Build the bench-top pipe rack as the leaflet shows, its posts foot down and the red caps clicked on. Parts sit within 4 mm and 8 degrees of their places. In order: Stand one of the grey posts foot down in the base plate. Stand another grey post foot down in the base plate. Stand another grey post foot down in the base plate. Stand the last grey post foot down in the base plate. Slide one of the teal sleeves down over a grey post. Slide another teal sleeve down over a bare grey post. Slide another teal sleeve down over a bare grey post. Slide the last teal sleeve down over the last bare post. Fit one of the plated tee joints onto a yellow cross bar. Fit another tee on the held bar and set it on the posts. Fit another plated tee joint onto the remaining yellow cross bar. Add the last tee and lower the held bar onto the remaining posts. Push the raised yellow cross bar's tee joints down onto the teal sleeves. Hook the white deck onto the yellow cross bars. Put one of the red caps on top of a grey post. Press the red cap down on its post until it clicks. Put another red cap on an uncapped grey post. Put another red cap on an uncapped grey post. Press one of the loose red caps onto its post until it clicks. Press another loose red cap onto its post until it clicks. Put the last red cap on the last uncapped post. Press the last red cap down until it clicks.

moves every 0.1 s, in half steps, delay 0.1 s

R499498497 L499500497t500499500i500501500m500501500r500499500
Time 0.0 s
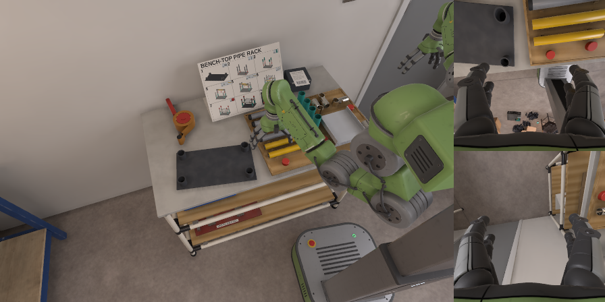C555 R713713505500600500401500484126t518426647i518574647m482574647r482426647e699661430 L534713407500600500599500516126t518574647i518426647m482426647r482574647e578676349

R497492489t500506500i500494500m500494500r500506500 L488496497500498500500t500494500i500506500m500506500r500494500
R496482476504500500500t500512500i500489500m500489500r500511500 L470490495500494500500t500488500i500512500m500512500r500488500
R492476467504496500500t500511500i500489500m500489500r500511500 L454486495500492500500t500489500i500512500m500512500r500488500
R489472465503494499500t500509499i500489499m500489499r500511499 L448484493500492500500t500491500i500511500m500511500r500489500
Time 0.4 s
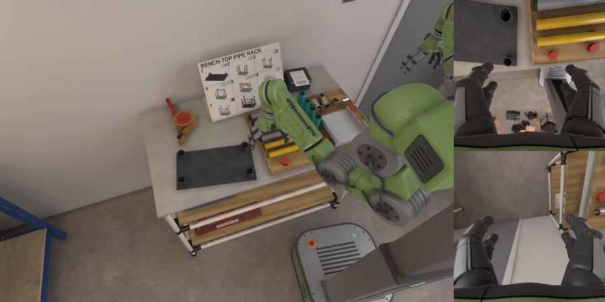C555 R713711502500600502401500484115t518435647i518565647m482565647r482435647e699665428 L530712407500600500598500518114t518565647i518435647m482435647r482565647e577675350

R486470465502494501500t500506500i500489500m500489500r500511500 L445484494502492501500t500494500i500511500m500511500r500489500
R486470465500492500500t500505500i500489500m500489500r500511500e497514493 L445484494502490501500t500495500i500511500m500511500r500489500e466500524
R490474470500490500500t500506500i500488500m500488500r500512500 L448484493502490501500t500495500i500511500m500511500r500489500
R491476473500488500500t500507500i500489500m500489500r500511500 L449486494499492502500t500493500i500511500m500511500r500489500
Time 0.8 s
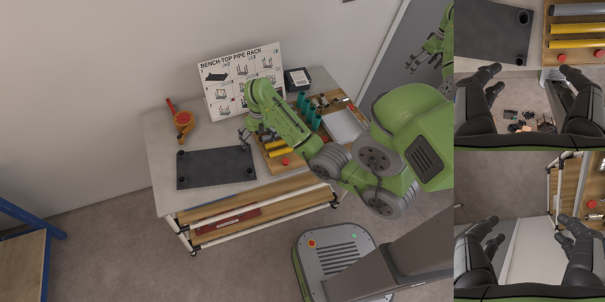C555 R710705496500600504402501479094t518443647i518553647m482553647r482447647e698672424 L519708406500600500597499525092t518557647i518448647m482448647r482552647e571673354

R492480471497486501500t500508500i500489500m500489500r500511500 L455486493499494502500t500492500i500511500m500511500r500489500
R494478472496486500500t500508500i500488500m500488500r500512500 L455484493501492503500t500491500i500512500m500512500r500488500
R494478475498486499500t500508500i500488500m500488500r500512500 L455486493502492501500t500491500i500512500m500512500r500488500
R495480478498486499500t500509500i500488500m500488500r500512500 L439480492500490500500t500491500i500512500m500512500r500488500
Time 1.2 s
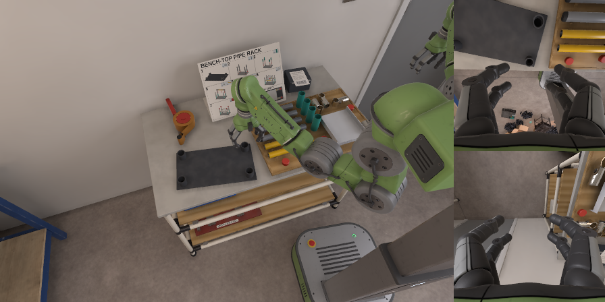C555 R709701491500600502405501469070t518453647i518539647m482539647r482461647e697669420 L509706405500600500595500530070t518547647i518461647m482461647r482539647e564671357

R494482480496482500500t500509500i500488500m500488500r500512500 L410470488500484500500t500492500i500505500m500505500r500495500
R495486485494484501500t500511500i500493500m500493500r500507500 L391460486501480503500t500490500i500506500m500506500r500494500
R496492491t500512500i500494500m500494500r500506500 L385454484501476503500t500488500
Rt500512500i500496500m500496500r500504500 L391452481501476503500t500497500i500507499m500507499r500493499
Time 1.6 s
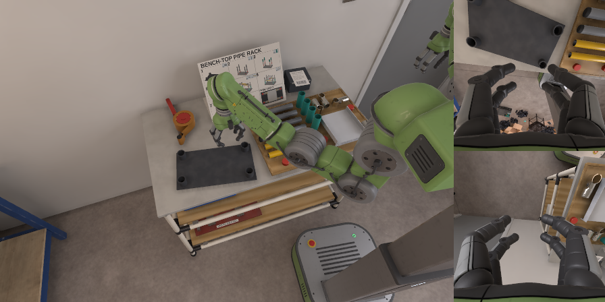C555 R708698488500600500409500459047t518464647i518527647m482527647r482473647e696664416 L490699402501600499591500542050t518536647i518470647m482470647r482530647e552664362

Rt500502499i500495499m500495499r500505499 L404452480501478503500t500489497i500519495m500519495r500481495
Rt500510497i500482495m500482495r500518495 L426458479501480503500t500498499i500501499m500501499r500499499
Rt500504500i500499500m500499500r500501500 L450466482501486503500t500497500i500496501m500496501r500504501
Rt500509498i500491497m500491497r500509497 L474478488501492503500
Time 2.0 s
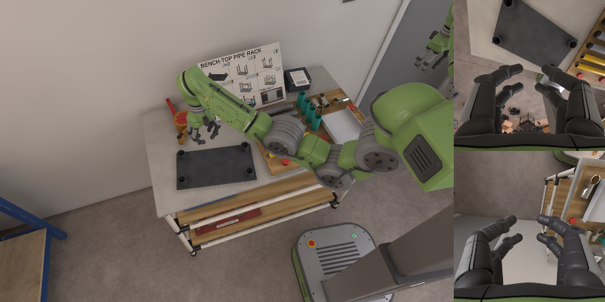C555 R707698487500600500409500459026t518475645i518517645m482517645r482483645e696664416 L471691399501600499583499555031t518527645i518480645m482480645r482520645e536653364

Rt500500501i500508502m500508502r500492502 L492490495
Rt500499501 Li500498500m500498500r500502500
hold
hold
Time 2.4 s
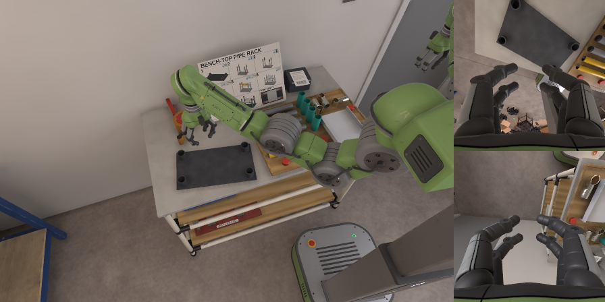C555 R707698487499600500409500459028t518477646i518521646m482521646r482479646e696664416 L468689398501600499582500557039t518528647i518473647m482473647r482527647e533650365

hold
hold
R503498495 L503496495
Le507488497
hold
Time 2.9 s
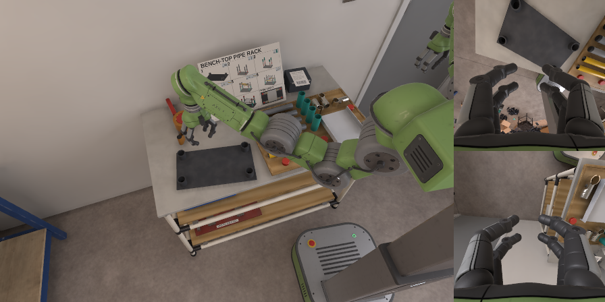C555 R708698487500600500409500459030t518476647i518523646m482523646r482477646e696663416 L469689398500600499582500557040t518528647i518472646m482472646r482528646e534651364

R502498497
Le504492500
L503498499
hold
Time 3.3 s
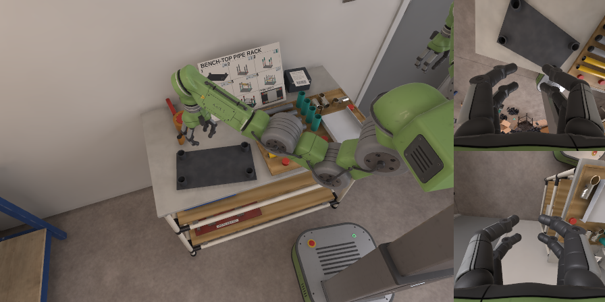C555 R708698487499600500409500459030t518476647i518523646m482523646r482477646e696663416 L469689398500600499582500557040t518528647i518472646m482472646r482528646e534649364

hold
B500504501
B499511502
B499519504
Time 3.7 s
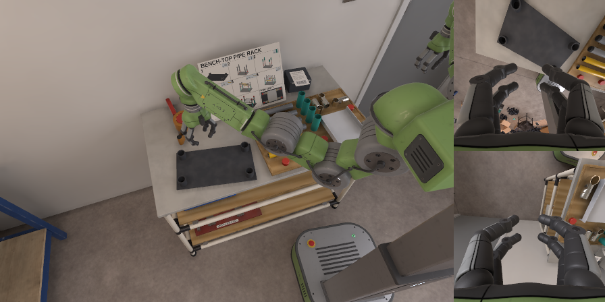C555 R707698487499600500409499459030t518476647i518523646m482523646r482477646e695663416 L468688397500600499582500557040t518528647i518472646m482472646r482528646e534649364

B498527506
B498534507
R492494495499500497500 B497541508
B497547510
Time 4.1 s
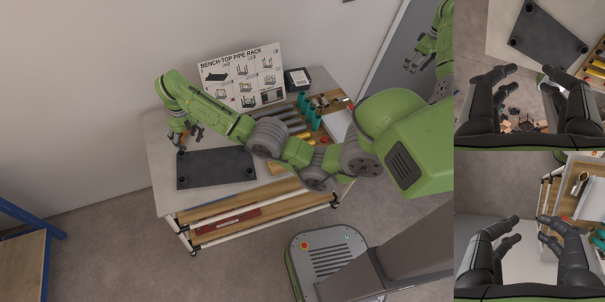C555 R692698486499600500409499458030t518476647i518523646m482523646r482477646e683663414 L455689392500600499581500558040t518528647i518472646m482472646r482528646e523649360

R499498497 B496552511
B496556512
B496560512
B496562513
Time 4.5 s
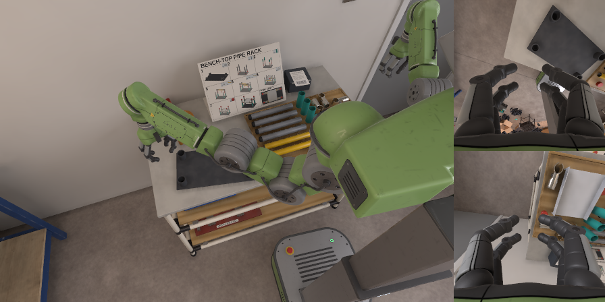C555 R665698482500600500411500455030t518476647i518523646m482523646r482477646e660663411 L431689380500600499579500561040t518528647i518472646m482472646r482528646e501649351

B495562513
B495562513
B496562513
B496560512
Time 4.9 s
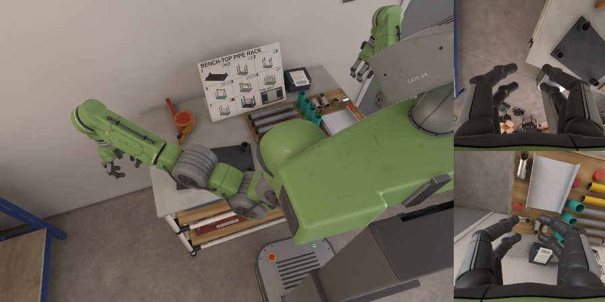C555 R633698477500600500413500451030t518476647i518523646m482523646r482477646e631663405 L403689366500600500577500564040t518528647i518472646m482472646r482528646e475649340

B496557512
B496553511
B497548510
B497542509
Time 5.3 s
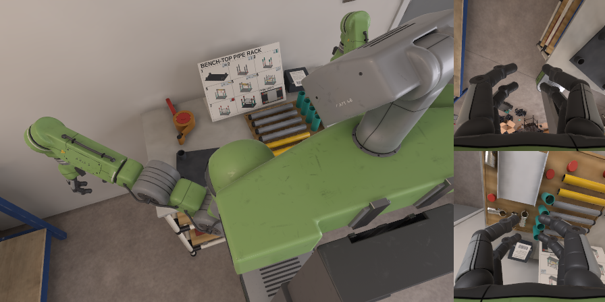C555 R605698471501600500414500448030t518476647i518523646m482523646r482477646e605663400 L379689353501600500575500567040t518528647i518472646m482472646r482528646e451649329

B498535507
B498528506
B499521504
B499513503
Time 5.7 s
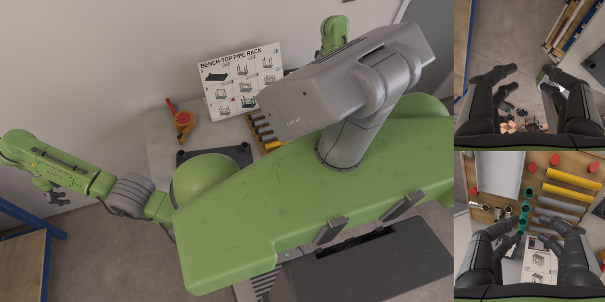C555 R588698467500600500415500447030t518476647i518523646m482523646r482477646e588663395 L364689344501600500573500568040t518528647i518472646m482472646r482528646e436649321

hold
hold
hold
hold
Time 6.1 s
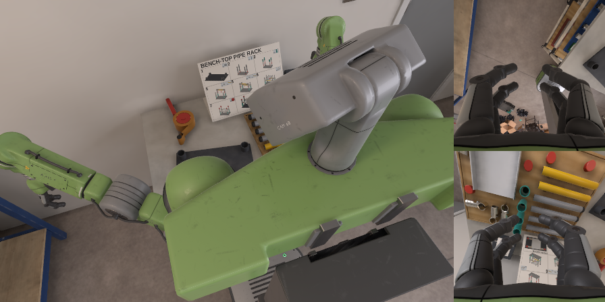C555 R586698466500600500416500446030t518476647i518523646m482523646r482477646e585663394 L363689343500600500573500568040t518528647i518472646m482472646r482528646e433649319

hold
hold
hold
hold
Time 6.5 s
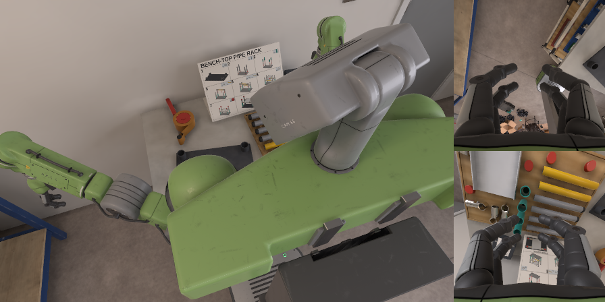C555 R586698466500600500416500446030t518476647i518523646m482523646r482477646e584663394 L363689343500600500573500568040t518528647i518472646m482472646r482528646e432649319

hold
hold
R504500498
R502508497e499510502 L503508499e499510502
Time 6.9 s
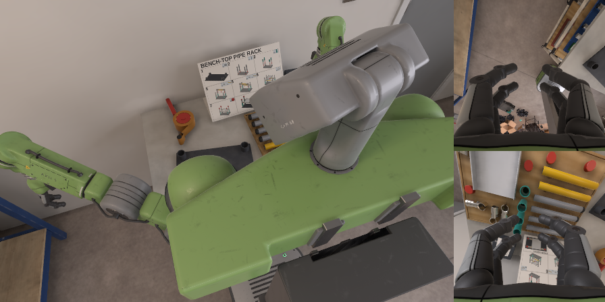C555 R586698466500600500416500446030t518476647i518523646m482523646r482477646e584663394 L363689343500600500573500568040t518528647i518472646m482472646r482528646e432649319

R501522498e499524502 L501522498e499524502
R501538498e500538504 L502538497e499538502
R501548498e499548502 L501548498e499548502
R502554497e499554502 L503554499e499554502
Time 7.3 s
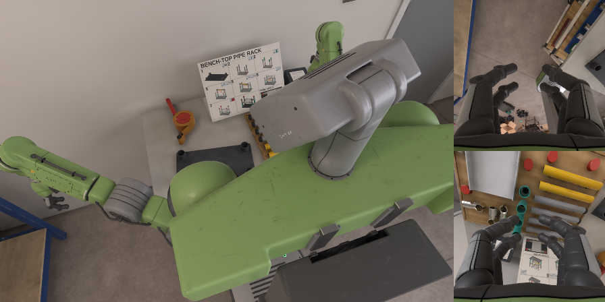C555 R586704466500600500416500446030t518476647i518523646m482523646r482477646e584668394 L363695343500600500573500568040t518528647i518472646m482472646r482528646e432654319

R504552498e499552502 L503550499e499552502
R503546499e501548503 L504544498e499548502
R504546498e500548504 L502544497e499546502
R502544497e499548502 L502544497e499546502
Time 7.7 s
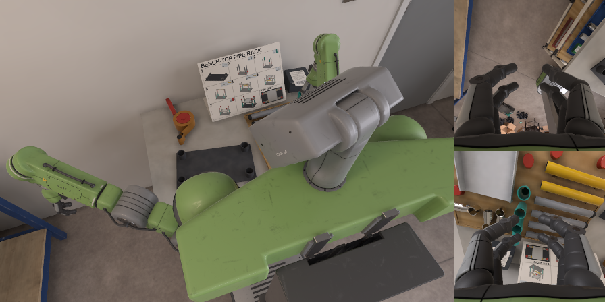C555 R586715466500600500416500446030t518476647i518523646m482523646r482477646e584679394 L363706343500600499573500568040t518528647i518472646m482472646r482528646e432665319

R502544497e499546502 L501542498e499544502
R501542498e499542502 L503540499e499542502
R501534498e500536504 L503532499e498536503
R501518498e500524504 L503518499e496526502
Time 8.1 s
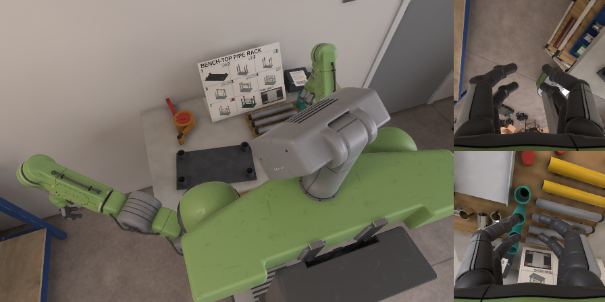C555 R586725466500600500416500446030t518476647i518523646m482523646r482477646e584688394 L363715343500600499573500568040t518528647i518472646m482472646r482528646e432674319

Le498510503
Re500502504 Le498502503
hold
hold
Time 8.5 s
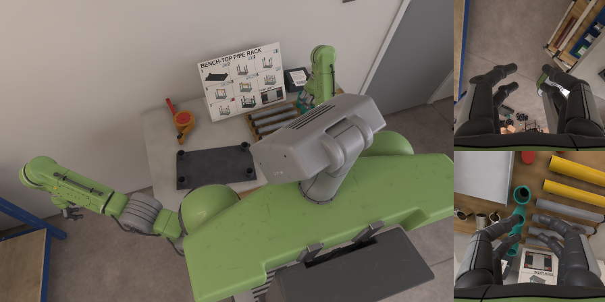C555 R586726466500600500416500446030t518476647i518523646m482523646r482477646e584691394 L363717343500600499573500568040t518528647i518472646m482472646r482528646e432677319

hold
R491504492500488500500
R476510485500472500500
R457520475500452500500
R441526470500436500500
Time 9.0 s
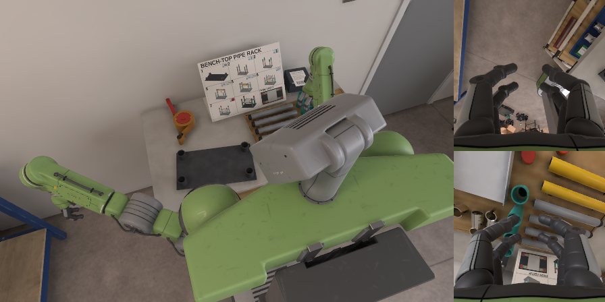C555 R584727465500600500421500439030t518476647i518523646m482523646r482477646e583692393 L363717343500600499573500568040t518528647i518472646m482472646r482528646e432677319

R428532464500424500500
R425534462500420500500
R423536461499418502500
R425536462499418502500
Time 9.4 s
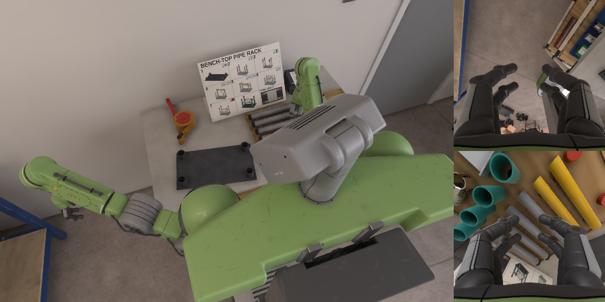C555 R569733458501600500462501407030t518476647i518523646m482523646r482477646e577697386 L363717343500600499573500568040t518528647i518472646m482472646r482528646e432677319

R431532466499426502500
R443528471499436502500
R459520479500454500500
R474512486502470501500
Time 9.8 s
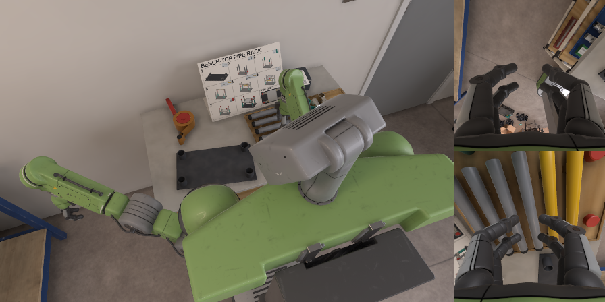C555 R554740451500600500516500401030t518476647i518523646m482523646r482477646e571701380 L363717343500600499573500568040t518528647i518472646m482472646r482528646e432677319

R486506491501484503500
hold
R504500498
hold
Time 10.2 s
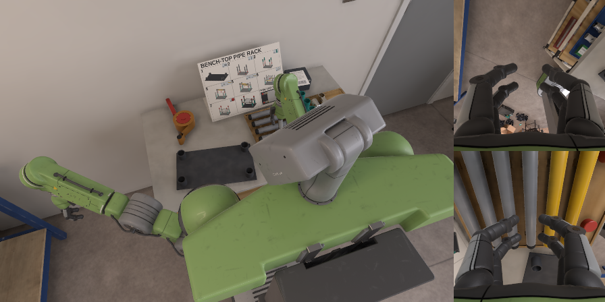C555 R550742449500600500530500405030t518476647i518523646m482523646r482477646e570702378 L363717343500600500573500568040t518528647i518472646m482472646r482528646e432677319

hold
hold
R508518498
R513538499
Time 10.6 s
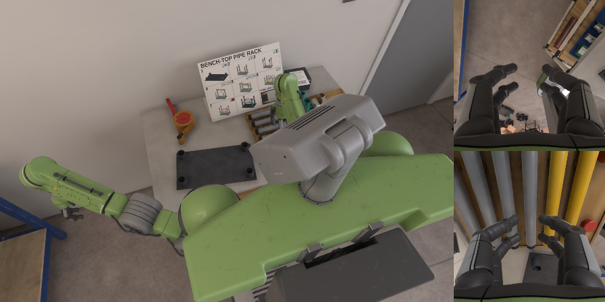C555 R550742449500600500530500405030t518476647i518523646m482523646r482477646e570702378 L363717343500600500573500568040t518528647i518472646m482472646r482528646e432677319

R514550497500502500500
R513552499
R508548498
R504536498
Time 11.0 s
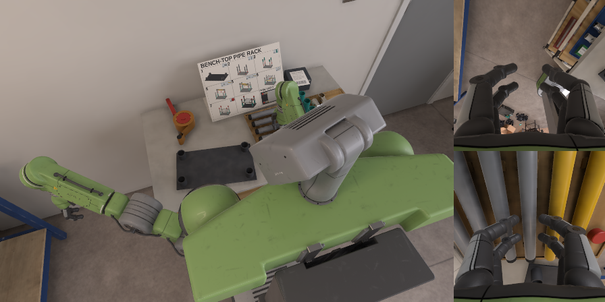C555 R553753449500600500529500404030t518476647i518523646m482523646r482477646e571707377 L363717343500600500573500568040t518528647i518472646m482472646r482528646e432677319

R501520498
hold
hold
hold
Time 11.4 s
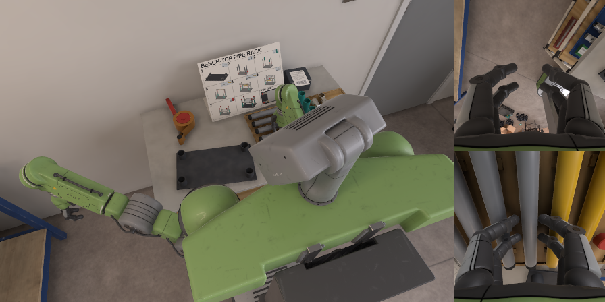C555 R553756450500600500529500404030t518476647i518522646m482523646r482477646e571710376 L363717343500600500573500568040t518528647i518472646m482472646r482528646e432677319

Rt500503500i500499500m500498500r500502500
Rt500505500i500496500m500496500r500504500
Rt500505500r500504500
Rt500505500i500496500m500496500r500504500
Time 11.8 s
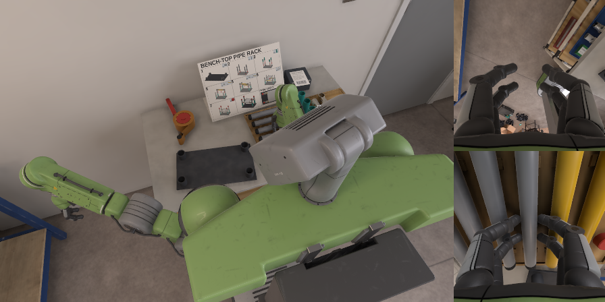C555 R553756450500600500529500404025t518479647i518520646m482520646r482479646e571710376 L363717343500600500573500568040t518528647i518472646m482472646r482528646e432677319

Rt500504499i500496499m500495499r500505499
Rt500511496i500485495m500485495r500515495
Rt500517492i500476489m500476489r500524489
Rt500518492i500475489m500475489r500525489
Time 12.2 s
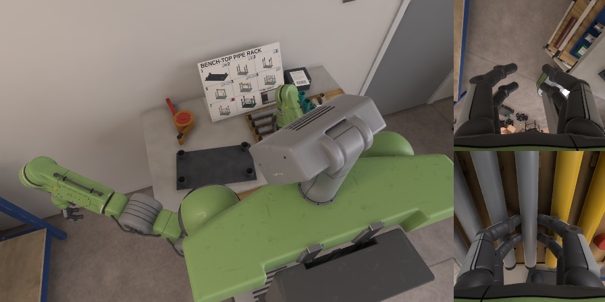C555 R553756450500600500529500404021t518481646i518519646m482519646r482481646e571710376 L363717343500600500573500568040t518528647i518472646m482472646r482528646e432677319

R502500497
R502480497
R501458498502498501500
R492444497507490507500
R478442491516478515500
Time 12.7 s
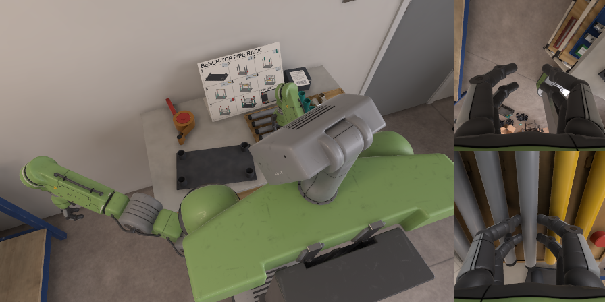C555 R553753450500600500530501405021t518482646i518518646m482519646r482482646e571708376 L363717343500600499573500568040t518528647i518472646m482472646r482528646e432677319

R445444482529466521500
R416446476539456524500
R399450469543454522500
R392454470546456522500
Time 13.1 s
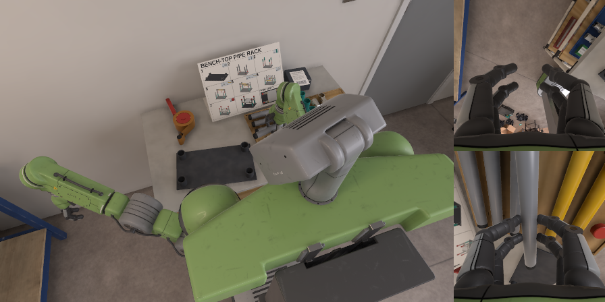C555 R541741447484597518549523416021t518482646i518518646m482519646r482482646e571712368 L363717343500600499573500568040t518528647i518472646m482472646r482528646e432677319

R388460467548458518500
R388462467551458513500
R386464466555460511500
R386466466557462510500
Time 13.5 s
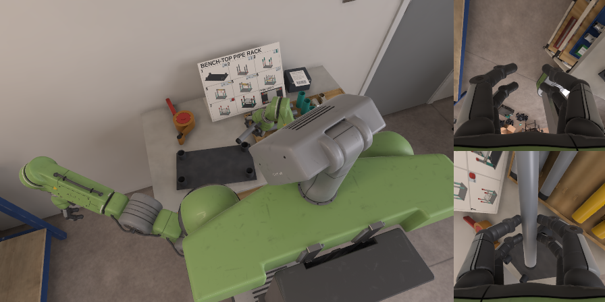C555 R517732441464584541567554448021t518482646i518518646m482519646r482482646e569720357 L363717343500600499573500568040t518528647i518472646m482472646r482528646e432677319

R386468464561462505500
R386468464563464502500
R385470465567466499500
R384472467569466496500
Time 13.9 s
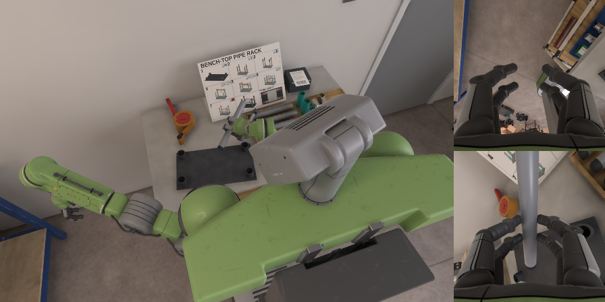C555 R492725434448561560573568494021t518482646i518518646m482519646r482482646e568726347 L363717343500600499573500568040t518528647i518472646m482472646r482528646e432677320

R384476467574468492500
R383482469577472487500
R380490469579474483500
R379496471577476480500
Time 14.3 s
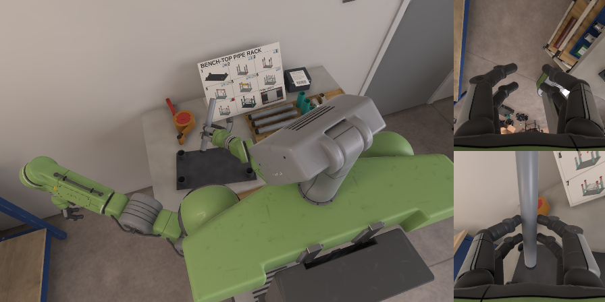C555 R467719428436530571573553543021t518482646i518518646m482519646r482482646e565729342 L363717343500600499573500568040t518528647i518472646m482472646r482528646e432677320

R388506475569480480500
R401512480559484481500
R430512487540490485500
R459508493524494489500
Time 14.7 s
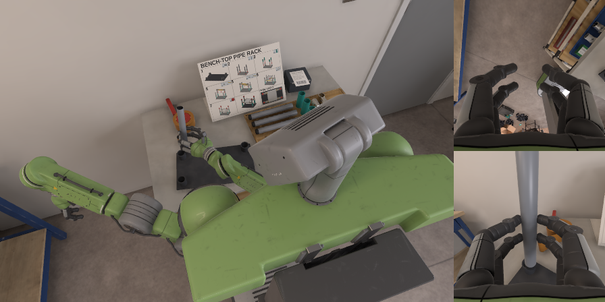C555 R443719423429505570570513570021t518482646i518518646m482519646r482482646e556729344 L363717343500600499573500568040t518528647i518472646m482472646r482528646e432677320

R482504495513496494500
R492502497507498497500
R497500498
hold
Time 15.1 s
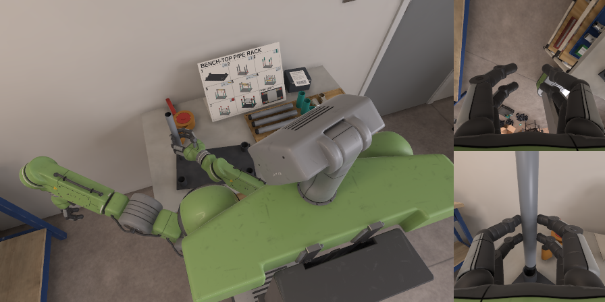C555 R437721422427500568568501573021t518482646i518518646m482519646r482482646e552729345 L363717343500600500573500568040t518528647i518472646m482472646r482528646e433677319

R500498500
R502498501502500501500
hold
hold
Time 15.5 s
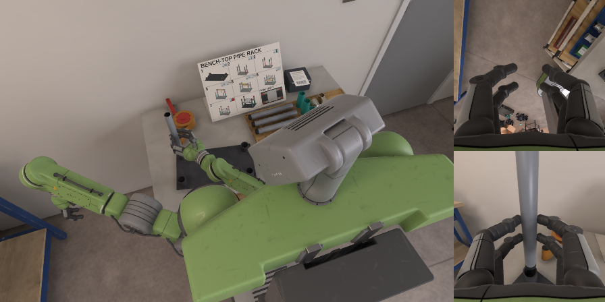C555 R436721422427500568568501573021t518482646i518518646m482519646r482482646e551728346 L363717343500600499573500568040t518528647i518472646m482472646r482528646e432677319

R502510497
R502522494
R500526496
R502522497
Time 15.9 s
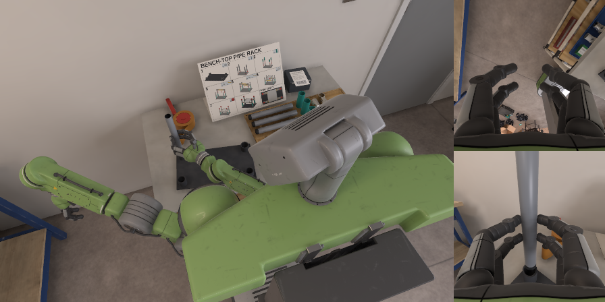C555 R436723422427500568568501573021t518482646i518518646m482519646r482482646e551729345 L363717343500600500573500568040t518528647i518472646m482472646r482528646e432677319

R501520498
R501522498
R503526499
R504534498
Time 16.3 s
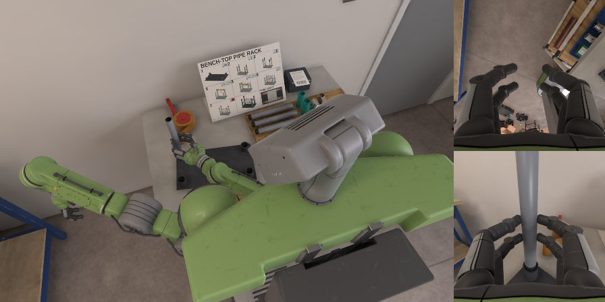C555 R436728422427499568568501573021t518482646i518518646m482519646r482482646e551730345 L363717343500600500573500568040t518528647i518472646m482472646r482528646e432677320

R503526499502500501500
R503524499
R503512499
hold
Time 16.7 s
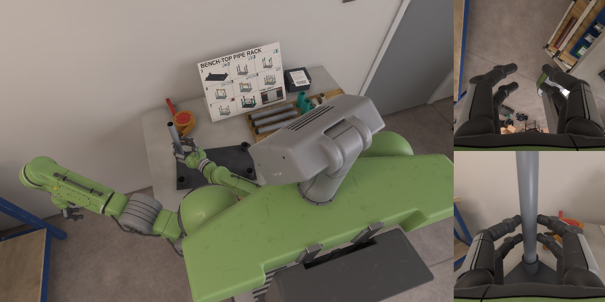C555 R436735422427499568568500573021t518482646i518518646m482519646r482482646e551731345 L363717343500600499573500568040t518528647i518472646m482472646r482528646e432677320

hold
R503500499
Rt500512495i500482493m500481493r500518493
Rt500504499i500494498m500493498r500506498
R507500497t500499500i500501500m500501500r500499500
R516496486t500499500i500501500m500501500r500499500
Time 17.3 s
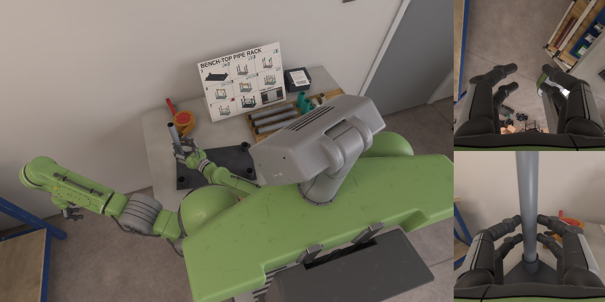C555 R436735422427499568568500573022t518481646i518519646m482519646r482481646e551731345 L363717343500600500573500568040t518528647i518472646m482472646r482528646e432677320

R529492473497500501500t500499500i500502500m500502500r500499500
R544490468487504506500t500498500i500502500m500502500r500498500
R557488470475508513500t500495500i500505500m500505500r500495500
R577492487458514518500t500495500i500505500m500505500r500495500
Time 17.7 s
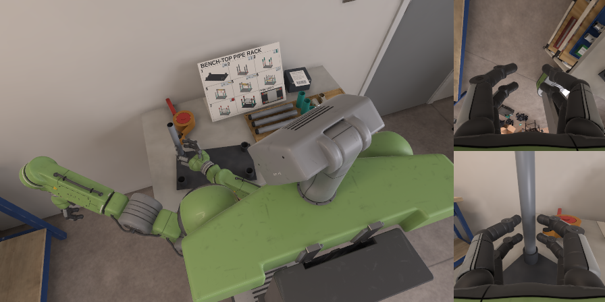C555 R441735418428501569569504572025t518479646i518521646m482521646r482479646e557733342 L363717343500600499573500568040t518528647i518472646m482472646r482528646e432677320

R596496509442520520500t500496500r500496500
R609500526433522520500
R611502537433524517500
R612504544437526514500m500501500r500499500
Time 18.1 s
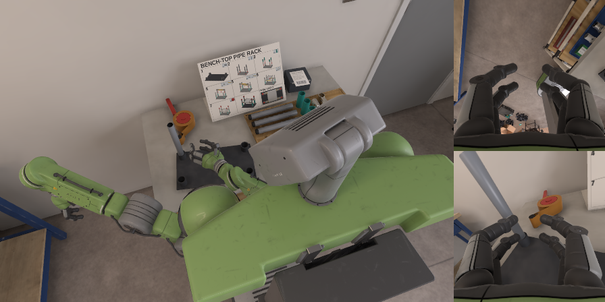C555 R460735418435520574574538555035t518474647i518526646m482525646r482475646e569734337 L363717343501600500573500568040t518528647i518472646m482472646r482528646e432677320

R611504549438528513500
R611504549439530511500
R610502550440532509500e494490525
R611504553439536507500e485488538
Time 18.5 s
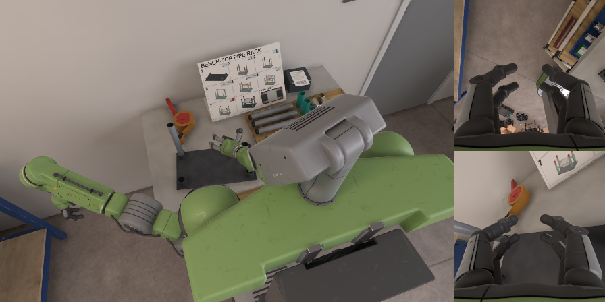C555 R483737428445547569576563517036t518474647i518526646m482526646r482474646e574732338 L363717343500600500573500568040t518528647i518472646m482472646r482528646e432677320

R610504555440540505500e478482554
R610504555442544502500
R611504556443546500500
R611502556444548498500
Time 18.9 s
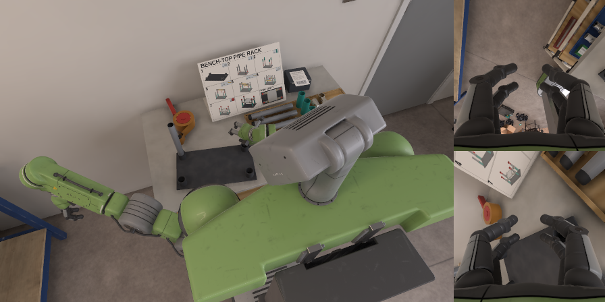C555 R505739438460572557571564470036t518474647i518526646m482526646r482474646e571729347 L363717343500600500573500568040t518528647i518472646m482472646r482528646e432677320

R612502554447550495500
R612504554449552491500
R611504556453550489500
R602504552461548487500
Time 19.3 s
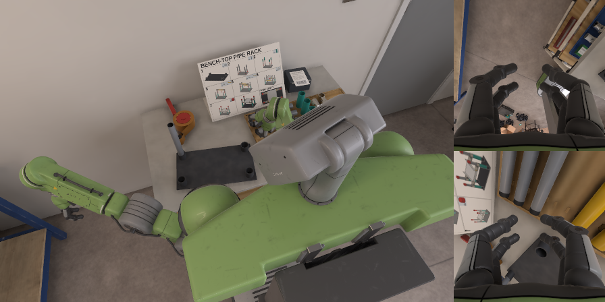C555 R528741449477591536555542428036t518474647i518526646m482526646r482474646e569721364 L363717343500600500573500568040t518528647i518472646m482472646r482528646e432677319

R588504544468542487500
R565504532477530488500
R544500520486520491500
R524498508
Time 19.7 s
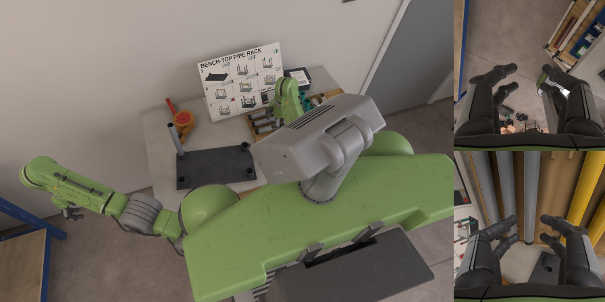C555 R546742458492598517533519407036t518474647i518526646m482526646r482474646e570711378 L363717343500600499573500568040t518528647i518472646m482472646r482528646e432677319

R511498502499504497500
hold
hold
hold
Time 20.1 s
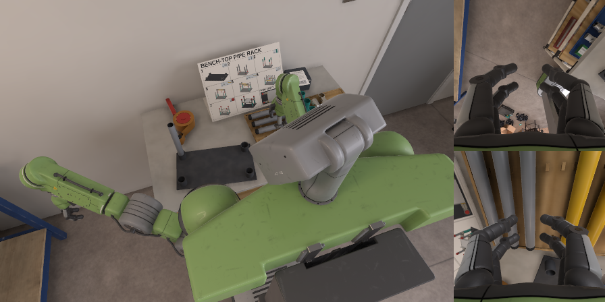C555 R549742459496599515529515406036t518474647i518526646m482526646r482474646e570709380 L363717343500600500573500568040t518528647i518472646m482472646r482528646e432677319

hold
hold
R503500499
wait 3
R501518503
R501538506
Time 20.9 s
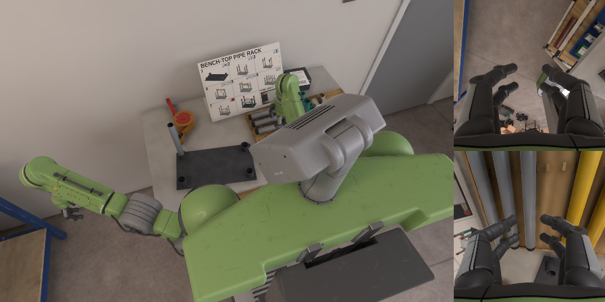C555 R549743459496599515529516406036t518474647i518526646m482526646r482474646e570709380 L363717343500600500573500568040t518528647i518472646m482472646r482528646e432677319

R500550507
R500550504
R500544504
R501534503
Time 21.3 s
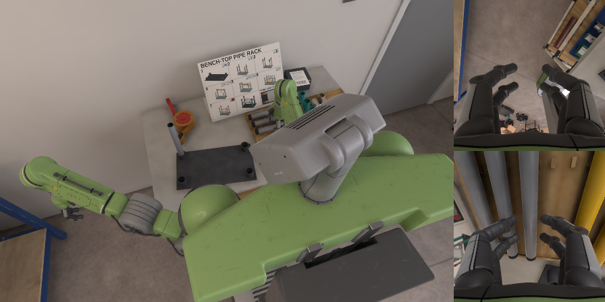C555 R549752461496599514529515406036t518474647i518526646m482526646r482474646e570712380 L363717343500600500573500568040t518528647i518472646m482472646r482528646e432677319

R502518501
hold
R503500499
hold
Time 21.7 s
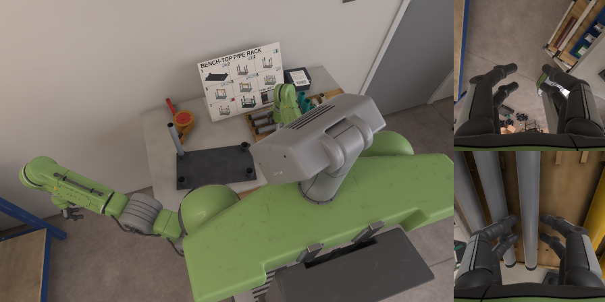C555 R548757461496599515529515406036t518474647i518526646m482526646r482474646e570714379 L363717343500600500573500568040t518528647i518472646m482472646r482528646e432677319

Rt500503500i500499500m500498500r500502500
Rt500505500i500496500m500496500r500504500
hold
Rt500505500m500496500r500504500
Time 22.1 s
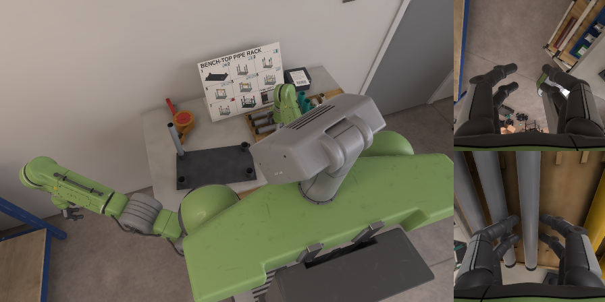C555 R548757461496599515529516406031t518477647i518524646m482524646r482476646e570714379 L363717343500600500573500568040t518528647i518472646m482472646r482528646e432677319

Rt500505500i500496500m500496500r500504500
Rt500505500m500496500r500504500
Rt500499500i500496501m500499501r500504501
Ri500501500m500501500r500504500
Rt500504499i500496499m500496499r500503499
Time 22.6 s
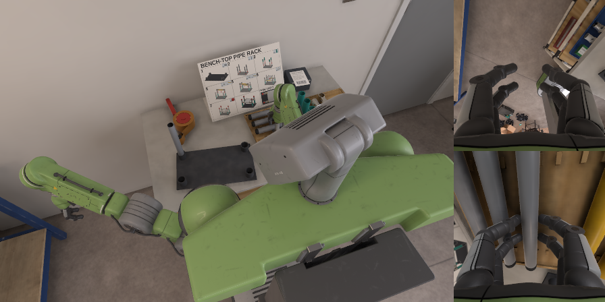C555 R548757461496599515529516406025t518481647i518521647m482521647r482480647e570714379 L363717343500600500573500568040t518528647i518472646m482472646r482528646e432677319

Rt500513496i500486495m500485495r500513495
Rt500519493i500477490m500476490r500522490
Rt500519491i500474488m500473488r500525488
R501494498t500519492i500474489m500474489
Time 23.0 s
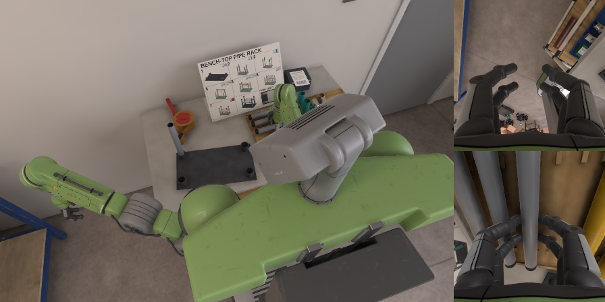C555 R548757461496599515529516406022t518482647i518520646m482520646r482482646e570714379 L363717343500600499573500568040t518528647i518472646m482472646r482528646e432677319

R501478498r500524489
R501458498502498501500
R494446494507486507500
R481442486514470511500
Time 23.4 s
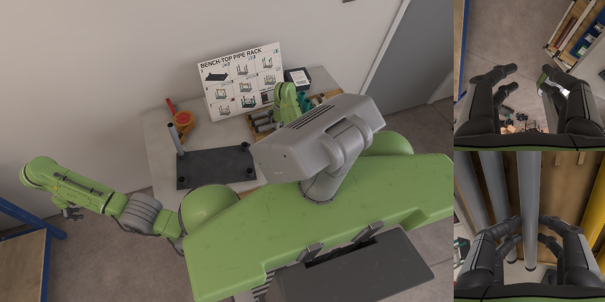C555 R548753461495599515530516406021t519483646i518520646m482520646r482482646e570713380 L363717343500600499573500568040t518528647i518472646m482472646r482528646e432677319

R454444468523456517500
R427448454530446519500
R410454444534446517500
R401460440535448515500
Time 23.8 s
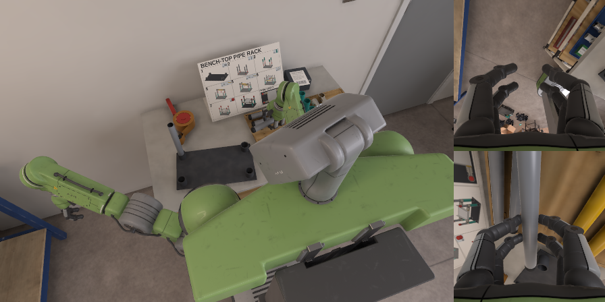C555 R538742456479594527552534422021t519483646i518520646m482520646r482482646e571716372 L363717343500600499573500568040t518528647i518472646m482472646r482528646e432677319

R397464438536452513500
R398468436537454512500
R398470436540456508500
R398470436542458508500
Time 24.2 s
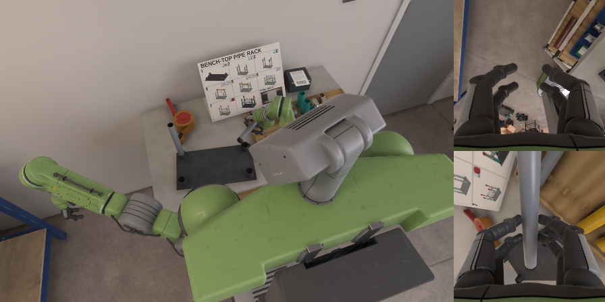C555 R516734444459582540571556457021t519483646i518520646m482520646r482482646e569723359 L363717343500600499573500568040t518528647i518472646m482472646r482528646e432677319

R399472434542460508500
R399472434545460507500
R399472434549462505500
R401472433552464504500
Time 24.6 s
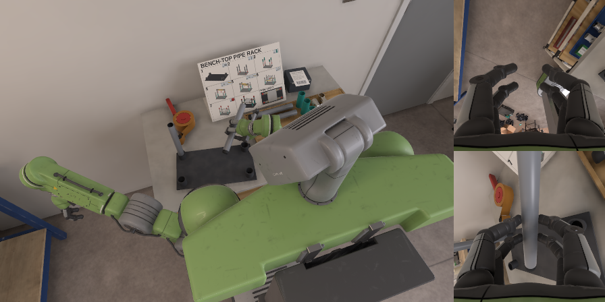C555 R494727430443566548575566498021t519483646i518520646m482520646r482482646e569728348 L363717343500600499573500568040t518528647i518472646m482472646r482528646e432677320

R403476429554466504500
R401476428559468504500
R402480427563470502500
R404482423564472500500
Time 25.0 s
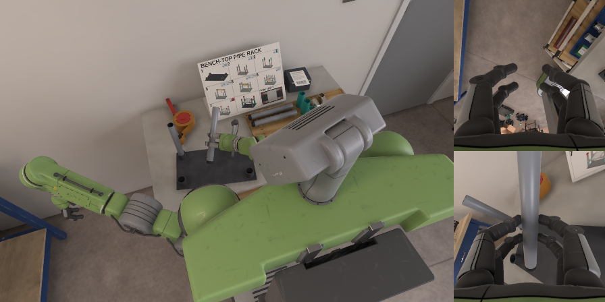C555 R472721416429545555570559541021t519483646i518520646m482520646r482482646e570731340 L363717343500600499573500568040t518528647i518472646m482472646r482528646e432677320

R405488421567476499500
R407496418569478499500
R418506420567482499500
R431510426559486500500
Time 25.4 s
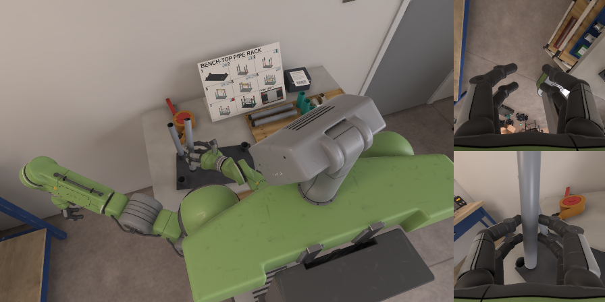C555 R452718400420519557560529574021t519483646i518520646m482520646r482482646e569733336 L363717343500600499573500568040t518528647i518472646m482472646r482528646e432677320

R451512446542490501500
R472510466526494500500
R489506484513498501500
R495504490507498500500
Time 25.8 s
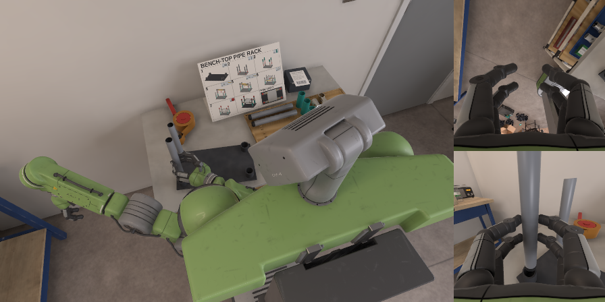C555 R441720389416501555555503584021t519483646i518520646m482520646r482482646e567735335 L363717343500600500573500568040t518528647i518472646m482472646r482528646e432677320

hold
R502498497
hold
R501498498r500523490
hold
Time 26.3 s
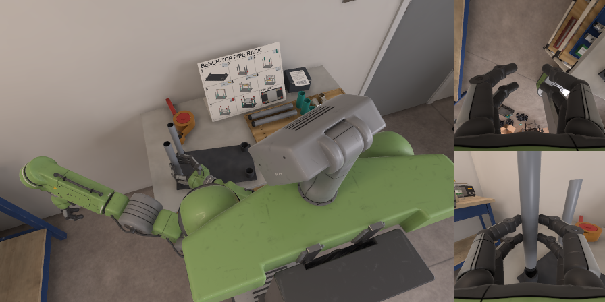C555 R440721387416500554554500584021t519483646i518520646m482520646r482482646e566735334 L363717343500600500573500568040t518528647i518472646m482472646r482528646e432677320

hold
R503512499502500501500
R501524498
R502526497503500499500
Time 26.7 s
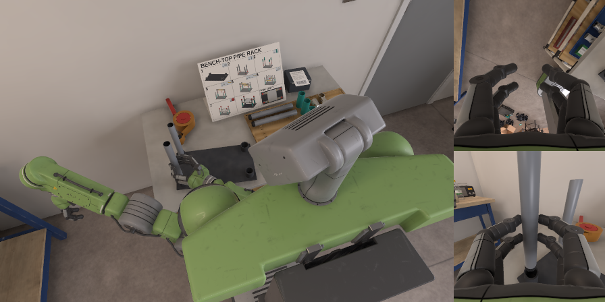C555 R439722387416499554554500584021t519483646i518520646m482519646r482482646e566735334 L363717343500600500573500568040t518528647i518472646m482472646r482528646e432677320

R502522497
R503520499
R503522499
R503526499
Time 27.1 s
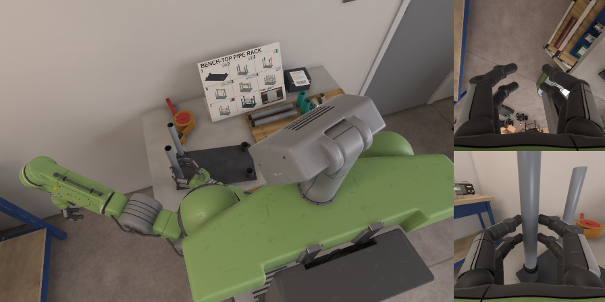C555 R439727387416499554554499584021t519483646i518520646m482519646r482482646e567736334 L363717343500600500573500568040t518528647i518472646m482472646r482528646e432677320

R503532499
R501530498
R502524497
R504514498
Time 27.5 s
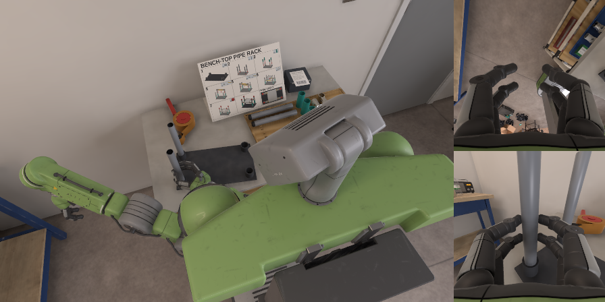C555 R439733387416499554554499584021t519483646i518520646m482519646r482482646e567736334 L363717343500600500573500568040t518528647i518472646m482472646r482528646e432677320

hold
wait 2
Rt500510496i500487495m500487495r500512496
R504494498t501500500i500499500m500499500r500501500
R505478496t500499500i500501500m500501500r500499500
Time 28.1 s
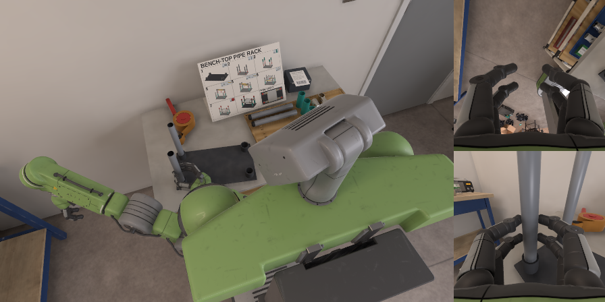C555 R439736387416499554554499584021t519483646i518520646m482520646r482482646e567736334 L363717343500600500573500568040t518528647i518472646m482472646r482528646e432677320

R508458495t500498500i500501500m500501500r500499500
R510442495t500498500i500502500m500502500r500498500
R510434495t500498500i500502500m500502500r500498500
R508418495t500494500i500506500m500506500r500494500
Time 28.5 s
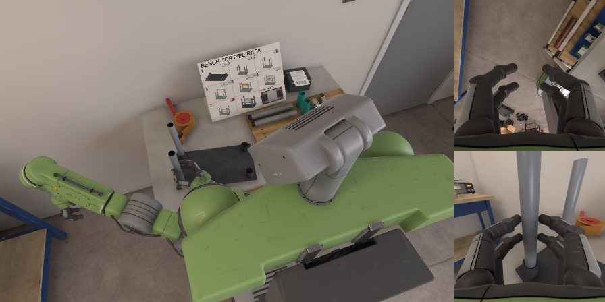C555 R440728387416499554554499584026t519480647i518522646m482522646r482480646e568736334 L363717343500600500573500568040t518528647i518472646m482472646r482528646e432677320

R507404497i500504500m500504500
R507388497494500501500i500502500
R510382499485500502500e466482509
R519382507467500503500e457478516
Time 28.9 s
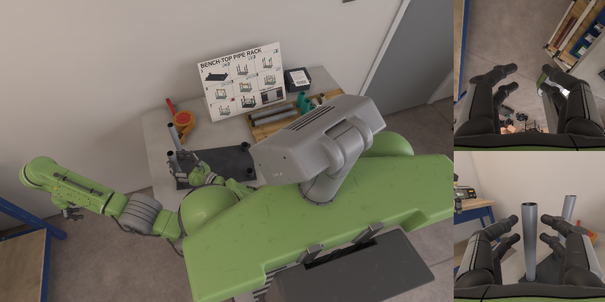C555 R442709386416500554554501584036t519474647i518527646m482526646r482475646e566733334 L363717343500600500573500568040t518528647i518472646m482472646r482528646e432677320

R530392519451500502500
R546420532442502502500
R562450544440506502500
R578484561436510500500
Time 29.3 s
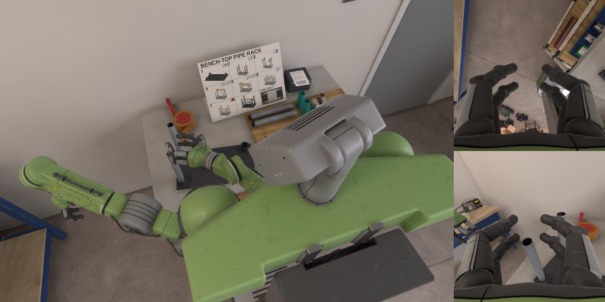C555 R447688390416515552554528580036t519474647i518526646m482526646r482474646e557727339 L363717343500600500573500568040t518528647i518472646m482472646r482528646e432677320

R589508573436514497500
R592528575440518498500
R592540575446522496500
R590552575449524494500
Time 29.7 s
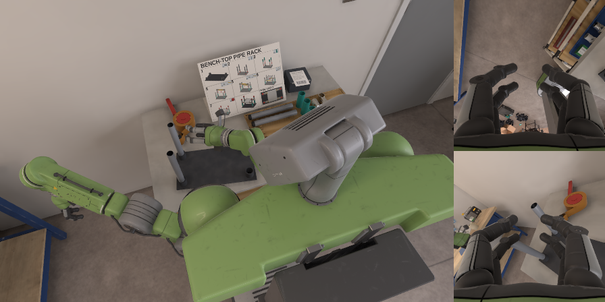C555 R464689404420537547560558555036t519474647i518526646m482526646r482474646e558723346 L363717343500600500573500568040t518528647i518472646m482472646r482528646e432677320

R586558573452524493500
R585560572455526493500
R585558572458528492500
R584560574459530493500
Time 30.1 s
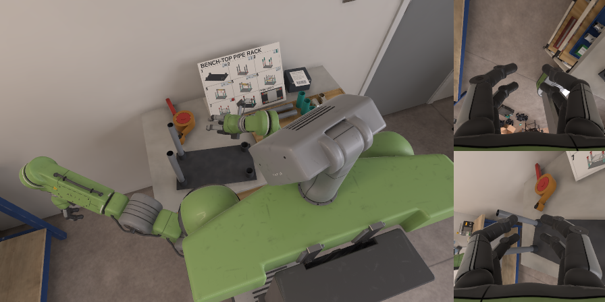C555 R483701419429556543568570521036t519474647i518526646m482526646r482474646e563722353 L363717343500600500573500568040t518528647i518472646m482472646r482528646e432677320

R583562571460532492500
R583562571461534490500
R583560571461536490500
R586558570461540487500
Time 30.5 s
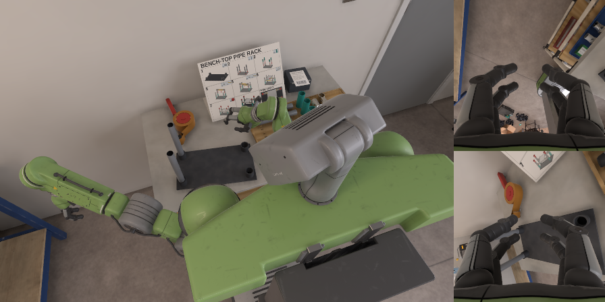C555 R500715435442572539573567485036t519474647i518526646m482526646r482474646e566720360 L363717343500600500573500568040t518528647i518472646m482472646r482528646e432677319

R586556570462542485500
R586552570465546485500
R587552571466550483500
R589550573468554480500
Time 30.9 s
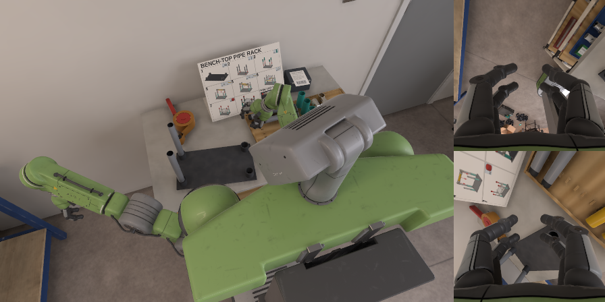C555 R518727450460586531567551446036t519474647i518526646m482526646r482474646e567715370 L363717343500600500573500568040t518528647i518472646m482472646r482528646e432677319

R588548570469556478500
R583542564473554479500
R574538556479548480500
R557528541486536484500
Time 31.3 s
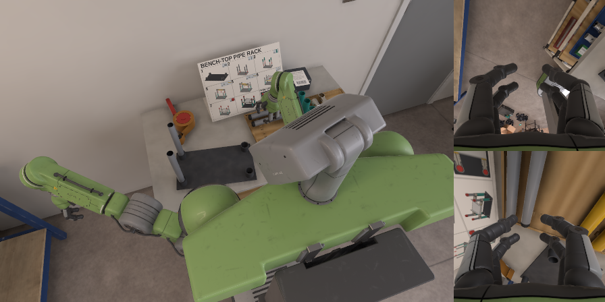C555 R536738464483596520545526414036t519474647i518526646m482526646r482474646e567707383 L363717343500600500573500568040t518528647i518472646m482472646r482528646e432677319

R537516523492522490500
R520506510497512493500
R508500503
hold
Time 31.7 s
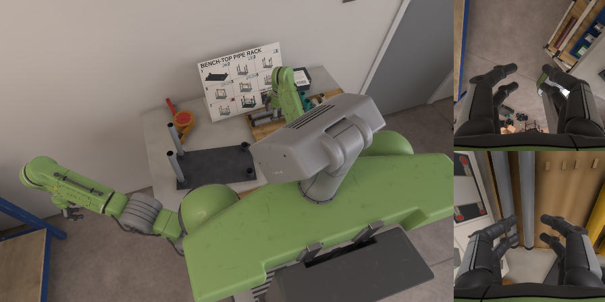C555 R545743471495599514529515406036t519474647i518526646m482526646r482474646e567703390 L363717343500600499573500568040t518528647i518472646m482472646r482528646e432677319

hold
R501518503
R500538507
R499550509
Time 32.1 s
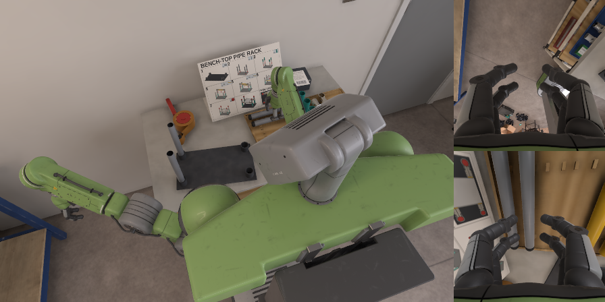C555 R545744471495599515529515406036t519474647i518526646m482526646r482474646e567703390 L363717343500600500573500568040t518528647i518472646m482472646r482528646e432677319

R498548511
R500542507
R501534503
R502520501
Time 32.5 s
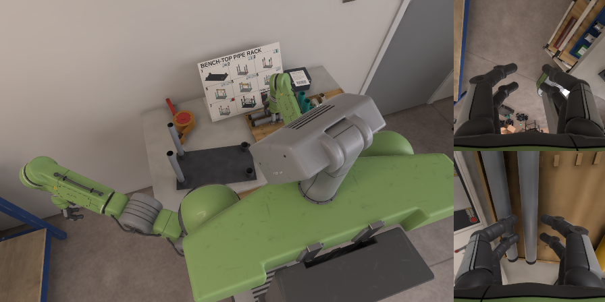C555 R545754473495599514529515406036t519474647i518526646m482527646r482474646e567705390 L363717343500600499573500568040t518528647i518472646m482472646r482528646e432677319

hold
hold
hold
Rt500505500i500496500m500496500r500504500
hold
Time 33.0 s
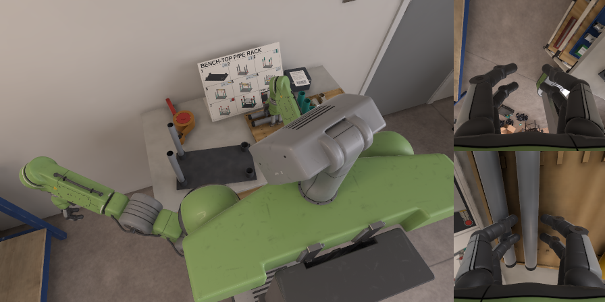C555 R545757474495599515529516406036t519474647i518526646m482526646r482475646e567706390 L363717343500600500573500568040t518528647i518472646m482472646r482528646e432677319

Rt500505500i500496500m500496500
Rt500505500i500496500m500496500r500504500
Rt500505500i500496500m500496500r500504500
Rt500505500i500496500m500496500r500504500
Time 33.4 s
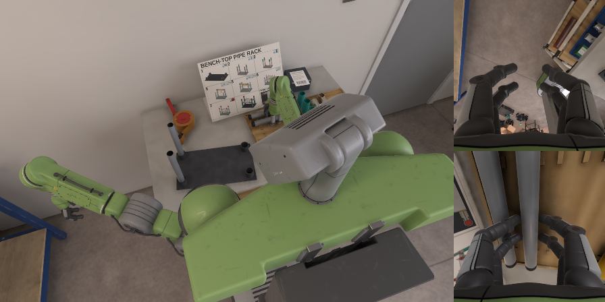C555 R545757474495599515529516406026t519480647i518522646m482522646r482479646e567706390 L363717343500600499573500568040t518528647i518472646m482472646r482528646e432677319

Rt500500499i500501500m500501500r500504500
Rt500505498i500495498m500495498r500504498
Rt500512495i500484494m500484494r500514495
Rt500518493i500474490m500474490r500522491
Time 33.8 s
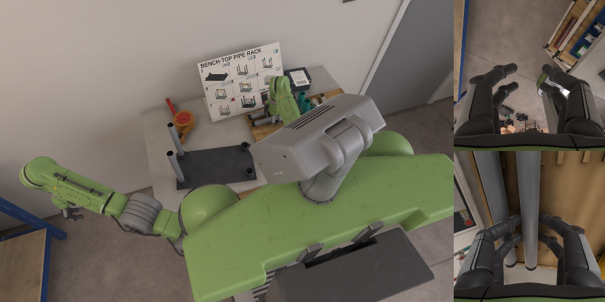C555 R545757474495599515529516406025t519481646i518522647m482522647r482481646e567706390 L363717343500600500573500568040t518528647i518472646m482472646r482528646e432677319

R503488499t500519492i500473488m500473488r500524489
R503470499i500474489m500474489
R499454497507494497500
R497448493519484493500
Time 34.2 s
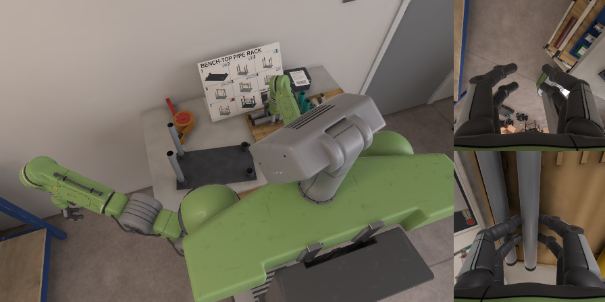C555 R545755474495599515529516406021t519483646i518520646m482520646r482482646e567705390 L363717343500600499573500568040t518528647i518472646m482472646r482528646e432677319

R490448486530474486500
R478450474542468479500
R467450463548466473500
R458452455547466470500
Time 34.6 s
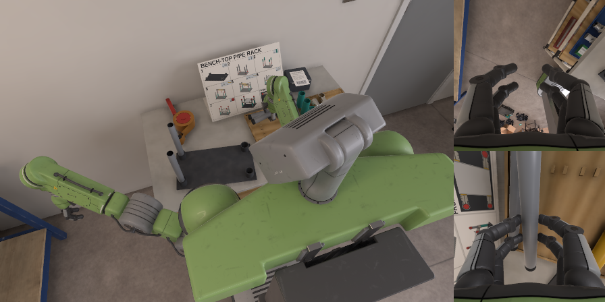C555 R542744472500594534546530417021t519483646i518520646m482520646r482482646e566711381 L363717343500600499573500568040t518528647i518472646m482472646r482528646e432677319

R452452449548470469500
R450456445547472466500
R450458440546476465500
R448458439547480463500
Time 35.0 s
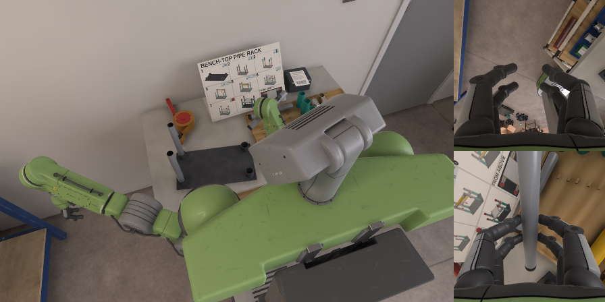C555 R532734462508575566571542443021t519483646i518520646m482520646r482482646e563721362 L363717343500600500573500568040t518528647i518472646m482472646r482528646e432677319

R450458438546482460500
R452462434544486459500
R453468432545488458500
R455474432545492455500
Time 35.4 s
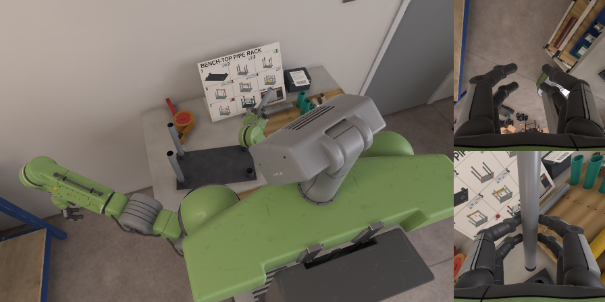C555 R522724450515546587588534467021t519483646i518520646m482520646r482482646e564727347 L363717343500600499573500568040t518528647i518472646m482472646r482528646e432677320

R457484433540494455500
R459496437535498456500
R469504448528500463500
R479508466518502476500
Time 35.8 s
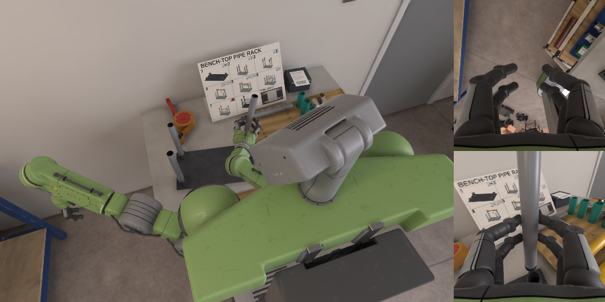C555 R513720436520513597597511478021t519483646i518520646m482520646r482482646e566730339 L363717343500600499573500568040t518528647i518472646m482472646r482528646e432677320

R488508481510502488500
R495506490504500493500
R498504492503500495500
hold
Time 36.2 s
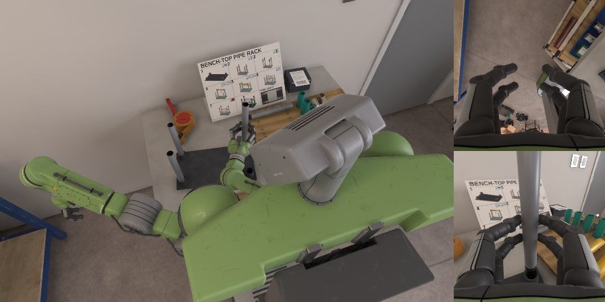C555 R509721431522501598598501478021t519483646i518520646m482520646r482482646e565731338 L363717343500600499573500568040t518528647i518472646m482472646r482528646e432677320

hold
hold
R501510498501500498500
R500524496
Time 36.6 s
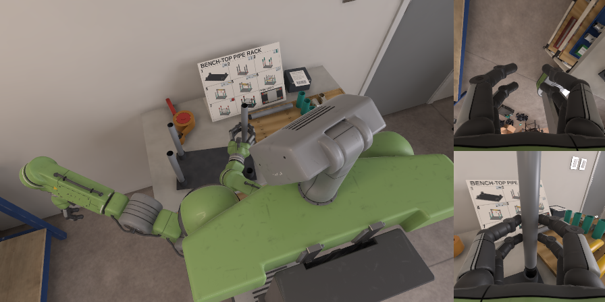C555 R509721430522500598598500478021t519483646i518520646m482520646r482482646e565731338 L363717343500600500573500568040t518528647i518472646m482472646r482528646e432677320

R500526496501500498500
R502524497
R503522499
R503524499
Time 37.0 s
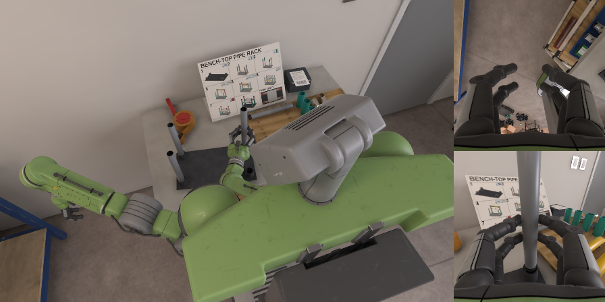C555 R508726430522499598598499478021t519483646i518520646m482520646r482482646e566731338 L363717343500600500573500568040t518528647i518472646m482472646r482528646e432677320

R503528499
R503530499
R503528499
R504524498
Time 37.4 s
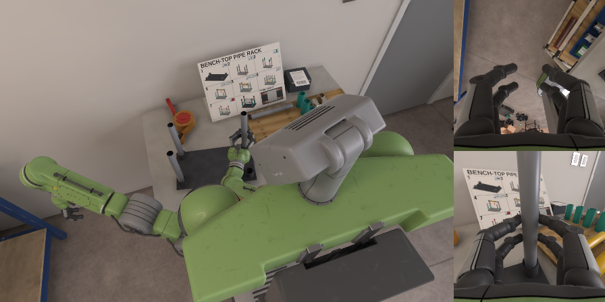C555 R508732430522499598598499478021t519483646i518520646m482520646r482482646e566732338 L363717343500600500573500568040t518528647i518472646m482472646r482528646e432677320

R504514498
hold
hold
R501498498t500514495i500480493m500481493r500518493
R501494498t500505498i500493498m500493498r500506498
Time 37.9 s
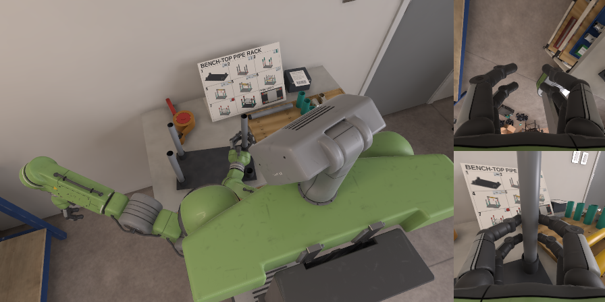C555 R509736430522499598598499478021t519483646i518520646m482519646r482482646e566732338 L363717343500600500573500568040t518528647i518472646m482472646r482528646e432677320

R502480494t500499500i500501500m500501500r500499500
R503462492t500499500i500501500m500501500r500499500
R501446491t500498500i500502500m500502500r500499500
R501436491t500498500i500502500m500502500r500498500
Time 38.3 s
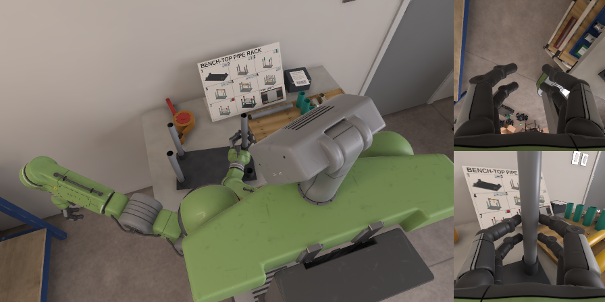C555 R508732429522499598598499478025t519481646i518522646m482521646r482480646e566732337 L363717343500600499573500568040t518528647i518472646m482472646r482528646e432677320

R501424491t500493500i500505500m500505500r500495500
R502414494i500505500r500494500
R500400496i500503500m500503500
R502388497499500502500
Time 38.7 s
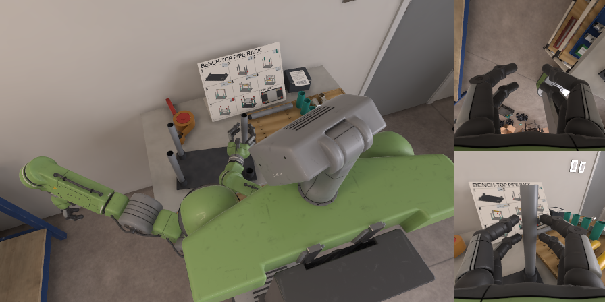C555 R508716428522499598598499478035t519475647i518526646m482525646r482476646e565730337 L363717343500600500573500568040t518528647i518472646m482472646r482528646e432677320

R504380498493500507500
R506378502485500512500
R513388513479500518500
R518402523476500523500
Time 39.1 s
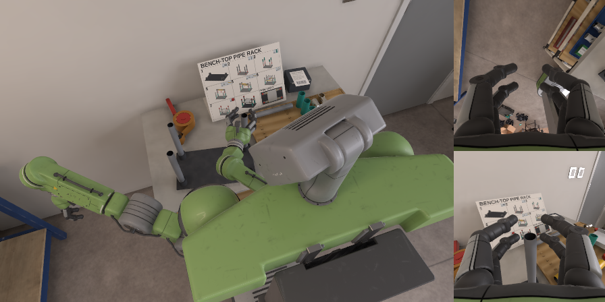C555 R508693428521506598598502479037t519474647i518527646m482526646r482474646e558725340 L363717343500600500573500568040t518528647i518472646m482472646r482528646e432677320

R524432537474502526500
R530464550473504528500
R538504564470506533500
R543532574467510538500
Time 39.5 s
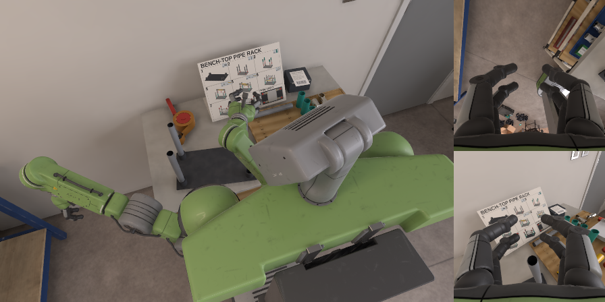C555 R512679435520527594596515476037t519474647i518527646m482526646r482474646e549715349 L363717343500600500573500568040t518528647i518472646m482472646r482528646e432677320

R543556579466512540500
R542572580467514538500
R539584577468516536500
R537588573466518535500
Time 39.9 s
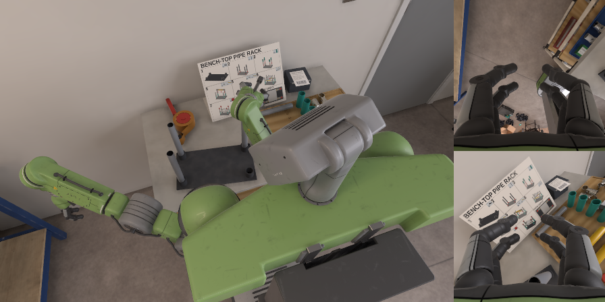C555 R520690452516554583586533462037t519474647i518527646m482526646r482474646e550710362 L363717343500600500573500568040t518528647i518472646m482472646r482528646e432677320

R535592572466520535500
R533592571466524535500
R535594569462528535500
R537594566459530535500
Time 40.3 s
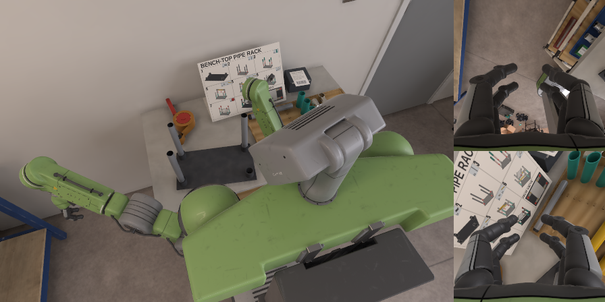C555 R527709467511576564570540441037t519474647i518527646m482526646r482474646e554708374 L363717343500600500573500568040t518528647i518472646m482472646r482528646e432677319

R538594559457532534500
R539590551455534531500
R545584538457530527500
R545574526463524522500
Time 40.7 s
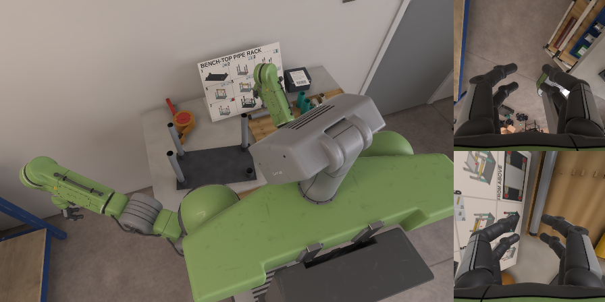C555 R534729479503593535544531416037t519474647i518527646m482526646r482474646e559700391 L363717343500600500573500568040t518528647i518472646m482472646r482528646e432677319

R539558513475516513500
R527538505486510508500
R514520500
hold
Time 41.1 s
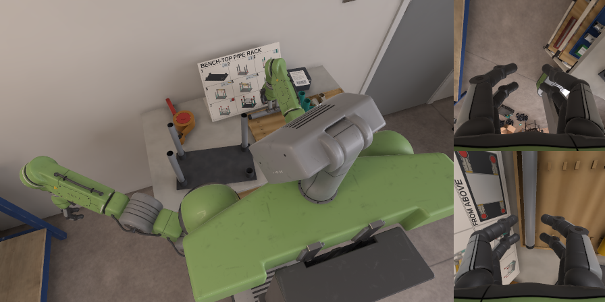C555 R541742483496599516530516406037t519474647i518527646m482526646r482474646e564694399 L363717343500600499573500568040t518528647i518472646m482472646r482528646e432677319

hold
R501500498500500500500
hold
R504500498
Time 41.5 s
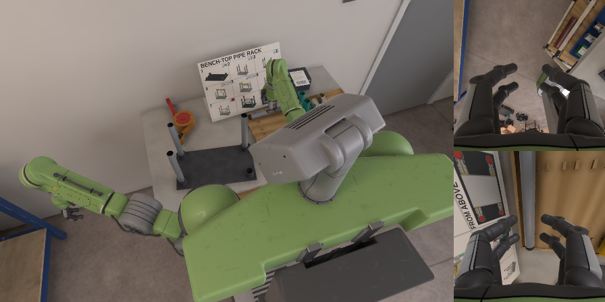C555 R541743483496599515530516406037t519474647i518527646m482526646r482474646e564694400 L363717343500600500573500568040t518528647i518472646m482472646r482528646e432677319

R504502498
R502516501
R500534507
R500548507
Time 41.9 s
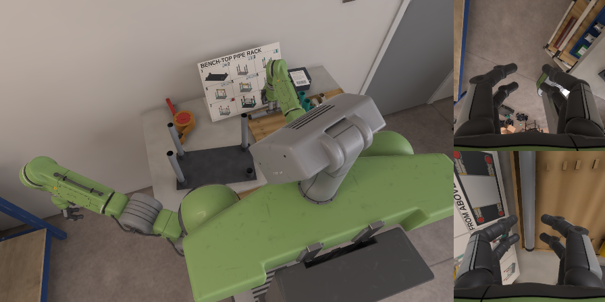C555 R541744483496599515530516406037t519474647i518527646m482526646r482474646e564694400 L363717343500600500573500568040t518528647i518472646m482472646r482528646e432677319

R500552507
R501546506
R502534504
R503518499
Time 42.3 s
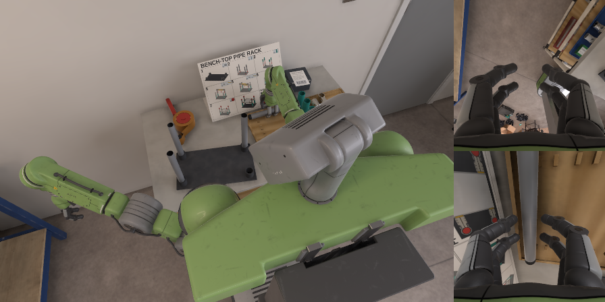C555 R541754485496599514530515406037t519474647i518527646m482526646r482474646e564694401 L363717343500600499573500568040t518528647i518472646m482472646r482528646e432677319

R501504498
hold
hold
Rt500503500i500498500m500498500r500502500
Rt500505500i500495500m500495500r500504500
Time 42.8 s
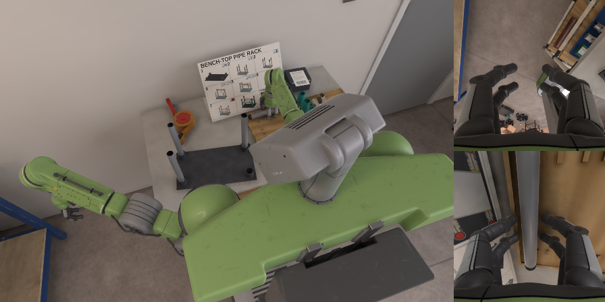C555 R541757485496599515530516406037t519474647i518527646m482526646r482474646e564694401 L363717343500600500573500568040t518528647i518472646m482472646r482528646e432677319

hold
Rt500505500i500496500m500496500r500504500
Rt500505500i500496500m500496500r500504500
Rt500505500i500496500m500496500
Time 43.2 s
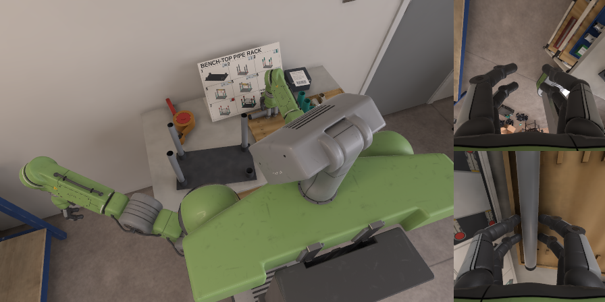C555 R541757485496599515530516406026t519480647i518522646m482522646r482478646e564695401 L363717343500600500573500568040t518528647i518472646m482472646r482528646e432677319

Rt499500500i500495500m500500501r500504500
Rt500499500i500501500m500501500r500504501
Rt500503499i500498499m500497499r500501500
Rt500510497i500489496m500487496r500509497
Rt500517493i500478491m500478491r500520491
Rt500520491i500473488m500472488r500526488
R504494498t500519492r500525489
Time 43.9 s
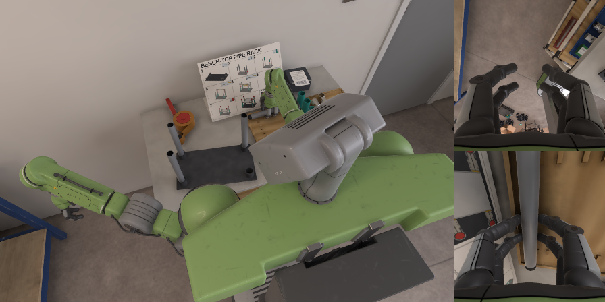C555 R541757485496599515530516406022t519482647i518520646m482520646r482481646e564695401 L363717343500600499573500568040t518528647i518472646m482472646r482528646e432677319

R503478499r500524489
R501458498503500499500
R500446493513500494500
R502442482526502485500
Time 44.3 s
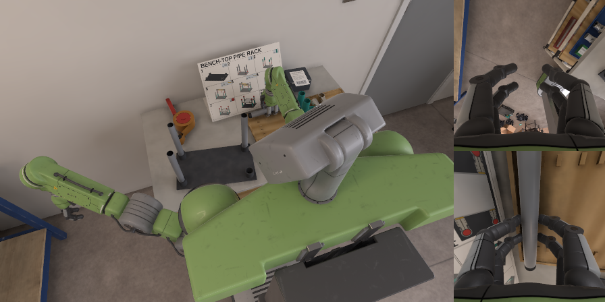C555 R541753486496599516530516406021t519483646i518520646m482519646r482482646e564694401 L363717343500600499573500568040t518528647i518472646m482472646r482528646e432677319

R501440461537500478500
R501438442543498473500
R500442417545496467500
R499444400544496464500
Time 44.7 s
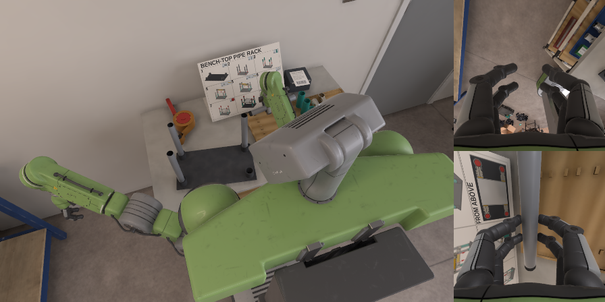C555 R541741479509592539533535412021t519483646i518520646m482519646r482482646e562708386 L363717343500600499573500568040t518528647i518472646m482472646r482528646e432677319

R499450386541494462500
R496454379536492461500e507558384
R491460376533490459500e514548388
R486466376529492457500e520538397
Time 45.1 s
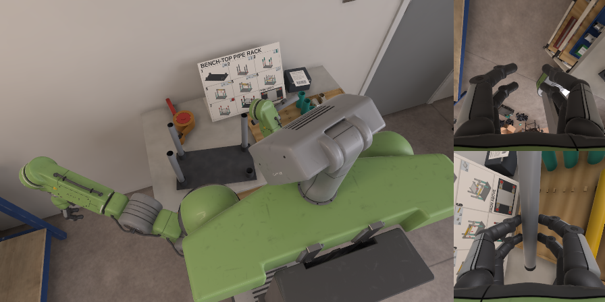C555 R541729457527571565548549427021t519483646i518520646m482519646r482482646e562722361 L363717343500600500573500568040t518528647i518472646m482472646r482528646e432677319

R479472376527492453500e523526411
R472476376525492452500e524520428
R461480378522492450500
R451484382520492446500
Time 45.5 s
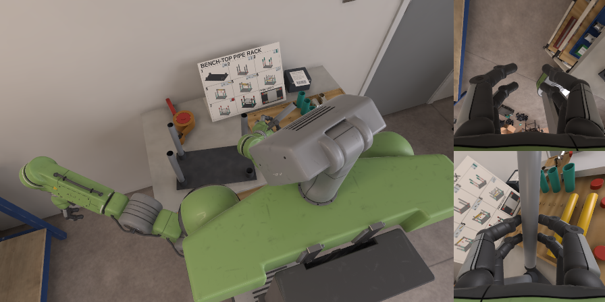C555 R537722432540545580568544441021t519483646i518520646m482519646r482482646e568729341 L363717343500600500573500568040t518528647i518472646m482472646r482528646e432677320

R437490390517494442500
R426494399516494441500
R421502412512494444500
R426510425508496453500
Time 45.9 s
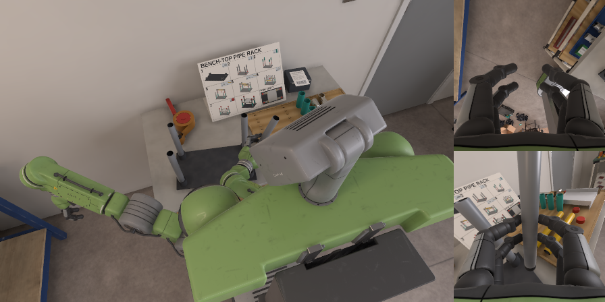C555 R524719409547516587584521450021t519483646i518520646m482519646r482482646e567729335 L363717343500600499573500568040t518528647i518472646m482472646r482528646e432677320

R451512446506498468500r500523490
R476508463502498482500
R491504480500498493500
R497502489
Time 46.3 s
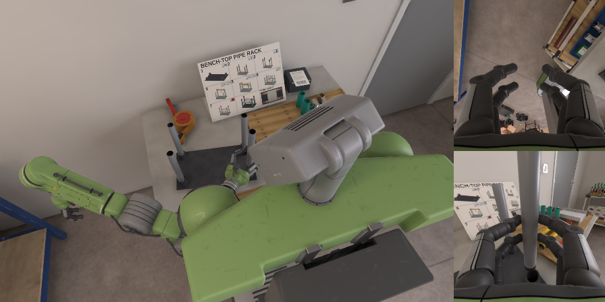C555 R513721397547501588588502453021t519483646i518520646m482519646r482482646e560728333 L362717343500600500573500568040t518528647i518472646m482472646r482528646e432677320

R500500493501500498500
hold
hold
hold
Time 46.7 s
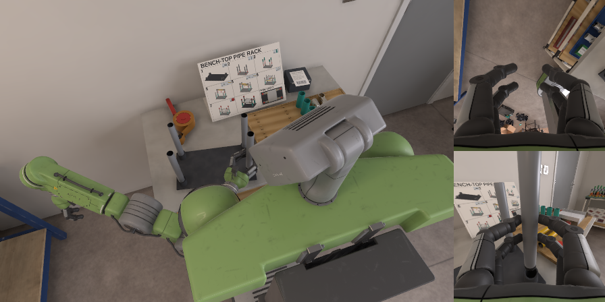C555 R512721395547500588588500453021t519483646i518520646m482519646r482482646e560728332 L363717343500600499573500568040t518528647i518472646m482472646r482528646e432677320

hold
R503512499498500499500
R501524498499500497500
R501526498499500497500
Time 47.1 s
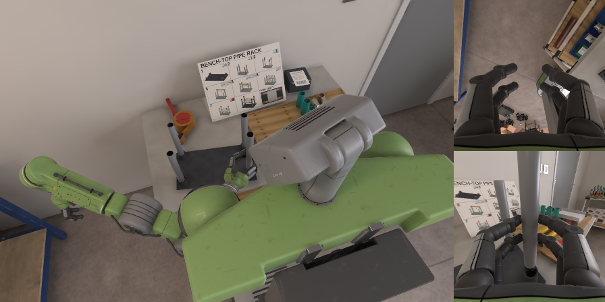C555 R512723395547500588588499453021t519483646i518520646m482519646r482482646e560728332 L363717343500600500573500568040t518528647i518472646m482472646r482528646e432677320

R501522498
R503522499
R504524498
R504528498
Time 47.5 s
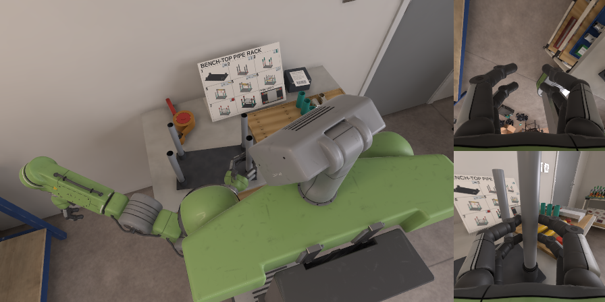C555 R512728395547499588588498453021t519483646i518520646m482519646r482482646e560729332 L363717343500600500573500568040t518528647i518472646m482472646r482528646e432677320

R503532499
R503530499
R501524498
R501514498
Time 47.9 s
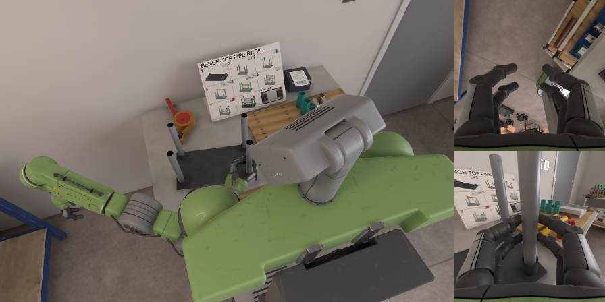C555 R512734395547499588588499453021t519483646i518520646m482519646r482482646e560730332 L363717343500600499573500568040t518528647i518472646m482472646r482528646e432677320

hold
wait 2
Rt500509496i500486495m500486495r500512496
R502494497t500499500i500499500m500499500r500501500
R502478494i500501500m500501500r500499500
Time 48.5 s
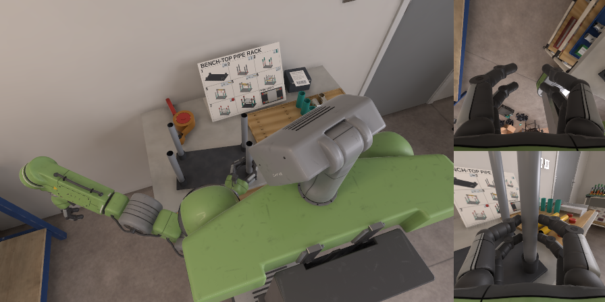C555 R512736395547499588588498453022t519482646i518520646m482519646r482482646e560730332 L363717343500600500573500568040t518528647i518472646m482472646r482528646e432677320

R500462493t500499500i500502500m500502500r500499500
R498446492t500499500i500502500m500502500r500499500
R498436492t500498500i500502500m500502500r500498500
R500422493t500491500i500508500m500508500r500492500
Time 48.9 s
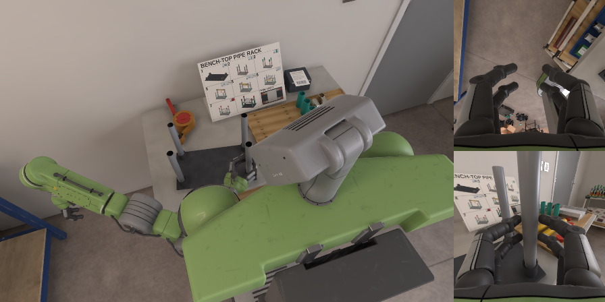C555 R511727394546500589589499454027t519480646i518523646m482522647r482479646e559729332 L363717343500600500573500568040t518528647i518472646m482472646r482528646e432677320

R500410496t500490500i500509500m500509500r500490500
R500394496i500506500m500507500
R502384497499500502500t500496500i500503500
R507380504494502506500
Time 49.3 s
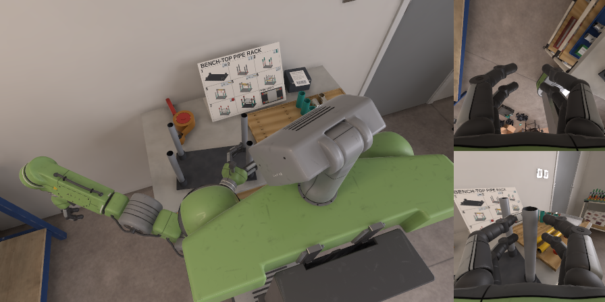C555 R511707393546500589589498454044t519470647i518530646m482530647r482470646e557726332 L363717343500600499573500568040t518528647i518472646m482472646r482528646e432677320

R514384516490504508500
R526406533489504507500
R540434546489504507500
R557466560490504508500
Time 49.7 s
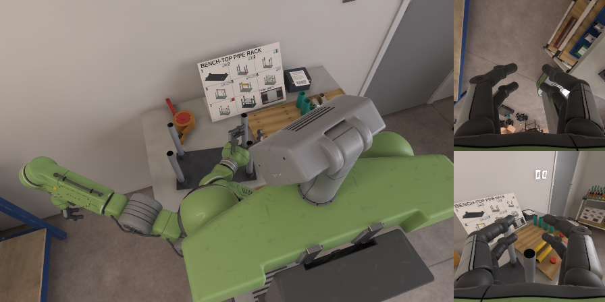C555 R514686398548510587588499452045t519469647i518531646m482531647r482469646e550720334 L363717343500600500573500568040t518528647i518472646m482472646r482528646e432677320

R573492567491504506500
R584520569494504506500
R591542566495502504500
R593556559496502502500
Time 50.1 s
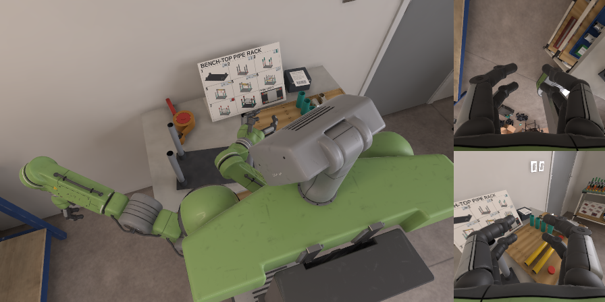C555 R530686413550517585586500449046t519469647i518531646m482531647r482469646e555720339 L363717343500600500573500568040t518528647i518472646m482472646r482528646e432677320

R593564551496502502500
R593570547
R593576544499502502500
R591580539
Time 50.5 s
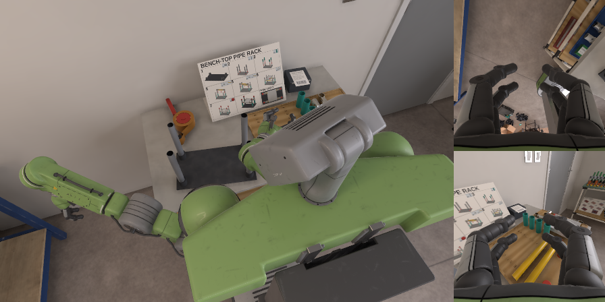C555 R549699424551520584585500448046t519469647i518531646m482531647r482469646e570726337 L363717343500600500573500568040t518528647i518472646m482472646r482528646e432677320

R591580536
R589584535501502498500
R586586535
R584590536503500499500
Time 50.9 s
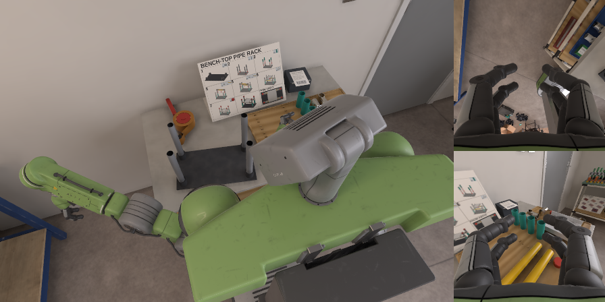C555 R567716432553520583584500446046t519469647i518531646m482531647r482469646e583731330 L363717343500600500573500568040t518528647i518472646m482472646r482528646e432677320

R579590536503500499500
R570586535504500498500
R557578533504500498500
R540562527
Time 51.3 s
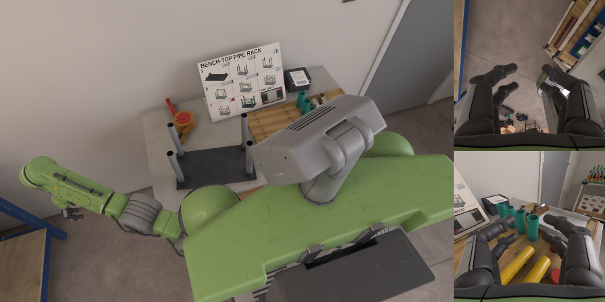C555 R582733441553517583584500446046t519469647i518531646m482531647r482469646e587733323 L363717343500600500573500568040t518528647i518472646m482472646r482528646e432677320

R526542519503500499500
R514522509
hold
hold
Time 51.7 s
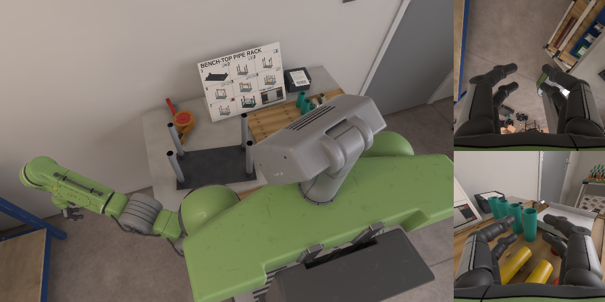C555 R587740444554515583584500446046t519469647i518531646m482531647r482469646e586734323 L363717343500600500573500568040t518528647i518472646m482472646r482528646e432677320

hold
R513508513
R524516529
R529518540
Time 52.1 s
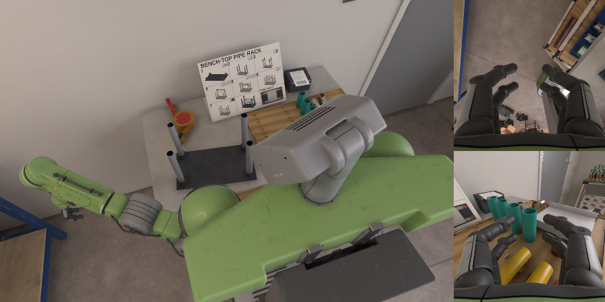C555 R588742446554515583584500446046t519469647i518531646m482531647r482469646e586734323 L363717343500600500573500568040t518528647i518472646m482472646r482528646e432677320

R531516541
R529512537
R522506528
R514502516
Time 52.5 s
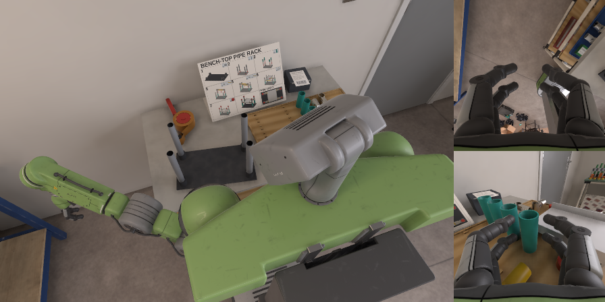C555 R594745455554515583584500446046t519469647i518531646m482531647r482469646e583735328 L363717343500600499573500568040t518528647i518472646m482472646r482528646e432677320

hold
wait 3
Rt500503500i500498500m500497500r500502500
Rt500505500i500495500m500495500r500505500
Rm500495500
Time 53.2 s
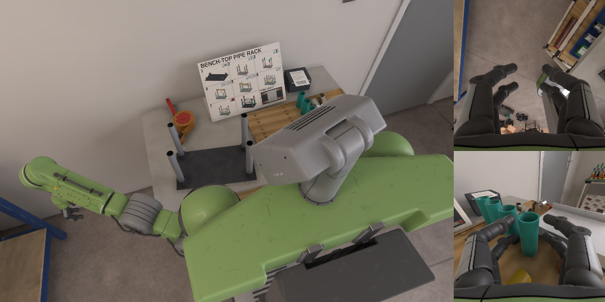C555 R595745456553515583584500446045t519470647i518531646m482530647r482469646e583735330 L363717343500600500573500568040t518528647i518472646m482472646r482528646e432677320

Rt500505500i500495500m500495500r500505500
Rt500505500i500495500m500495500r500505500
Rt500505500i500495500m500495500r500505500
Rt500502500i500495500m500495500r500505500
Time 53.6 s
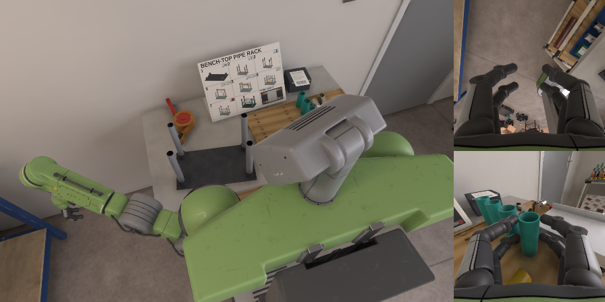C555 R595745456553515583584500446033t519476647i518525646m482525647r482475646e583735330 L363717343500600500573500568040t518528647i518472646m482472646r482528646e432677320

Rt500502499i500497499m500496499r500503499
Rt500508497i500489497m500489496r500510497
Rt500513495i500483494m500482493r500517494
R501496498t500515495i500480493m500479492r500520493
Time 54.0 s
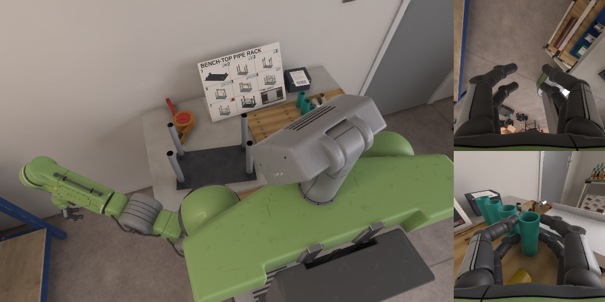C555 R595745456553515583584500446030t519477646i518523647m482523647r482477647e583735330 L363717343500600500573500568040t518528647i518472646m482472646r482528646e432677320

R501480498m500480493
R501460498m500481493
R498440499498496499500
R490428496495490497500
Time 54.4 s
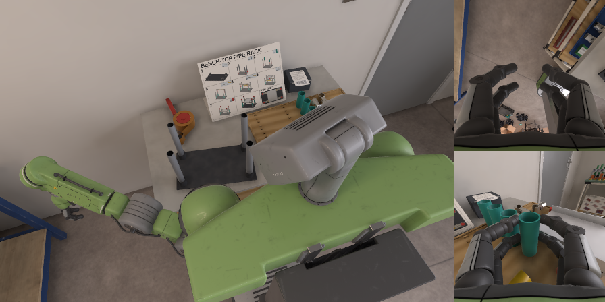C555 R594741456553515583584500446028t519478646i518522646m482522646r482478646e583735330 L363717343500600499573500568040t518528647i518472646m482472646r482528646e432677320

R466418490492482497500
R439414488492476497500
R418416484494474498500
R406420484494474498500
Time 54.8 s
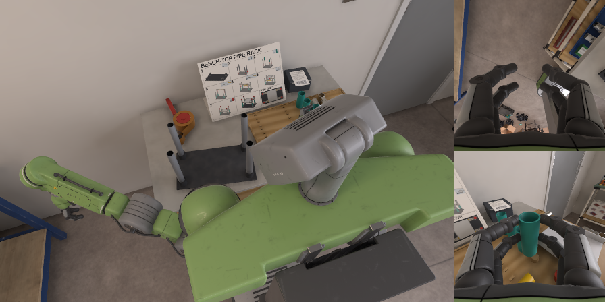C555 R587725455544519588590496456028t519478646i518523646m482522646r482478646e583732329 L363717343500600499573500568040t518528647i518472646m482472646r482528646e432677320

R397428483496476500500
R395434483496476500500
R392436484496474502500e482492529
R392440484496474502500e474492533
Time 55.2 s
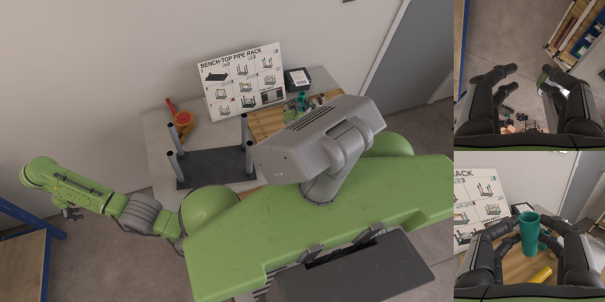C555 R565709451528522593596493473028t519478646i518523646m482522646r482478646e582729332 L363717343500600499573500568040t518528647i518472646m482472646r482528646e432677320

R390444483498474503500
R387446484498474503500
R387448484498472503500
R385450484498472503500
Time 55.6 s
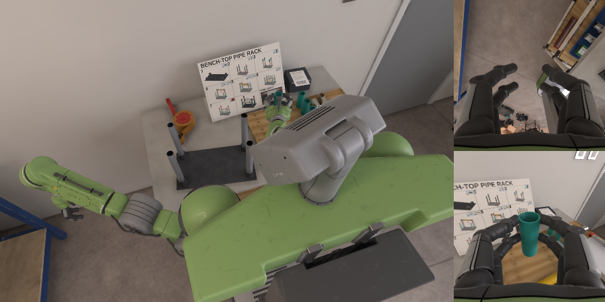C555 R541698448510524597599494491028t519478646i518523646m482522646r482478646e576727339 L363717343500600499573500568040t518528647i518472646m482472646r482528646e432677320

R385454484500472504500
R386456482500470504500
R384458481500470504500
R382462480500470504500
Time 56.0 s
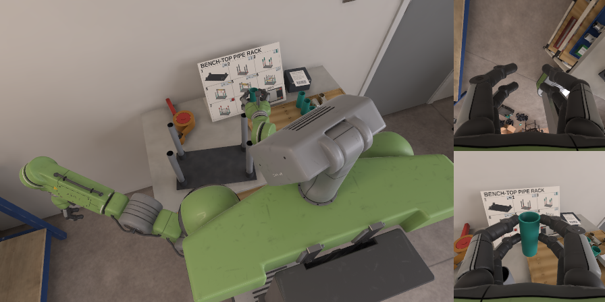C555 R517688445491525596599496510028t519478646i518523646m482522646r482478646e566722345 L363717343500600499573500568040t518528647i518472646m482472646r482528646e432678320

R381466479501468506500
R382470478501466506500
R383474476502466504500
R382478473504466505500
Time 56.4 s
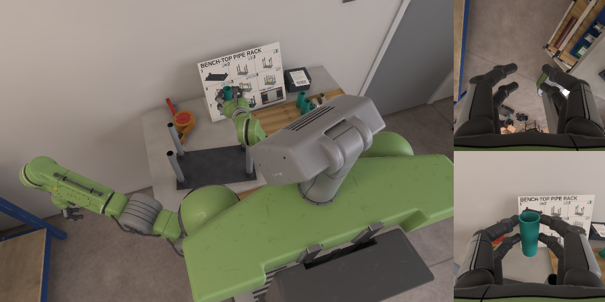C555 R491681440469524592595499532028t519478646i518523646m482522646r482478646e556718349 L363717343500600499573500568040t518528647i518472646m482472646r482528646e432677320

R380484469503466507500
R382490466503466507500
R384496460504466505500
R386502456505466503500
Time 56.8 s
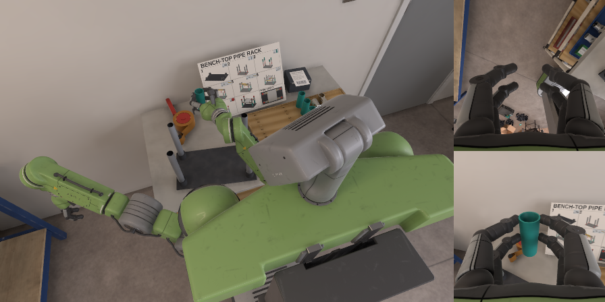C555 R465677434448521583585501553028t519478646i518523646m482522646r482478646e548714351 L363717343500600499573500568040t518528647i518472646m482472646r482528646e432677320

R394506455505468503500
R409506457504474505500
R438508468504482505500
R463506479503488502500
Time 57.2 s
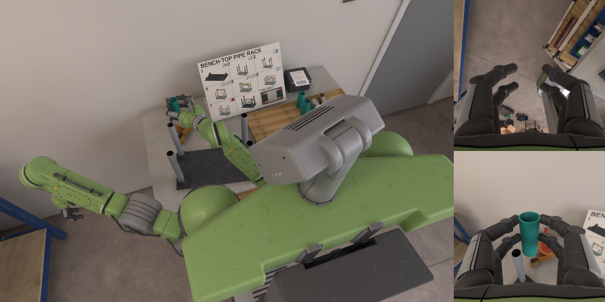C555 R442678425432517571572500569028t519478646i518523646m482522646r482478646e541712352 L363717343500600499573500568040t518528647i518472646m482472646r482528646e432677320

R481504488
R493500493
R498500496499498502500
hold
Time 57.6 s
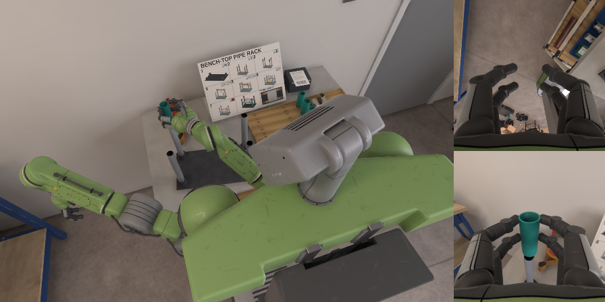C555 R436679422428516568569500573028t519478646i518523646m482522646r482478646e539712351 L363717343500600499573500568040t518528647i518472646m482472646r482528646e432677320

R501500498500498500500
hold
hold
hold
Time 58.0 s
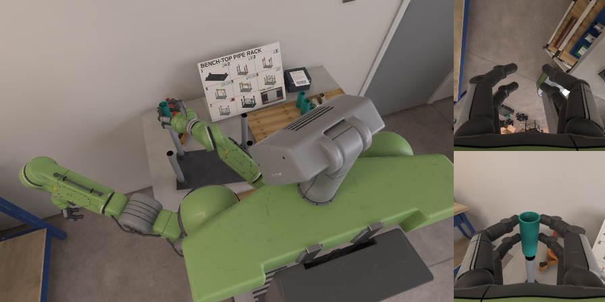C555 R436679422427516567568500574028t519478646i518523646m482522646r482478646e539712351 L363717343500600500573500568040t518528647i518472646m482472646r482528646e432677320

hold
hold
R504496498
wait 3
R502512497501500498500
R502526497500500496500
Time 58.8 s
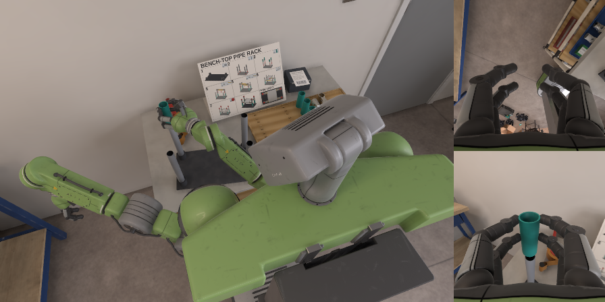C555 R436679422427516567568500574028t519478646i518523646m482522646r482478646e539712351 L363717343500600500573500568040t518528647i518472646m482472646r482528646e432677320

R502530497
R504524498
R504526498
R503532499
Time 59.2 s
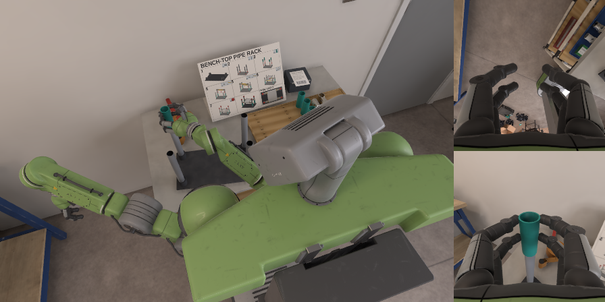C555 R436685421428517567568498574028t519478646i518523646m482522646r482478646e541714351 L363717343500600500573500568040t518528647i518472646m482472646r482528646e432677320

R503552499
R504574498
R504592498
R501596498
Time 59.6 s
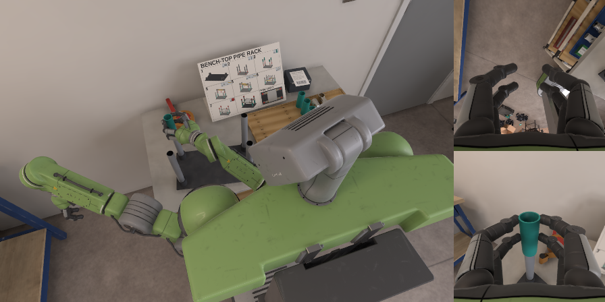C555 R436698421428517567568498574028t519478646i518523646m482522646r482478646e544718349 L363717343500600500573500568040t518528647i518472646m482472646r482528646e432677320

R501600498
R504598498
R504594498
R503588499
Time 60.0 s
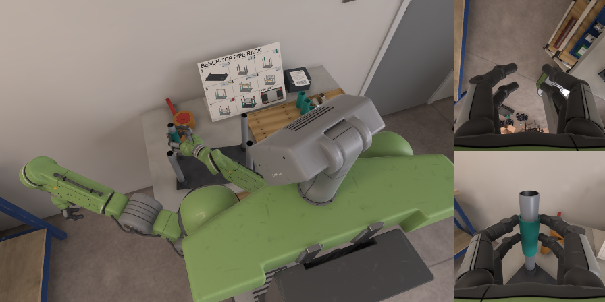C555 R436719421428517567568498574028t519478646i518523646m482522646r482478646e549724347 L363717343500600500573500568040t518528647i518472646m482472646r482528646e432677320

R503568499
R504552498
R504538498
R502530497
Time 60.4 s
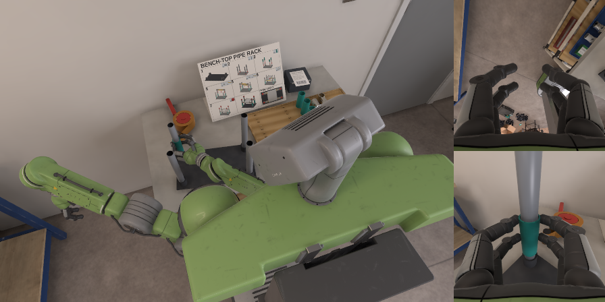C555 R436733421428517567568498574028t519478646i518523646m482522646r482478646e551727346 L363717343500600500573500568040t518528647i518472646m482472646r482528646e432677320

R501516498
hold
hold
hold
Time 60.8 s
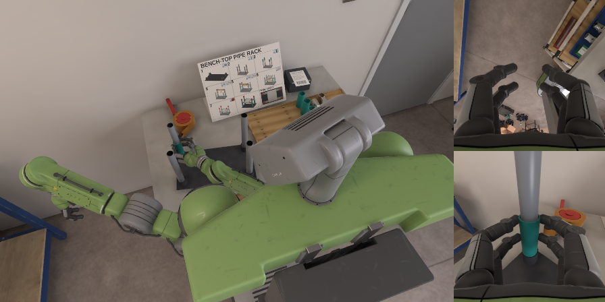C555 R436736421428517567568498574028t519478646i518522646m482522646r482478646e551728346 L363717343500600500573500568040t518528647i518472646m482472646r482528646e432677320

hold
R504496498t500507498i500489496m500489497r500511496
R504492498t500501500i500499500m500499500r500501500
R505478496t500499500i500501500m500501500r500499500
R507460493t500498500i500501500m500501500r500499500
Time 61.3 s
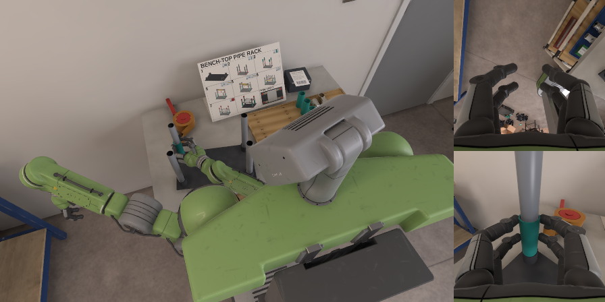C555 R436736421428517567568498574029t519478646i518523646m482523647r482478646e551728346 L363717343500600500573500568040t518528647i518472646m482472646r482528646e432677320

R508442491t500498500i500502500m500502500r500498500
R510434492t500498500i500502500m500502500r500498500
R506420494t500493500i500507500m500507500r500492500
R505412496m500507500
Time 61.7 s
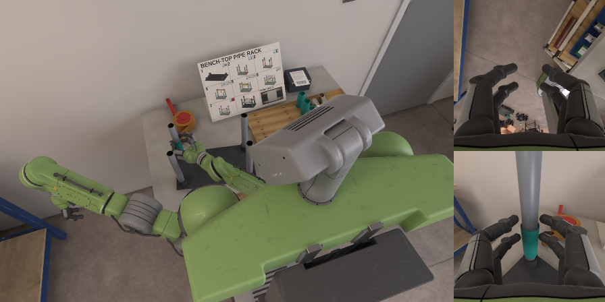C555 R437726420428517567568499574034t519475646i518525647m482525647r482475647e552726345 L363717343500600500573500568040t518528647i518472646m482472646r482528646e432677320

R504408498
R507420497t500498500
R515438495496500502500e492494505 Le497498501
R527456491493500503500
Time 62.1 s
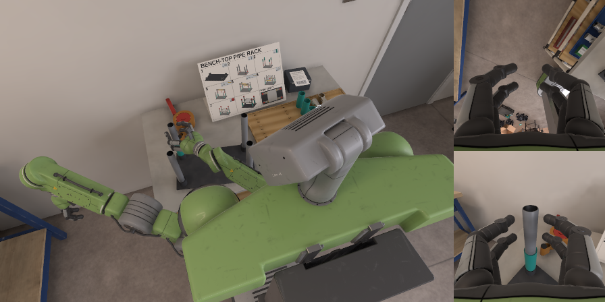C555 R438708419428517567568499574047t519469646i518531647m482531647r482468647e549722346 L363717343500600499573500568040t518528647i518472646m482472646r482528646e432677320

R555462485493504503500
R580458477493508503500
R603462475492512502500
R615464478493514500500
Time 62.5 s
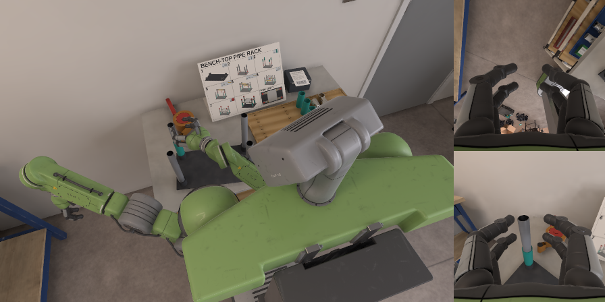C555 R448699417429519568569503572047t519469646i518532647m482532647r482468647e554723344 L362717343500600500573500568040t518528647i518472646m482472646r482528646e432677320

R620470486496518500500
R623476492496522500500
R623482500496524500500
R624488505498524499500
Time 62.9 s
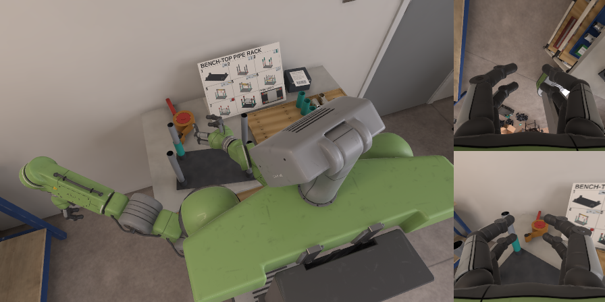C555 R472693413437522574577507563047t519468646i518532647m482532647r482468647e567725338 L363717343500600500573500568040t518528647i518472646m482472646r482528646e432677320

R625496512499526497500
R625502519499528497500
R622510527499530497500
R621516533499532497500
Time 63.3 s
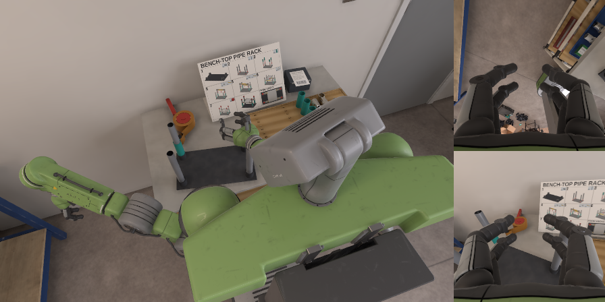C555 R498692416451524584587506549047t519468646i518532647m482532647r482468647e580726332 L363717343500600500573500568040t518528647i518472646m482472646r482528646e432677320

R618524539499532497500
R615530542502532497500
R612538544502532497500
R609544548502532497500
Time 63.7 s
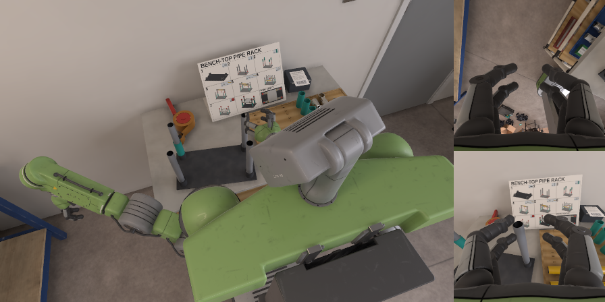C555 R523696424469524592595505530047t519468646i518532647m482532647r482468647e589727325 L363717343500600500573500568040t518528647i518472646m482472646r482528646e432677320

R605548552502534497500
R601554554504534498500
R598560555504534498500
R596566554505532496500
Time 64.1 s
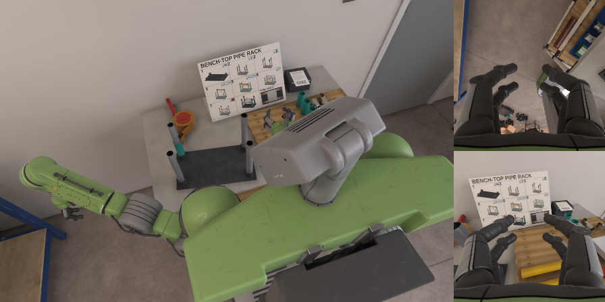C555 R545706435491523597600503509047t519468646i518532647m482532647r482468647e590728320 L363717343500600500573500568040t518528647i518472646m482472646r482528646e432677320

R593568551505532496500
R591572550505532496500
R588576548505532496500
R586580544507532497500
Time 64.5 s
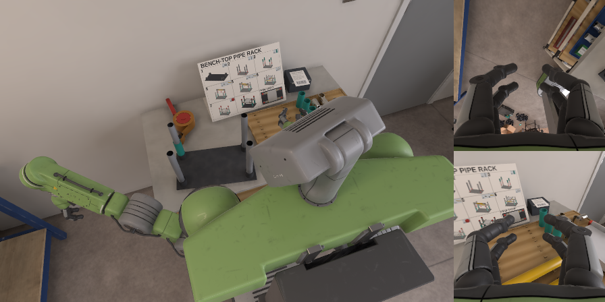C555 R564720446513521597599501487047t519468646i518532647m482532647r482468647e588731319 L363717343500600500573500568040t518528647i518472646m482472646r482528646e432677320

R578578537506530499500
R568570531504526498500
R551552520504518498500
R535536512503512499500
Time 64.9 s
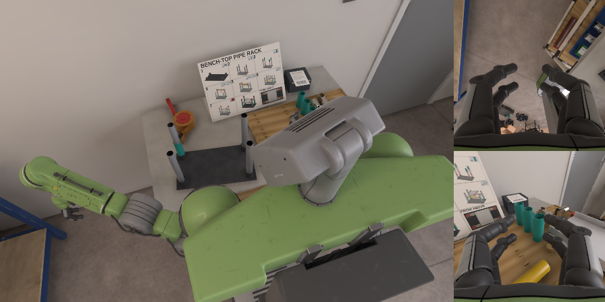C555 R581735454533517593594500467047t519468646i518532647m482532647r482468647e585735323 L363717343500600500573500568040t518528647i518472646m482472646r482528646e432677320

R518518505
R507506500
hold
R503500499
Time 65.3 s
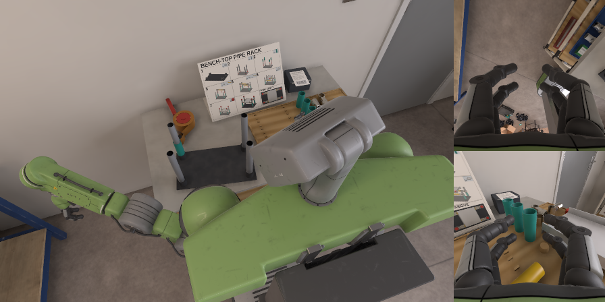C555 R585740456538516591592500462047t519468646i518532647m482532647r482468647e584735325 L363717343500600500573500568040t518528647i518472646m482472646r482528646e432677320

R503500502
R509508515
R517514532
R522516544500502500500
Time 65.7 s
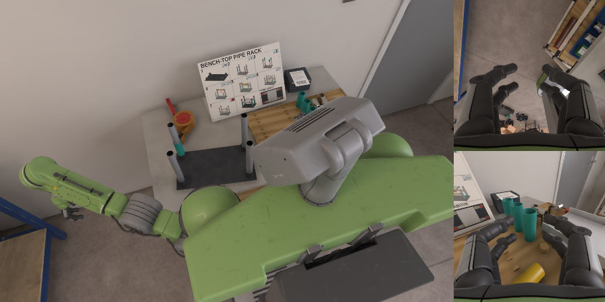C555 R586741457538516591592500462047t519468646i518532647m482532647r482468647e584736326 L363717343500600500573500568040t518528647i518472646m482472646r482528646e432677320

R522516547
R521512542
R517508532
R510504518
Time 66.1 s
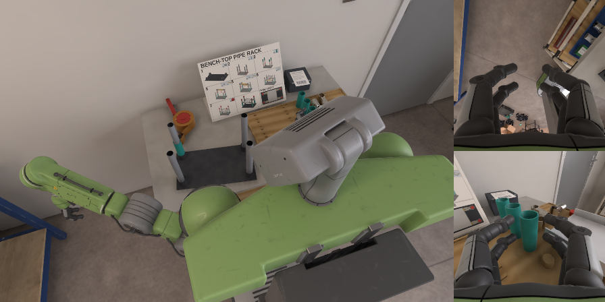C555 R590744467539515591592500461047t519468646i518532647m482532647r482468647e582736334 L363717343500600499573500568040t518528647i518472646m482472646r482528646e432677320

hold
hold
hold
hold
hold
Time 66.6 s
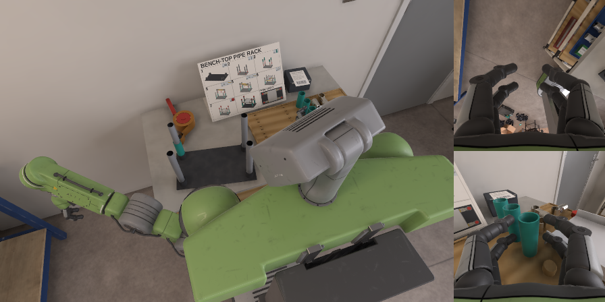C555 R591745469538516591592500461047t519468646i518532647m482532647r482468647e581736336 L363717343500600500573500568040t518528647i518472646m482472646r482528646e432677319

R501500498
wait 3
Rt500505500i500495500m500495500r500505500
hold
Rt500505500i500495500m500495500r500505500
Rt500505500i500495500m500494500r500505500
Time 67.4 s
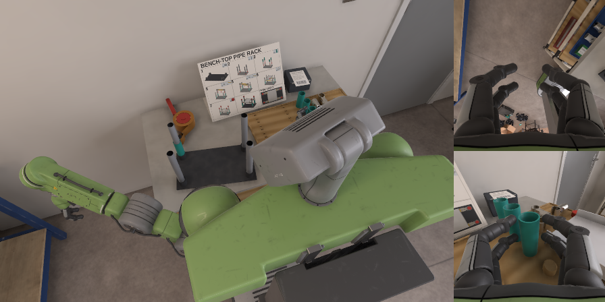C555 R591745469538516591592500461039t519473646i518528647m482528647r482472647e581736336 L363717343500600500573500568040t518528647i518472646m482472646r482528646e432677319

Rt500505500i500495500m500494500r500505500
Rt500505500i500495500m500494500r500505500
Rt500502500i500495500m500494500r500505500
Ri500498499m500497499r500502499
Rt500506498i500491497m500490497r500509497
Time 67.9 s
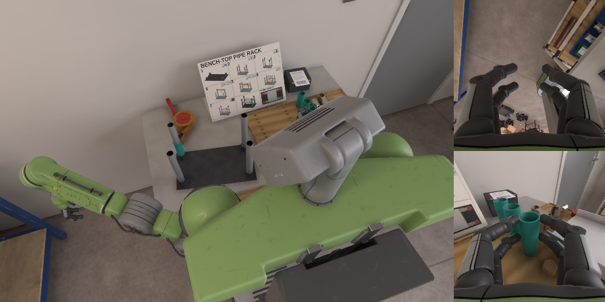C555 R591745469538516591592500461031t519477647i518524647m482523647r482476647e581736336 L363717343500600500573500568040t518528647i518472646m482472646r482528646e432677319

Rt500512496i500484494m500483494r500516494
Rt500515495i500480493m500479492r500521493
Rr500520493
R503490499
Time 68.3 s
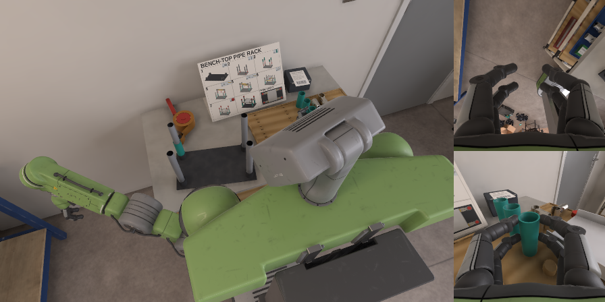C555 R591745469538516591592500461029t519478646i518522646m482522647r482478646e581736336 L363717343500600500573500568040t518528647i518472646m482472646r482528646e432677319

R503470499
R499450497501500498500
R495436497499500494500
R480430487497498493500
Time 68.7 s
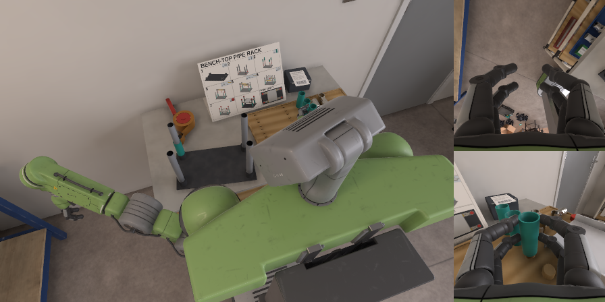C555 R590739469539515591592500461028t519478646i518522646m482522647r482478646e581735336 L363717343500600499573500568040t518528647i518472646m482472646r482528646e432677319

R457418478495496492500
R436414467496492491500
R423412461497490493500
R416416457496488495500
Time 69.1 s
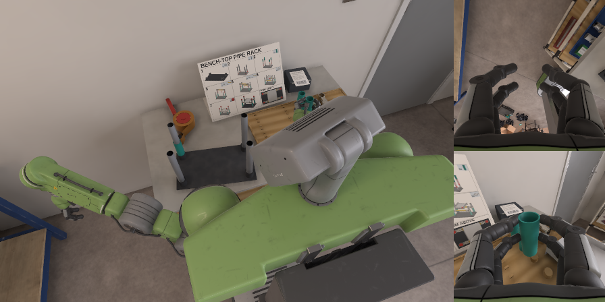C555 R582723465537516592593493464028t519478646i518522646m482522647r482478646e581733336 L363717343500600499573500568040t518528647i518472646m482472646r482528646e432677319

R412418456496486495500
R410424455498484496500
R408426454497482498500
R407430453496482500500
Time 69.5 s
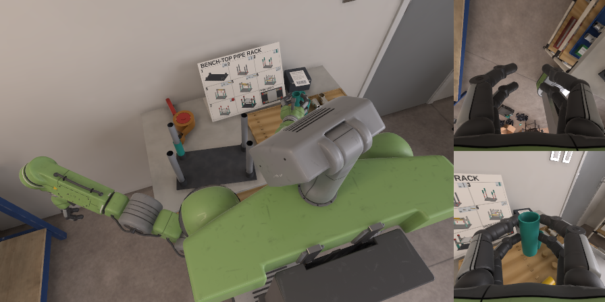C555 R563706456528517595596489474028t519478646i518522646m482522647r482478646e579730336 L363717343500600499573500568040t518528647i518472646m482472646r482528646e432677320

R405432452497480501500
R402436450497478501500
R402440450497478501500
R400442449497476501500
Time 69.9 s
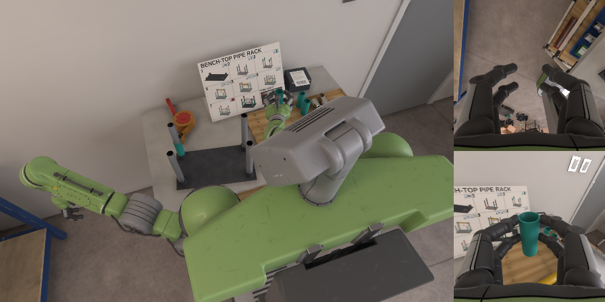C555 R542692446515519597598488487028t519478646i518522646m482522647r482478646e575726339 L363717343500600499573500568040t518528647i518472646m482472646r482528646e432677320

R398446448497476501500
R396450447496474502500
R396456444496472502500
R396460444498470503500
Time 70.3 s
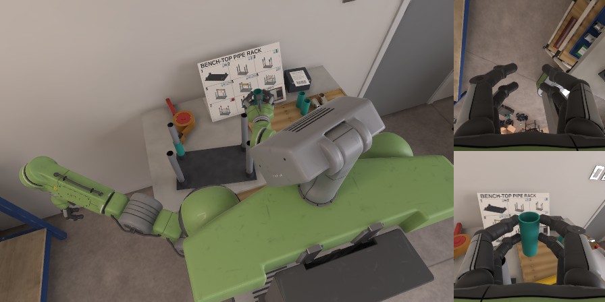C555 R520681435498521598599488504028t519478646i518522646m482522647r482478646e567721341 L363717343500600499573500568040t518528647i518472646m482472646r482528646e432677320

R394464443498470503500
R394468443498468503500
R392476442497466505500
R394484440498466506500
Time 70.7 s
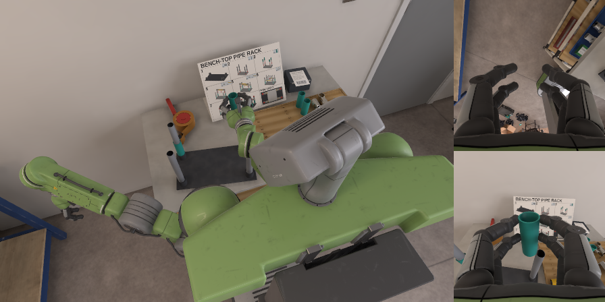C555 R497674423477523595596490525028t519478646i518522646m482522647r482478646e558717342 L363717343500600499573500568040t518528647i518472646m482472646r482528646e432677320

R393490437500464507500
R392496435500464507500
R395504434500464507500
R397510435500462507500
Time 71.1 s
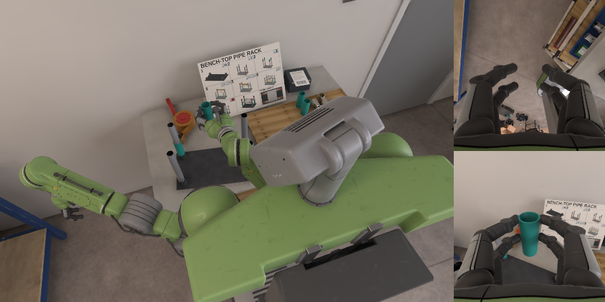C555 R474672410455523586588494548028t519478646i518522646m482522647r482478646e552715340 L363717343500600499573500568040t518528647i518472646m482472646r482528646e432677320

R398518433501460510500
R404522435501462510500
R413526438502466508500
R430524449502474508500
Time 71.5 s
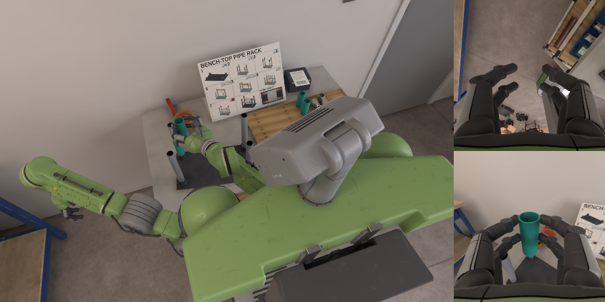C555 R452675396433519572573498569028t519478646i518522646m482522647r482478646e548716338 L363717343500600499573500568040t518528647i518472646m482472646r482528646e432677320

R457518466501482506500
R477510481501488503500
R490502489
R497502493501496503500
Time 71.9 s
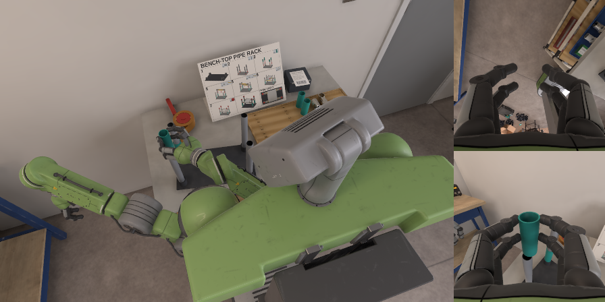C555 R440679388423516562563499578028t519478646i518522646m482522647r482478646e547717337 L363717343500600500573500568040t518528647i518472646m482472646r482528646e433677320

R499500497
R501500498
hold
hold
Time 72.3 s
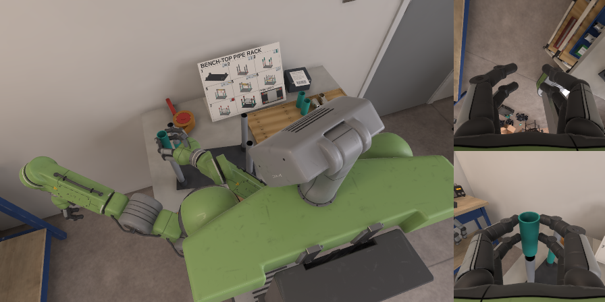C555 R439679387422515561561500579028t519478646i518522646m482522647r482478646e548718337 L363717343500600500573500568040t518528647i518472646m482472646r482528646e433677320

hold
hold
hold
R504496498
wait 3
R504512498499500497500
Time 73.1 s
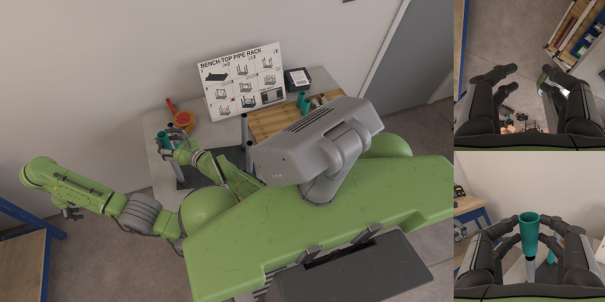C555 R439679387422515561561500579028t519478646i518522646m482522647r482478646e548718337 L363717343500600500573500568040t518528647i518472646m482472646r482528646e432677320

R506526499
R504530498499500497500
R504526498
R504526498
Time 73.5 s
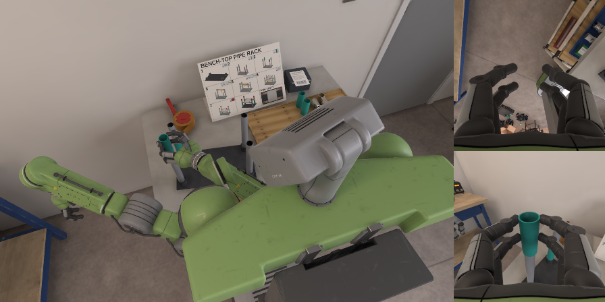C555 R440684387422517560561499579028t519478646i518522646m482522647r482478646e549719337 L363717343500600500573500568040t518528647i518472646m482472646r482528646e432677320

R503534499t500514494r500518494
R503554499
R503574499
R504590498
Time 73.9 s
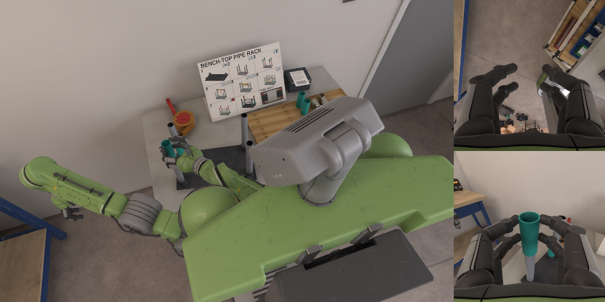C555 R440694387422518560561499579028t519478646i518522646m482522647r482478646e553722336 L363717343500600500573500568040t518528647i518472646m482472646r482528646e432677320

R504596498
R503600499
R503600499
R501594498
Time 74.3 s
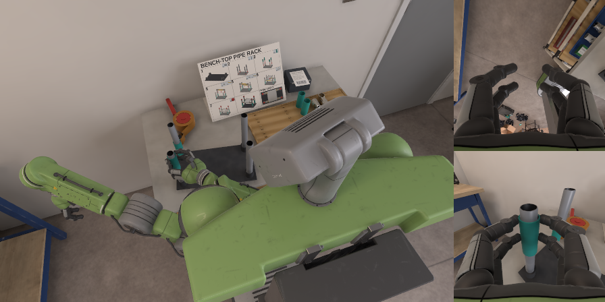C555 R440714387422517561561499579028t519478646i518522646m482522647r482478646e560728335 L363717343500600500573500568040t518528647i518472646m482472646r482528646e432677320

R502586497
R504568498
R503552499
R503536499
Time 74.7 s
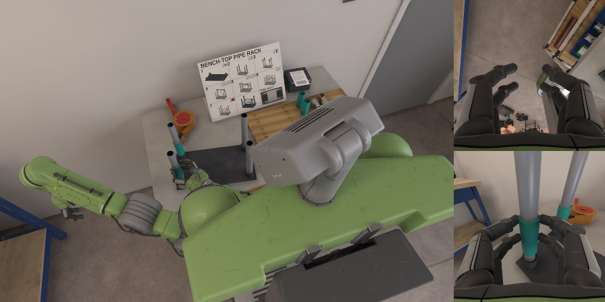C555 R440731387422517560561499579028t519478646i518522646m482522647r482478646e564732334 L363717343500600500573500568040t518528647i518472646m482472646r482528646e432677320

R503530499
R503516499
hold
hold
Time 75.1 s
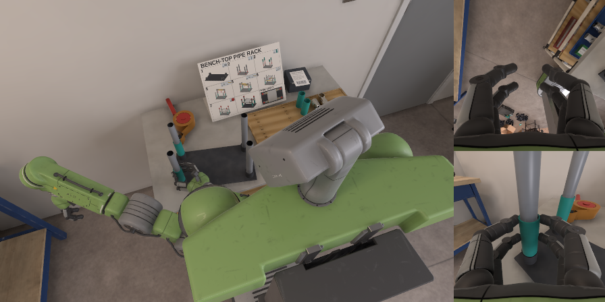C555 R440736387422517560561499579028t519478646i518522646m482522647r482478646e564733334 L363717343500600500573500568040t518528647i518472646m482472646r482528646e432677320

Rt500507498i500490498m500489497r500510498
R504494498t500499500i500499500m500499500r500501500
R505478496i500501500m500501500r500499500
R508458495t500499500i500502500m500502500r500499500
R509444494t500499500i500502500m500502500r500498500
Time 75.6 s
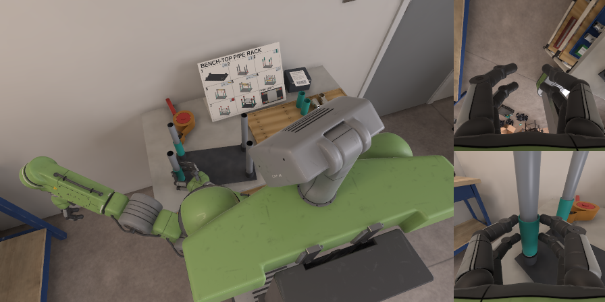C555 R440734387422517560561499579032t519476646i518524646m482523647r482476647e564732334 L363717343500600499573500568040t518528647i518472646m482472646r482528646e432677320

R509432494t500498500i500502500m500502500r500498500
R508416495t500492500i500507500m500508500r500493500
R507402497t500493500
R507386497494500501500
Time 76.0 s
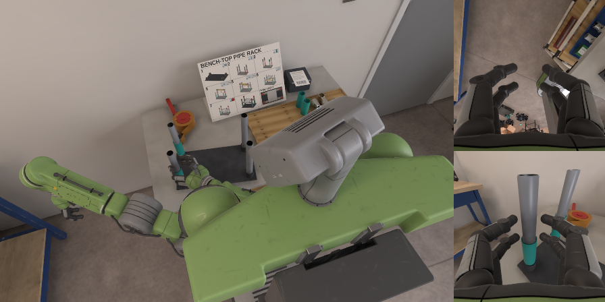C555 R442718386422517560561499579041t519472646i518528647m482528647r482472647e564730334 L363717343500600500573500568040t518528647i518472646m482472646r482528646e432677320

R510380499487500501500r500497500
R521378504475498503500
R539382510463500503500
R562402518458504502500
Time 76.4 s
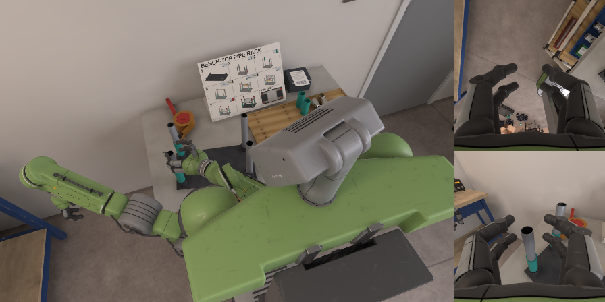C555 R444694386421524557561510579047t519468646i518532647m482532647r482468647e557723336 L363717343500600500573500568040t518528647i518472646m482472646r482528646e432677320

R583426526460508501500
R601456535466514498500
R613478543471518494500
R618500548476522490500
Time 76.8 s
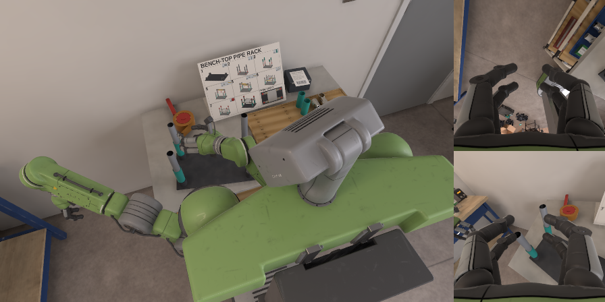C555 R462681392425539554566530569048t519468646i518532647m482532647r482468647e556716340 L363717343500600500573500568040t518528647i518472646m482472646r482528646e432677320

R617514550481524488500
R613526552487526487500
R612532554491526485500
R610538555495528482500
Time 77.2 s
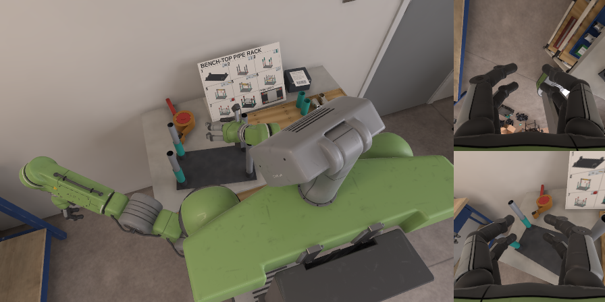C555 R486684403437551559578533554048t519468646i518532647m482532647r482468647e564714342 L363717343500600500573500568040t518528647i518472646m482472646r482528646e432677320

R610542555497530482500
R609546557499530483500
R608546558503530483500
R605548562506532483500
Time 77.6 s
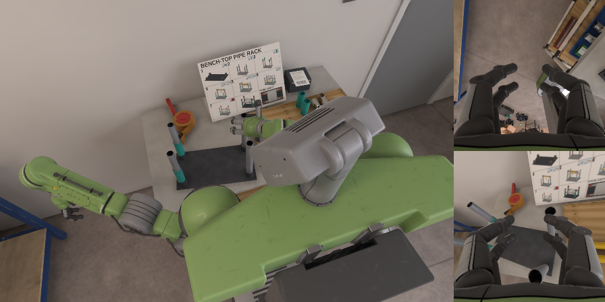C555 R509693415456558568589524538048t519468646i518532647m482532647r482468647e572716340 L363717343500600500573500568040t518528647i518472646m482472646r482528646e432677320

R603552562507534481500
R600554563509536482500
R600556563512536481500
R599558565516536482500
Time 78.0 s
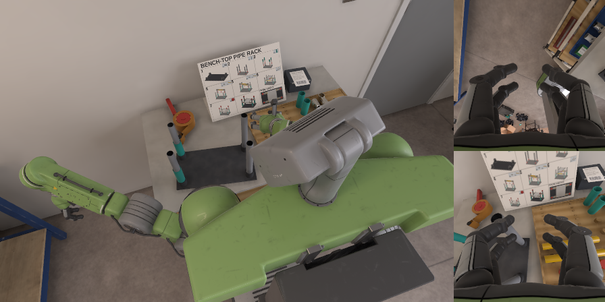C555 R530703428479558579598512517048t519468646i518532647m482532647r482468647e578719336 L363717343500600500573500568040t518528647i518472646m482472646r482528646e432677320

R595560567518538483500
R591562569520538484500
R588564570521538485500
R586568570523538486500
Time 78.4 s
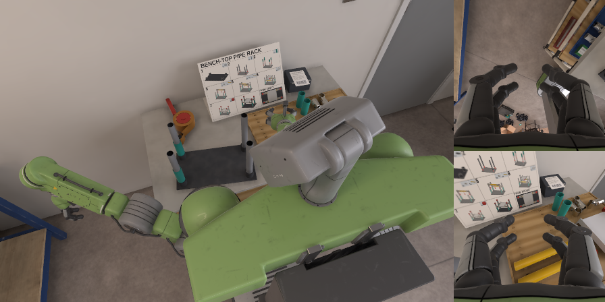C555 R549715443507548587600500492048t519468646i518532647m482532647r482468647e580725333 L363717343500600500573500568040t518528647i518472646m482472646r482528646e432677320

R583570571525540487500
R580574572526540488500
R574576570528538489500
R567574566527534491500
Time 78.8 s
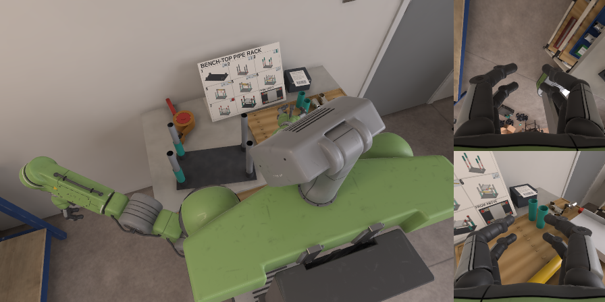C555 R567729458535532588593496464048t519468646i518532647m482532647r482468647e579730336 L363717343500600500573500568040t518528647i518472646m482472646r482528646e432677320

R558566558523528493500
R542552543519520496500
R526536526514512497500
R514518511507506497500
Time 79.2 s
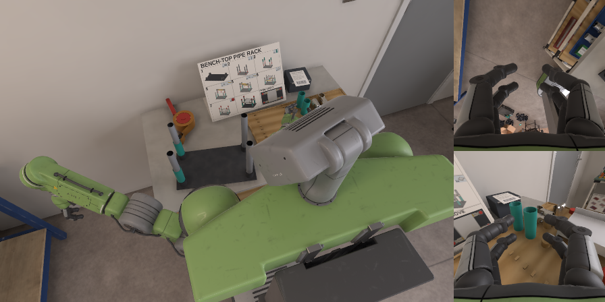C555 R578740469552517584585500447048t519468646i518532647m482532647r482468647e576733345 L363717343500600499573500568040t518528647i518472646m482472646r482528646e432677319

hold
R501502498500500500500
hold
R503502502
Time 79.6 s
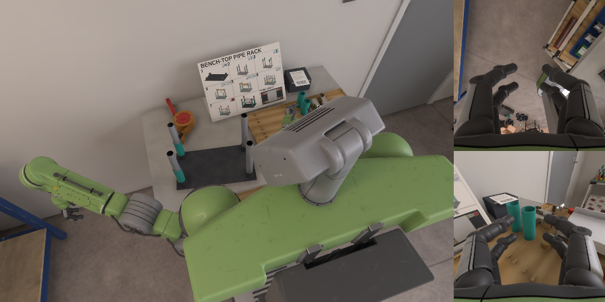C555 R579742470554516583584500446048t519468646i518532647m482532647r482468647e575733347 L363717343500600500573500568040t518528647i518472646m482472646r482528646e432677319

R512508515
R522514528
R529516540
R530516542
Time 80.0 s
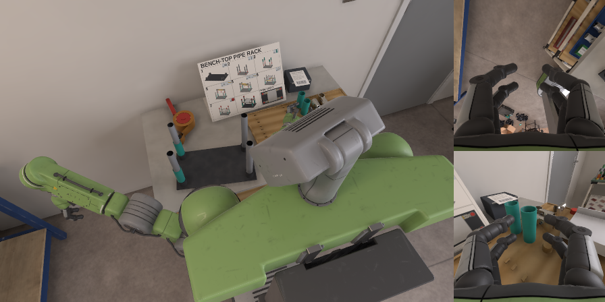C555 R582744474554516583584500445048t519468646i518532647m482532647r482468647e575733350 L363717343500600500573500568040t518528647i518472646m482472646r482528646e432677319

R528512539
R522508528
R515502514
hold
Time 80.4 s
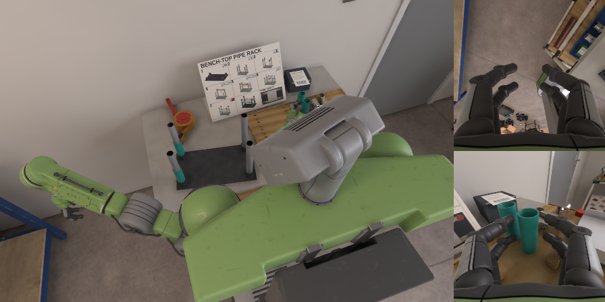C555 R586746482554515583584500445048t519468646i518532647m482532647r482468647e575731356 L363717343500600499573500568040t518528647i518472646m482472646r482528646e432677319

hold
R501500498
Rt500502500i500497500m500496499r500503500
Rt500504500i500495500m500494499r500505500
Rt500504500
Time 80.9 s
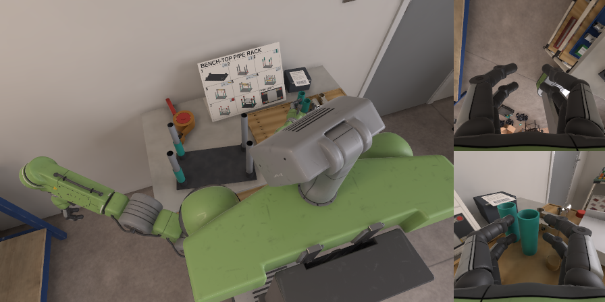C555 R586746482554516583584500446047t519469646i518532647m482532647r482468647e575731356 L363717343500600500573500568040t518528647i518472646m482472646r482528646e432677319

Rt500504500i500495500m500495500r500505500
Rt500504500i500495500m500496500r500505500
Rt500504500i500495500m500496500r500505500
Rt500504500i500495500m500496500r500505500
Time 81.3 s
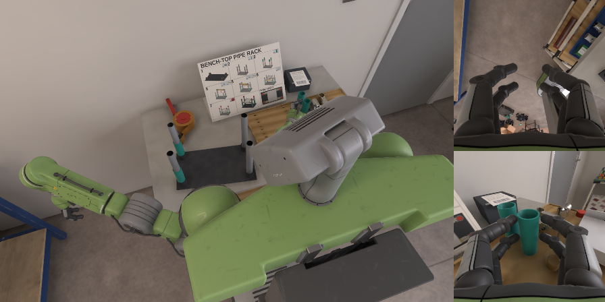C555 R586746482554516583584500446036t519474646i518526647m482525646r482474647e575731356 L363717343500600500573500568040t518528647i518472646m482472646r482528646e432677319

Rt500504500i500495500m500496500r500505500
Rt500502500i500496499m500497499r500504499
Rt500507498i500488496m500489497r500511496
Rt500512496i500481493m500482494r500518493
Rt500513495i500480492m500480493r500520492
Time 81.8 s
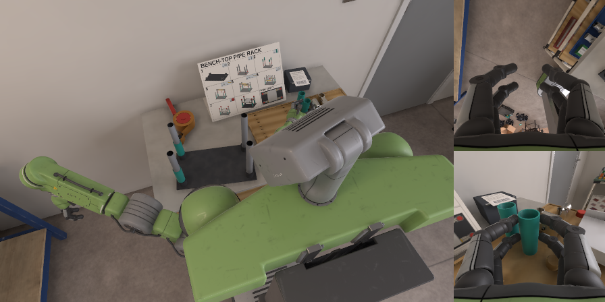C555 R586746482554516583584500446030t519477647i518523647m482523646r482477647e575731356 L363717343500600500573500568040t518528647i518472646m482472646r482528646e432677319

R503496499
R503480499r500519493
R504462498
R500446496
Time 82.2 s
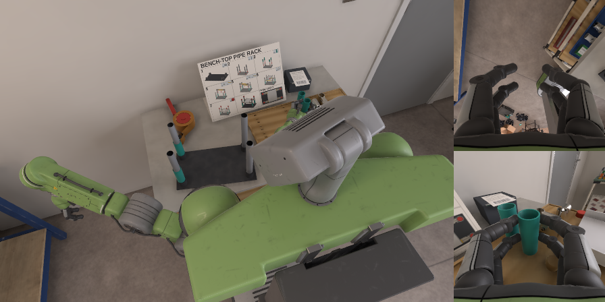C555 R586745482554516583584500446028t519478646i518522646m482522646r482478646e575731356 L363717343500600499573500568040t518528647i518472646m482472646r482528646e432677319

R496438491497498501500
R483428475496498502500
R469420459496498502500
R456416446496496502500
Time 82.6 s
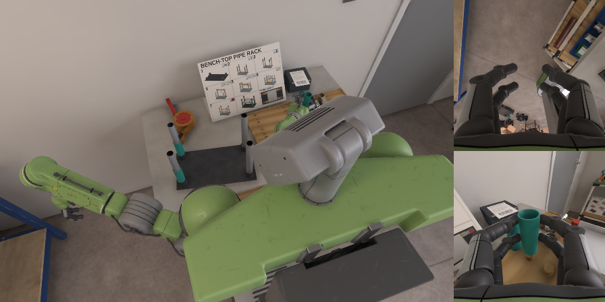C555 R585732480553517583585499447028t519478646i518522646m482522646r482478646e575730354 L363717343500600499573500568040t518528647i518472646m482472646r482528646e432677319

R447414438
R440416434499498502500
R436418436499500502500
R433422437
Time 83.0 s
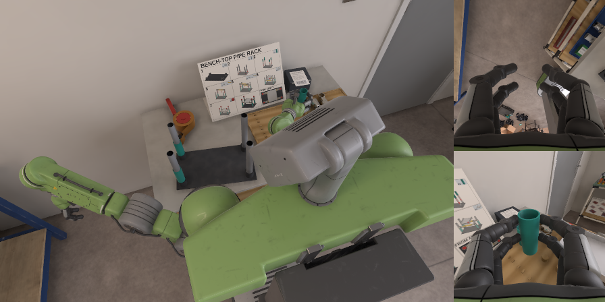C555 R574715468550520584586500449028t519478646i518522646m482522646r482478646e574728349 L363717343500600500573500568040t518528647i518472646m482472646r482528646e432677319

R431424437499500502500
R427426440
R421426441
R416430442500502500500
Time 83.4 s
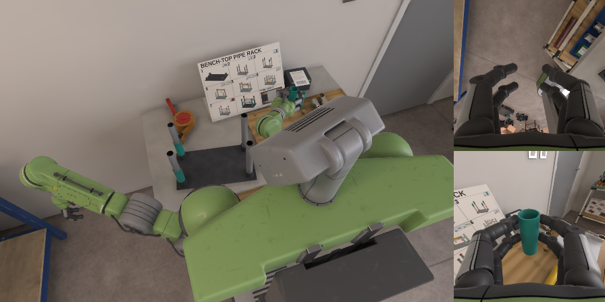C555 R559699455549521584586500450028t519478646i518522646m482522646r482478646e569724348 L363717343500600499573500568040t518528647i518472646m482472646r482528646e432677320

R415436444
R410440448
R403446451501502498500
R395456453504504498500
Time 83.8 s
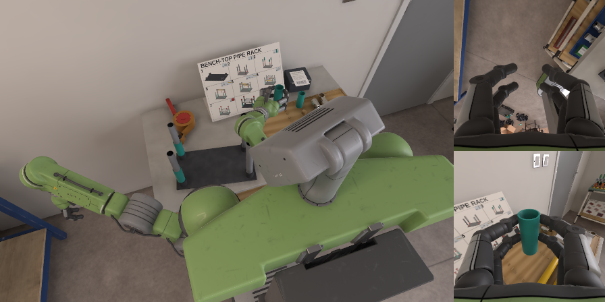C555 R540686443550521584586500449028t519478646i518522646m482522646r482478646e558717351 L363717343500600499573500568040t518528647i518472646m482472646r482528646e432677320

R394470455
R401484459504504498500
R414498465506504499500
R441504474506502499500
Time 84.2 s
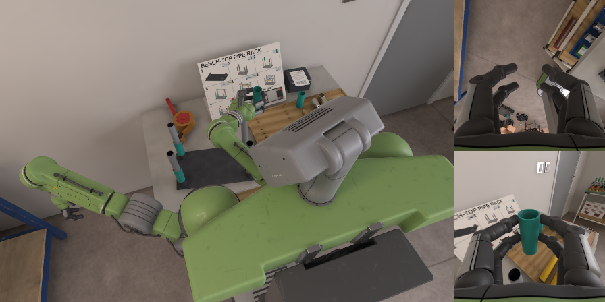C555 R518679434552518583585499447028t519478646i518522646m482522646r482478646e543710351 L363717343500600499573500568040t518528647i518472646m482472646r482528646e432677320

R468506483
R488504490
R494502494
R498500496
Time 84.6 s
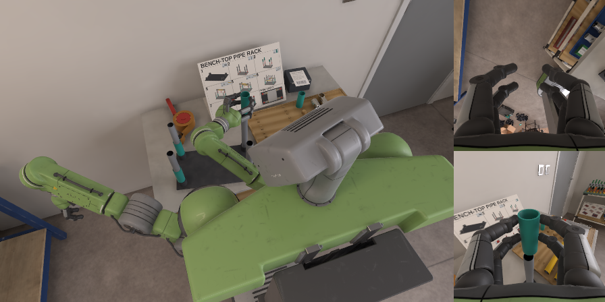C555 R509680430553516583584500446028t519478646i518522646m482522646r482478646e538708350 L363717343500600499573500568040t518528647i518472646m482472646r482528646e433677319

R499500497
hold
hold
hold
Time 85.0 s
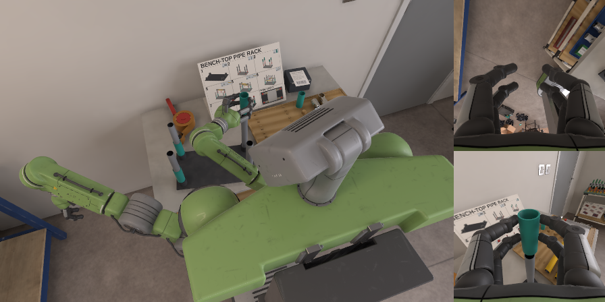C555 R508681429553516583584500446028t519478646i518522646m482522646r482478646e537707350 L363717343500600500573500568040t518528647i518472646m482472646r482528646e433677319

R501512498499500502500
R501524498
R501530498499500502500
R503526499
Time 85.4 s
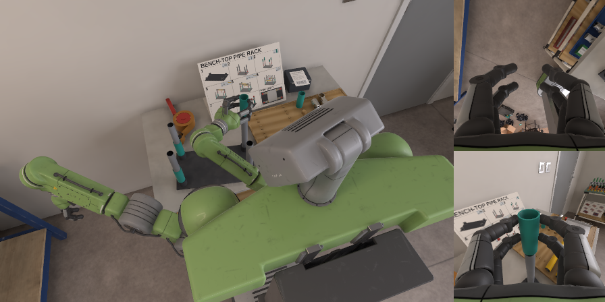C555 R508684429553517583584500446028t519478646i518522646m482522646r482478646e538708350 L363717343500600500573500568040t518528647i518472646m482472646r482528646e433677319

R503528499
R503534499
R503554499
R504576498
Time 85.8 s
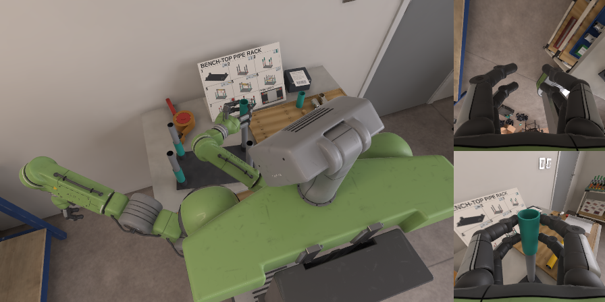C555 R508691430553517583584501446028t519478646i518522646m482522646r482478646e540711349 L363717343500600500573500568040t518528647i518472646m482472646r482528646e433677319

R504590498
R501596498
R501600498
R501600498
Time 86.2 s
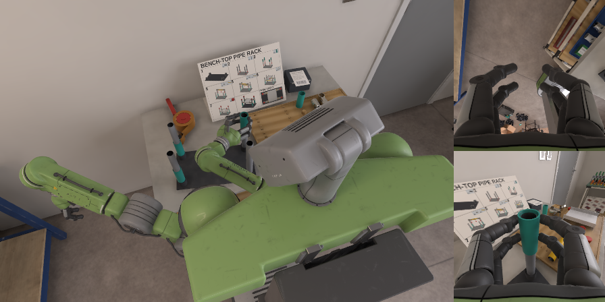C555 R508710430553517583584500446028t519478646i518522646m482522646r482478646e543717347 L363717343500600500573500568040t518528647i518472646m482472646r482528646e433677319

R503594499
R503584499
R504566498
R502552497
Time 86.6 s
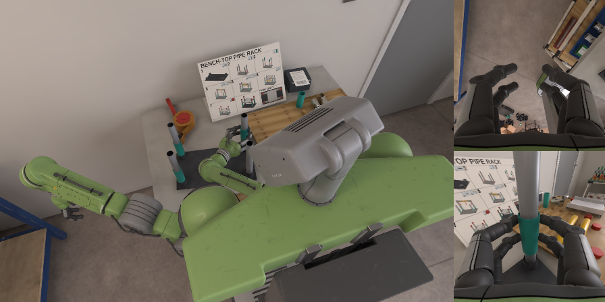C555 R508730430553517583584500446028t519478646i518522646m482522646r482478646e545721347 L363717343500600500573500568040t518528647i518472646m482472646r482528646e433677319

R501536498
R503528499
R503516499
hold
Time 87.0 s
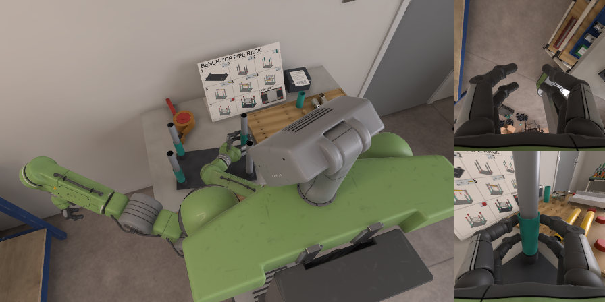C555 R508737430553517583584500446028t519478646i518522646m482522646r482478646e545723347 L363717343500600500573500568040t518528647i518472646m482472646r482528646e433677319

hold
Rt500509497i500485495m500485495r500514495
R502494497t500503499i500495499m500495499r500505499
R500478496t500499500i500501500m500501500r500499500
R499458494t500499500i500501500r500499500
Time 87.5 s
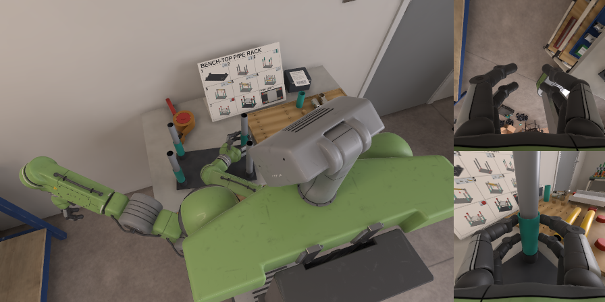C555 R508737429553517583584500446029t519477646i518522646m482522646r482478646e546723346 L363717343500600500573500568040t518528647i518472646m482472646r482528646e432677320

R498444492t500498500i500502500m500502500r500499500
R498434492t500498500i500502500m500502500r500498500
R500418493t500494500i500506500m500506500r500494500
R500402496t500494500i500507500m500507500r500492500
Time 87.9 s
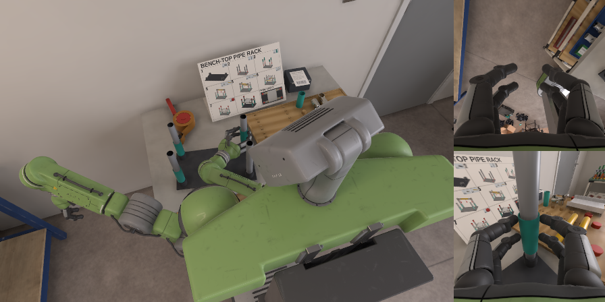C555 R507727428553517583584500446034t519475646i518525647m482524646r482476647e545721346 L363717343500600500573500568040t518528647i518472646m482472646r482528646e433677319

R500388496m500506500
R502380497
R506374499500500504500t500499500m500502500
R511372502498500506500i500501500
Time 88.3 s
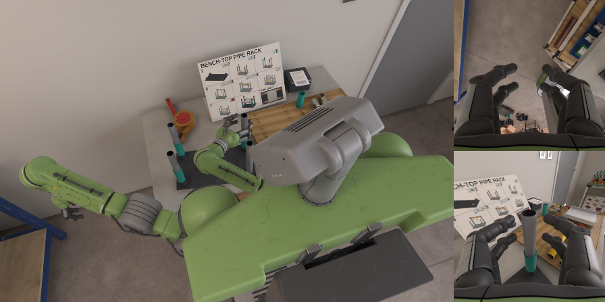C555 R507705428553518583584500446046t519469646i518531647m482531647r482468647e542715347 L363717343500600499573500568040t518528647i518472646m482472646r482528646e432677320

R522378509498500506500e474460519
R536388518497502508500e479462522
R551416528497502508500e495474523
R563444535500500507500e512488522
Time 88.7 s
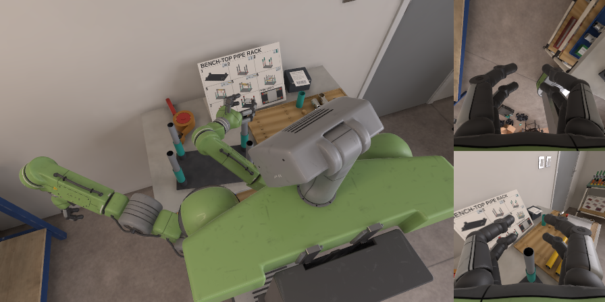C555 R511680430552522583584503446047t519468646i518532647m482532647r482468647e538707351 L363717343500600500573500568040t518528647i518472646m482472646r482528646e432677320

R579484547498500506500e534510521
R590514556498500506500
R595540560500500504500
R595556560
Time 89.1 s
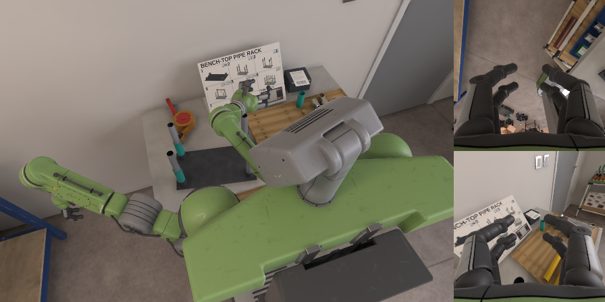C555 R526675440551526582584507446048t519468646i518532647m482532647r482468647e544708356 L363717343500600500573500568040t518528647i518472646m482472646r482528646e432677320

R592566560
R589572558
R584576558
R581580558
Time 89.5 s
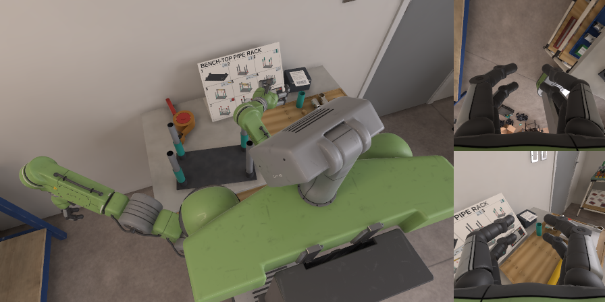C555 R545687453551526582584507446048t519468646i518532647m482532647r482468647e557716357 L363717343500600500573500568040t518528647i518472646m482472646r482528646e432677319

R578584561501500498500
R574588559502500497500
R567592559503500495500
R561598557504498493500
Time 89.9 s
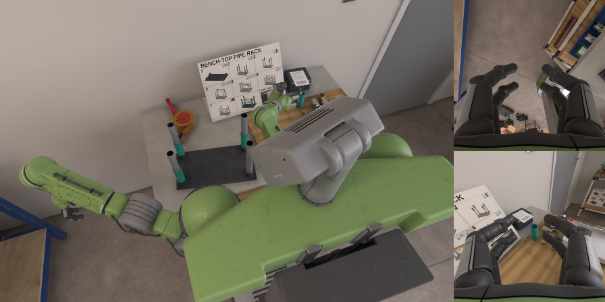C555 R561704466552525582584507445048t519468646i518532647m482532647r482468647e566723356 L363717343500600500573500568040t518528647i518472646m482472646r482528646e432677319

R550606555504498490500
R540612549504498490500
R528608541504500490500
R521598534503500492500
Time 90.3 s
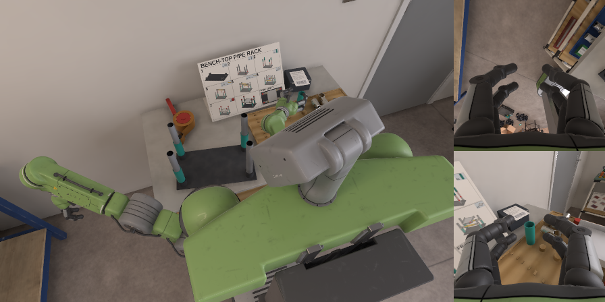C555 R572725478553520583584503446048t519468646i518532647m482532647r482468647e570728357 L363717343500600500573500568040t518528647i518472646m482472646r482528646e432677319

R511574524503498495500
R507552511502498497500
R502526504
R502508501
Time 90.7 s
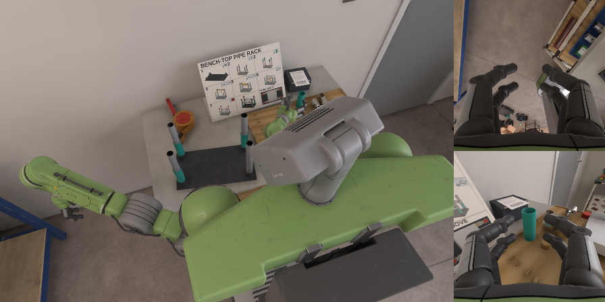C555 R575741483554516583584500446048t519468646i518532647m482532647r482468647e570729360 L363717343500600500573500568040t518528647i518472646m482472646r482528646e432677319

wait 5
R501500498
hold
hold
hold
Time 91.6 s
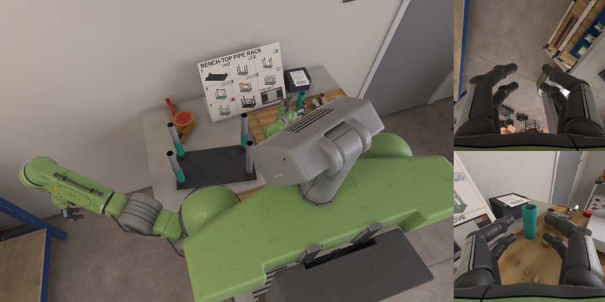C555 R574743484553516583584500446048t519468646i518532647m482532647r482468647e570730360 L363717343500600500573500568040t518528647i518472646m482472646r482528646e432677319

R512504515
R523510531
R531514541
R531514541
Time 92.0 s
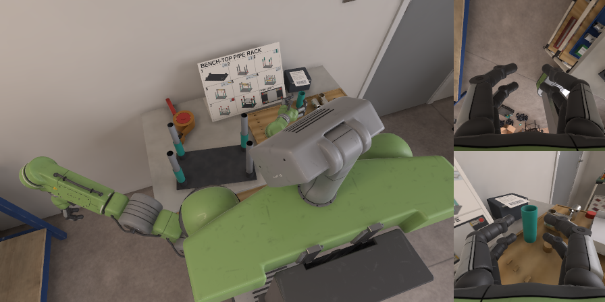C555 R577744488554516583584500446048t519468646i518532647m482532647r482468647e570729363 L363717343500600500573500568040t518528647i518472646m482472646r482528646e432677319

R529508537
R522506528
R514502516
R505500503
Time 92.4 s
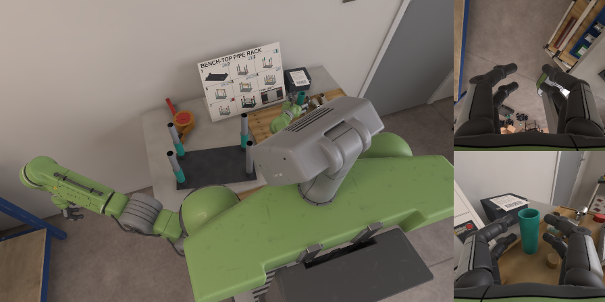C555 R582746495554516583584500446048t519468646i518532647m482532647r482468647e571726369 L363717343500600500573500568040t518528647i518472646m482472646r482528646e432677319

hold
R501498498
Rt500502500i500497500m500497500r500503500
Rt500504500i500495500m500495500r500505500
Ri500495500r500505500
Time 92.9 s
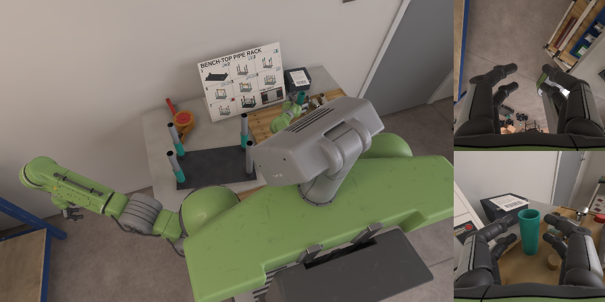C555 R582746496553516583584500446047t519469646i518532647m482532647r482468647e571726370 L363717343500600500573500568040t518528647i518472646m482472646r482528646e432677319

Rt500504500i500495500m500495500r500505500
Rt500504500i500495500m500495500r500505500
Rt500504500i500495500m500495500r500505500
Rt500504500i500495500m500495500r500505500
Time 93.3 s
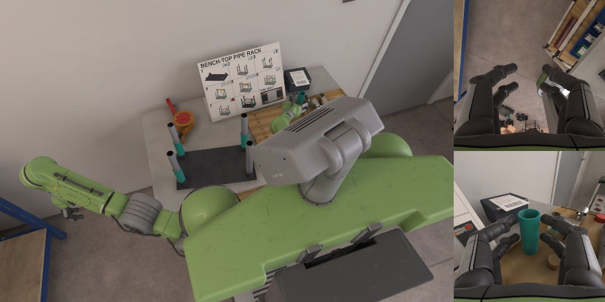C555 R582746496553516583584500446036t519474646i518526647m482526647r482474647e571726370 L363717343500600500573500568040t518528647i518472646m482472646r482528646e432677319

Rt500504501i500495500m500495500r500505500
Rt500501500i500496499m500496499r500504499
Rt500506498i500488496m500489496r500511496
Rt500512495i500481493m500482493r500519493
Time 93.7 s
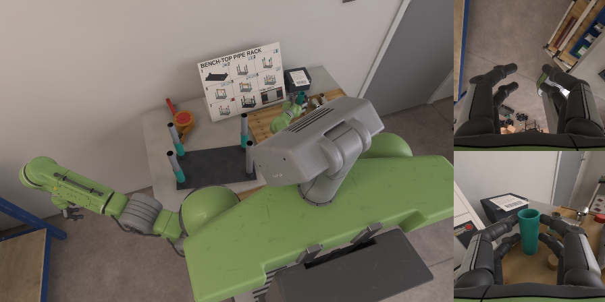C555 R582746496553516583584500446031t519476647i518523647m482523647r482477647e571726370 L363717343500600500573500568040t518528647i518472646m482472646r482528646e432677319

Rt500514495i500480492m500480492r500521492
R503496499i500481493
R503480499t500512496m500482494
R501460498
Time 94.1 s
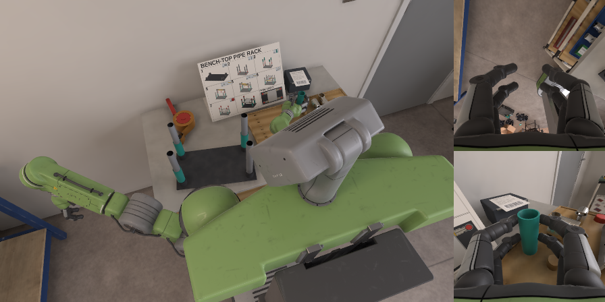C555 R582746496553516583584500446028t519477646i518522646m482521646r482478646e571726370 L363717343500600500573500568040t518528647i518472646m482472646r482528646e432677319

R499444494500498500500
R494436487502494501500
R480432464502486501500
R464430442502478501500
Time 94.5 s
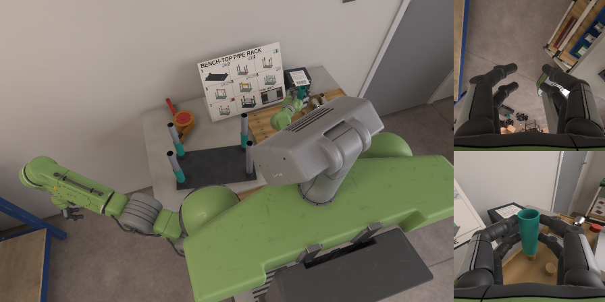C555 R581734494551516585586500449028t519477646i518522646m482522646r482478646e571726368 L363717343500600499573500568040t518528647i518472646m482472646r482528646e432677319

R452430422502472501500
R444428413502470501500
R442432409502468501500
R443434410502468501500
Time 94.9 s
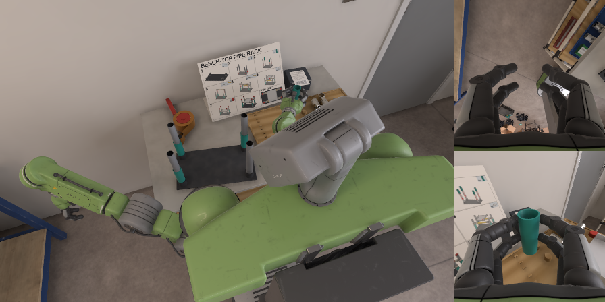C555 R569719478532516593594502467028t519477646i518522646m482522646r482478646e575729351 L363717343500600500573500568040t518528647i518472646m482472646r482528646e432677319

R444436408502466501500
R445434407502466501500e529498428
R446434405502464501500e528494433
R446436405500464500500e528492440
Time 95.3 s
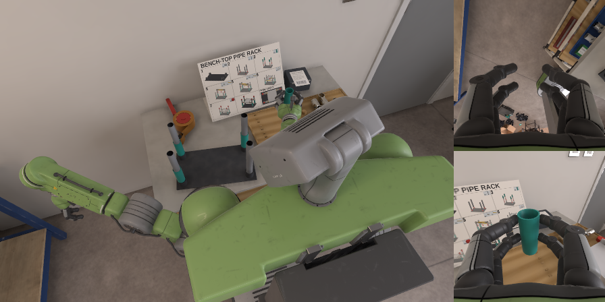C555 R556706458509515598600502491028t519477646i518522646m482522646r482478646e581728335 L363717343500600499573500568040t518528647i518472646m482472646r482528646e432677320

R446438405501464498500
R446438405500462500500
R445440404500460500500
R445444404500460500500
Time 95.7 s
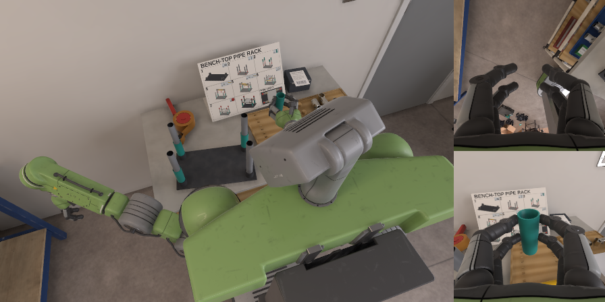C555 R544693438483515597598502517028t519477646i518522646m482522646r482478646e587726323 L363717343500600500573500568040t518528647i518472646m482472646r482528646e432677320

R441448402500460500500
R440454401500460500500e530488474
R436464398500460500500
R434474399500460500500
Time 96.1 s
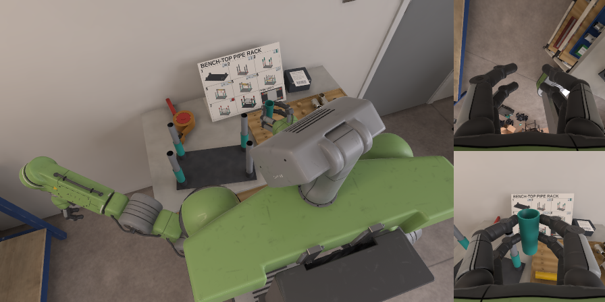C555 R531682417457515589590501544028t519477646i518522646m482522646r482478646e594722315 L363717343500600499573500568040t518528647i518472646m482472646r482528646e432677320

R434486406501464498500
R440496419501470498500
R455504443500478500500
R475506465498486499500
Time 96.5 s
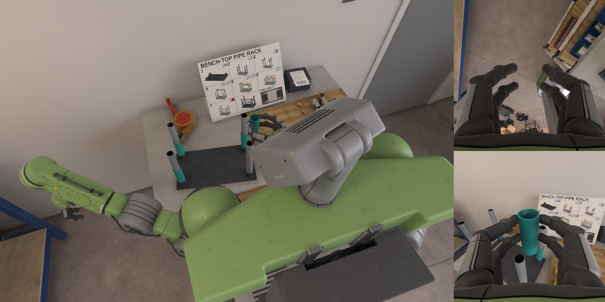C555 R517679399438515577578500563028t519477646i518522646m482522646r482478646e602721315 L363717343500600499573500568040t518528647i518472646m482472646r482528646e432677320

R486504482498492499500e500510507 Le500498500
R493502489
R497502493
R500500496500498500500
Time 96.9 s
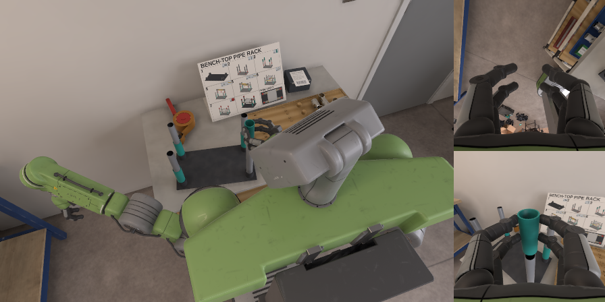C555 R514680395434516574575500567028t519477646i518522646m482522646r482478646e603722316 L363717343500600500573500568040t518528647i518472646m482472646r482528646e432677320

hold
hold
hold
R506514499
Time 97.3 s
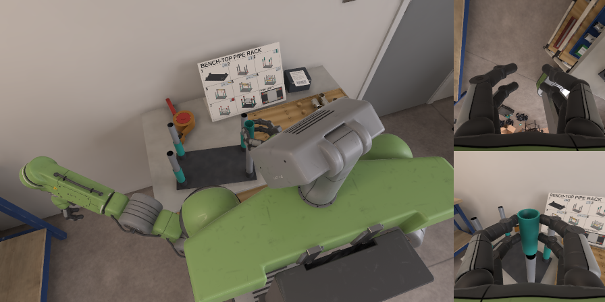C555 R514680395434516573574500567028t519477646i518522646m482522646r482478646e603721316 L363717343500600500573500568040t518528647i518472646m482472646r482528646e432677320

R506526499497500501500
R506528499
R504526498
R504528498
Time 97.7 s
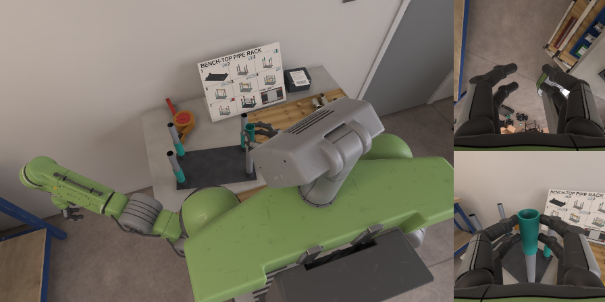C555 R514685395434517573574501567028t519477646i518522646m482522646r482478646e605722314 L363717343500600500573500568040t518528647i518472646m482472646r482528646e432677320

R503534499
R503554499
R503576499
R503590499
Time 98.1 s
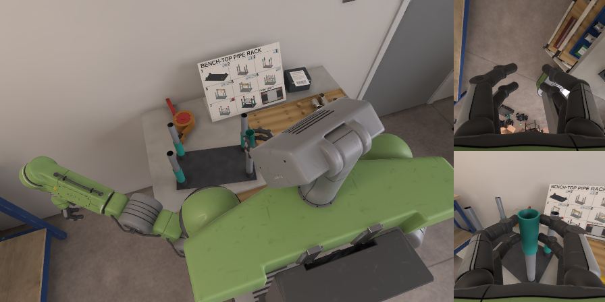C555 R514695395434517573574501567028t519477646i518522646m482522646r482478646e609723311 L363717343500600500573500568040t518528647i518472646m482472646r482528646e432677320

R503598499
R501600498
R501600498
R502596497
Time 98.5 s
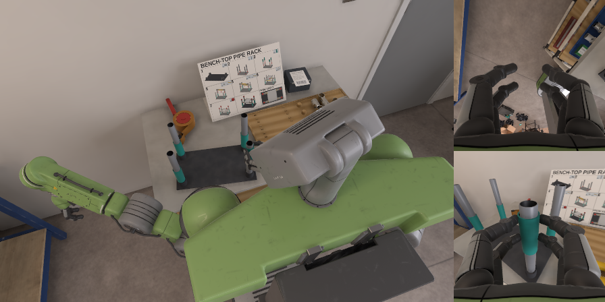C555 R514716395434517573574501567028t519477646i518522646m482522646r482478646e616723306 L363717343500600500573500568040t518528647i518472646m482472646r482528646e432677320

R502588497
R504568498498500499500
R503550499
R503538499
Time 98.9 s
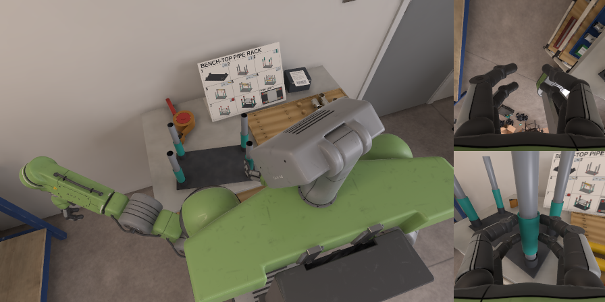C555 R514732395434518573574501567028t519477646i518522646m482522646r482478646e619724305 L363717343500600500573500568040t518528647i518472646m482472646r482528646e432677320

R501532498
R501516498
hold
R504500498
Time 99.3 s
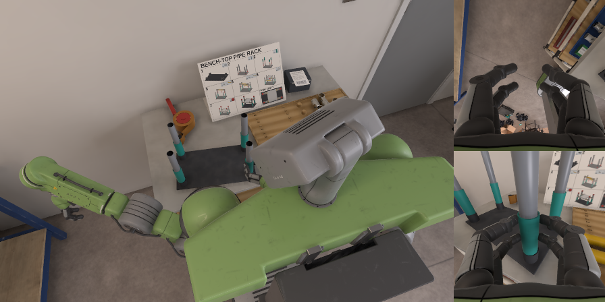C555 R514738395434518573574501567028t519477646i518522646m482522646r482478646e619725305 L363717343500600500573500568040t518528647i518472646m482472646r482528646e432677320

hold
R503500499t500510497i500486495m500486496r500515495 L502498497
Rt500503499i500495499m500495499r500505499 L497498482
R504494498t500499500i500501500m500501500r500499500 L494498461500502500500
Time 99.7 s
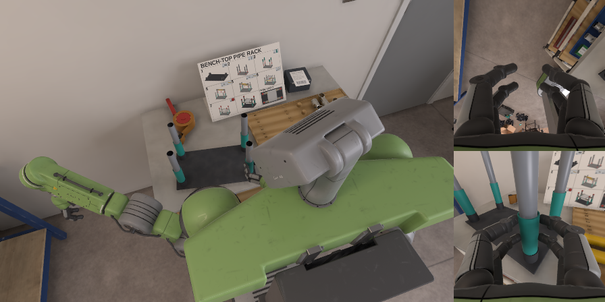C555 R514738395434518573574501567029t519477646i518522646m482522646r482478646e619725305 L363717342500600500573500568040t518528647i518472646m482472646r482528646e432677320

R505478496t500498500i500501500m500501500r500499500 L486498432
R504458493t500498500i500502500m500502500r500498500 L481496410
R505444492t500498500i500502500m500502500r500498500 L481496403
R507434493t500495500i500506500m500506500r500494500 L482498408
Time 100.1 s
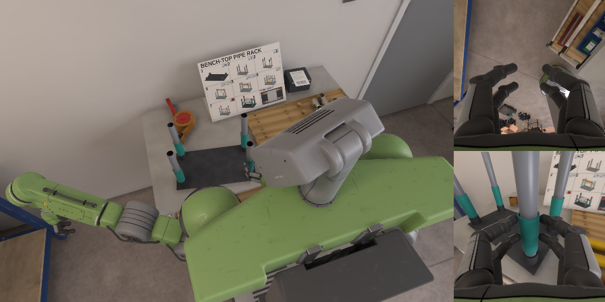C555 R514732394434518573574501567033t519475646i518524647m482524647r482476647e620724305 L359717327501600500574500568040t518528647i518472646m482472646r482528646e431677314

R508418495t500494500i500507500m500507500r500493500 L486498432
R507402497i500506500m500506500 L492498457499498502500
R506388499497500501500 L498498480
R504378500494502501500r500498500
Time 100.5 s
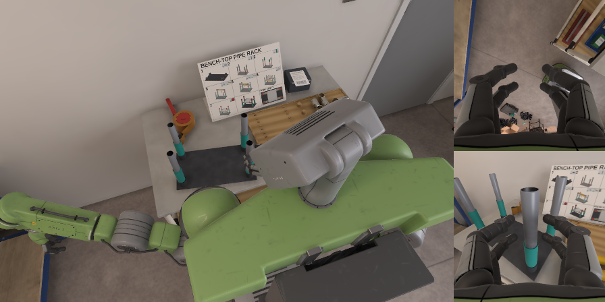C555 R515714393434518573574501567046t519469646i518531647m482531647r482469647e620721305 L356717315500600500573500568040t518528647i518472646m482472646r482528646e429677307

R506374506486504500500
R507376511477506502500
R507394523471510505500e389500565 L501498498
R508420533467512508500
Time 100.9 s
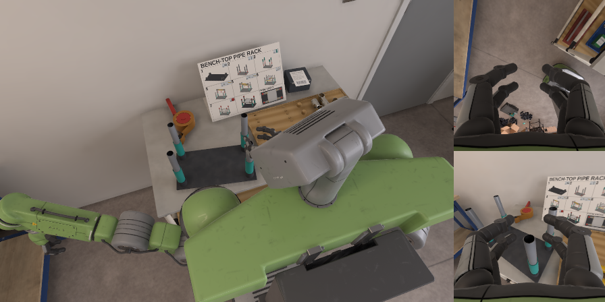C555 R516689395436526572576510564047t519468646i518532647m482532647r482468647e608721312 L356717315500600499573500568040t518528647i518472646m482472646r482528646e429677307

R509458546463514510500e401486568
R513496555459518512500
R517538563455526519500
R522574566452532524500
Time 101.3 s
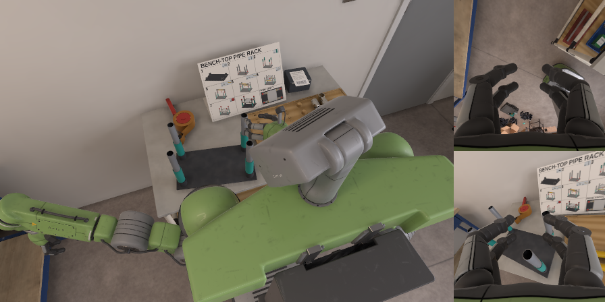C555 R518683405442541570581532549047t519468646i518532647m482532647r482468647e587719326 L356717314500600499573500568040t518528647i518472646m482472646r482528646e429677307

R526598556450536527500
R530608542450540530500
R530606519454544532500
R531596500459542528500
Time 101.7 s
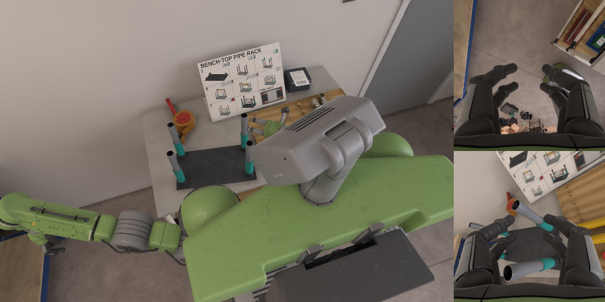C555 R523704416450555567579560510047t519468646i518532647m482532647r482468647e584722328 L356717315500600499573500568040t518528647i518472646m482472646r482528646e429677307

R521572492471532520500
R512548496484520511500
R504522498492508505500
R503508499
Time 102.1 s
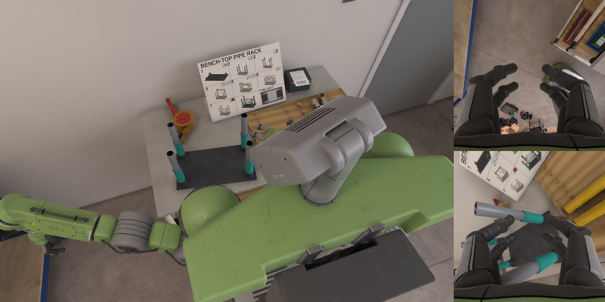C555 R527718416456561566570569482047t519468646i518532647m482532647r482468647e588725322 L356717314500600499573500568040t518528647i518472646m482472646r482528646e429677307

hold
hold
hold
B501495500
L503498499 B501486500
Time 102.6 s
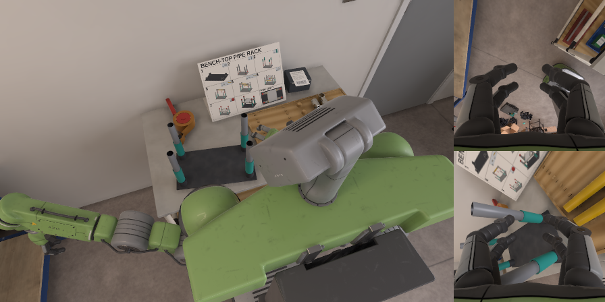C555 R527718416456562565570569482047t519468646i518532647m482532647r482468647e588725322 L356717314500600499573500568040t518528647i518472646m482472646r482528646e429677307

B502476500
B503466500
B505457500
B506448500
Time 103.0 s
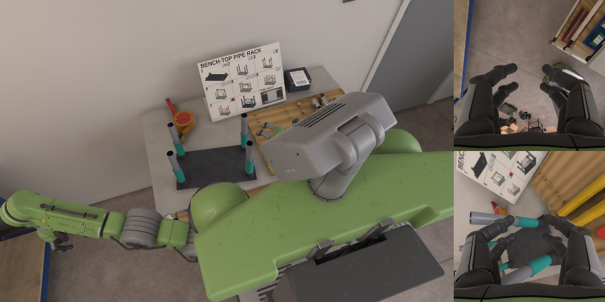C555 R534718419456562565570569482047t519468646i518532647m482532647r482468647e596725325 L364717318500600500573500568040t518528647i518472646m482472646r482528646e438677311

B506442500
B506437500
B507433500
B507430500
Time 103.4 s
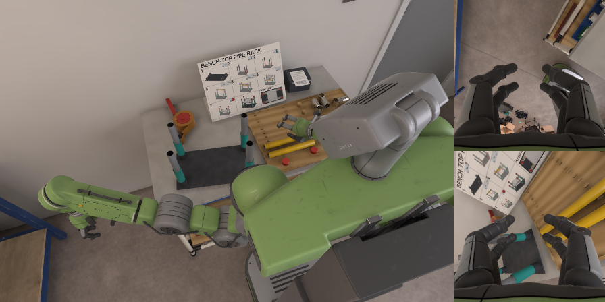C555 R557719429456562565570569482047t519468646i518532647m482532647r482468647e618725335 L386717328500600499573500568040t518528647i518472646m482472646r482528646e460677320

B507430500
B507430500
B507432500
B507436500
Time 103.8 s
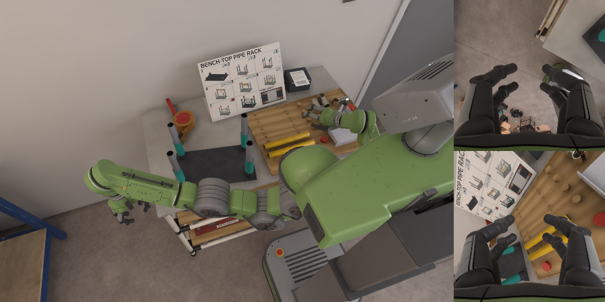C555 R584718440456562565570569482047t519468646i518532647m482532647r482468647e645725347 L414717339500600499573500568040t518528647i518472646m482472646r482528646e487677332

B506441500
B505447500
B505455500
B504463500
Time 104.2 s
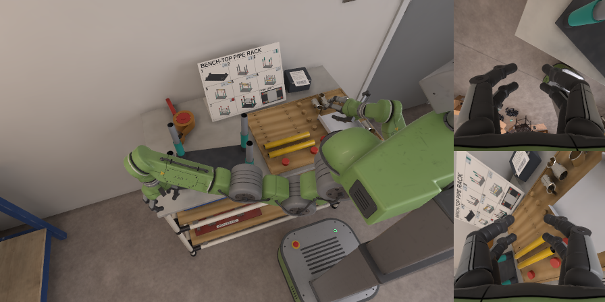C555 R608719451456562565570569482047t519468646i518532647m482532647r482468647e668725357 L437717350500600499573501568040t518528647i518472646m482472646r482528646e510677342

B503473500
B502483500
B501493500
hold
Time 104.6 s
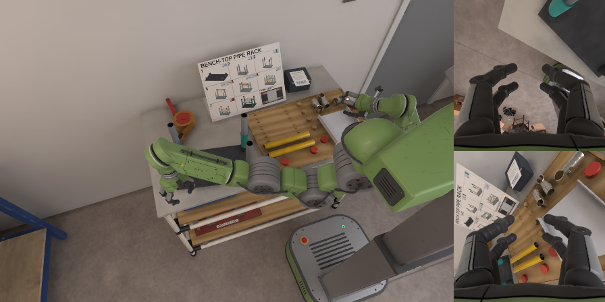C555 R619719456456561565570569482047t519468646i518532647m482532647r482468647e680725362 L449716355500600499573501568040t518528647i518472646m482472646r482528646e521677347

hold
R499498497
hold
hold
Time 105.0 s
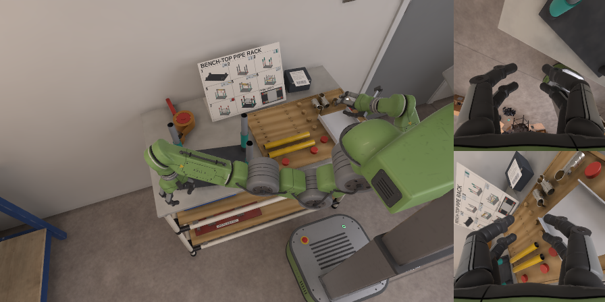C555 R618718455456562565570569482047t519468646i518532647m482532647r482468647e680725362 L448717354500600499573500568040t518528647i518472646m482472646r482528646e521677347

hold
hold
hold
R494506506494510506500t500502501i500498500m500498500r500502500
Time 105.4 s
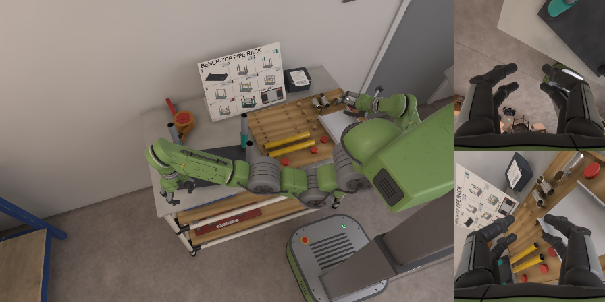C555 R619718456456562565570569482047t519468646i518532647m482532647r482468647e680725362 L448717355500600499573500568040t518528647i518472646m482472646r482528646e521677347

R488516519486524510500t500503500i500494499m500495499r500506499
R477528533477540518500t500501500i500498500m500498500r500502500
R470536545469554523500r500501500
R463538555462566526500
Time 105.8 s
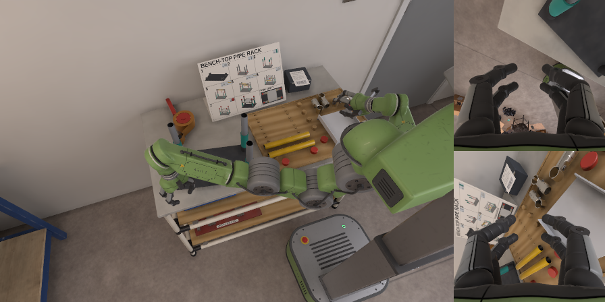C555 R616722459462565566561571465041t519471646i518528646m482529646r482471646e677726367 L448717354500600499573500568040t518528647i518472646m482472646r482528646e521677347

R463536559461572525500
R466534561459578524500t500501500
R472532560460580522500
R475528555464582520500
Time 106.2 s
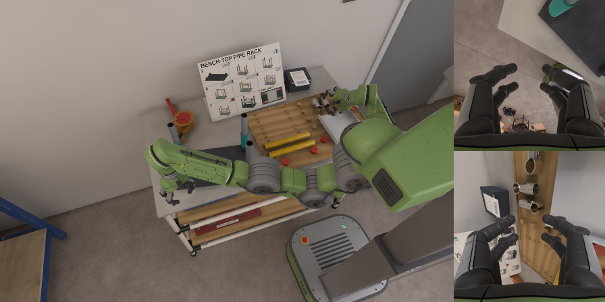C555 R609731472482578560518562424043t519470646i518529647m482529647r482471647e662723385 L448717354500600499573500568040t518528647i518472646m482472646r482528646e521677347

R478526550466584516500
R482524543468584513500
R485522538472586511500
R487518532474588507500
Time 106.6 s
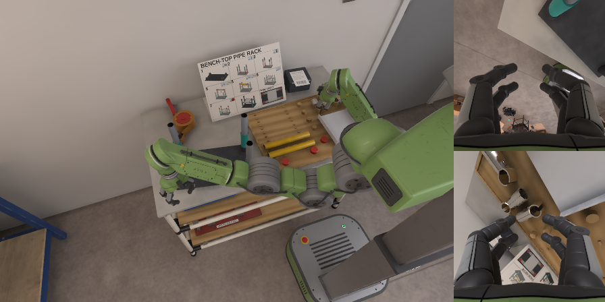C555 R604737482504591542461540417042t519471646i518529647m482529647r482471647e647714403 L448717354500600499573500568040t518528647i518472646m482472646r482528646e522677347

R490514527478586505500
R494510520482578503500
R498506515487568499500
R500502507491550499500
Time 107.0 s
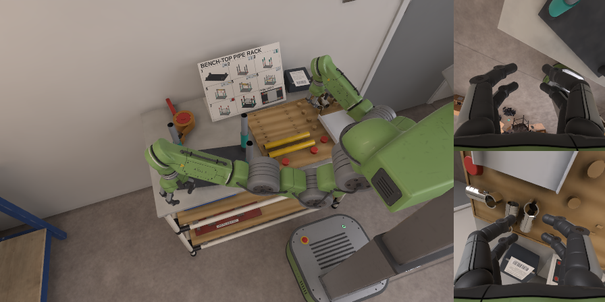C555 R602741488520596518417526450042t519471646i518529647m482529647r482471647e636701418 L448717354500600499573500568040t518528647i518472646m482472646r482528646e522677347

R501500503496532500500
R503500499498516499500
hold
hold
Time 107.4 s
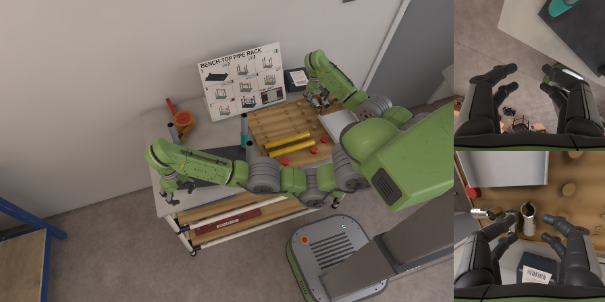C555 R601742489525596507407526473042t519471646i518529647m482529647r482471647e633695424 L448717354500600499573500568040t518528647i518472646m482472646r482528646e522677347

R506518499499502502500
R507536500499504502500
R510548499500504500500
R510548499502502501500
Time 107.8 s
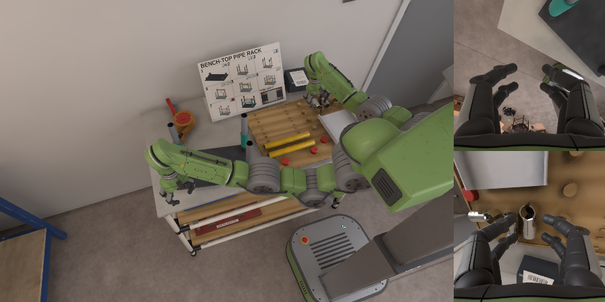C555 R602746489525597506407526475042t519471646i518529647m482529647r482471647e633697424 L448717354500600499573500568040t518528647i518472646m482472646r482528646e522677347

R513544499
R512534500
R507518500
R503504499
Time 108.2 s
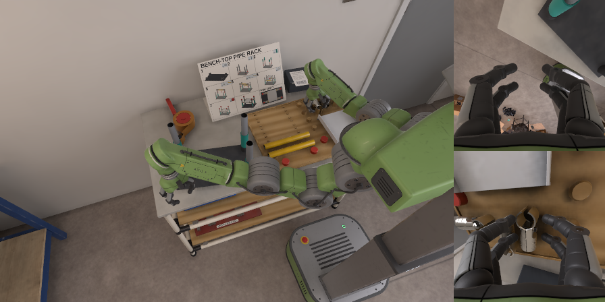C555 R604755489525597506406526476042t519471646i518529647m482529647r482471647e635702424 L448717354500600499573500568040t518528647i518472646m482472646r482528646e522677347

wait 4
R504498498
hold
hold
Rt500502500i500497500m500497500r500503500
Rt500505500i500495500m500495500r500505500
Ri500495500
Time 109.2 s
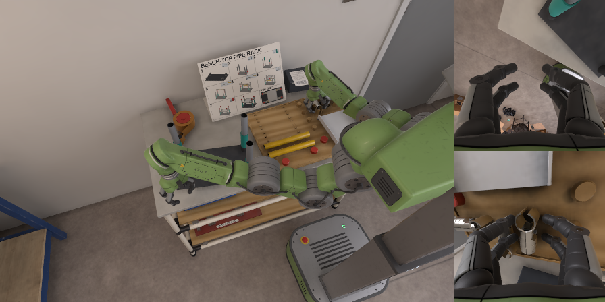C555 R604756489525597507406526476042t519471646i518529647m482529647r482471647e635702423 L448717354500600499573500568040t518528647i518472646m482472646r482528646e522677347

Rt500504500i500495500m500495500r500505500
Rt500505500i500495500m500495500r500505500
Rt499500500i500495500m500495500r500501500
R502498497i500500499m500499500
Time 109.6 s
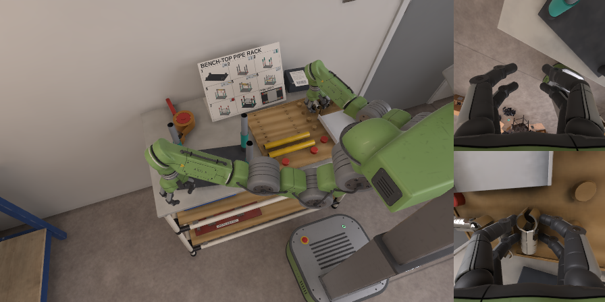C555 R604756489525597507406526476032t519476647i518524647m482523647r482476647e635702423 L448717354500600499573500568040t518528647i518472646m482472646r482528646e522677347

Rt500510497i500485495m500487496r500515495
Rt500521492i500473488m500474489r500529488
Rt500528488i500464482m500464481r500538481
R503494499i500464482r500536482
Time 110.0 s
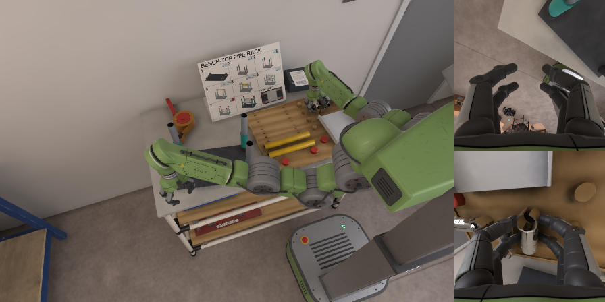C555 R604756489525597507406526476029t518477646i518522646m482522646r482478646e635702423 L448717354500600499573500568040t518528647i518472646m482472646r482528646e522677347

R503478499t500525489m500464481
R503460499501496503500
R505454496499478509500
R508458491496456514500
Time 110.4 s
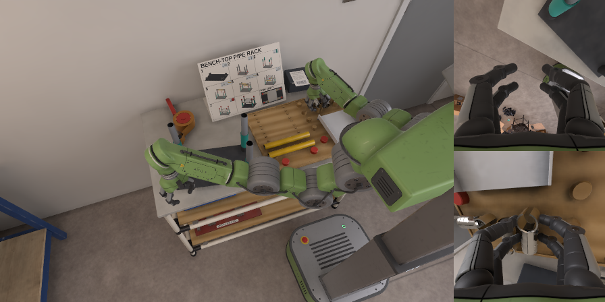C555 R604752489524597507406525475027t518479646i518522646m482521646r482479646e635701423 L448717354500600499573500568040t518528647i518472646m482472646r482528646e522677347

R515464484493434519500
R519470474491420522500
R526474459489412521500
R531474446487412520500
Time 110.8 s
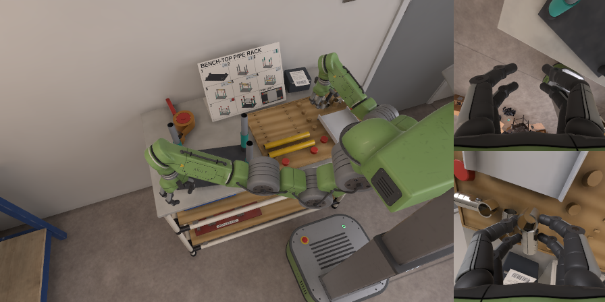C555 R606745486507599510424512437027t518479646i518522646m482521646r482479646e643705419 L448717354500600499573500568040t518528647i518472646m482472646r482528646e522677347

R537472434487424518500
R539472427486440515500
R532478438489462510500
R522488457491480504500
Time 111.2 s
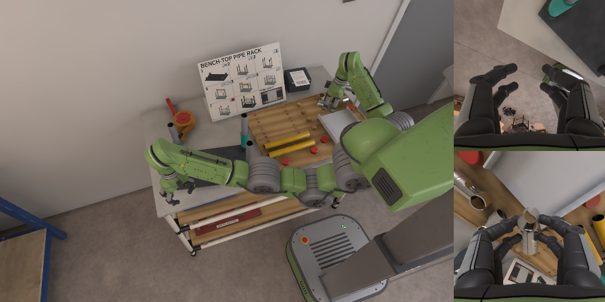C555 R612739473490600501468498405027t518479646i518522646m482521646r482479646e653705410 L448717354500600499573500568040t518528647i518472646m482472646r482528646e522677347

R511494479494492501500
hold
R503500499
Re502468497
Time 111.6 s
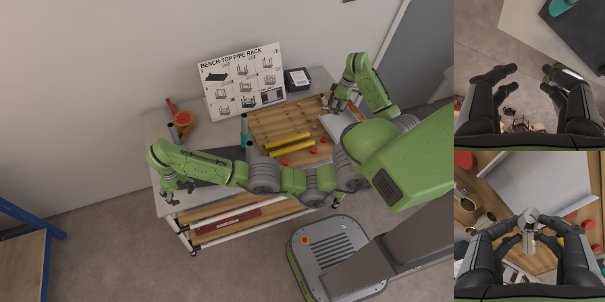C555 R615737467488599497477494403027t518479646i518522646m482521646r482479646e656704406 L448717354500600499573500568040t518528647i518472646m482472646r482528646e521677347

hold
hold
R501494498i499464482r499534483 L504494498
R501484498e498484503 L503484499e499486502
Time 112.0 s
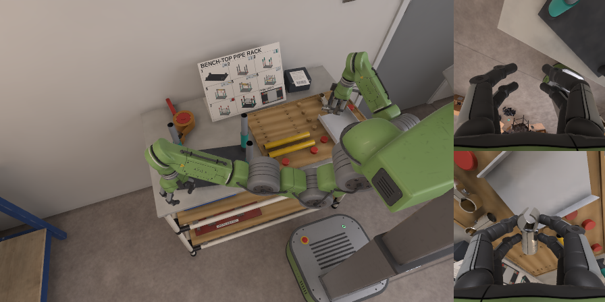C555 R615737468488599496477494403027t518479646i518522646m482521646r482479646e656704406 L448717354500600499573500568040t518528647i518472646m482472646r482528646e522677347

R503470499e499468502 L503468499e499470502
R504456498e499456502 L503454499e497458501
R504446498e498448503 L504446498e497450501
R504442498e498446503 L504444498e497448501
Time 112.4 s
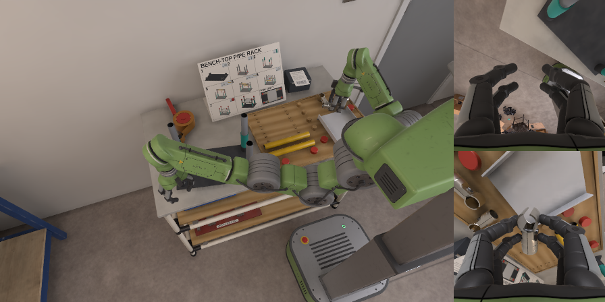C555 R615732468488599496477494403027t518479646i518522646m482521646r482479646e656698406 L448711355500600499573500568040t518528647i518472646m482472646r482528646e522671347

R501446498e498450503 L504446498e497450501
R501452498e498452503 L503450499e497452501
R503454499e498454503 L503454499e497454501
R503456499i499464482m499463480r499534483e499456502 L503456499e497458501
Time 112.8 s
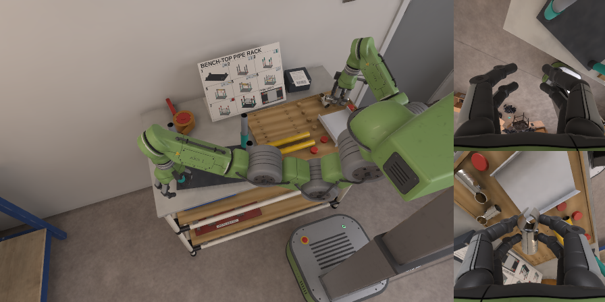C555 R615721468488599496477494403027t518479646i518522646m482521646r482479646e656687406 L448700354500600499573500568040t518528647i518472646m482472646r482528646e522661347

R503458499e498458503 L504458498e497460501
R504458498e498460503 L502456497e497460501
R504464498e499466502 L502464497e497466501
R504478498t501524489i499464482m499464480r499534483e498476499 L503478499e500476500
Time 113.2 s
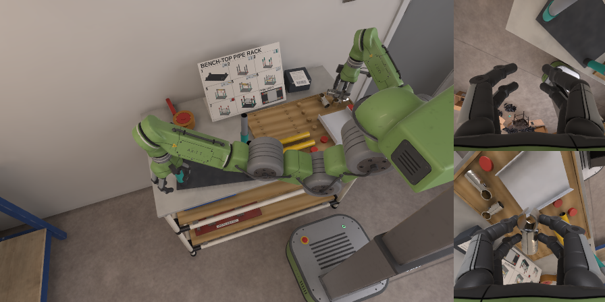C555 R615712468488599496477494403027t518478646i518522646m482521646r482479646e656678407 L448691354500600499573500568040t518528647i518472646m482472646r482528646e522652347

Ri499464482m499464480r499534483e499490502 Le499492502
R501498498i499464482m499464480r499534483e497496501 Le499498502
Ri499464483m499464481r499534484e498500503
Ri499464483m499464481r499534484e496498502 Le500498500
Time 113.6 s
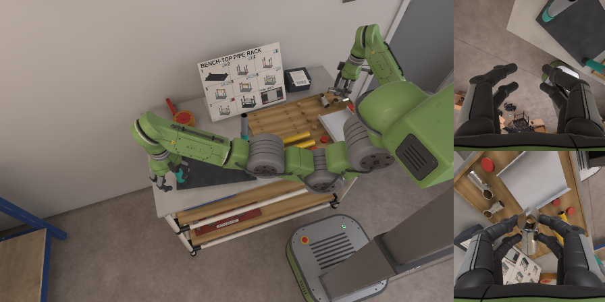C555 R615710468489599496477494403027t519479646i518522646m482521646r482479646e656675406 L448689354500600499573500568040t518528647i518472646m482472646r482528646e522649347

Ri499464483m499464481r499534484e499498502 Le500500500
Ri499464482m499464480r499534483
Ri499464482m499464480r499534483
Ri499464483m499464481r499534484 L506500506500508500500t500499500i500501500m500501500r500499500
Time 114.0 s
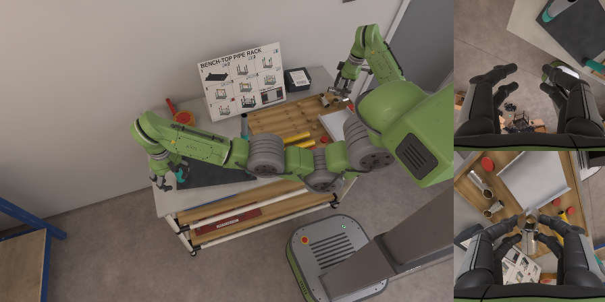C555 R615710468488599496477494403027t519479646i518522646m482521646r482479646e656675406 L448689355500600499573500568040t518528647i518472646m482472646r482528646e522649347

L509506520501520503500t500492498i500511497m500511497r500489497
L516514538500540504500t500498500i500502500m500502500r500498500
L521520556500560507500t500494499i500509498m500509498r500491498e526524523
L526522568499576509500t500502501i500497502m500497502r500503502
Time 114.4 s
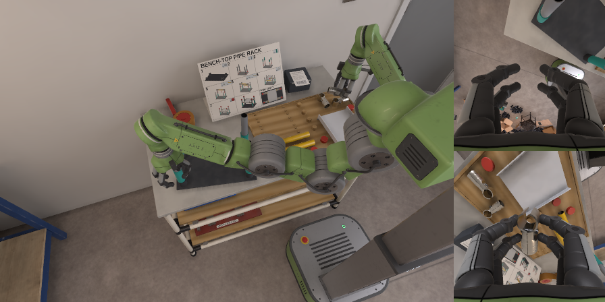C555 R615710468489599496477494403027t519479646i518522646m482521646r482479646e656675406 L449691359498600499582502557029t518523646i518478645m482478645r482522645e523652349

L528524572496582510500
L530524569496586510500
L531522564495588508500i500498500m500498500r500502500
L531520560493588507500
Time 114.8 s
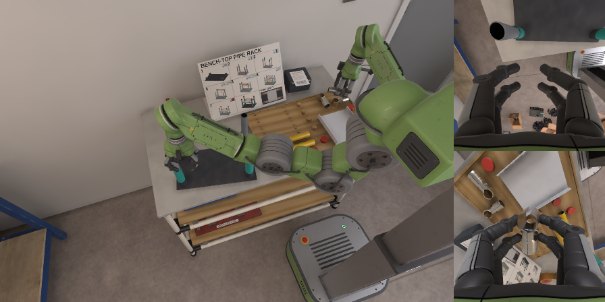C555 R615710468488599496477494403027t519479646i518522646m482521646r482479646e656675406 L454696374491600500600509502032t518525646i518476647m482476647r482524647e530660354

L532518558492586509500
L534516552490586508500
L536516548489586507500
L541516544489586507500
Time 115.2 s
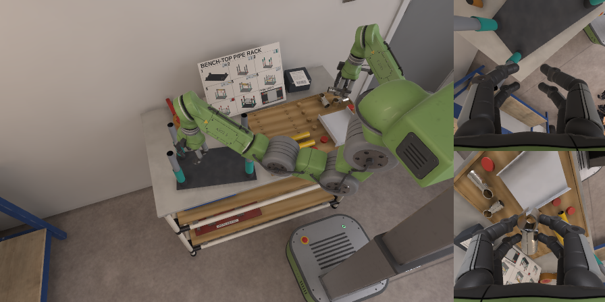C555 R615710468489599496477494403027t519479646i518522646m482521646r482479646e656675406 L460700386485599501580513442033t518525646i518475646m482475646r482525646e535669359

L543516541486586508500
Ri499464482m499464480r499534483 L548516537484586507500
Ri499464483m499464480r499534484 L551516535484586507500
L556518531482586505500
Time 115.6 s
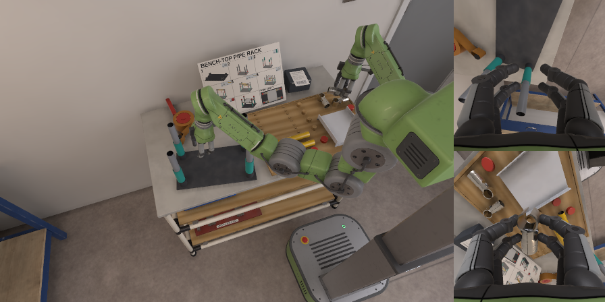C555 R615710468489599496477494403027t519479646i518522646m482521646r482479646e656675406 L469704395481598501530507405033t518525646i518475646m482475646r482525646e542676361

L563518528481584504500e542524501
L568520526482584503500e547518497
L576524526480586502500
L583528526478586501500
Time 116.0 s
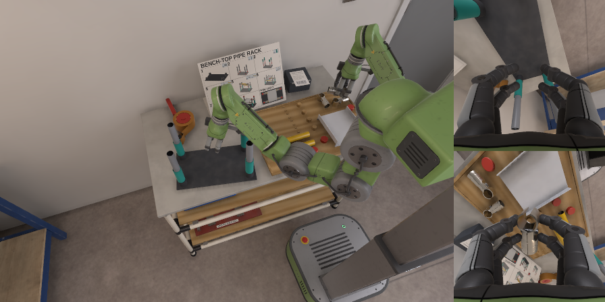C555 R615709468489599496477494403027t519479646i518522646m482521646r482479646e656675406 L481708402478597501468494405033t518525646i518475646m482475646r482525646e551682361

Re499502502 L590530526479584499500e553516486
L596534527479584496500e554510482
L603538527479584496500e549516486
Re499504502 L607542529478584493500e546514484
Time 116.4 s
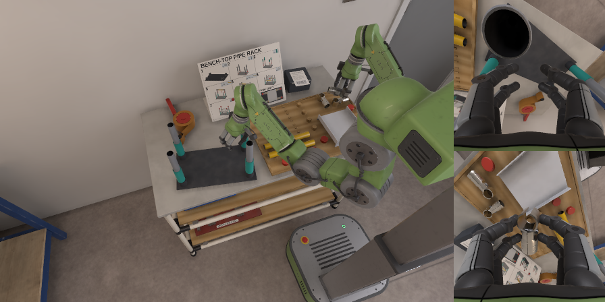C555 R615709468488599496477494403027t519479646i518522646m482521646r482479646e656675406 L499715408478598500420482443033t518525646i518475646m482475646r482525646e563686358

L609544533479584492500e538512488
L607544537480582490500e529512495
L608546539481580488500e523512500
L605544543484578485500e516502508
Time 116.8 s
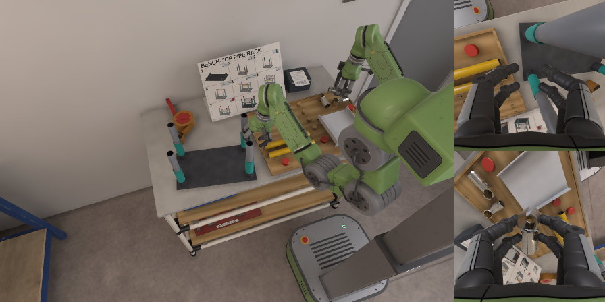C555 R615710468489599496477494403027t519479646i518522646m482521646r482479646e656676406 L522724415481598497402482503033t518525646i518475646m482475646r482525646e571690355

L602546548485580483500e511502516
L598546555487582480500
L592546560488584478500
L581538563491580477500
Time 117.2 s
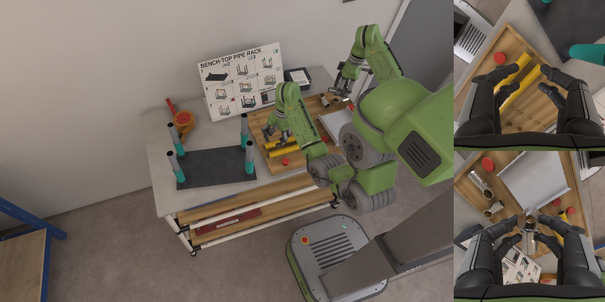C555 R615710468488599496477494403027t519479646i518522646m482521646r482479646e656676406 L543734425489599493419496559033t518525646i518475646m482475646r482525646e574691359

L563532561495572478500
L542522553498558480500
L526514538500542486500
L513504520501524491500
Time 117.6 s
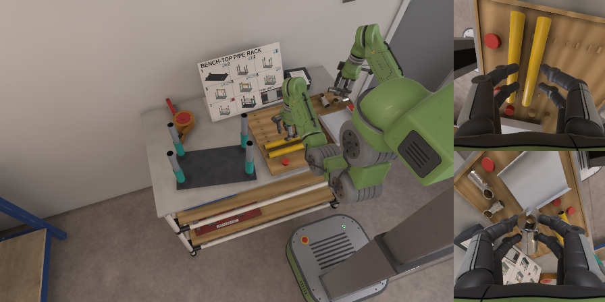C555 R615710468488599496477494403027t519479646i518522646m482521646r482479646e656676406 L557742438500599490460509591033t518525646i518475646m482475646r482525646e574692369

L505500508
hold
hold
L501498498501500498500
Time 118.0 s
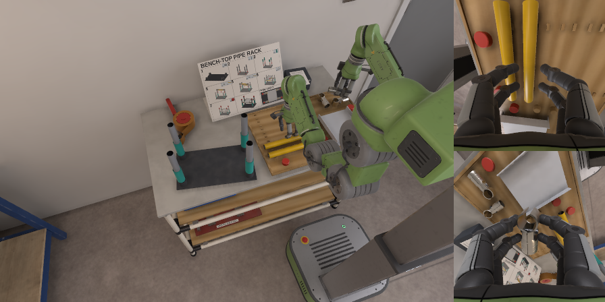C555 R615709468488599496477494403027t519479646i518522646m482521646r482479646e656676406 L559743441503599490471511595033t518525646i518475646m482475646r482525646e574692372

L501498498
L501498498500500500500
L499508497
L502526494
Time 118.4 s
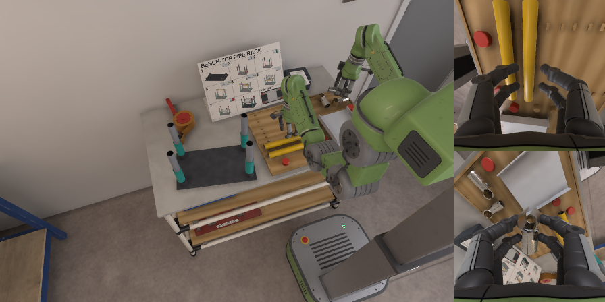C555 R615710468488599496477494403027t519479646i518522646m482521646r482479646e656676406 L559743441503599490471511595033t518525646i518475646m482475646r482525646e574692372

L503542492
L501550491
L500548493
L502542494
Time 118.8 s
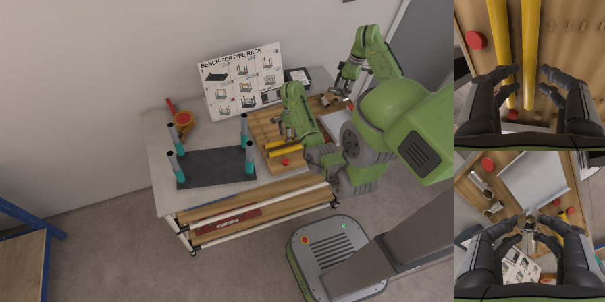C555 R615709468488599496477494403027t519479646i518522646m482521646r482479646e656676406 L559750440503599490471511595034t518525646i518475646m482475646r482525646e574695371

L503526495
L502510497
hold
hold
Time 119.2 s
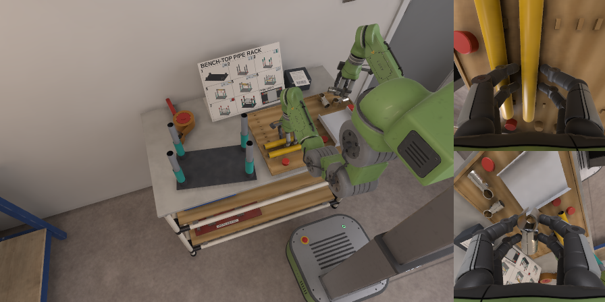C555 R615710468488599496477494403027t519479646i518522646m482521646r482479646e656676406 L559757439503599490471511595033t518525646i518475646m482475646r482525646e574697370

hold
hold
R502510497502488504500 Lt500495500i500505500m500505500r500495500
R502524494507474507500e510522488
R502544489516456515500e523544467 Lt500495500e499498502
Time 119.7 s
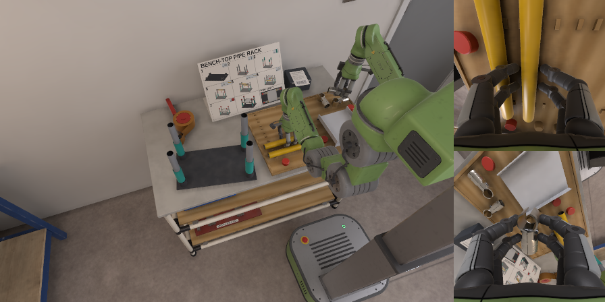C555 R615710468488599496480494402027t519479646i518522646m482521646r482479646e656676406 L559757439503599490471511595032t518524646i518476646m482476646r482524646e574697370

R500558486526446523500 Lt500495500i500505500m500505500r500495500
R498568477531450526500 Lt500500501i500501500m500501500r500495500
R494564472532464525500i499464483m499463479r499534484 Lt500496498i500507498m500507498r500493498
R493550477526480519500 Lt500486494i500520492m500520492r500480492
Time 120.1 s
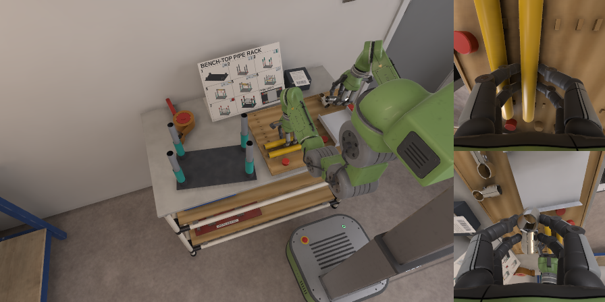C555 R614722465474596505513509401027t519479646i518522646m482521646r482479646e662688397 L559757439503599490471511595025t518520647i518479647m482479647r482520647e574697370

R493532484518492513500 Lt500477489i500532484m500532484r500469484
R495514492509498508500 Lt500476489i500535482m500535482r500466482
Lr500467483
L501498498r500468483
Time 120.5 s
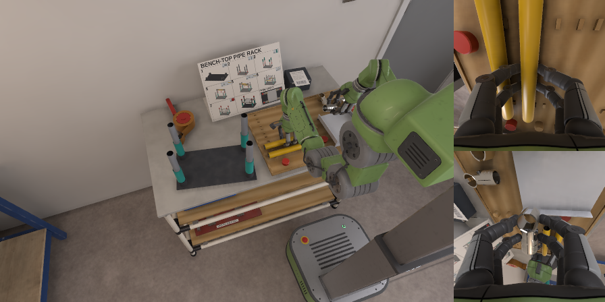C555 R612730462463592515521524405027t519479646i518522646m482521646r482479646e667696387 L559757439503599490471511595021t518518646i518481646m482481646r482518646e574697370

L501496498
R502498497 L501480498
L503462499
L505446503503502502500
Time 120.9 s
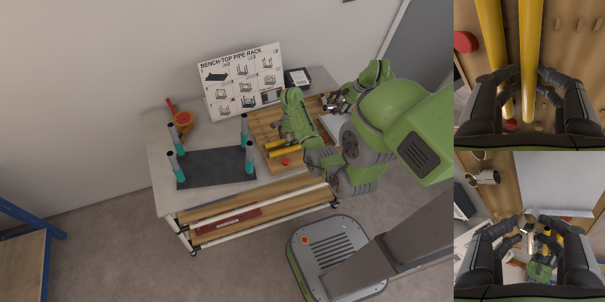C555 R612730462463592515521524405027t519479646i518522646m482521646r482479646e667696386 L559756439503599490471511595020t518518646i518481646m482481646r482518646e574696370

R501498498 L511432509508502503500
L521418523510502504500
L533412535510502504500
L538416538508500503500
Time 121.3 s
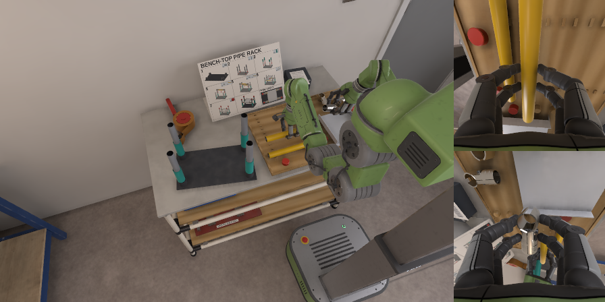C555 R612730462463592515521524405027t519479646i518522646m482521646r482479646e667696386 L562742442501600495472505596020t518518646i518481646m482481646r482518646e575693370

L535428531506498502500
L523448519
L512468510
L507482504501498498500
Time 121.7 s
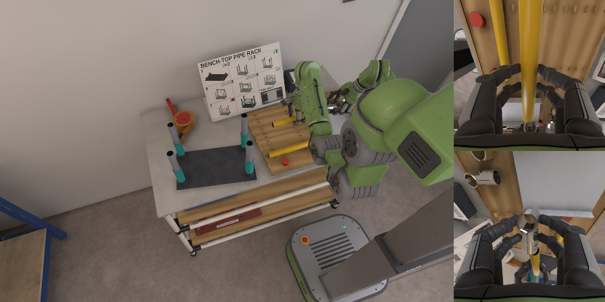C555 R612730462463592515521524405027t519479646i518522646m482521646r482479646e667696387 L568728449499600499471500596020t518518646i518481646m482481646r482518646e577686375

L503488502
hold
L501496498
hold
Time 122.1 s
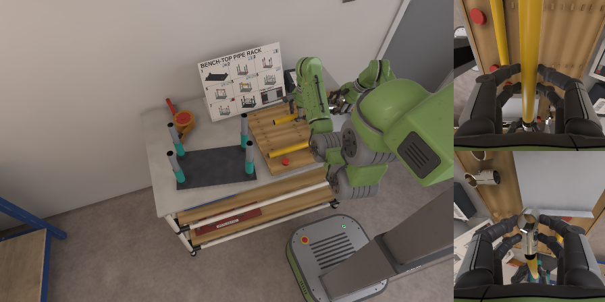C555 R612730462463592515521524405027t519479646i518522646m482521646r482479646e667696386 L569725450500600500471500596020t518518646i518481646m482481646r482518646e577684376

hold
L501498498
hold
hold
hold
R499498497
L499498497
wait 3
R490498496497496498500
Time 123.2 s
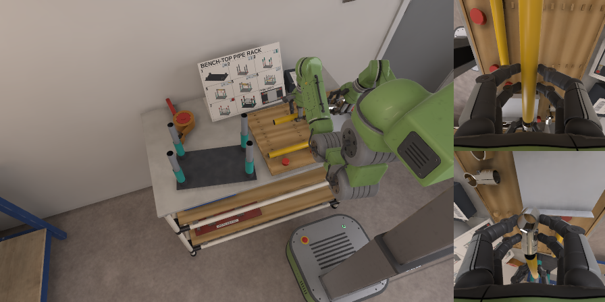C555 R612730462463592515521524405027t519479646i518522646m482521646r482479646e667696386 L569725450500600500471500596020t518518646i518481646m482481646r482518646e577684376

R480498494495492497500
R477498495
R483496494
R490494494
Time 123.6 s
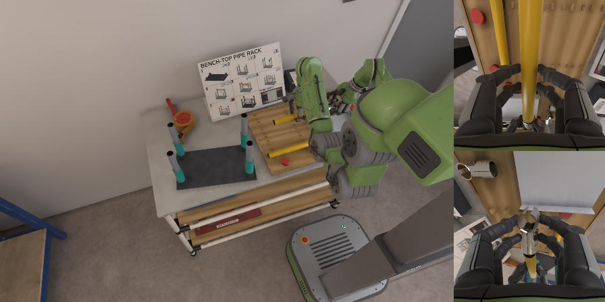C555 R608730462464593512524521405027t519479646i518522646m482521646r482479646e665695389 L569725450500600500471500596020t518518646i518481646m482481646r482518646e577684376

R496490495
R499490497501500498500
R499488497500500496500
R497488498503500488500
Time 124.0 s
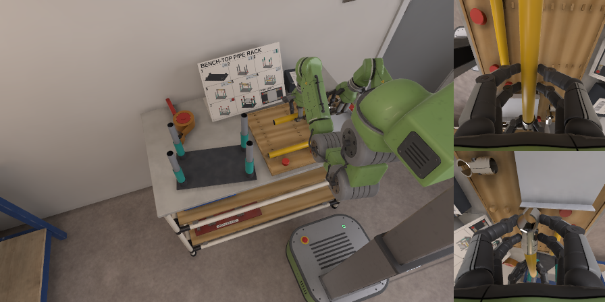C555 R608728461465593512525522405027t519479646i518522646m482521646r482479646e665695389 L569725450500600500471500596020t518518646i518481646m482481646r482518646e577684376

R495486497507500481500
R492486495507500478500
R492488495506500480500
R493490496506500483500
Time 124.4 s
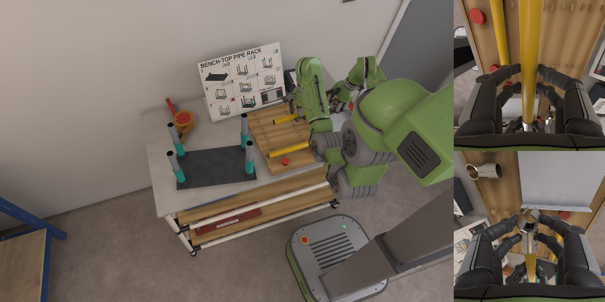C555 R607726461478596516527522406027t519479646i518522646m482521646r482479646e662693390 L569725450500600500471500596020t518518646i518481646m482481646r482518646e577684376

R493494496505500484500
R495494497504500490500
R499496497
hold
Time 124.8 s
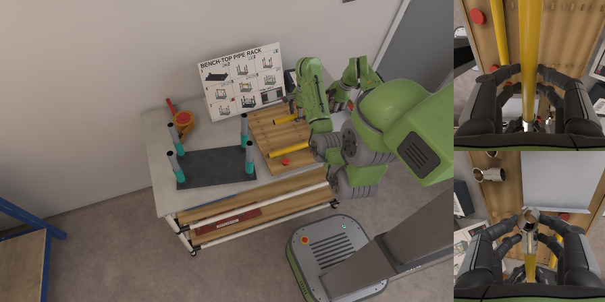C555 R605725461486597519529522407027t519479646i518522646m482521646r482479646e658691391 L569725450500600500471500596020t518518646i518481646m482481646r482518646e577684376

hold
R495496497502500497500
R490494494504498493500
R484494492504498493500
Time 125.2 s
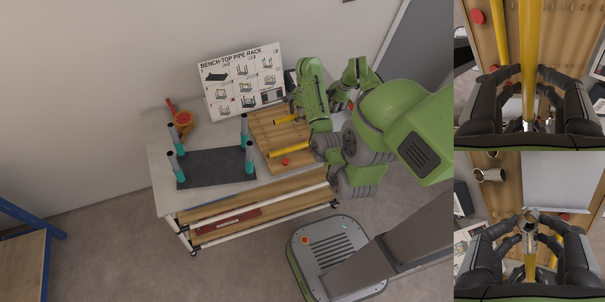C555 R605725460488597520530523407027t519479646i518522646m482521646r482479646e658691391 L569725450500600500471500596020t518518646i518481646m482481646r482518646e577684376

R484496492
R484498492501500498500
R488500493
R492498495
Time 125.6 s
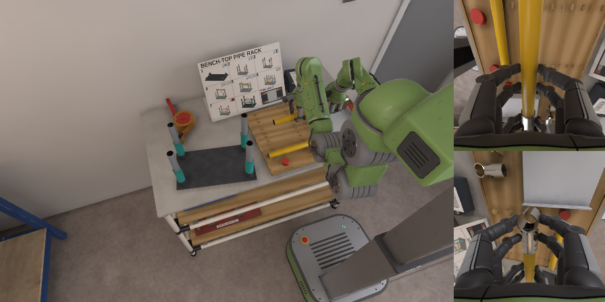C555 R601725459491597521531523408027t519479646i518522646m482521646r482479646e656690391 L569725450500600500471500596020t518518646i518481646m482481646r482518646e577684376

R495498497
Rt499524489i500465483r500533485
R499498497
hold
hold
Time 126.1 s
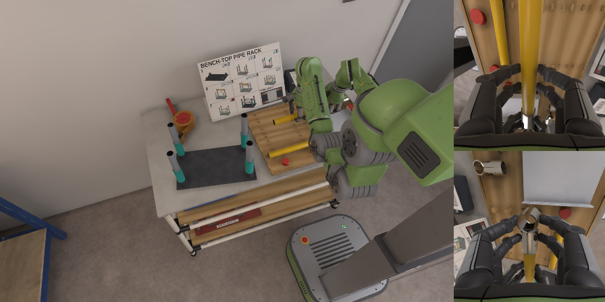C555 R600725459491597521531523408027t518479646i518522646m482521646r482479646e655690392 L569725450500600500471500596020t518518646i518481646m482481646r482518646e577684376

Rt500519493i500473489m500470486r500526490
R502494497t500507498i500490498m500489497r500509498
R504478493t500499500i500501500m500501500r500499500
R506462490500504500500t500499500i500501500m500501500
R510452492498518503500t500498499i500501499m500502499r500499499 Li500534482m500534482r500469485
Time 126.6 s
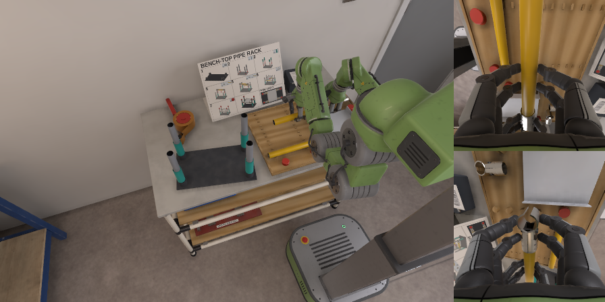C555 R601722458490597521531523408030t518477646i518523647m482522646r482477646e655689391 L569725450500600500471500596020t518518646i518481646m482481646r482518645e577684376

R515452495496536507500t500498500i500502500m500503500r500497500 L499498497500498500500
R522462507493560512500t500494500i500507500m500508500r500493500 L502498497500488500500
R529474521490578515500t500494501r500493501 L502500497500472500500
R535486534490586515500 L505504496500452500500
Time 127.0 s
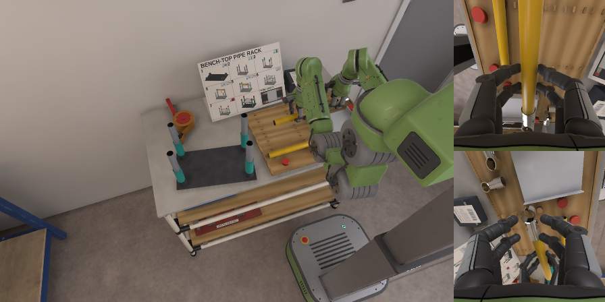C555 R604714459491597521498521402038t518473646i518527646m482526646r482474646e655686392 L569726449500600499465500594020t518518646i518481646m482481646r482518646e577684376

R538494541490588515500 L508506495500436500500
R541502544490588515500 L510506492501426498500
R542510545490588515500r500499500 L508506491503420499500
R541516544489588514500 L508508491502416501500
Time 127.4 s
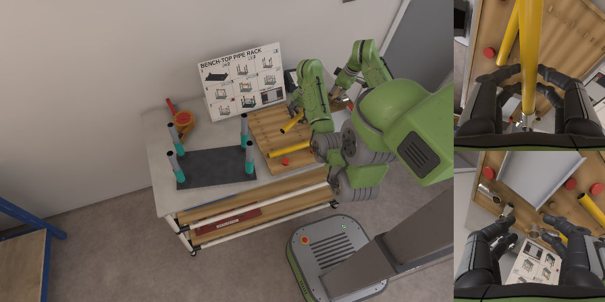C555 R612713468493598519438510423044t518470647i518530646m482530646r482470647e655687398 L570727449500600500426500567020t518518646i518481646m482481646r482518646e577683374

R538522545489588514500 L510508492500416500500
R535528546488588511500 L509506494501416498500
R533532545489588510500 L509506494501416498500
R532536544490590508500 L508508491501418498500
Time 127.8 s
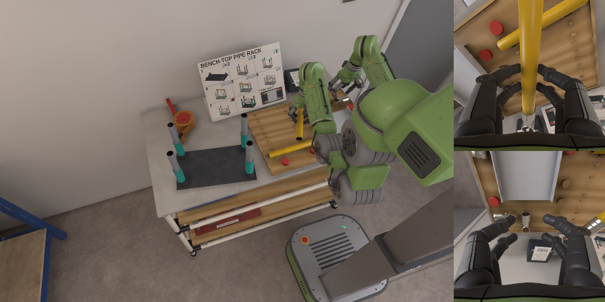C555 R620719478494599514403498476044t518470647i518530646m482530646r482470647e656689406 L572729447500600500401500512020t518518646i518481646m482481646r482518646e578681372

R530540542490590508500 L508508491500418500500
R529544540490590508500 L508508491502416501500
R529546540491590506500 L509506494502416501500
R528546539491590504500e503500518 L510508492500416500500e503498495
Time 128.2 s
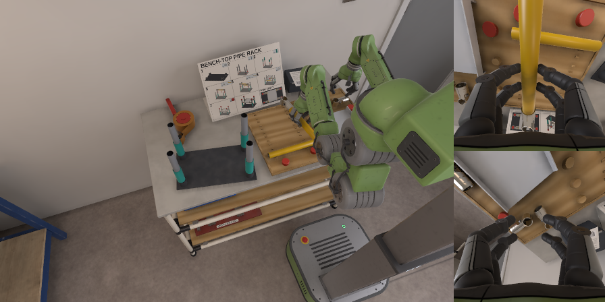C555 R626728487497600508409493541044t518470647i518530646m482530646r482470647e656691414 L574732446500600500412500453020t518518646i518481646m482481646r482518646e579679370

R526546538492588502500 L510506492500416500500
R525544535490582501500 L508508491502416501500
R521538530493574500500 L507508493502418501500
R516528520496556500500 L507508493502416501500
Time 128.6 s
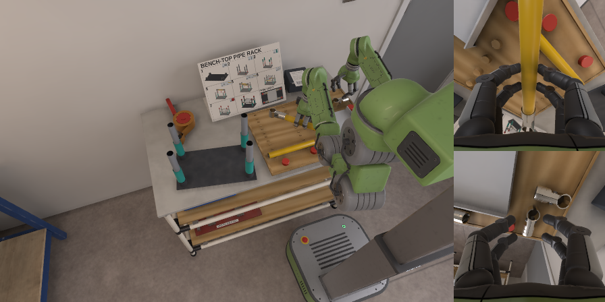C555 R631738495499600502449498586044t518470647i518530646m482530646r482470647e657689421 L575734445500600500455500411020t518518646i518481646m482481646r482518646e579678368

R510518511498536499500 L508506491502418501500
R505508503500516500500 L508506491502426501500
Re501496503 L507506493500436500500e501504498
L504502493500452500500t500478490r500468484e501510503
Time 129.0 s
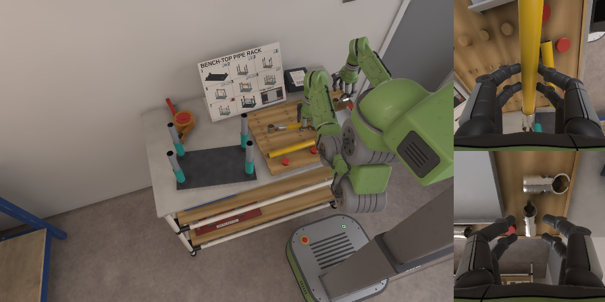C555 R633741498500600500471500596044t518470647i518530646m482530646r482470647e657687425 L577736444500600500510500401020t518518646i518481646m482481646r482518646e580676366

L502500497502468501500e501506503
L502500497501484503500
hold
hold
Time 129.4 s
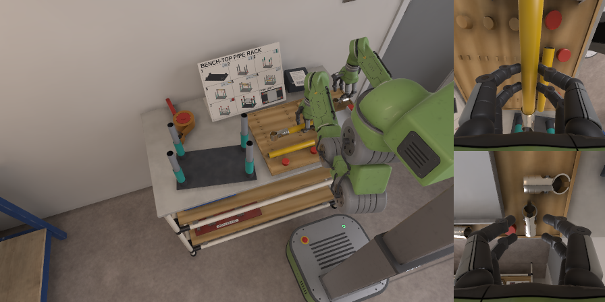C555 R633742498500600500470500595044t518470647i518530646m482530646r482470647e657687424 L578737443500600500530500405020t518518646i518481646m482481646r482518646e580677366

hold
R501516498
R500538500500498500500
R500550500
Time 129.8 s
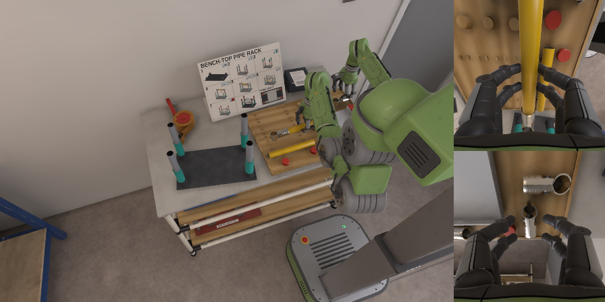C555 R633744498500600500470500595044t518470647i518530646m482530646r482470647e657687424 L578737443500600500530500405020t518518646i518481646m482481646r482518646e580677366

R501550498500498500500
R501544498
R502534497
R501518498
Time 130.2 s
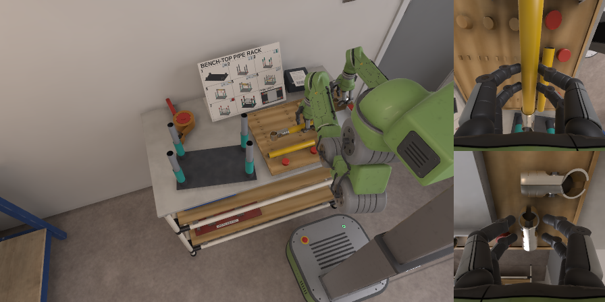C555 R633754498500600499469501595044t518470647i518530646m482530646r482470647e657688425 L578737443500600500530500405020t518518646i518481646m482481646r482518646e580677366

hold
hold
hold
Rt500505500i500496500m500496500r500505500 L506496509499492502500
L514496523499482502500
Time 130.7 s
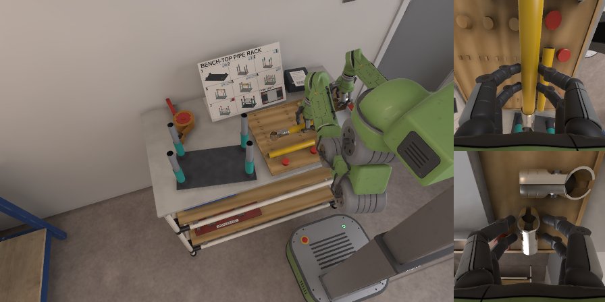C555 R633756498500600500469500595044t518470647i518530646m482530646r482470647e657688425 L578737443500600500530500405020t518518646i518481646m482481646r482518646e580677366

Rt500505500i500496500m500496500r500505500 L522494537499474502500
Rt500505500i500496500m500496500r500505500 L524496541499470502500
Rt500505500i500496500m500496500r500505500 L521494534501474503500
Rt500505500i500496500m500496500r500505500 L514496523501482503500
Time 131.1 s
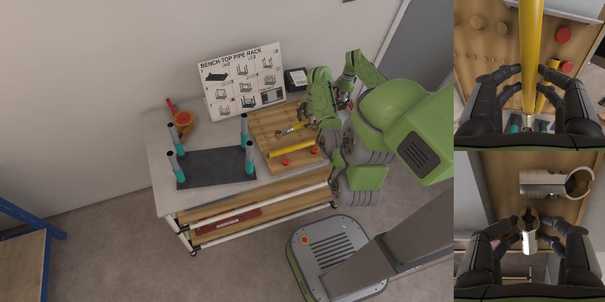C555 R633756498500600500469500595034t518476647i518526646m482526646r482475647e657688425 L581737450499600499546499411020t518518646i518481646m482481646r482518646e581675374

Rt501500500i500496501m500496501r500505500 L508496510
Rt500505499i500494499m500494499r500507498
Rt500515495i500479493m500480493r500521492
Rt500524489i500467484m500468484r500533483
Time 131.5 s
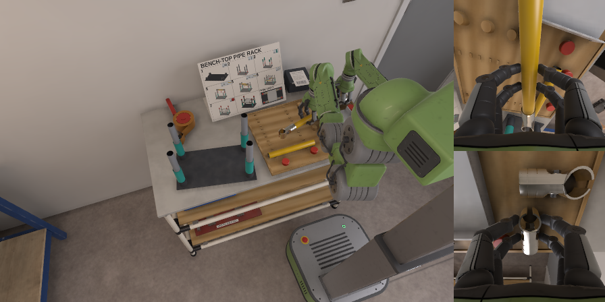C555 R633756498500600500469500595030t519478647i518524647m482523647r482478647e657688425 L583737454498600499553500415020t518518646i518481646m482481646r482518646e582674377

Rt500526487i500464481m500464481r500536481
R499494497t500525488i500464482m500465482r500535482
R499478497
R499462497500496500500
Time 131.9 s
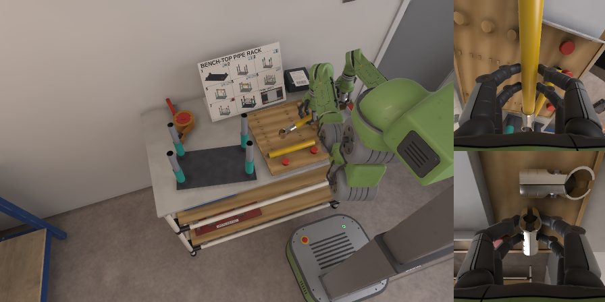C555 R633756498500600500469500595026t519481646i518523646m482522646r482480646e657688425 L583737454498600499552500415020t518518646i518481646m482481646r482518646e582674377

R501460498501480503500
R500468496500460504500
R500474493500438507500
R497478493502422508500
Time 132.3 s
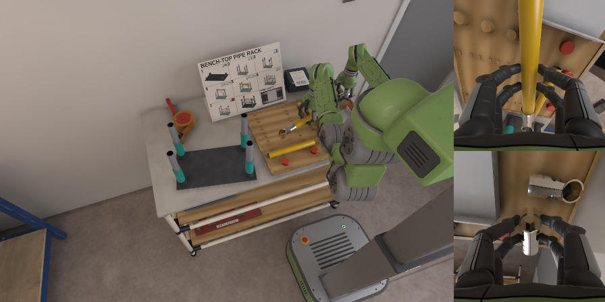C555 R633749498497600500450499587026t519481646i518523646m482522646r482480646e658688424 L583736454498600499552500415020t518518646i518481646m482481646r482518646e582674377

R495482490503414511500
R493482489504412509500
R493486484505414510500
R492488486505414510500
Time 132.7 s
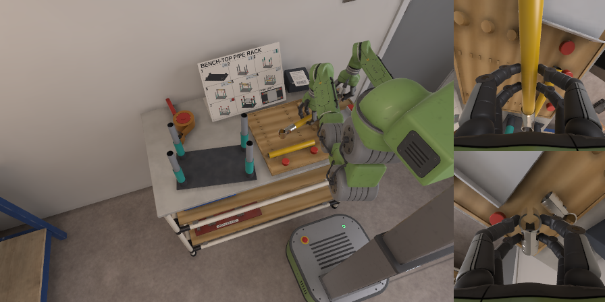C555 R632745496491600498409492541026t519481646i518523646m482522646r482480646e659688423 L583737454498600499552500415020t518518646i518481646m482481646r482518646e582674377

R492488483508414510500
R491488485508414510500
R490490482508414510500
R490490482510414511500
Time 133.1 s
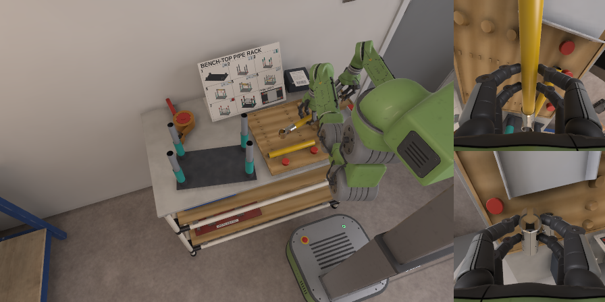C555 R630743493485599496403484480026t519481646i518523646m482522646r482480646e660689422 L583736454498600499552500415020t518518646i518481646m482481646r482518646e582674377

R491492480511414512500
R491492480511414512500
R489492479514414511500
R489496476514414511500
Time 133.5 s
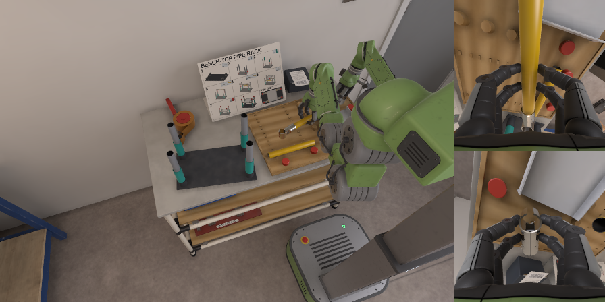C555 R627742490480598493435482426026t519481646i518523646m482522646r482480646e661689420 L583736454498600499552500415020t518518646i518481646m482481646r482518646e582674377

R490496475513416513500
R490494475513416513500
R488496474513416513500
R487496473515416514500
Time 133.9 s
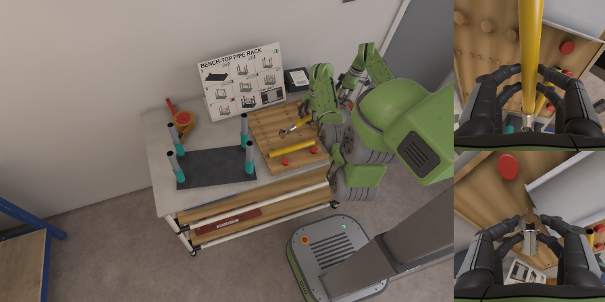C555 R625741485477597489492487401026t519481646i518523646m482522646r482480646e661690418 L583737454498600499552500415020t518518646i518481646m482481646r482518646e582674377

R488496471513424513500
R488496471511434512500
R491498477508454510500
R494498487506472506500
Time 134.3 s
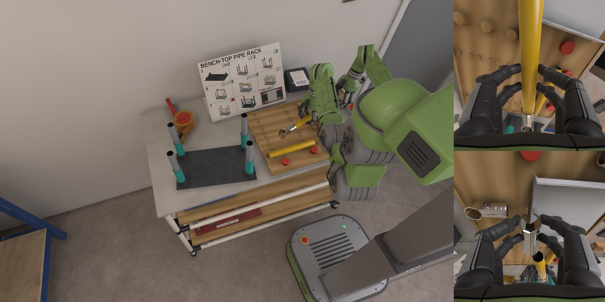C555 R622741479475596485543497410026t519481646i518523646m482522646r482480646e661690415 L583736454498600499552500415020t518518646i518481646m482481646r482518646e582674377

R498498492502484504500r501534483
R499498494501492503500
hold
R499496497500498500500
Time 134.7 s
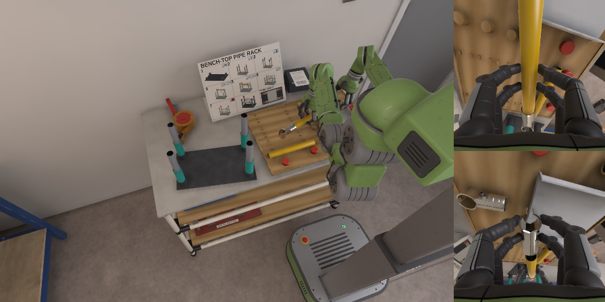C555 R622741478474595484552500415026t519481646i518523646m482522646r482480646e661690414 L583737454498600499552500415020t518518646i518481646m482481646r482518646e582674377

R499496497
hold
hold
R491496492493498496500
R482496487486496491500e480486525 Le500496504
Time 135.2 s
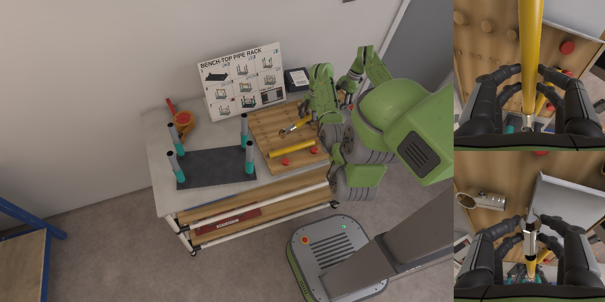C555 R622741478474595484553500415026t519481646i518523646m482522646r482480646e661690415 L583736454498600499552500415020t518518646i518481646m482481646r482518646e582674377

R481496486490496494500
R486496489
R491494492
R496492495500500500500
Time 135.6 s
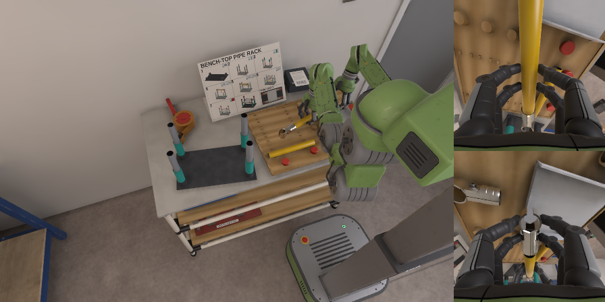C555 R618741476478595477555493417026t519481646i518523646m482522646r482480646e658688417 L583737454498600499552500415020t518518646i518481646m482481646r482518646e582673377

R499490497501500498500
R499488497502500497500t500524489i501464481m501465482r501534484
R498486496506498490500
R495486497511498483500
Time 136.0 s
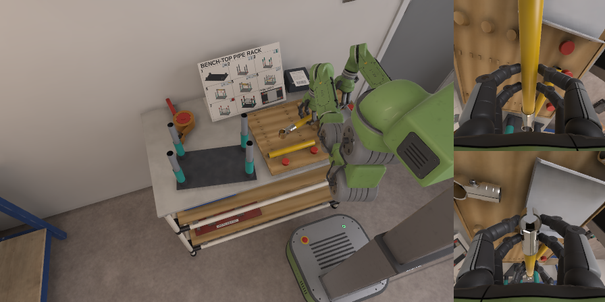C555 R618740475479595478554492416026t519481646i518523646m482522646r482480646e657688417 L583736454498600499552500415020t518518646i518481646m482481646r482518646e582673377

R493486493512498481500
R491486492512498481500
R493488493511498483500
R493492493509500486500
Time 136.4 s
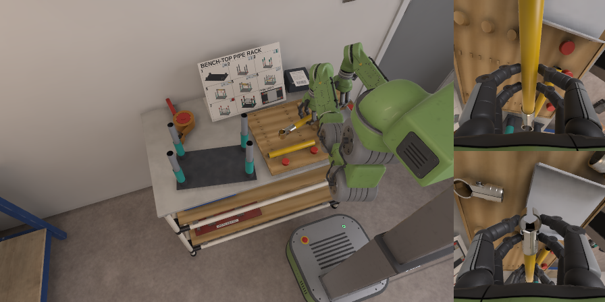C555 R617737475492599486555492417026t519481646i518523646m482522646r482480646e654687414 L583736454499600499552500415020t518518646i518481646m482481646r482518646e582673377

R496496495505500492500
hold
L501496498
R501496498
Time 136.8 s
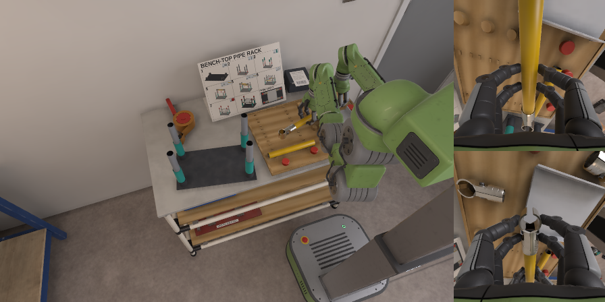C555 R616737474499599490554492416026t519481646i518523646m482522646r482480646e652687413 L583736454499600499552500415020t518518646i518481646m482481646r482518646e582673377

hold
hold
R494494494502500494500
R489492491503500488500
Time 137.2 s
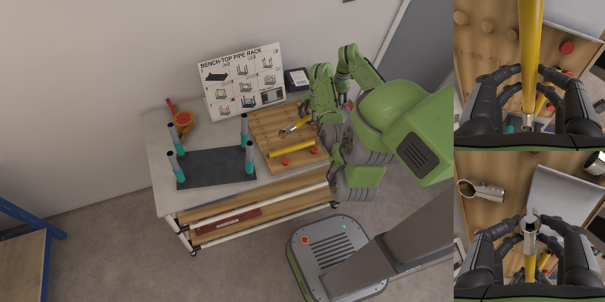C555 R616736475499599490554492416026t519481646i518523646m482522646r482480646e652687413 L583736454499600499552500415020t518518646i518481646m482481646r482518646e582673377

R486494489505500489500
R484496488 Lm500534481r500467482
R486498489501500498500
R489498491
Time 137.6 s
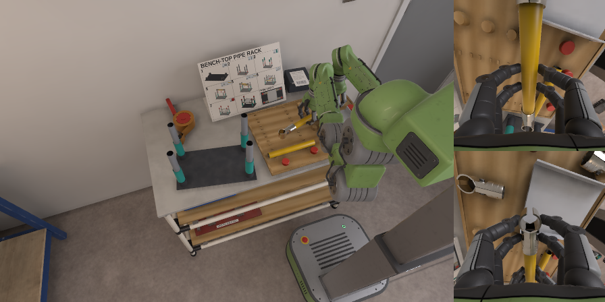C555 R613736473505600492554490416026t519481646i518523646m482522646r482480646e649686412 L583736454499600499552500415020t518518646i518481646m482481646r482518646e582673377

R492498490
R495498492500500500500
R498498496
hold
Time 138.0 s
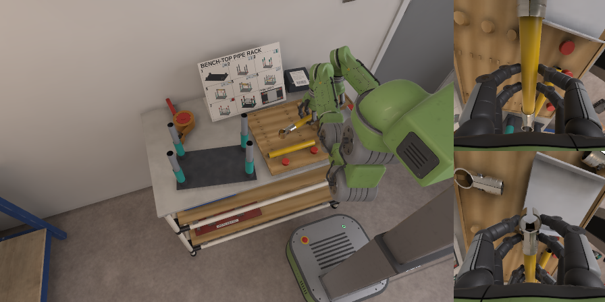C555 R611736472506600492554490416026t519481646i518523646m482522646r482480646e648686412 L583736454498600499552500415020t518518646i518481646m482481646r482518646e582673377

Rt499524489i501464481m501465482r501534483
Ri501464481m501465482r501534483
Rt500518493i501472488m501472488r501526489
Rt500506498i500490497m500490497r500509497
R501494498t501500500i500501500m500501500r500499500
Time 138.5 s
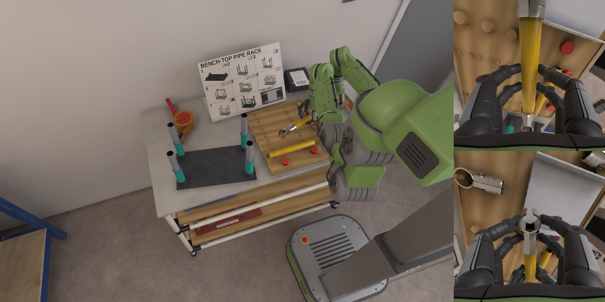C555 R611736472506600492554490416026t518480646i518522646m482522646r482480646e648686412 L583736454498600499552500415020t518518646i518481646m482481646r482518646e582673377

R501480498t500499500i500501500r500499500
R499464502500498500500t500499500i500502500m500502500r500499500
R500452504500490500500t500498500i500502500m500502500r500499500
R501450513501478503500t500494499i500505500m500505500r500494500
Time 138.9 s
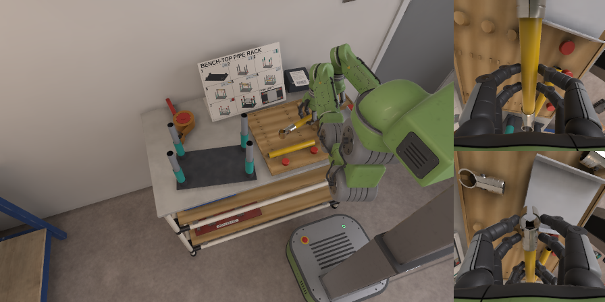C555 R611732472506600492554490417031t518478647i518525646m482524646r482478646e648684412 L583736454498600499552500415020t518518646i518481646m482481646r482518646e582673377

R502460530500458507500t500492500i500506500m500506500r500492500
R502472549501438510500i500504500
R504486561501424510500
R506496570502420508500 L497496501
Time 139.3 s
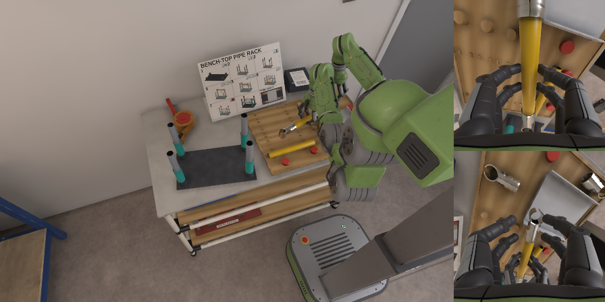C555 R611724478504600494576493436043t518471646i518530646m482529646r482471647e647677417 L583736454498600499552500415020t518518646i518481646m482481646r482518646e582673377

R503506570505420508500 L483488504
R502512568505420508500 L466476509500504500500
R502516558506426506500 L440458517503506499500
R501512548507438504500 L419446520503508499500
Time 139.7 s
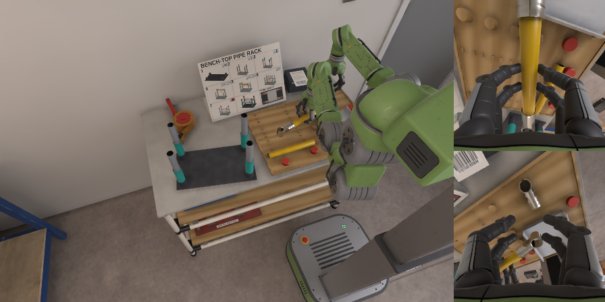C555 R611726493501600495599498488044t518470647i518530646m482530646r482470647e646670427 L580735455498600499551500414020t518518646i518481646m482481646r482518646e581672378

R500508533508454503500 L404438518504510500500
R499504521506470502500 L397436513503510502500
R500502507502486501500 L392436506503510502500
R502498501502496501500 L393434501503510502500
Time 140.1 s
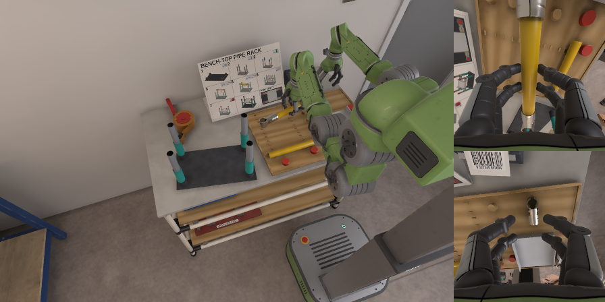C555 R611728502501600499597500524044t518470647i518530646m482530646r482470647e645666432 L561723459498600501546502411020t518518646i518481646m482481646r482518646e574668382

L394436492503510502500
L394438485503512502500
R502498497 L393440478502512501500
L393442471501510503500
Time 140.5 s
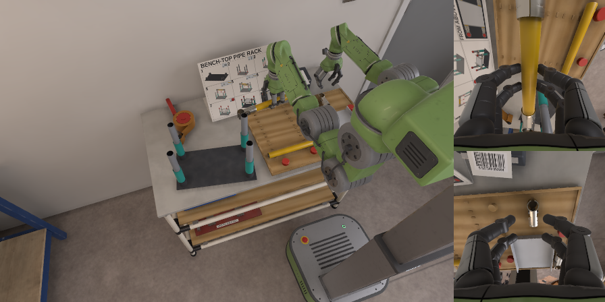C555 R611728502500600499597500525044t518470647i518530646m482530646r482470647e645666432 L538711459498600504538504408020t518518646i518481646m482482646r482518646e565662384

L396446463502510504500
L398450455503512502500
L399452446503512502500
L402456438502512504500
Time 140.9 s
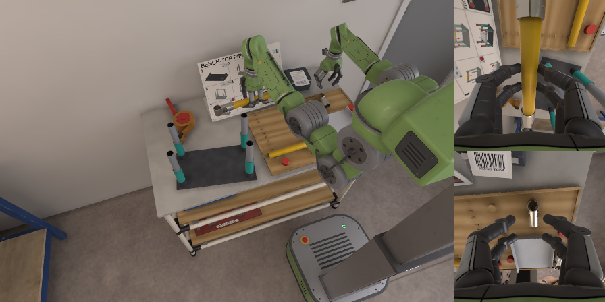C555 R611728502500600500597500525044t518470647i518530646m482530646r482470647e645666432 L515700451498600506530506405020t518518646i518481646m482481646r482518646e555656383

L403462432502512504500
L407466427501512503500
L410470422501512503500
L414476420502512504500
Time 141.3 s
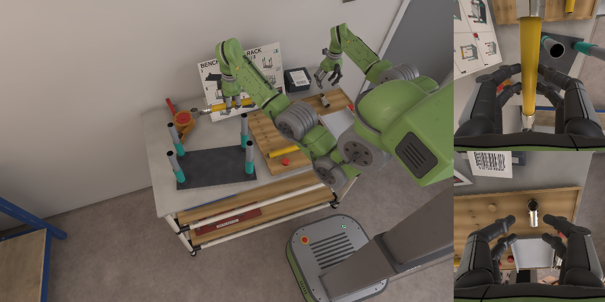C555 R611728502500600500597500525044t518470647i518530646m482530646r482470647e645666432 L494693438497600508522508403020t518518646i518481646m482482646r482518646e546653378

L423482423502512504500
L435486431501510503500
L455488451501506503500
L477492469
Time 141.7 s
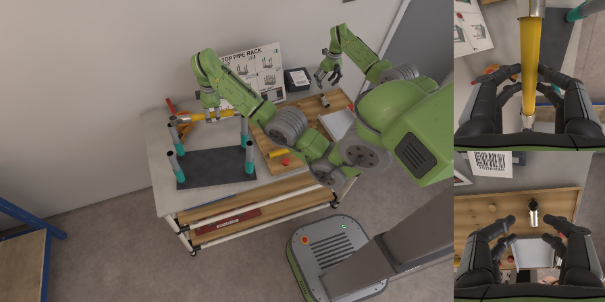C555 R611728502500600500597500525044t518470647i518530646m482530646r482470647e645666432 L476690422496599509513510401020t518518646i518481646m482482646r482518646e538652372

L491492485499502502500
L496492491
hold
L502496497
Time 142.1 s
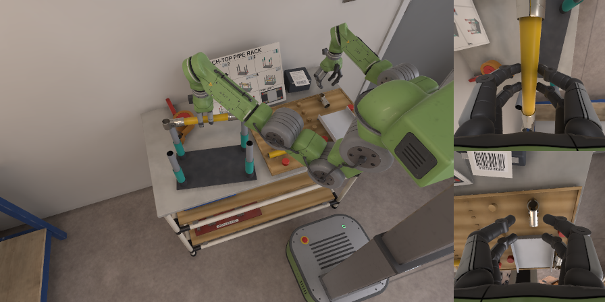C555 R611728502500600500597500525044t518470647i518530646m482530646r482470647e645666433 L472689418496599509511510401020t518518646i518481646m482482646r482518646e536651371

L502496497
hold
hold
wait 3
R507498497 L507494500
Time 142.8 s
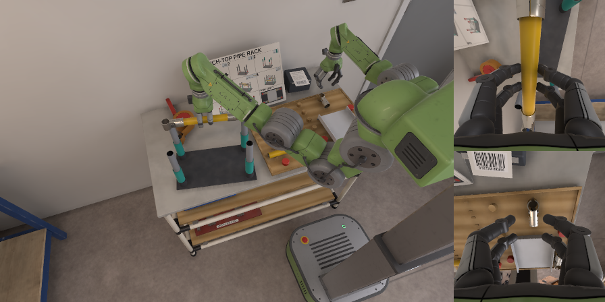C555 R611728502500600500597500525044t518470647i518530646m482530646r482470647e645666432 L472689418496600509511509401020t518518646i518481646m482482646r482518646e536651371

hold
L507494497
hold
L504494498
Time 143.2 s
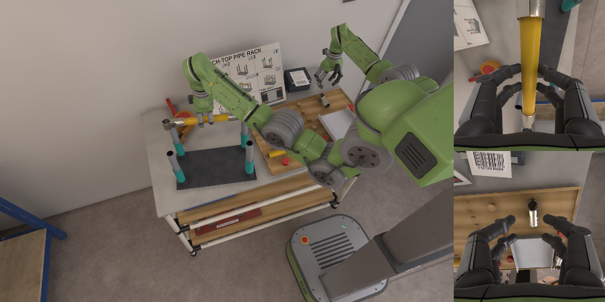C555 R611728502500600500597500525044t518470647i518530646m482530646r482470647e645667432 L473689418496600509511509401020t518518646i518481646m482482646r482518646e536651371

L503494499
L501498513
L501504532499500497500
L501512540500502496500
L501518540500502496500
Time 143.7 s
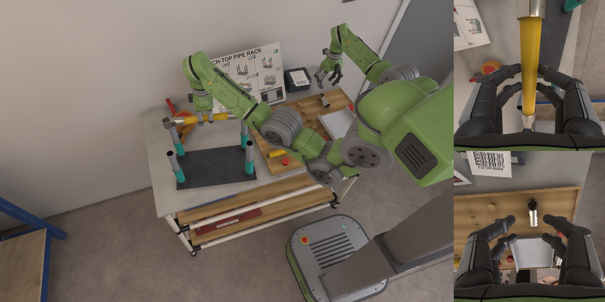C555 R611728502500600500597500525044t518470647i518530646m482530646r482470647e645667432 L472690421497600509511509401020t518518646i518481646m482482646r482518646e535651373

L500524526
L502522508
L505520496
L506516494
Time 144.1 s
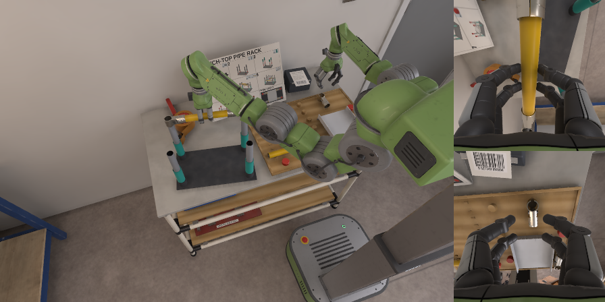C555 R611728502500600500597500525044t518470647i518530646m482530646r482470647e645667432 L471695427499600508510509401020t518518646i518481646m482481646r482518646e532652376

L505510496
hold
hold
hold
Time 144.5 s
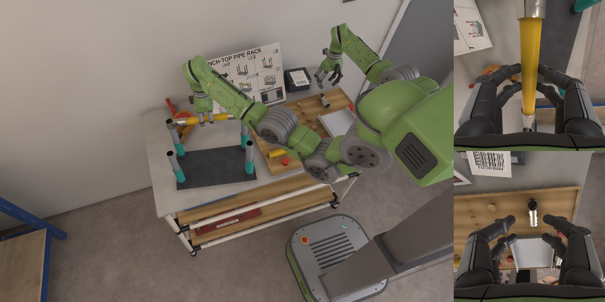C555 R611728502500600500597500525044t518470647i518530646m482530646r482470647e645667432 L472698427499600509511509401020t518518646i518481646m482482646r482518646e533654376

hold
L504510498
L504530498
L504554498
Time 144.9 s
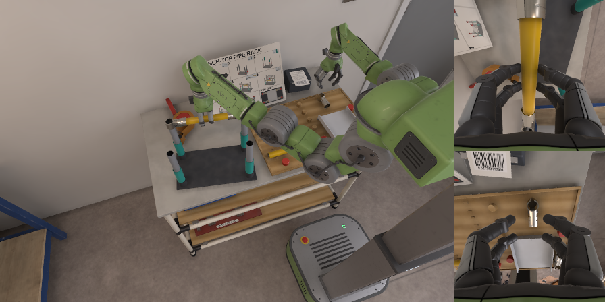C555 R611728502500600500597500525044t518470647i518530646m482530646r482470647e645667432 L472699427499600509511509401020t518518646i518481646m482482646r482518646e533655376

L503570499
L504578498t500480491
L504574498t500486495i500524487m500530484r500470484
L501554498t500485493i500518491m500520490r500479489
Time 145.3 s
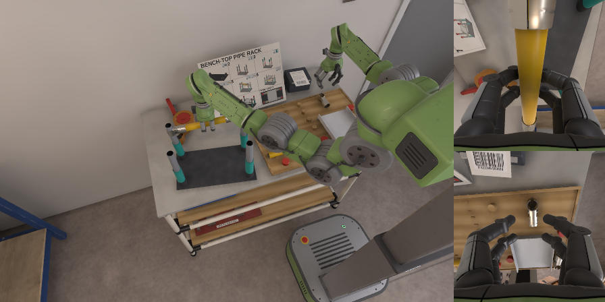C555 R611728502500600500597500525044t518470647i518530646m482530646r482470647e645667432 L472713427500600509511509401000t518507642i518497640m482495640r482505641e534662375

L504538498
L504524498t500484492i500520489m500522489r500477488
L505520496t500484491
Lt500483491i500521488m500523487
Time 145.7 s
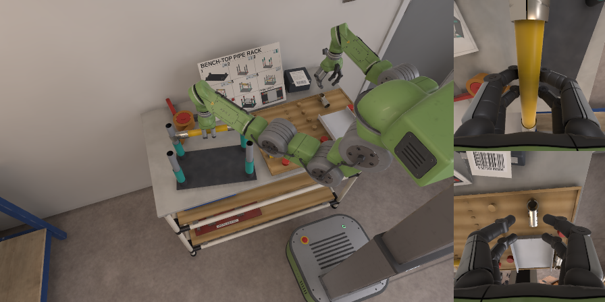C555 R611728502500600500597500525044t518470647i518530646m482530646r482470647e645667432 L472724427499600509511509401000t518507643i518497641m482495642r482505642e534668375

L504500498m500524486r500476486
Li500522487
L503496499t500482491
Lr500475485
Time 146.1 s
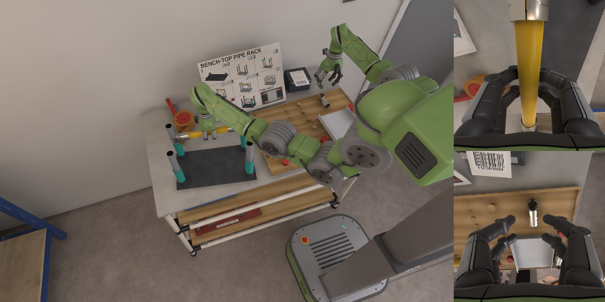C555 R611728502500600500597500525044t518470647i518530646m482530646r482470647e645667432 L472725427499600509511509401000t518507643i518497641m482495642r482505643e535669375

Lt500482490m500525485
Li500523486
Lt500481489
Lm500524485r500476485
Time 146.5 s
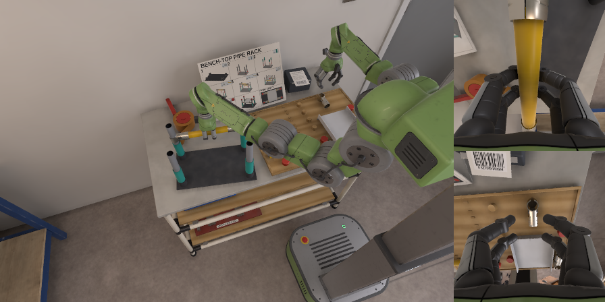C555 R611728502500600500597500525044t518470647i518530646m482530646r482470647e645667432 L472726427499600509510509401000t518507644i518497642m482496642r482503643e535668375

Rt500501500i500499500m500499500r500501500 L504496498500502500500t500485492i500519490m500520489r500480489
R512498496500496500500 Lt500494497i500508496m500508496r500492496
R519498496500494500500 L504492498500500500500t500501500i500500499m500499500r500500499
R518498497 L504476498t500501500i500499500r500501500
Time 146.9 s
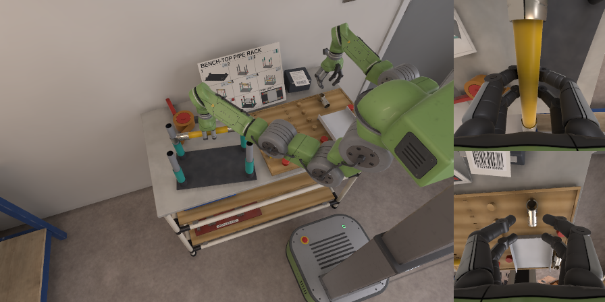C555 R612728502500600500596500527043t518471647i518530646m482530646r482470647e645667432 L472726427499600509510509401000t518507644i518496642m482495643r482504643e534669375

L503460499t500501499i500499499m500499499r500501499
R505498496 L504438500499510502500t500502500i500498500m500499499r500500499
L507420507499524502500t500505500i500495500m500496499r500504499
L519396526500546504500t500513501i500486502m500489500r500511499
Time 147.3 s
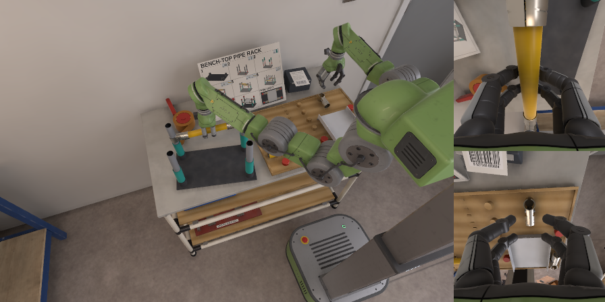C555 R614728502501600499596500528043t518471647i518530646m482529646r482470647e647667432 L472720427500600508505508400005t518511645i518490644m482487646r482514647e534666375

L536376544500564507500t500517500i500484500m500485499r500510497
L556388557498574506500t500513499i500488500m500485501r500506497
L559414561495576504500t500507500i500492501m500492501r500506500
L550424560495572504500t500500501i500498501m500498501r500502501
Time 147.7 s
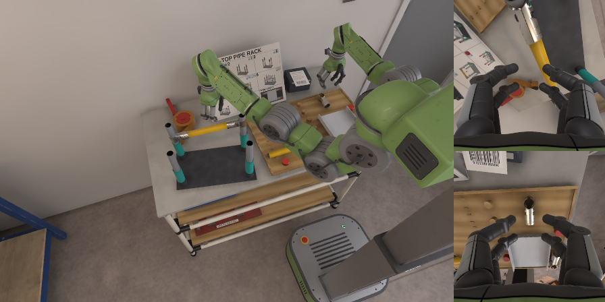C555 R614728502500600500596500528043t518471647i518530646m482529646r482470647e647667432 L480697437499600508460507408042t519531646i518472646m482473645r482528645e535656380

Re498494503 L542434550496564502500t500497501e505466541
L531450534499548502500e505474529
L522462518499532502500e503478518
L516478505500518500500
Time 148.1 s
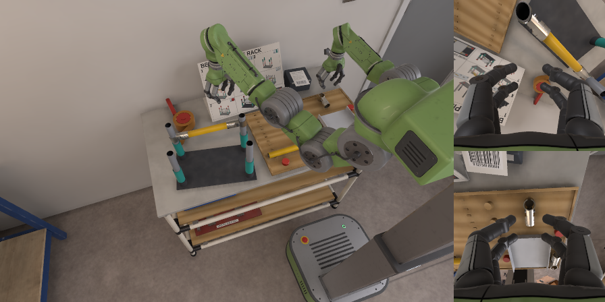C555 R614728502501600499596500528043t518471647i518530646m482529646r482470647e646667432 L487685447499600506426503432040t519528647i518472647m482472646r482528646e537648388

L510490499
hold
hold
hold
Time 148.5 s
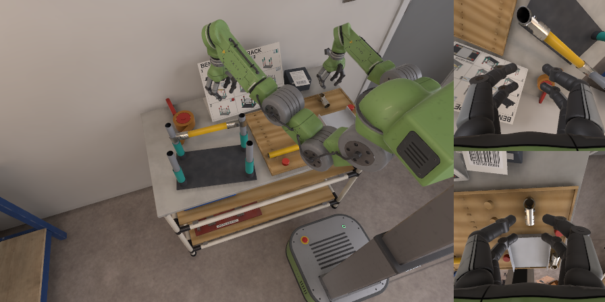C555 R614728502500600500596500528043t518471647i518530646m482529646r482470647e646666432 L488683447500600506423503436040t519528647i518472647m482472646r482528646e537646389

hold
hold
R501498498 L502498497
L502498497
hold
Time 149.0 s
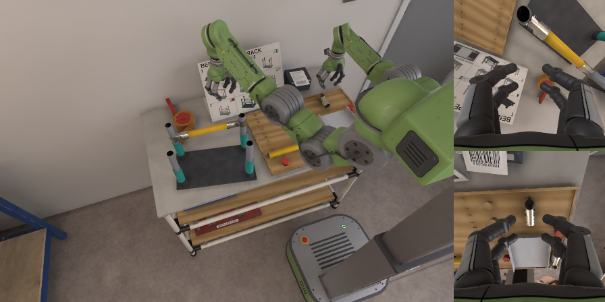C555 R614728502500600500596500528043t518471647i518530646m482529646r482470647e646666432 L488683447500600506423504436040t519528647i518472647m482472646r482528646e537646389

hold
R504502498e502506501 L504502498
R504514498e501520503 L504514498e500516504
R504532498e499534502 L504530498e501530503
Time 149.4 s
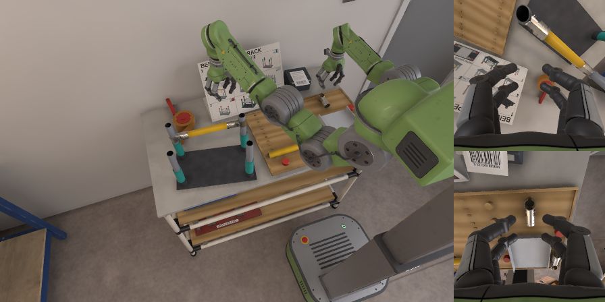C555 R614729502500600500596500528043t518471647i518530646m482529646r482470647e646667432 L488684447500600506423504436040t519528647i518472647m482472646r482528646e537646389

R504544498e498544503 L504542498e498544503
R502550497e498548503 L503550499e498552503
R501546498e498546503 L501548498e498550503
R501534498e498536503 L502534497e498536503
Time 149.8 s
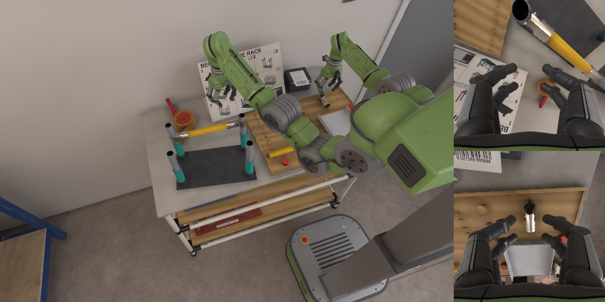C555 R614738502500600499596500528043t518471647i518530646m482529646r482470647e646676432 L488694447500600506423504436040t519528647i518472647m482472646r482528646e537655389

R504518498 L504516498e498518503
Le500506504
hold
hold
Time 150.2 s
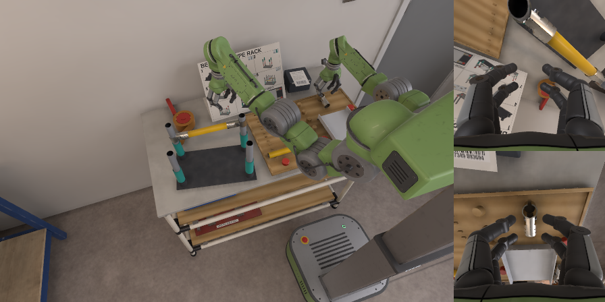C555 R614742502500600500596500528043t518471647i518530646m482529646r482470647e646681432 L488697447500600506423504436040t519528647i518472647m482472646r482528646e537660389

hold
R503518499502498501500
R504536500 L502498497
R506548499500498500500
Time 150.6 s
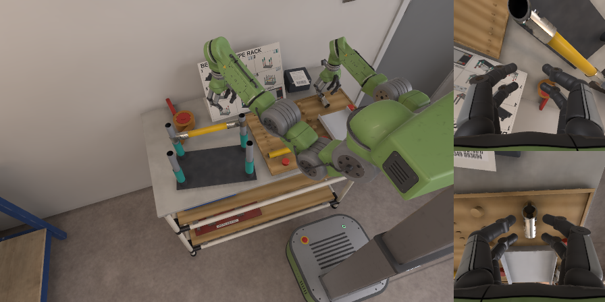C555 R614745502500600500596500529043t518471647i518530646m482529646r482470647e646682432 L488697447500600506423504436040t519528647i518472647m482472646r482528646e537660389

R503548499502498501500
R504544498
R504534498
R502518497
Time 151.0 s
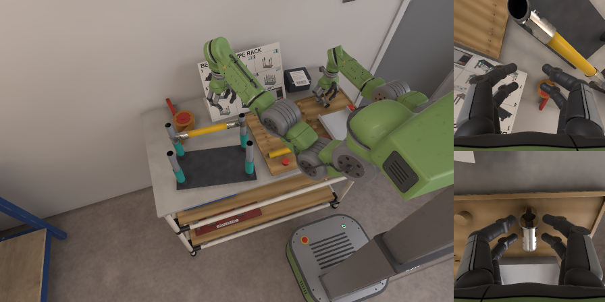C555 R614755503500600500596500530043t518471647i518530646m482529646r482470647e646685432 L488697447500600506423504436040t519528647i518472647m482472646r482528646e537660389

hold
R502498497
hold
Rt500503500i500498500m500498500r500503500 L506500499500502500500t500497500i500503500m500502501r500498501
Rt500505500i500495500m500496500r500505500 L512508503499514502500t500497499i500504499m500504499r500497499
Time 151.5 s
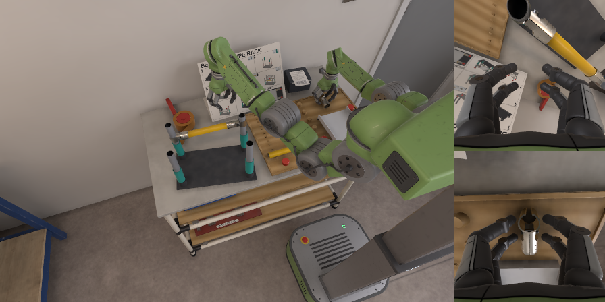C555 R614756502500600501596500529043t518471647i518530646m482529646r482470647e647686432 L488697447500600506423504436040t519528647i518472647m482472646r482528646e537660389

L522520507498528503500t500489497i500516496m500515496r500485496
Rt500505500i500496500m500496500r500505500 L536536513498550503500t500498500i500502500m500502500r500498500e518526509
Rt500505500i500496500m500496500r500505500 L548548521496568502500t500492498i500511497m500511497r500489497e526526507
Rt500505500i500496500m500496500r500505500 L555556525496580502500t500504502i500493502m500494502r500506502
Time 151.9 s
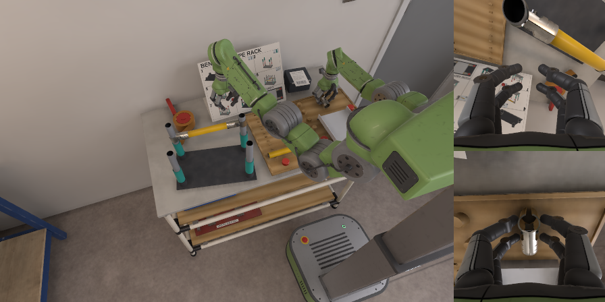C555 R614756502500600501596500529033t518476647i518525646m482526646r482475647e647686432 L492702449499600505412502453023t519521645i518482645m482481644r482519644e540664389

Rt500499500i500501500m500496500r500505500 L558560527496584502500
Rt500505498i500493498m500494499r500507498 L559562526496586502500
Rt500515494i500479492m500481493r500520492 L561560524498586503500m500496501r500503501
Rt500524490i500466485m500468486r500533484 L564564519499588502500t500501500
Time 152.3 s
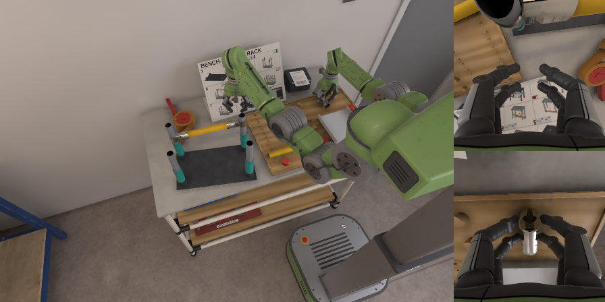C555 R614756502500600501596500529031t518478647i518524646m482523646r482478647e647686432 L503715455500600501401499511032t519524647i518476646m482477646r482524646e546673392

Rt500526488i500464482m500465482r500536481 L570568513497588501500
Rm500465483r500535482 L576570503498586499500
R501494498 L579570491498584499500
R501480498 L577568475500576500500
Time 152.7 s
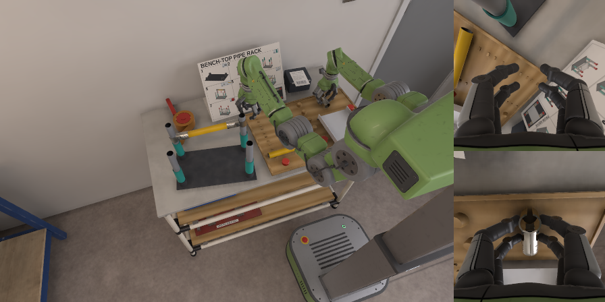C555 R614756503500600500596500529026t518480646i518522646m482522646r482480646e647686432 L517729458500600500427500568033t519525647i518475646m482475646r482525646e553685392

R502464497500502500500 L570558468500562500500
R501452491498514503500 L552542469498542499500
R497448482497530508500 L534526476498526499500
R491450461494552510500 L517512487501512498500
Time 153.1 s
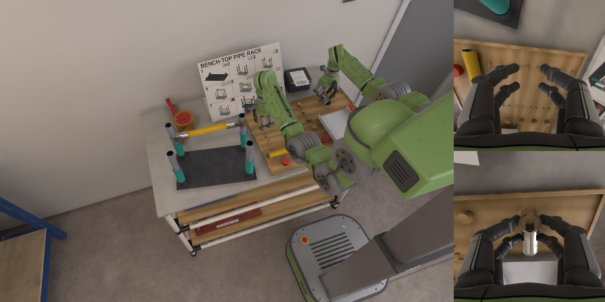C555 R614750502499600500597501526026t518480646i518522646m482522646r482480646e647685431 L531741453499600500465500594034t519525647i518475646m482475646r482525646e562697384

R483454440491570511500
R477462424488578511500
R473468415485580512500
R473474415481580512500
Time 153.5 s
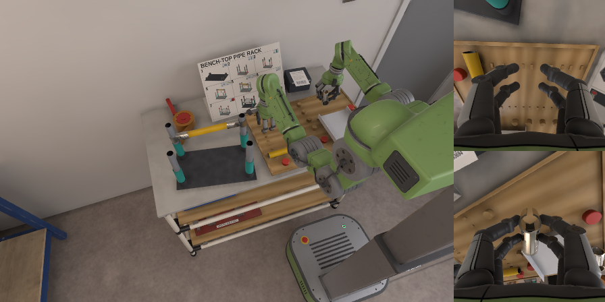C555 R610741491490599498598509481026t518480646i518522646m482522646r482480646e650690423 L533743451500600500470500595034t519525647i518475646m482475646r482525646e563699382

R474478417479578511500
R476484428480570509500
R479486440481560507500
R486490455485544505500
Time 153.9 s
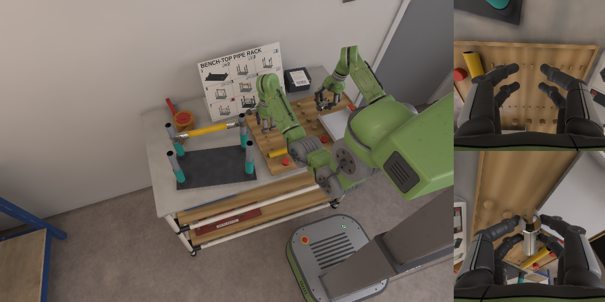C555 R605736475480598494572511431026t518480646i518522646m482522646r482480646e652698413 L533743451500600500470500595034t519525647i518475646m482475646r482525646e563699382

R492492471490530505500
R496496483493514503500
R500498493497504501500
hold
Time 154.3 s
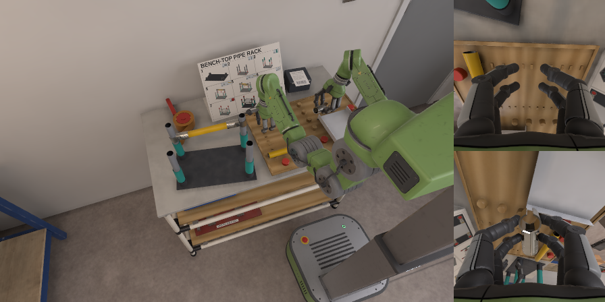C555 R602735468475597492553507416026t518480646i518522646m482522646r482480646e653700409 L533743451500600500470500595034t519525647i518475646m482475646r482525646e563699382

L501498498
B499499500
B493496500
B481489499
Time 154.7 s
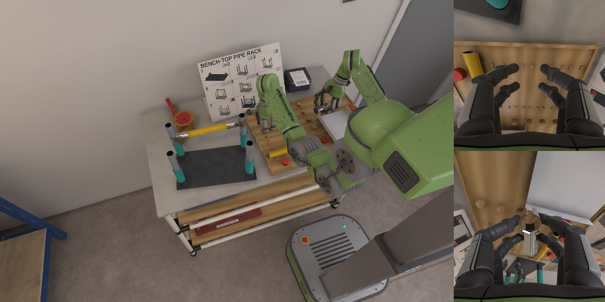C555 R602735468475597492553506415026t518480646i518522646m482522646r482480646e653700409 L533743451500600500470500595034t519525647i518475646m482475646r482525646e563699382

B468480499
B458474499
B452470499
B451470498
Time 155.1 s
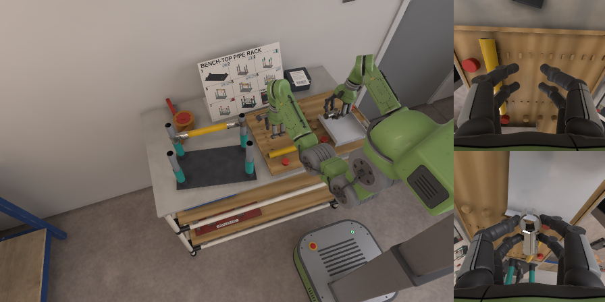C555 R615735457475597492553507415026t518480646i518522646m482522646r482480646e664700399 L546743441500600500470500595034t519525647i518475646m482475646r482525646e574699373

B454472499
B463478499
L492504505498500499500 B475485499
B489493499
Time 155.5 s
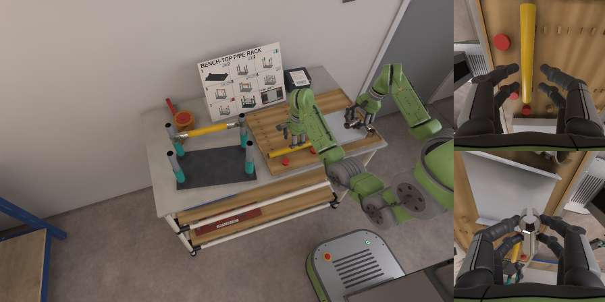C555 R632734443475596492553507415026t518480646i518522646m482522646r482480646e681700385 L563742427500600500470500595034t519525647i518475646m482475646r482525646e590699359

hold
hold
hold
hold
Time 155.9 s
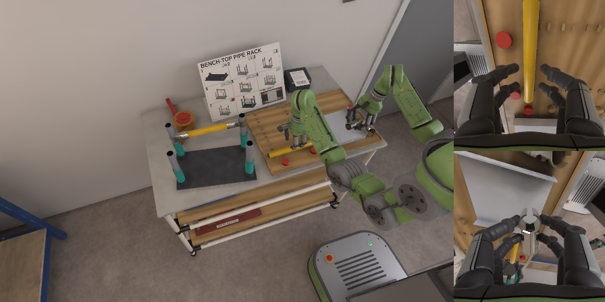C555 R632735443475597492552506415026t518480646i518522646m482522646r482480646e683700383 L563744427500600499470501595034t519525647i518475646m482475646r482525646e593699358

hold
hold
hold
hold
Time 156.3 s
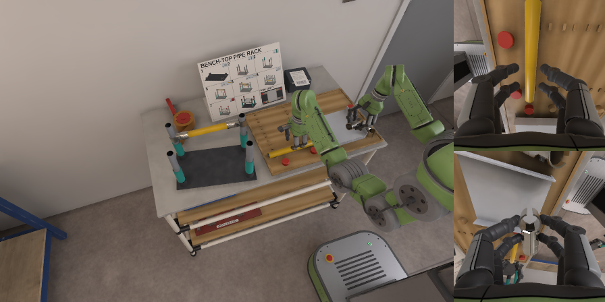C555 R633735442475597492552507415026t518480646i518522646m482522646r482480646e683700383 L564743426500600500470500595034t519525647i518475646m482475646r482525646e593699357

Rt500524489m500465482
hold
L502506497
L502522497
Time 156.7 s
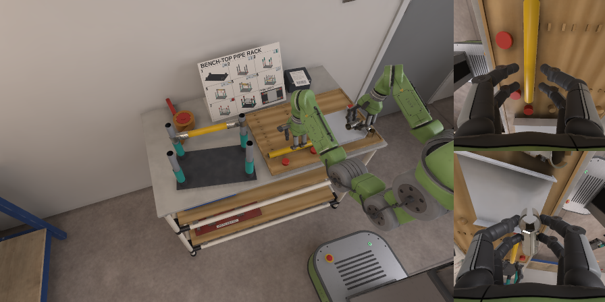C555 R633735442475597492552506415026t519480646i518522646m482522646r482480646e683700383 L564743426500600499470501596034t519525647i518475646m482475646r482525646e593699357

L501538498
L500548500
L500548500502500501500
L500540500
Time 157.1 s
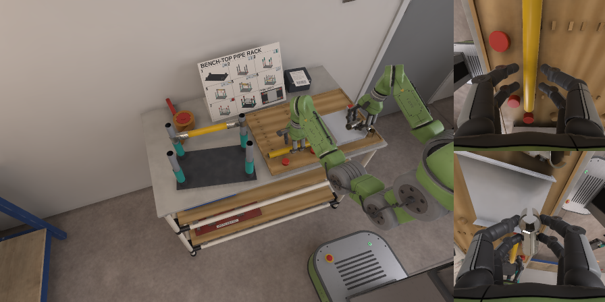C555 R633735442475597492552507415026t519480646i518522646m482522646r482480646e683700383 L564752426500600499470501595034t519525647i518475646m482475646r482525646e593702357

L501526498
L502512497
hold
hold
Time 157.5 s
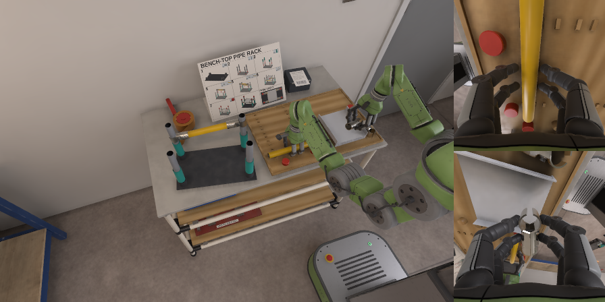C555 R633735442475597492552507415026t519480646i518522646m482522646r482480646e683700383 L563757427500600500470500595034t519525647i518475646m482475646r482525646e593704356

hold
R491506499497508501500 Lt500495500i500505500m500505500r500495500
R478512501493516503500
R466520502492524505500 Lt500495500
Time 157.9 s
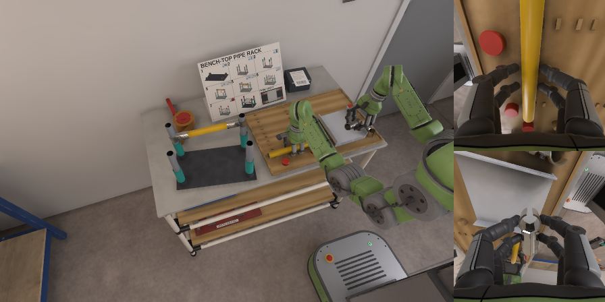C555 R632736442475596492549505413026t519480646i518522646m482522646r482480646e683701383 L564757426500600500470500595030t519523647i518477647m482477647r482523646e593704356

R460526501491528504500 Li500505500m500505500r500495500
R465522499492526502500 Lt500500499i500505500m500505500r500499500
R475512498494520501500 Lt500494498i500507498m500507498r500494498
R487504499 Lt500485494i500519492m500519492r500480492
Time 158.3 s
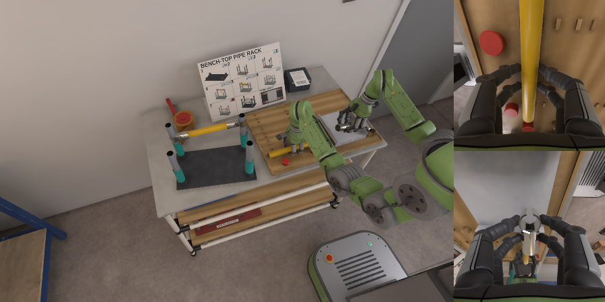C555 R624741443472595490533500406026t519480646i518522646m482522646r482480646e680702385 L563757427500600500470500595025t519521647i518480647m482480647r482521647e593704356

R498500499500504500500 Lt500476489i500530484m500530484r500468484
R503498499 Lt500474488i500533482m500533482r500465482
hold
Lt500476489r500467483
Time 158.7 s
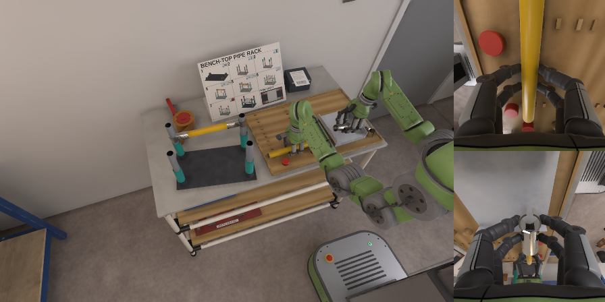C555 R623741443472595491530500405026t519480646i518522646m482522646r482480646e679703385 L563757427500600500470500595020t519519646i518482646m482482646r482519646e593705356

L501494498
L501482498
L504468498
L506456499
L512450500
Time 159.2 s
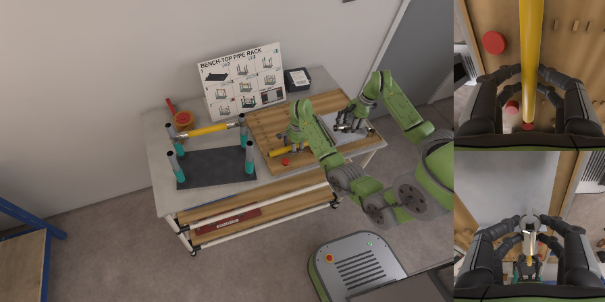C555 R623741443471595491530500405026t519480646i518522646m482522646r482480646e679703385 L563754427500600500470500595020t519518646i518482646m482482646r482519646e593704356

L531446503
L551444506
L561450508
L560458507
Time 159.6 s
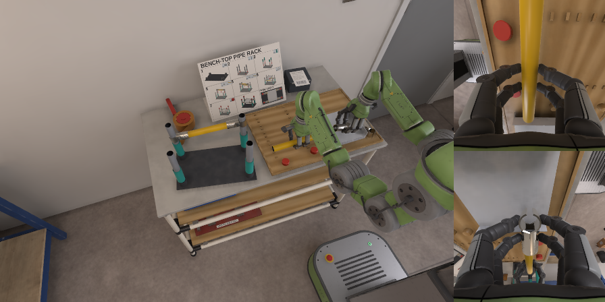C555 R623741443471595491530500405026t519480646i518522646m482522646r482480646e679703385 L569743427500600501470499595020t519518646i518482646m482482646r482519646e595700356

L545470504
L527482503
L513490501
L508494498
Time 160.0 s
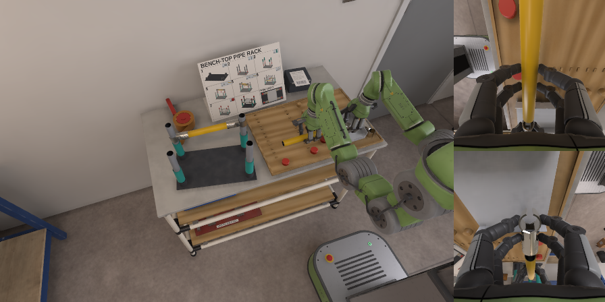C555 R623741443471595491530500405026t519480646i518522646m482522646r482480646e679703385 L578737429499600500470500595020t519518646i518482646m482482646r482519646e599696357

L506494499
hold
hold
hold
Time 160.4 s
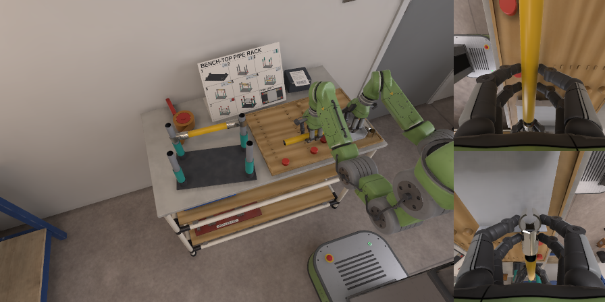C555 R623741443471595491530500405026t519480646i518522646m482522646r482480646e679703385 L579736429500600500470500595020t519518646i518482646m482482646r482519646e599695357

R489498495503498499500
R478498491502496497500
R478496491 L502498497
R484496492
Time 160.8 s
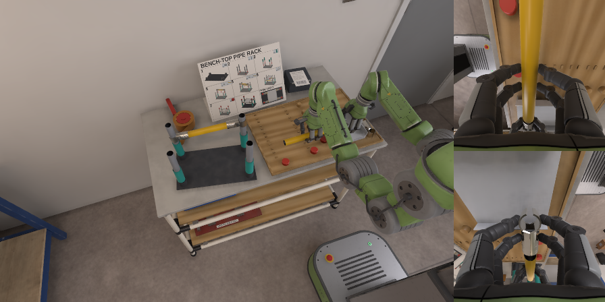C555 R620741442473596491532500405026t519480646i518522646m482522646r482480646e678702385 L579736429500600500470500595020t519518646i518482646m482482646r482519646e599695357

R492494495
R498492496
R501490498503500499500
R501488498502500497500
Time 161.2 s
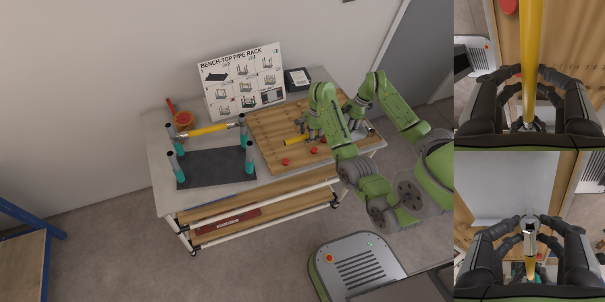C555 R618741441473596491531500405026t519480646i518522646m482522646r482480646e677702385 L580736429500600500470500595020t519518646i518482646m482482646r482519646e599696357

R498486496505500489500
R495486497505500482500
R493486496507500478500
R493488496507500478500
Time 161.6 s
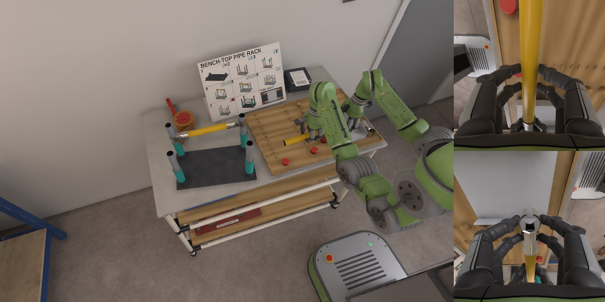C555 R617738441482598494531500405026t519480646i518522646m482522646r482480646e674699386 L580736429500600500470500595020t519518646i518482646m482482646r482519646e599696357

R493490496506500483500
R493492496505500484500
hold
hold
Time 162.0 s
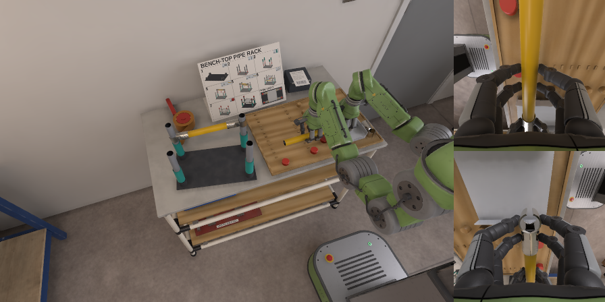C555 R616737441495600498532500405026t519480646i518522646m482522646r482480646e669695386 L580737429500600500470500595020t519518646i518482646m482482646r482519646e599696357

R504498498
hold
R501496498501500498500
R498496496502500497500
R492494495503498495500
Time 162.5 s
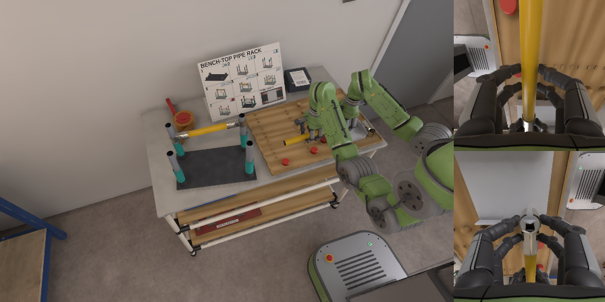C555 R616737441496600499531500405026t519480646i518522646m482522646r482480646e668695386 L580737429500600500470500595020t519518646i518482646m482482646r482519646e599696357

R486494491
R484496492502500497500
R485498493
R488498493
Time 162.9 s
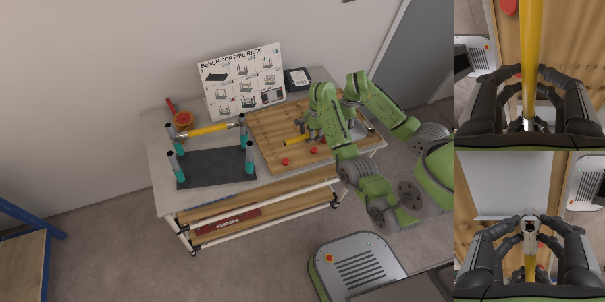C555 R613736440499600500532501405026t519480646i518522646m482522646r482480646e665693385 L580737429500600500470500595020t519518646i518482646m482482646r482519646e599696357

R493498493500500500500
R495496497
hold
hold
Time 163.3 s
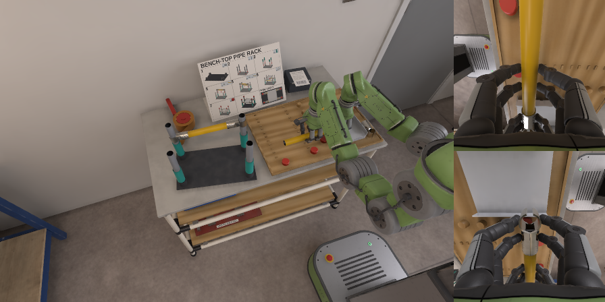C555 R611736439500600501532501405026t519480646i518522646m482522646r482480646e664693385 L580737429500600500470500595020t519518646i518482646m482482646r482519646e599696357

hold
Rt500512496i500481494m500481493r500519493
R504494498t500501500i500499500m500499500r500501500
R504480498t500499500i500501500m500501500r500499500
R504464498500502500500t500499500i500501500m500501500r500499500
R506452502500510500500t500498500i500501500m500501500r500499500
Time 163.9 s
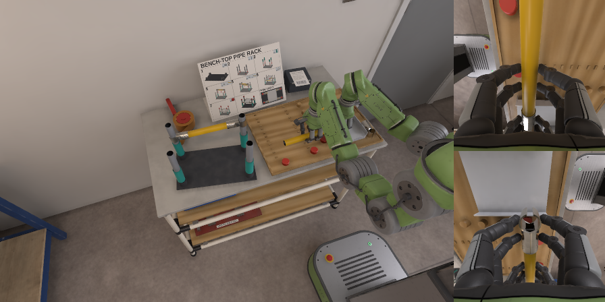C555 R611734439499600501532501405030t519478646i518525646m482524646r482478646e664692385 L580736429500600500470500595020t519518646i518482646m482482646r482519646e599696357

R513450506500524500500t500498500i500502500m500502500r500498500 L501498498500498500500
R533462523499546502500t500493500i500506500m500506500r500492500e511476516 L503496499500488500500e498500503
R556478542499568502500t500493500i500505500e524478522 L504496500500472500500e500502504
R578496556497578501500m500505500 L505496503500450500500t500477490i500533482m500533482
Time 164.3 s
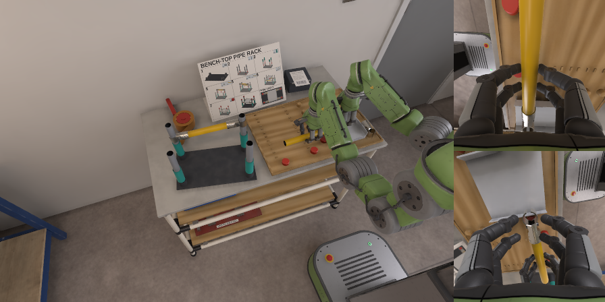C555 R615725443499600501508501400038t519474646i518528646m482527646r482474646e664687387 L579737429500600500464500593020t519518646i518482646m482482646r482519646e599696357

R589512561497580501500 L504496505502434501500
R595526560500582500500t500499500i500501500 L506496506503422499500
R596534554500582500500 L506494506501416498500
R594544545498582499500 L505494503500414500500
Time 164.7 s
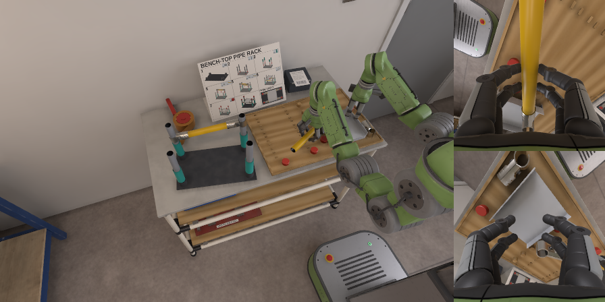C555 R633729456499600500450499413044t519470646i518530646m482530646r482470646e672689393 L580737431500600500424500565020t519518646i518482646m482482646r482519646e599694358

R589550539499580497500 L505496503500414500500
R579550533501574498500 L504496505501414498500
R567546528501564498500 L504496505503416499500
R550534522501546498500 L504496505502416501500
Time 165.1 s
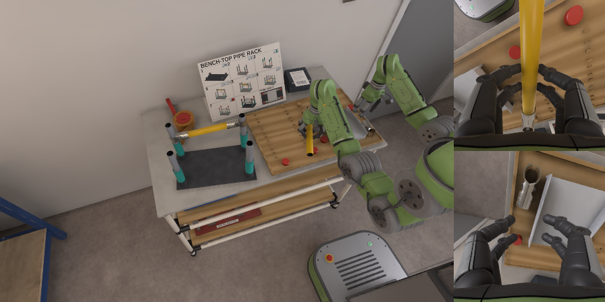C555 R651739464499600500412499453044t519470646i518530646m482530646r482470646e681696396 L581736432500600499400500508020t519518646i518482646m482482646r482519646e599690358

R532520513501530498500 L505496503500414500500
R516508505501516498500 L504494505503414499500
L502496504503414499500
R501498498502500501500 L502496504502414501500
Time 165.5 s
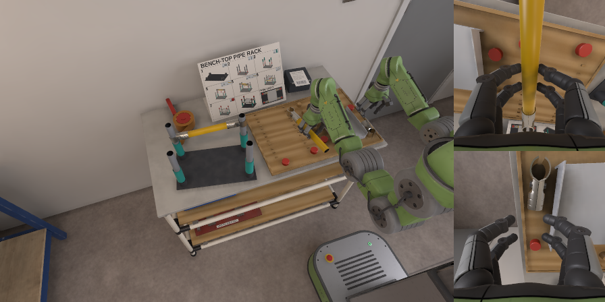C555 R657744467500600500404500471044t519470646i518530646m482530646r482470646e684698397 L582736433500600500414500448020t519518646i518482646m482482646r482519646e600686359

L504494505502416501500
L504496505502424501500
L503496502500432500500
L502496501500450500500
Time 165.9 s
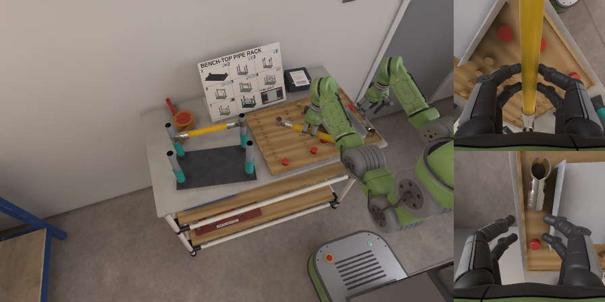C555 R657744467500600500404500471044t519470646i518530646m482530646r482470646e684698397 L582736435500600500457500410020t519518646i518482646m482482646r482519646e600682360

L502496501502468501500
L500496500502484501500
L501496498
hold
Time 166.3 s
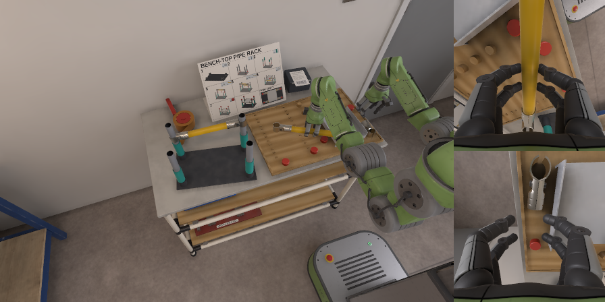C555 R657744467500600500404500471044t519470646i518530646m482530646r482470646e684698397 L582736435500600500477500403020t519518646i518482646m482482646r482519646e600681360

hold
R500512496
R500528496
R496532495
R493526496
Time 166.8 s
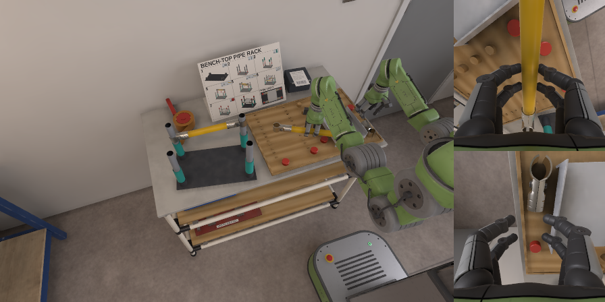C555 R657747467500600500404500471044t519470646i518530646m482530646r482470646e684699396 L582736435500600500477500403020t519518646i518482646m482482646r482519646e600681360

R487514494
R482504491
R479498489
R480498490
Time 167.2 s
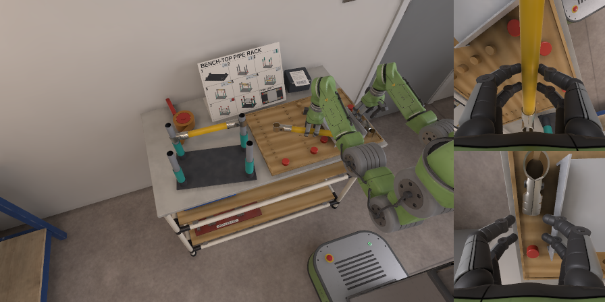C555 R654751466500600500404500471044t519470646i518530646m482530646r482470646e683700396 L582736435500600500477500403020t519518646i518482646m482482646r482519646e600681360

Rm500501501
hold
Ri500501501
hold
R501496498i500499500m500499500r500501500 L502496497501498503500
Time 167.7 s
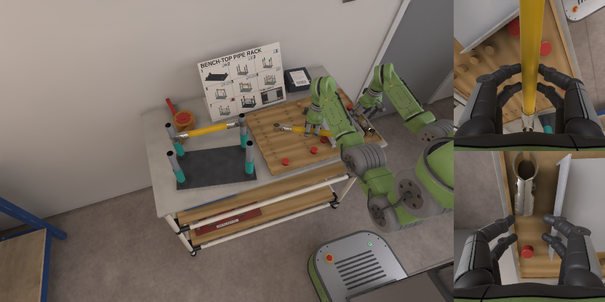C555 R651750466500600500404500471044t519470646i518530646m482530647r482470646e682700395 L582736435500600500477500403020t519518646i518482646m482482646r482519646e600681360

R506482499t500501500i500499500 L505496489501488503500
R511464497 L509494478500478500500
R517458487 L512494465500466500500
R520464472500504500500 L514494459500458500500
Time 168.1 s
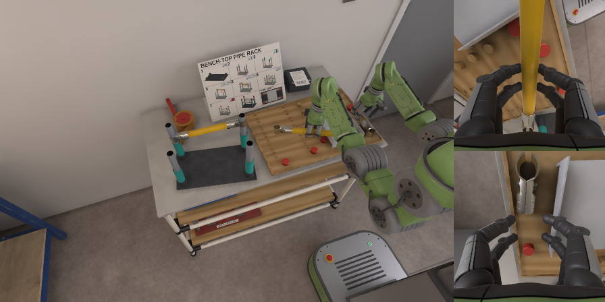C555 R652747466500600500404500471043t519470646i518529647m482530647r482471646e683700395 L583736433500600500485500401020t519518646i518482646m482482646r482519646e601681358

R523474444498510499500 L512494465499464502500
R526482424498514499500 L510494476499474502500
R522492431498514499500 L506496487e502512497
R514498452498512499500 L503498495500496500500
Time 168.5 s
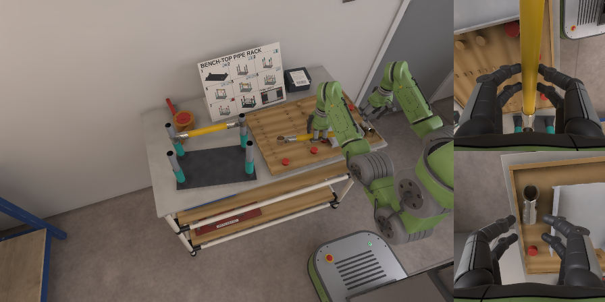C555 R657741456499600501403500477043t519471646i518529647m482530647r482471646e686703388 L586735427500600500510500401020t519518646i518482646m482482646r482519646e602680352

R506502475
R501502491
hold
hold
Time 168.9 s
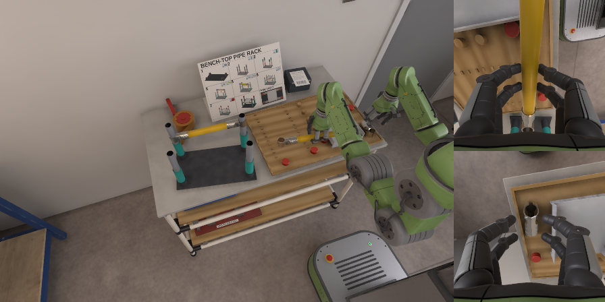C555 R659741449500600500402500482043t519471646i518529647m482530647r482471646e688705382 L586735427500600500512500401020t519518646i518482646m482482646r482519646e602682352

hold
hold
R500498496
L499498497
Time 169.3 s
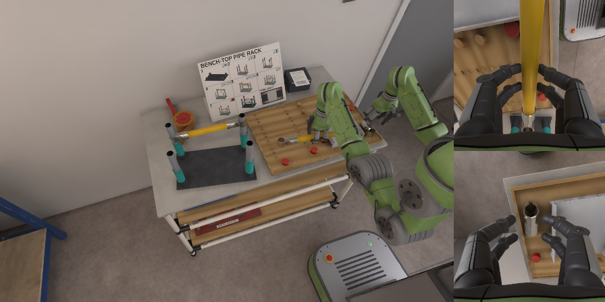C555 R659741449500600500402500482043t519471646i518529647m482530647r482471646e688705383 L586735426500600500512500401020t519518646i518482646m482482646r482519646e602682351

hold
hold
R502498497
hold
R501508498
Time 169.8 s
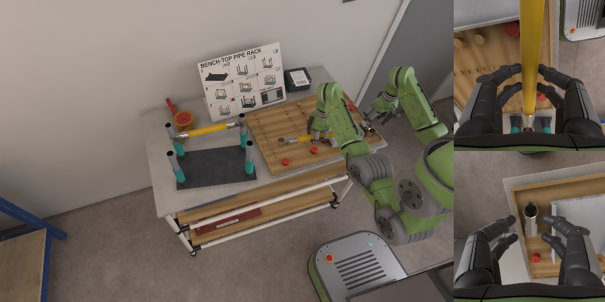C555 R659741449500600500402500482043t519471646i518529647m482530647r482471646e688705382 L586735426500600500512500401020t519518646i518482646m482482646r482519646e602682351

R501526498
R501542498e502516497
R501552498e504514490 Lt500478491m500534481
R501550498e504514490
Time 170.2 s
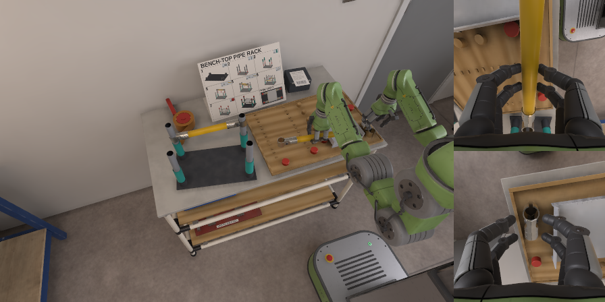C555 R659746449500600500402500482043t519471646i518529647m482530647r482471646e688707382 L586735426500600500512500401020t519518646i518482646m482482646r482519646e602682351

R502542497
R502528497
Ri500501500
hold
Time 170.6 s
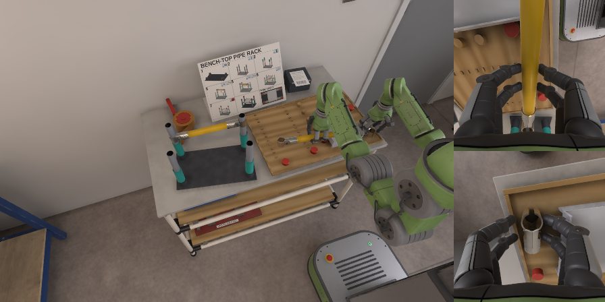C555 R659756449500600500402500482042t519471646i518529647m482530647r482471646e689710380 L586735426500600500512500401020t519519646i518482646m482482646r482519646e602682351

hold
hold
Ri500502500
R500498500
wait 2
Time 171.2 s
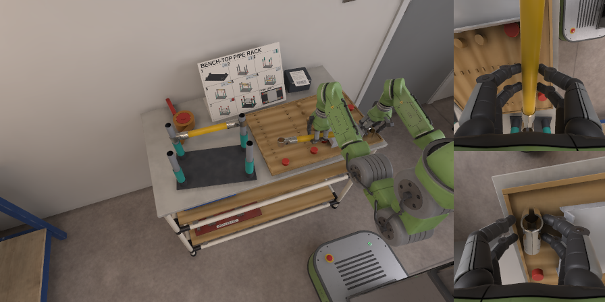C555 R659756449500600500402500482042t519471646i518529647m482530647r482471646e689710380 L586735426500600500512500401020t519519646i518482646m482482646r482519646e602682351

hold
Rt500504500i500495500m500495500r500504500 L514496504499502502500
L532498513501504503500
Rt500504500i500495500m500495500r500504500 L555500525501506503500
Rt500504500i500495500m500495500r500504500 L571502533499508502500
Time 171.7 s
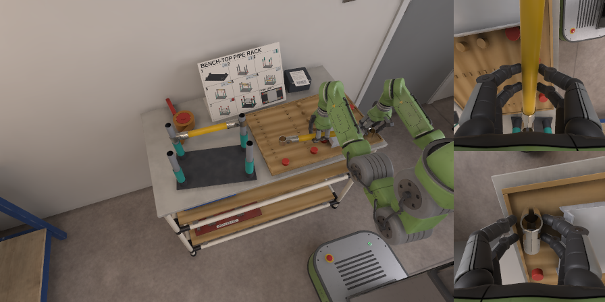C555 R658756449500600500402500482037t519474646i518527647m482527647r482473646e689710380 L589735428500600500511500401020t519519646i518482646m482482646r482519646e603682352

Rt500504500i500495500m500494500r500504500 L575498538499508502500
Rt500504500i500495500r500504500 L570500535501506503500
Rt500499500i500499499m500499499r500504500 L552500526501506503500
Rt500509497i500486495m500486495r500513496 L534498514
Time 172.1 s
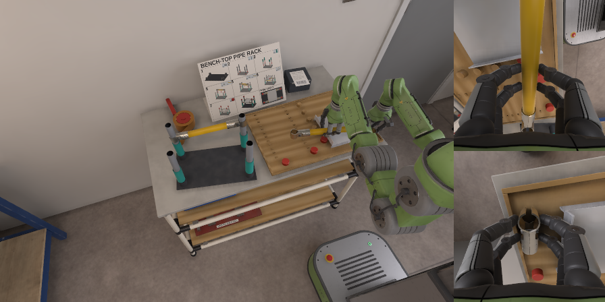C555 R659756449500600500402500482030t519477647i518523647m482523647r482477646e689710380 L603736436499600499506499400020t519519646i518482646m482482646r482519646e608680359

Rt500519493i500472488m500472488r500526489 L517496506
Rt500527488i500463481m500462481r500536482
Ri500464482
R499494497m500465482
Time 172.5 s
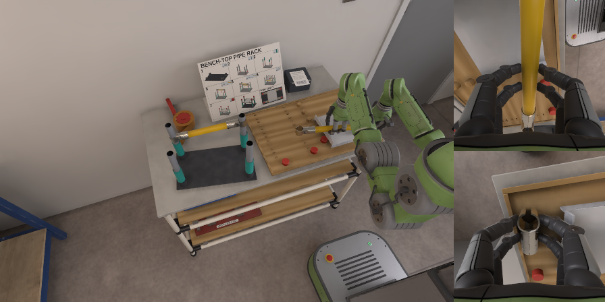C555 R659756449500600500402500482026t519478646i518521646m482521646r482478646e689710380 L608737438498600499504499400020t519519646i518482646m482482646r482519646e610680361

R499478497t500525489
R501462498500498500500
R500454496501482506500
R502456494503460511500
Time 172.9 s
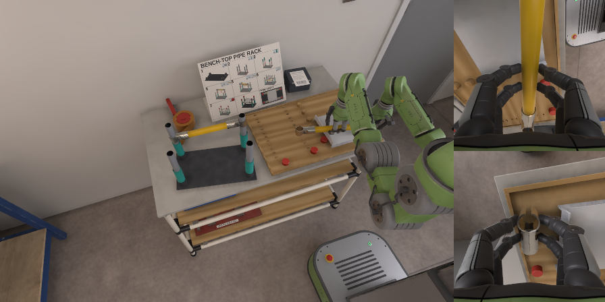C555 R659752449500600500402500481026t519479646i518521646m482521646r482479646e689709381 L608736438498600499504499400020t519519646i518482646m482482646r482519646e610680361

R502460489505438518500
R500466486507424519500
R496474481510418518500
R494480480513416517500
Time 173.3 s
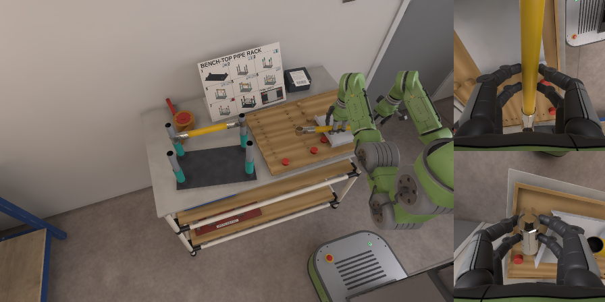C555 R658744448489599501418491444026t519479646i518521646m482521646r482479646e692707378 L608736438498600499504499400020t519519646i518482646m482482646r482519646e610680361

R492486479515416517500
R491490477516418515500
R486494477516426512500
R485496479514436511500
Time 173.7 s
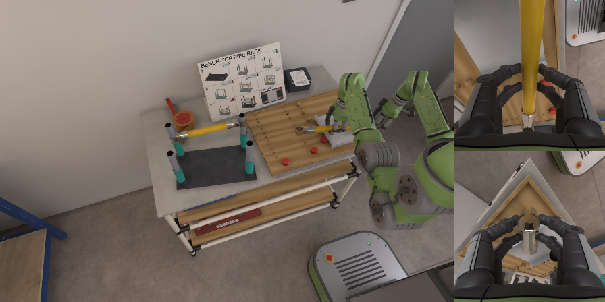C555 R656741444476597501466492406026t519479646i518521646m482521646r482479646e694707374 L608736438498600499504499400020t519519646i518482646m482482646r482519646e610680361

R487496483511454509500
R491498487507474504500
R495498492503486502500
R497498493
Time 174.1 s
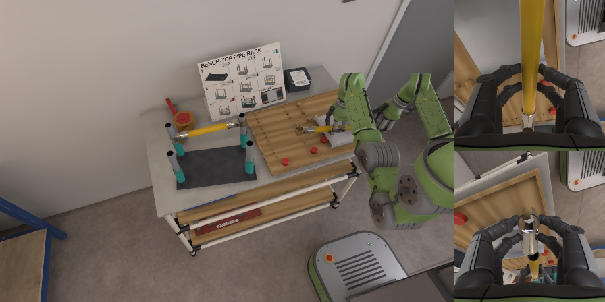C555 R654741440470595499501499400026t519479646i518521646m482521646r482479646e695707372 L608736438498600499504499400020t519519646i518482646m482482646r482519646e610680361

R500498496502496501500
hold
hold
hold
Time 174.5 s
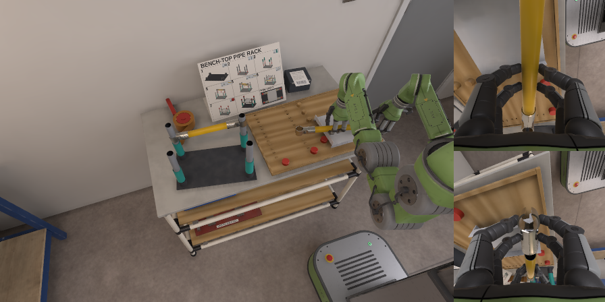C555 R653741440470595499505500400026t519479646i518521646m482521646r482479646e695708372 L608736438498600499504499400020t519519646i518482646m482482646r482519646e610680361

R489498495499502502500
R479498492498502503500
R478498493
R483496497501500503500
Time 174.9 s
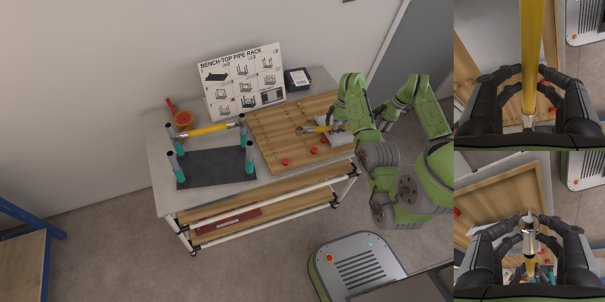C555 R650741439468595498504499400026t519479646i518521646m482521646r482479646e695708372 L608736438498600499504499400020t519519646i518482646m482482646r482519646e610680361

R489494498
R495492497
R499490497501500498500
R499488497500500496500
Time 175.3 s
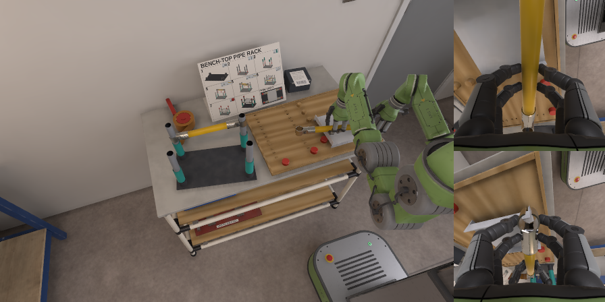C555 R648740439468595498504500400026t519479646i518521646m482521646r482479646e694708372 L608736438498600499504499400020t519519646i518482646m482482646r482519646e610680361

R497486498500500488500
R494486498501500479500
R492486497500500477500
R490488496499500478500
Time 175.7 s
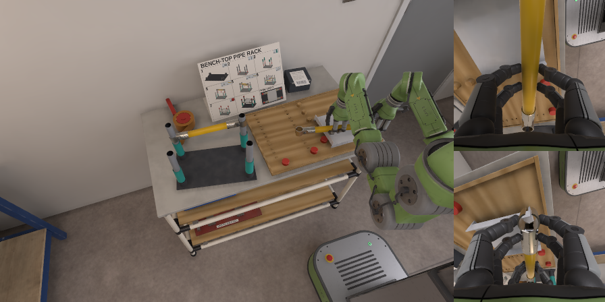C555 R648738439478598499504500400026t519479646i518521646m482521646r482479646e692705374 L608736438498600499504499400020t519519646i518482646m482482646r482519646e610680361

R489490498500500481500
R492492497501498484500
R497494498502500489500
hold
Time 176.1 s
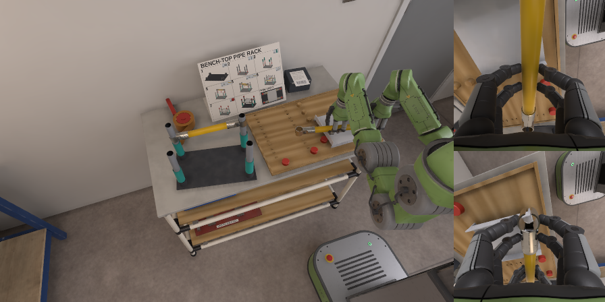C555 R646736439491600499504499400026t519479646i518521646m482521646r482479646e688700376 L608736438498600499504499400020t519519646i518482646m482482646r482519646e610680361

R499498497500500500500
hold
R499496497500500500500
R495494497502500494500
R486492496501500487500i500465483m500465483r500535482
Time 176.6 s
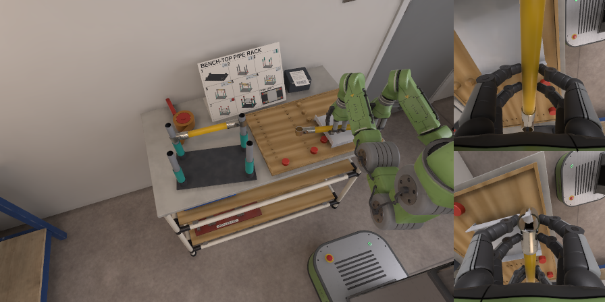C555 R646736439492600499504500400026t519479646i518521646m482521646r482479646e687700376 L608736438498600499504499400020t519519646i518482646m482482646r482519646e610680361

R481492497501500487500
R481494497e482482510
R483498497499500497500e489488507
R488496497e490494505
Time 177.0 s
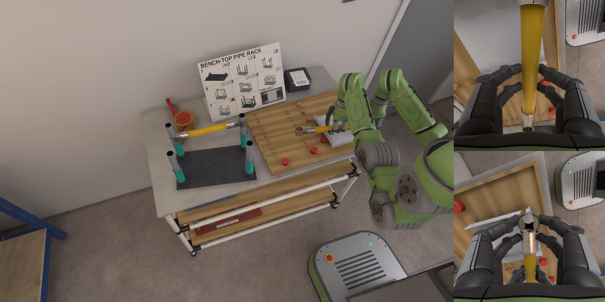C555 R642735439500600500504500400026t519479646i518521646m482521646r482479646e683697377 L608736438499600499504499400020t519519646i518482646m482482646r482519646e610679361

R492498497e492500505
R494498498e495500504
R497498498e496500502
Re499500502
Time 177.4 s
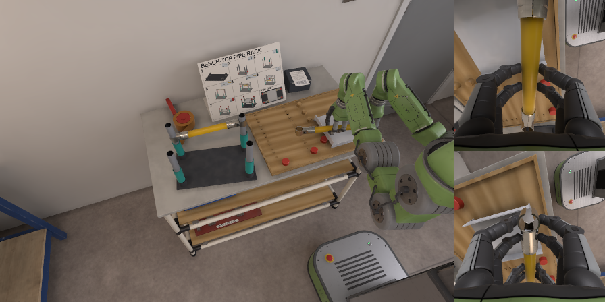C555 R641736439500600499504499400026t519479646i518521646m482521646r482479646e682696378 L608736438498600499504499400020t519519646i518482646m482482646r482519646e610679361

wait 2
Rt500513495i500481493m500481493r500519492
R501494498t500501500i500499500m500499500r500501500
R501478498t500499500i500501500m500501500r500499500
R502464497t500499500i500501500m500501500r500499500
R502458497t500498500i500501500m500501500r500499500
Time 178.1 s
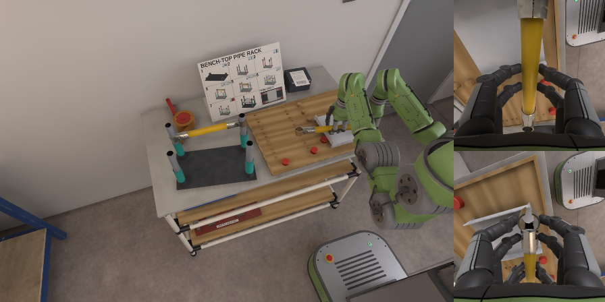C555 R641734439500600499504500400030t519477646i518523647m482523647r482477646e682695378 L608736438499600499504499400020t519519646i518482646m482482646r482519646e610679361

R504464498t500498500i500502500m500503500r500497500 L498498496
R504478498t500494500i500507500m500508500r500493500 L486502489
L467508481499500502500
R499496497t500496500 L438510471
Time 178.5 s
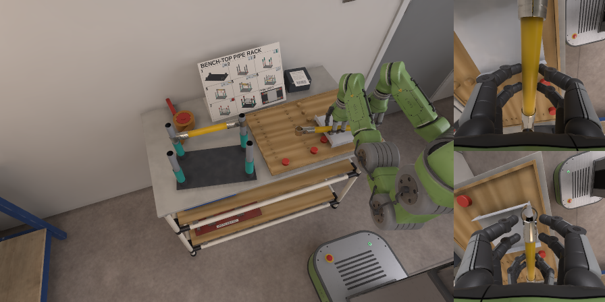C555 R641727439500600500504500400035t519474646i518525647m482525647r482474646e682690378 L606737437498600499504499400020t519519646i518482646m482482646r482519646e609680361

L415504463499498502500
R499498497t500499500i500501500 L400486460496498502500
L393468463496498502500e463498491
L391454467
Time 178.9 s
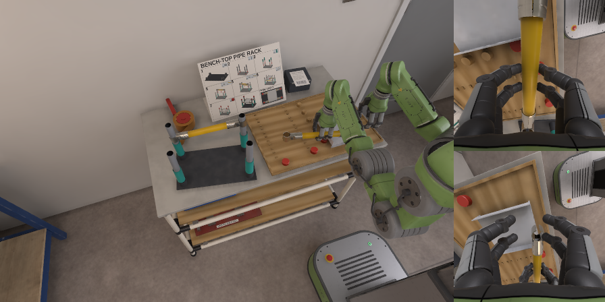C555 R641727439500600499504499400044t519470646i518530647m482530647r482470646e682690378 L590738431497600498505498400020t519519646i518482646m482482646r482519646e604682356

L394448469499498502500
L398438474498498503500
L400434475
L402430476
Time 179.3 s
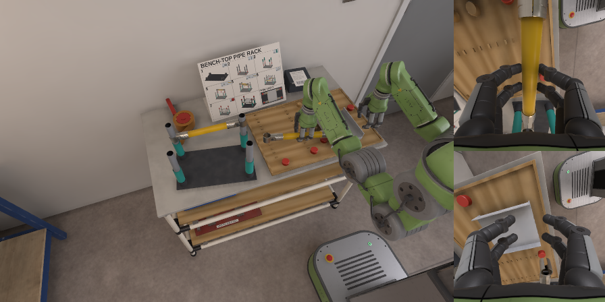C555 R641727439500600499504499400044t519470646i518530647m482530647r482470646e682690378 L567728424496600496506497400020t519519646i518482646m482482646r482519646e596678355

L402428476499498502500
L403428477
L403430477
L403430474
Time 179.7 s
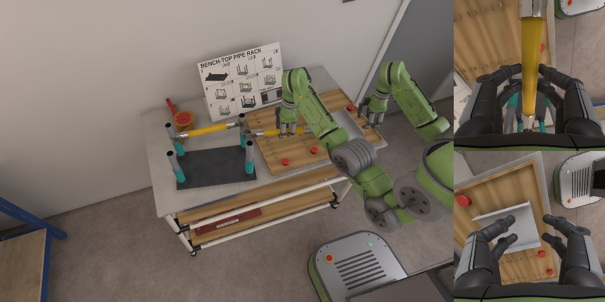C555 R641727439500600500504500400044t519470646i518530647m482530647r482470646e682690378 L546714420496600496507496400020t519519646i518482646m482482646r482519646e586669357

L402432472501498503500
L403434470e441462510
L404438465502498501500
L401442462502498501500
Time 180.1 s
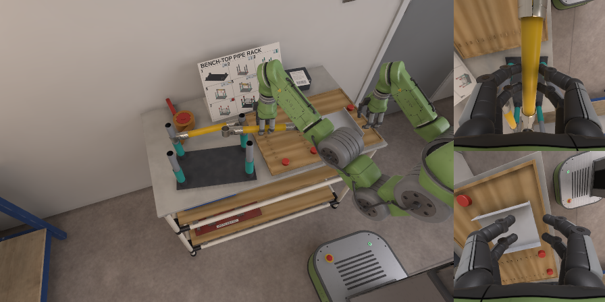C555 R641727439500600500504500400044t519470646i518530647m482530647r482470646e682690378 L525701414496600496508496400020t519519646i518482646m482482646r482519646e575660359

L399448453502498501500
L401456447503498502500
L402464441504498500500
L405474433504498500500
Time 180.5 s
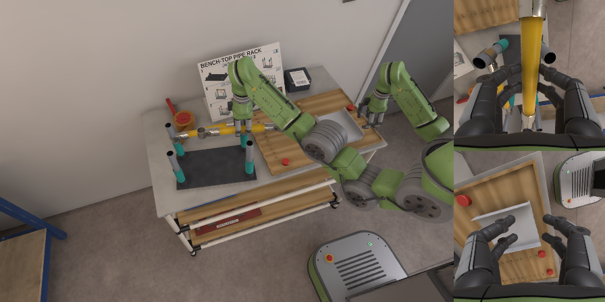C555 R641727439500600500504500400044t519470646i518530647m482530647r482470646e682690378 L503691405496600497509497400020t519519646i518482646m482482646r482519646e561651358

L411484427504498500500
L421492427503496502500
L436496433503498502500
L457498452
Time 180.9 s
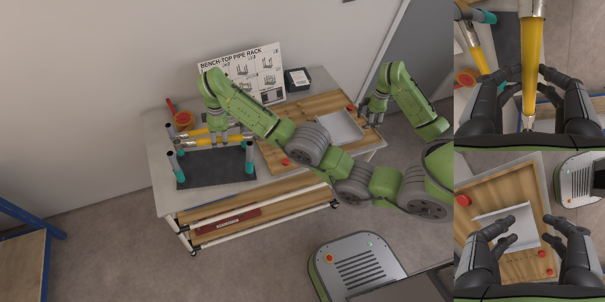C555 R640727439500600500504500400044t519470646i518530647m482530647r482470646e682690378 L484688391498600499511499401020t519519646i518482646m482482646r482519646e549647352

L479498470
L492498486
L500498493502498501500
L500496496
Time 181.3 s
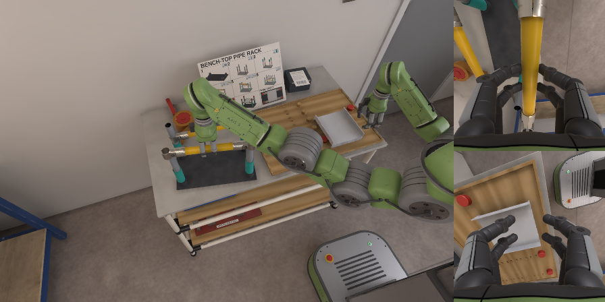C555 R641727439500600500504500400044t519470646i518530647m482530647r482470646e682690378 L476689383497600500511500401020t519519646i518482646m482482646r482519646e545647349

hold
L503494495
hold
hold
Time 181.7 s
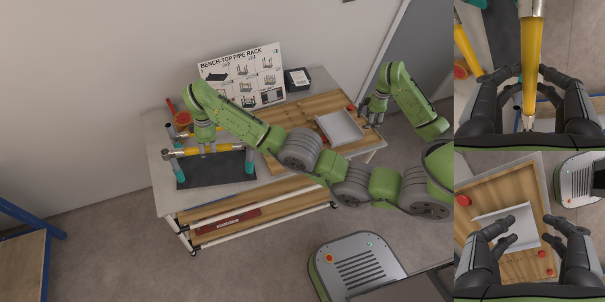C555 R641727439500600500504500400044t519470646i518530647m482530647r482470646e682690378 L476689383497600501512501401020t519519646i518482646m482482646r482519646e544647348

hold
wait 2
R506498499 L506494499
L507494500
hold
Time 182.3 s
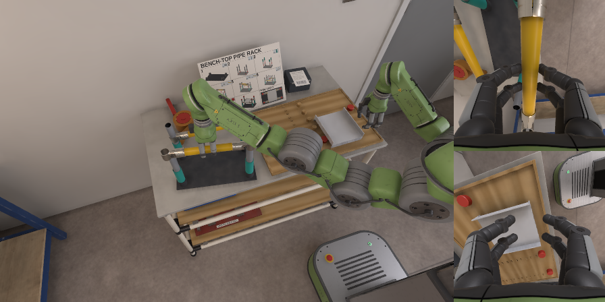C555 R641727439500600500504500400044t519470646i518530647m482530647r482470646e682690378 L476689383497600501512501401020t519519646i518482646m482482646r482519646e545647348

hold
hold
L503496511
L502500527501500498500
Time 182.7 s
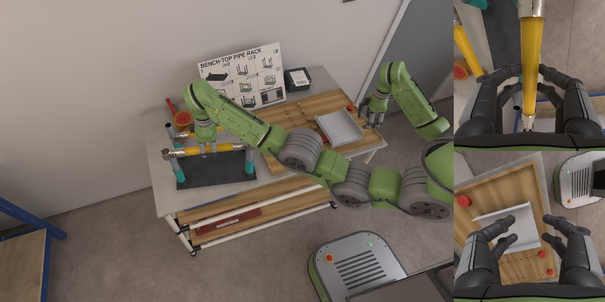C555 R641727439500600500504500400044t519470646i518530647m482530647r482470646e682690378 L476689383497600501512501401020t519519646i518482646m482482646r482519646e545647348

L501508536499502497500
R503500499 L501514536499502497500
L502518527501500498500
L504518517503500499500
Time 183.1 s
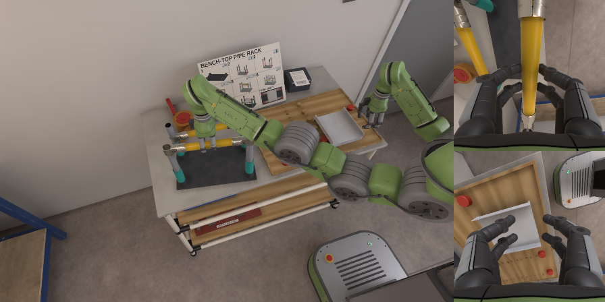C555 R641727439500600499504499400044t519470646i518530647m482530647r482470646e682690378 L476692391500600500511500401020t519519646i518482646m482482646r482519646e543645353

L504518505
L504516498
L504514498500500500500
L506510499t499477489i501532483m501533481r501467483
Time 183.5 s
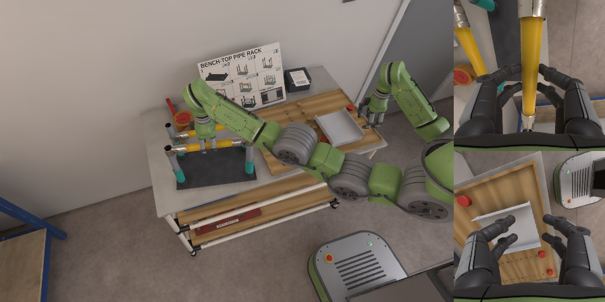C555 R641727439500600500504500400044t519470646i518530647m482530647r482470646e682690378 L475696392500600501511501401020t519519646i518482646m482482646r482519646e542647354

L506504499
hold
hold
hold
R504498498
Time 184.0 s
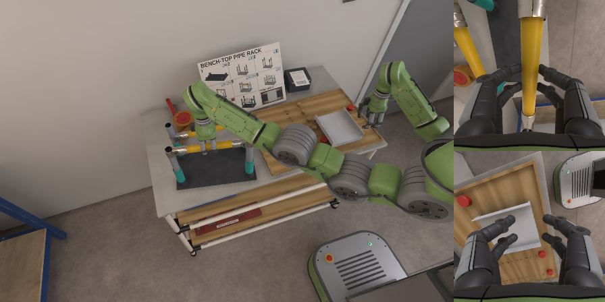C555 R641727439500600499504499400044t519470646i518530647m482530647r482470646e682690378 L476698392500600501511501401020t518519646i518482646m482482646r482519646e542649354

L504498498
Re501478498 L504512498e495534504
L504528498e495544504
L506552499e503542499
Re498500503 L506568499e503544499
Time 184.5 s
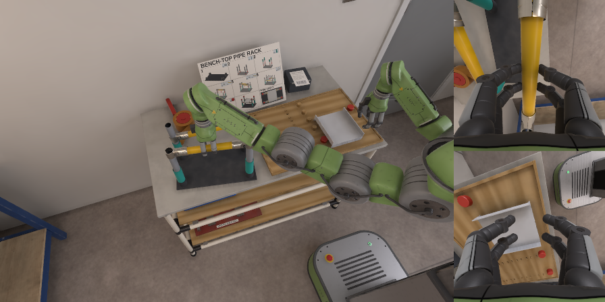C555 R641727439500600499504499400044t519470646i518530647m482530647r482470646e682687378 L475701392500600501511501401020t518519646i518482646m482482645r482519646e541654354

L504572498
L504566498
L504552498
L504538498
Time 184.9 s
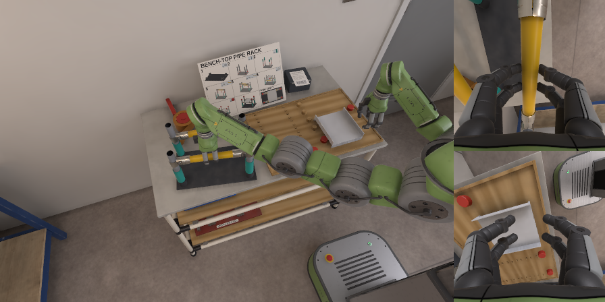C555 R641727439500600499504499400044t519470646i518530647m482530647r482470646e682688378 L475717392501600501511501401020t518519646i518482646m482482645r482519646e542663354

L504526498
L504520498
hold
L506498499
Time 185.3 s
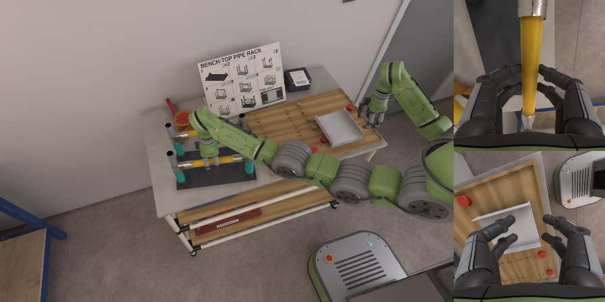C555 R641727439500600500504500400044t519470646i518530647m482530647r482470646e682688378 L475725392501600501511501401020t518519646i518482646m482482645r482519646e543667353

hold
hold
Lt501481493i500526488m500527487r500473488
L504494498t500493497i500511496m500511496r500489496
L504482498t500501500i500499500m500500501r500500501
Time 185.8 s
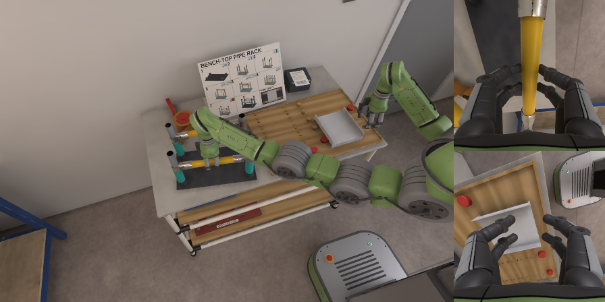C555 R641727439500600500504500400044t519470646i518530647m482530647r482470646e682688378 L475725393500600501511501401020t518519646i518482646m482482646r482519646e543667353

L504466498m500499500r500501500
L504446498504500500500t500501500i500499500m500499500r500501500
L511436497509500501500t500502500i500498500m500498499r500502499
L529438499520498498500t500507500i500492500m500492500r500507500
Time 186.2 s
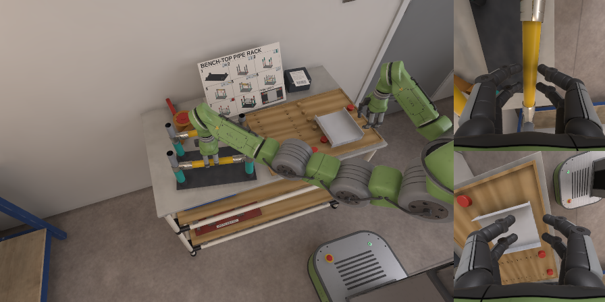C555 R641727439500600499504499400044t519470646i518530647m482530647r482470646e682688378 L475719393500600502511502401023t518520646i518481646m482481646r482520646e543665353

L546440503527498495500r500507500
L556448505524500489500i500494501m500494501
L558456508516502482500
L549470509510502480500
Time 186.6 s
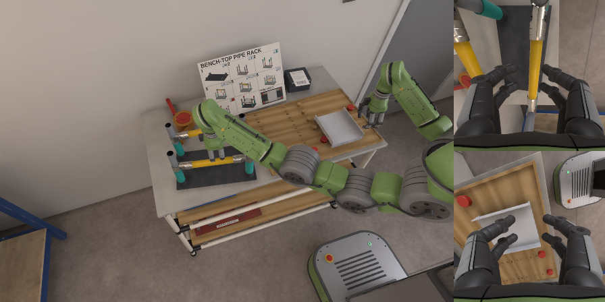C555 R641727439500600499504499400044t519470646i518530647m482530647r482470646e682688378 L483707394502598518512517402037t518527646i518474646m482474646r482527646e548666348

L533482507505500484500i500499500m500499500
L518492502
hold
hold
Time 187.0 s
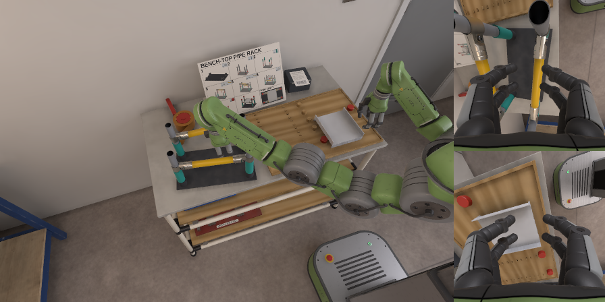C555 R641727439500600499504499400044t519470646i518530647m482530647r482470646e682688378 L490703396511597522514521403039t518527646i518472647m482473647r482528646e549662347

hold
B503501500
B511504500
B523509500
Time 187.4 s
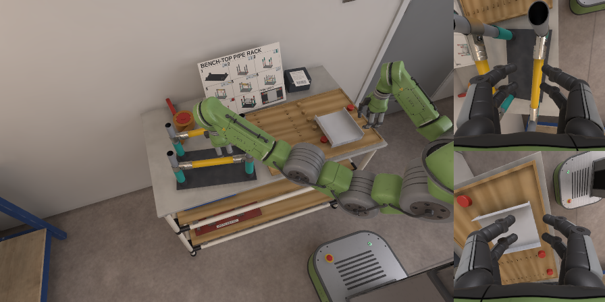C555 R641727439500600500504500400044t519470646i518530647m482530647r482470646e682688378 L490702396512597522514521403039t518527646i518472647m482472647r482528646e549662347

B535513500
B542516501
B546517501
B545517500
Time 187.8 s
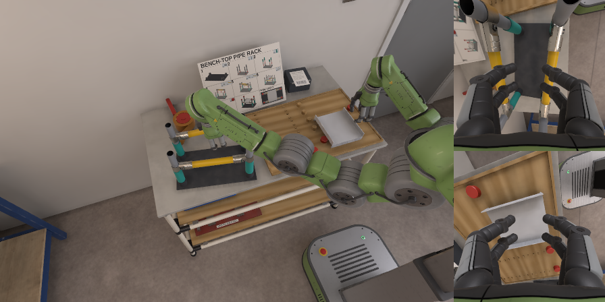C555 R633727450500600500504500400044t519470646i518530647m482530647r482470646e673688389 L482702406512597523514521403039t518527646i518472647m482472647r482528646e540662358

B540515500
B531512500
B520507500
B508503500
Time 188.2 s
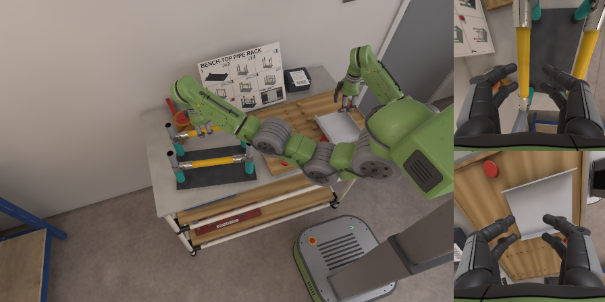C555 R621728465500600499504499400044t519470646i518530647m482530647r482470646e663688403 L470703422512597522514520403039t518527646i518472647m482472647r482528646e530662372

L509494494500500500500
hold
hold
hold
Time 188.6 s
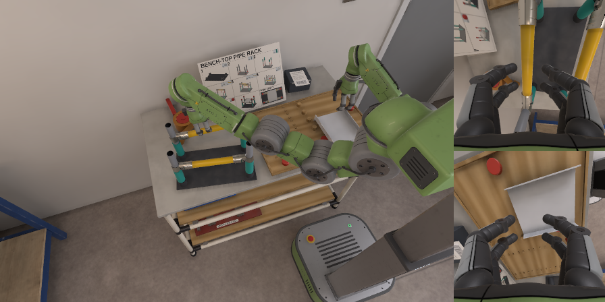C555 R620727465500600500504500400044t519470646i518530647m482530647r482470646e661688404 L469702422512597522514520403039t518527646i518472647m482472647r482528646e528662374

hold
hold
hold
hold
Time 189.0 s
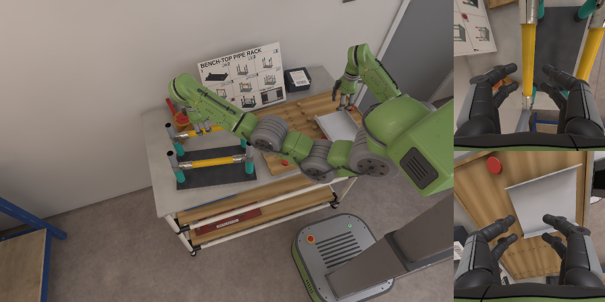C555 R620727466500600499504499400044t519470646i518530647m482530647r482470646e661688405 L469703423512597522514520403039t518527646i518472647m482472647r482528646e528662374

Lt500498500i500503500m500503500r500497500
Lt500496499i500506499m500506499r500495499
Lt500488497i500518495m500517495r500483496
Lt500497499i500505499m500504499r500496499
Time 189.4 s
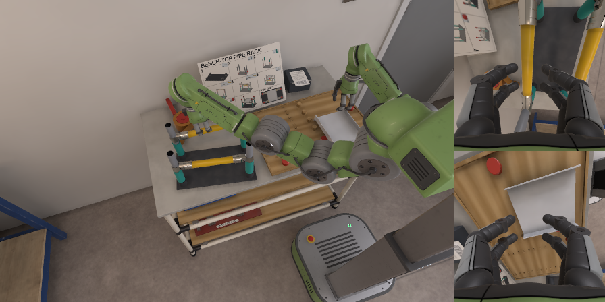C555 R620727466500600500504500400044t519470646i518530647m482530647r482470646e661688405 L469702422512597522514520403035t518526646i518474647m482474646r482526646e528662374

L503502502t500502501i500497501m500496501r500503501
L504516509497500501500
L507532516493500500500
L507544519493502500500r500502501
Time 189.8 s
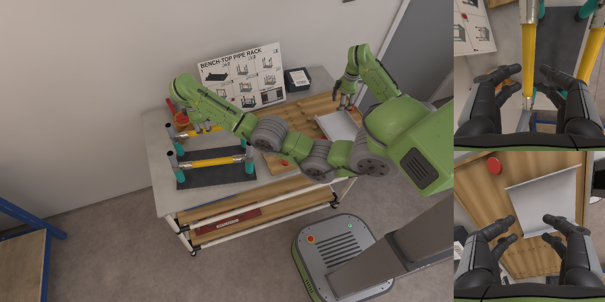C555 R620727466500600500504500400044t519470646i518530647m482530647r482470646e661688405 L469704424512597521514520403030t518524646i518478646m482477646r482523646e528662375

L507546516494502501500
L507540511497500501500i500499500
L507530504
L506516499
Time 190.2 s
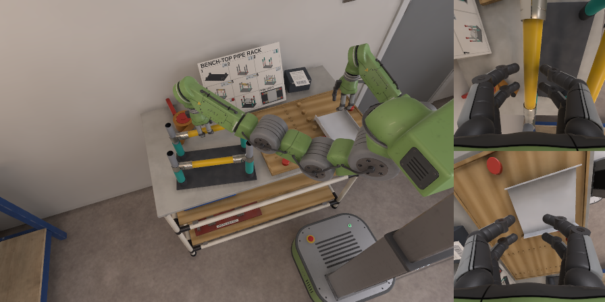C555 R620727466500600500504500400044t519470646i518530647m482530647r482470646e661688405 L470714427513598517513515402032t518524646i518476646m482475646r482525647e528666378

hold
hold
hold
hold
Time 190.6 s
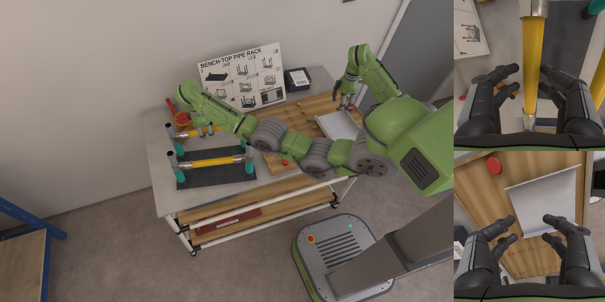C555 R620727466500600500504500400044t519470646i518530647m482530647r482470646e661688405 L470716427513598517513515402033t518525646i518475646m482475646r482525647e528668378

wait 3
L502496497t500497500i500503500m500503500r500496500
L503496495t500496500i500505500m500504500r500495500
L503496495t500496500m500504500r500495500
Lt500495500i500505500m500504500r500495500
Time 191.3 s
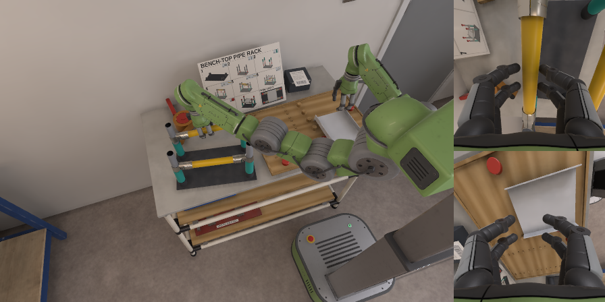C555 R620727466500600500504500400044t519470646i518530647m482530647r482470646e661688405 L470716427513598517513515402028t518522646i518478646m482477646r482522647e528668378

Lt500495500i500505500m500504500r500494500
Lt501500500i500500501m500504500r500499500
L504498498t500495498i500507497m500506498r500492497
Lt500486494i500521491m500520492r500479491
Lt500476489i500532483m500531484r500467483
Lt500475488i500534482m500533483r500464481
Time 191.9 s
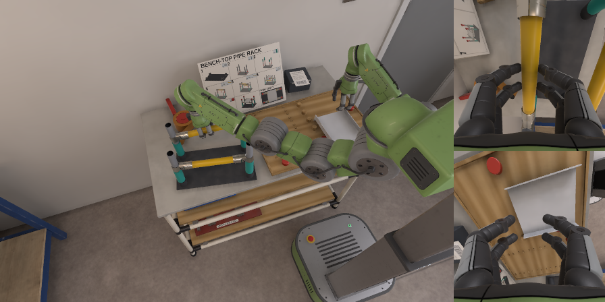C555 R620727466500600500504500400044t519470646i518530647m482530647r482470646e661688405 L470716427513598517513515402022t518519646i518481646m482481646r482519647e528668378

Lr500465482
Lr500466482
L504496498501500503500
L504496498500500504500
L506496499500500507500
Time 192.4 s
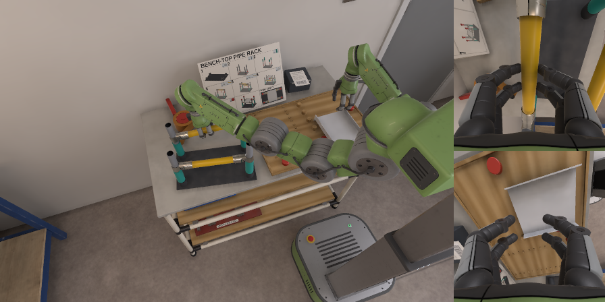C555 R620727466500600500504500400044t519470646i518530647m482530647r482470646e661688405 L470716427512598517513515402020t518518646i518481646m482481646r482518646e529669377

L504494500499500509500
L506496499499500509500
L507494500498500511500
L510494499500500512500
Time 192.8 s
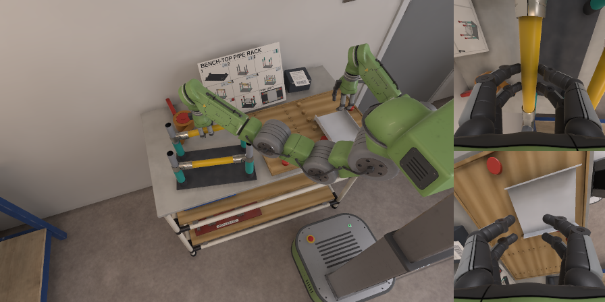C555 R620727466500600500504499400044t519470646i518530647m482530647r482470646e661688405 L470716427506598516513515402020t518518645i518481646m482481646r482518646e531671377

L510496499500500512500
L510496499500500512500
L512496500498500511500
L512496500
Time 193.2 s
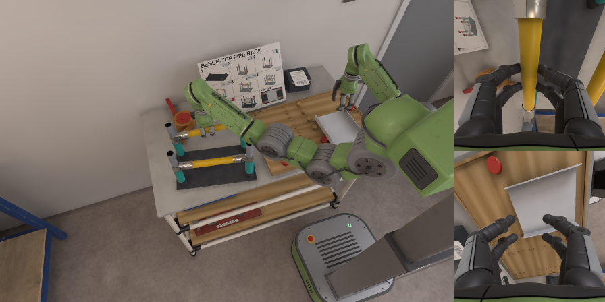C555 R619727466500600500504500400044t519470646i518530647m482530647r482470646e661688405 L471716427500599516512516402020t518517645i518481646m482481646r482518646e534675377

L512496500498502506500
hold
hold
L507496500502500501500t500483493i500526489m500526488r500473487
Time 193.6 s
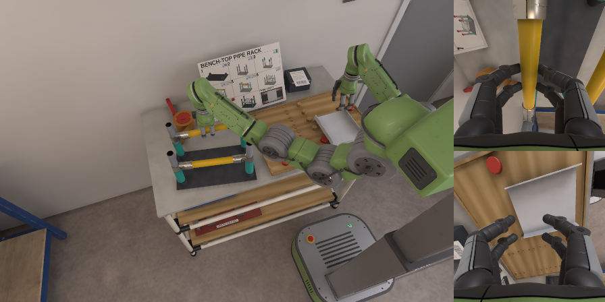C555 R619727466500600500504499400044t519470646i518530647m482530647r482470646e661688405 L471716427497599515511515402020t518517645i518481646m482481646r482518646e535676377

L503494499500500500500t500494498i500510497m500509497r500490497
L506490499t500501500i500500501m500499500r500501500
L512486500t500501500i500499500m500499500
L527474503496500502500t500501500i500499500m500498500r500501500
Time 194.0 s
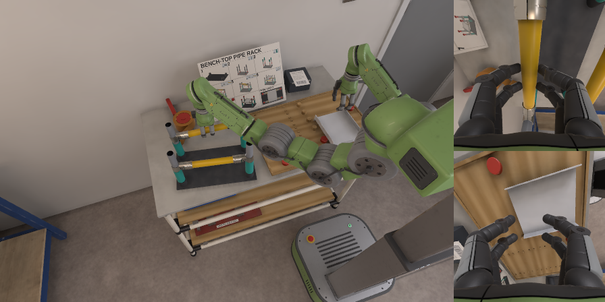C555 R620727466500600500504500400044t519470646i518530647m482530647r482470646e661688405 L471715427498599515512515402024t518520646i518480647m482481646r482520647e535675377

L543464503491500499500t500501500i500498499m500497500r500502500
L561458508487500499500t500504500i500497500m500495500r500504500
L576458510483500497500i500496500r500506500
L582462509483500497500m500496500
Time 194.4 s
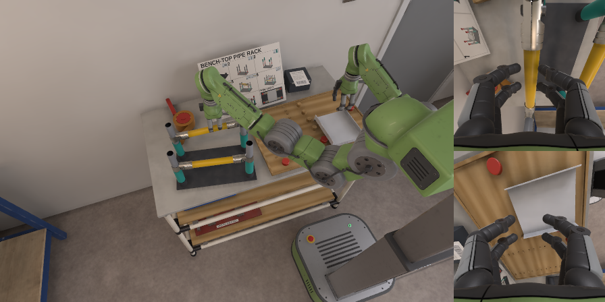C555 R620727466500600500504500400044t519470646i518530647m482530647r482470646e661688405 L481708428498600509511509401028t518522646i518478646m482477646r482522647e539672378

L579470510486502496500t500502500i500497500
L562480506490502496500
L541486502t500502501
Re499502502 L522494499497498498500e512476500
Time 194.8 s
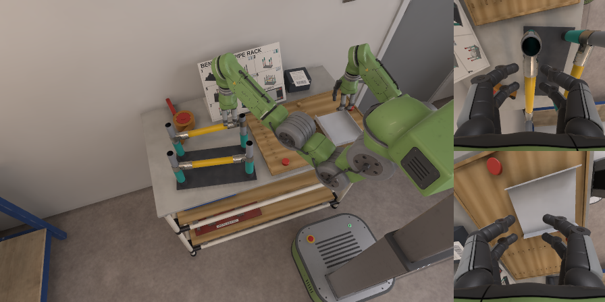C555 R620727466500600499504499400044t519470646i518530647m482530647r482470646e661687405 L495702430499600501511501401034t518525646i518474646m482474646r482526647e548666380

L510496499e502484504
Le498494503
hold
Lt500497500i500502501m500502501r500497500
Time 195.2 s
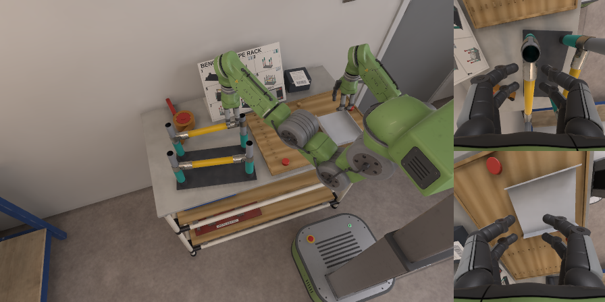C555 R620727466500600500504499400044t519470646i518530647m482530647r482470646e661688405 L496702430500600500512500401036t518526647i518474646m482474646r482526647e550663380

Lt500494500i500504501m500504501r500494500
Li500504500m500505500
Lt501494500i500506500m500506500r500494500
Lt501494500i500506500m500506500r500494500
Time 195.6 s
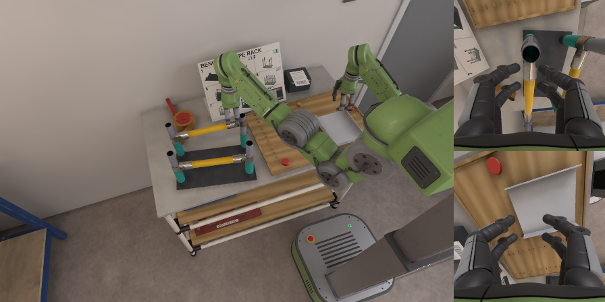C555 R620727466500600500504500400044t519470646i518530647m482530647r482470646e661688405 L496702430500600500511500401027t518521647i518477647m482478647r482521647e550663380

Lt500494500i500505500m500506500r500494500
Lt500494500i500506500m500506500r500494500
Lt500494500i500506500m500506500r500494500
Lt500494500i500506500m500506500r500494500
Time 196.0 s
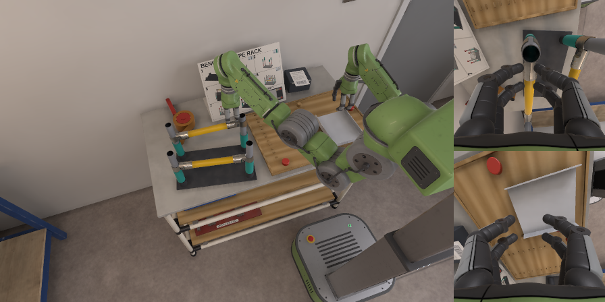C555 R620727466500600500504500400044t519470646i518530647m482530647r482470646e661688405 L496702430500600500511500401013t518513647i518484647m482485647r482514647e550663380

Lt500494500i500506500m500506500r500494500
Lt500494500i500506500m500506500r500494500
Lt500495500i500506500m500506500r500494500
L501500498i500506500m500506500
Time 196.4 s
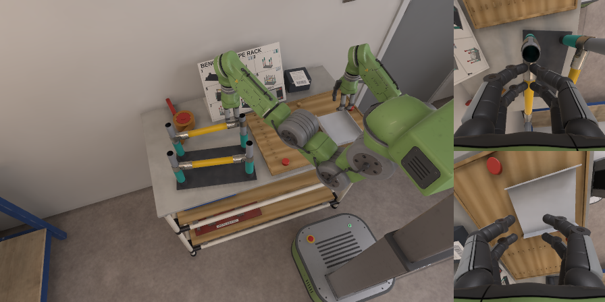C555 R620727466500600500504500400044t519470646i518530647m482530647r482470646e661688405 L496702430500600500511500401000t519506647i518491647m482491647r482508647e550663380

L502510497t500495498i500507497m500507497r500493497
L502518497i500507497m500507497r500493497
L502522497t500497499i500505498m500505498r500495498
L501518498501500498500t500496498i500506497m500506497r500494497
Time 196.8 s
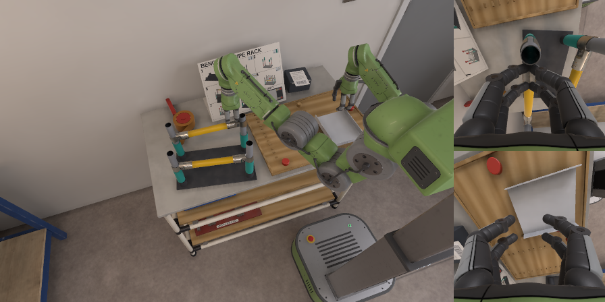C555 R620727466500600500504500400044t519470646i518530647m482530647r482470646e661688405 L496705430500600500511500401000t519505647i518493647m482494647r482506647e550665379

L503516499t500493496i500511495m500511495r500489495
L503516499500500500500t500486492i500520489m500520489r500479489
L504516498t500475484i500536476m500536475r500464475
L504514498i500536476
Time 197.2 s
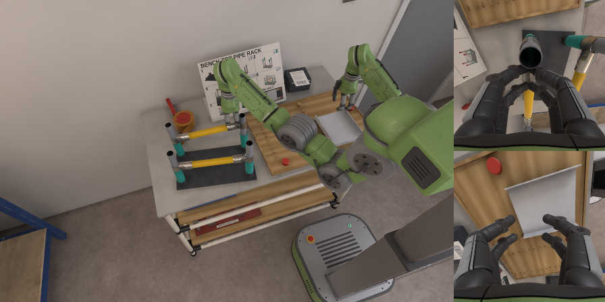C555 R620727466500600500504500400044t519470646i518530647m482530647r482470646e661688405 L496708430501600500511500401000t519504646i518493646m482494647r482505647e550667379

L504508498t500476485r500465475
Li500535476
L503498499
Lt500476485
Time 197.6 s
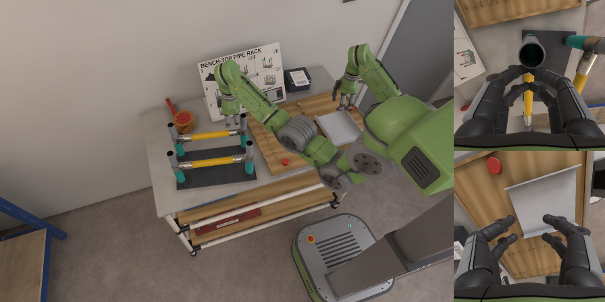C555 R620727466500600500504500400044t519470646i518530647m482530647r482470646e661688405 L496710430501600500511500401000t519503646i518494646m482495646r482504646e550669379

hold
hold
Li500534476r500466475
R512500503500506500500 L499488497t500484489i500527482m500527481r500473481
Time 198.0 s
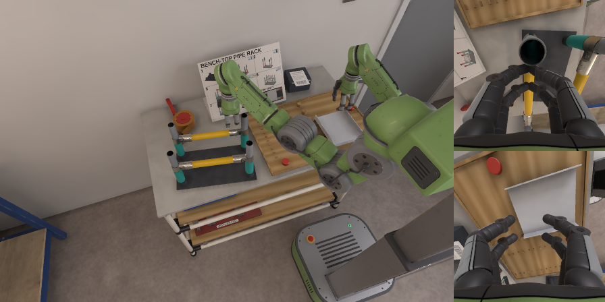C555 R620727466500600500504500400044t519470646i518530647m482530647r482470646e661688405 L496710430501600500511500401000t519503646i518494646m482495646r482504646e550669379

R530500509500518500500 L493472496t500514502i500496499m500495499r500505499
R555502518500536500500 L490462496t500548503i500457504m500454503r500546503
R580504531500554500500 L490464496t500556501i500446504m500445503r500556503
R599506538500568500500 L492472497t500545499i500446500m500447500r500553500
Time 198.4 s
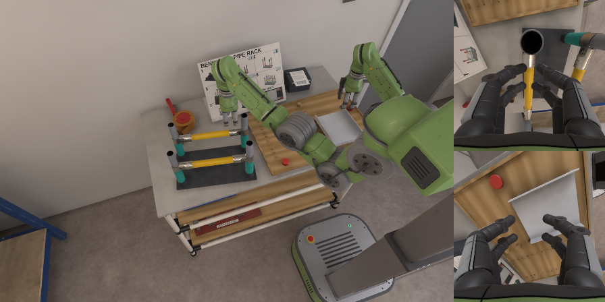C555 R627727469500600500486500401044t519470646i518530647m482530647r482470646e663689405 L494705430501600500511500401038t519531650i518476650m482475650r482524649e549665379

R610506543500574500500 Lt500523497i500470496m500472496
R608508542500574500500 Li500487496
R600506540501568498500 Li500496498m500497498
R580504531501554498500 Lt500500499i500500499r500501499
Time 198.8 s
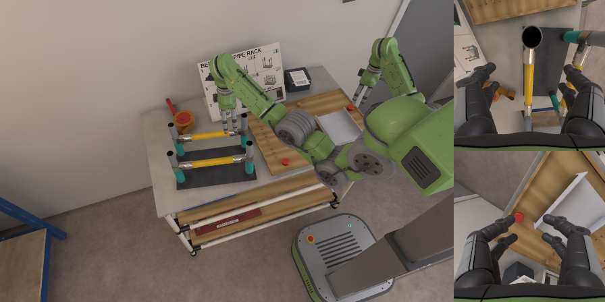C555 R649729478499600499437499422044t519470646i518530647m482530647r482470646e671692408 L493703430501600500511500401113t519565647i518436647m482436647r482564647e547663380

R555502521501538498500
R531502510501522498500 Lt500499500
Lm500501500
Lt500499500i500501500r500499500
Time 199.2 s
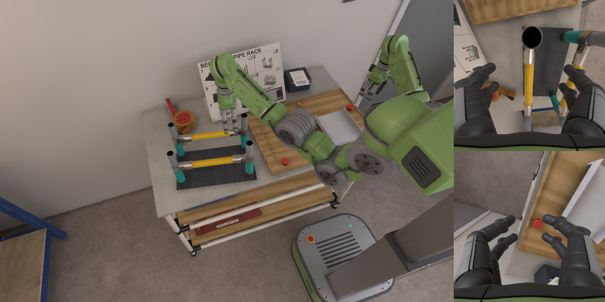C555 R659730483500600500420500440044t519470646i518530647m482530647r482470646e675693411 L493703430501600500511500401111t519564646i518436647m482436646r482564647e547663380

Re500460493 Lt500499500
Re502460494
Re502460494
Re502460494
Re502460494
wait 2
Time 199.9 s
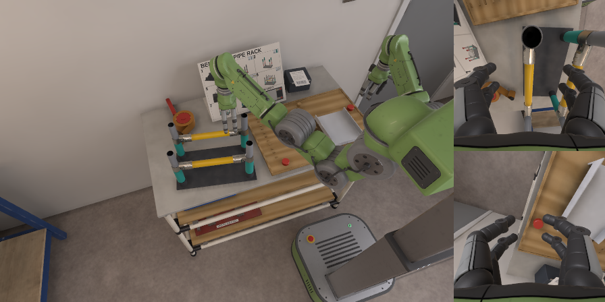C555 R659730483500600500420500439044t519470646i518530647m482530647r482470646e675693411 L493703430501600500511500401110t519563646i518437647m482437646r482563647e548663380

R501494498 L504494498
R501482498e500482504 L504480498e498482503
R503464499e500464504 L503462499e498464503
R503450499e500452504 L501448498e498452503
R502446497e500450504 L502448497e498450503
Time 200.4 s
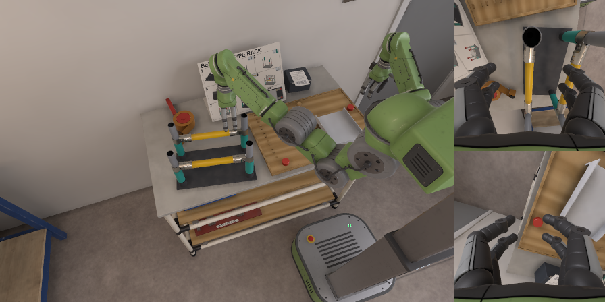C555 R659726483500600500420500439044t519470646i518530647m482530647r482470646e675689411 L493699430501600500511500401110t519563646i518437647m482437646r482563647e548659380

R502450497e500452504 L502450497e498452503
R501460498e500458504 L504460498e499460502
R501478498e500474504 L503478499e499476502
L503492499
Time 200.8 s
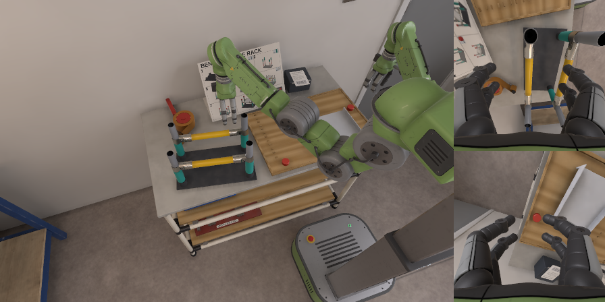C555 R659716483500600500420500439044t519470646i518530647m482530647r482470646e675679412 L493689430501600500511500401110t519563646i518437647m482437646r482563647e548649380

hold
hold
hold
L506498499500502500500
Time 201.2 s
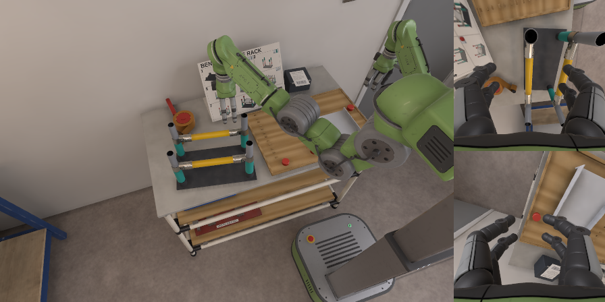C555 R659715483500600500420500439044t519470646i518530647m482530647r482470646e675678411 L493688430501600500511500401110t519563646i518437647m482437646r482563647e548648380

L521506501500506500500
L542516508500512500500
L570528513500522500500
L594538519500530500500
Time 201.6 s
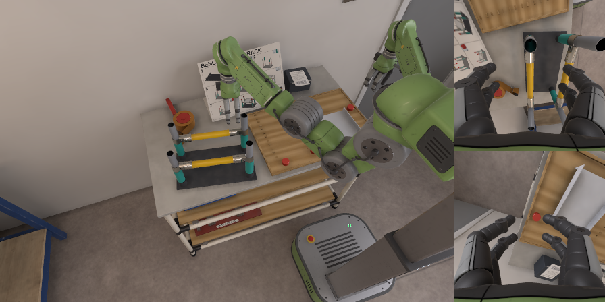C555 R659715483500600500420500439044t519470646i518530647m482530647r482470646e675678411 L499691431501600500505500400110t519563646i518437647m482437646r482563647e550650379

L609544522500536500500
L617544521501538498500
L619542521501540498500
L619542521498540499500
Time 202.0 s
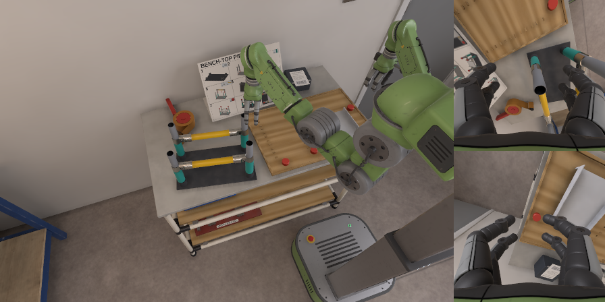C555 R659715483500600500420500439044t519470646i518530647m482530647r482470646e675678411 L521700436500600500479500402110t519563646i518437647m482437646r482563647e563658376

L618540522498538499500
R501500498 L618538522499538497500
L621538522499538497500
L621538522501538498500
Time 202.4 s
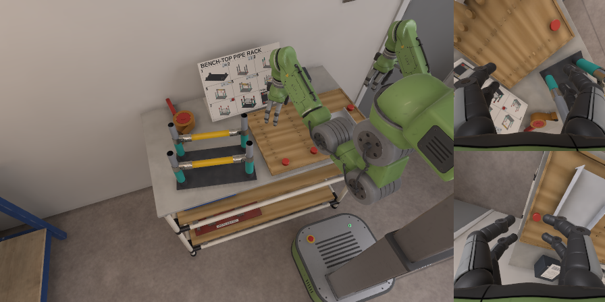C555 R659715483500600500420500439044t519470646i518530647m482530647r482470646e675678411 L546708441500600499453499412110t519563646i518437647m482437646r482563647e575665373

L619536521501536498500
L620536519501536498500
L619534521501536498500
L619536521499536497500
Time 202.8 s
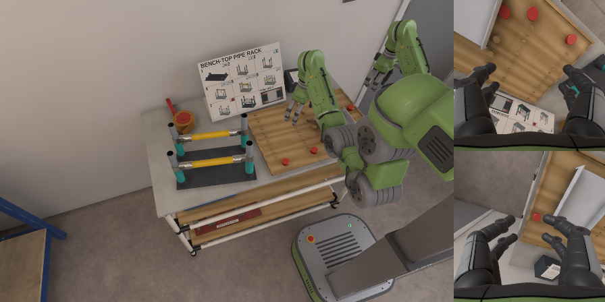C555 R659715483500600500420500439044t519470646i518530647m482530647r482470646e675678411 L571716446499600500431499428110t519563646i518437647m482437646r482563647e583670371

L619534521499534497500
L619536521501534498500
L620536519502534497500
L619534518502534497500
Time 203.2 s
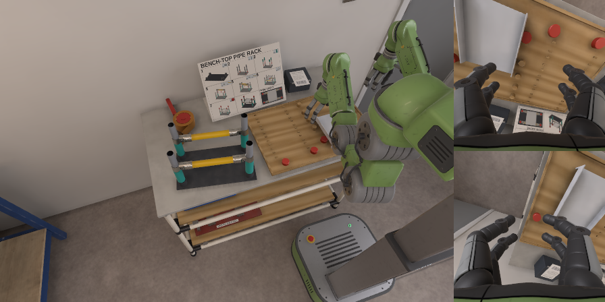C555 R659715483500600500420500439044t519470646i518530647m482530647r482470646e675679411 L596724451500600499415499447110t519563647i518437647m482437646r482563647e591673374

L610530517501530498500
L597528514501526498500
L572520510501520498500
L546512505502514497500
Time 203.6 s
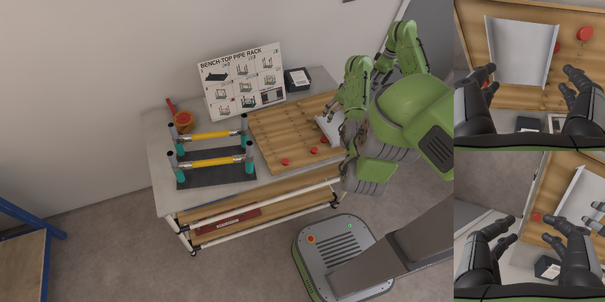C555 R659715483500600500420500439044t519470646i518530647m482530647r482470646e675679411 L619731454500600499406499467110t519563647i518437647m482437646r482563647e599675380

L521504501
L506502499503502499500
hold
hold
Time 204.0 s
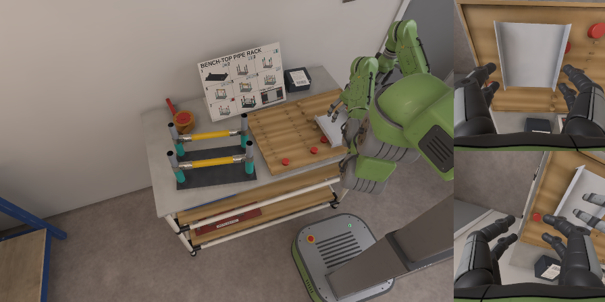C555 R659715483500600500420500439044t519470646i518530647m482530647r482470646e675679411 L623732455500600500404500471110t519563647i518437647m482437646r482563647e601675381

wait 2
L497498498
hold
L497498498
hold
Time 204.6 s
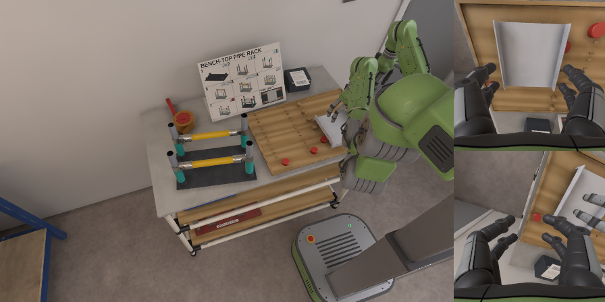C555 R659715483500600500420500439044t519470646i518530647m482530647r482470646e675679411 L623732455500600500404500471110t519563647i518437647m482437646r482563647e601676381

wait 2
Lt500502500i500498500m500498500r500502500
Lt500512497i500487497m500488497r500512497
Lt500524491i500473491m500474491r500526491
Lt500531484i500466484m500466484r500534484
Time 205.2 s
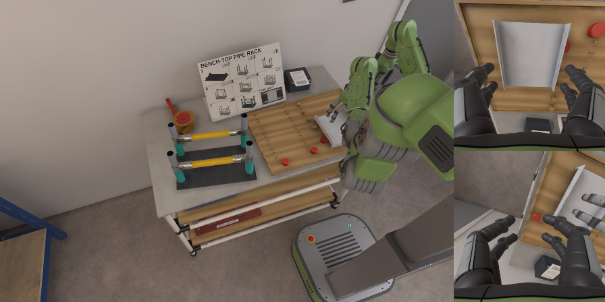C555 R659715483500600500420500439044t519470646i518530647m482530647r482470646e675679411 L622732455500600500404500471123t519570645i518431646m482430645r482569645e601676381

Lt500525485i500472484m500472484r500528484
Lt500515489
Lt500506494
hold
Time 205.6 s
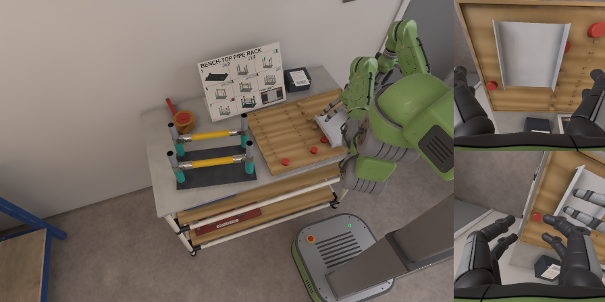C555 R659715483500600500420500439044t519470646i518530647m482530647r482470646e675679411 L622732455500600500404500471126t519599629i518399630m482400630r482600630e601676381

hold
L499516497
L499536497
L498558496
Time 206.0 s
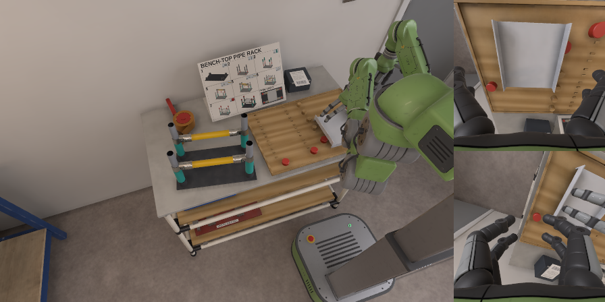C555 R659715483500600500420500439044t519470646i518530647m482530647r482470646e675678411 L622735455500600500404500471126t519600627i518398629m482400630r482600630e601676381

L498570496500502500500
L498568496
L498556496
L499544497
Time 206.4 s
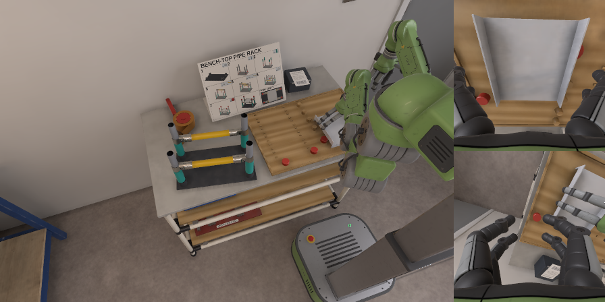C555 R659715483500600500420500439044t519470646i518530647m482530647r482470646e675679411 L622748455500600499404500472126t519600627i518398629m482400630r482600630e601681381

L499534497
L499518497
hold
hold
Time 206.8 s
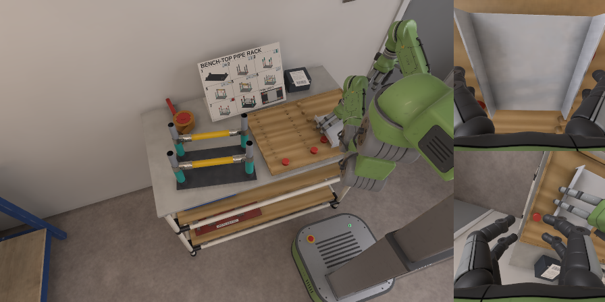C555 R659715483500600500420500439044t519470646i518530647m482530647r482470646e675679411 L622754455500600499404500472126t519600627i518398629m482400630r482600630e601684381

hold
Lt500494505i500506503m500506503r500494503
hold
Lt500494505i500506503m500506503r500494503
Lt500496504i500506504m500505504r500495504
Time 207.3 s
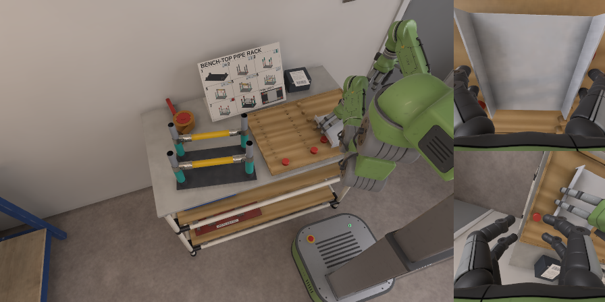C555 R659715483500600500420500439044t519470646i518530647m482530647r482470646e675679411 L622754455500600500404500472126t519595632i518405633m482406634r482594634e601684381

Lt500497503i500506504m500506504r500494504
Lt500496503
Lt500495504i500505504m500505503r500495504
Li500505503m500505503r500499500
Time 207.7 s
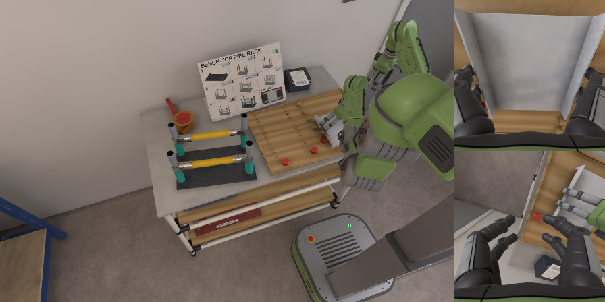C555 R659715483500600500420500439044t519470646i518530647m482530647r482470646e675679411 L622754455500600500404500472126t519591635i518411637m482412637r482589637e601684381

Lt500496503i500505504m500499500
Lt500495503i500501500
Lt500492504i500513506m500513506r500484508
Lt500482507i500530510m500529510r500468512
Lt500474509i500544512m500542512r500456513
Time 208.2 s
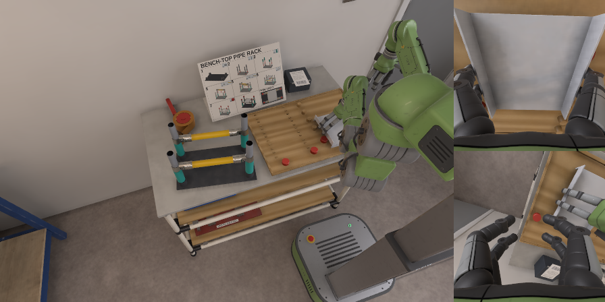C555 R659715483500600500420500439044t519470646i518530647m482530647r482470646e675679411 L622754455500600500404500472126t519587639i518413638m482412638r482588637e601684381

Lr500457512
L499490497
L499472497
L496454500
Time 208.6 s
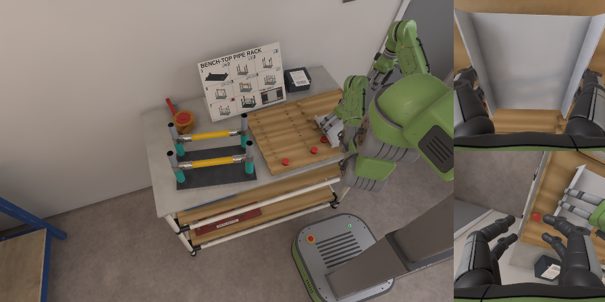C555 R659715483500600500420500439044t519470646i518530647m482530647r482470646e675679411 L622753454500600500404500472126t519584639i518416639m482416639r482585639e601683381

L487446499498502499500
L468438499499504497500
L439430499499504497500
L416424499498504499500
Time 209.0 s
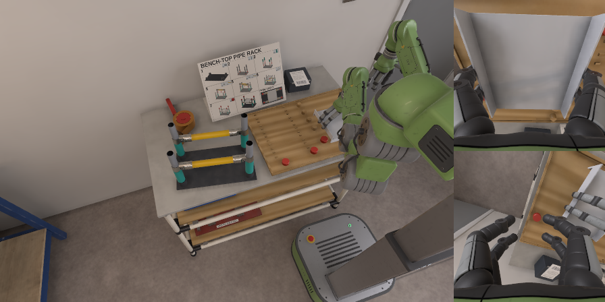C555 R660715483500600500420500439044t519470646i518530647m482530647r482470646e675678411 L618742455501600500404501474126t519584639i518416639m482416639r482585639e599680380

L401424499498504499500
L395426498498504499500
L393428497
L392428496497502501500
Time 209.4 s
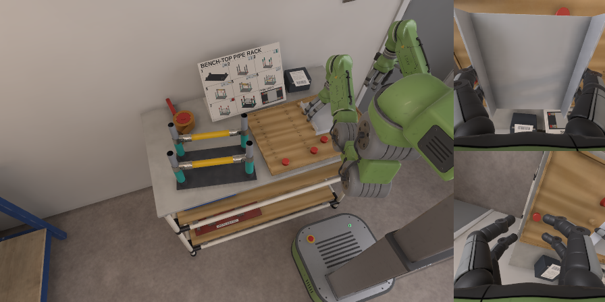C555 R659715483500600500420500439044t519470646i518530647m482530647r482470646e675678411 L597727454503600499403503476126t519584639i518416639m482416639r482585639e592675378

L391430493497504501500
L391430493
L389432492500502500500
L389434492500502500500
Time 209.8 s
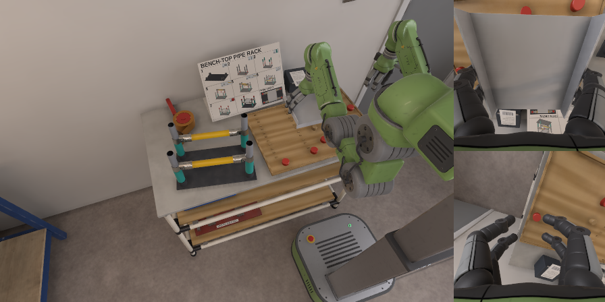C555 R659715483500600500420500439044t519470646i518530647m482530647r482470646e675679411 L575713453503600498402503478126t519584639i518416639m482416639r482585639e585668379

L389436489e457468520
L388438486499502502500e454470521
Re499502502 L387442484499504502500e453462518
L389444482
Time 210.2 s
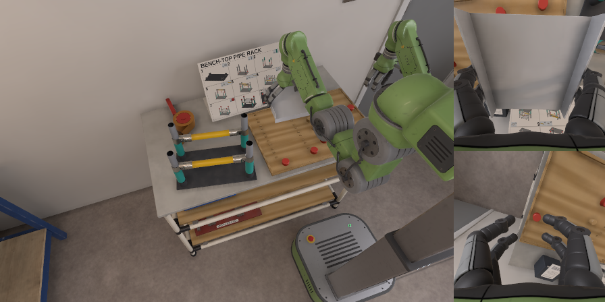C555 R659715483500600500420500439044t519470646i518530647m482530647r482470646e675679411 L551700451504600498402503480126t519584639i518416639m482416639r482585639e576661382

L388446479501502503500
L387450476501502503500
L388454472501504503500
L386462466
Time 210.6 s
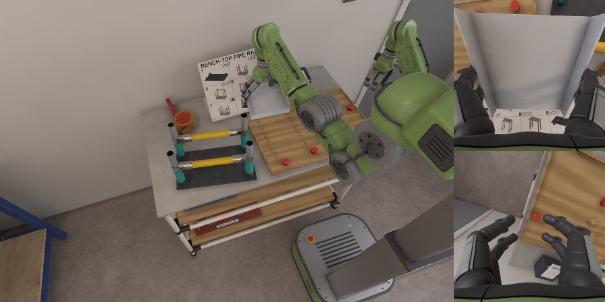C555 R659715483500600500420500439044t519470646i518530647m482530647r482470646e675679411 L527690447504600498402503483126t519584639i518416639m482416639r482585639e565652385

L385470461501502503500
L387480455501502503500
L389492447502504504500t500477508i500542511r500458511e440494493
L395508438502504504500e447506483
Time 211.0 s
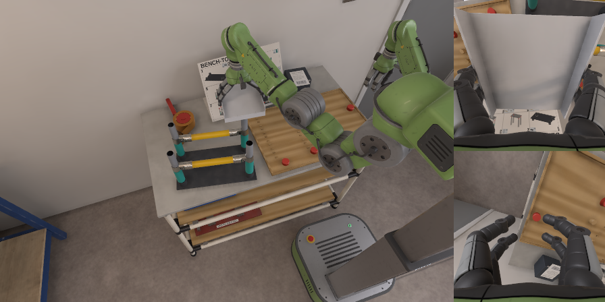C555 R659715483500600500420500439044t519470646i518530647m482530647r482470646e675679411 L503685439503600498401503485126t519584639i518416639m482416639r482585639e552647386

L403526432e453516477
L415542428502502504500e460526473
L426558425502504504500
L441566428
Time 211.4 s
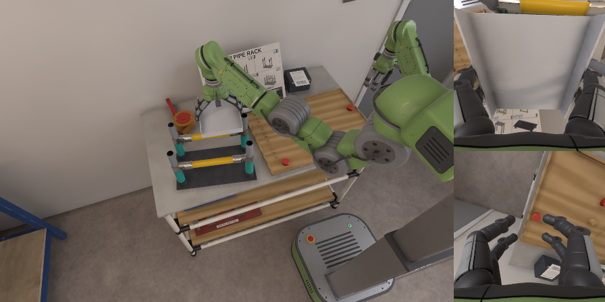C555 R659715483500600500420500439044t519470646i518530647m482530647r482470646e675679411 L483692425502600499401502488126t519584639i518416639m482416639r482585639e541649380

L457570433500502504500
L472558447
L486540465
L496520481501500503500
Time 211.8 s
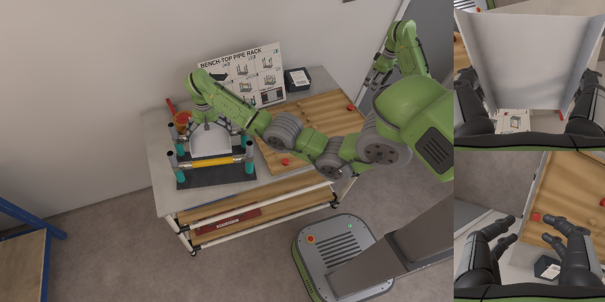C555 R659715483500600500420500439044t519470646i518530647m482530647r482470646e675679412 L474705412501600499401501489126t519584639i518416639m482416639r482585639e538660374

L501510491
L502502494
L502500497
hold
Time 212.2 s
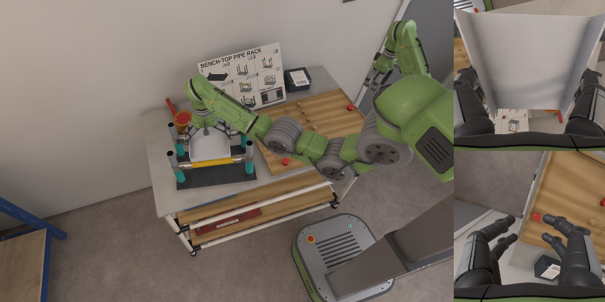C555 R659715483500600500420500439044t519470646i518530647m482530647r482470646e675679412 L473708410500600499401500489126t519584639i518416639m482416639r482585639e538663372

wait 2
Li500543511m500538510
hold
L506494499
L507494497
hold
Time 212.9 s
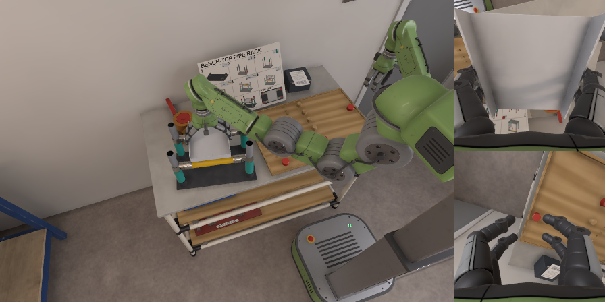C555 R659715483500600500420500439044t519470646i518530647m482530647r482470646e675679412 L473708411500600499401500489126t519584639i518416639m482416639r482585639e538663372

hold
hold
L507510497
L509524494
L506530494
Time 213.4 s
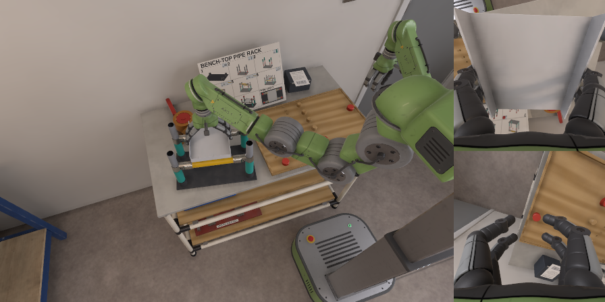C555 R659715483500600500420500439044t519470646i518530647m482530647r482470646e675679412 L473709410500600499401500489126t519584639i518416639m482416639r482585639e538663372

L502526497
L504526498
L504526498
L503522499
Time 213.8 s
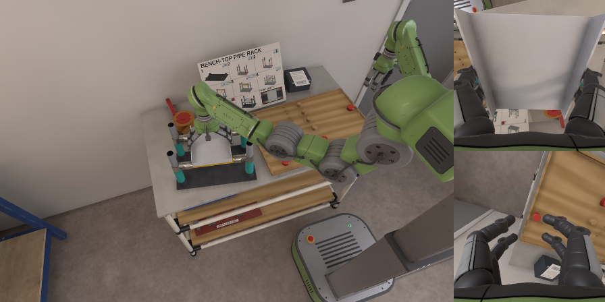C555 R659715483500600500420500439044t519470646i518530647m482530647r482470646e675679412 L474716410501600499401500489126t519584639i518416639m482416639r482585639e539668371

L503516499
hold
hold
L504496498
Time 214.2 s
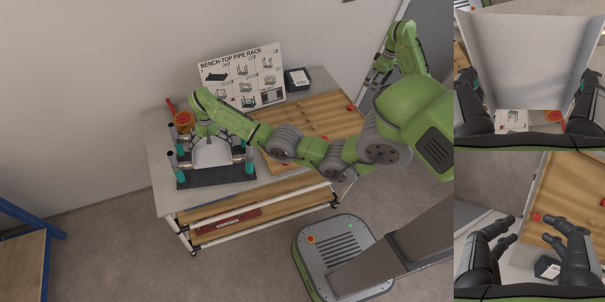C555 R659715483500600500420500439044t519470646i518530647m482530647r482470646e675679412 L474720410500600499401500489126t519584639i518416639m482416639r482585639e540670371

hold
Lt500484506i500533510m500527509r500468510
Lt500495502i500511505m500509504r500490505
L503494499t500501500i500499500m500499500r500501500
L503484499t500501499i500499499m500499499r500501499
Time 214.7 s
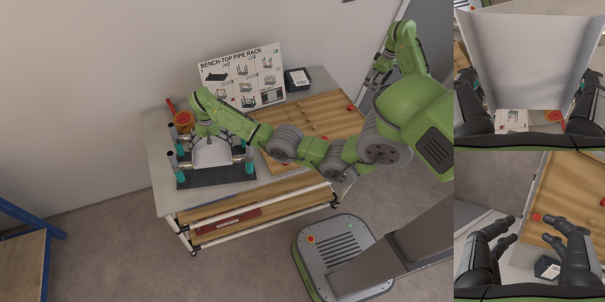C555 R659715483500600500420500439044t519470646i518530647m482530647r482470646e675679412 L474721410500600499401500489126t519585639i518415639m482415639r482587638e540670371

L504472498t500501499i500499499m500499499r500500499
L504460498t500502498i500498498m500498498r500501498
L504456498t500506496i500494497m500494497r500506497
L503460499t500506495i500493496m500493496
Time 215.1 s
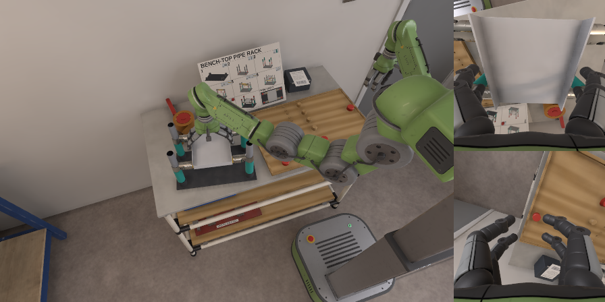C555 R659715483500600500420500439044t519470646i518530647m482530647r482470646e675679412 L474715410500600499401500489126t519588637i518413638m482413637r482588637e539668371

L503472499t500505497i500494497m500494497r500505498
L503486499i500496498m500496498r500503499
Lr500502499
Li500499499
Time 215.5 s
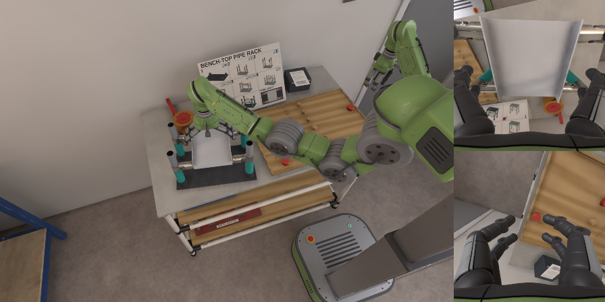C555 R659715483500600500420500439044t519470646i518530647m482530647r482470646e675679412 L474710410500600499401500489126t519594633i518406634m482406634r482594634e539664372

Lt500501499
L504496500t500497502i500501500m500502501r500498500
L512484507500506500500t500491507i500507505m500508506r500492505
L522468518500512500500t500488509i500512509m500511508r500488508
L540450534500522500500t500489508i500511508m500510507r500488509
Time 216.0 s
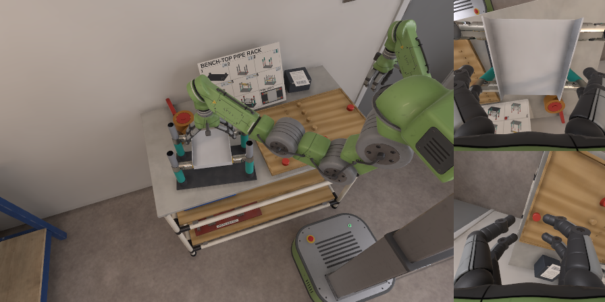C555 R659715483500600500420500439044t519470646i518530647m482530647r482470646e675679412 L475708411500600499400500492126t519589637i518409636m482409636r482591636e539663372

L555438549500530500500t500489507i500512507m500512507r500488508
Re499502502 L570436558500538500500t500491505i500513506m500514506r500488506e534448524
L581442563500544500500t500491504i500514505m500514505r500487505
L595460562500550500500t500493502m500511503r500488503
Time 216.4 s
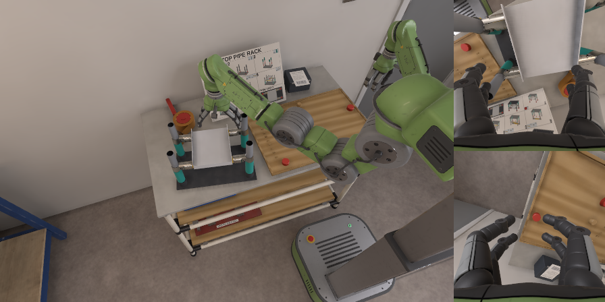C555 R659715483500600500420500439044t519470646i518530647m482530647r482470646e675679412 L487696422500600499401500515126t519576646i518424645m482424645r482576645e544656376

L603482558500552500500t500494501i500510501m500509501r500490501
L607502551499552497500t500496500i500512500m500512500r500488500
L610520543499550497500t500495500i500511500m500512500r500489500
L609536533499548497500t500492500i500511500m500511500r500489500
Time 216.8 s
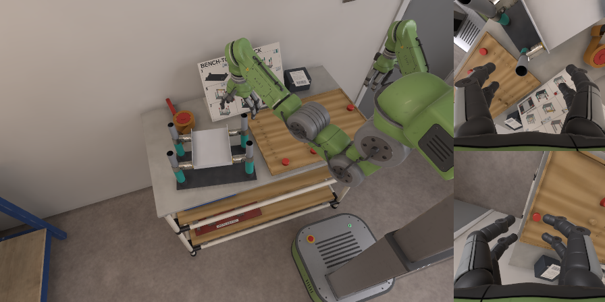C555 R659715483500600500420500439044t519470646i518530647m482530647r482470646e675679412 L508694434499600499414500551113t519568647i518438647m482438647r482561647e556654379

L609544526499546497500t500491500i500511500m500512500r500489500
L608552520501544498500t500491500i500511500m500512500r500489500
L606556515501542498500t500492500i500511500m500512500r500489500
L605560509499540497500t500491500i500512500m500512500r500489500
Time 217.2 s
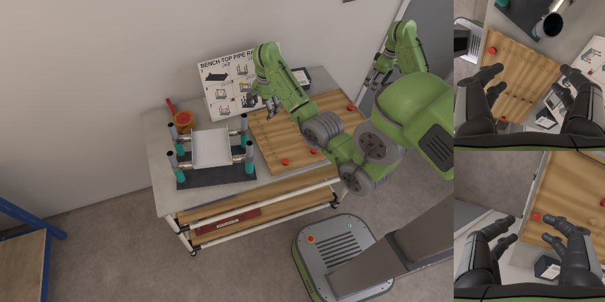C555 R659715483500600500420500439044t519470646i518530647m482530647r482470646e675679412 L531703440499600500435499576090t519557647i518451647m482452647r482549647e567663377

L604560507498538499500t500491500i500512500m500512500r500489500
L602562503500536500500t500491500i500512500m500512500r500489500
L603562501501536498500t500490500i500512500m500512500r500488500
L604562497499538497500t500490500i500511500m500505500r500489500
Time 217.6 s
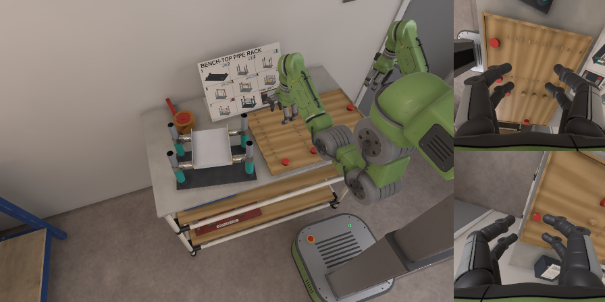C555 R659715483500600500420500439044t519470646i518530647m482530647r482470646e675679412 L552716442498600500458500591065t519546647i518465647m482466647r482536647e578673372

L605560495499538497500t500490500i500505500m500505500r500494500
L603558494501536498500t500488500i500504500m500504500r500495500
L604558492501536498500t500488500
L605556491501538498500t500494498i500511497m500510497r500489497
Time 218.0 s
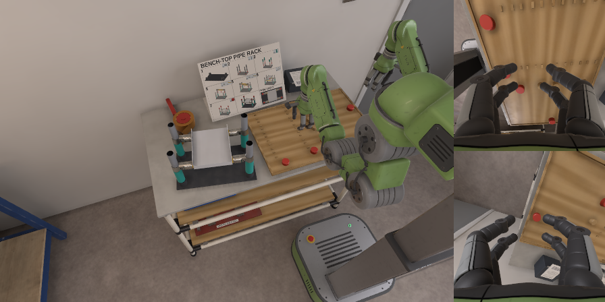C555 R659715483500600500420500439044t519470646i518530647m482530647r482470646e675679412 L574729441499600500484500599044t519533647i518472647m482472647r482527647e585681367

L606552489501538498500t500497500i500501500m500501500r500499500
L596544490501536498500t500498500r500501500
L585538489499534497500
L562526492499526497500e513520499
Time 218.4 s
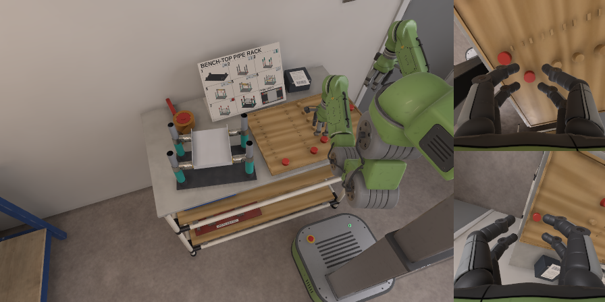C555 R659715483500600500420500439044t519470646i518530647m482530647r482470646e675679412 L596740439499600500512500599036t519527647i518475647m482475646r482524647e590687363

L541514495501516498500
L519506496501508498500
hold
L499500497
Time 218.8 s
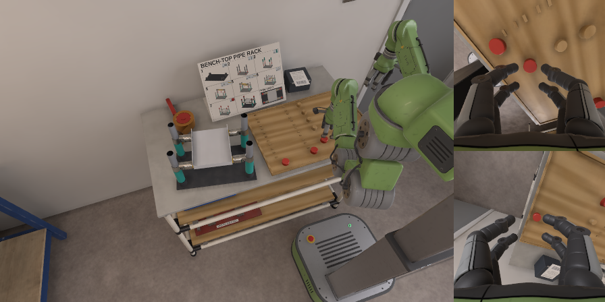C555 R659715483500600500420500439044t519470646i518530647m482530647r482470646e675679412 L603743439499600500522500597036t519526647i518474647m482474647r482525647e592690363

hold
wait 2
L497500498
hold
L497500498
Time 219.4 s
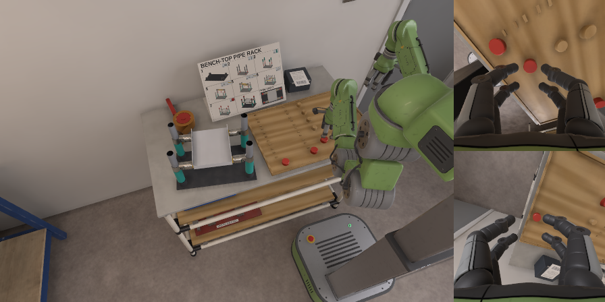C555 R659715483500600500420500439044t519470646i518530647m482530647r482470646e675679412 L603743439500600500522500597036t519526647i518474647m482474647r482526647e592690363

hold
hold
hold
L501518498
L501538498
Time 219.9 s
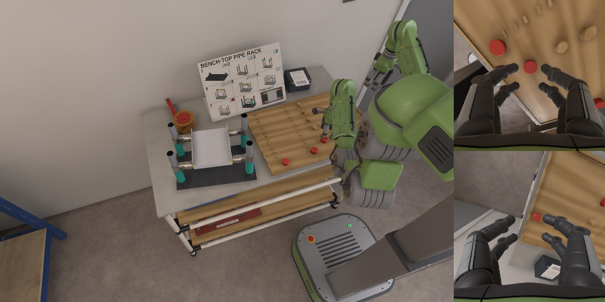C555 R659715483500600500420500439044t519470646i518530647m482530647r482470646e675679412 L603743439500600500522500597036t519526647i518474647m482474647r482526647e592690363

L501550498
L500552500
L501546498
L499536497
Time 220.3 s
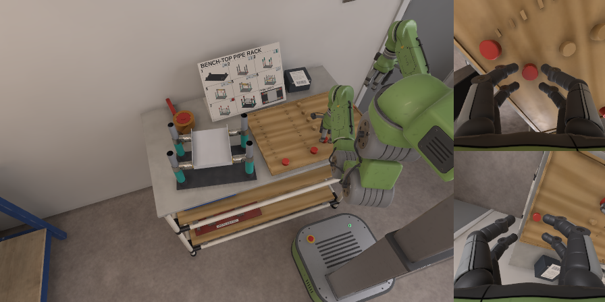C555 R659715483500600500420500439044t519470646i518530647m482530647r482470646e675679412 L603753439500600499522501597036t519526647i518474647m482474647r482526647e592693363

L499518497
L499506497
hold
hold
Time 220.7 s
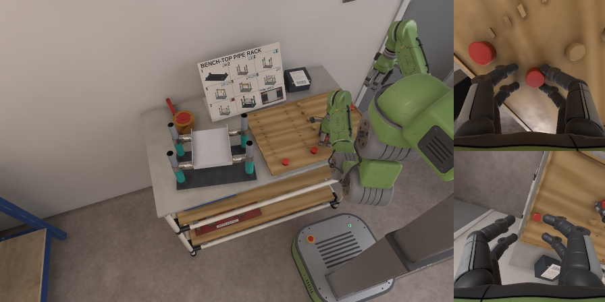C555 R659715483500600500420500439044t519470646i518530647m482530647r482470646e675679412 L603758439500600500522500597036t519526647i518474647m482474647r482526647e592695362

Lt500496500i500503500m500503500r500497500
Lt500494500i500505500m500505500r500495500
Li500505500m500505500
Lt500494500i500505500m500505500r500495500
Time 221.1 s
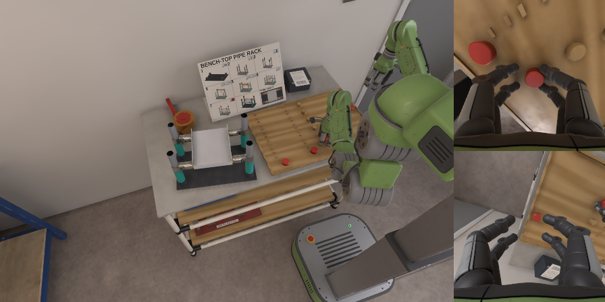C555 R659715483500600500420500439044t519470646i518530647m482530647r482470646e675679412 L603758439500600500522500597031t519523647i518476647m482476647r482524647e592695362

Lt500494500i500505500m500505500r500495500
Lt500494500i500505500m500505500r500495500
Lt500494500i500506500m500505500r500495500
Lt500494500i500506500m500505500r500495500
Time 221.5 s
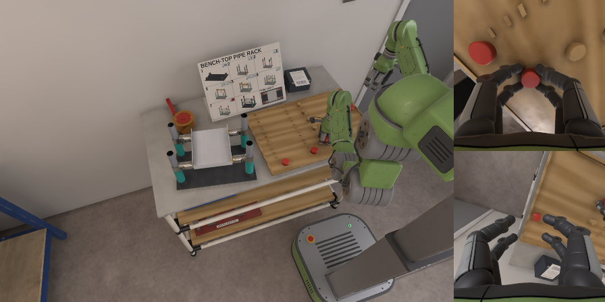C555 R659715483500600500420500439044t519470646i518530647m482530647r482470646e675679412 L603758439500600500522500597018t519516647i518482647m482482647r482518647e592695362

Lt500494500i500506500m500505500r500495500
Lt500500499i500506500m500501500r500495500
Lt500497499i500502499m500503499r500498499
Lt500494497i500508497m500509497r500493497
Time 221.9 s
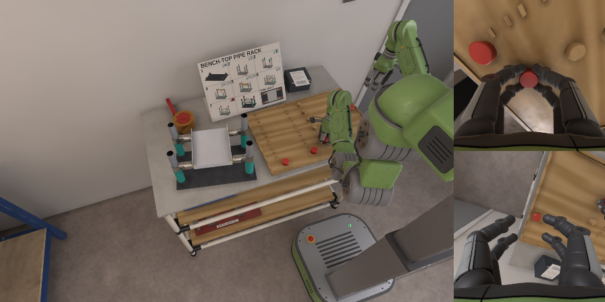C555 R659715483500600500420500439044t519470646i518530647m482530647r482470646e675679412 L603758439500600500522500597008t519511647i518487647m482484647r482514647e592695362

Lt500489496i500513494m500514494r500487494
Lt500489495i500515493m500517493r500484493
L501496498
L499480497r500485494
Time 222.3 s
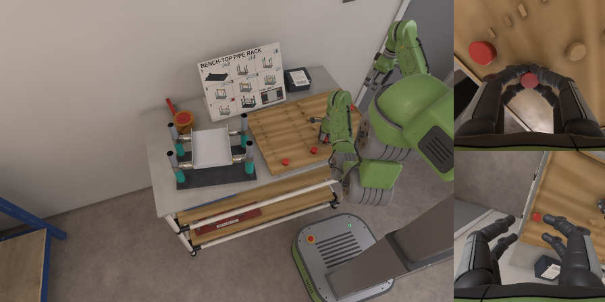C555 R659715483500600500420500439044t519470646i518530647m482530647r482470646e675679412 L603758439500600500522500597000t519507645i518491646m482487646r482514646e592695362

L498462499500496500500
L496454500500480500500
L491454499500458500500
L474448500500436500500
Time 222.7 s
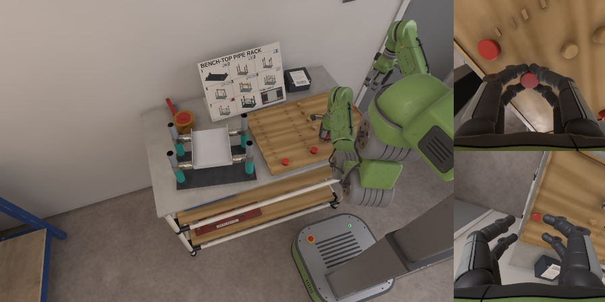C555 R659715483500600500420500439044t519470646i518530647m482530647r482470646e675679412 L603752439500600500516500599000t520506645i518491645m482487646r482514646e592693362

L457438501500420500500
L438432501500414500500
L425426503500414500500
L415424501499414502500
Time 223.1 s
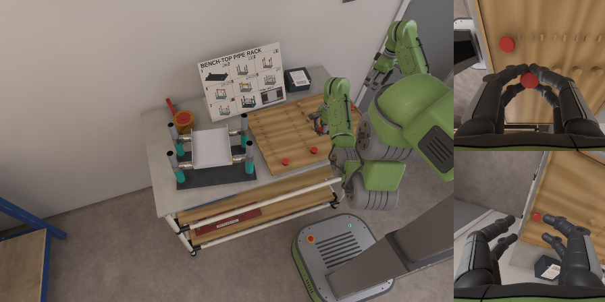C555 R659715483500600500420500439044t519470646i518530647m482530647r482470646e675679412 L594739439500600501464499593000t520506645i518491645m482487646r482514646e590687362

L406422500499414502500
L402424498500416500500
L399428495500420500500e473460521
L398430493499420502500e470470526
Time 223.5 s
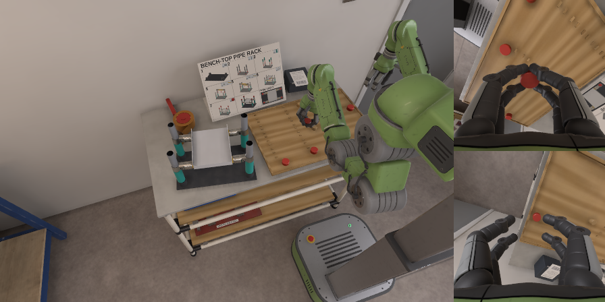C555 R659715483500600500420500439044t519470646i518530647m482530647r482470646e675679412 L575723440500600501416500555000t520506645i518491645m482487646r482514646e586677364

L397432492499422502500e466472528
L395434491499422502500
L394438488500422500500e459460528
L394440485500420500500
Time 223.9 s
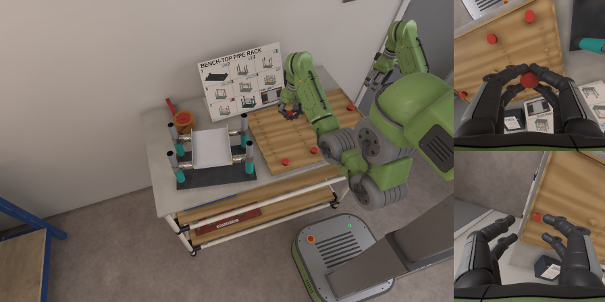C555 R659715483500600500420500439044t519470646i518530647m482530647r482470646e675679412 L553709438500600500400500500000t520506645i518491645m482487646r482514646e579670369

L391444481499420502500e453460522
L391446478499418502500
L390450476501416503500
L390454471501414503500
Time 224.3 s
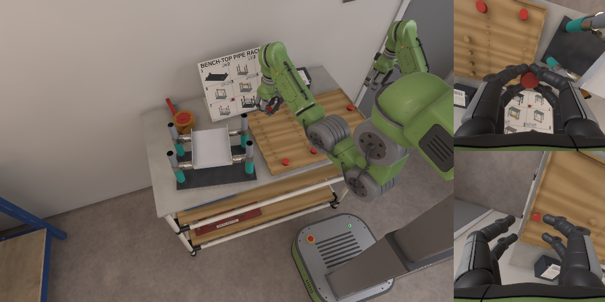C555 R659715483500600500420500439044t519470646i518530647m482530647r482470646e675679412 L530698435501600500417500445000t520506645i518491645m482487646r482514646e569661373

L390458469501414503500
L394462466501414503500e440468512
Re498502503 L396466463501414503500e438474508
Re500504504 L400472460502414501500e440472505
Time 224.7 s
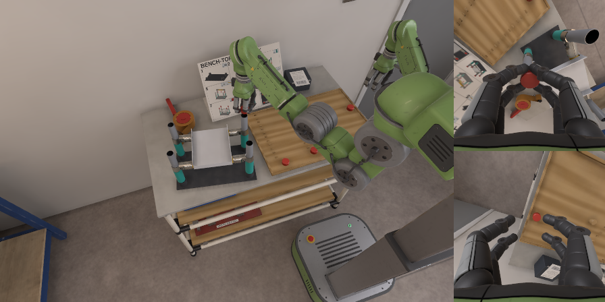C555 R659715483500600500420500439044t519470646i518530647m482530647r482470646e675679412 L507689429500600500465500406000t520506645i518491645m482487646r482514646e558651375

L402476457502412501500
L407484453501412503500e443480497
Re501488503 L409488450501412503500e441492496
L414492448501414503500e443496493
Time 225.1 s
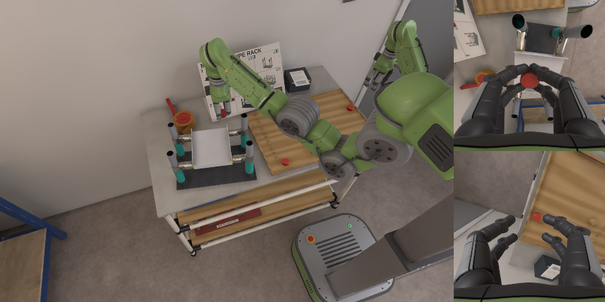C555 R659715483500600500420500439044t519470646i518530647m482530647r482470646e675680412 L486684420501600500528500404000t520506645i518491645m482487646r482514646e545644375

L418496446501414503500e445496489
L422502444501414503500e447494486
L425504443501412503500e449496484
L429506441501412503500e452496482
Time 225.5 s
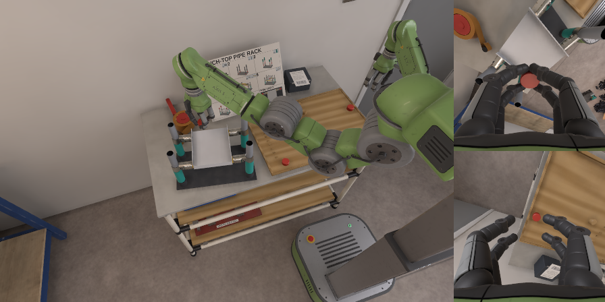C555 R659715483500600500420500439044t519470646i518530647m482530647r482470646e675679412 L468684408501600500579499439000t520506645i518491645m482487646r482514646e533642373

L432510439501412503500e454496478
L436512436501414503500e457500478
Re499492502 L442514435501416503500e459502474
L448514439499420502500e464500478
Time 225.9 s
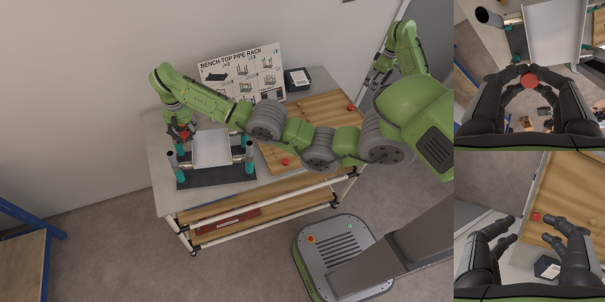C555 R659715483500600500420500439044t519470646i518530647m482530647r482470646e675679412 L453686395501600500600499499000t520506645i518491645m482487646r482514646e523640368

L458512447499430502500e470498481
L471510463501452503500e480500487
L485504479500472504500e491500492
L495502490501486503500e495500497
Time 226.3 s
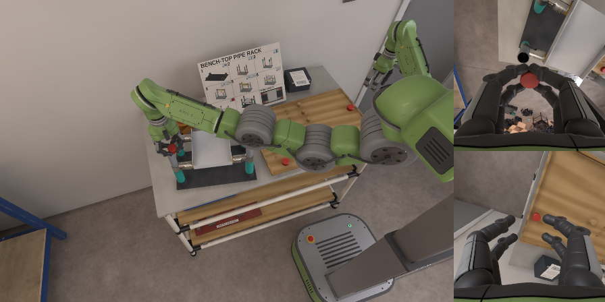C555 R659715482500600500420500439044t519470646i518530647m482530647r482470646e675679411 L443688384501600500589499546000t520506645i518491645m482487646r482514646e516638363

L499500494499492502500e496502500
hold
L501498498
hold
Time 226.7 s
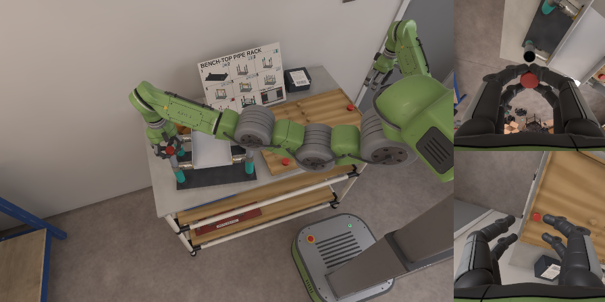C555 R659715483500600500420500439044t519470646i518530647m482530647r482470646e675679411 L442689383500600500585500553000t520506645i518491645m482487646r482514646e515638362

L504498498
hold
hold
hold
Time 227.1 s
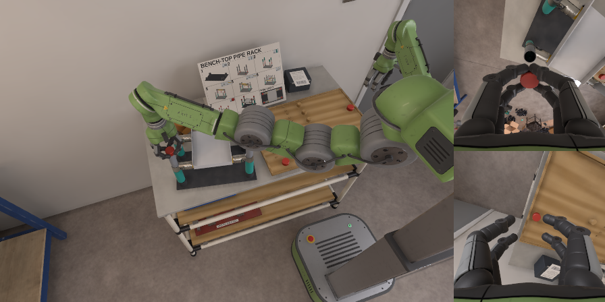C555 R659715483500600500420500439044t519470646i518530647m482530647r482470646e675679411 L441689383500600500585500553000t520506645i518491645m482487646r482514646e515639362

hold
L506496499
L508496498
hold
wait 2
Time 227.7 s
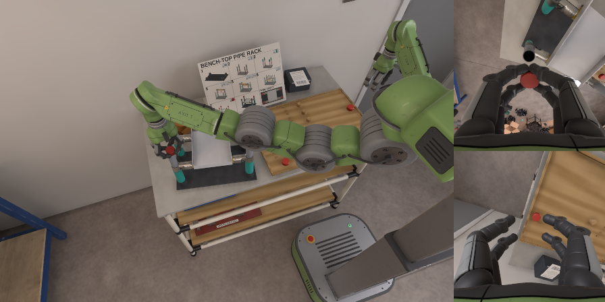C555 R659715483500600500420500439044t519470646i518530647m482530647r482470646e675679411 L442689383500600500585500553000t520506645i518491645m482487646r482514646e516639362

L495506511
L485516524
L484526525
L490532520
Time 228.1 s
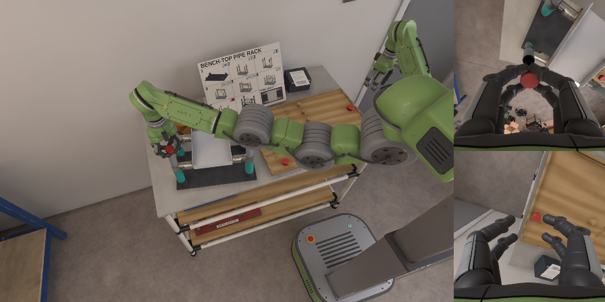C555 R659715483500600500420500439044t519470646i518530647m482530647r482470646e675679411 L440691385500600500585500553000t520506645i518491645m482487646r482514646e514638364

L496530510
L502522501
L504520498
L504520498
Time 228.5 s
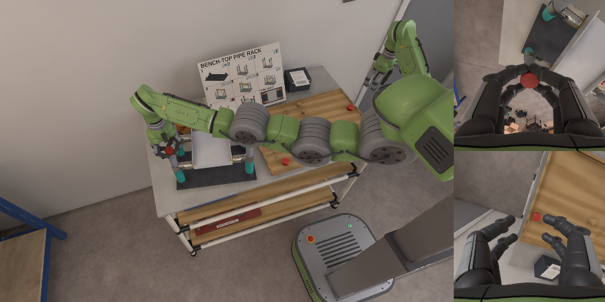C555 R659715483500600500420500439044t519470646i518530647m482530647r482470646e675679411 L438697388501600500585500553000t520506645i518491645m482487646r482514646e512639365

L504518498
L504516498
L503508499
hold
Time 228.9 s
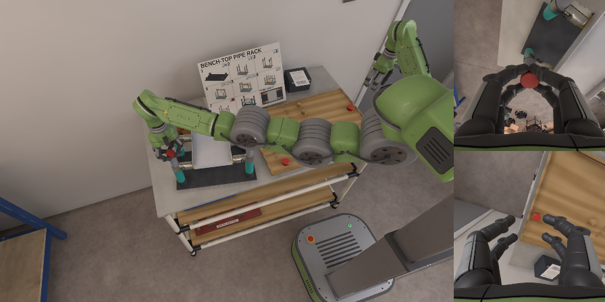C555 R659715483500600500420500439044t519470646i518530647m482530647r482470646e675679411 L438701388500600500585500553000t520506645i518491645m482487646r482514646e512642365

hold
hold
Li500511495m500514494
L504498498t499499499i500506497m500509496r500491496
Lt499508501i500495500m500499499r500501499
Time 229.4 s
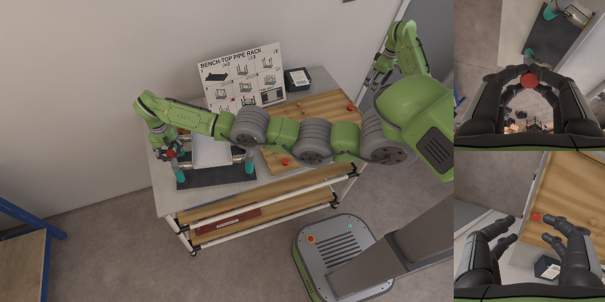C555 R659715483500600500420500439044t519470646i518530647m482530647r482470646e675679411 L438702388500600500585500553000t520506645i518491645m482487646r482514646e512642365

Lt499514501i500488501m500492500r500507500
L504496498t499514501i500487501m500491500r500508500
L504494498t499512501i500488501m500491501r500508501
L504484498t500505501i500495501m500496501r500504501
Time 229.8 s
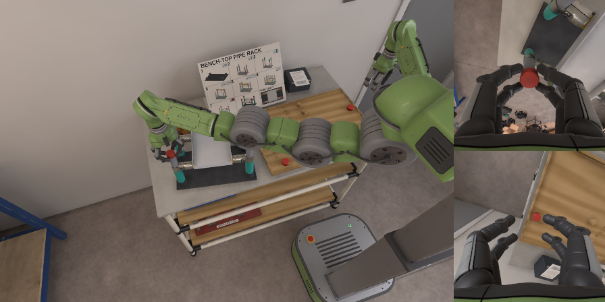C555 R659715483500600500420500439044t519470646i518530647m482530647r482470646e675679411 L438702388500600500585500553024t519520646i518480646m482480646r482520646e512642365

L505474496t500501500i500499500r500501500
L511470490t500498500i500501500
L515474484
L517484480t500499500
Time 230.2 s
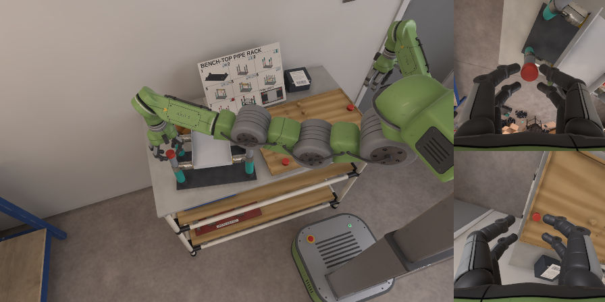C555 R659715483500600500420500439044t519470646i518530647m482530647r482470646e675679411 L439697387500600500585500553029t518523647i518477646m482477647r482522647e513640365

L516490482e507512493
Le502510497
L506498494
hold
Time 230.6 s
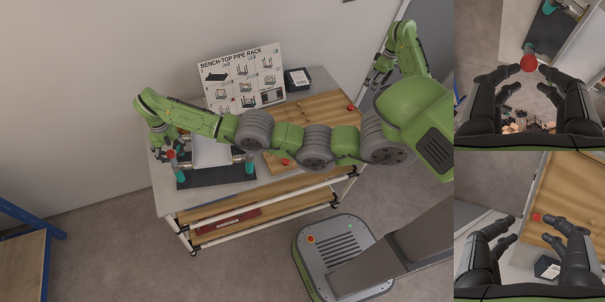C555 R659715483500600500420500439044t519470646i518530647m482530647r482470646e675679412 L441696384500600500585500553028t518522647i518478646m482478647r482522646e515643363

hold
Lt500497500i500503500m500503500r500498500
Lt500495500i500505500m500506500r500495500
Lt500495500
Lt500495500i500505500m500506500r500495500
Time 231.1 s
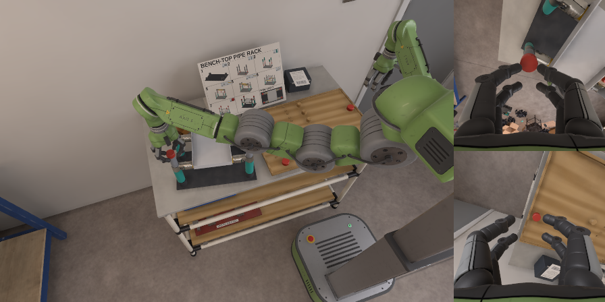C555 R659715483500600500420500439044t519470646i518530647m482530647r482470646e675679412 L441696384500600500585500553021t518518647i518481646m482481647r482520646e515643363

Lt500495500i500505500m500506500r500495500
Lt500495500i500505500m500506500r500495500
Lt500495500i500505500m500506500r500495500
Lt500495500i500505500m500506500r500495500
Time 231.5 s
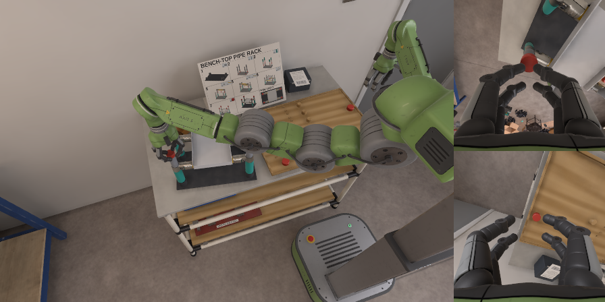C555 R659715483500600500420500439044t519470646i518530647m482530647r482470646e675679412 L441696384500600500585500553010t518512647i518486647m482487647r482514646e515643363

Lt500495500i500505500m500506500r500495500
Lt500495500i500505500m500506500r500495500
Lt500495500i500505500r500495500
L503504499t500497500i500505500r500495500
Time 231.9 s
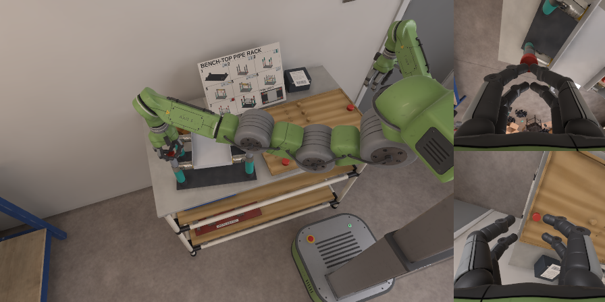C555 R659715483500600500420500439044t519470646i518530647m482530647r482470646e675679412 L441696384500600500585500553000t518507647i518492647m482494647r482509647e515643363

L501512498t500494497i500509496m500511495r500491496
L503518499t500491496i500513494m500514493r500487494
L504522498t500495498i500506497m500507497r500494497
L506528499t500487494i500518491m500519490r500482491
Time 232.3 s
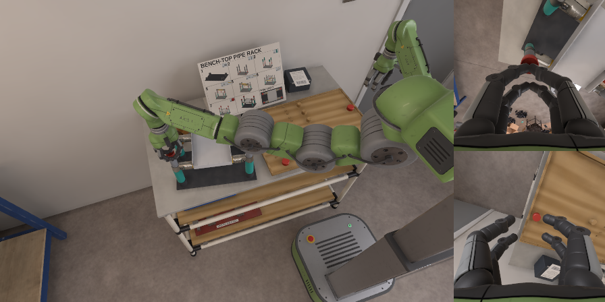C555 R659715483500600500420500439044t519470646i518530647m482530647r482470646e675679412 L441697384499600500585501553000t518505646i518493646m482495647r482507647e515644363

L504534498t500479488i500530482m500530480r500470481
L504534498t500475484i500536476m500536474r500465475
Lt500476485m500535475r500465476
Li500535477
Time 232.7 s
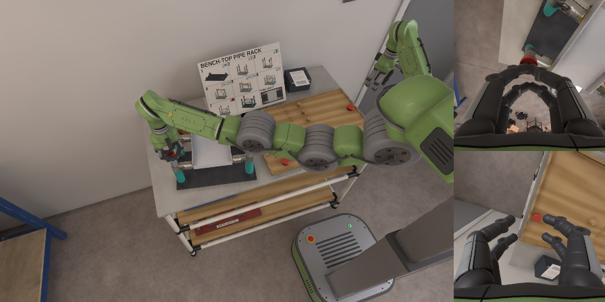C555 R660715482500600500420500439044t519470646i518530647m482530647r482470646e675679412 L441698384498600501585501553000t518503645i518494645m482496646r482506646e515645363

Lr500466477
R496500500500498500500t500502500i500497500m500497500r500502500 L505526496t500477486i500534478m500534476r500467477
R494508501500488500500i500496500m500496500r500503500 L504496498499500497500t500488492i500523487m500522485r500478486
R492518502500476500500t500511498i500484496m500484496r500516497e498500499 L503466499500500500500t500508499i500499497m500497496r500502497
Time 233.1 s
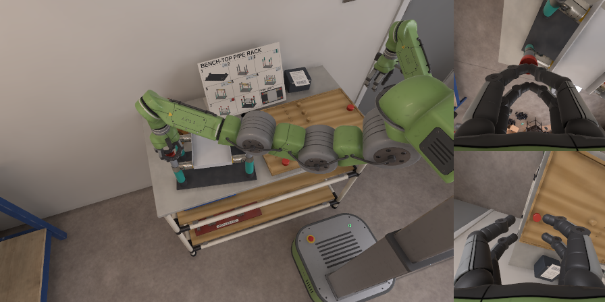C555 R660716483500600500421500438042t519471646i518529647m482529647r482471646e675679412 L441698384498600501585501553000t518503645i518494645m482496646r482506646e515645363

R483532504500458500500t500503500i500498500m500498500r500503500e497502498 L507452507500506500500t500523501i500481501m500478500r500520501e504478505
R479544503501442503500t500509498i500487497m500487497r500512497 L520456517498512499500i500478501m500477501r500522501
R475556506501428503500t500497501i500506502m500505502r500495502 L541474540499516497500t500517502i500480503
R473558509502422501500 L558478565499520497500
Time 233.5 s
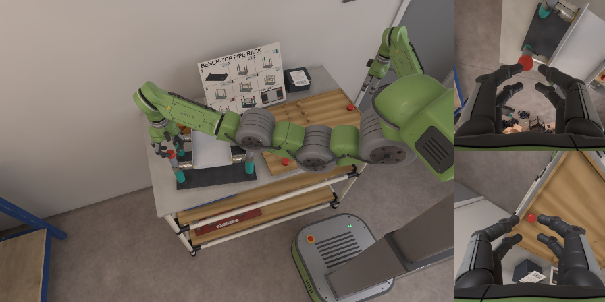C555 R655724484499600499446499416025t519478645i518519645m482519645r482480645e674680412 L443691387498600501588501548029t518524646i518478646m482478646r482522646e516642364

R470562510502420501500r500493502 L574490582498522496500
R468560510502422501500 L582494592497522498500
R469556509502428501500m500502500 L587496590499520497500e550512541
R475546506502440501500 L592496586499522497500e549510538
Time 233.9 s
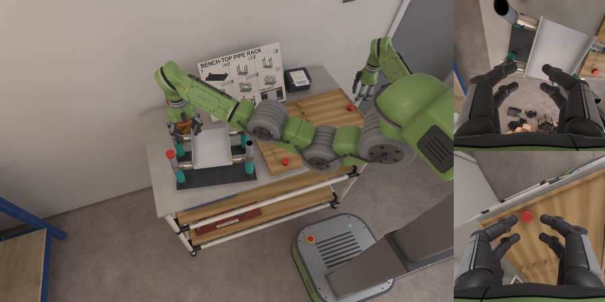C555 R648736486500600499500499400035t519474646i518526647m482525647r482474647e671683413 L458688405499600500594501534039t518528647i518472647m482473646r482528646e525643371

R483532501502456501500 L597496582499522497500e551508535
R490518501503470502500 L600494577499524497500e554504531
R497510501 L605496573499524497500e555508530
R500502500502496501500 L605496570501524498500e554508527
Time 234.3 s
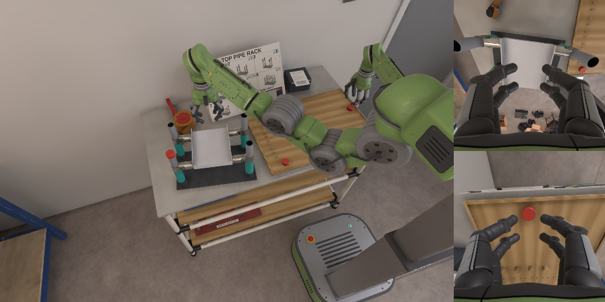C555 R645743487500600499529499404036t519474646i518526647m482526647r482474647e670684414 L477688422500600499598500518040t518528647i518472647m482472646r482528646e537645378

L598496566501520498500e547506527
L585496560501518498500e538502526
L561496546501512498500e527500521
L540496530501508498500e515496517
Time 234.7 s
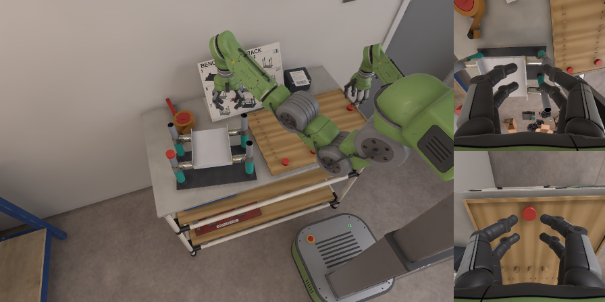C555 R645743487500600500530500404036t519474646i518526647m482526647r482474647e669684414 L496687436500600500600500503040t518528647i518472647m482472646r482528646e547647383

L520498513e505498510
Le501498506
hold
hold
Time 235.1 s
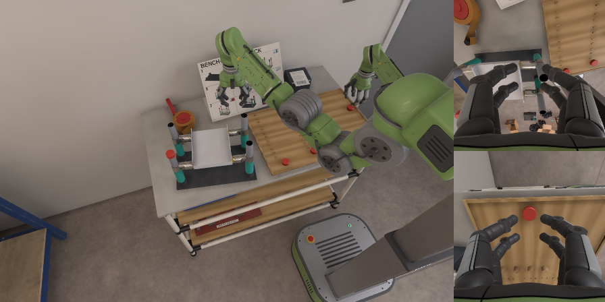C555 R645743487500600500529500404036t519474646i518526647m482526647r482474647e669684414 L499687439500600500600500501040t518528647i518472647m482472646r482528646e550647384

hold
hold
R504518498
R502538497
R504550498
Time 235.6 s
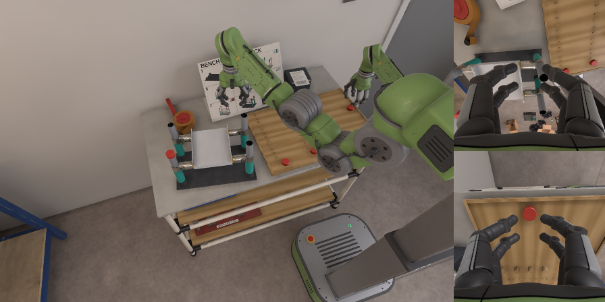C555 R645744487499600500529500404036t519474646i518526647m482526647r482474647e670684414 L499687439501600500600499501040t518528647i518472647m482472646r482528646e550647384

R503550499
R504546498
R502536497
R502520497 L504498498
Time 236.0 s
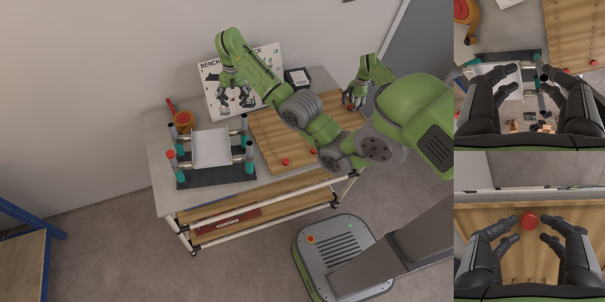C555 R645755487500600499529499404036t519474646i518526647m482526647r482474647e670687414 L499687439501600500600499501040t518528647i518472647m482472646r482528646e550647384

hold
hold
hold
R501500498t500502500i500497500m500497500r500503500 L517508506500510500500t500498500i500502500m500501501r500498501
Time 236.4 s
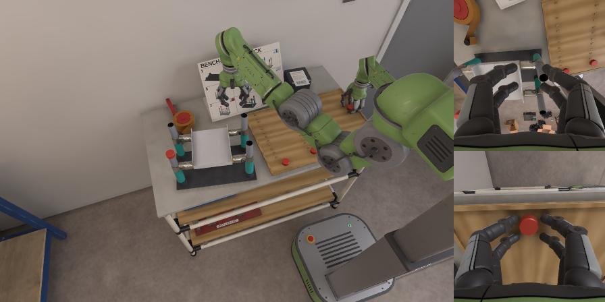C555 R645758487500600500529500404036t519474646i518526647m482526647r482474647e670688414 L499687439501600500600499501040t518528647i518472647m482472646r482528646e550647384

Rt500504500i500495500m500495500r500505500 L535518515500524500500t500496499i500506498m500505499r500495499
Rt500504500i500495500r500505500 L561532524500542500500t500498500i500502500m500502500r500499500
Rt500504500i500495500m500495500r500505500 L579542528502554501500r500499500
Rt500504500i500495500m500495500r500505500 L597550530500564500500i500498501r500501501e549542500
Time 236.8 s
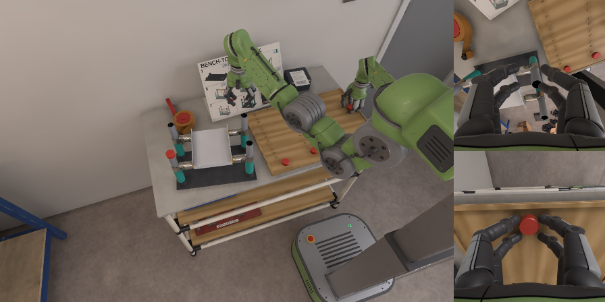C555 R645758487500600500529500404028t519478646i518522647m482522647r482478647e670688414 L508692443500600500598500479034t518525646i518475646m482475646r482525646e553651385

Rt500504500i500495500m500495500r500505500 L605552528500568500500e553534498
Rt500499500i500499500m500495500r500505500 L606550527501568498500m500499500
Rm500495500r500505500 L607550525501566498500
Ri500500499m500495500r500505500 L609548522500566500500
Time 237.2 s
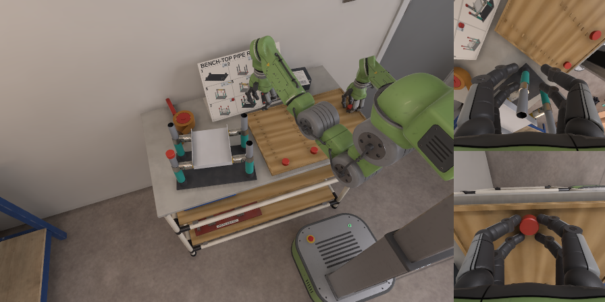C555 R645758487499600500529500404025t519479647i518520647m482516647r482484647e670688414 L529703449500600500577500436035t518526647i518474647m482474646r482526647e565659384

Rm500495500r500505500 L610548520500566500500
R501498498m500495500r500505500 L611546518501566498500
Rm500495500r500506500 L613544516501566498500
Rm500495500r500506500e498496503 L611544515500568500500e541540502
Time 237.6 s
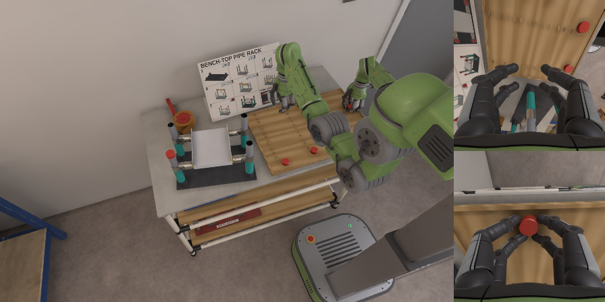C555 R645758487499600500529500404026t519478647i518520646m482511647r482489647e670688414 L552713454500600501538501407035t518526647i518474647m482474646r482526647e575668382

Rm500495500r500506500e500494504 L614542515500568500500e539540506
Rt500502500i500498500m500498499r500503499e499506502 L614542515499566497500e523520505
R501496498t500506498i500492498m500492496r500508496 L612542514499566497500
R501482498t500504500i500496500m500496499r500502499 L612542514501568498500
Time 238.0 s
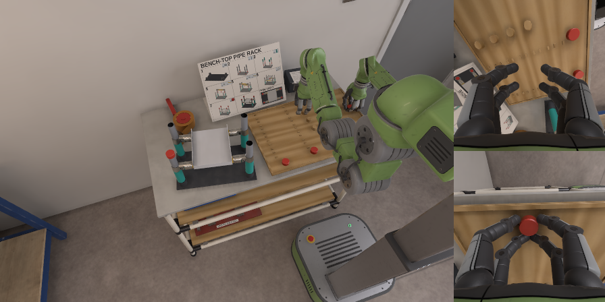C555 R645758487499600500529500404024t519479646i518519646m482508647r482494647e670688414 L576723458500600500489500401035t518526647i518474647m482474646r482526647e584675382

R501462498t500499500i500501500m500499500r500501500 L612540514501570498500
R501442498t500502500i500497499m500494498r500506498 L612540514501570498500
R506426499t500507497i500490496m500489494r500513494 L612540514501568498500
R513408501t500510497i500486495m500485493r500516492 L611540515503568499500
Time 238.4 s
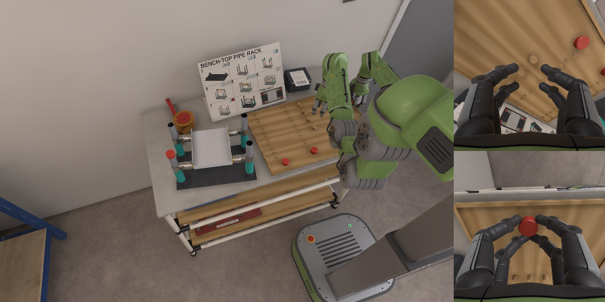C555 R645749487499600500529500404020t519481646i518517646m482507647r482494647e670687413 L600732461500600499442499419035t518526647i518474647m482474646r482526647e592679384

R523396505m500485493 L608540516503568499500
R529390506t500508497m500485493r500516492 L601538516501564498500
R535388508t500508497i500488496 L589532513501556498500
R537390509 L565522510501540498500
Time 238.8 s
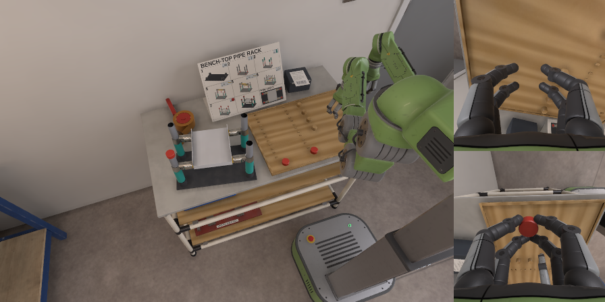C555 R650727489499600501529501404016t519483646i518515645m482506646r482495647e671680415 L622740465500600499411499455035t518526647i518474647m482474646r482526647e601681390

R534392510 L539514506501526498500
R530400509m500485493 L518506502501512498500
R524412508 L503500499503504499500
R517436503e505432510 Le498514499
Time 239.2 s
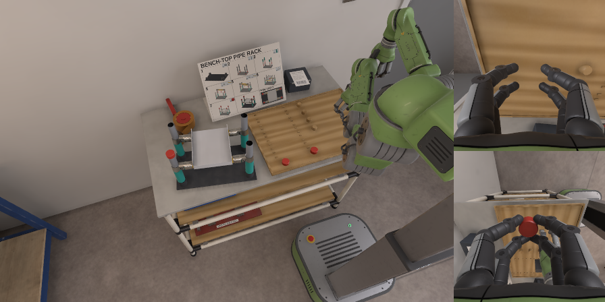C555 R657706491499600500529501404015t519483645i518514645m482506646r482495647e673668418 L630743466500600499405500470035t518526647i518474647m482474646r482526647e606680393

R509458501e504446505
R504478498
hold
L499500497
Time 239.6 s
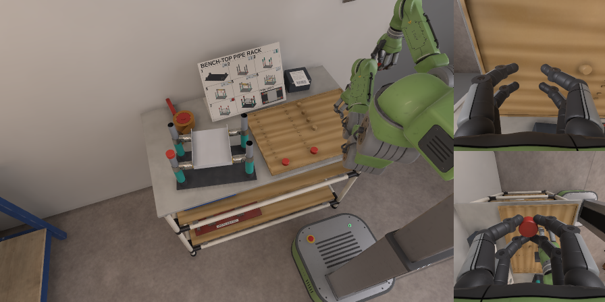C555 R659699492499600500529500404015t519483645i518514645m482506646r482495647e674657419 L630743466500600500404500471035t518526647i518474647m482474646r482526647e606681393

hold
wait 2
L497498498
R496496495 L493498496
hold
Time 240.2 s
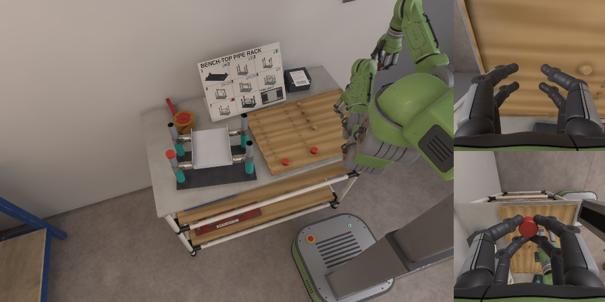C555 R659699492499600500529500404015t519483645i518514645m482506646r482495647e674657419 L630743466500600500404500470035t518526647i518474647m482474646r482526647e606682393

hold
hold
B500501500
B498506500
B494516500
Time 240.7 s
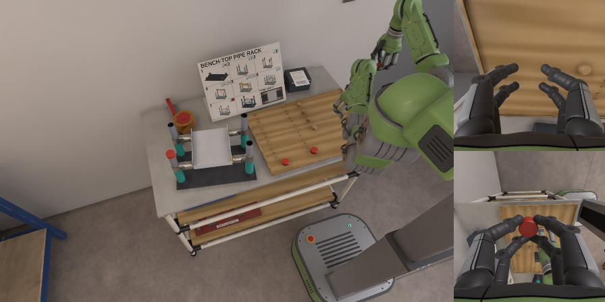C555 R659699492499600500529500404015t519483645i518514645m482506646r482495647e674657419 L629743466500600500404500470035t518526647i518474647m482474646r482526647e606682392

L496498495 B490526500
B487536500
Ri501488495 B484544500
B481552500
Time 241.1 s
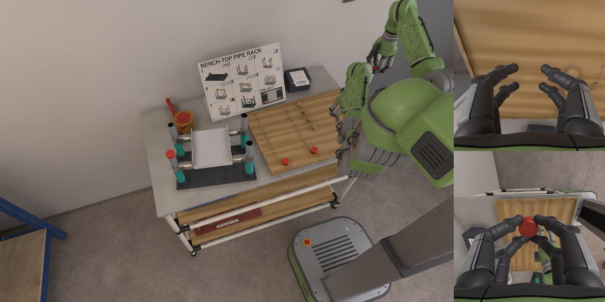C555 R651699486499600499529500404015t519483645i518514645m482506646r482495647e666657412 L622744460500600500404500470035t518526647i518474647m482474646r482526647e597682385

B479557500
B478562500
B477564500
Ri501488496 B476565500
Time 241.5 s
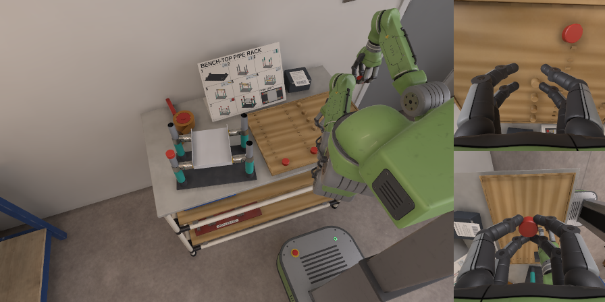C555 R631698470499600500529500404015t519483645i518514645m482506646r482495647e646657397 L601743445500600500404500470035t518526647i518474647m482474646r482526647e577682371

Ri501488496 B476565500
R499498497i501488496 B477563500
Ri501488495 B478559500
Ri501488495 B480554500
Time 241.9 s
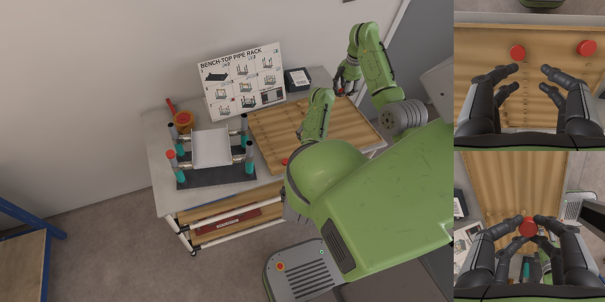C555 R607698452499600500529500404015t519483645i518514646m482506646r482495647e623657380 L578743427500600500404500470035t518526647i518474647m482474646r482526647e554682353

Ri501488495 B482548500
Ri501488495 B486540500
Ri502488495 B489530500
Rt499508498i502488495 B492521500
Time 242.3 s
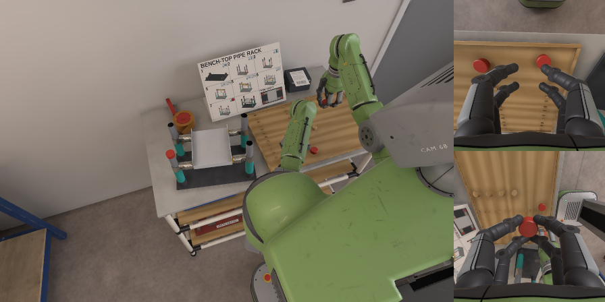C555 R589698439500600500529500404014t519483645i518514645m482506646r482495647e605657367 L560743413500600500404500470035t518526647i518474647m482474646r482526647e537682340

Ri502488495 B496511500
Ri502488495
Ri502488495
Ri502488495
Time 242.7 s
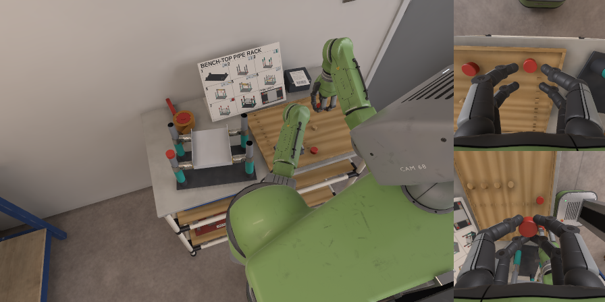C555 R585698435500600500529500404015t519483646i518514645m482506646r482495647e600657363 L555743410500600500404500470035t518526647i518474647m482474646r482526647e532682336

Ri502488495
Ri502488495
Ri502488495
Ri502488495
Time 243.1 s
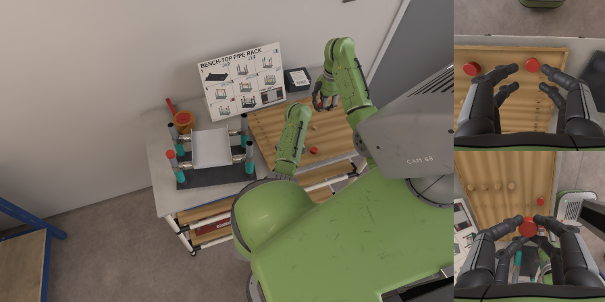C555 R586699436499600500529500404015t519483646i518514645m482506646r482495647e601657363 L556744411500600500404500470035t518526647i518474647m482474646r482526647e532682336

Ri502488495
Ri502488495
Ri502489495
Ri502489495 L498498496
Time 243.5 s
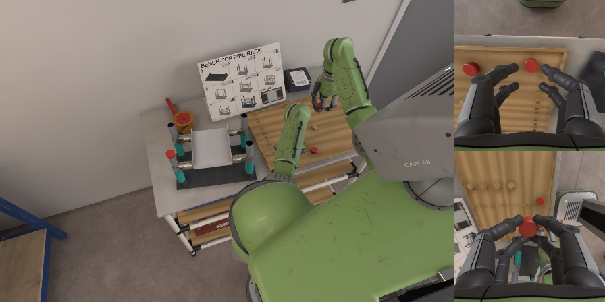C555 R585699436499600500529500404015t519483646i518514645m482506646r482495647e600657363 L556743410500600500404500470035t518526647i518474647m482474646r482526647e532682336

Ri502489496 L488496490
Ri502489496 L480496487
Ri502489496 L485496490
Ri502488496 L493498496
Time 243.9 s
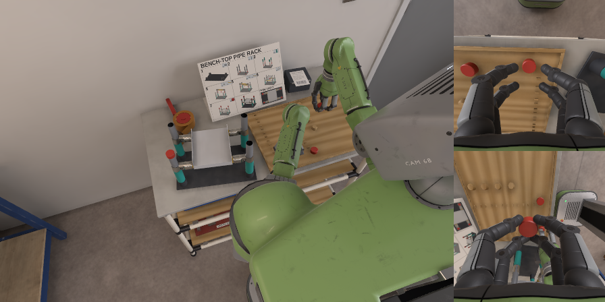C555 R585699436499600500529500404015t519483646i518514645m482506646r482495647e600657363 L554743409500600500404500470035t518526647i518474647m482474646r482526647e531683335

Ri502488496
Ri502488495
Ri502488495
Ri502488495
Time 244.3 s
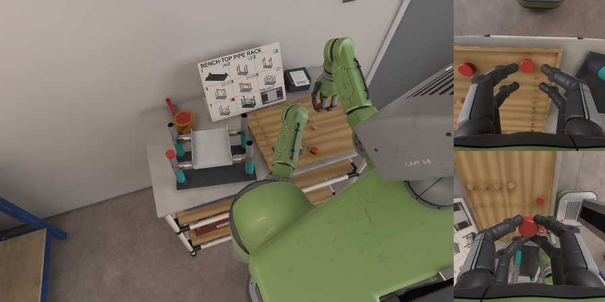C555 R585699436499600500529500404015t519483646i518514646m482506646r482495647e600657363 L553743409500600500404500470035t518526647i518474647m482474646r482526647e531683335

Rt500508497i502489495 L501510498
Ri502489495 L504528500
Ri502489495 L505544503
Ri502489496 L503552502500500500500
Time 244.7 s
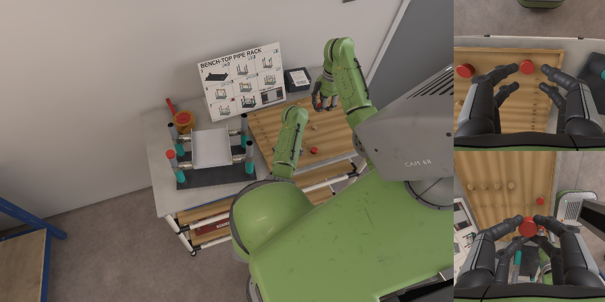C555 R585698436499600500529500404014t519483646i518514645m482506646r482495647e600657363 L554746409500600500404500470035t518526647i518474647m482474646r482526647e531683335

Ri502489496 L503550499
Ri502489496 L501540498
Rt499509497i502488496m500484493r500517492 L499526497
Ri502488496
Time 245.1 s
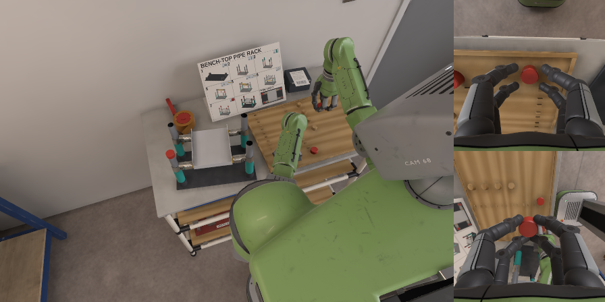C555 R585699436499600500529500404015t519483646i518514645m482506646r482495647e600657363 L555757410500600499404500470035t518526647i518474647m482474646r482526647e532685337

Ri502487495
Ri502487495
Ri502487495 Lt500499500i500501500r500499500
Ri502487495 Lt500495500i500505500m500505500r500494500
Ri502487495 Lt500495500
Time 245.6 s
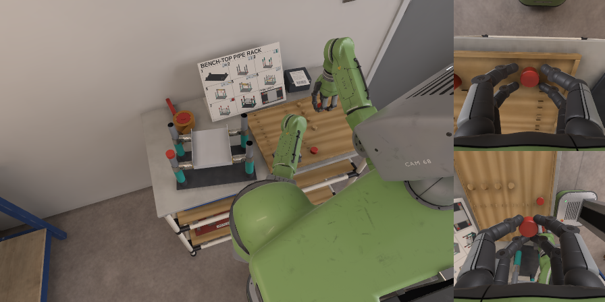C555 R585699436499600500529500404014t519484646i518514646m482506647r482495647e600657363 L555758410500600500404500470035t518526647i518474647m482474646r482526647e532685337

Ri502487495 Lt500495500i500505500
Ri502487495 Lt500495500i500505500m500505500r500494500
Ri502487495 Lt500495500i500505500m500505500r500494500
Ri502487495 Lt500495500i500505500
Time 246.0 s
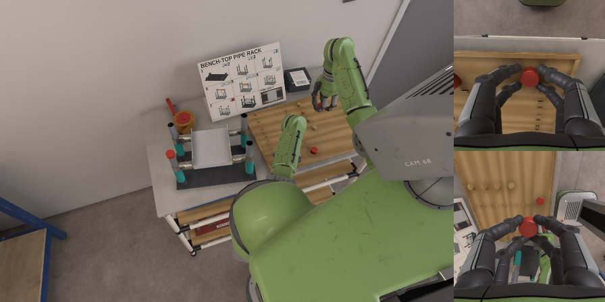C555 R585699436499600500529500404014t519484646i518514646m482506647r482495647e600657363 L555758410500600500404500470024t518520647i518480647m482479646r482520647e532685337

Ri502487495 Lt500495500i500505500m500505500r500494500
Ri502487495 Lt500495500i500505500m500505500r500494500
Ri502487495 Lt500495500i500506500r500494500
Ri502487495 Lt500500499i500501500m500499500r500497500
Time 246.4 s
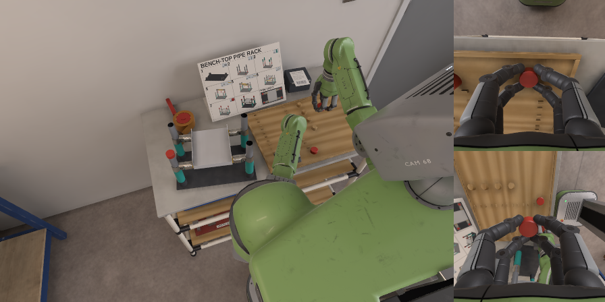C555 R585699436499600500529500404014t519484646i518514646m482506647r482495647e600657363 L555758410500600500404500470012t518514647i518485647m482484647r482514647e532685337

Ri502487495 Lt500496498i500506497m500506498r500494497
Ri502487495 Lt500492496i500512495m500512495r500489495
Ri502487495 Lt500489496i500516493m500517493r500485493
Ri502487495
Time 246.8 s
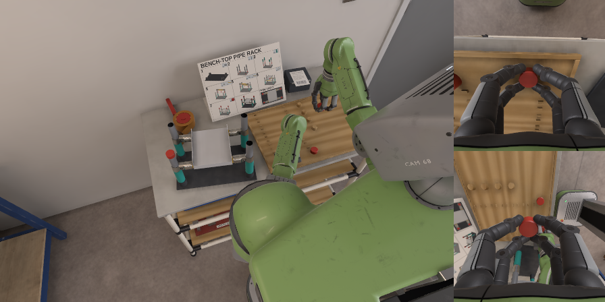C555 R585699436499600500529500404014t519484646i518514646m482506647r482495647e600657363 L555758410500600500404500470009t518512646i518487646m482485646r482511647e532685337

Ri502487495 L499486497i500513494m500512495
Ri502487495 L499466497m500510496
Ri502487495 L497442498500490500500
Ri502487495 L494422498498474499500
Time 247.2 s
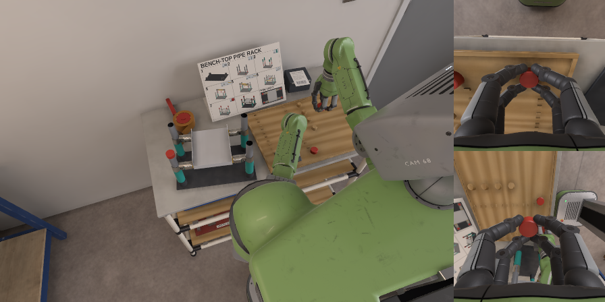C555 R585699436499600500529500404014t519484646i518514646m482506647r482495647e600657363 L555755410500600500404500470004t519510646i518489646m482489645r482511646e532685336

Ri502487495 L483404501498456499500
Ri502487495 L469390504497442501500
Ri502487495 L455386507497434501500
Ri502487495 L441388510497432501500
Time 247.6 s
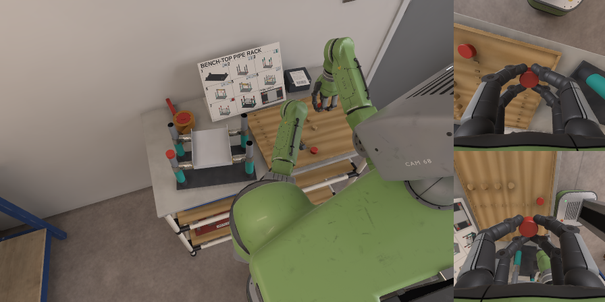C555 R585699436499600499529500404014t519484646i518514646m482506647r482495647e600657363 L551736411501600500417500445004t519510646i518489646m482489645r482510646e530679336

R488496493500506500500i502487495 L428396509497432501500
R469494485500518500500i502487495e489494495 L418400510496430502500e483460513
R442490475501534498500i502487495 L408408511496430502500
R418488465501548498500i502487495 L400416513497430501500
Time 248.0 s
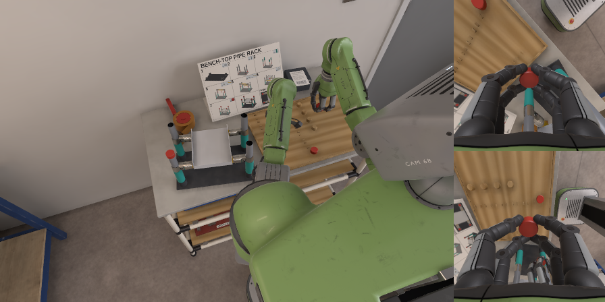C555 R583698435499600500524500403014t519484646i518514646m482506647r482495647e599657362 L538714413500600499453499412004t519510646i518489646m482489645r482510646e525668339

R399486458500558500500i502487495 L394424511499430502500
R391484452500566500500i502487495 L390434509499428502500
R387484450500568500500i502488495 L387442507499428502500
R387484450499568502500i502488495 L385450506499426502500
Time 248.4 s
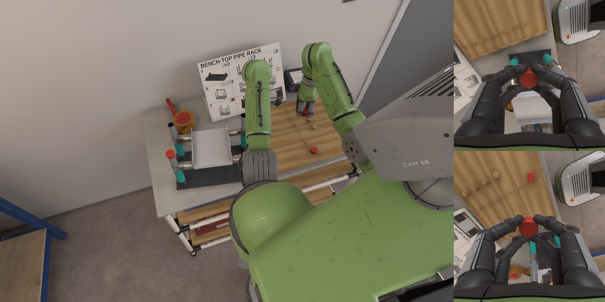C555 R563696427500600500484500401014t519484646i518514646m482506647r482495647e592658359 L516698416501600498502498400004t519510646i518489646m482489645r482510646e516656342

R387484450499568502500i502487495 L381460505501424503500
R390484450497568501500i502487495 L377468503501422503500e444474517
R390484450500566500500i502488495 L377474500501420503500e442484518
R388484449500566500500i502488495 L377480496501418503500e441484515
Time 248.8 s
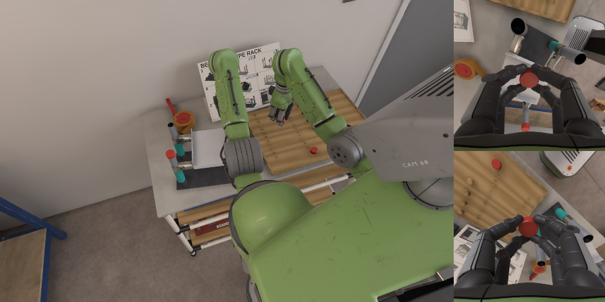C555 R540693417500600500439500421014t519484646i518514646m482506647r482495647e581658357 L491690417501600498555498416004t519510646i518489646m482489645r482510646e505646345

R394484450499564502500i502488495 L383484495502422504500
R408484454501558503500i502488495 L393486494502428504500
R434490463501544503500i502488495 L421488495501444503500
R461492476501528503500i502488495 L454490495502466501500
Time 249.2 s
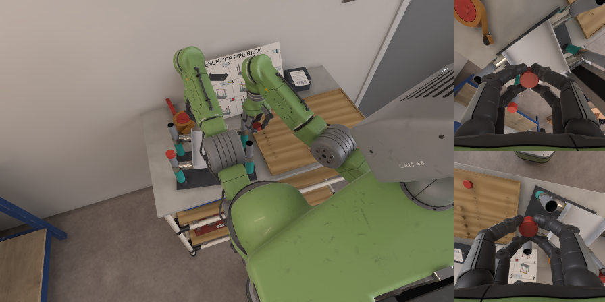C555 R517690407501600500410501456014t519484646i518514646m482506647r482495647e568655356 L466687417501600499591499459004t519510646i518489646m482489645r482510646e493641347

R482494487499514502500i502488495 L479492496502482501500
R494496494499508502500i502488495e499468497 L494494498501490503500e491526511
R498496496i502488495e502470497 L498496499
Ri502488495e500490500 L499500497502498501500
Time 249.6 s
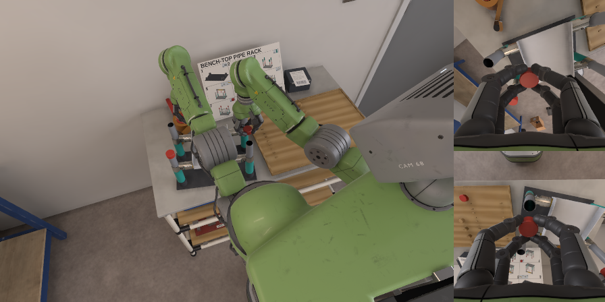C555 R511689403501600499405501469014t519484646i518514646m482506647r482495647e565651355 L458685417501600499597499477004t519510646i518489646m482489645r482510646e489641348

Ri502488495
Ri502488495
Ri502488495
Ri502488495
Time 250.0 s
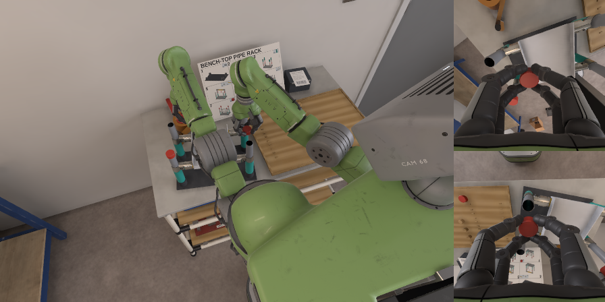C555 R510689403500600500405500470014t519484646i518514646m482506647r482495647e565650355 L458685416501600500598499478004t519510646i518489646m482489645r482510646e488643348

Ri502488495
Ri502488495
Ri502488495 Lt499492496i501512495m501510496r501486494
R506500499i502488495 L507498497
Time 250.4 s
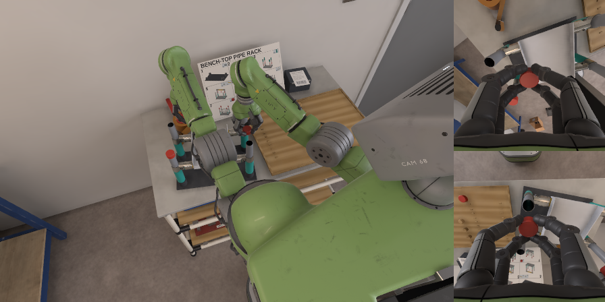C555 R510689403500600500405500470014t519484646i518514646m482506647r482495647e565650355 L458685417500600500597499478004t519510646i518489646m482489645r482510646e488643348

R508500498i502488495
Ri502488495
R506498499i502488495
Ri502488495
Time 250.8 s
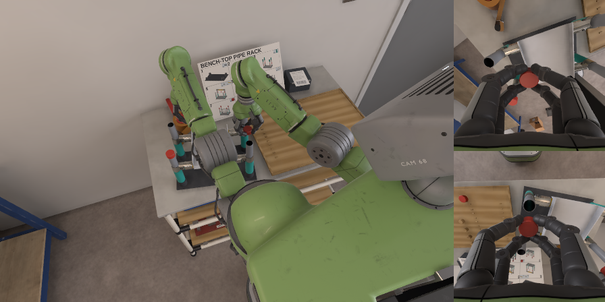C555 R511689403500600500405500470014t519484646i518514646m482506647r482495647e566650354 L458685416500600500597499478004t519509645i518489646m482489645r482510646e488643348

Ri502488495
R506504487i502488495
R511510471i502488495e512508481 L504496498e498502503
R512520465i502488495e515512476 Le500496504
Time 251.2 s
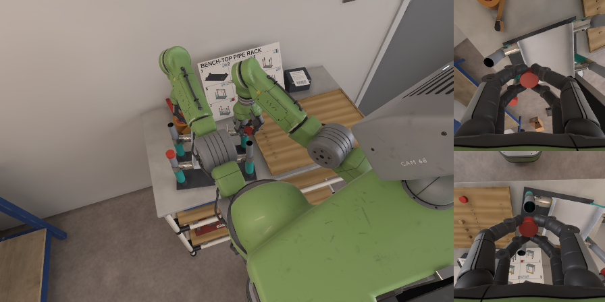C555 R511690402500600500405500470014t519484646i518514646m482506647r482495647e566651354 L458685417501600500597499478004t519509645i518489646m482489645r482510646e488643348

R510528469t500509496i502488495e512520481
R508532479i502488495e506526490
R505528492i502488495e502520497
R503522499i502488495
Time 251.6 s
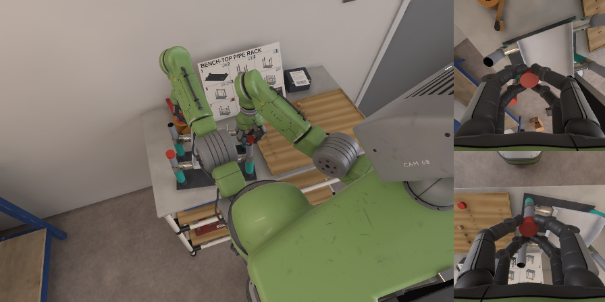C555 R513696397500600500405500470014t519484646i518514646m482506647r482495647e569655349 L459685416500600500597499478004t519509645i518489646m482489645r482510646e489643348

R502520501t499508497i502487495
R503520499i502487495
R504518498i502487495
R505512496i502487495
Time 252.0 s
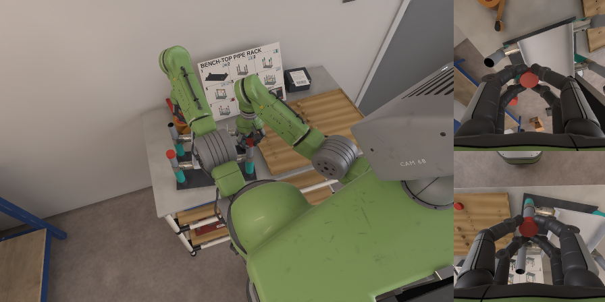C555 R512700397500600500405500470014t519484646i518514646m482506647r482495647e570658349 L458685417501600500597499478004t519509645i518489646m482489645r482510646e488643348

R504504498i502488495 L504498498i501512495m501511495r501486493
Ri502488495
Ri502487495
Ri502487495
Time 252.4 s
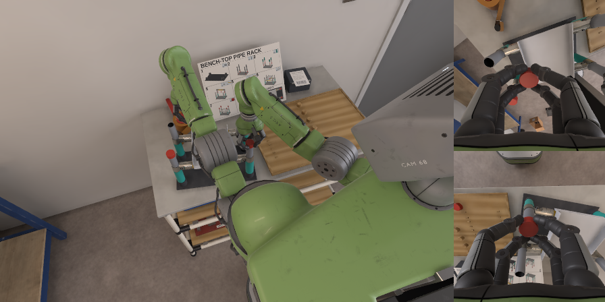C555 R513701397500600500405500470014t519484646i518514646m482506647r482495647e570659349 L458685417501600500597499478004t519509645i518489646m482488645r482510646e489643348

Rt500505498i501493497m500491496r500510496 Lt499493497i501512495m501511495r501487494
Rt500501500i500499500m500499500r500501500
R504496498t500499500i500501500m500501500r500499500
Rt500498500i500501500m500502500r500499500
Ri500502499m500502499r500498499
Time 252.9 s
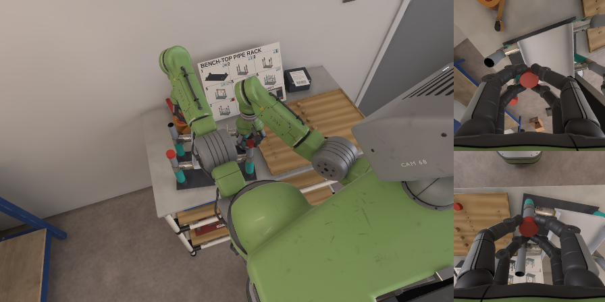C555 R513701397500600500405500470017t519483646i518516646m482507647r482494647e570659349 L458685417501600500597499478004t519509645i518489646m482488645r482510646e489643348

Rt500498500i500502500m500502500r500497500
R503492499t499492500i500508500m500510500r500488499
R503482499t499491500i500509501m500513500r500481499
R502476501t500494500i500506500r500484499
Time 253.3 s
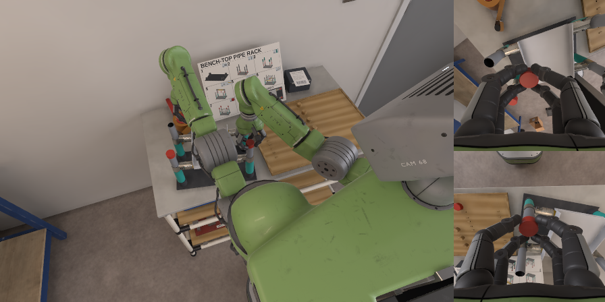C555 R513701397500600500405500470024t519479646i518519646m482511647r482491647e570659349 L458685417501600500597499478004t519509645i518489646m482488645r482510646e489643348

R500476507t500500501i500501500r500492500
R500478514t500504500i500498500r500499500
R500486514t500505500r500501501 Li501512495m501511496r501487494
R500494512 Li501512495m501511496r501487495
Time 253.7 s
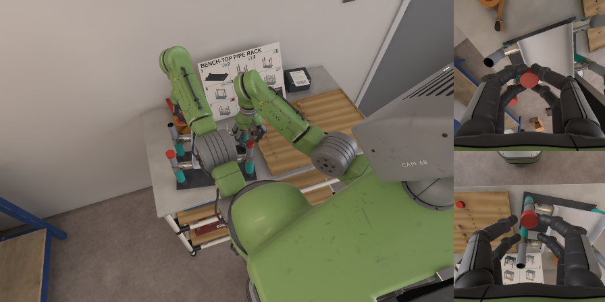C555 R512696399500600500405500470033t518475647i518524646m482522647r482477646e569655351 L458685416500600500597499478004t519509645i518489646m482488645r482510646e488643348

Li501512495m501511496r501487495
R503498499r500501500 Li501512495m501511495r501487494
Li501512495m501511495r501487494
Li501512495m501511495r501487494
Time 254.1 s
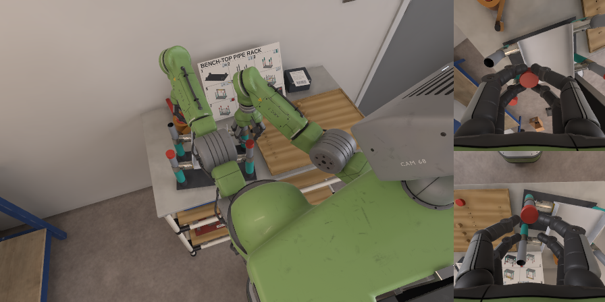C555 R512696401500600499405500470028t518478646i518522646m482522647r482477647e568655352 L458685417501600500597499478004t519509645i518489646m482488645r482510646e489643348

Rt500505500i500496500m500494500r500505500 Li501512495m501511496r501487494
Li501512495m501511496r501487494
Ri500496500r500505500 Li501512495m501511496r501487494
Rt500505500i500496500m500494500r500506500 Li501512495m501511495r501487494
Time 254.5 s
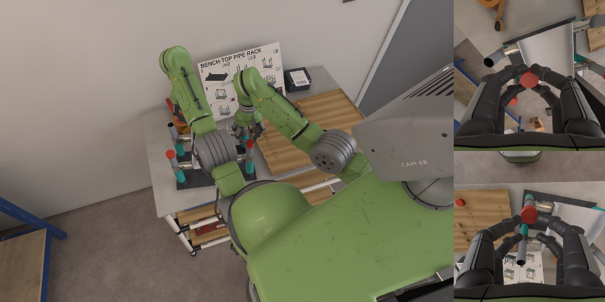C555 R512695401500600500405500470022t518482646i518520646m482518647r482481647e568655352 L458685417501600500597499478004t519509645i518489646m482488645r482510646e488643348

Ri500496500m500494500r500506500 Li501512495m501511495r501487494
Rt500505500i500496500m500494500r500506500 Li501512495m501511495r501487494
Rt500505500i500496500m500494499r500506499 Li501512495m501511495r501487494
Rt500505500i500496500m500494499r500506499 Li501512495m501511495r501487494
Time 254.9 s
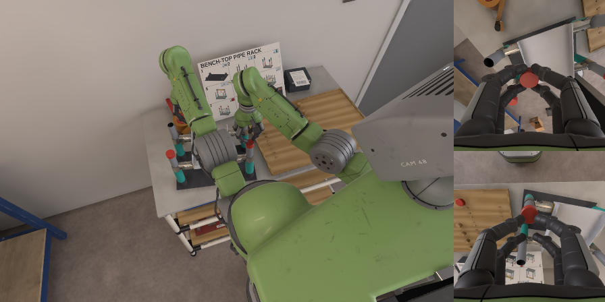C555 R512695401500600500405500470013t518487646i518516646m482512647r482487647e568655352 L458685417501600500597499478004t519509645i518489646m482489645r482510646e488643348

Rt500505500i500496500m500495500r500505500 Li501512495m501511495r501487494
Rt500505500i500496500m500495500r500504500 Li502512495m502511495r502487494
Rt500505500i500496500r500504500 Li502512495m502511495r502487494
Rt500503500i500496500 Li502512495m502511495r502487494
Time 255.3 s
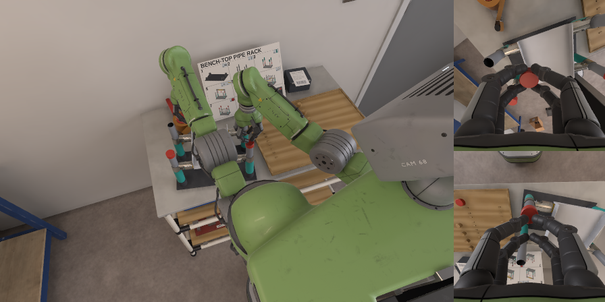C555 R512695401500600500405500470002t518493646i518511646m482507647r482492647e568655352 L458685417501600500597499478004t519509645i518489646m482489645r482510646e488643348

R504502498i500496500 Li502512495m502511496r502487494
R502508497i500495500 Li502512495m502511496r502487494
R502514497t500502499i500497499m500495498r500504498 Li502512495m502511496r502487494
R504520498t500506497i500493496m500491496r500509496 Li502512495m502511495r502487494
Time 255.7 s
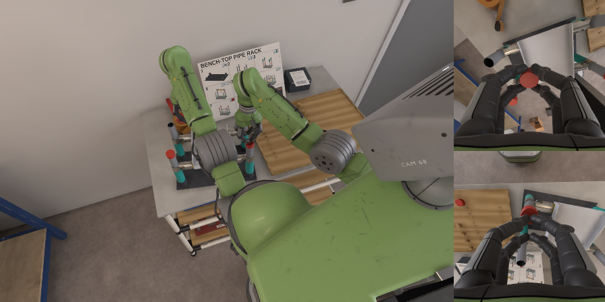C555 R512696401500600500405500470000t518495647i518509647m482506647r482493647e568655352 L458685417501600500597499478004t519509645i518489646m482488645r482510646e488643348

R504524498t500508497i500491496m500488495r500511495 Li502512495m502512495r502487494
R504530498t500516492i500478488m500476487r500524487 Li502512495m502512495r502487494
R503532499t500523486i500467479m500465476r500535476 Li502512495m502511495r502487494
Rt500524485i500465478m500465475r500536475 Li502512495m502511495r502487494
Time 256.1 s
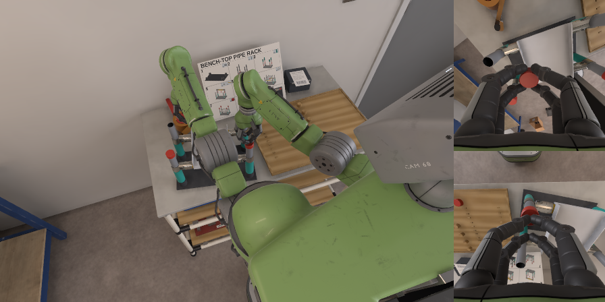C555 R512698400499600500405499470000t518497646i518508646m482505647r482494647e568657352 L459685416500600500597500478004t519509645i518489646m482488645r482510646e488643348

Li502512495m502511495r502487494
Rt500522487i500466479 Li502512495m502511495r502487494
Li502512495m502511495r502487494
R505514496t500519489i500469482m500469479r500531479 L496500500500498500500i502512495m502511495r502487494
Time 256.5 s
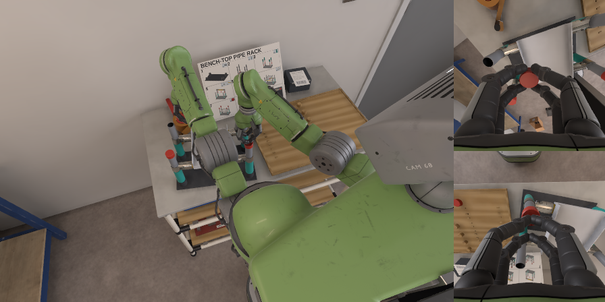C555 R511698401499600499405499470000t518498644i518508645m482504646r482495646e568657352 L459685416500600500597500478004t519509645i518489646m482489645r482510646e488643349

R504484498t500503496i500486492m500487490r500513490 L482502498500494500500i502512495m502511495r502487494
R507460500502490501500t500483501i500510500m500512499r500488499 L463506498500486500500i502512495m502511495r502487494
R515450502503468502500t500481501i500520501m500523500r500478500 L440508498500480500500i502512495m502511495r502487494
R535466505503446502500t500480502i500521503r500478502 L428508495502476501500i502512495m502511495r502487494
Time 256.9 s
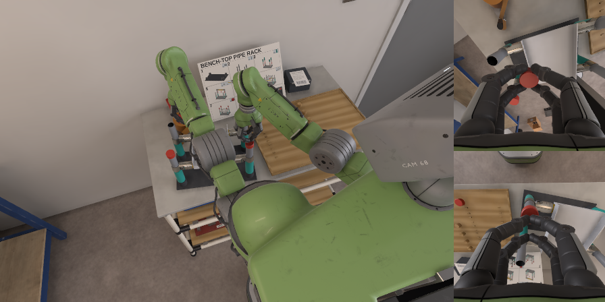C555 R512694401500600499406499467000t518494644i518507644m482506645r482494645e568654352 L454686417501600499598499483004t519509645i518489646m482489645r482510646e486642349

R555486511502430501500t500486501i500515502 L428508495502474501500i502512495m502511496r502487494
R571504519500420500500 L439508495501478503500i502512495m502511496r502487494
R578518523501418498500 L458504499501484503500i502512495m502511496r502487494
R576528522501418498500 L477504500i502512495m502512495r502487494
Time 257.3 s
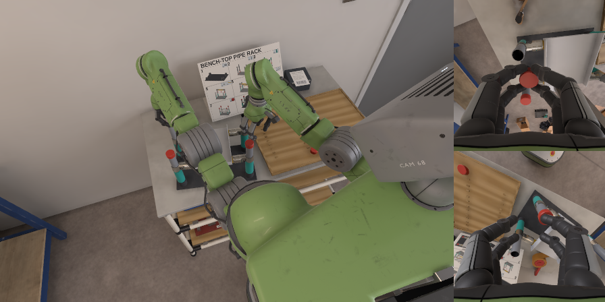C555 R521691404498600500431499428038t518473646i518527647m482527646r482473646e575650351 L439688416501600499600499500004t519509645i518489646m482488645r482510646e478639351

R574536518501416498500 L491500499502496501500i502512495m502512495r502487494
R572542517501416498500 Li502512495m502512495r502487494
R569546515501416498500 Li502512495m502512495r502487494
R564548514501420498500 Li502512495m502512495r502487494
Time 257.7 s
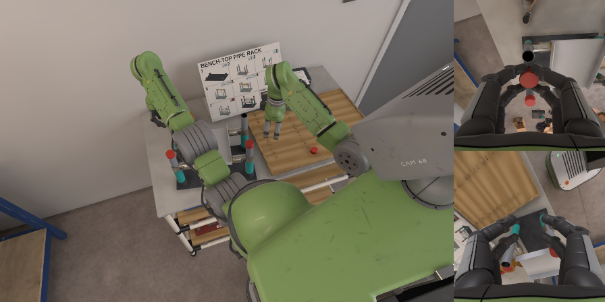C555 R537698408499600500485500401040t518472646i518528647m482527646r482472646e584652348 L436689417501600500600499504004t519509645i518489646m482488645r482510646e476638351

R558546513501428498500 Li502512495m502512495r502487494
R550538510501444498500 Lt498493497i502512495m502512495r502487494
R535526505500464500500 Li502512495m502512495r502487494
R519514503500480500500 Li502512495m502512495r502487494
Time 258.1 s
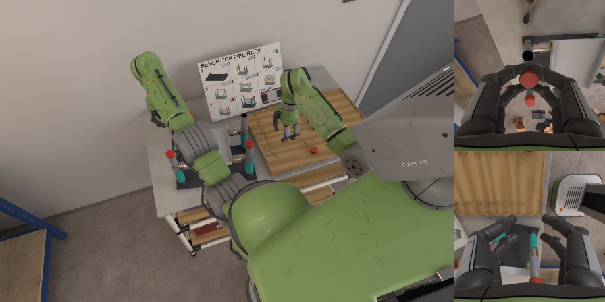C555 R548708411499600500536500407040t518472646i518528647m482527646r482472646e590658347 L436689416500600500600500504004t519509645i518489646m482488645r482510646e476638351

R512506500501490498500 Li502512495m502512495r502487494
R507502497501494498500 Li502512495m502512495r502487494
R504500498 Li502512495m502512495r502487494
Li502512495m502512495r502487494
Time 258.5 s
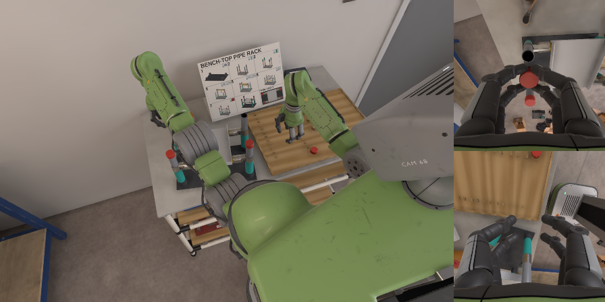C555 R551710412500600500545500411040t518472646i518528647m482527646r482472646e591659346 L436689417500600500600500504004t519509645i518489646m482488645r482510646e476639351

R503500499 Li502512495m502512495r502487494
Li502512495m502512495r502487494
Li502512495m502512495r502487494
Li502512495m502512495r502487494
Li502512495m502512495r502487494
Li502512495m502512495r502487494
R502500497 Li502512495m502512495r502487494
Li502512495m502512495r502487494
Li502512495m502512495r502487495
R501498498 Li502512495m502512495r502487495
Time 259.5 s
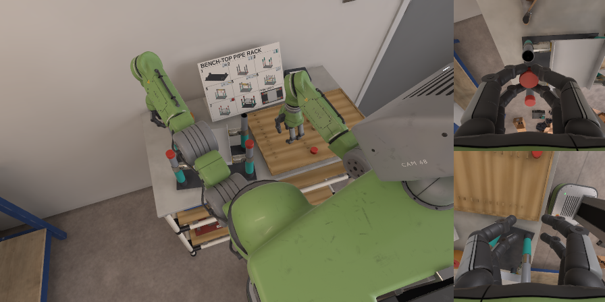C555 R551710412500600500545500411040t518472646i518528647m482527646r482472646e591659346 L436689417500600500600500504004t519509645i518489646m482488645r482510646e476639351

Li502512495m502512495r502487494
L503500499i502512495m502512495r502487494
L501506513i502512495m502512495r502487494
L500514526i502512495m502512495r502487494
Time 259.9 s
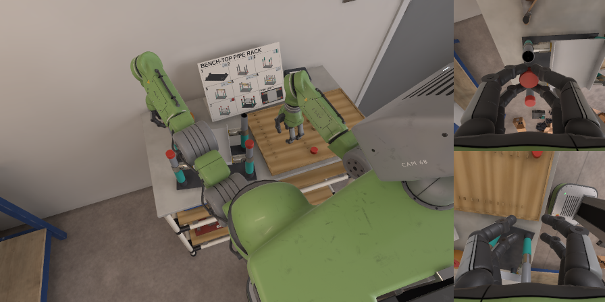C555 R551710412500600500545500411040t518472646i518528647m482527646r482472646e591659346 L436689417500600500600500504004t518509645i518489646m482488645r482510646e476639351

L498522529i502512495m502512495r502487494
L500530523i502512495m502512495r502487494
L503528511i502512495m502512495r502487494
L502524501i502512495m502512495r502487494
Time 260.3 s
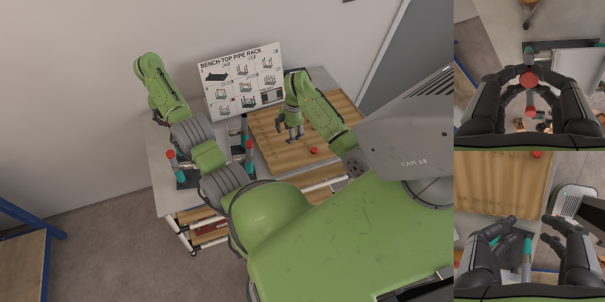C555 R551710412500600500545500411040t518472646i518528647m482527646r482472646e591659346 L435695423501600499600499504004t518509645i518489646m482488645r482510646e474636356

L502520497i502512495m502512495r502487494
L503520495i502512495m502512495r502487494
L505518496502500501500i502512495m502512495r502487494
L504516498i502512495m502512495r502487494
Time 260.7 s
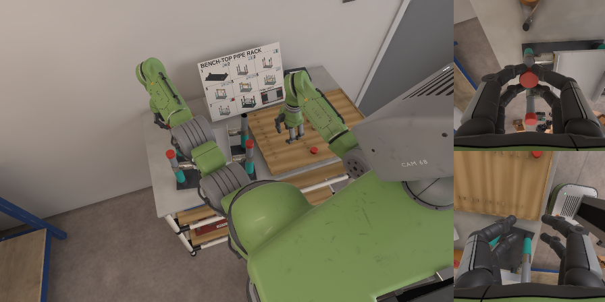C555 R551710412500600500545500411040t518472646i518528647m482527646r482472646e591659346 L435700423501600500600499504004t518509645i518489646m482488645r482510646e474639356

L504510498i502512495m502512495r502487494
Li502512495m502512495r502487494
Li502512495m502512495r502488494
Li502512495m502512495r502488494
Lt499494497i501510496m501510496r501490496
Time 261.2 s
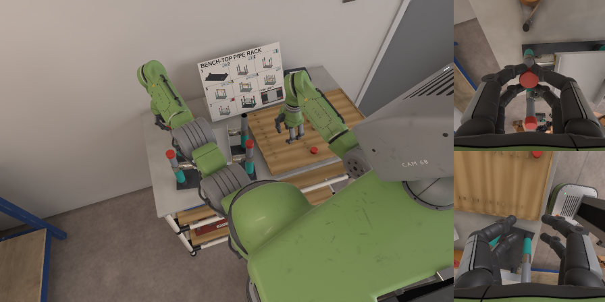C555 R551710412500600500545500411040t518472646i518528647m482527646r482472646e591659346 L435702423500600500600500504004t518509645i518489646m482488645r482510646e474640356

Lt500498499i501504499m501504499r501496499
L502498497t500501500i500499500m500499500r500500501
Lt500501500r500501500
Lt500502500i500498500m500498500r500501500
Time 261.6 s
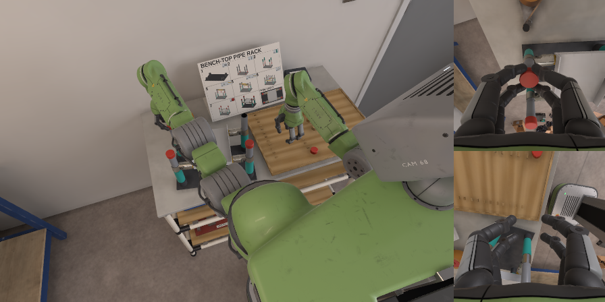C555 R551710412500600500545500411040t518472646i518528647m482527646r482472646e591659346 L435701423500600500600500504006t519511646i518488646m482487646r482511647e474640356

L505498496t499502500i500498500m500498500r500502499
L505494496t499506500i500494500m500494500r500506500
L505486496t499511501i500489500m500489501r500511500
L503476495t500512501i500489500m500488501r500512500
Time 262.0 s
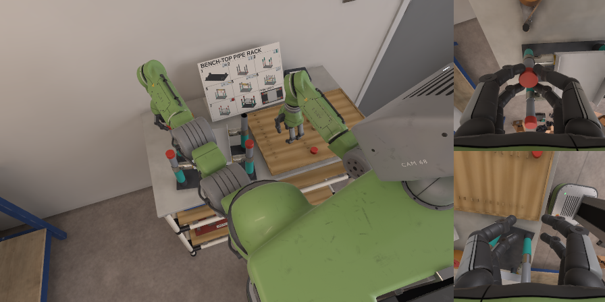C555 R551710412500600500545500411040t518472646i518528647m482527646r482472646e591659346 L435701423500600500600500504014t518515646i518484646m482484645r482515646e474640356

L503472488t500506500i500494500m500493501r500507500
L502474478t500501500i500499500m500499500r500502500
L503482473m500502500
L503490476
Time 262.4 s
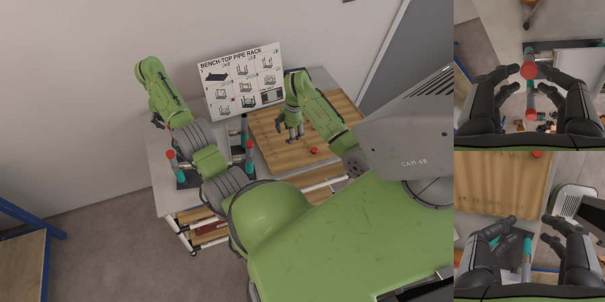C555 R551710412500600500545500411040t518472646i518528647m482527646r482472646e591659346 L435696421500600500600500504030t518523646i518477646m482476646r482523646e475639355

L503496483
Le500506500
hold
hold
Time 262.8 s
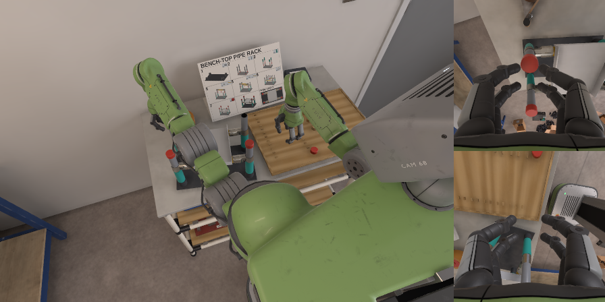C555 R551710412500600500545500411040t518472646i518528647m482527646r482472646e591659346 L435696418500600500600500504028t518522646i518478646m482477646r482523646e475642352

hold
hold
L503498495
L503498495
hold
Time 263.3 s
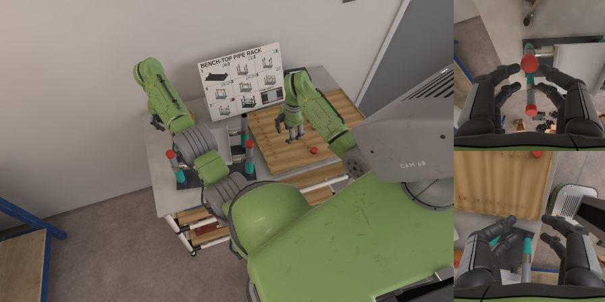C555 R551710412500600500545500411040t518472646i518528647m482527646r482472646e591660346 L435696418500600500600500504028t518522646i518478646m482478646r482523646e475642353

hold
Lt500498500m500501500r500499500
Lt500496500i500503500m500504500r500496500
Lt500496500
Lt500496500i500503500m500504500r500496500
Lt500496500i500504500m500504500r500496500
Lt500496500m500504500r500496500
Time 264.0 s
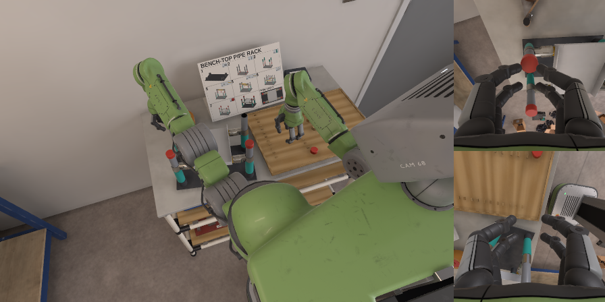C555 R551710412500600500545500411040t518472646i518528647m482527646r482472646e591660346 L435696418500600500600500504022t518518646i518480646m482481646r482519646e475642352

Lt500496500i500503500m500504500r500496500
Lt500496500i500503500m500504500r500496500
Lt500496500i500503500m500504500r500496500
Lt500496500i500503500m500504500r500496500
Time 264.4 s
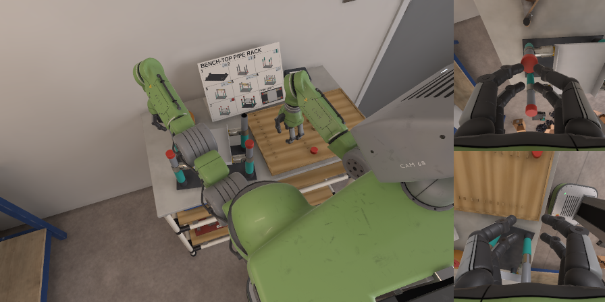C555 R551710412500600500545500411040t518472646i518528647m482527646r482472646e591660346 L435696418500600500600500504013t518513646i518484646m482485646r482515646e475642352

Lt500496500i500503500m500504500r500496500
Lt500496500i500503500m500504500r500496500
Lt500496500i500503500m500504500r500496500
Lt500496500i500504500m500504500r500496500
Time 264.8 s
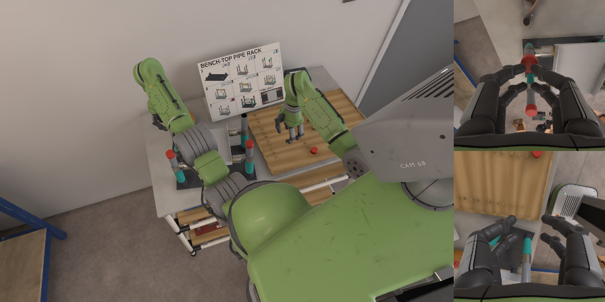C555 R551710412500600500545500411040t518472646i518528647m482527646r482472646e591660346 L435696418500600500600500504005t518508646i518487646m482490646r482510646e475642352

Lm500504500r500496500
L502504497i500504500m500504500r500496500
L504510498i500504500
L504516498i500504500r500497500
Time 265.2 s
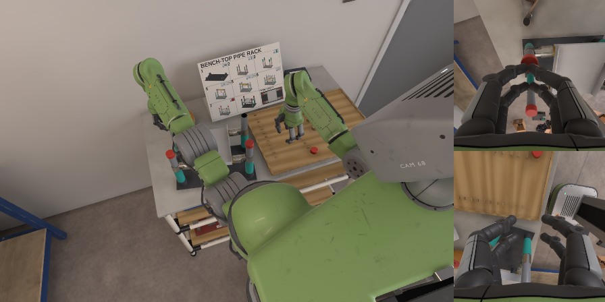C555 R551710412500600500545500411040t518472646i518528647m482527646r482472646e591660346 L435696418500600500600500504000t518505646i518490646m482493647r482507647e475642353

L504520498i500505500
L503528495t500497498i500505498m500507497r500494497
L503534495t500487493i500518491m500520489r500480489
L502534497t500478487i500529481m500532479r500468479
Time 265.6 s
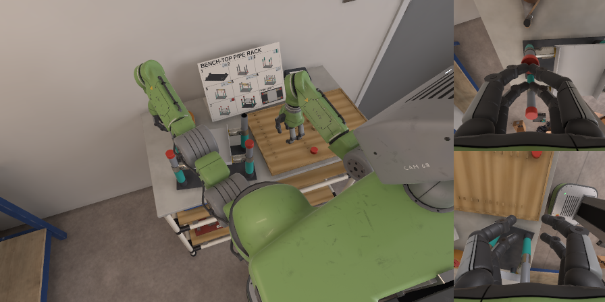C555 R551710412500600500545501411040t518472646i518528647m482527646r482472646e591660346 L435697419500600502600500504000t518505646i518492646m482493647r482506647e475644352

Lt500476486i500533478m500536475r500465475
Li500533479
Lr500466476
R499502502t500501500i500498500m500499500r500502500 L502526494t501478487i500532480m500534476
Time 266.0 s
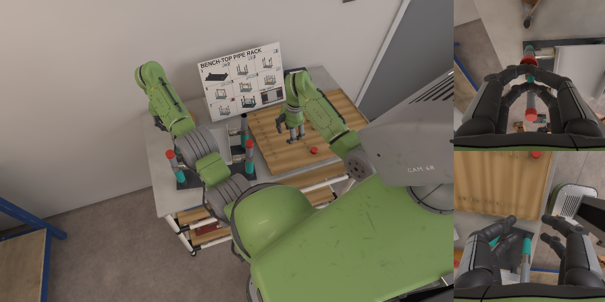C555 R552710412500600500545500411040t518472646i518528647m482527646r482472646e591660347 L435698419499600502600501504000t518502644i518493645m482495646r482505646e475644352

R511510502500508500500t500502499i500496499m500496499r500504499 L502504494497500501500t501487492i500523487m500524484r500476484
R527520505500518500500t500509498i500486497m500487497r500514497 L503476495500500500500t501507500i500501498m500500496r500500496
R547536511500530500500t500501500i500498500m500499500r500502500 L504462498t500521502i500482502m500480501r500520501
R566550515500540500500t500507499i500490498m500490498r500510498 L504458498i500478502m500477501r500523501
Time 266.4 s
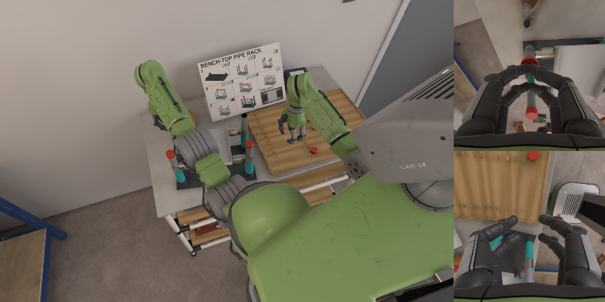C555 R555713413500600500538500407028t518477645i518521645m482521645r482479645e592661346 L435695419499600503600501504000t519507645i518494644m482494645r482506645e476644352

R578564518500548500500t500497502i500507502m500506502r500494502 L506474494t500518501
R585570523502554501500i500506501 Li500490501
R586574525500556500500 Lt500505500
R585574527500556500500t500498500 Lr500501500
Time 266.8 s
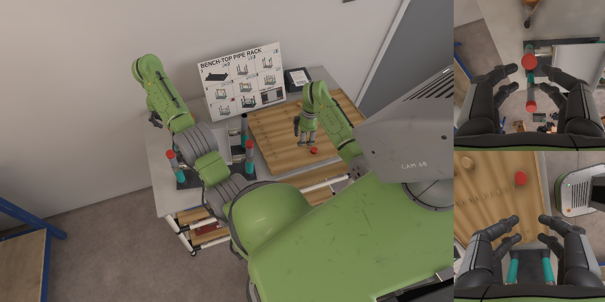C555 R571727418499600500502500400033t518475647i518524646m482524646r482476647e598669346 L435691419499600503600501504038t518527646i518473647m482473646r482528646e475640352

R577566525501550498500
R565556520501544498500r500499500
R548540514503532499500
R533528507503520499500
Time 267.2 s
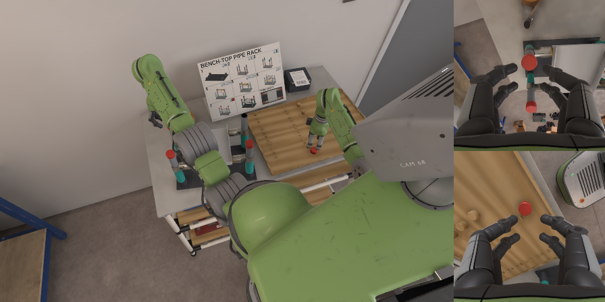C555 R586741423500600499468499405036t518474647i518526646m482525647r482474647e603677347 L435692419499600502600500504039t518528646i518472647m482472646r482528646e475640352

R518512502501510498500
hold
hold
hold
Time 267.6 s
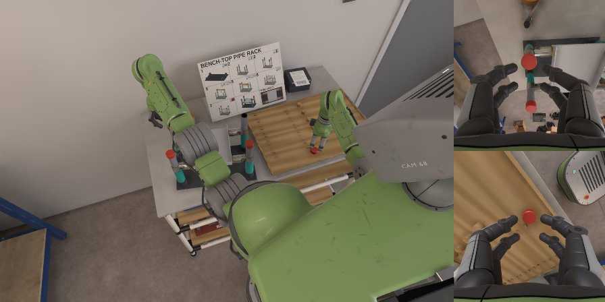C555 R589743424500600500461500408036t518474646i518526646m482526647r482474647e604679348 L435691419499600502600500504039t518528646i518472647m482472646r482528646e475640352

R501500498502500501500
hold
R501516498
R501534498
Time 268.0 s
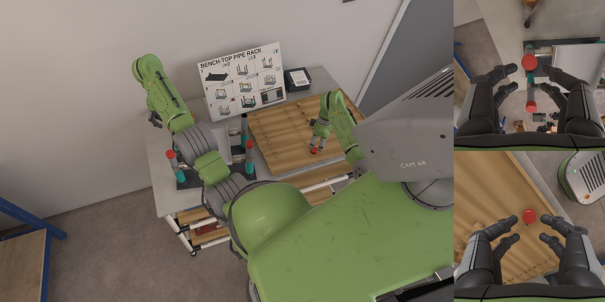C555 R589744424500600500461500408036t518474646i518526646m482526647r482474647e604679347 L435691419499600502600500504039t518528646i518472647m482472646r482528646e475640352

R501548498
R501552498
R501548498
R501536498
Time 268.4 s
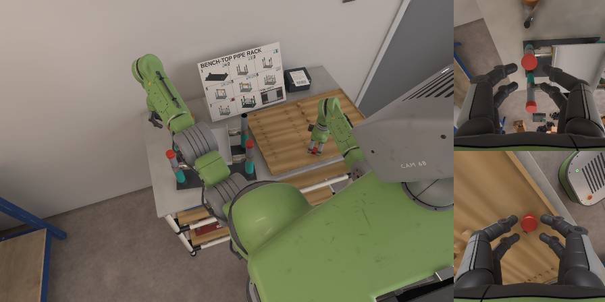C555 R589754424500600500461500408036t518474646i518526646m482526647r482474647e604682348 L435692419499600502600500504039t518528646i518472647m482472646r482528646e475640352

R501520498
R501506498
hold
hold
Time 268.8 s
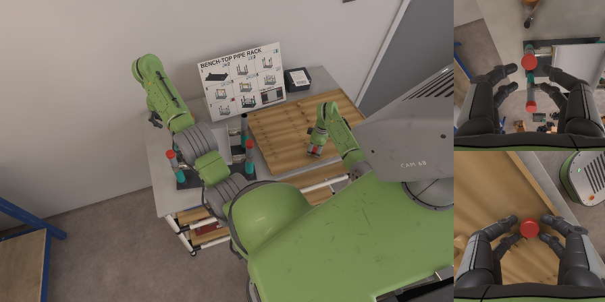C555 R589758424500600500461500408036t518474646i518526646m482526647r482474647e604684349 L435691419499600502600500504039t518528646i518472647m482472646r482528646e475640352

Rt500505500i500495500m500495500r500506500
hold
Rt500505500m500495500
Rt500505500i500495500m500495500r500506500
Rt500505500i500495500m500495500r500506500
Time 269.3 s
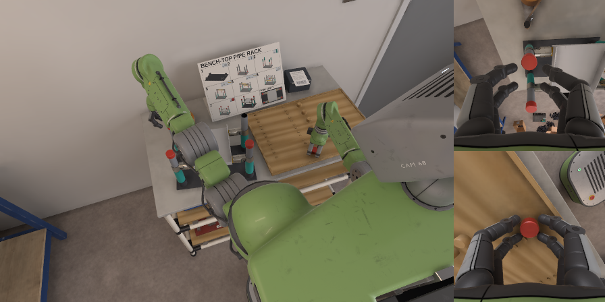C555 R589758424500600500461500408027t518479646i518522646m482521647r482479647e604684348 L435692419499600502600500504039t518528646i518472647m482472646r482528646e475640352

Rt500505500m500495500r500506500
Rt500505500i500495500m500495500r500506500
Rt500505500i500495500m500495500r500506499
Rt500505500m500495500r500507499
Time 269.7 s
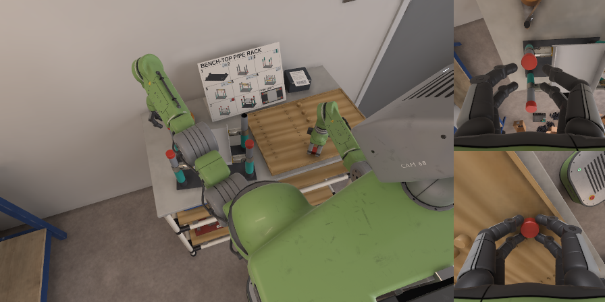C555 R589758424500600500461500408016t518485646i518517646m482516647r482484647e604684348 L435691419499600502600500504039t518528646i518472647m482472646r482528646e475640352

Rt500499500i500498500m500500499r500507499
Rt500501499m500498499r500503499
Rt500505497i500493497m500493497r500508496
Rt500511496i500488495m500487495r500513494
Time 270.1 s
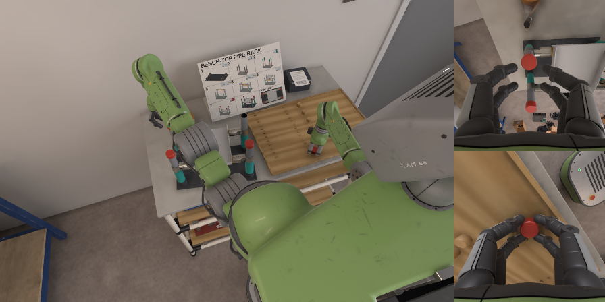C555 R589757424500600501461501408014t519485647i518515647m482514646r482486648e604684348 L435691419499600502600500504039t518528646i518472647m482472646r482528646e475640352

Rt500512496i500485494m500485494r500517493
R499490497
R499472497r500514494
R496452500500508500500t499508497i500489496m500491497r500509497
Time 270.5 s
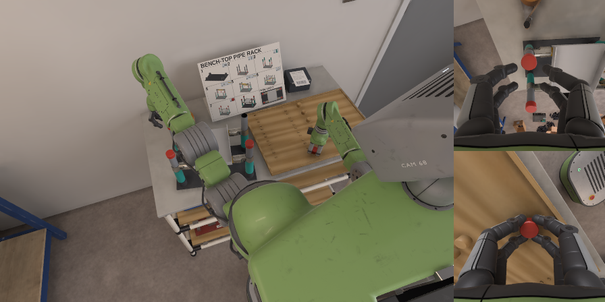C555 R589757424500600500461500408008t519488646i518512646m482511645r482490646e604684348 L435691419499600502600500504039t518528646i518472647m482472646r482528646e475640352

R486440503500528500500t499506498i500491497m500493498r500506498
R466430512500546500500t499507497i500490496m500492497r500507497
R440422521500558500500t499508496i500488495m500490496r500510495
R420418525497562501500t499510495i500486494m500489495r500512494
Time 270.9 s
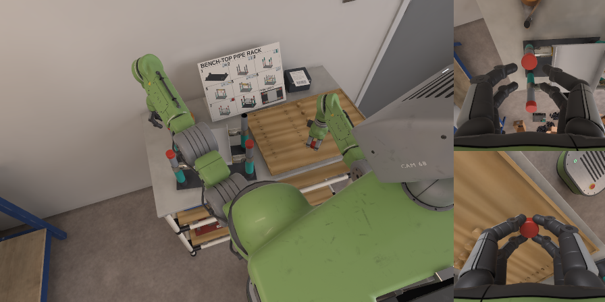C555 R585745425500600501445501416009t519488647i518513646m482511646r482490646e602681349 L435691419499600502600500504039t518528646i518472647m482472646r482528646e475640352

R409420528497562501500m500488495
R405422530500560500500t499509496
R405424527500558500500
R404424525499558502500
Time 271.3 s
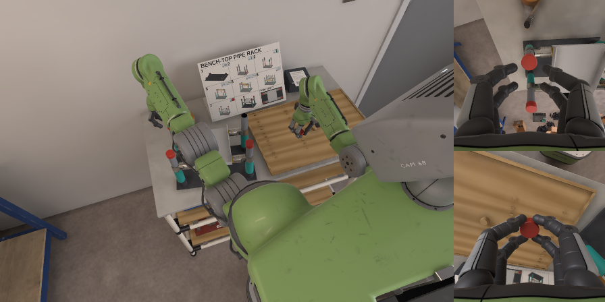C555 R567729431500600500414500449008t519489646i518513646m482510646r482490646e594673359 L435692419499600502600501504039t518528646i518472647m482472646r482528646e476640352

R403424522501560503500
R405424520502562501500e440442547
R405424516500564500500e440434543
R404420510501568503500
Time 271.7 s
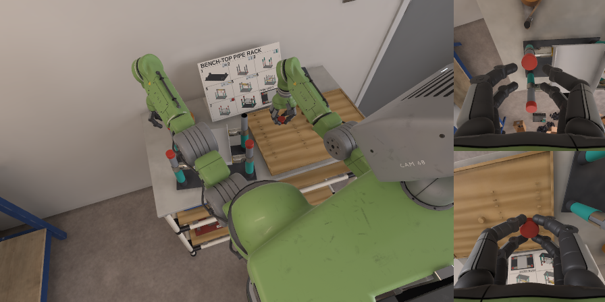C555 R546713437501600500400500490008t519489646i518513646m482510646r482490646e582663369 L435691419499600502600501504039t518528646i518472647m482472646r482528646e476640352

R405420504502572501500i501485493m501489495
R409422497502572501500i501485493m501489495r501510495
R417430490501568503500
R433444486501556503500i501486494m501489496r501511496
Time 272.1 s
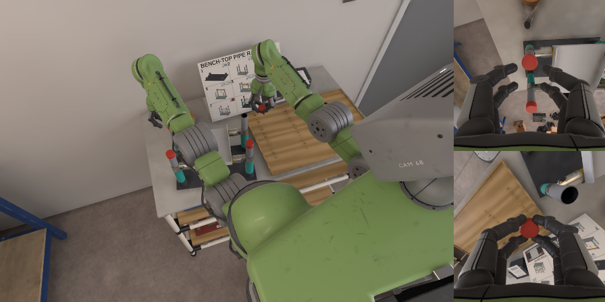C555 R525697438501600500408501540008t519489646i518513646m482510645r482490646e568649375 L435692419499600502600501504039t518528646i518472647m482472646r482528646e476640352

R459462486502538501500
R479480489502522501500
R492488495501512503500t498508497i501488495m501492497r501509497
R498494496t498506497i501490496m501494497r501507497
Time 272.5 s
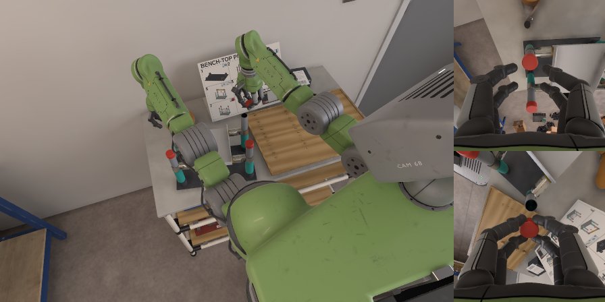C555 R514689436501600500425500566008t519488646i518513646m482510646r482490646e562642376 L435692419500600502600500504039t518528646i518472647m482472646r482528646e476640352

R502496497502502501500i501490496m501494497r501507497
Rt499507497i501490496m501494497r501507497
Ri501490496m501493497r501507497
Ri501490496m501493498r501507497
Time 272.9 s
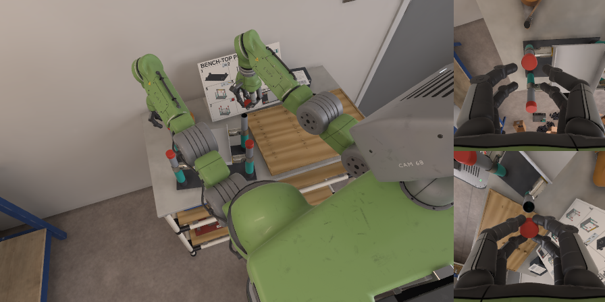C555 R513688436500600500427500568009t519488646i518513646m482511646r482489646e561642376 L435692419500600502600500504039t518528646i518472647m482472646r482528646e476640352

Ri501490496m501493498r501507497
Ri501490496m501493498r501507497
Ri501490496m501493497r501507497
Ri501490496m501493497r501507497
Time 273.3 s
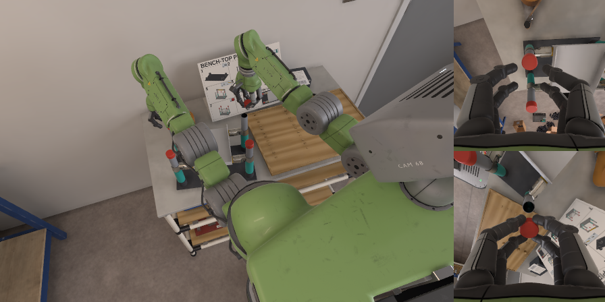C555 R513688436500600500426500568009t519488646i518513646m482511646r482489646e561642376 L435692419500600502600500504039t518528646i518472647m482472646r482528646e476640352

R505498496i501490496m501493497r501507497
Ri501490496m501494497r501507497
Ri501490496m502494498r502507497
R507498497i502490496m502494498r502507497
Ri502490496m502494498r502507497
R503500495i502490496m502493497r502507497
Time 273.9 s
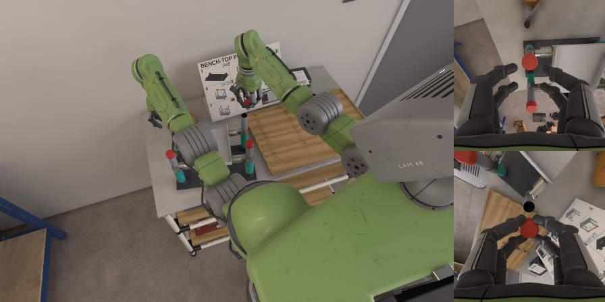C555 R514688436500600501426499568009t519488646i518513646m482511646r482489646e561643376 L435692419500600502600500504039t518528646i518472647m482472646r482528646e476640352

R493506484i502490496m502493497r502507497
R484514476i502490496m502493497r502507497
R483524475i502490496m502494498r502507498
R487532480i502490496m502494498r502507498
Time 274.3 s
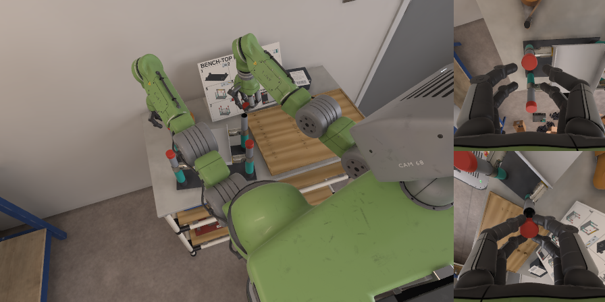C555 R511690433500600501426500568009t519488646i518513646m482511646r482489646e560644375 L435692419500600502600500504039t518528646i518472647m482472646r482528646e476640352

R496532488i502490496m502494498r502507498
R502526494i502490496m502493498r502507497
R505520496i502490496m502493498r502507497
R507520497i502490496m502493497r502507497
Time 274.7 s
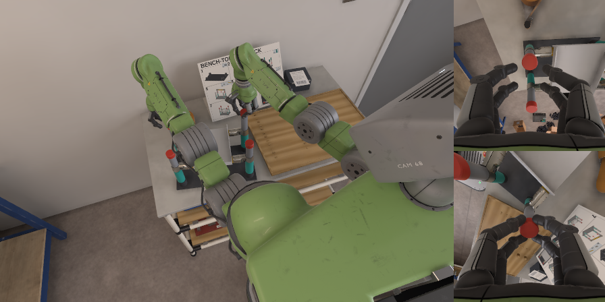C555 R509697431500600500426500568009t519488646i518513646m482511646r482489646e560649373 L435692419500600502600500504039t518528646i518472647m482472646r482528646e476640352

R505520496i502490496m502493497r502507497
R504516498500500500500i502490496m502493497r502507497
R504510498i502490496m502494497r502507497
R504502498i502490495m502494497r502507497
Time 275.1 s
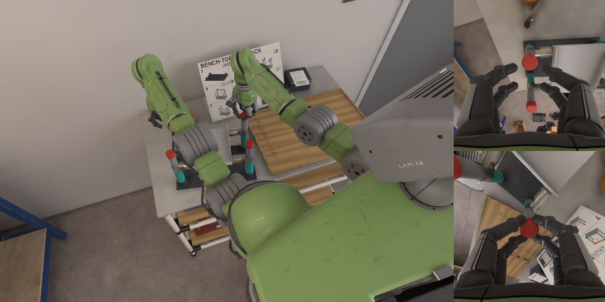C555 R509701431500600500426500568009t519488646i518513646m482511646r482489646e560652373 L435692419500600502600500504039t518528646i518472647m482472646r482528646e476640352

Ri502490495m502494497r502507497
Ri502490496m502494498r502507497
Rt499506498i502492497m502495498r502506498
Rt500502499i501497499m501498499r501502499
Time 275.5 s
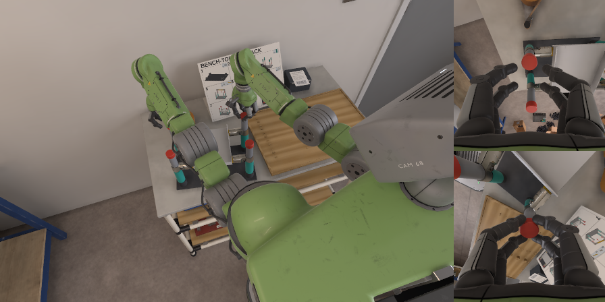C555 R509701431500600500426500568009t519488646i518513646m482511646r482489646e560652373 L435692419500600502600500504039t518528646i518472647m482472646r482528646e476640352

R504496498t500499500i500501500m500501500r500499500
Rt500498500r500499500
Rt500498500i500501500m500502500r500498500
R505496496t500497500i500502500m500502500r500498500
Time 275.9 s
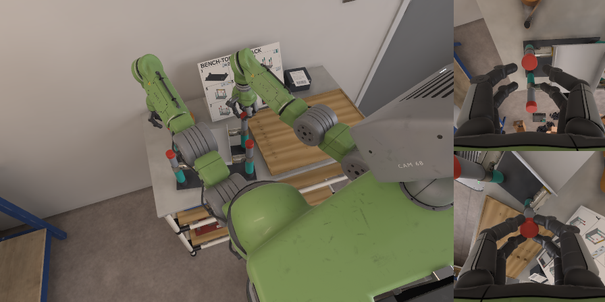C555 R509701431500600500426500568013t519486646i518515646m482512646r482488646e560652373 L435692419500600502600500504039t518528646i518472647m482472646r482528646e476640352

R505494496t499495500i500505500m500506500r500494500
R505486496t499492500i500508500m500508500r500490500
R506478499t499494500i500508500
R510476504t500497500i500503500r500495500
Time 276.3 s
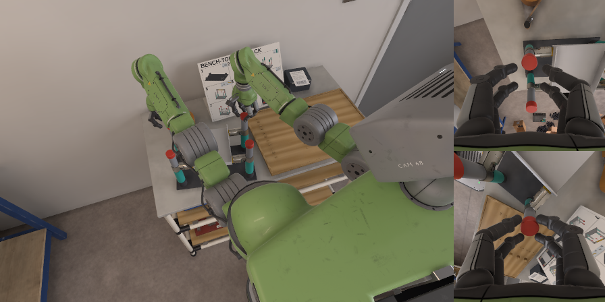C555 R509699431500600500426500568025t519479646i518521646m482518646r482481646e560651373 L435692419500600502600500504039t518528646i518472647m482472646r482528646e476640352

R514476509r500499500
R517484511
R515490510m500501500
R511496505
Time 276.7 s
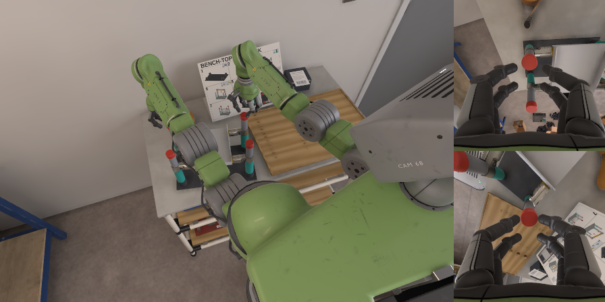C555 R512696434500600500426500568029t519478646i518522646m482521646r482478647e560648375 L435692419500600502600500504039t518528646i518472647m482472646r482528646e476640352

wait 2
R505498496
Rt500502500m500499500r500502500
Rt500504500i500496500m500496500r500505500
Rt500504500
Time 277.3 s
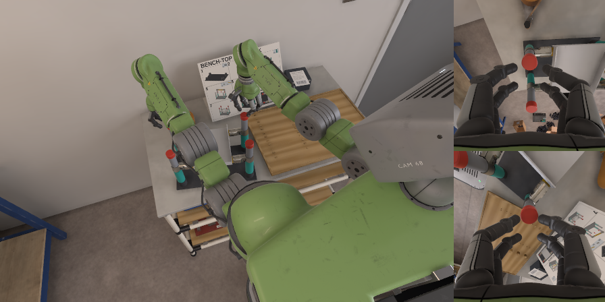C555 R512695434500600500426500568028t519478646i518522646m482522646r482478646e561648375 L435692419500600502600500504039t518528646i518472647m482472646r482528646e476640352

Rt500504500r500505500
Rt500504500i500496500m500496500r500505500
Rt500504500r500505500
Rt500504500i500496500m500497500r500505500
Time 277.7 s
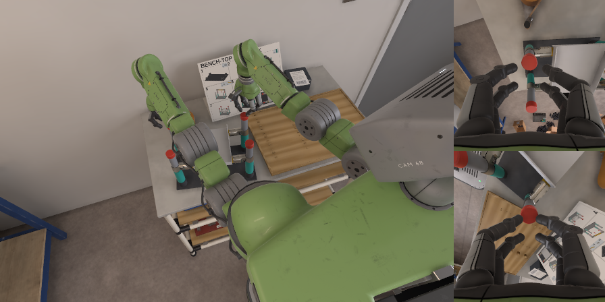C555 R512695434500600500426500568019t519483646i518518646m482518646r482484647e561648375 L435692419500600502600500504039t518528646i518472647m482472646r482528646e476640352

Rt500504500i500496500m500496500r500505500
Rt500504500r500505500
Rt500504500i500496500m500496500r500505500
Rt500504500i500496500m500496500r500505500
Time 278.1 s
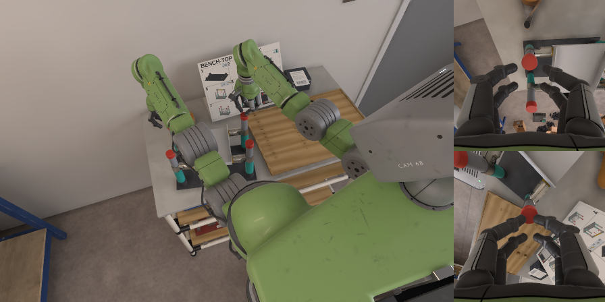C555 R512695434500600500426500568009t519488646i518514646m482514646r482489647e561648375 L435692419500600502600500504039t518528646i518472647m482472646r482528646e476640352

Rt500504501m500496501r500505500
Rt500504501i500496501m500496501
Rt500504500i500496500m500496500
Ri500496501m500494500
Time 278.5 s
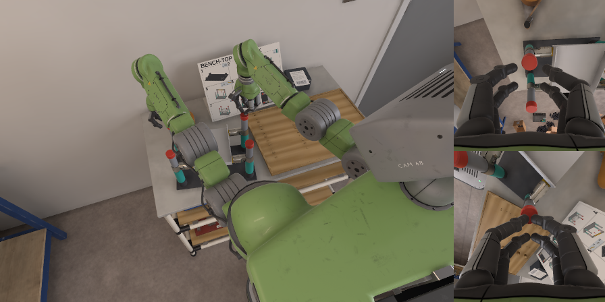C555 R512695434500600500426500568001t519493647i518510646m482510647r482495647e561648375 L435692419500600502600500504039t518528646i518472647m482472646r482528646e476640352

R504504498t500503499i500497499m500496499r500504499
R504512498t500510495i500486494m500486493r500515493
R505518496t500514493i500481490m500481490r500520490
R505522496t500507497i500491496m500491495r500510495
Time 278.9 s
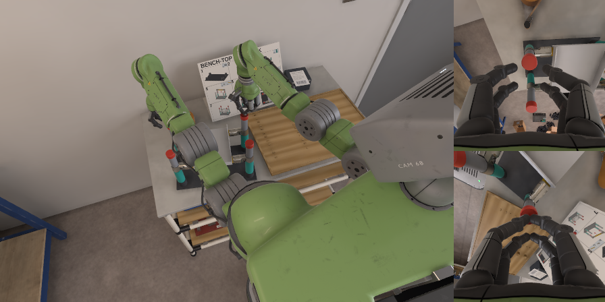C555 R512697434500600500426500568000t519495647i518508647m482507647r482495647e561649375 L435692419500600502600500504039t518528646i518472647m482472646r482528646e476640352

R505526496t500512494i500483491m500482491r500518490
R507532497t500520488i500471482m500470481r500530480
R507532497t500524485i500465477m500465476r500535475
hold
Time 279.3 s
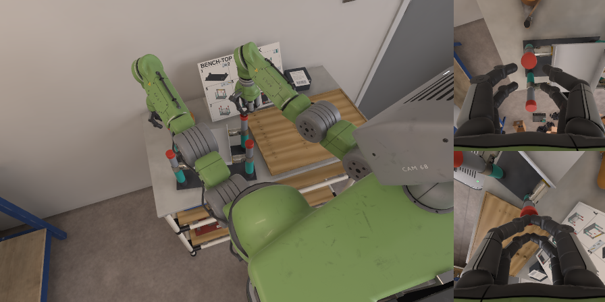C555 R512698434499600501426498568000t519497645i518507646m482506646r482496646e561650375 L435691418499600503600500504039t518528646i518472647m482472646r482528646e476640352

Ri500466478
hold
R505526496t500522486r500534476
R506498494499500497500t500512492i500477486m500477485r500523484
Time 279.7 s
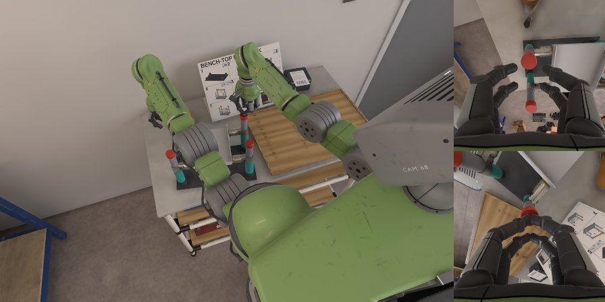C555 R512698435498600501426498568000t519498645i518507645m482506646r482497646e561650375 L435691418500600502600500504039t518528646i518472647m482472646r482528646e475640352

R506466494500500500500t500490500i500502498m500502497r500496497
R505444492t500478501i500523501m500523500r500474500
R508442479502498501500t500473502i500527502m500526501r500471501
R516460451t500478501
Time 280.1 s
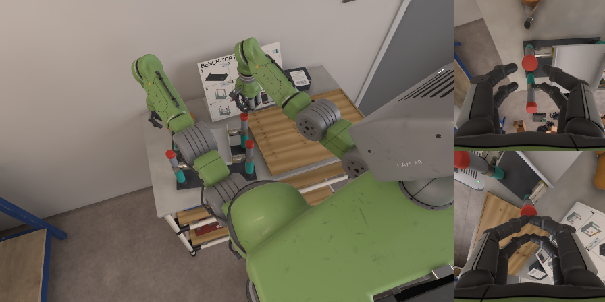C555 R512692434498600501427498568005t519489645i518510644m482510644r482492644e561648375 L435692419500600502600500504039t518528646i518472647m482472646r482528646e475640352

R523472429m500512501
R524486432t500496500
R519494451498502499500
R512500474
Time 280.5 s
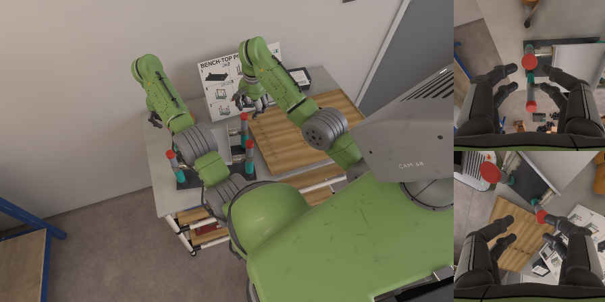C555 R515686423497600502426497567049t519467646i518533647m482532647r482467646e565650367 L435691419500600502600500504039t518528646i518472647m482472646r482528646e476640352

hold
hold
hold
R505484496t500498500i500502500m500502500r500498500 L503478495t500502500i500497500m500498500r500503500
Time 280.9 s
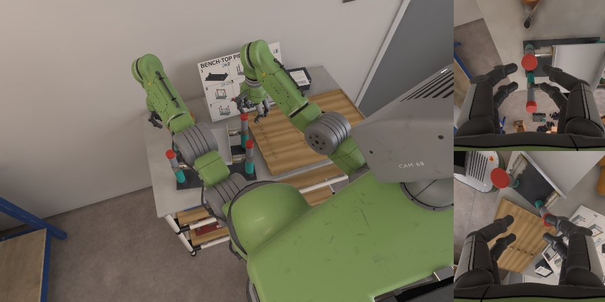C555 R516686420498600501427498568050t519467647i518533647m482533647r482467646e566650365 L435692419500600502600500504039t518528646i518472647m482472646r482528646e475640352

R505468496t500492500i500508500m500508500r500492500 L505454496500502500500t500508500i500491500m500492500r500508500e496476507
R505452496t500490500i500510500m500510500r500490500e498480503 L504430498t500513500i500486500m500487500r500513500e495462511
R504448498 L504420498t500512500i500487500m500487500r500513500
R503454499 L503430495t500508500
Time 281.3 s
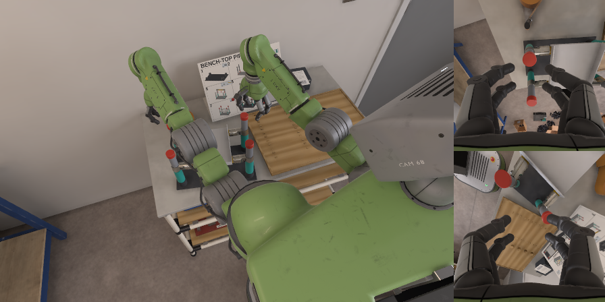C555 R517681420498600501427498568062t519461647i518539647m482538647r482461646e566647365 L435684419500600502600500503053t518535646i518465647m482466647r482534646e475636352

R503466499 L503450495500498500500r500504500e497468505
R504482498 L505476496e498490506
hold
hold
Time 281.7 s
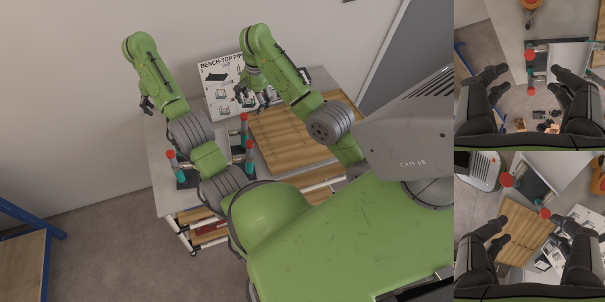C555 R517673420498600501427498568070t519457647i518543647m482543647r482457646e566640366 L435673419500600502600500504069t518543646i518457647m482457646r482543646e475629353

hold
hold
hold
hold
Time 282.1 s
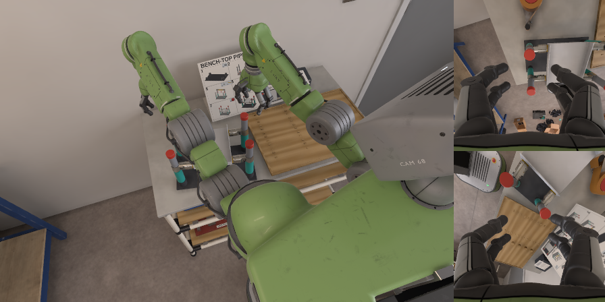C555 R517674420498600501427498568070t519457647i518543647m482543647r482457646e566640366 L435673419500600502600500504069t518543646i518457647m482457646r482543646e475629353

hold
hold
hold
hold
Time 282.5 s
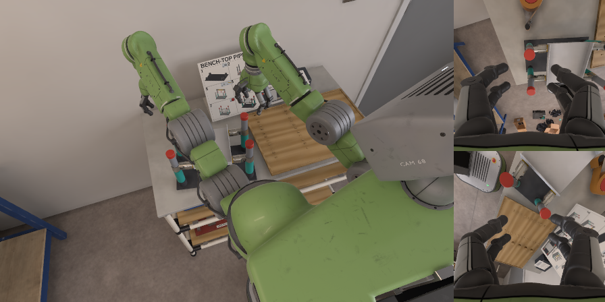C555 R517673420498600501427498568070t519457647i518543647m482543647r482457646e566640366 L435673419500600502600500504069t518543646i518457647m482457646r482543646e475629353

done
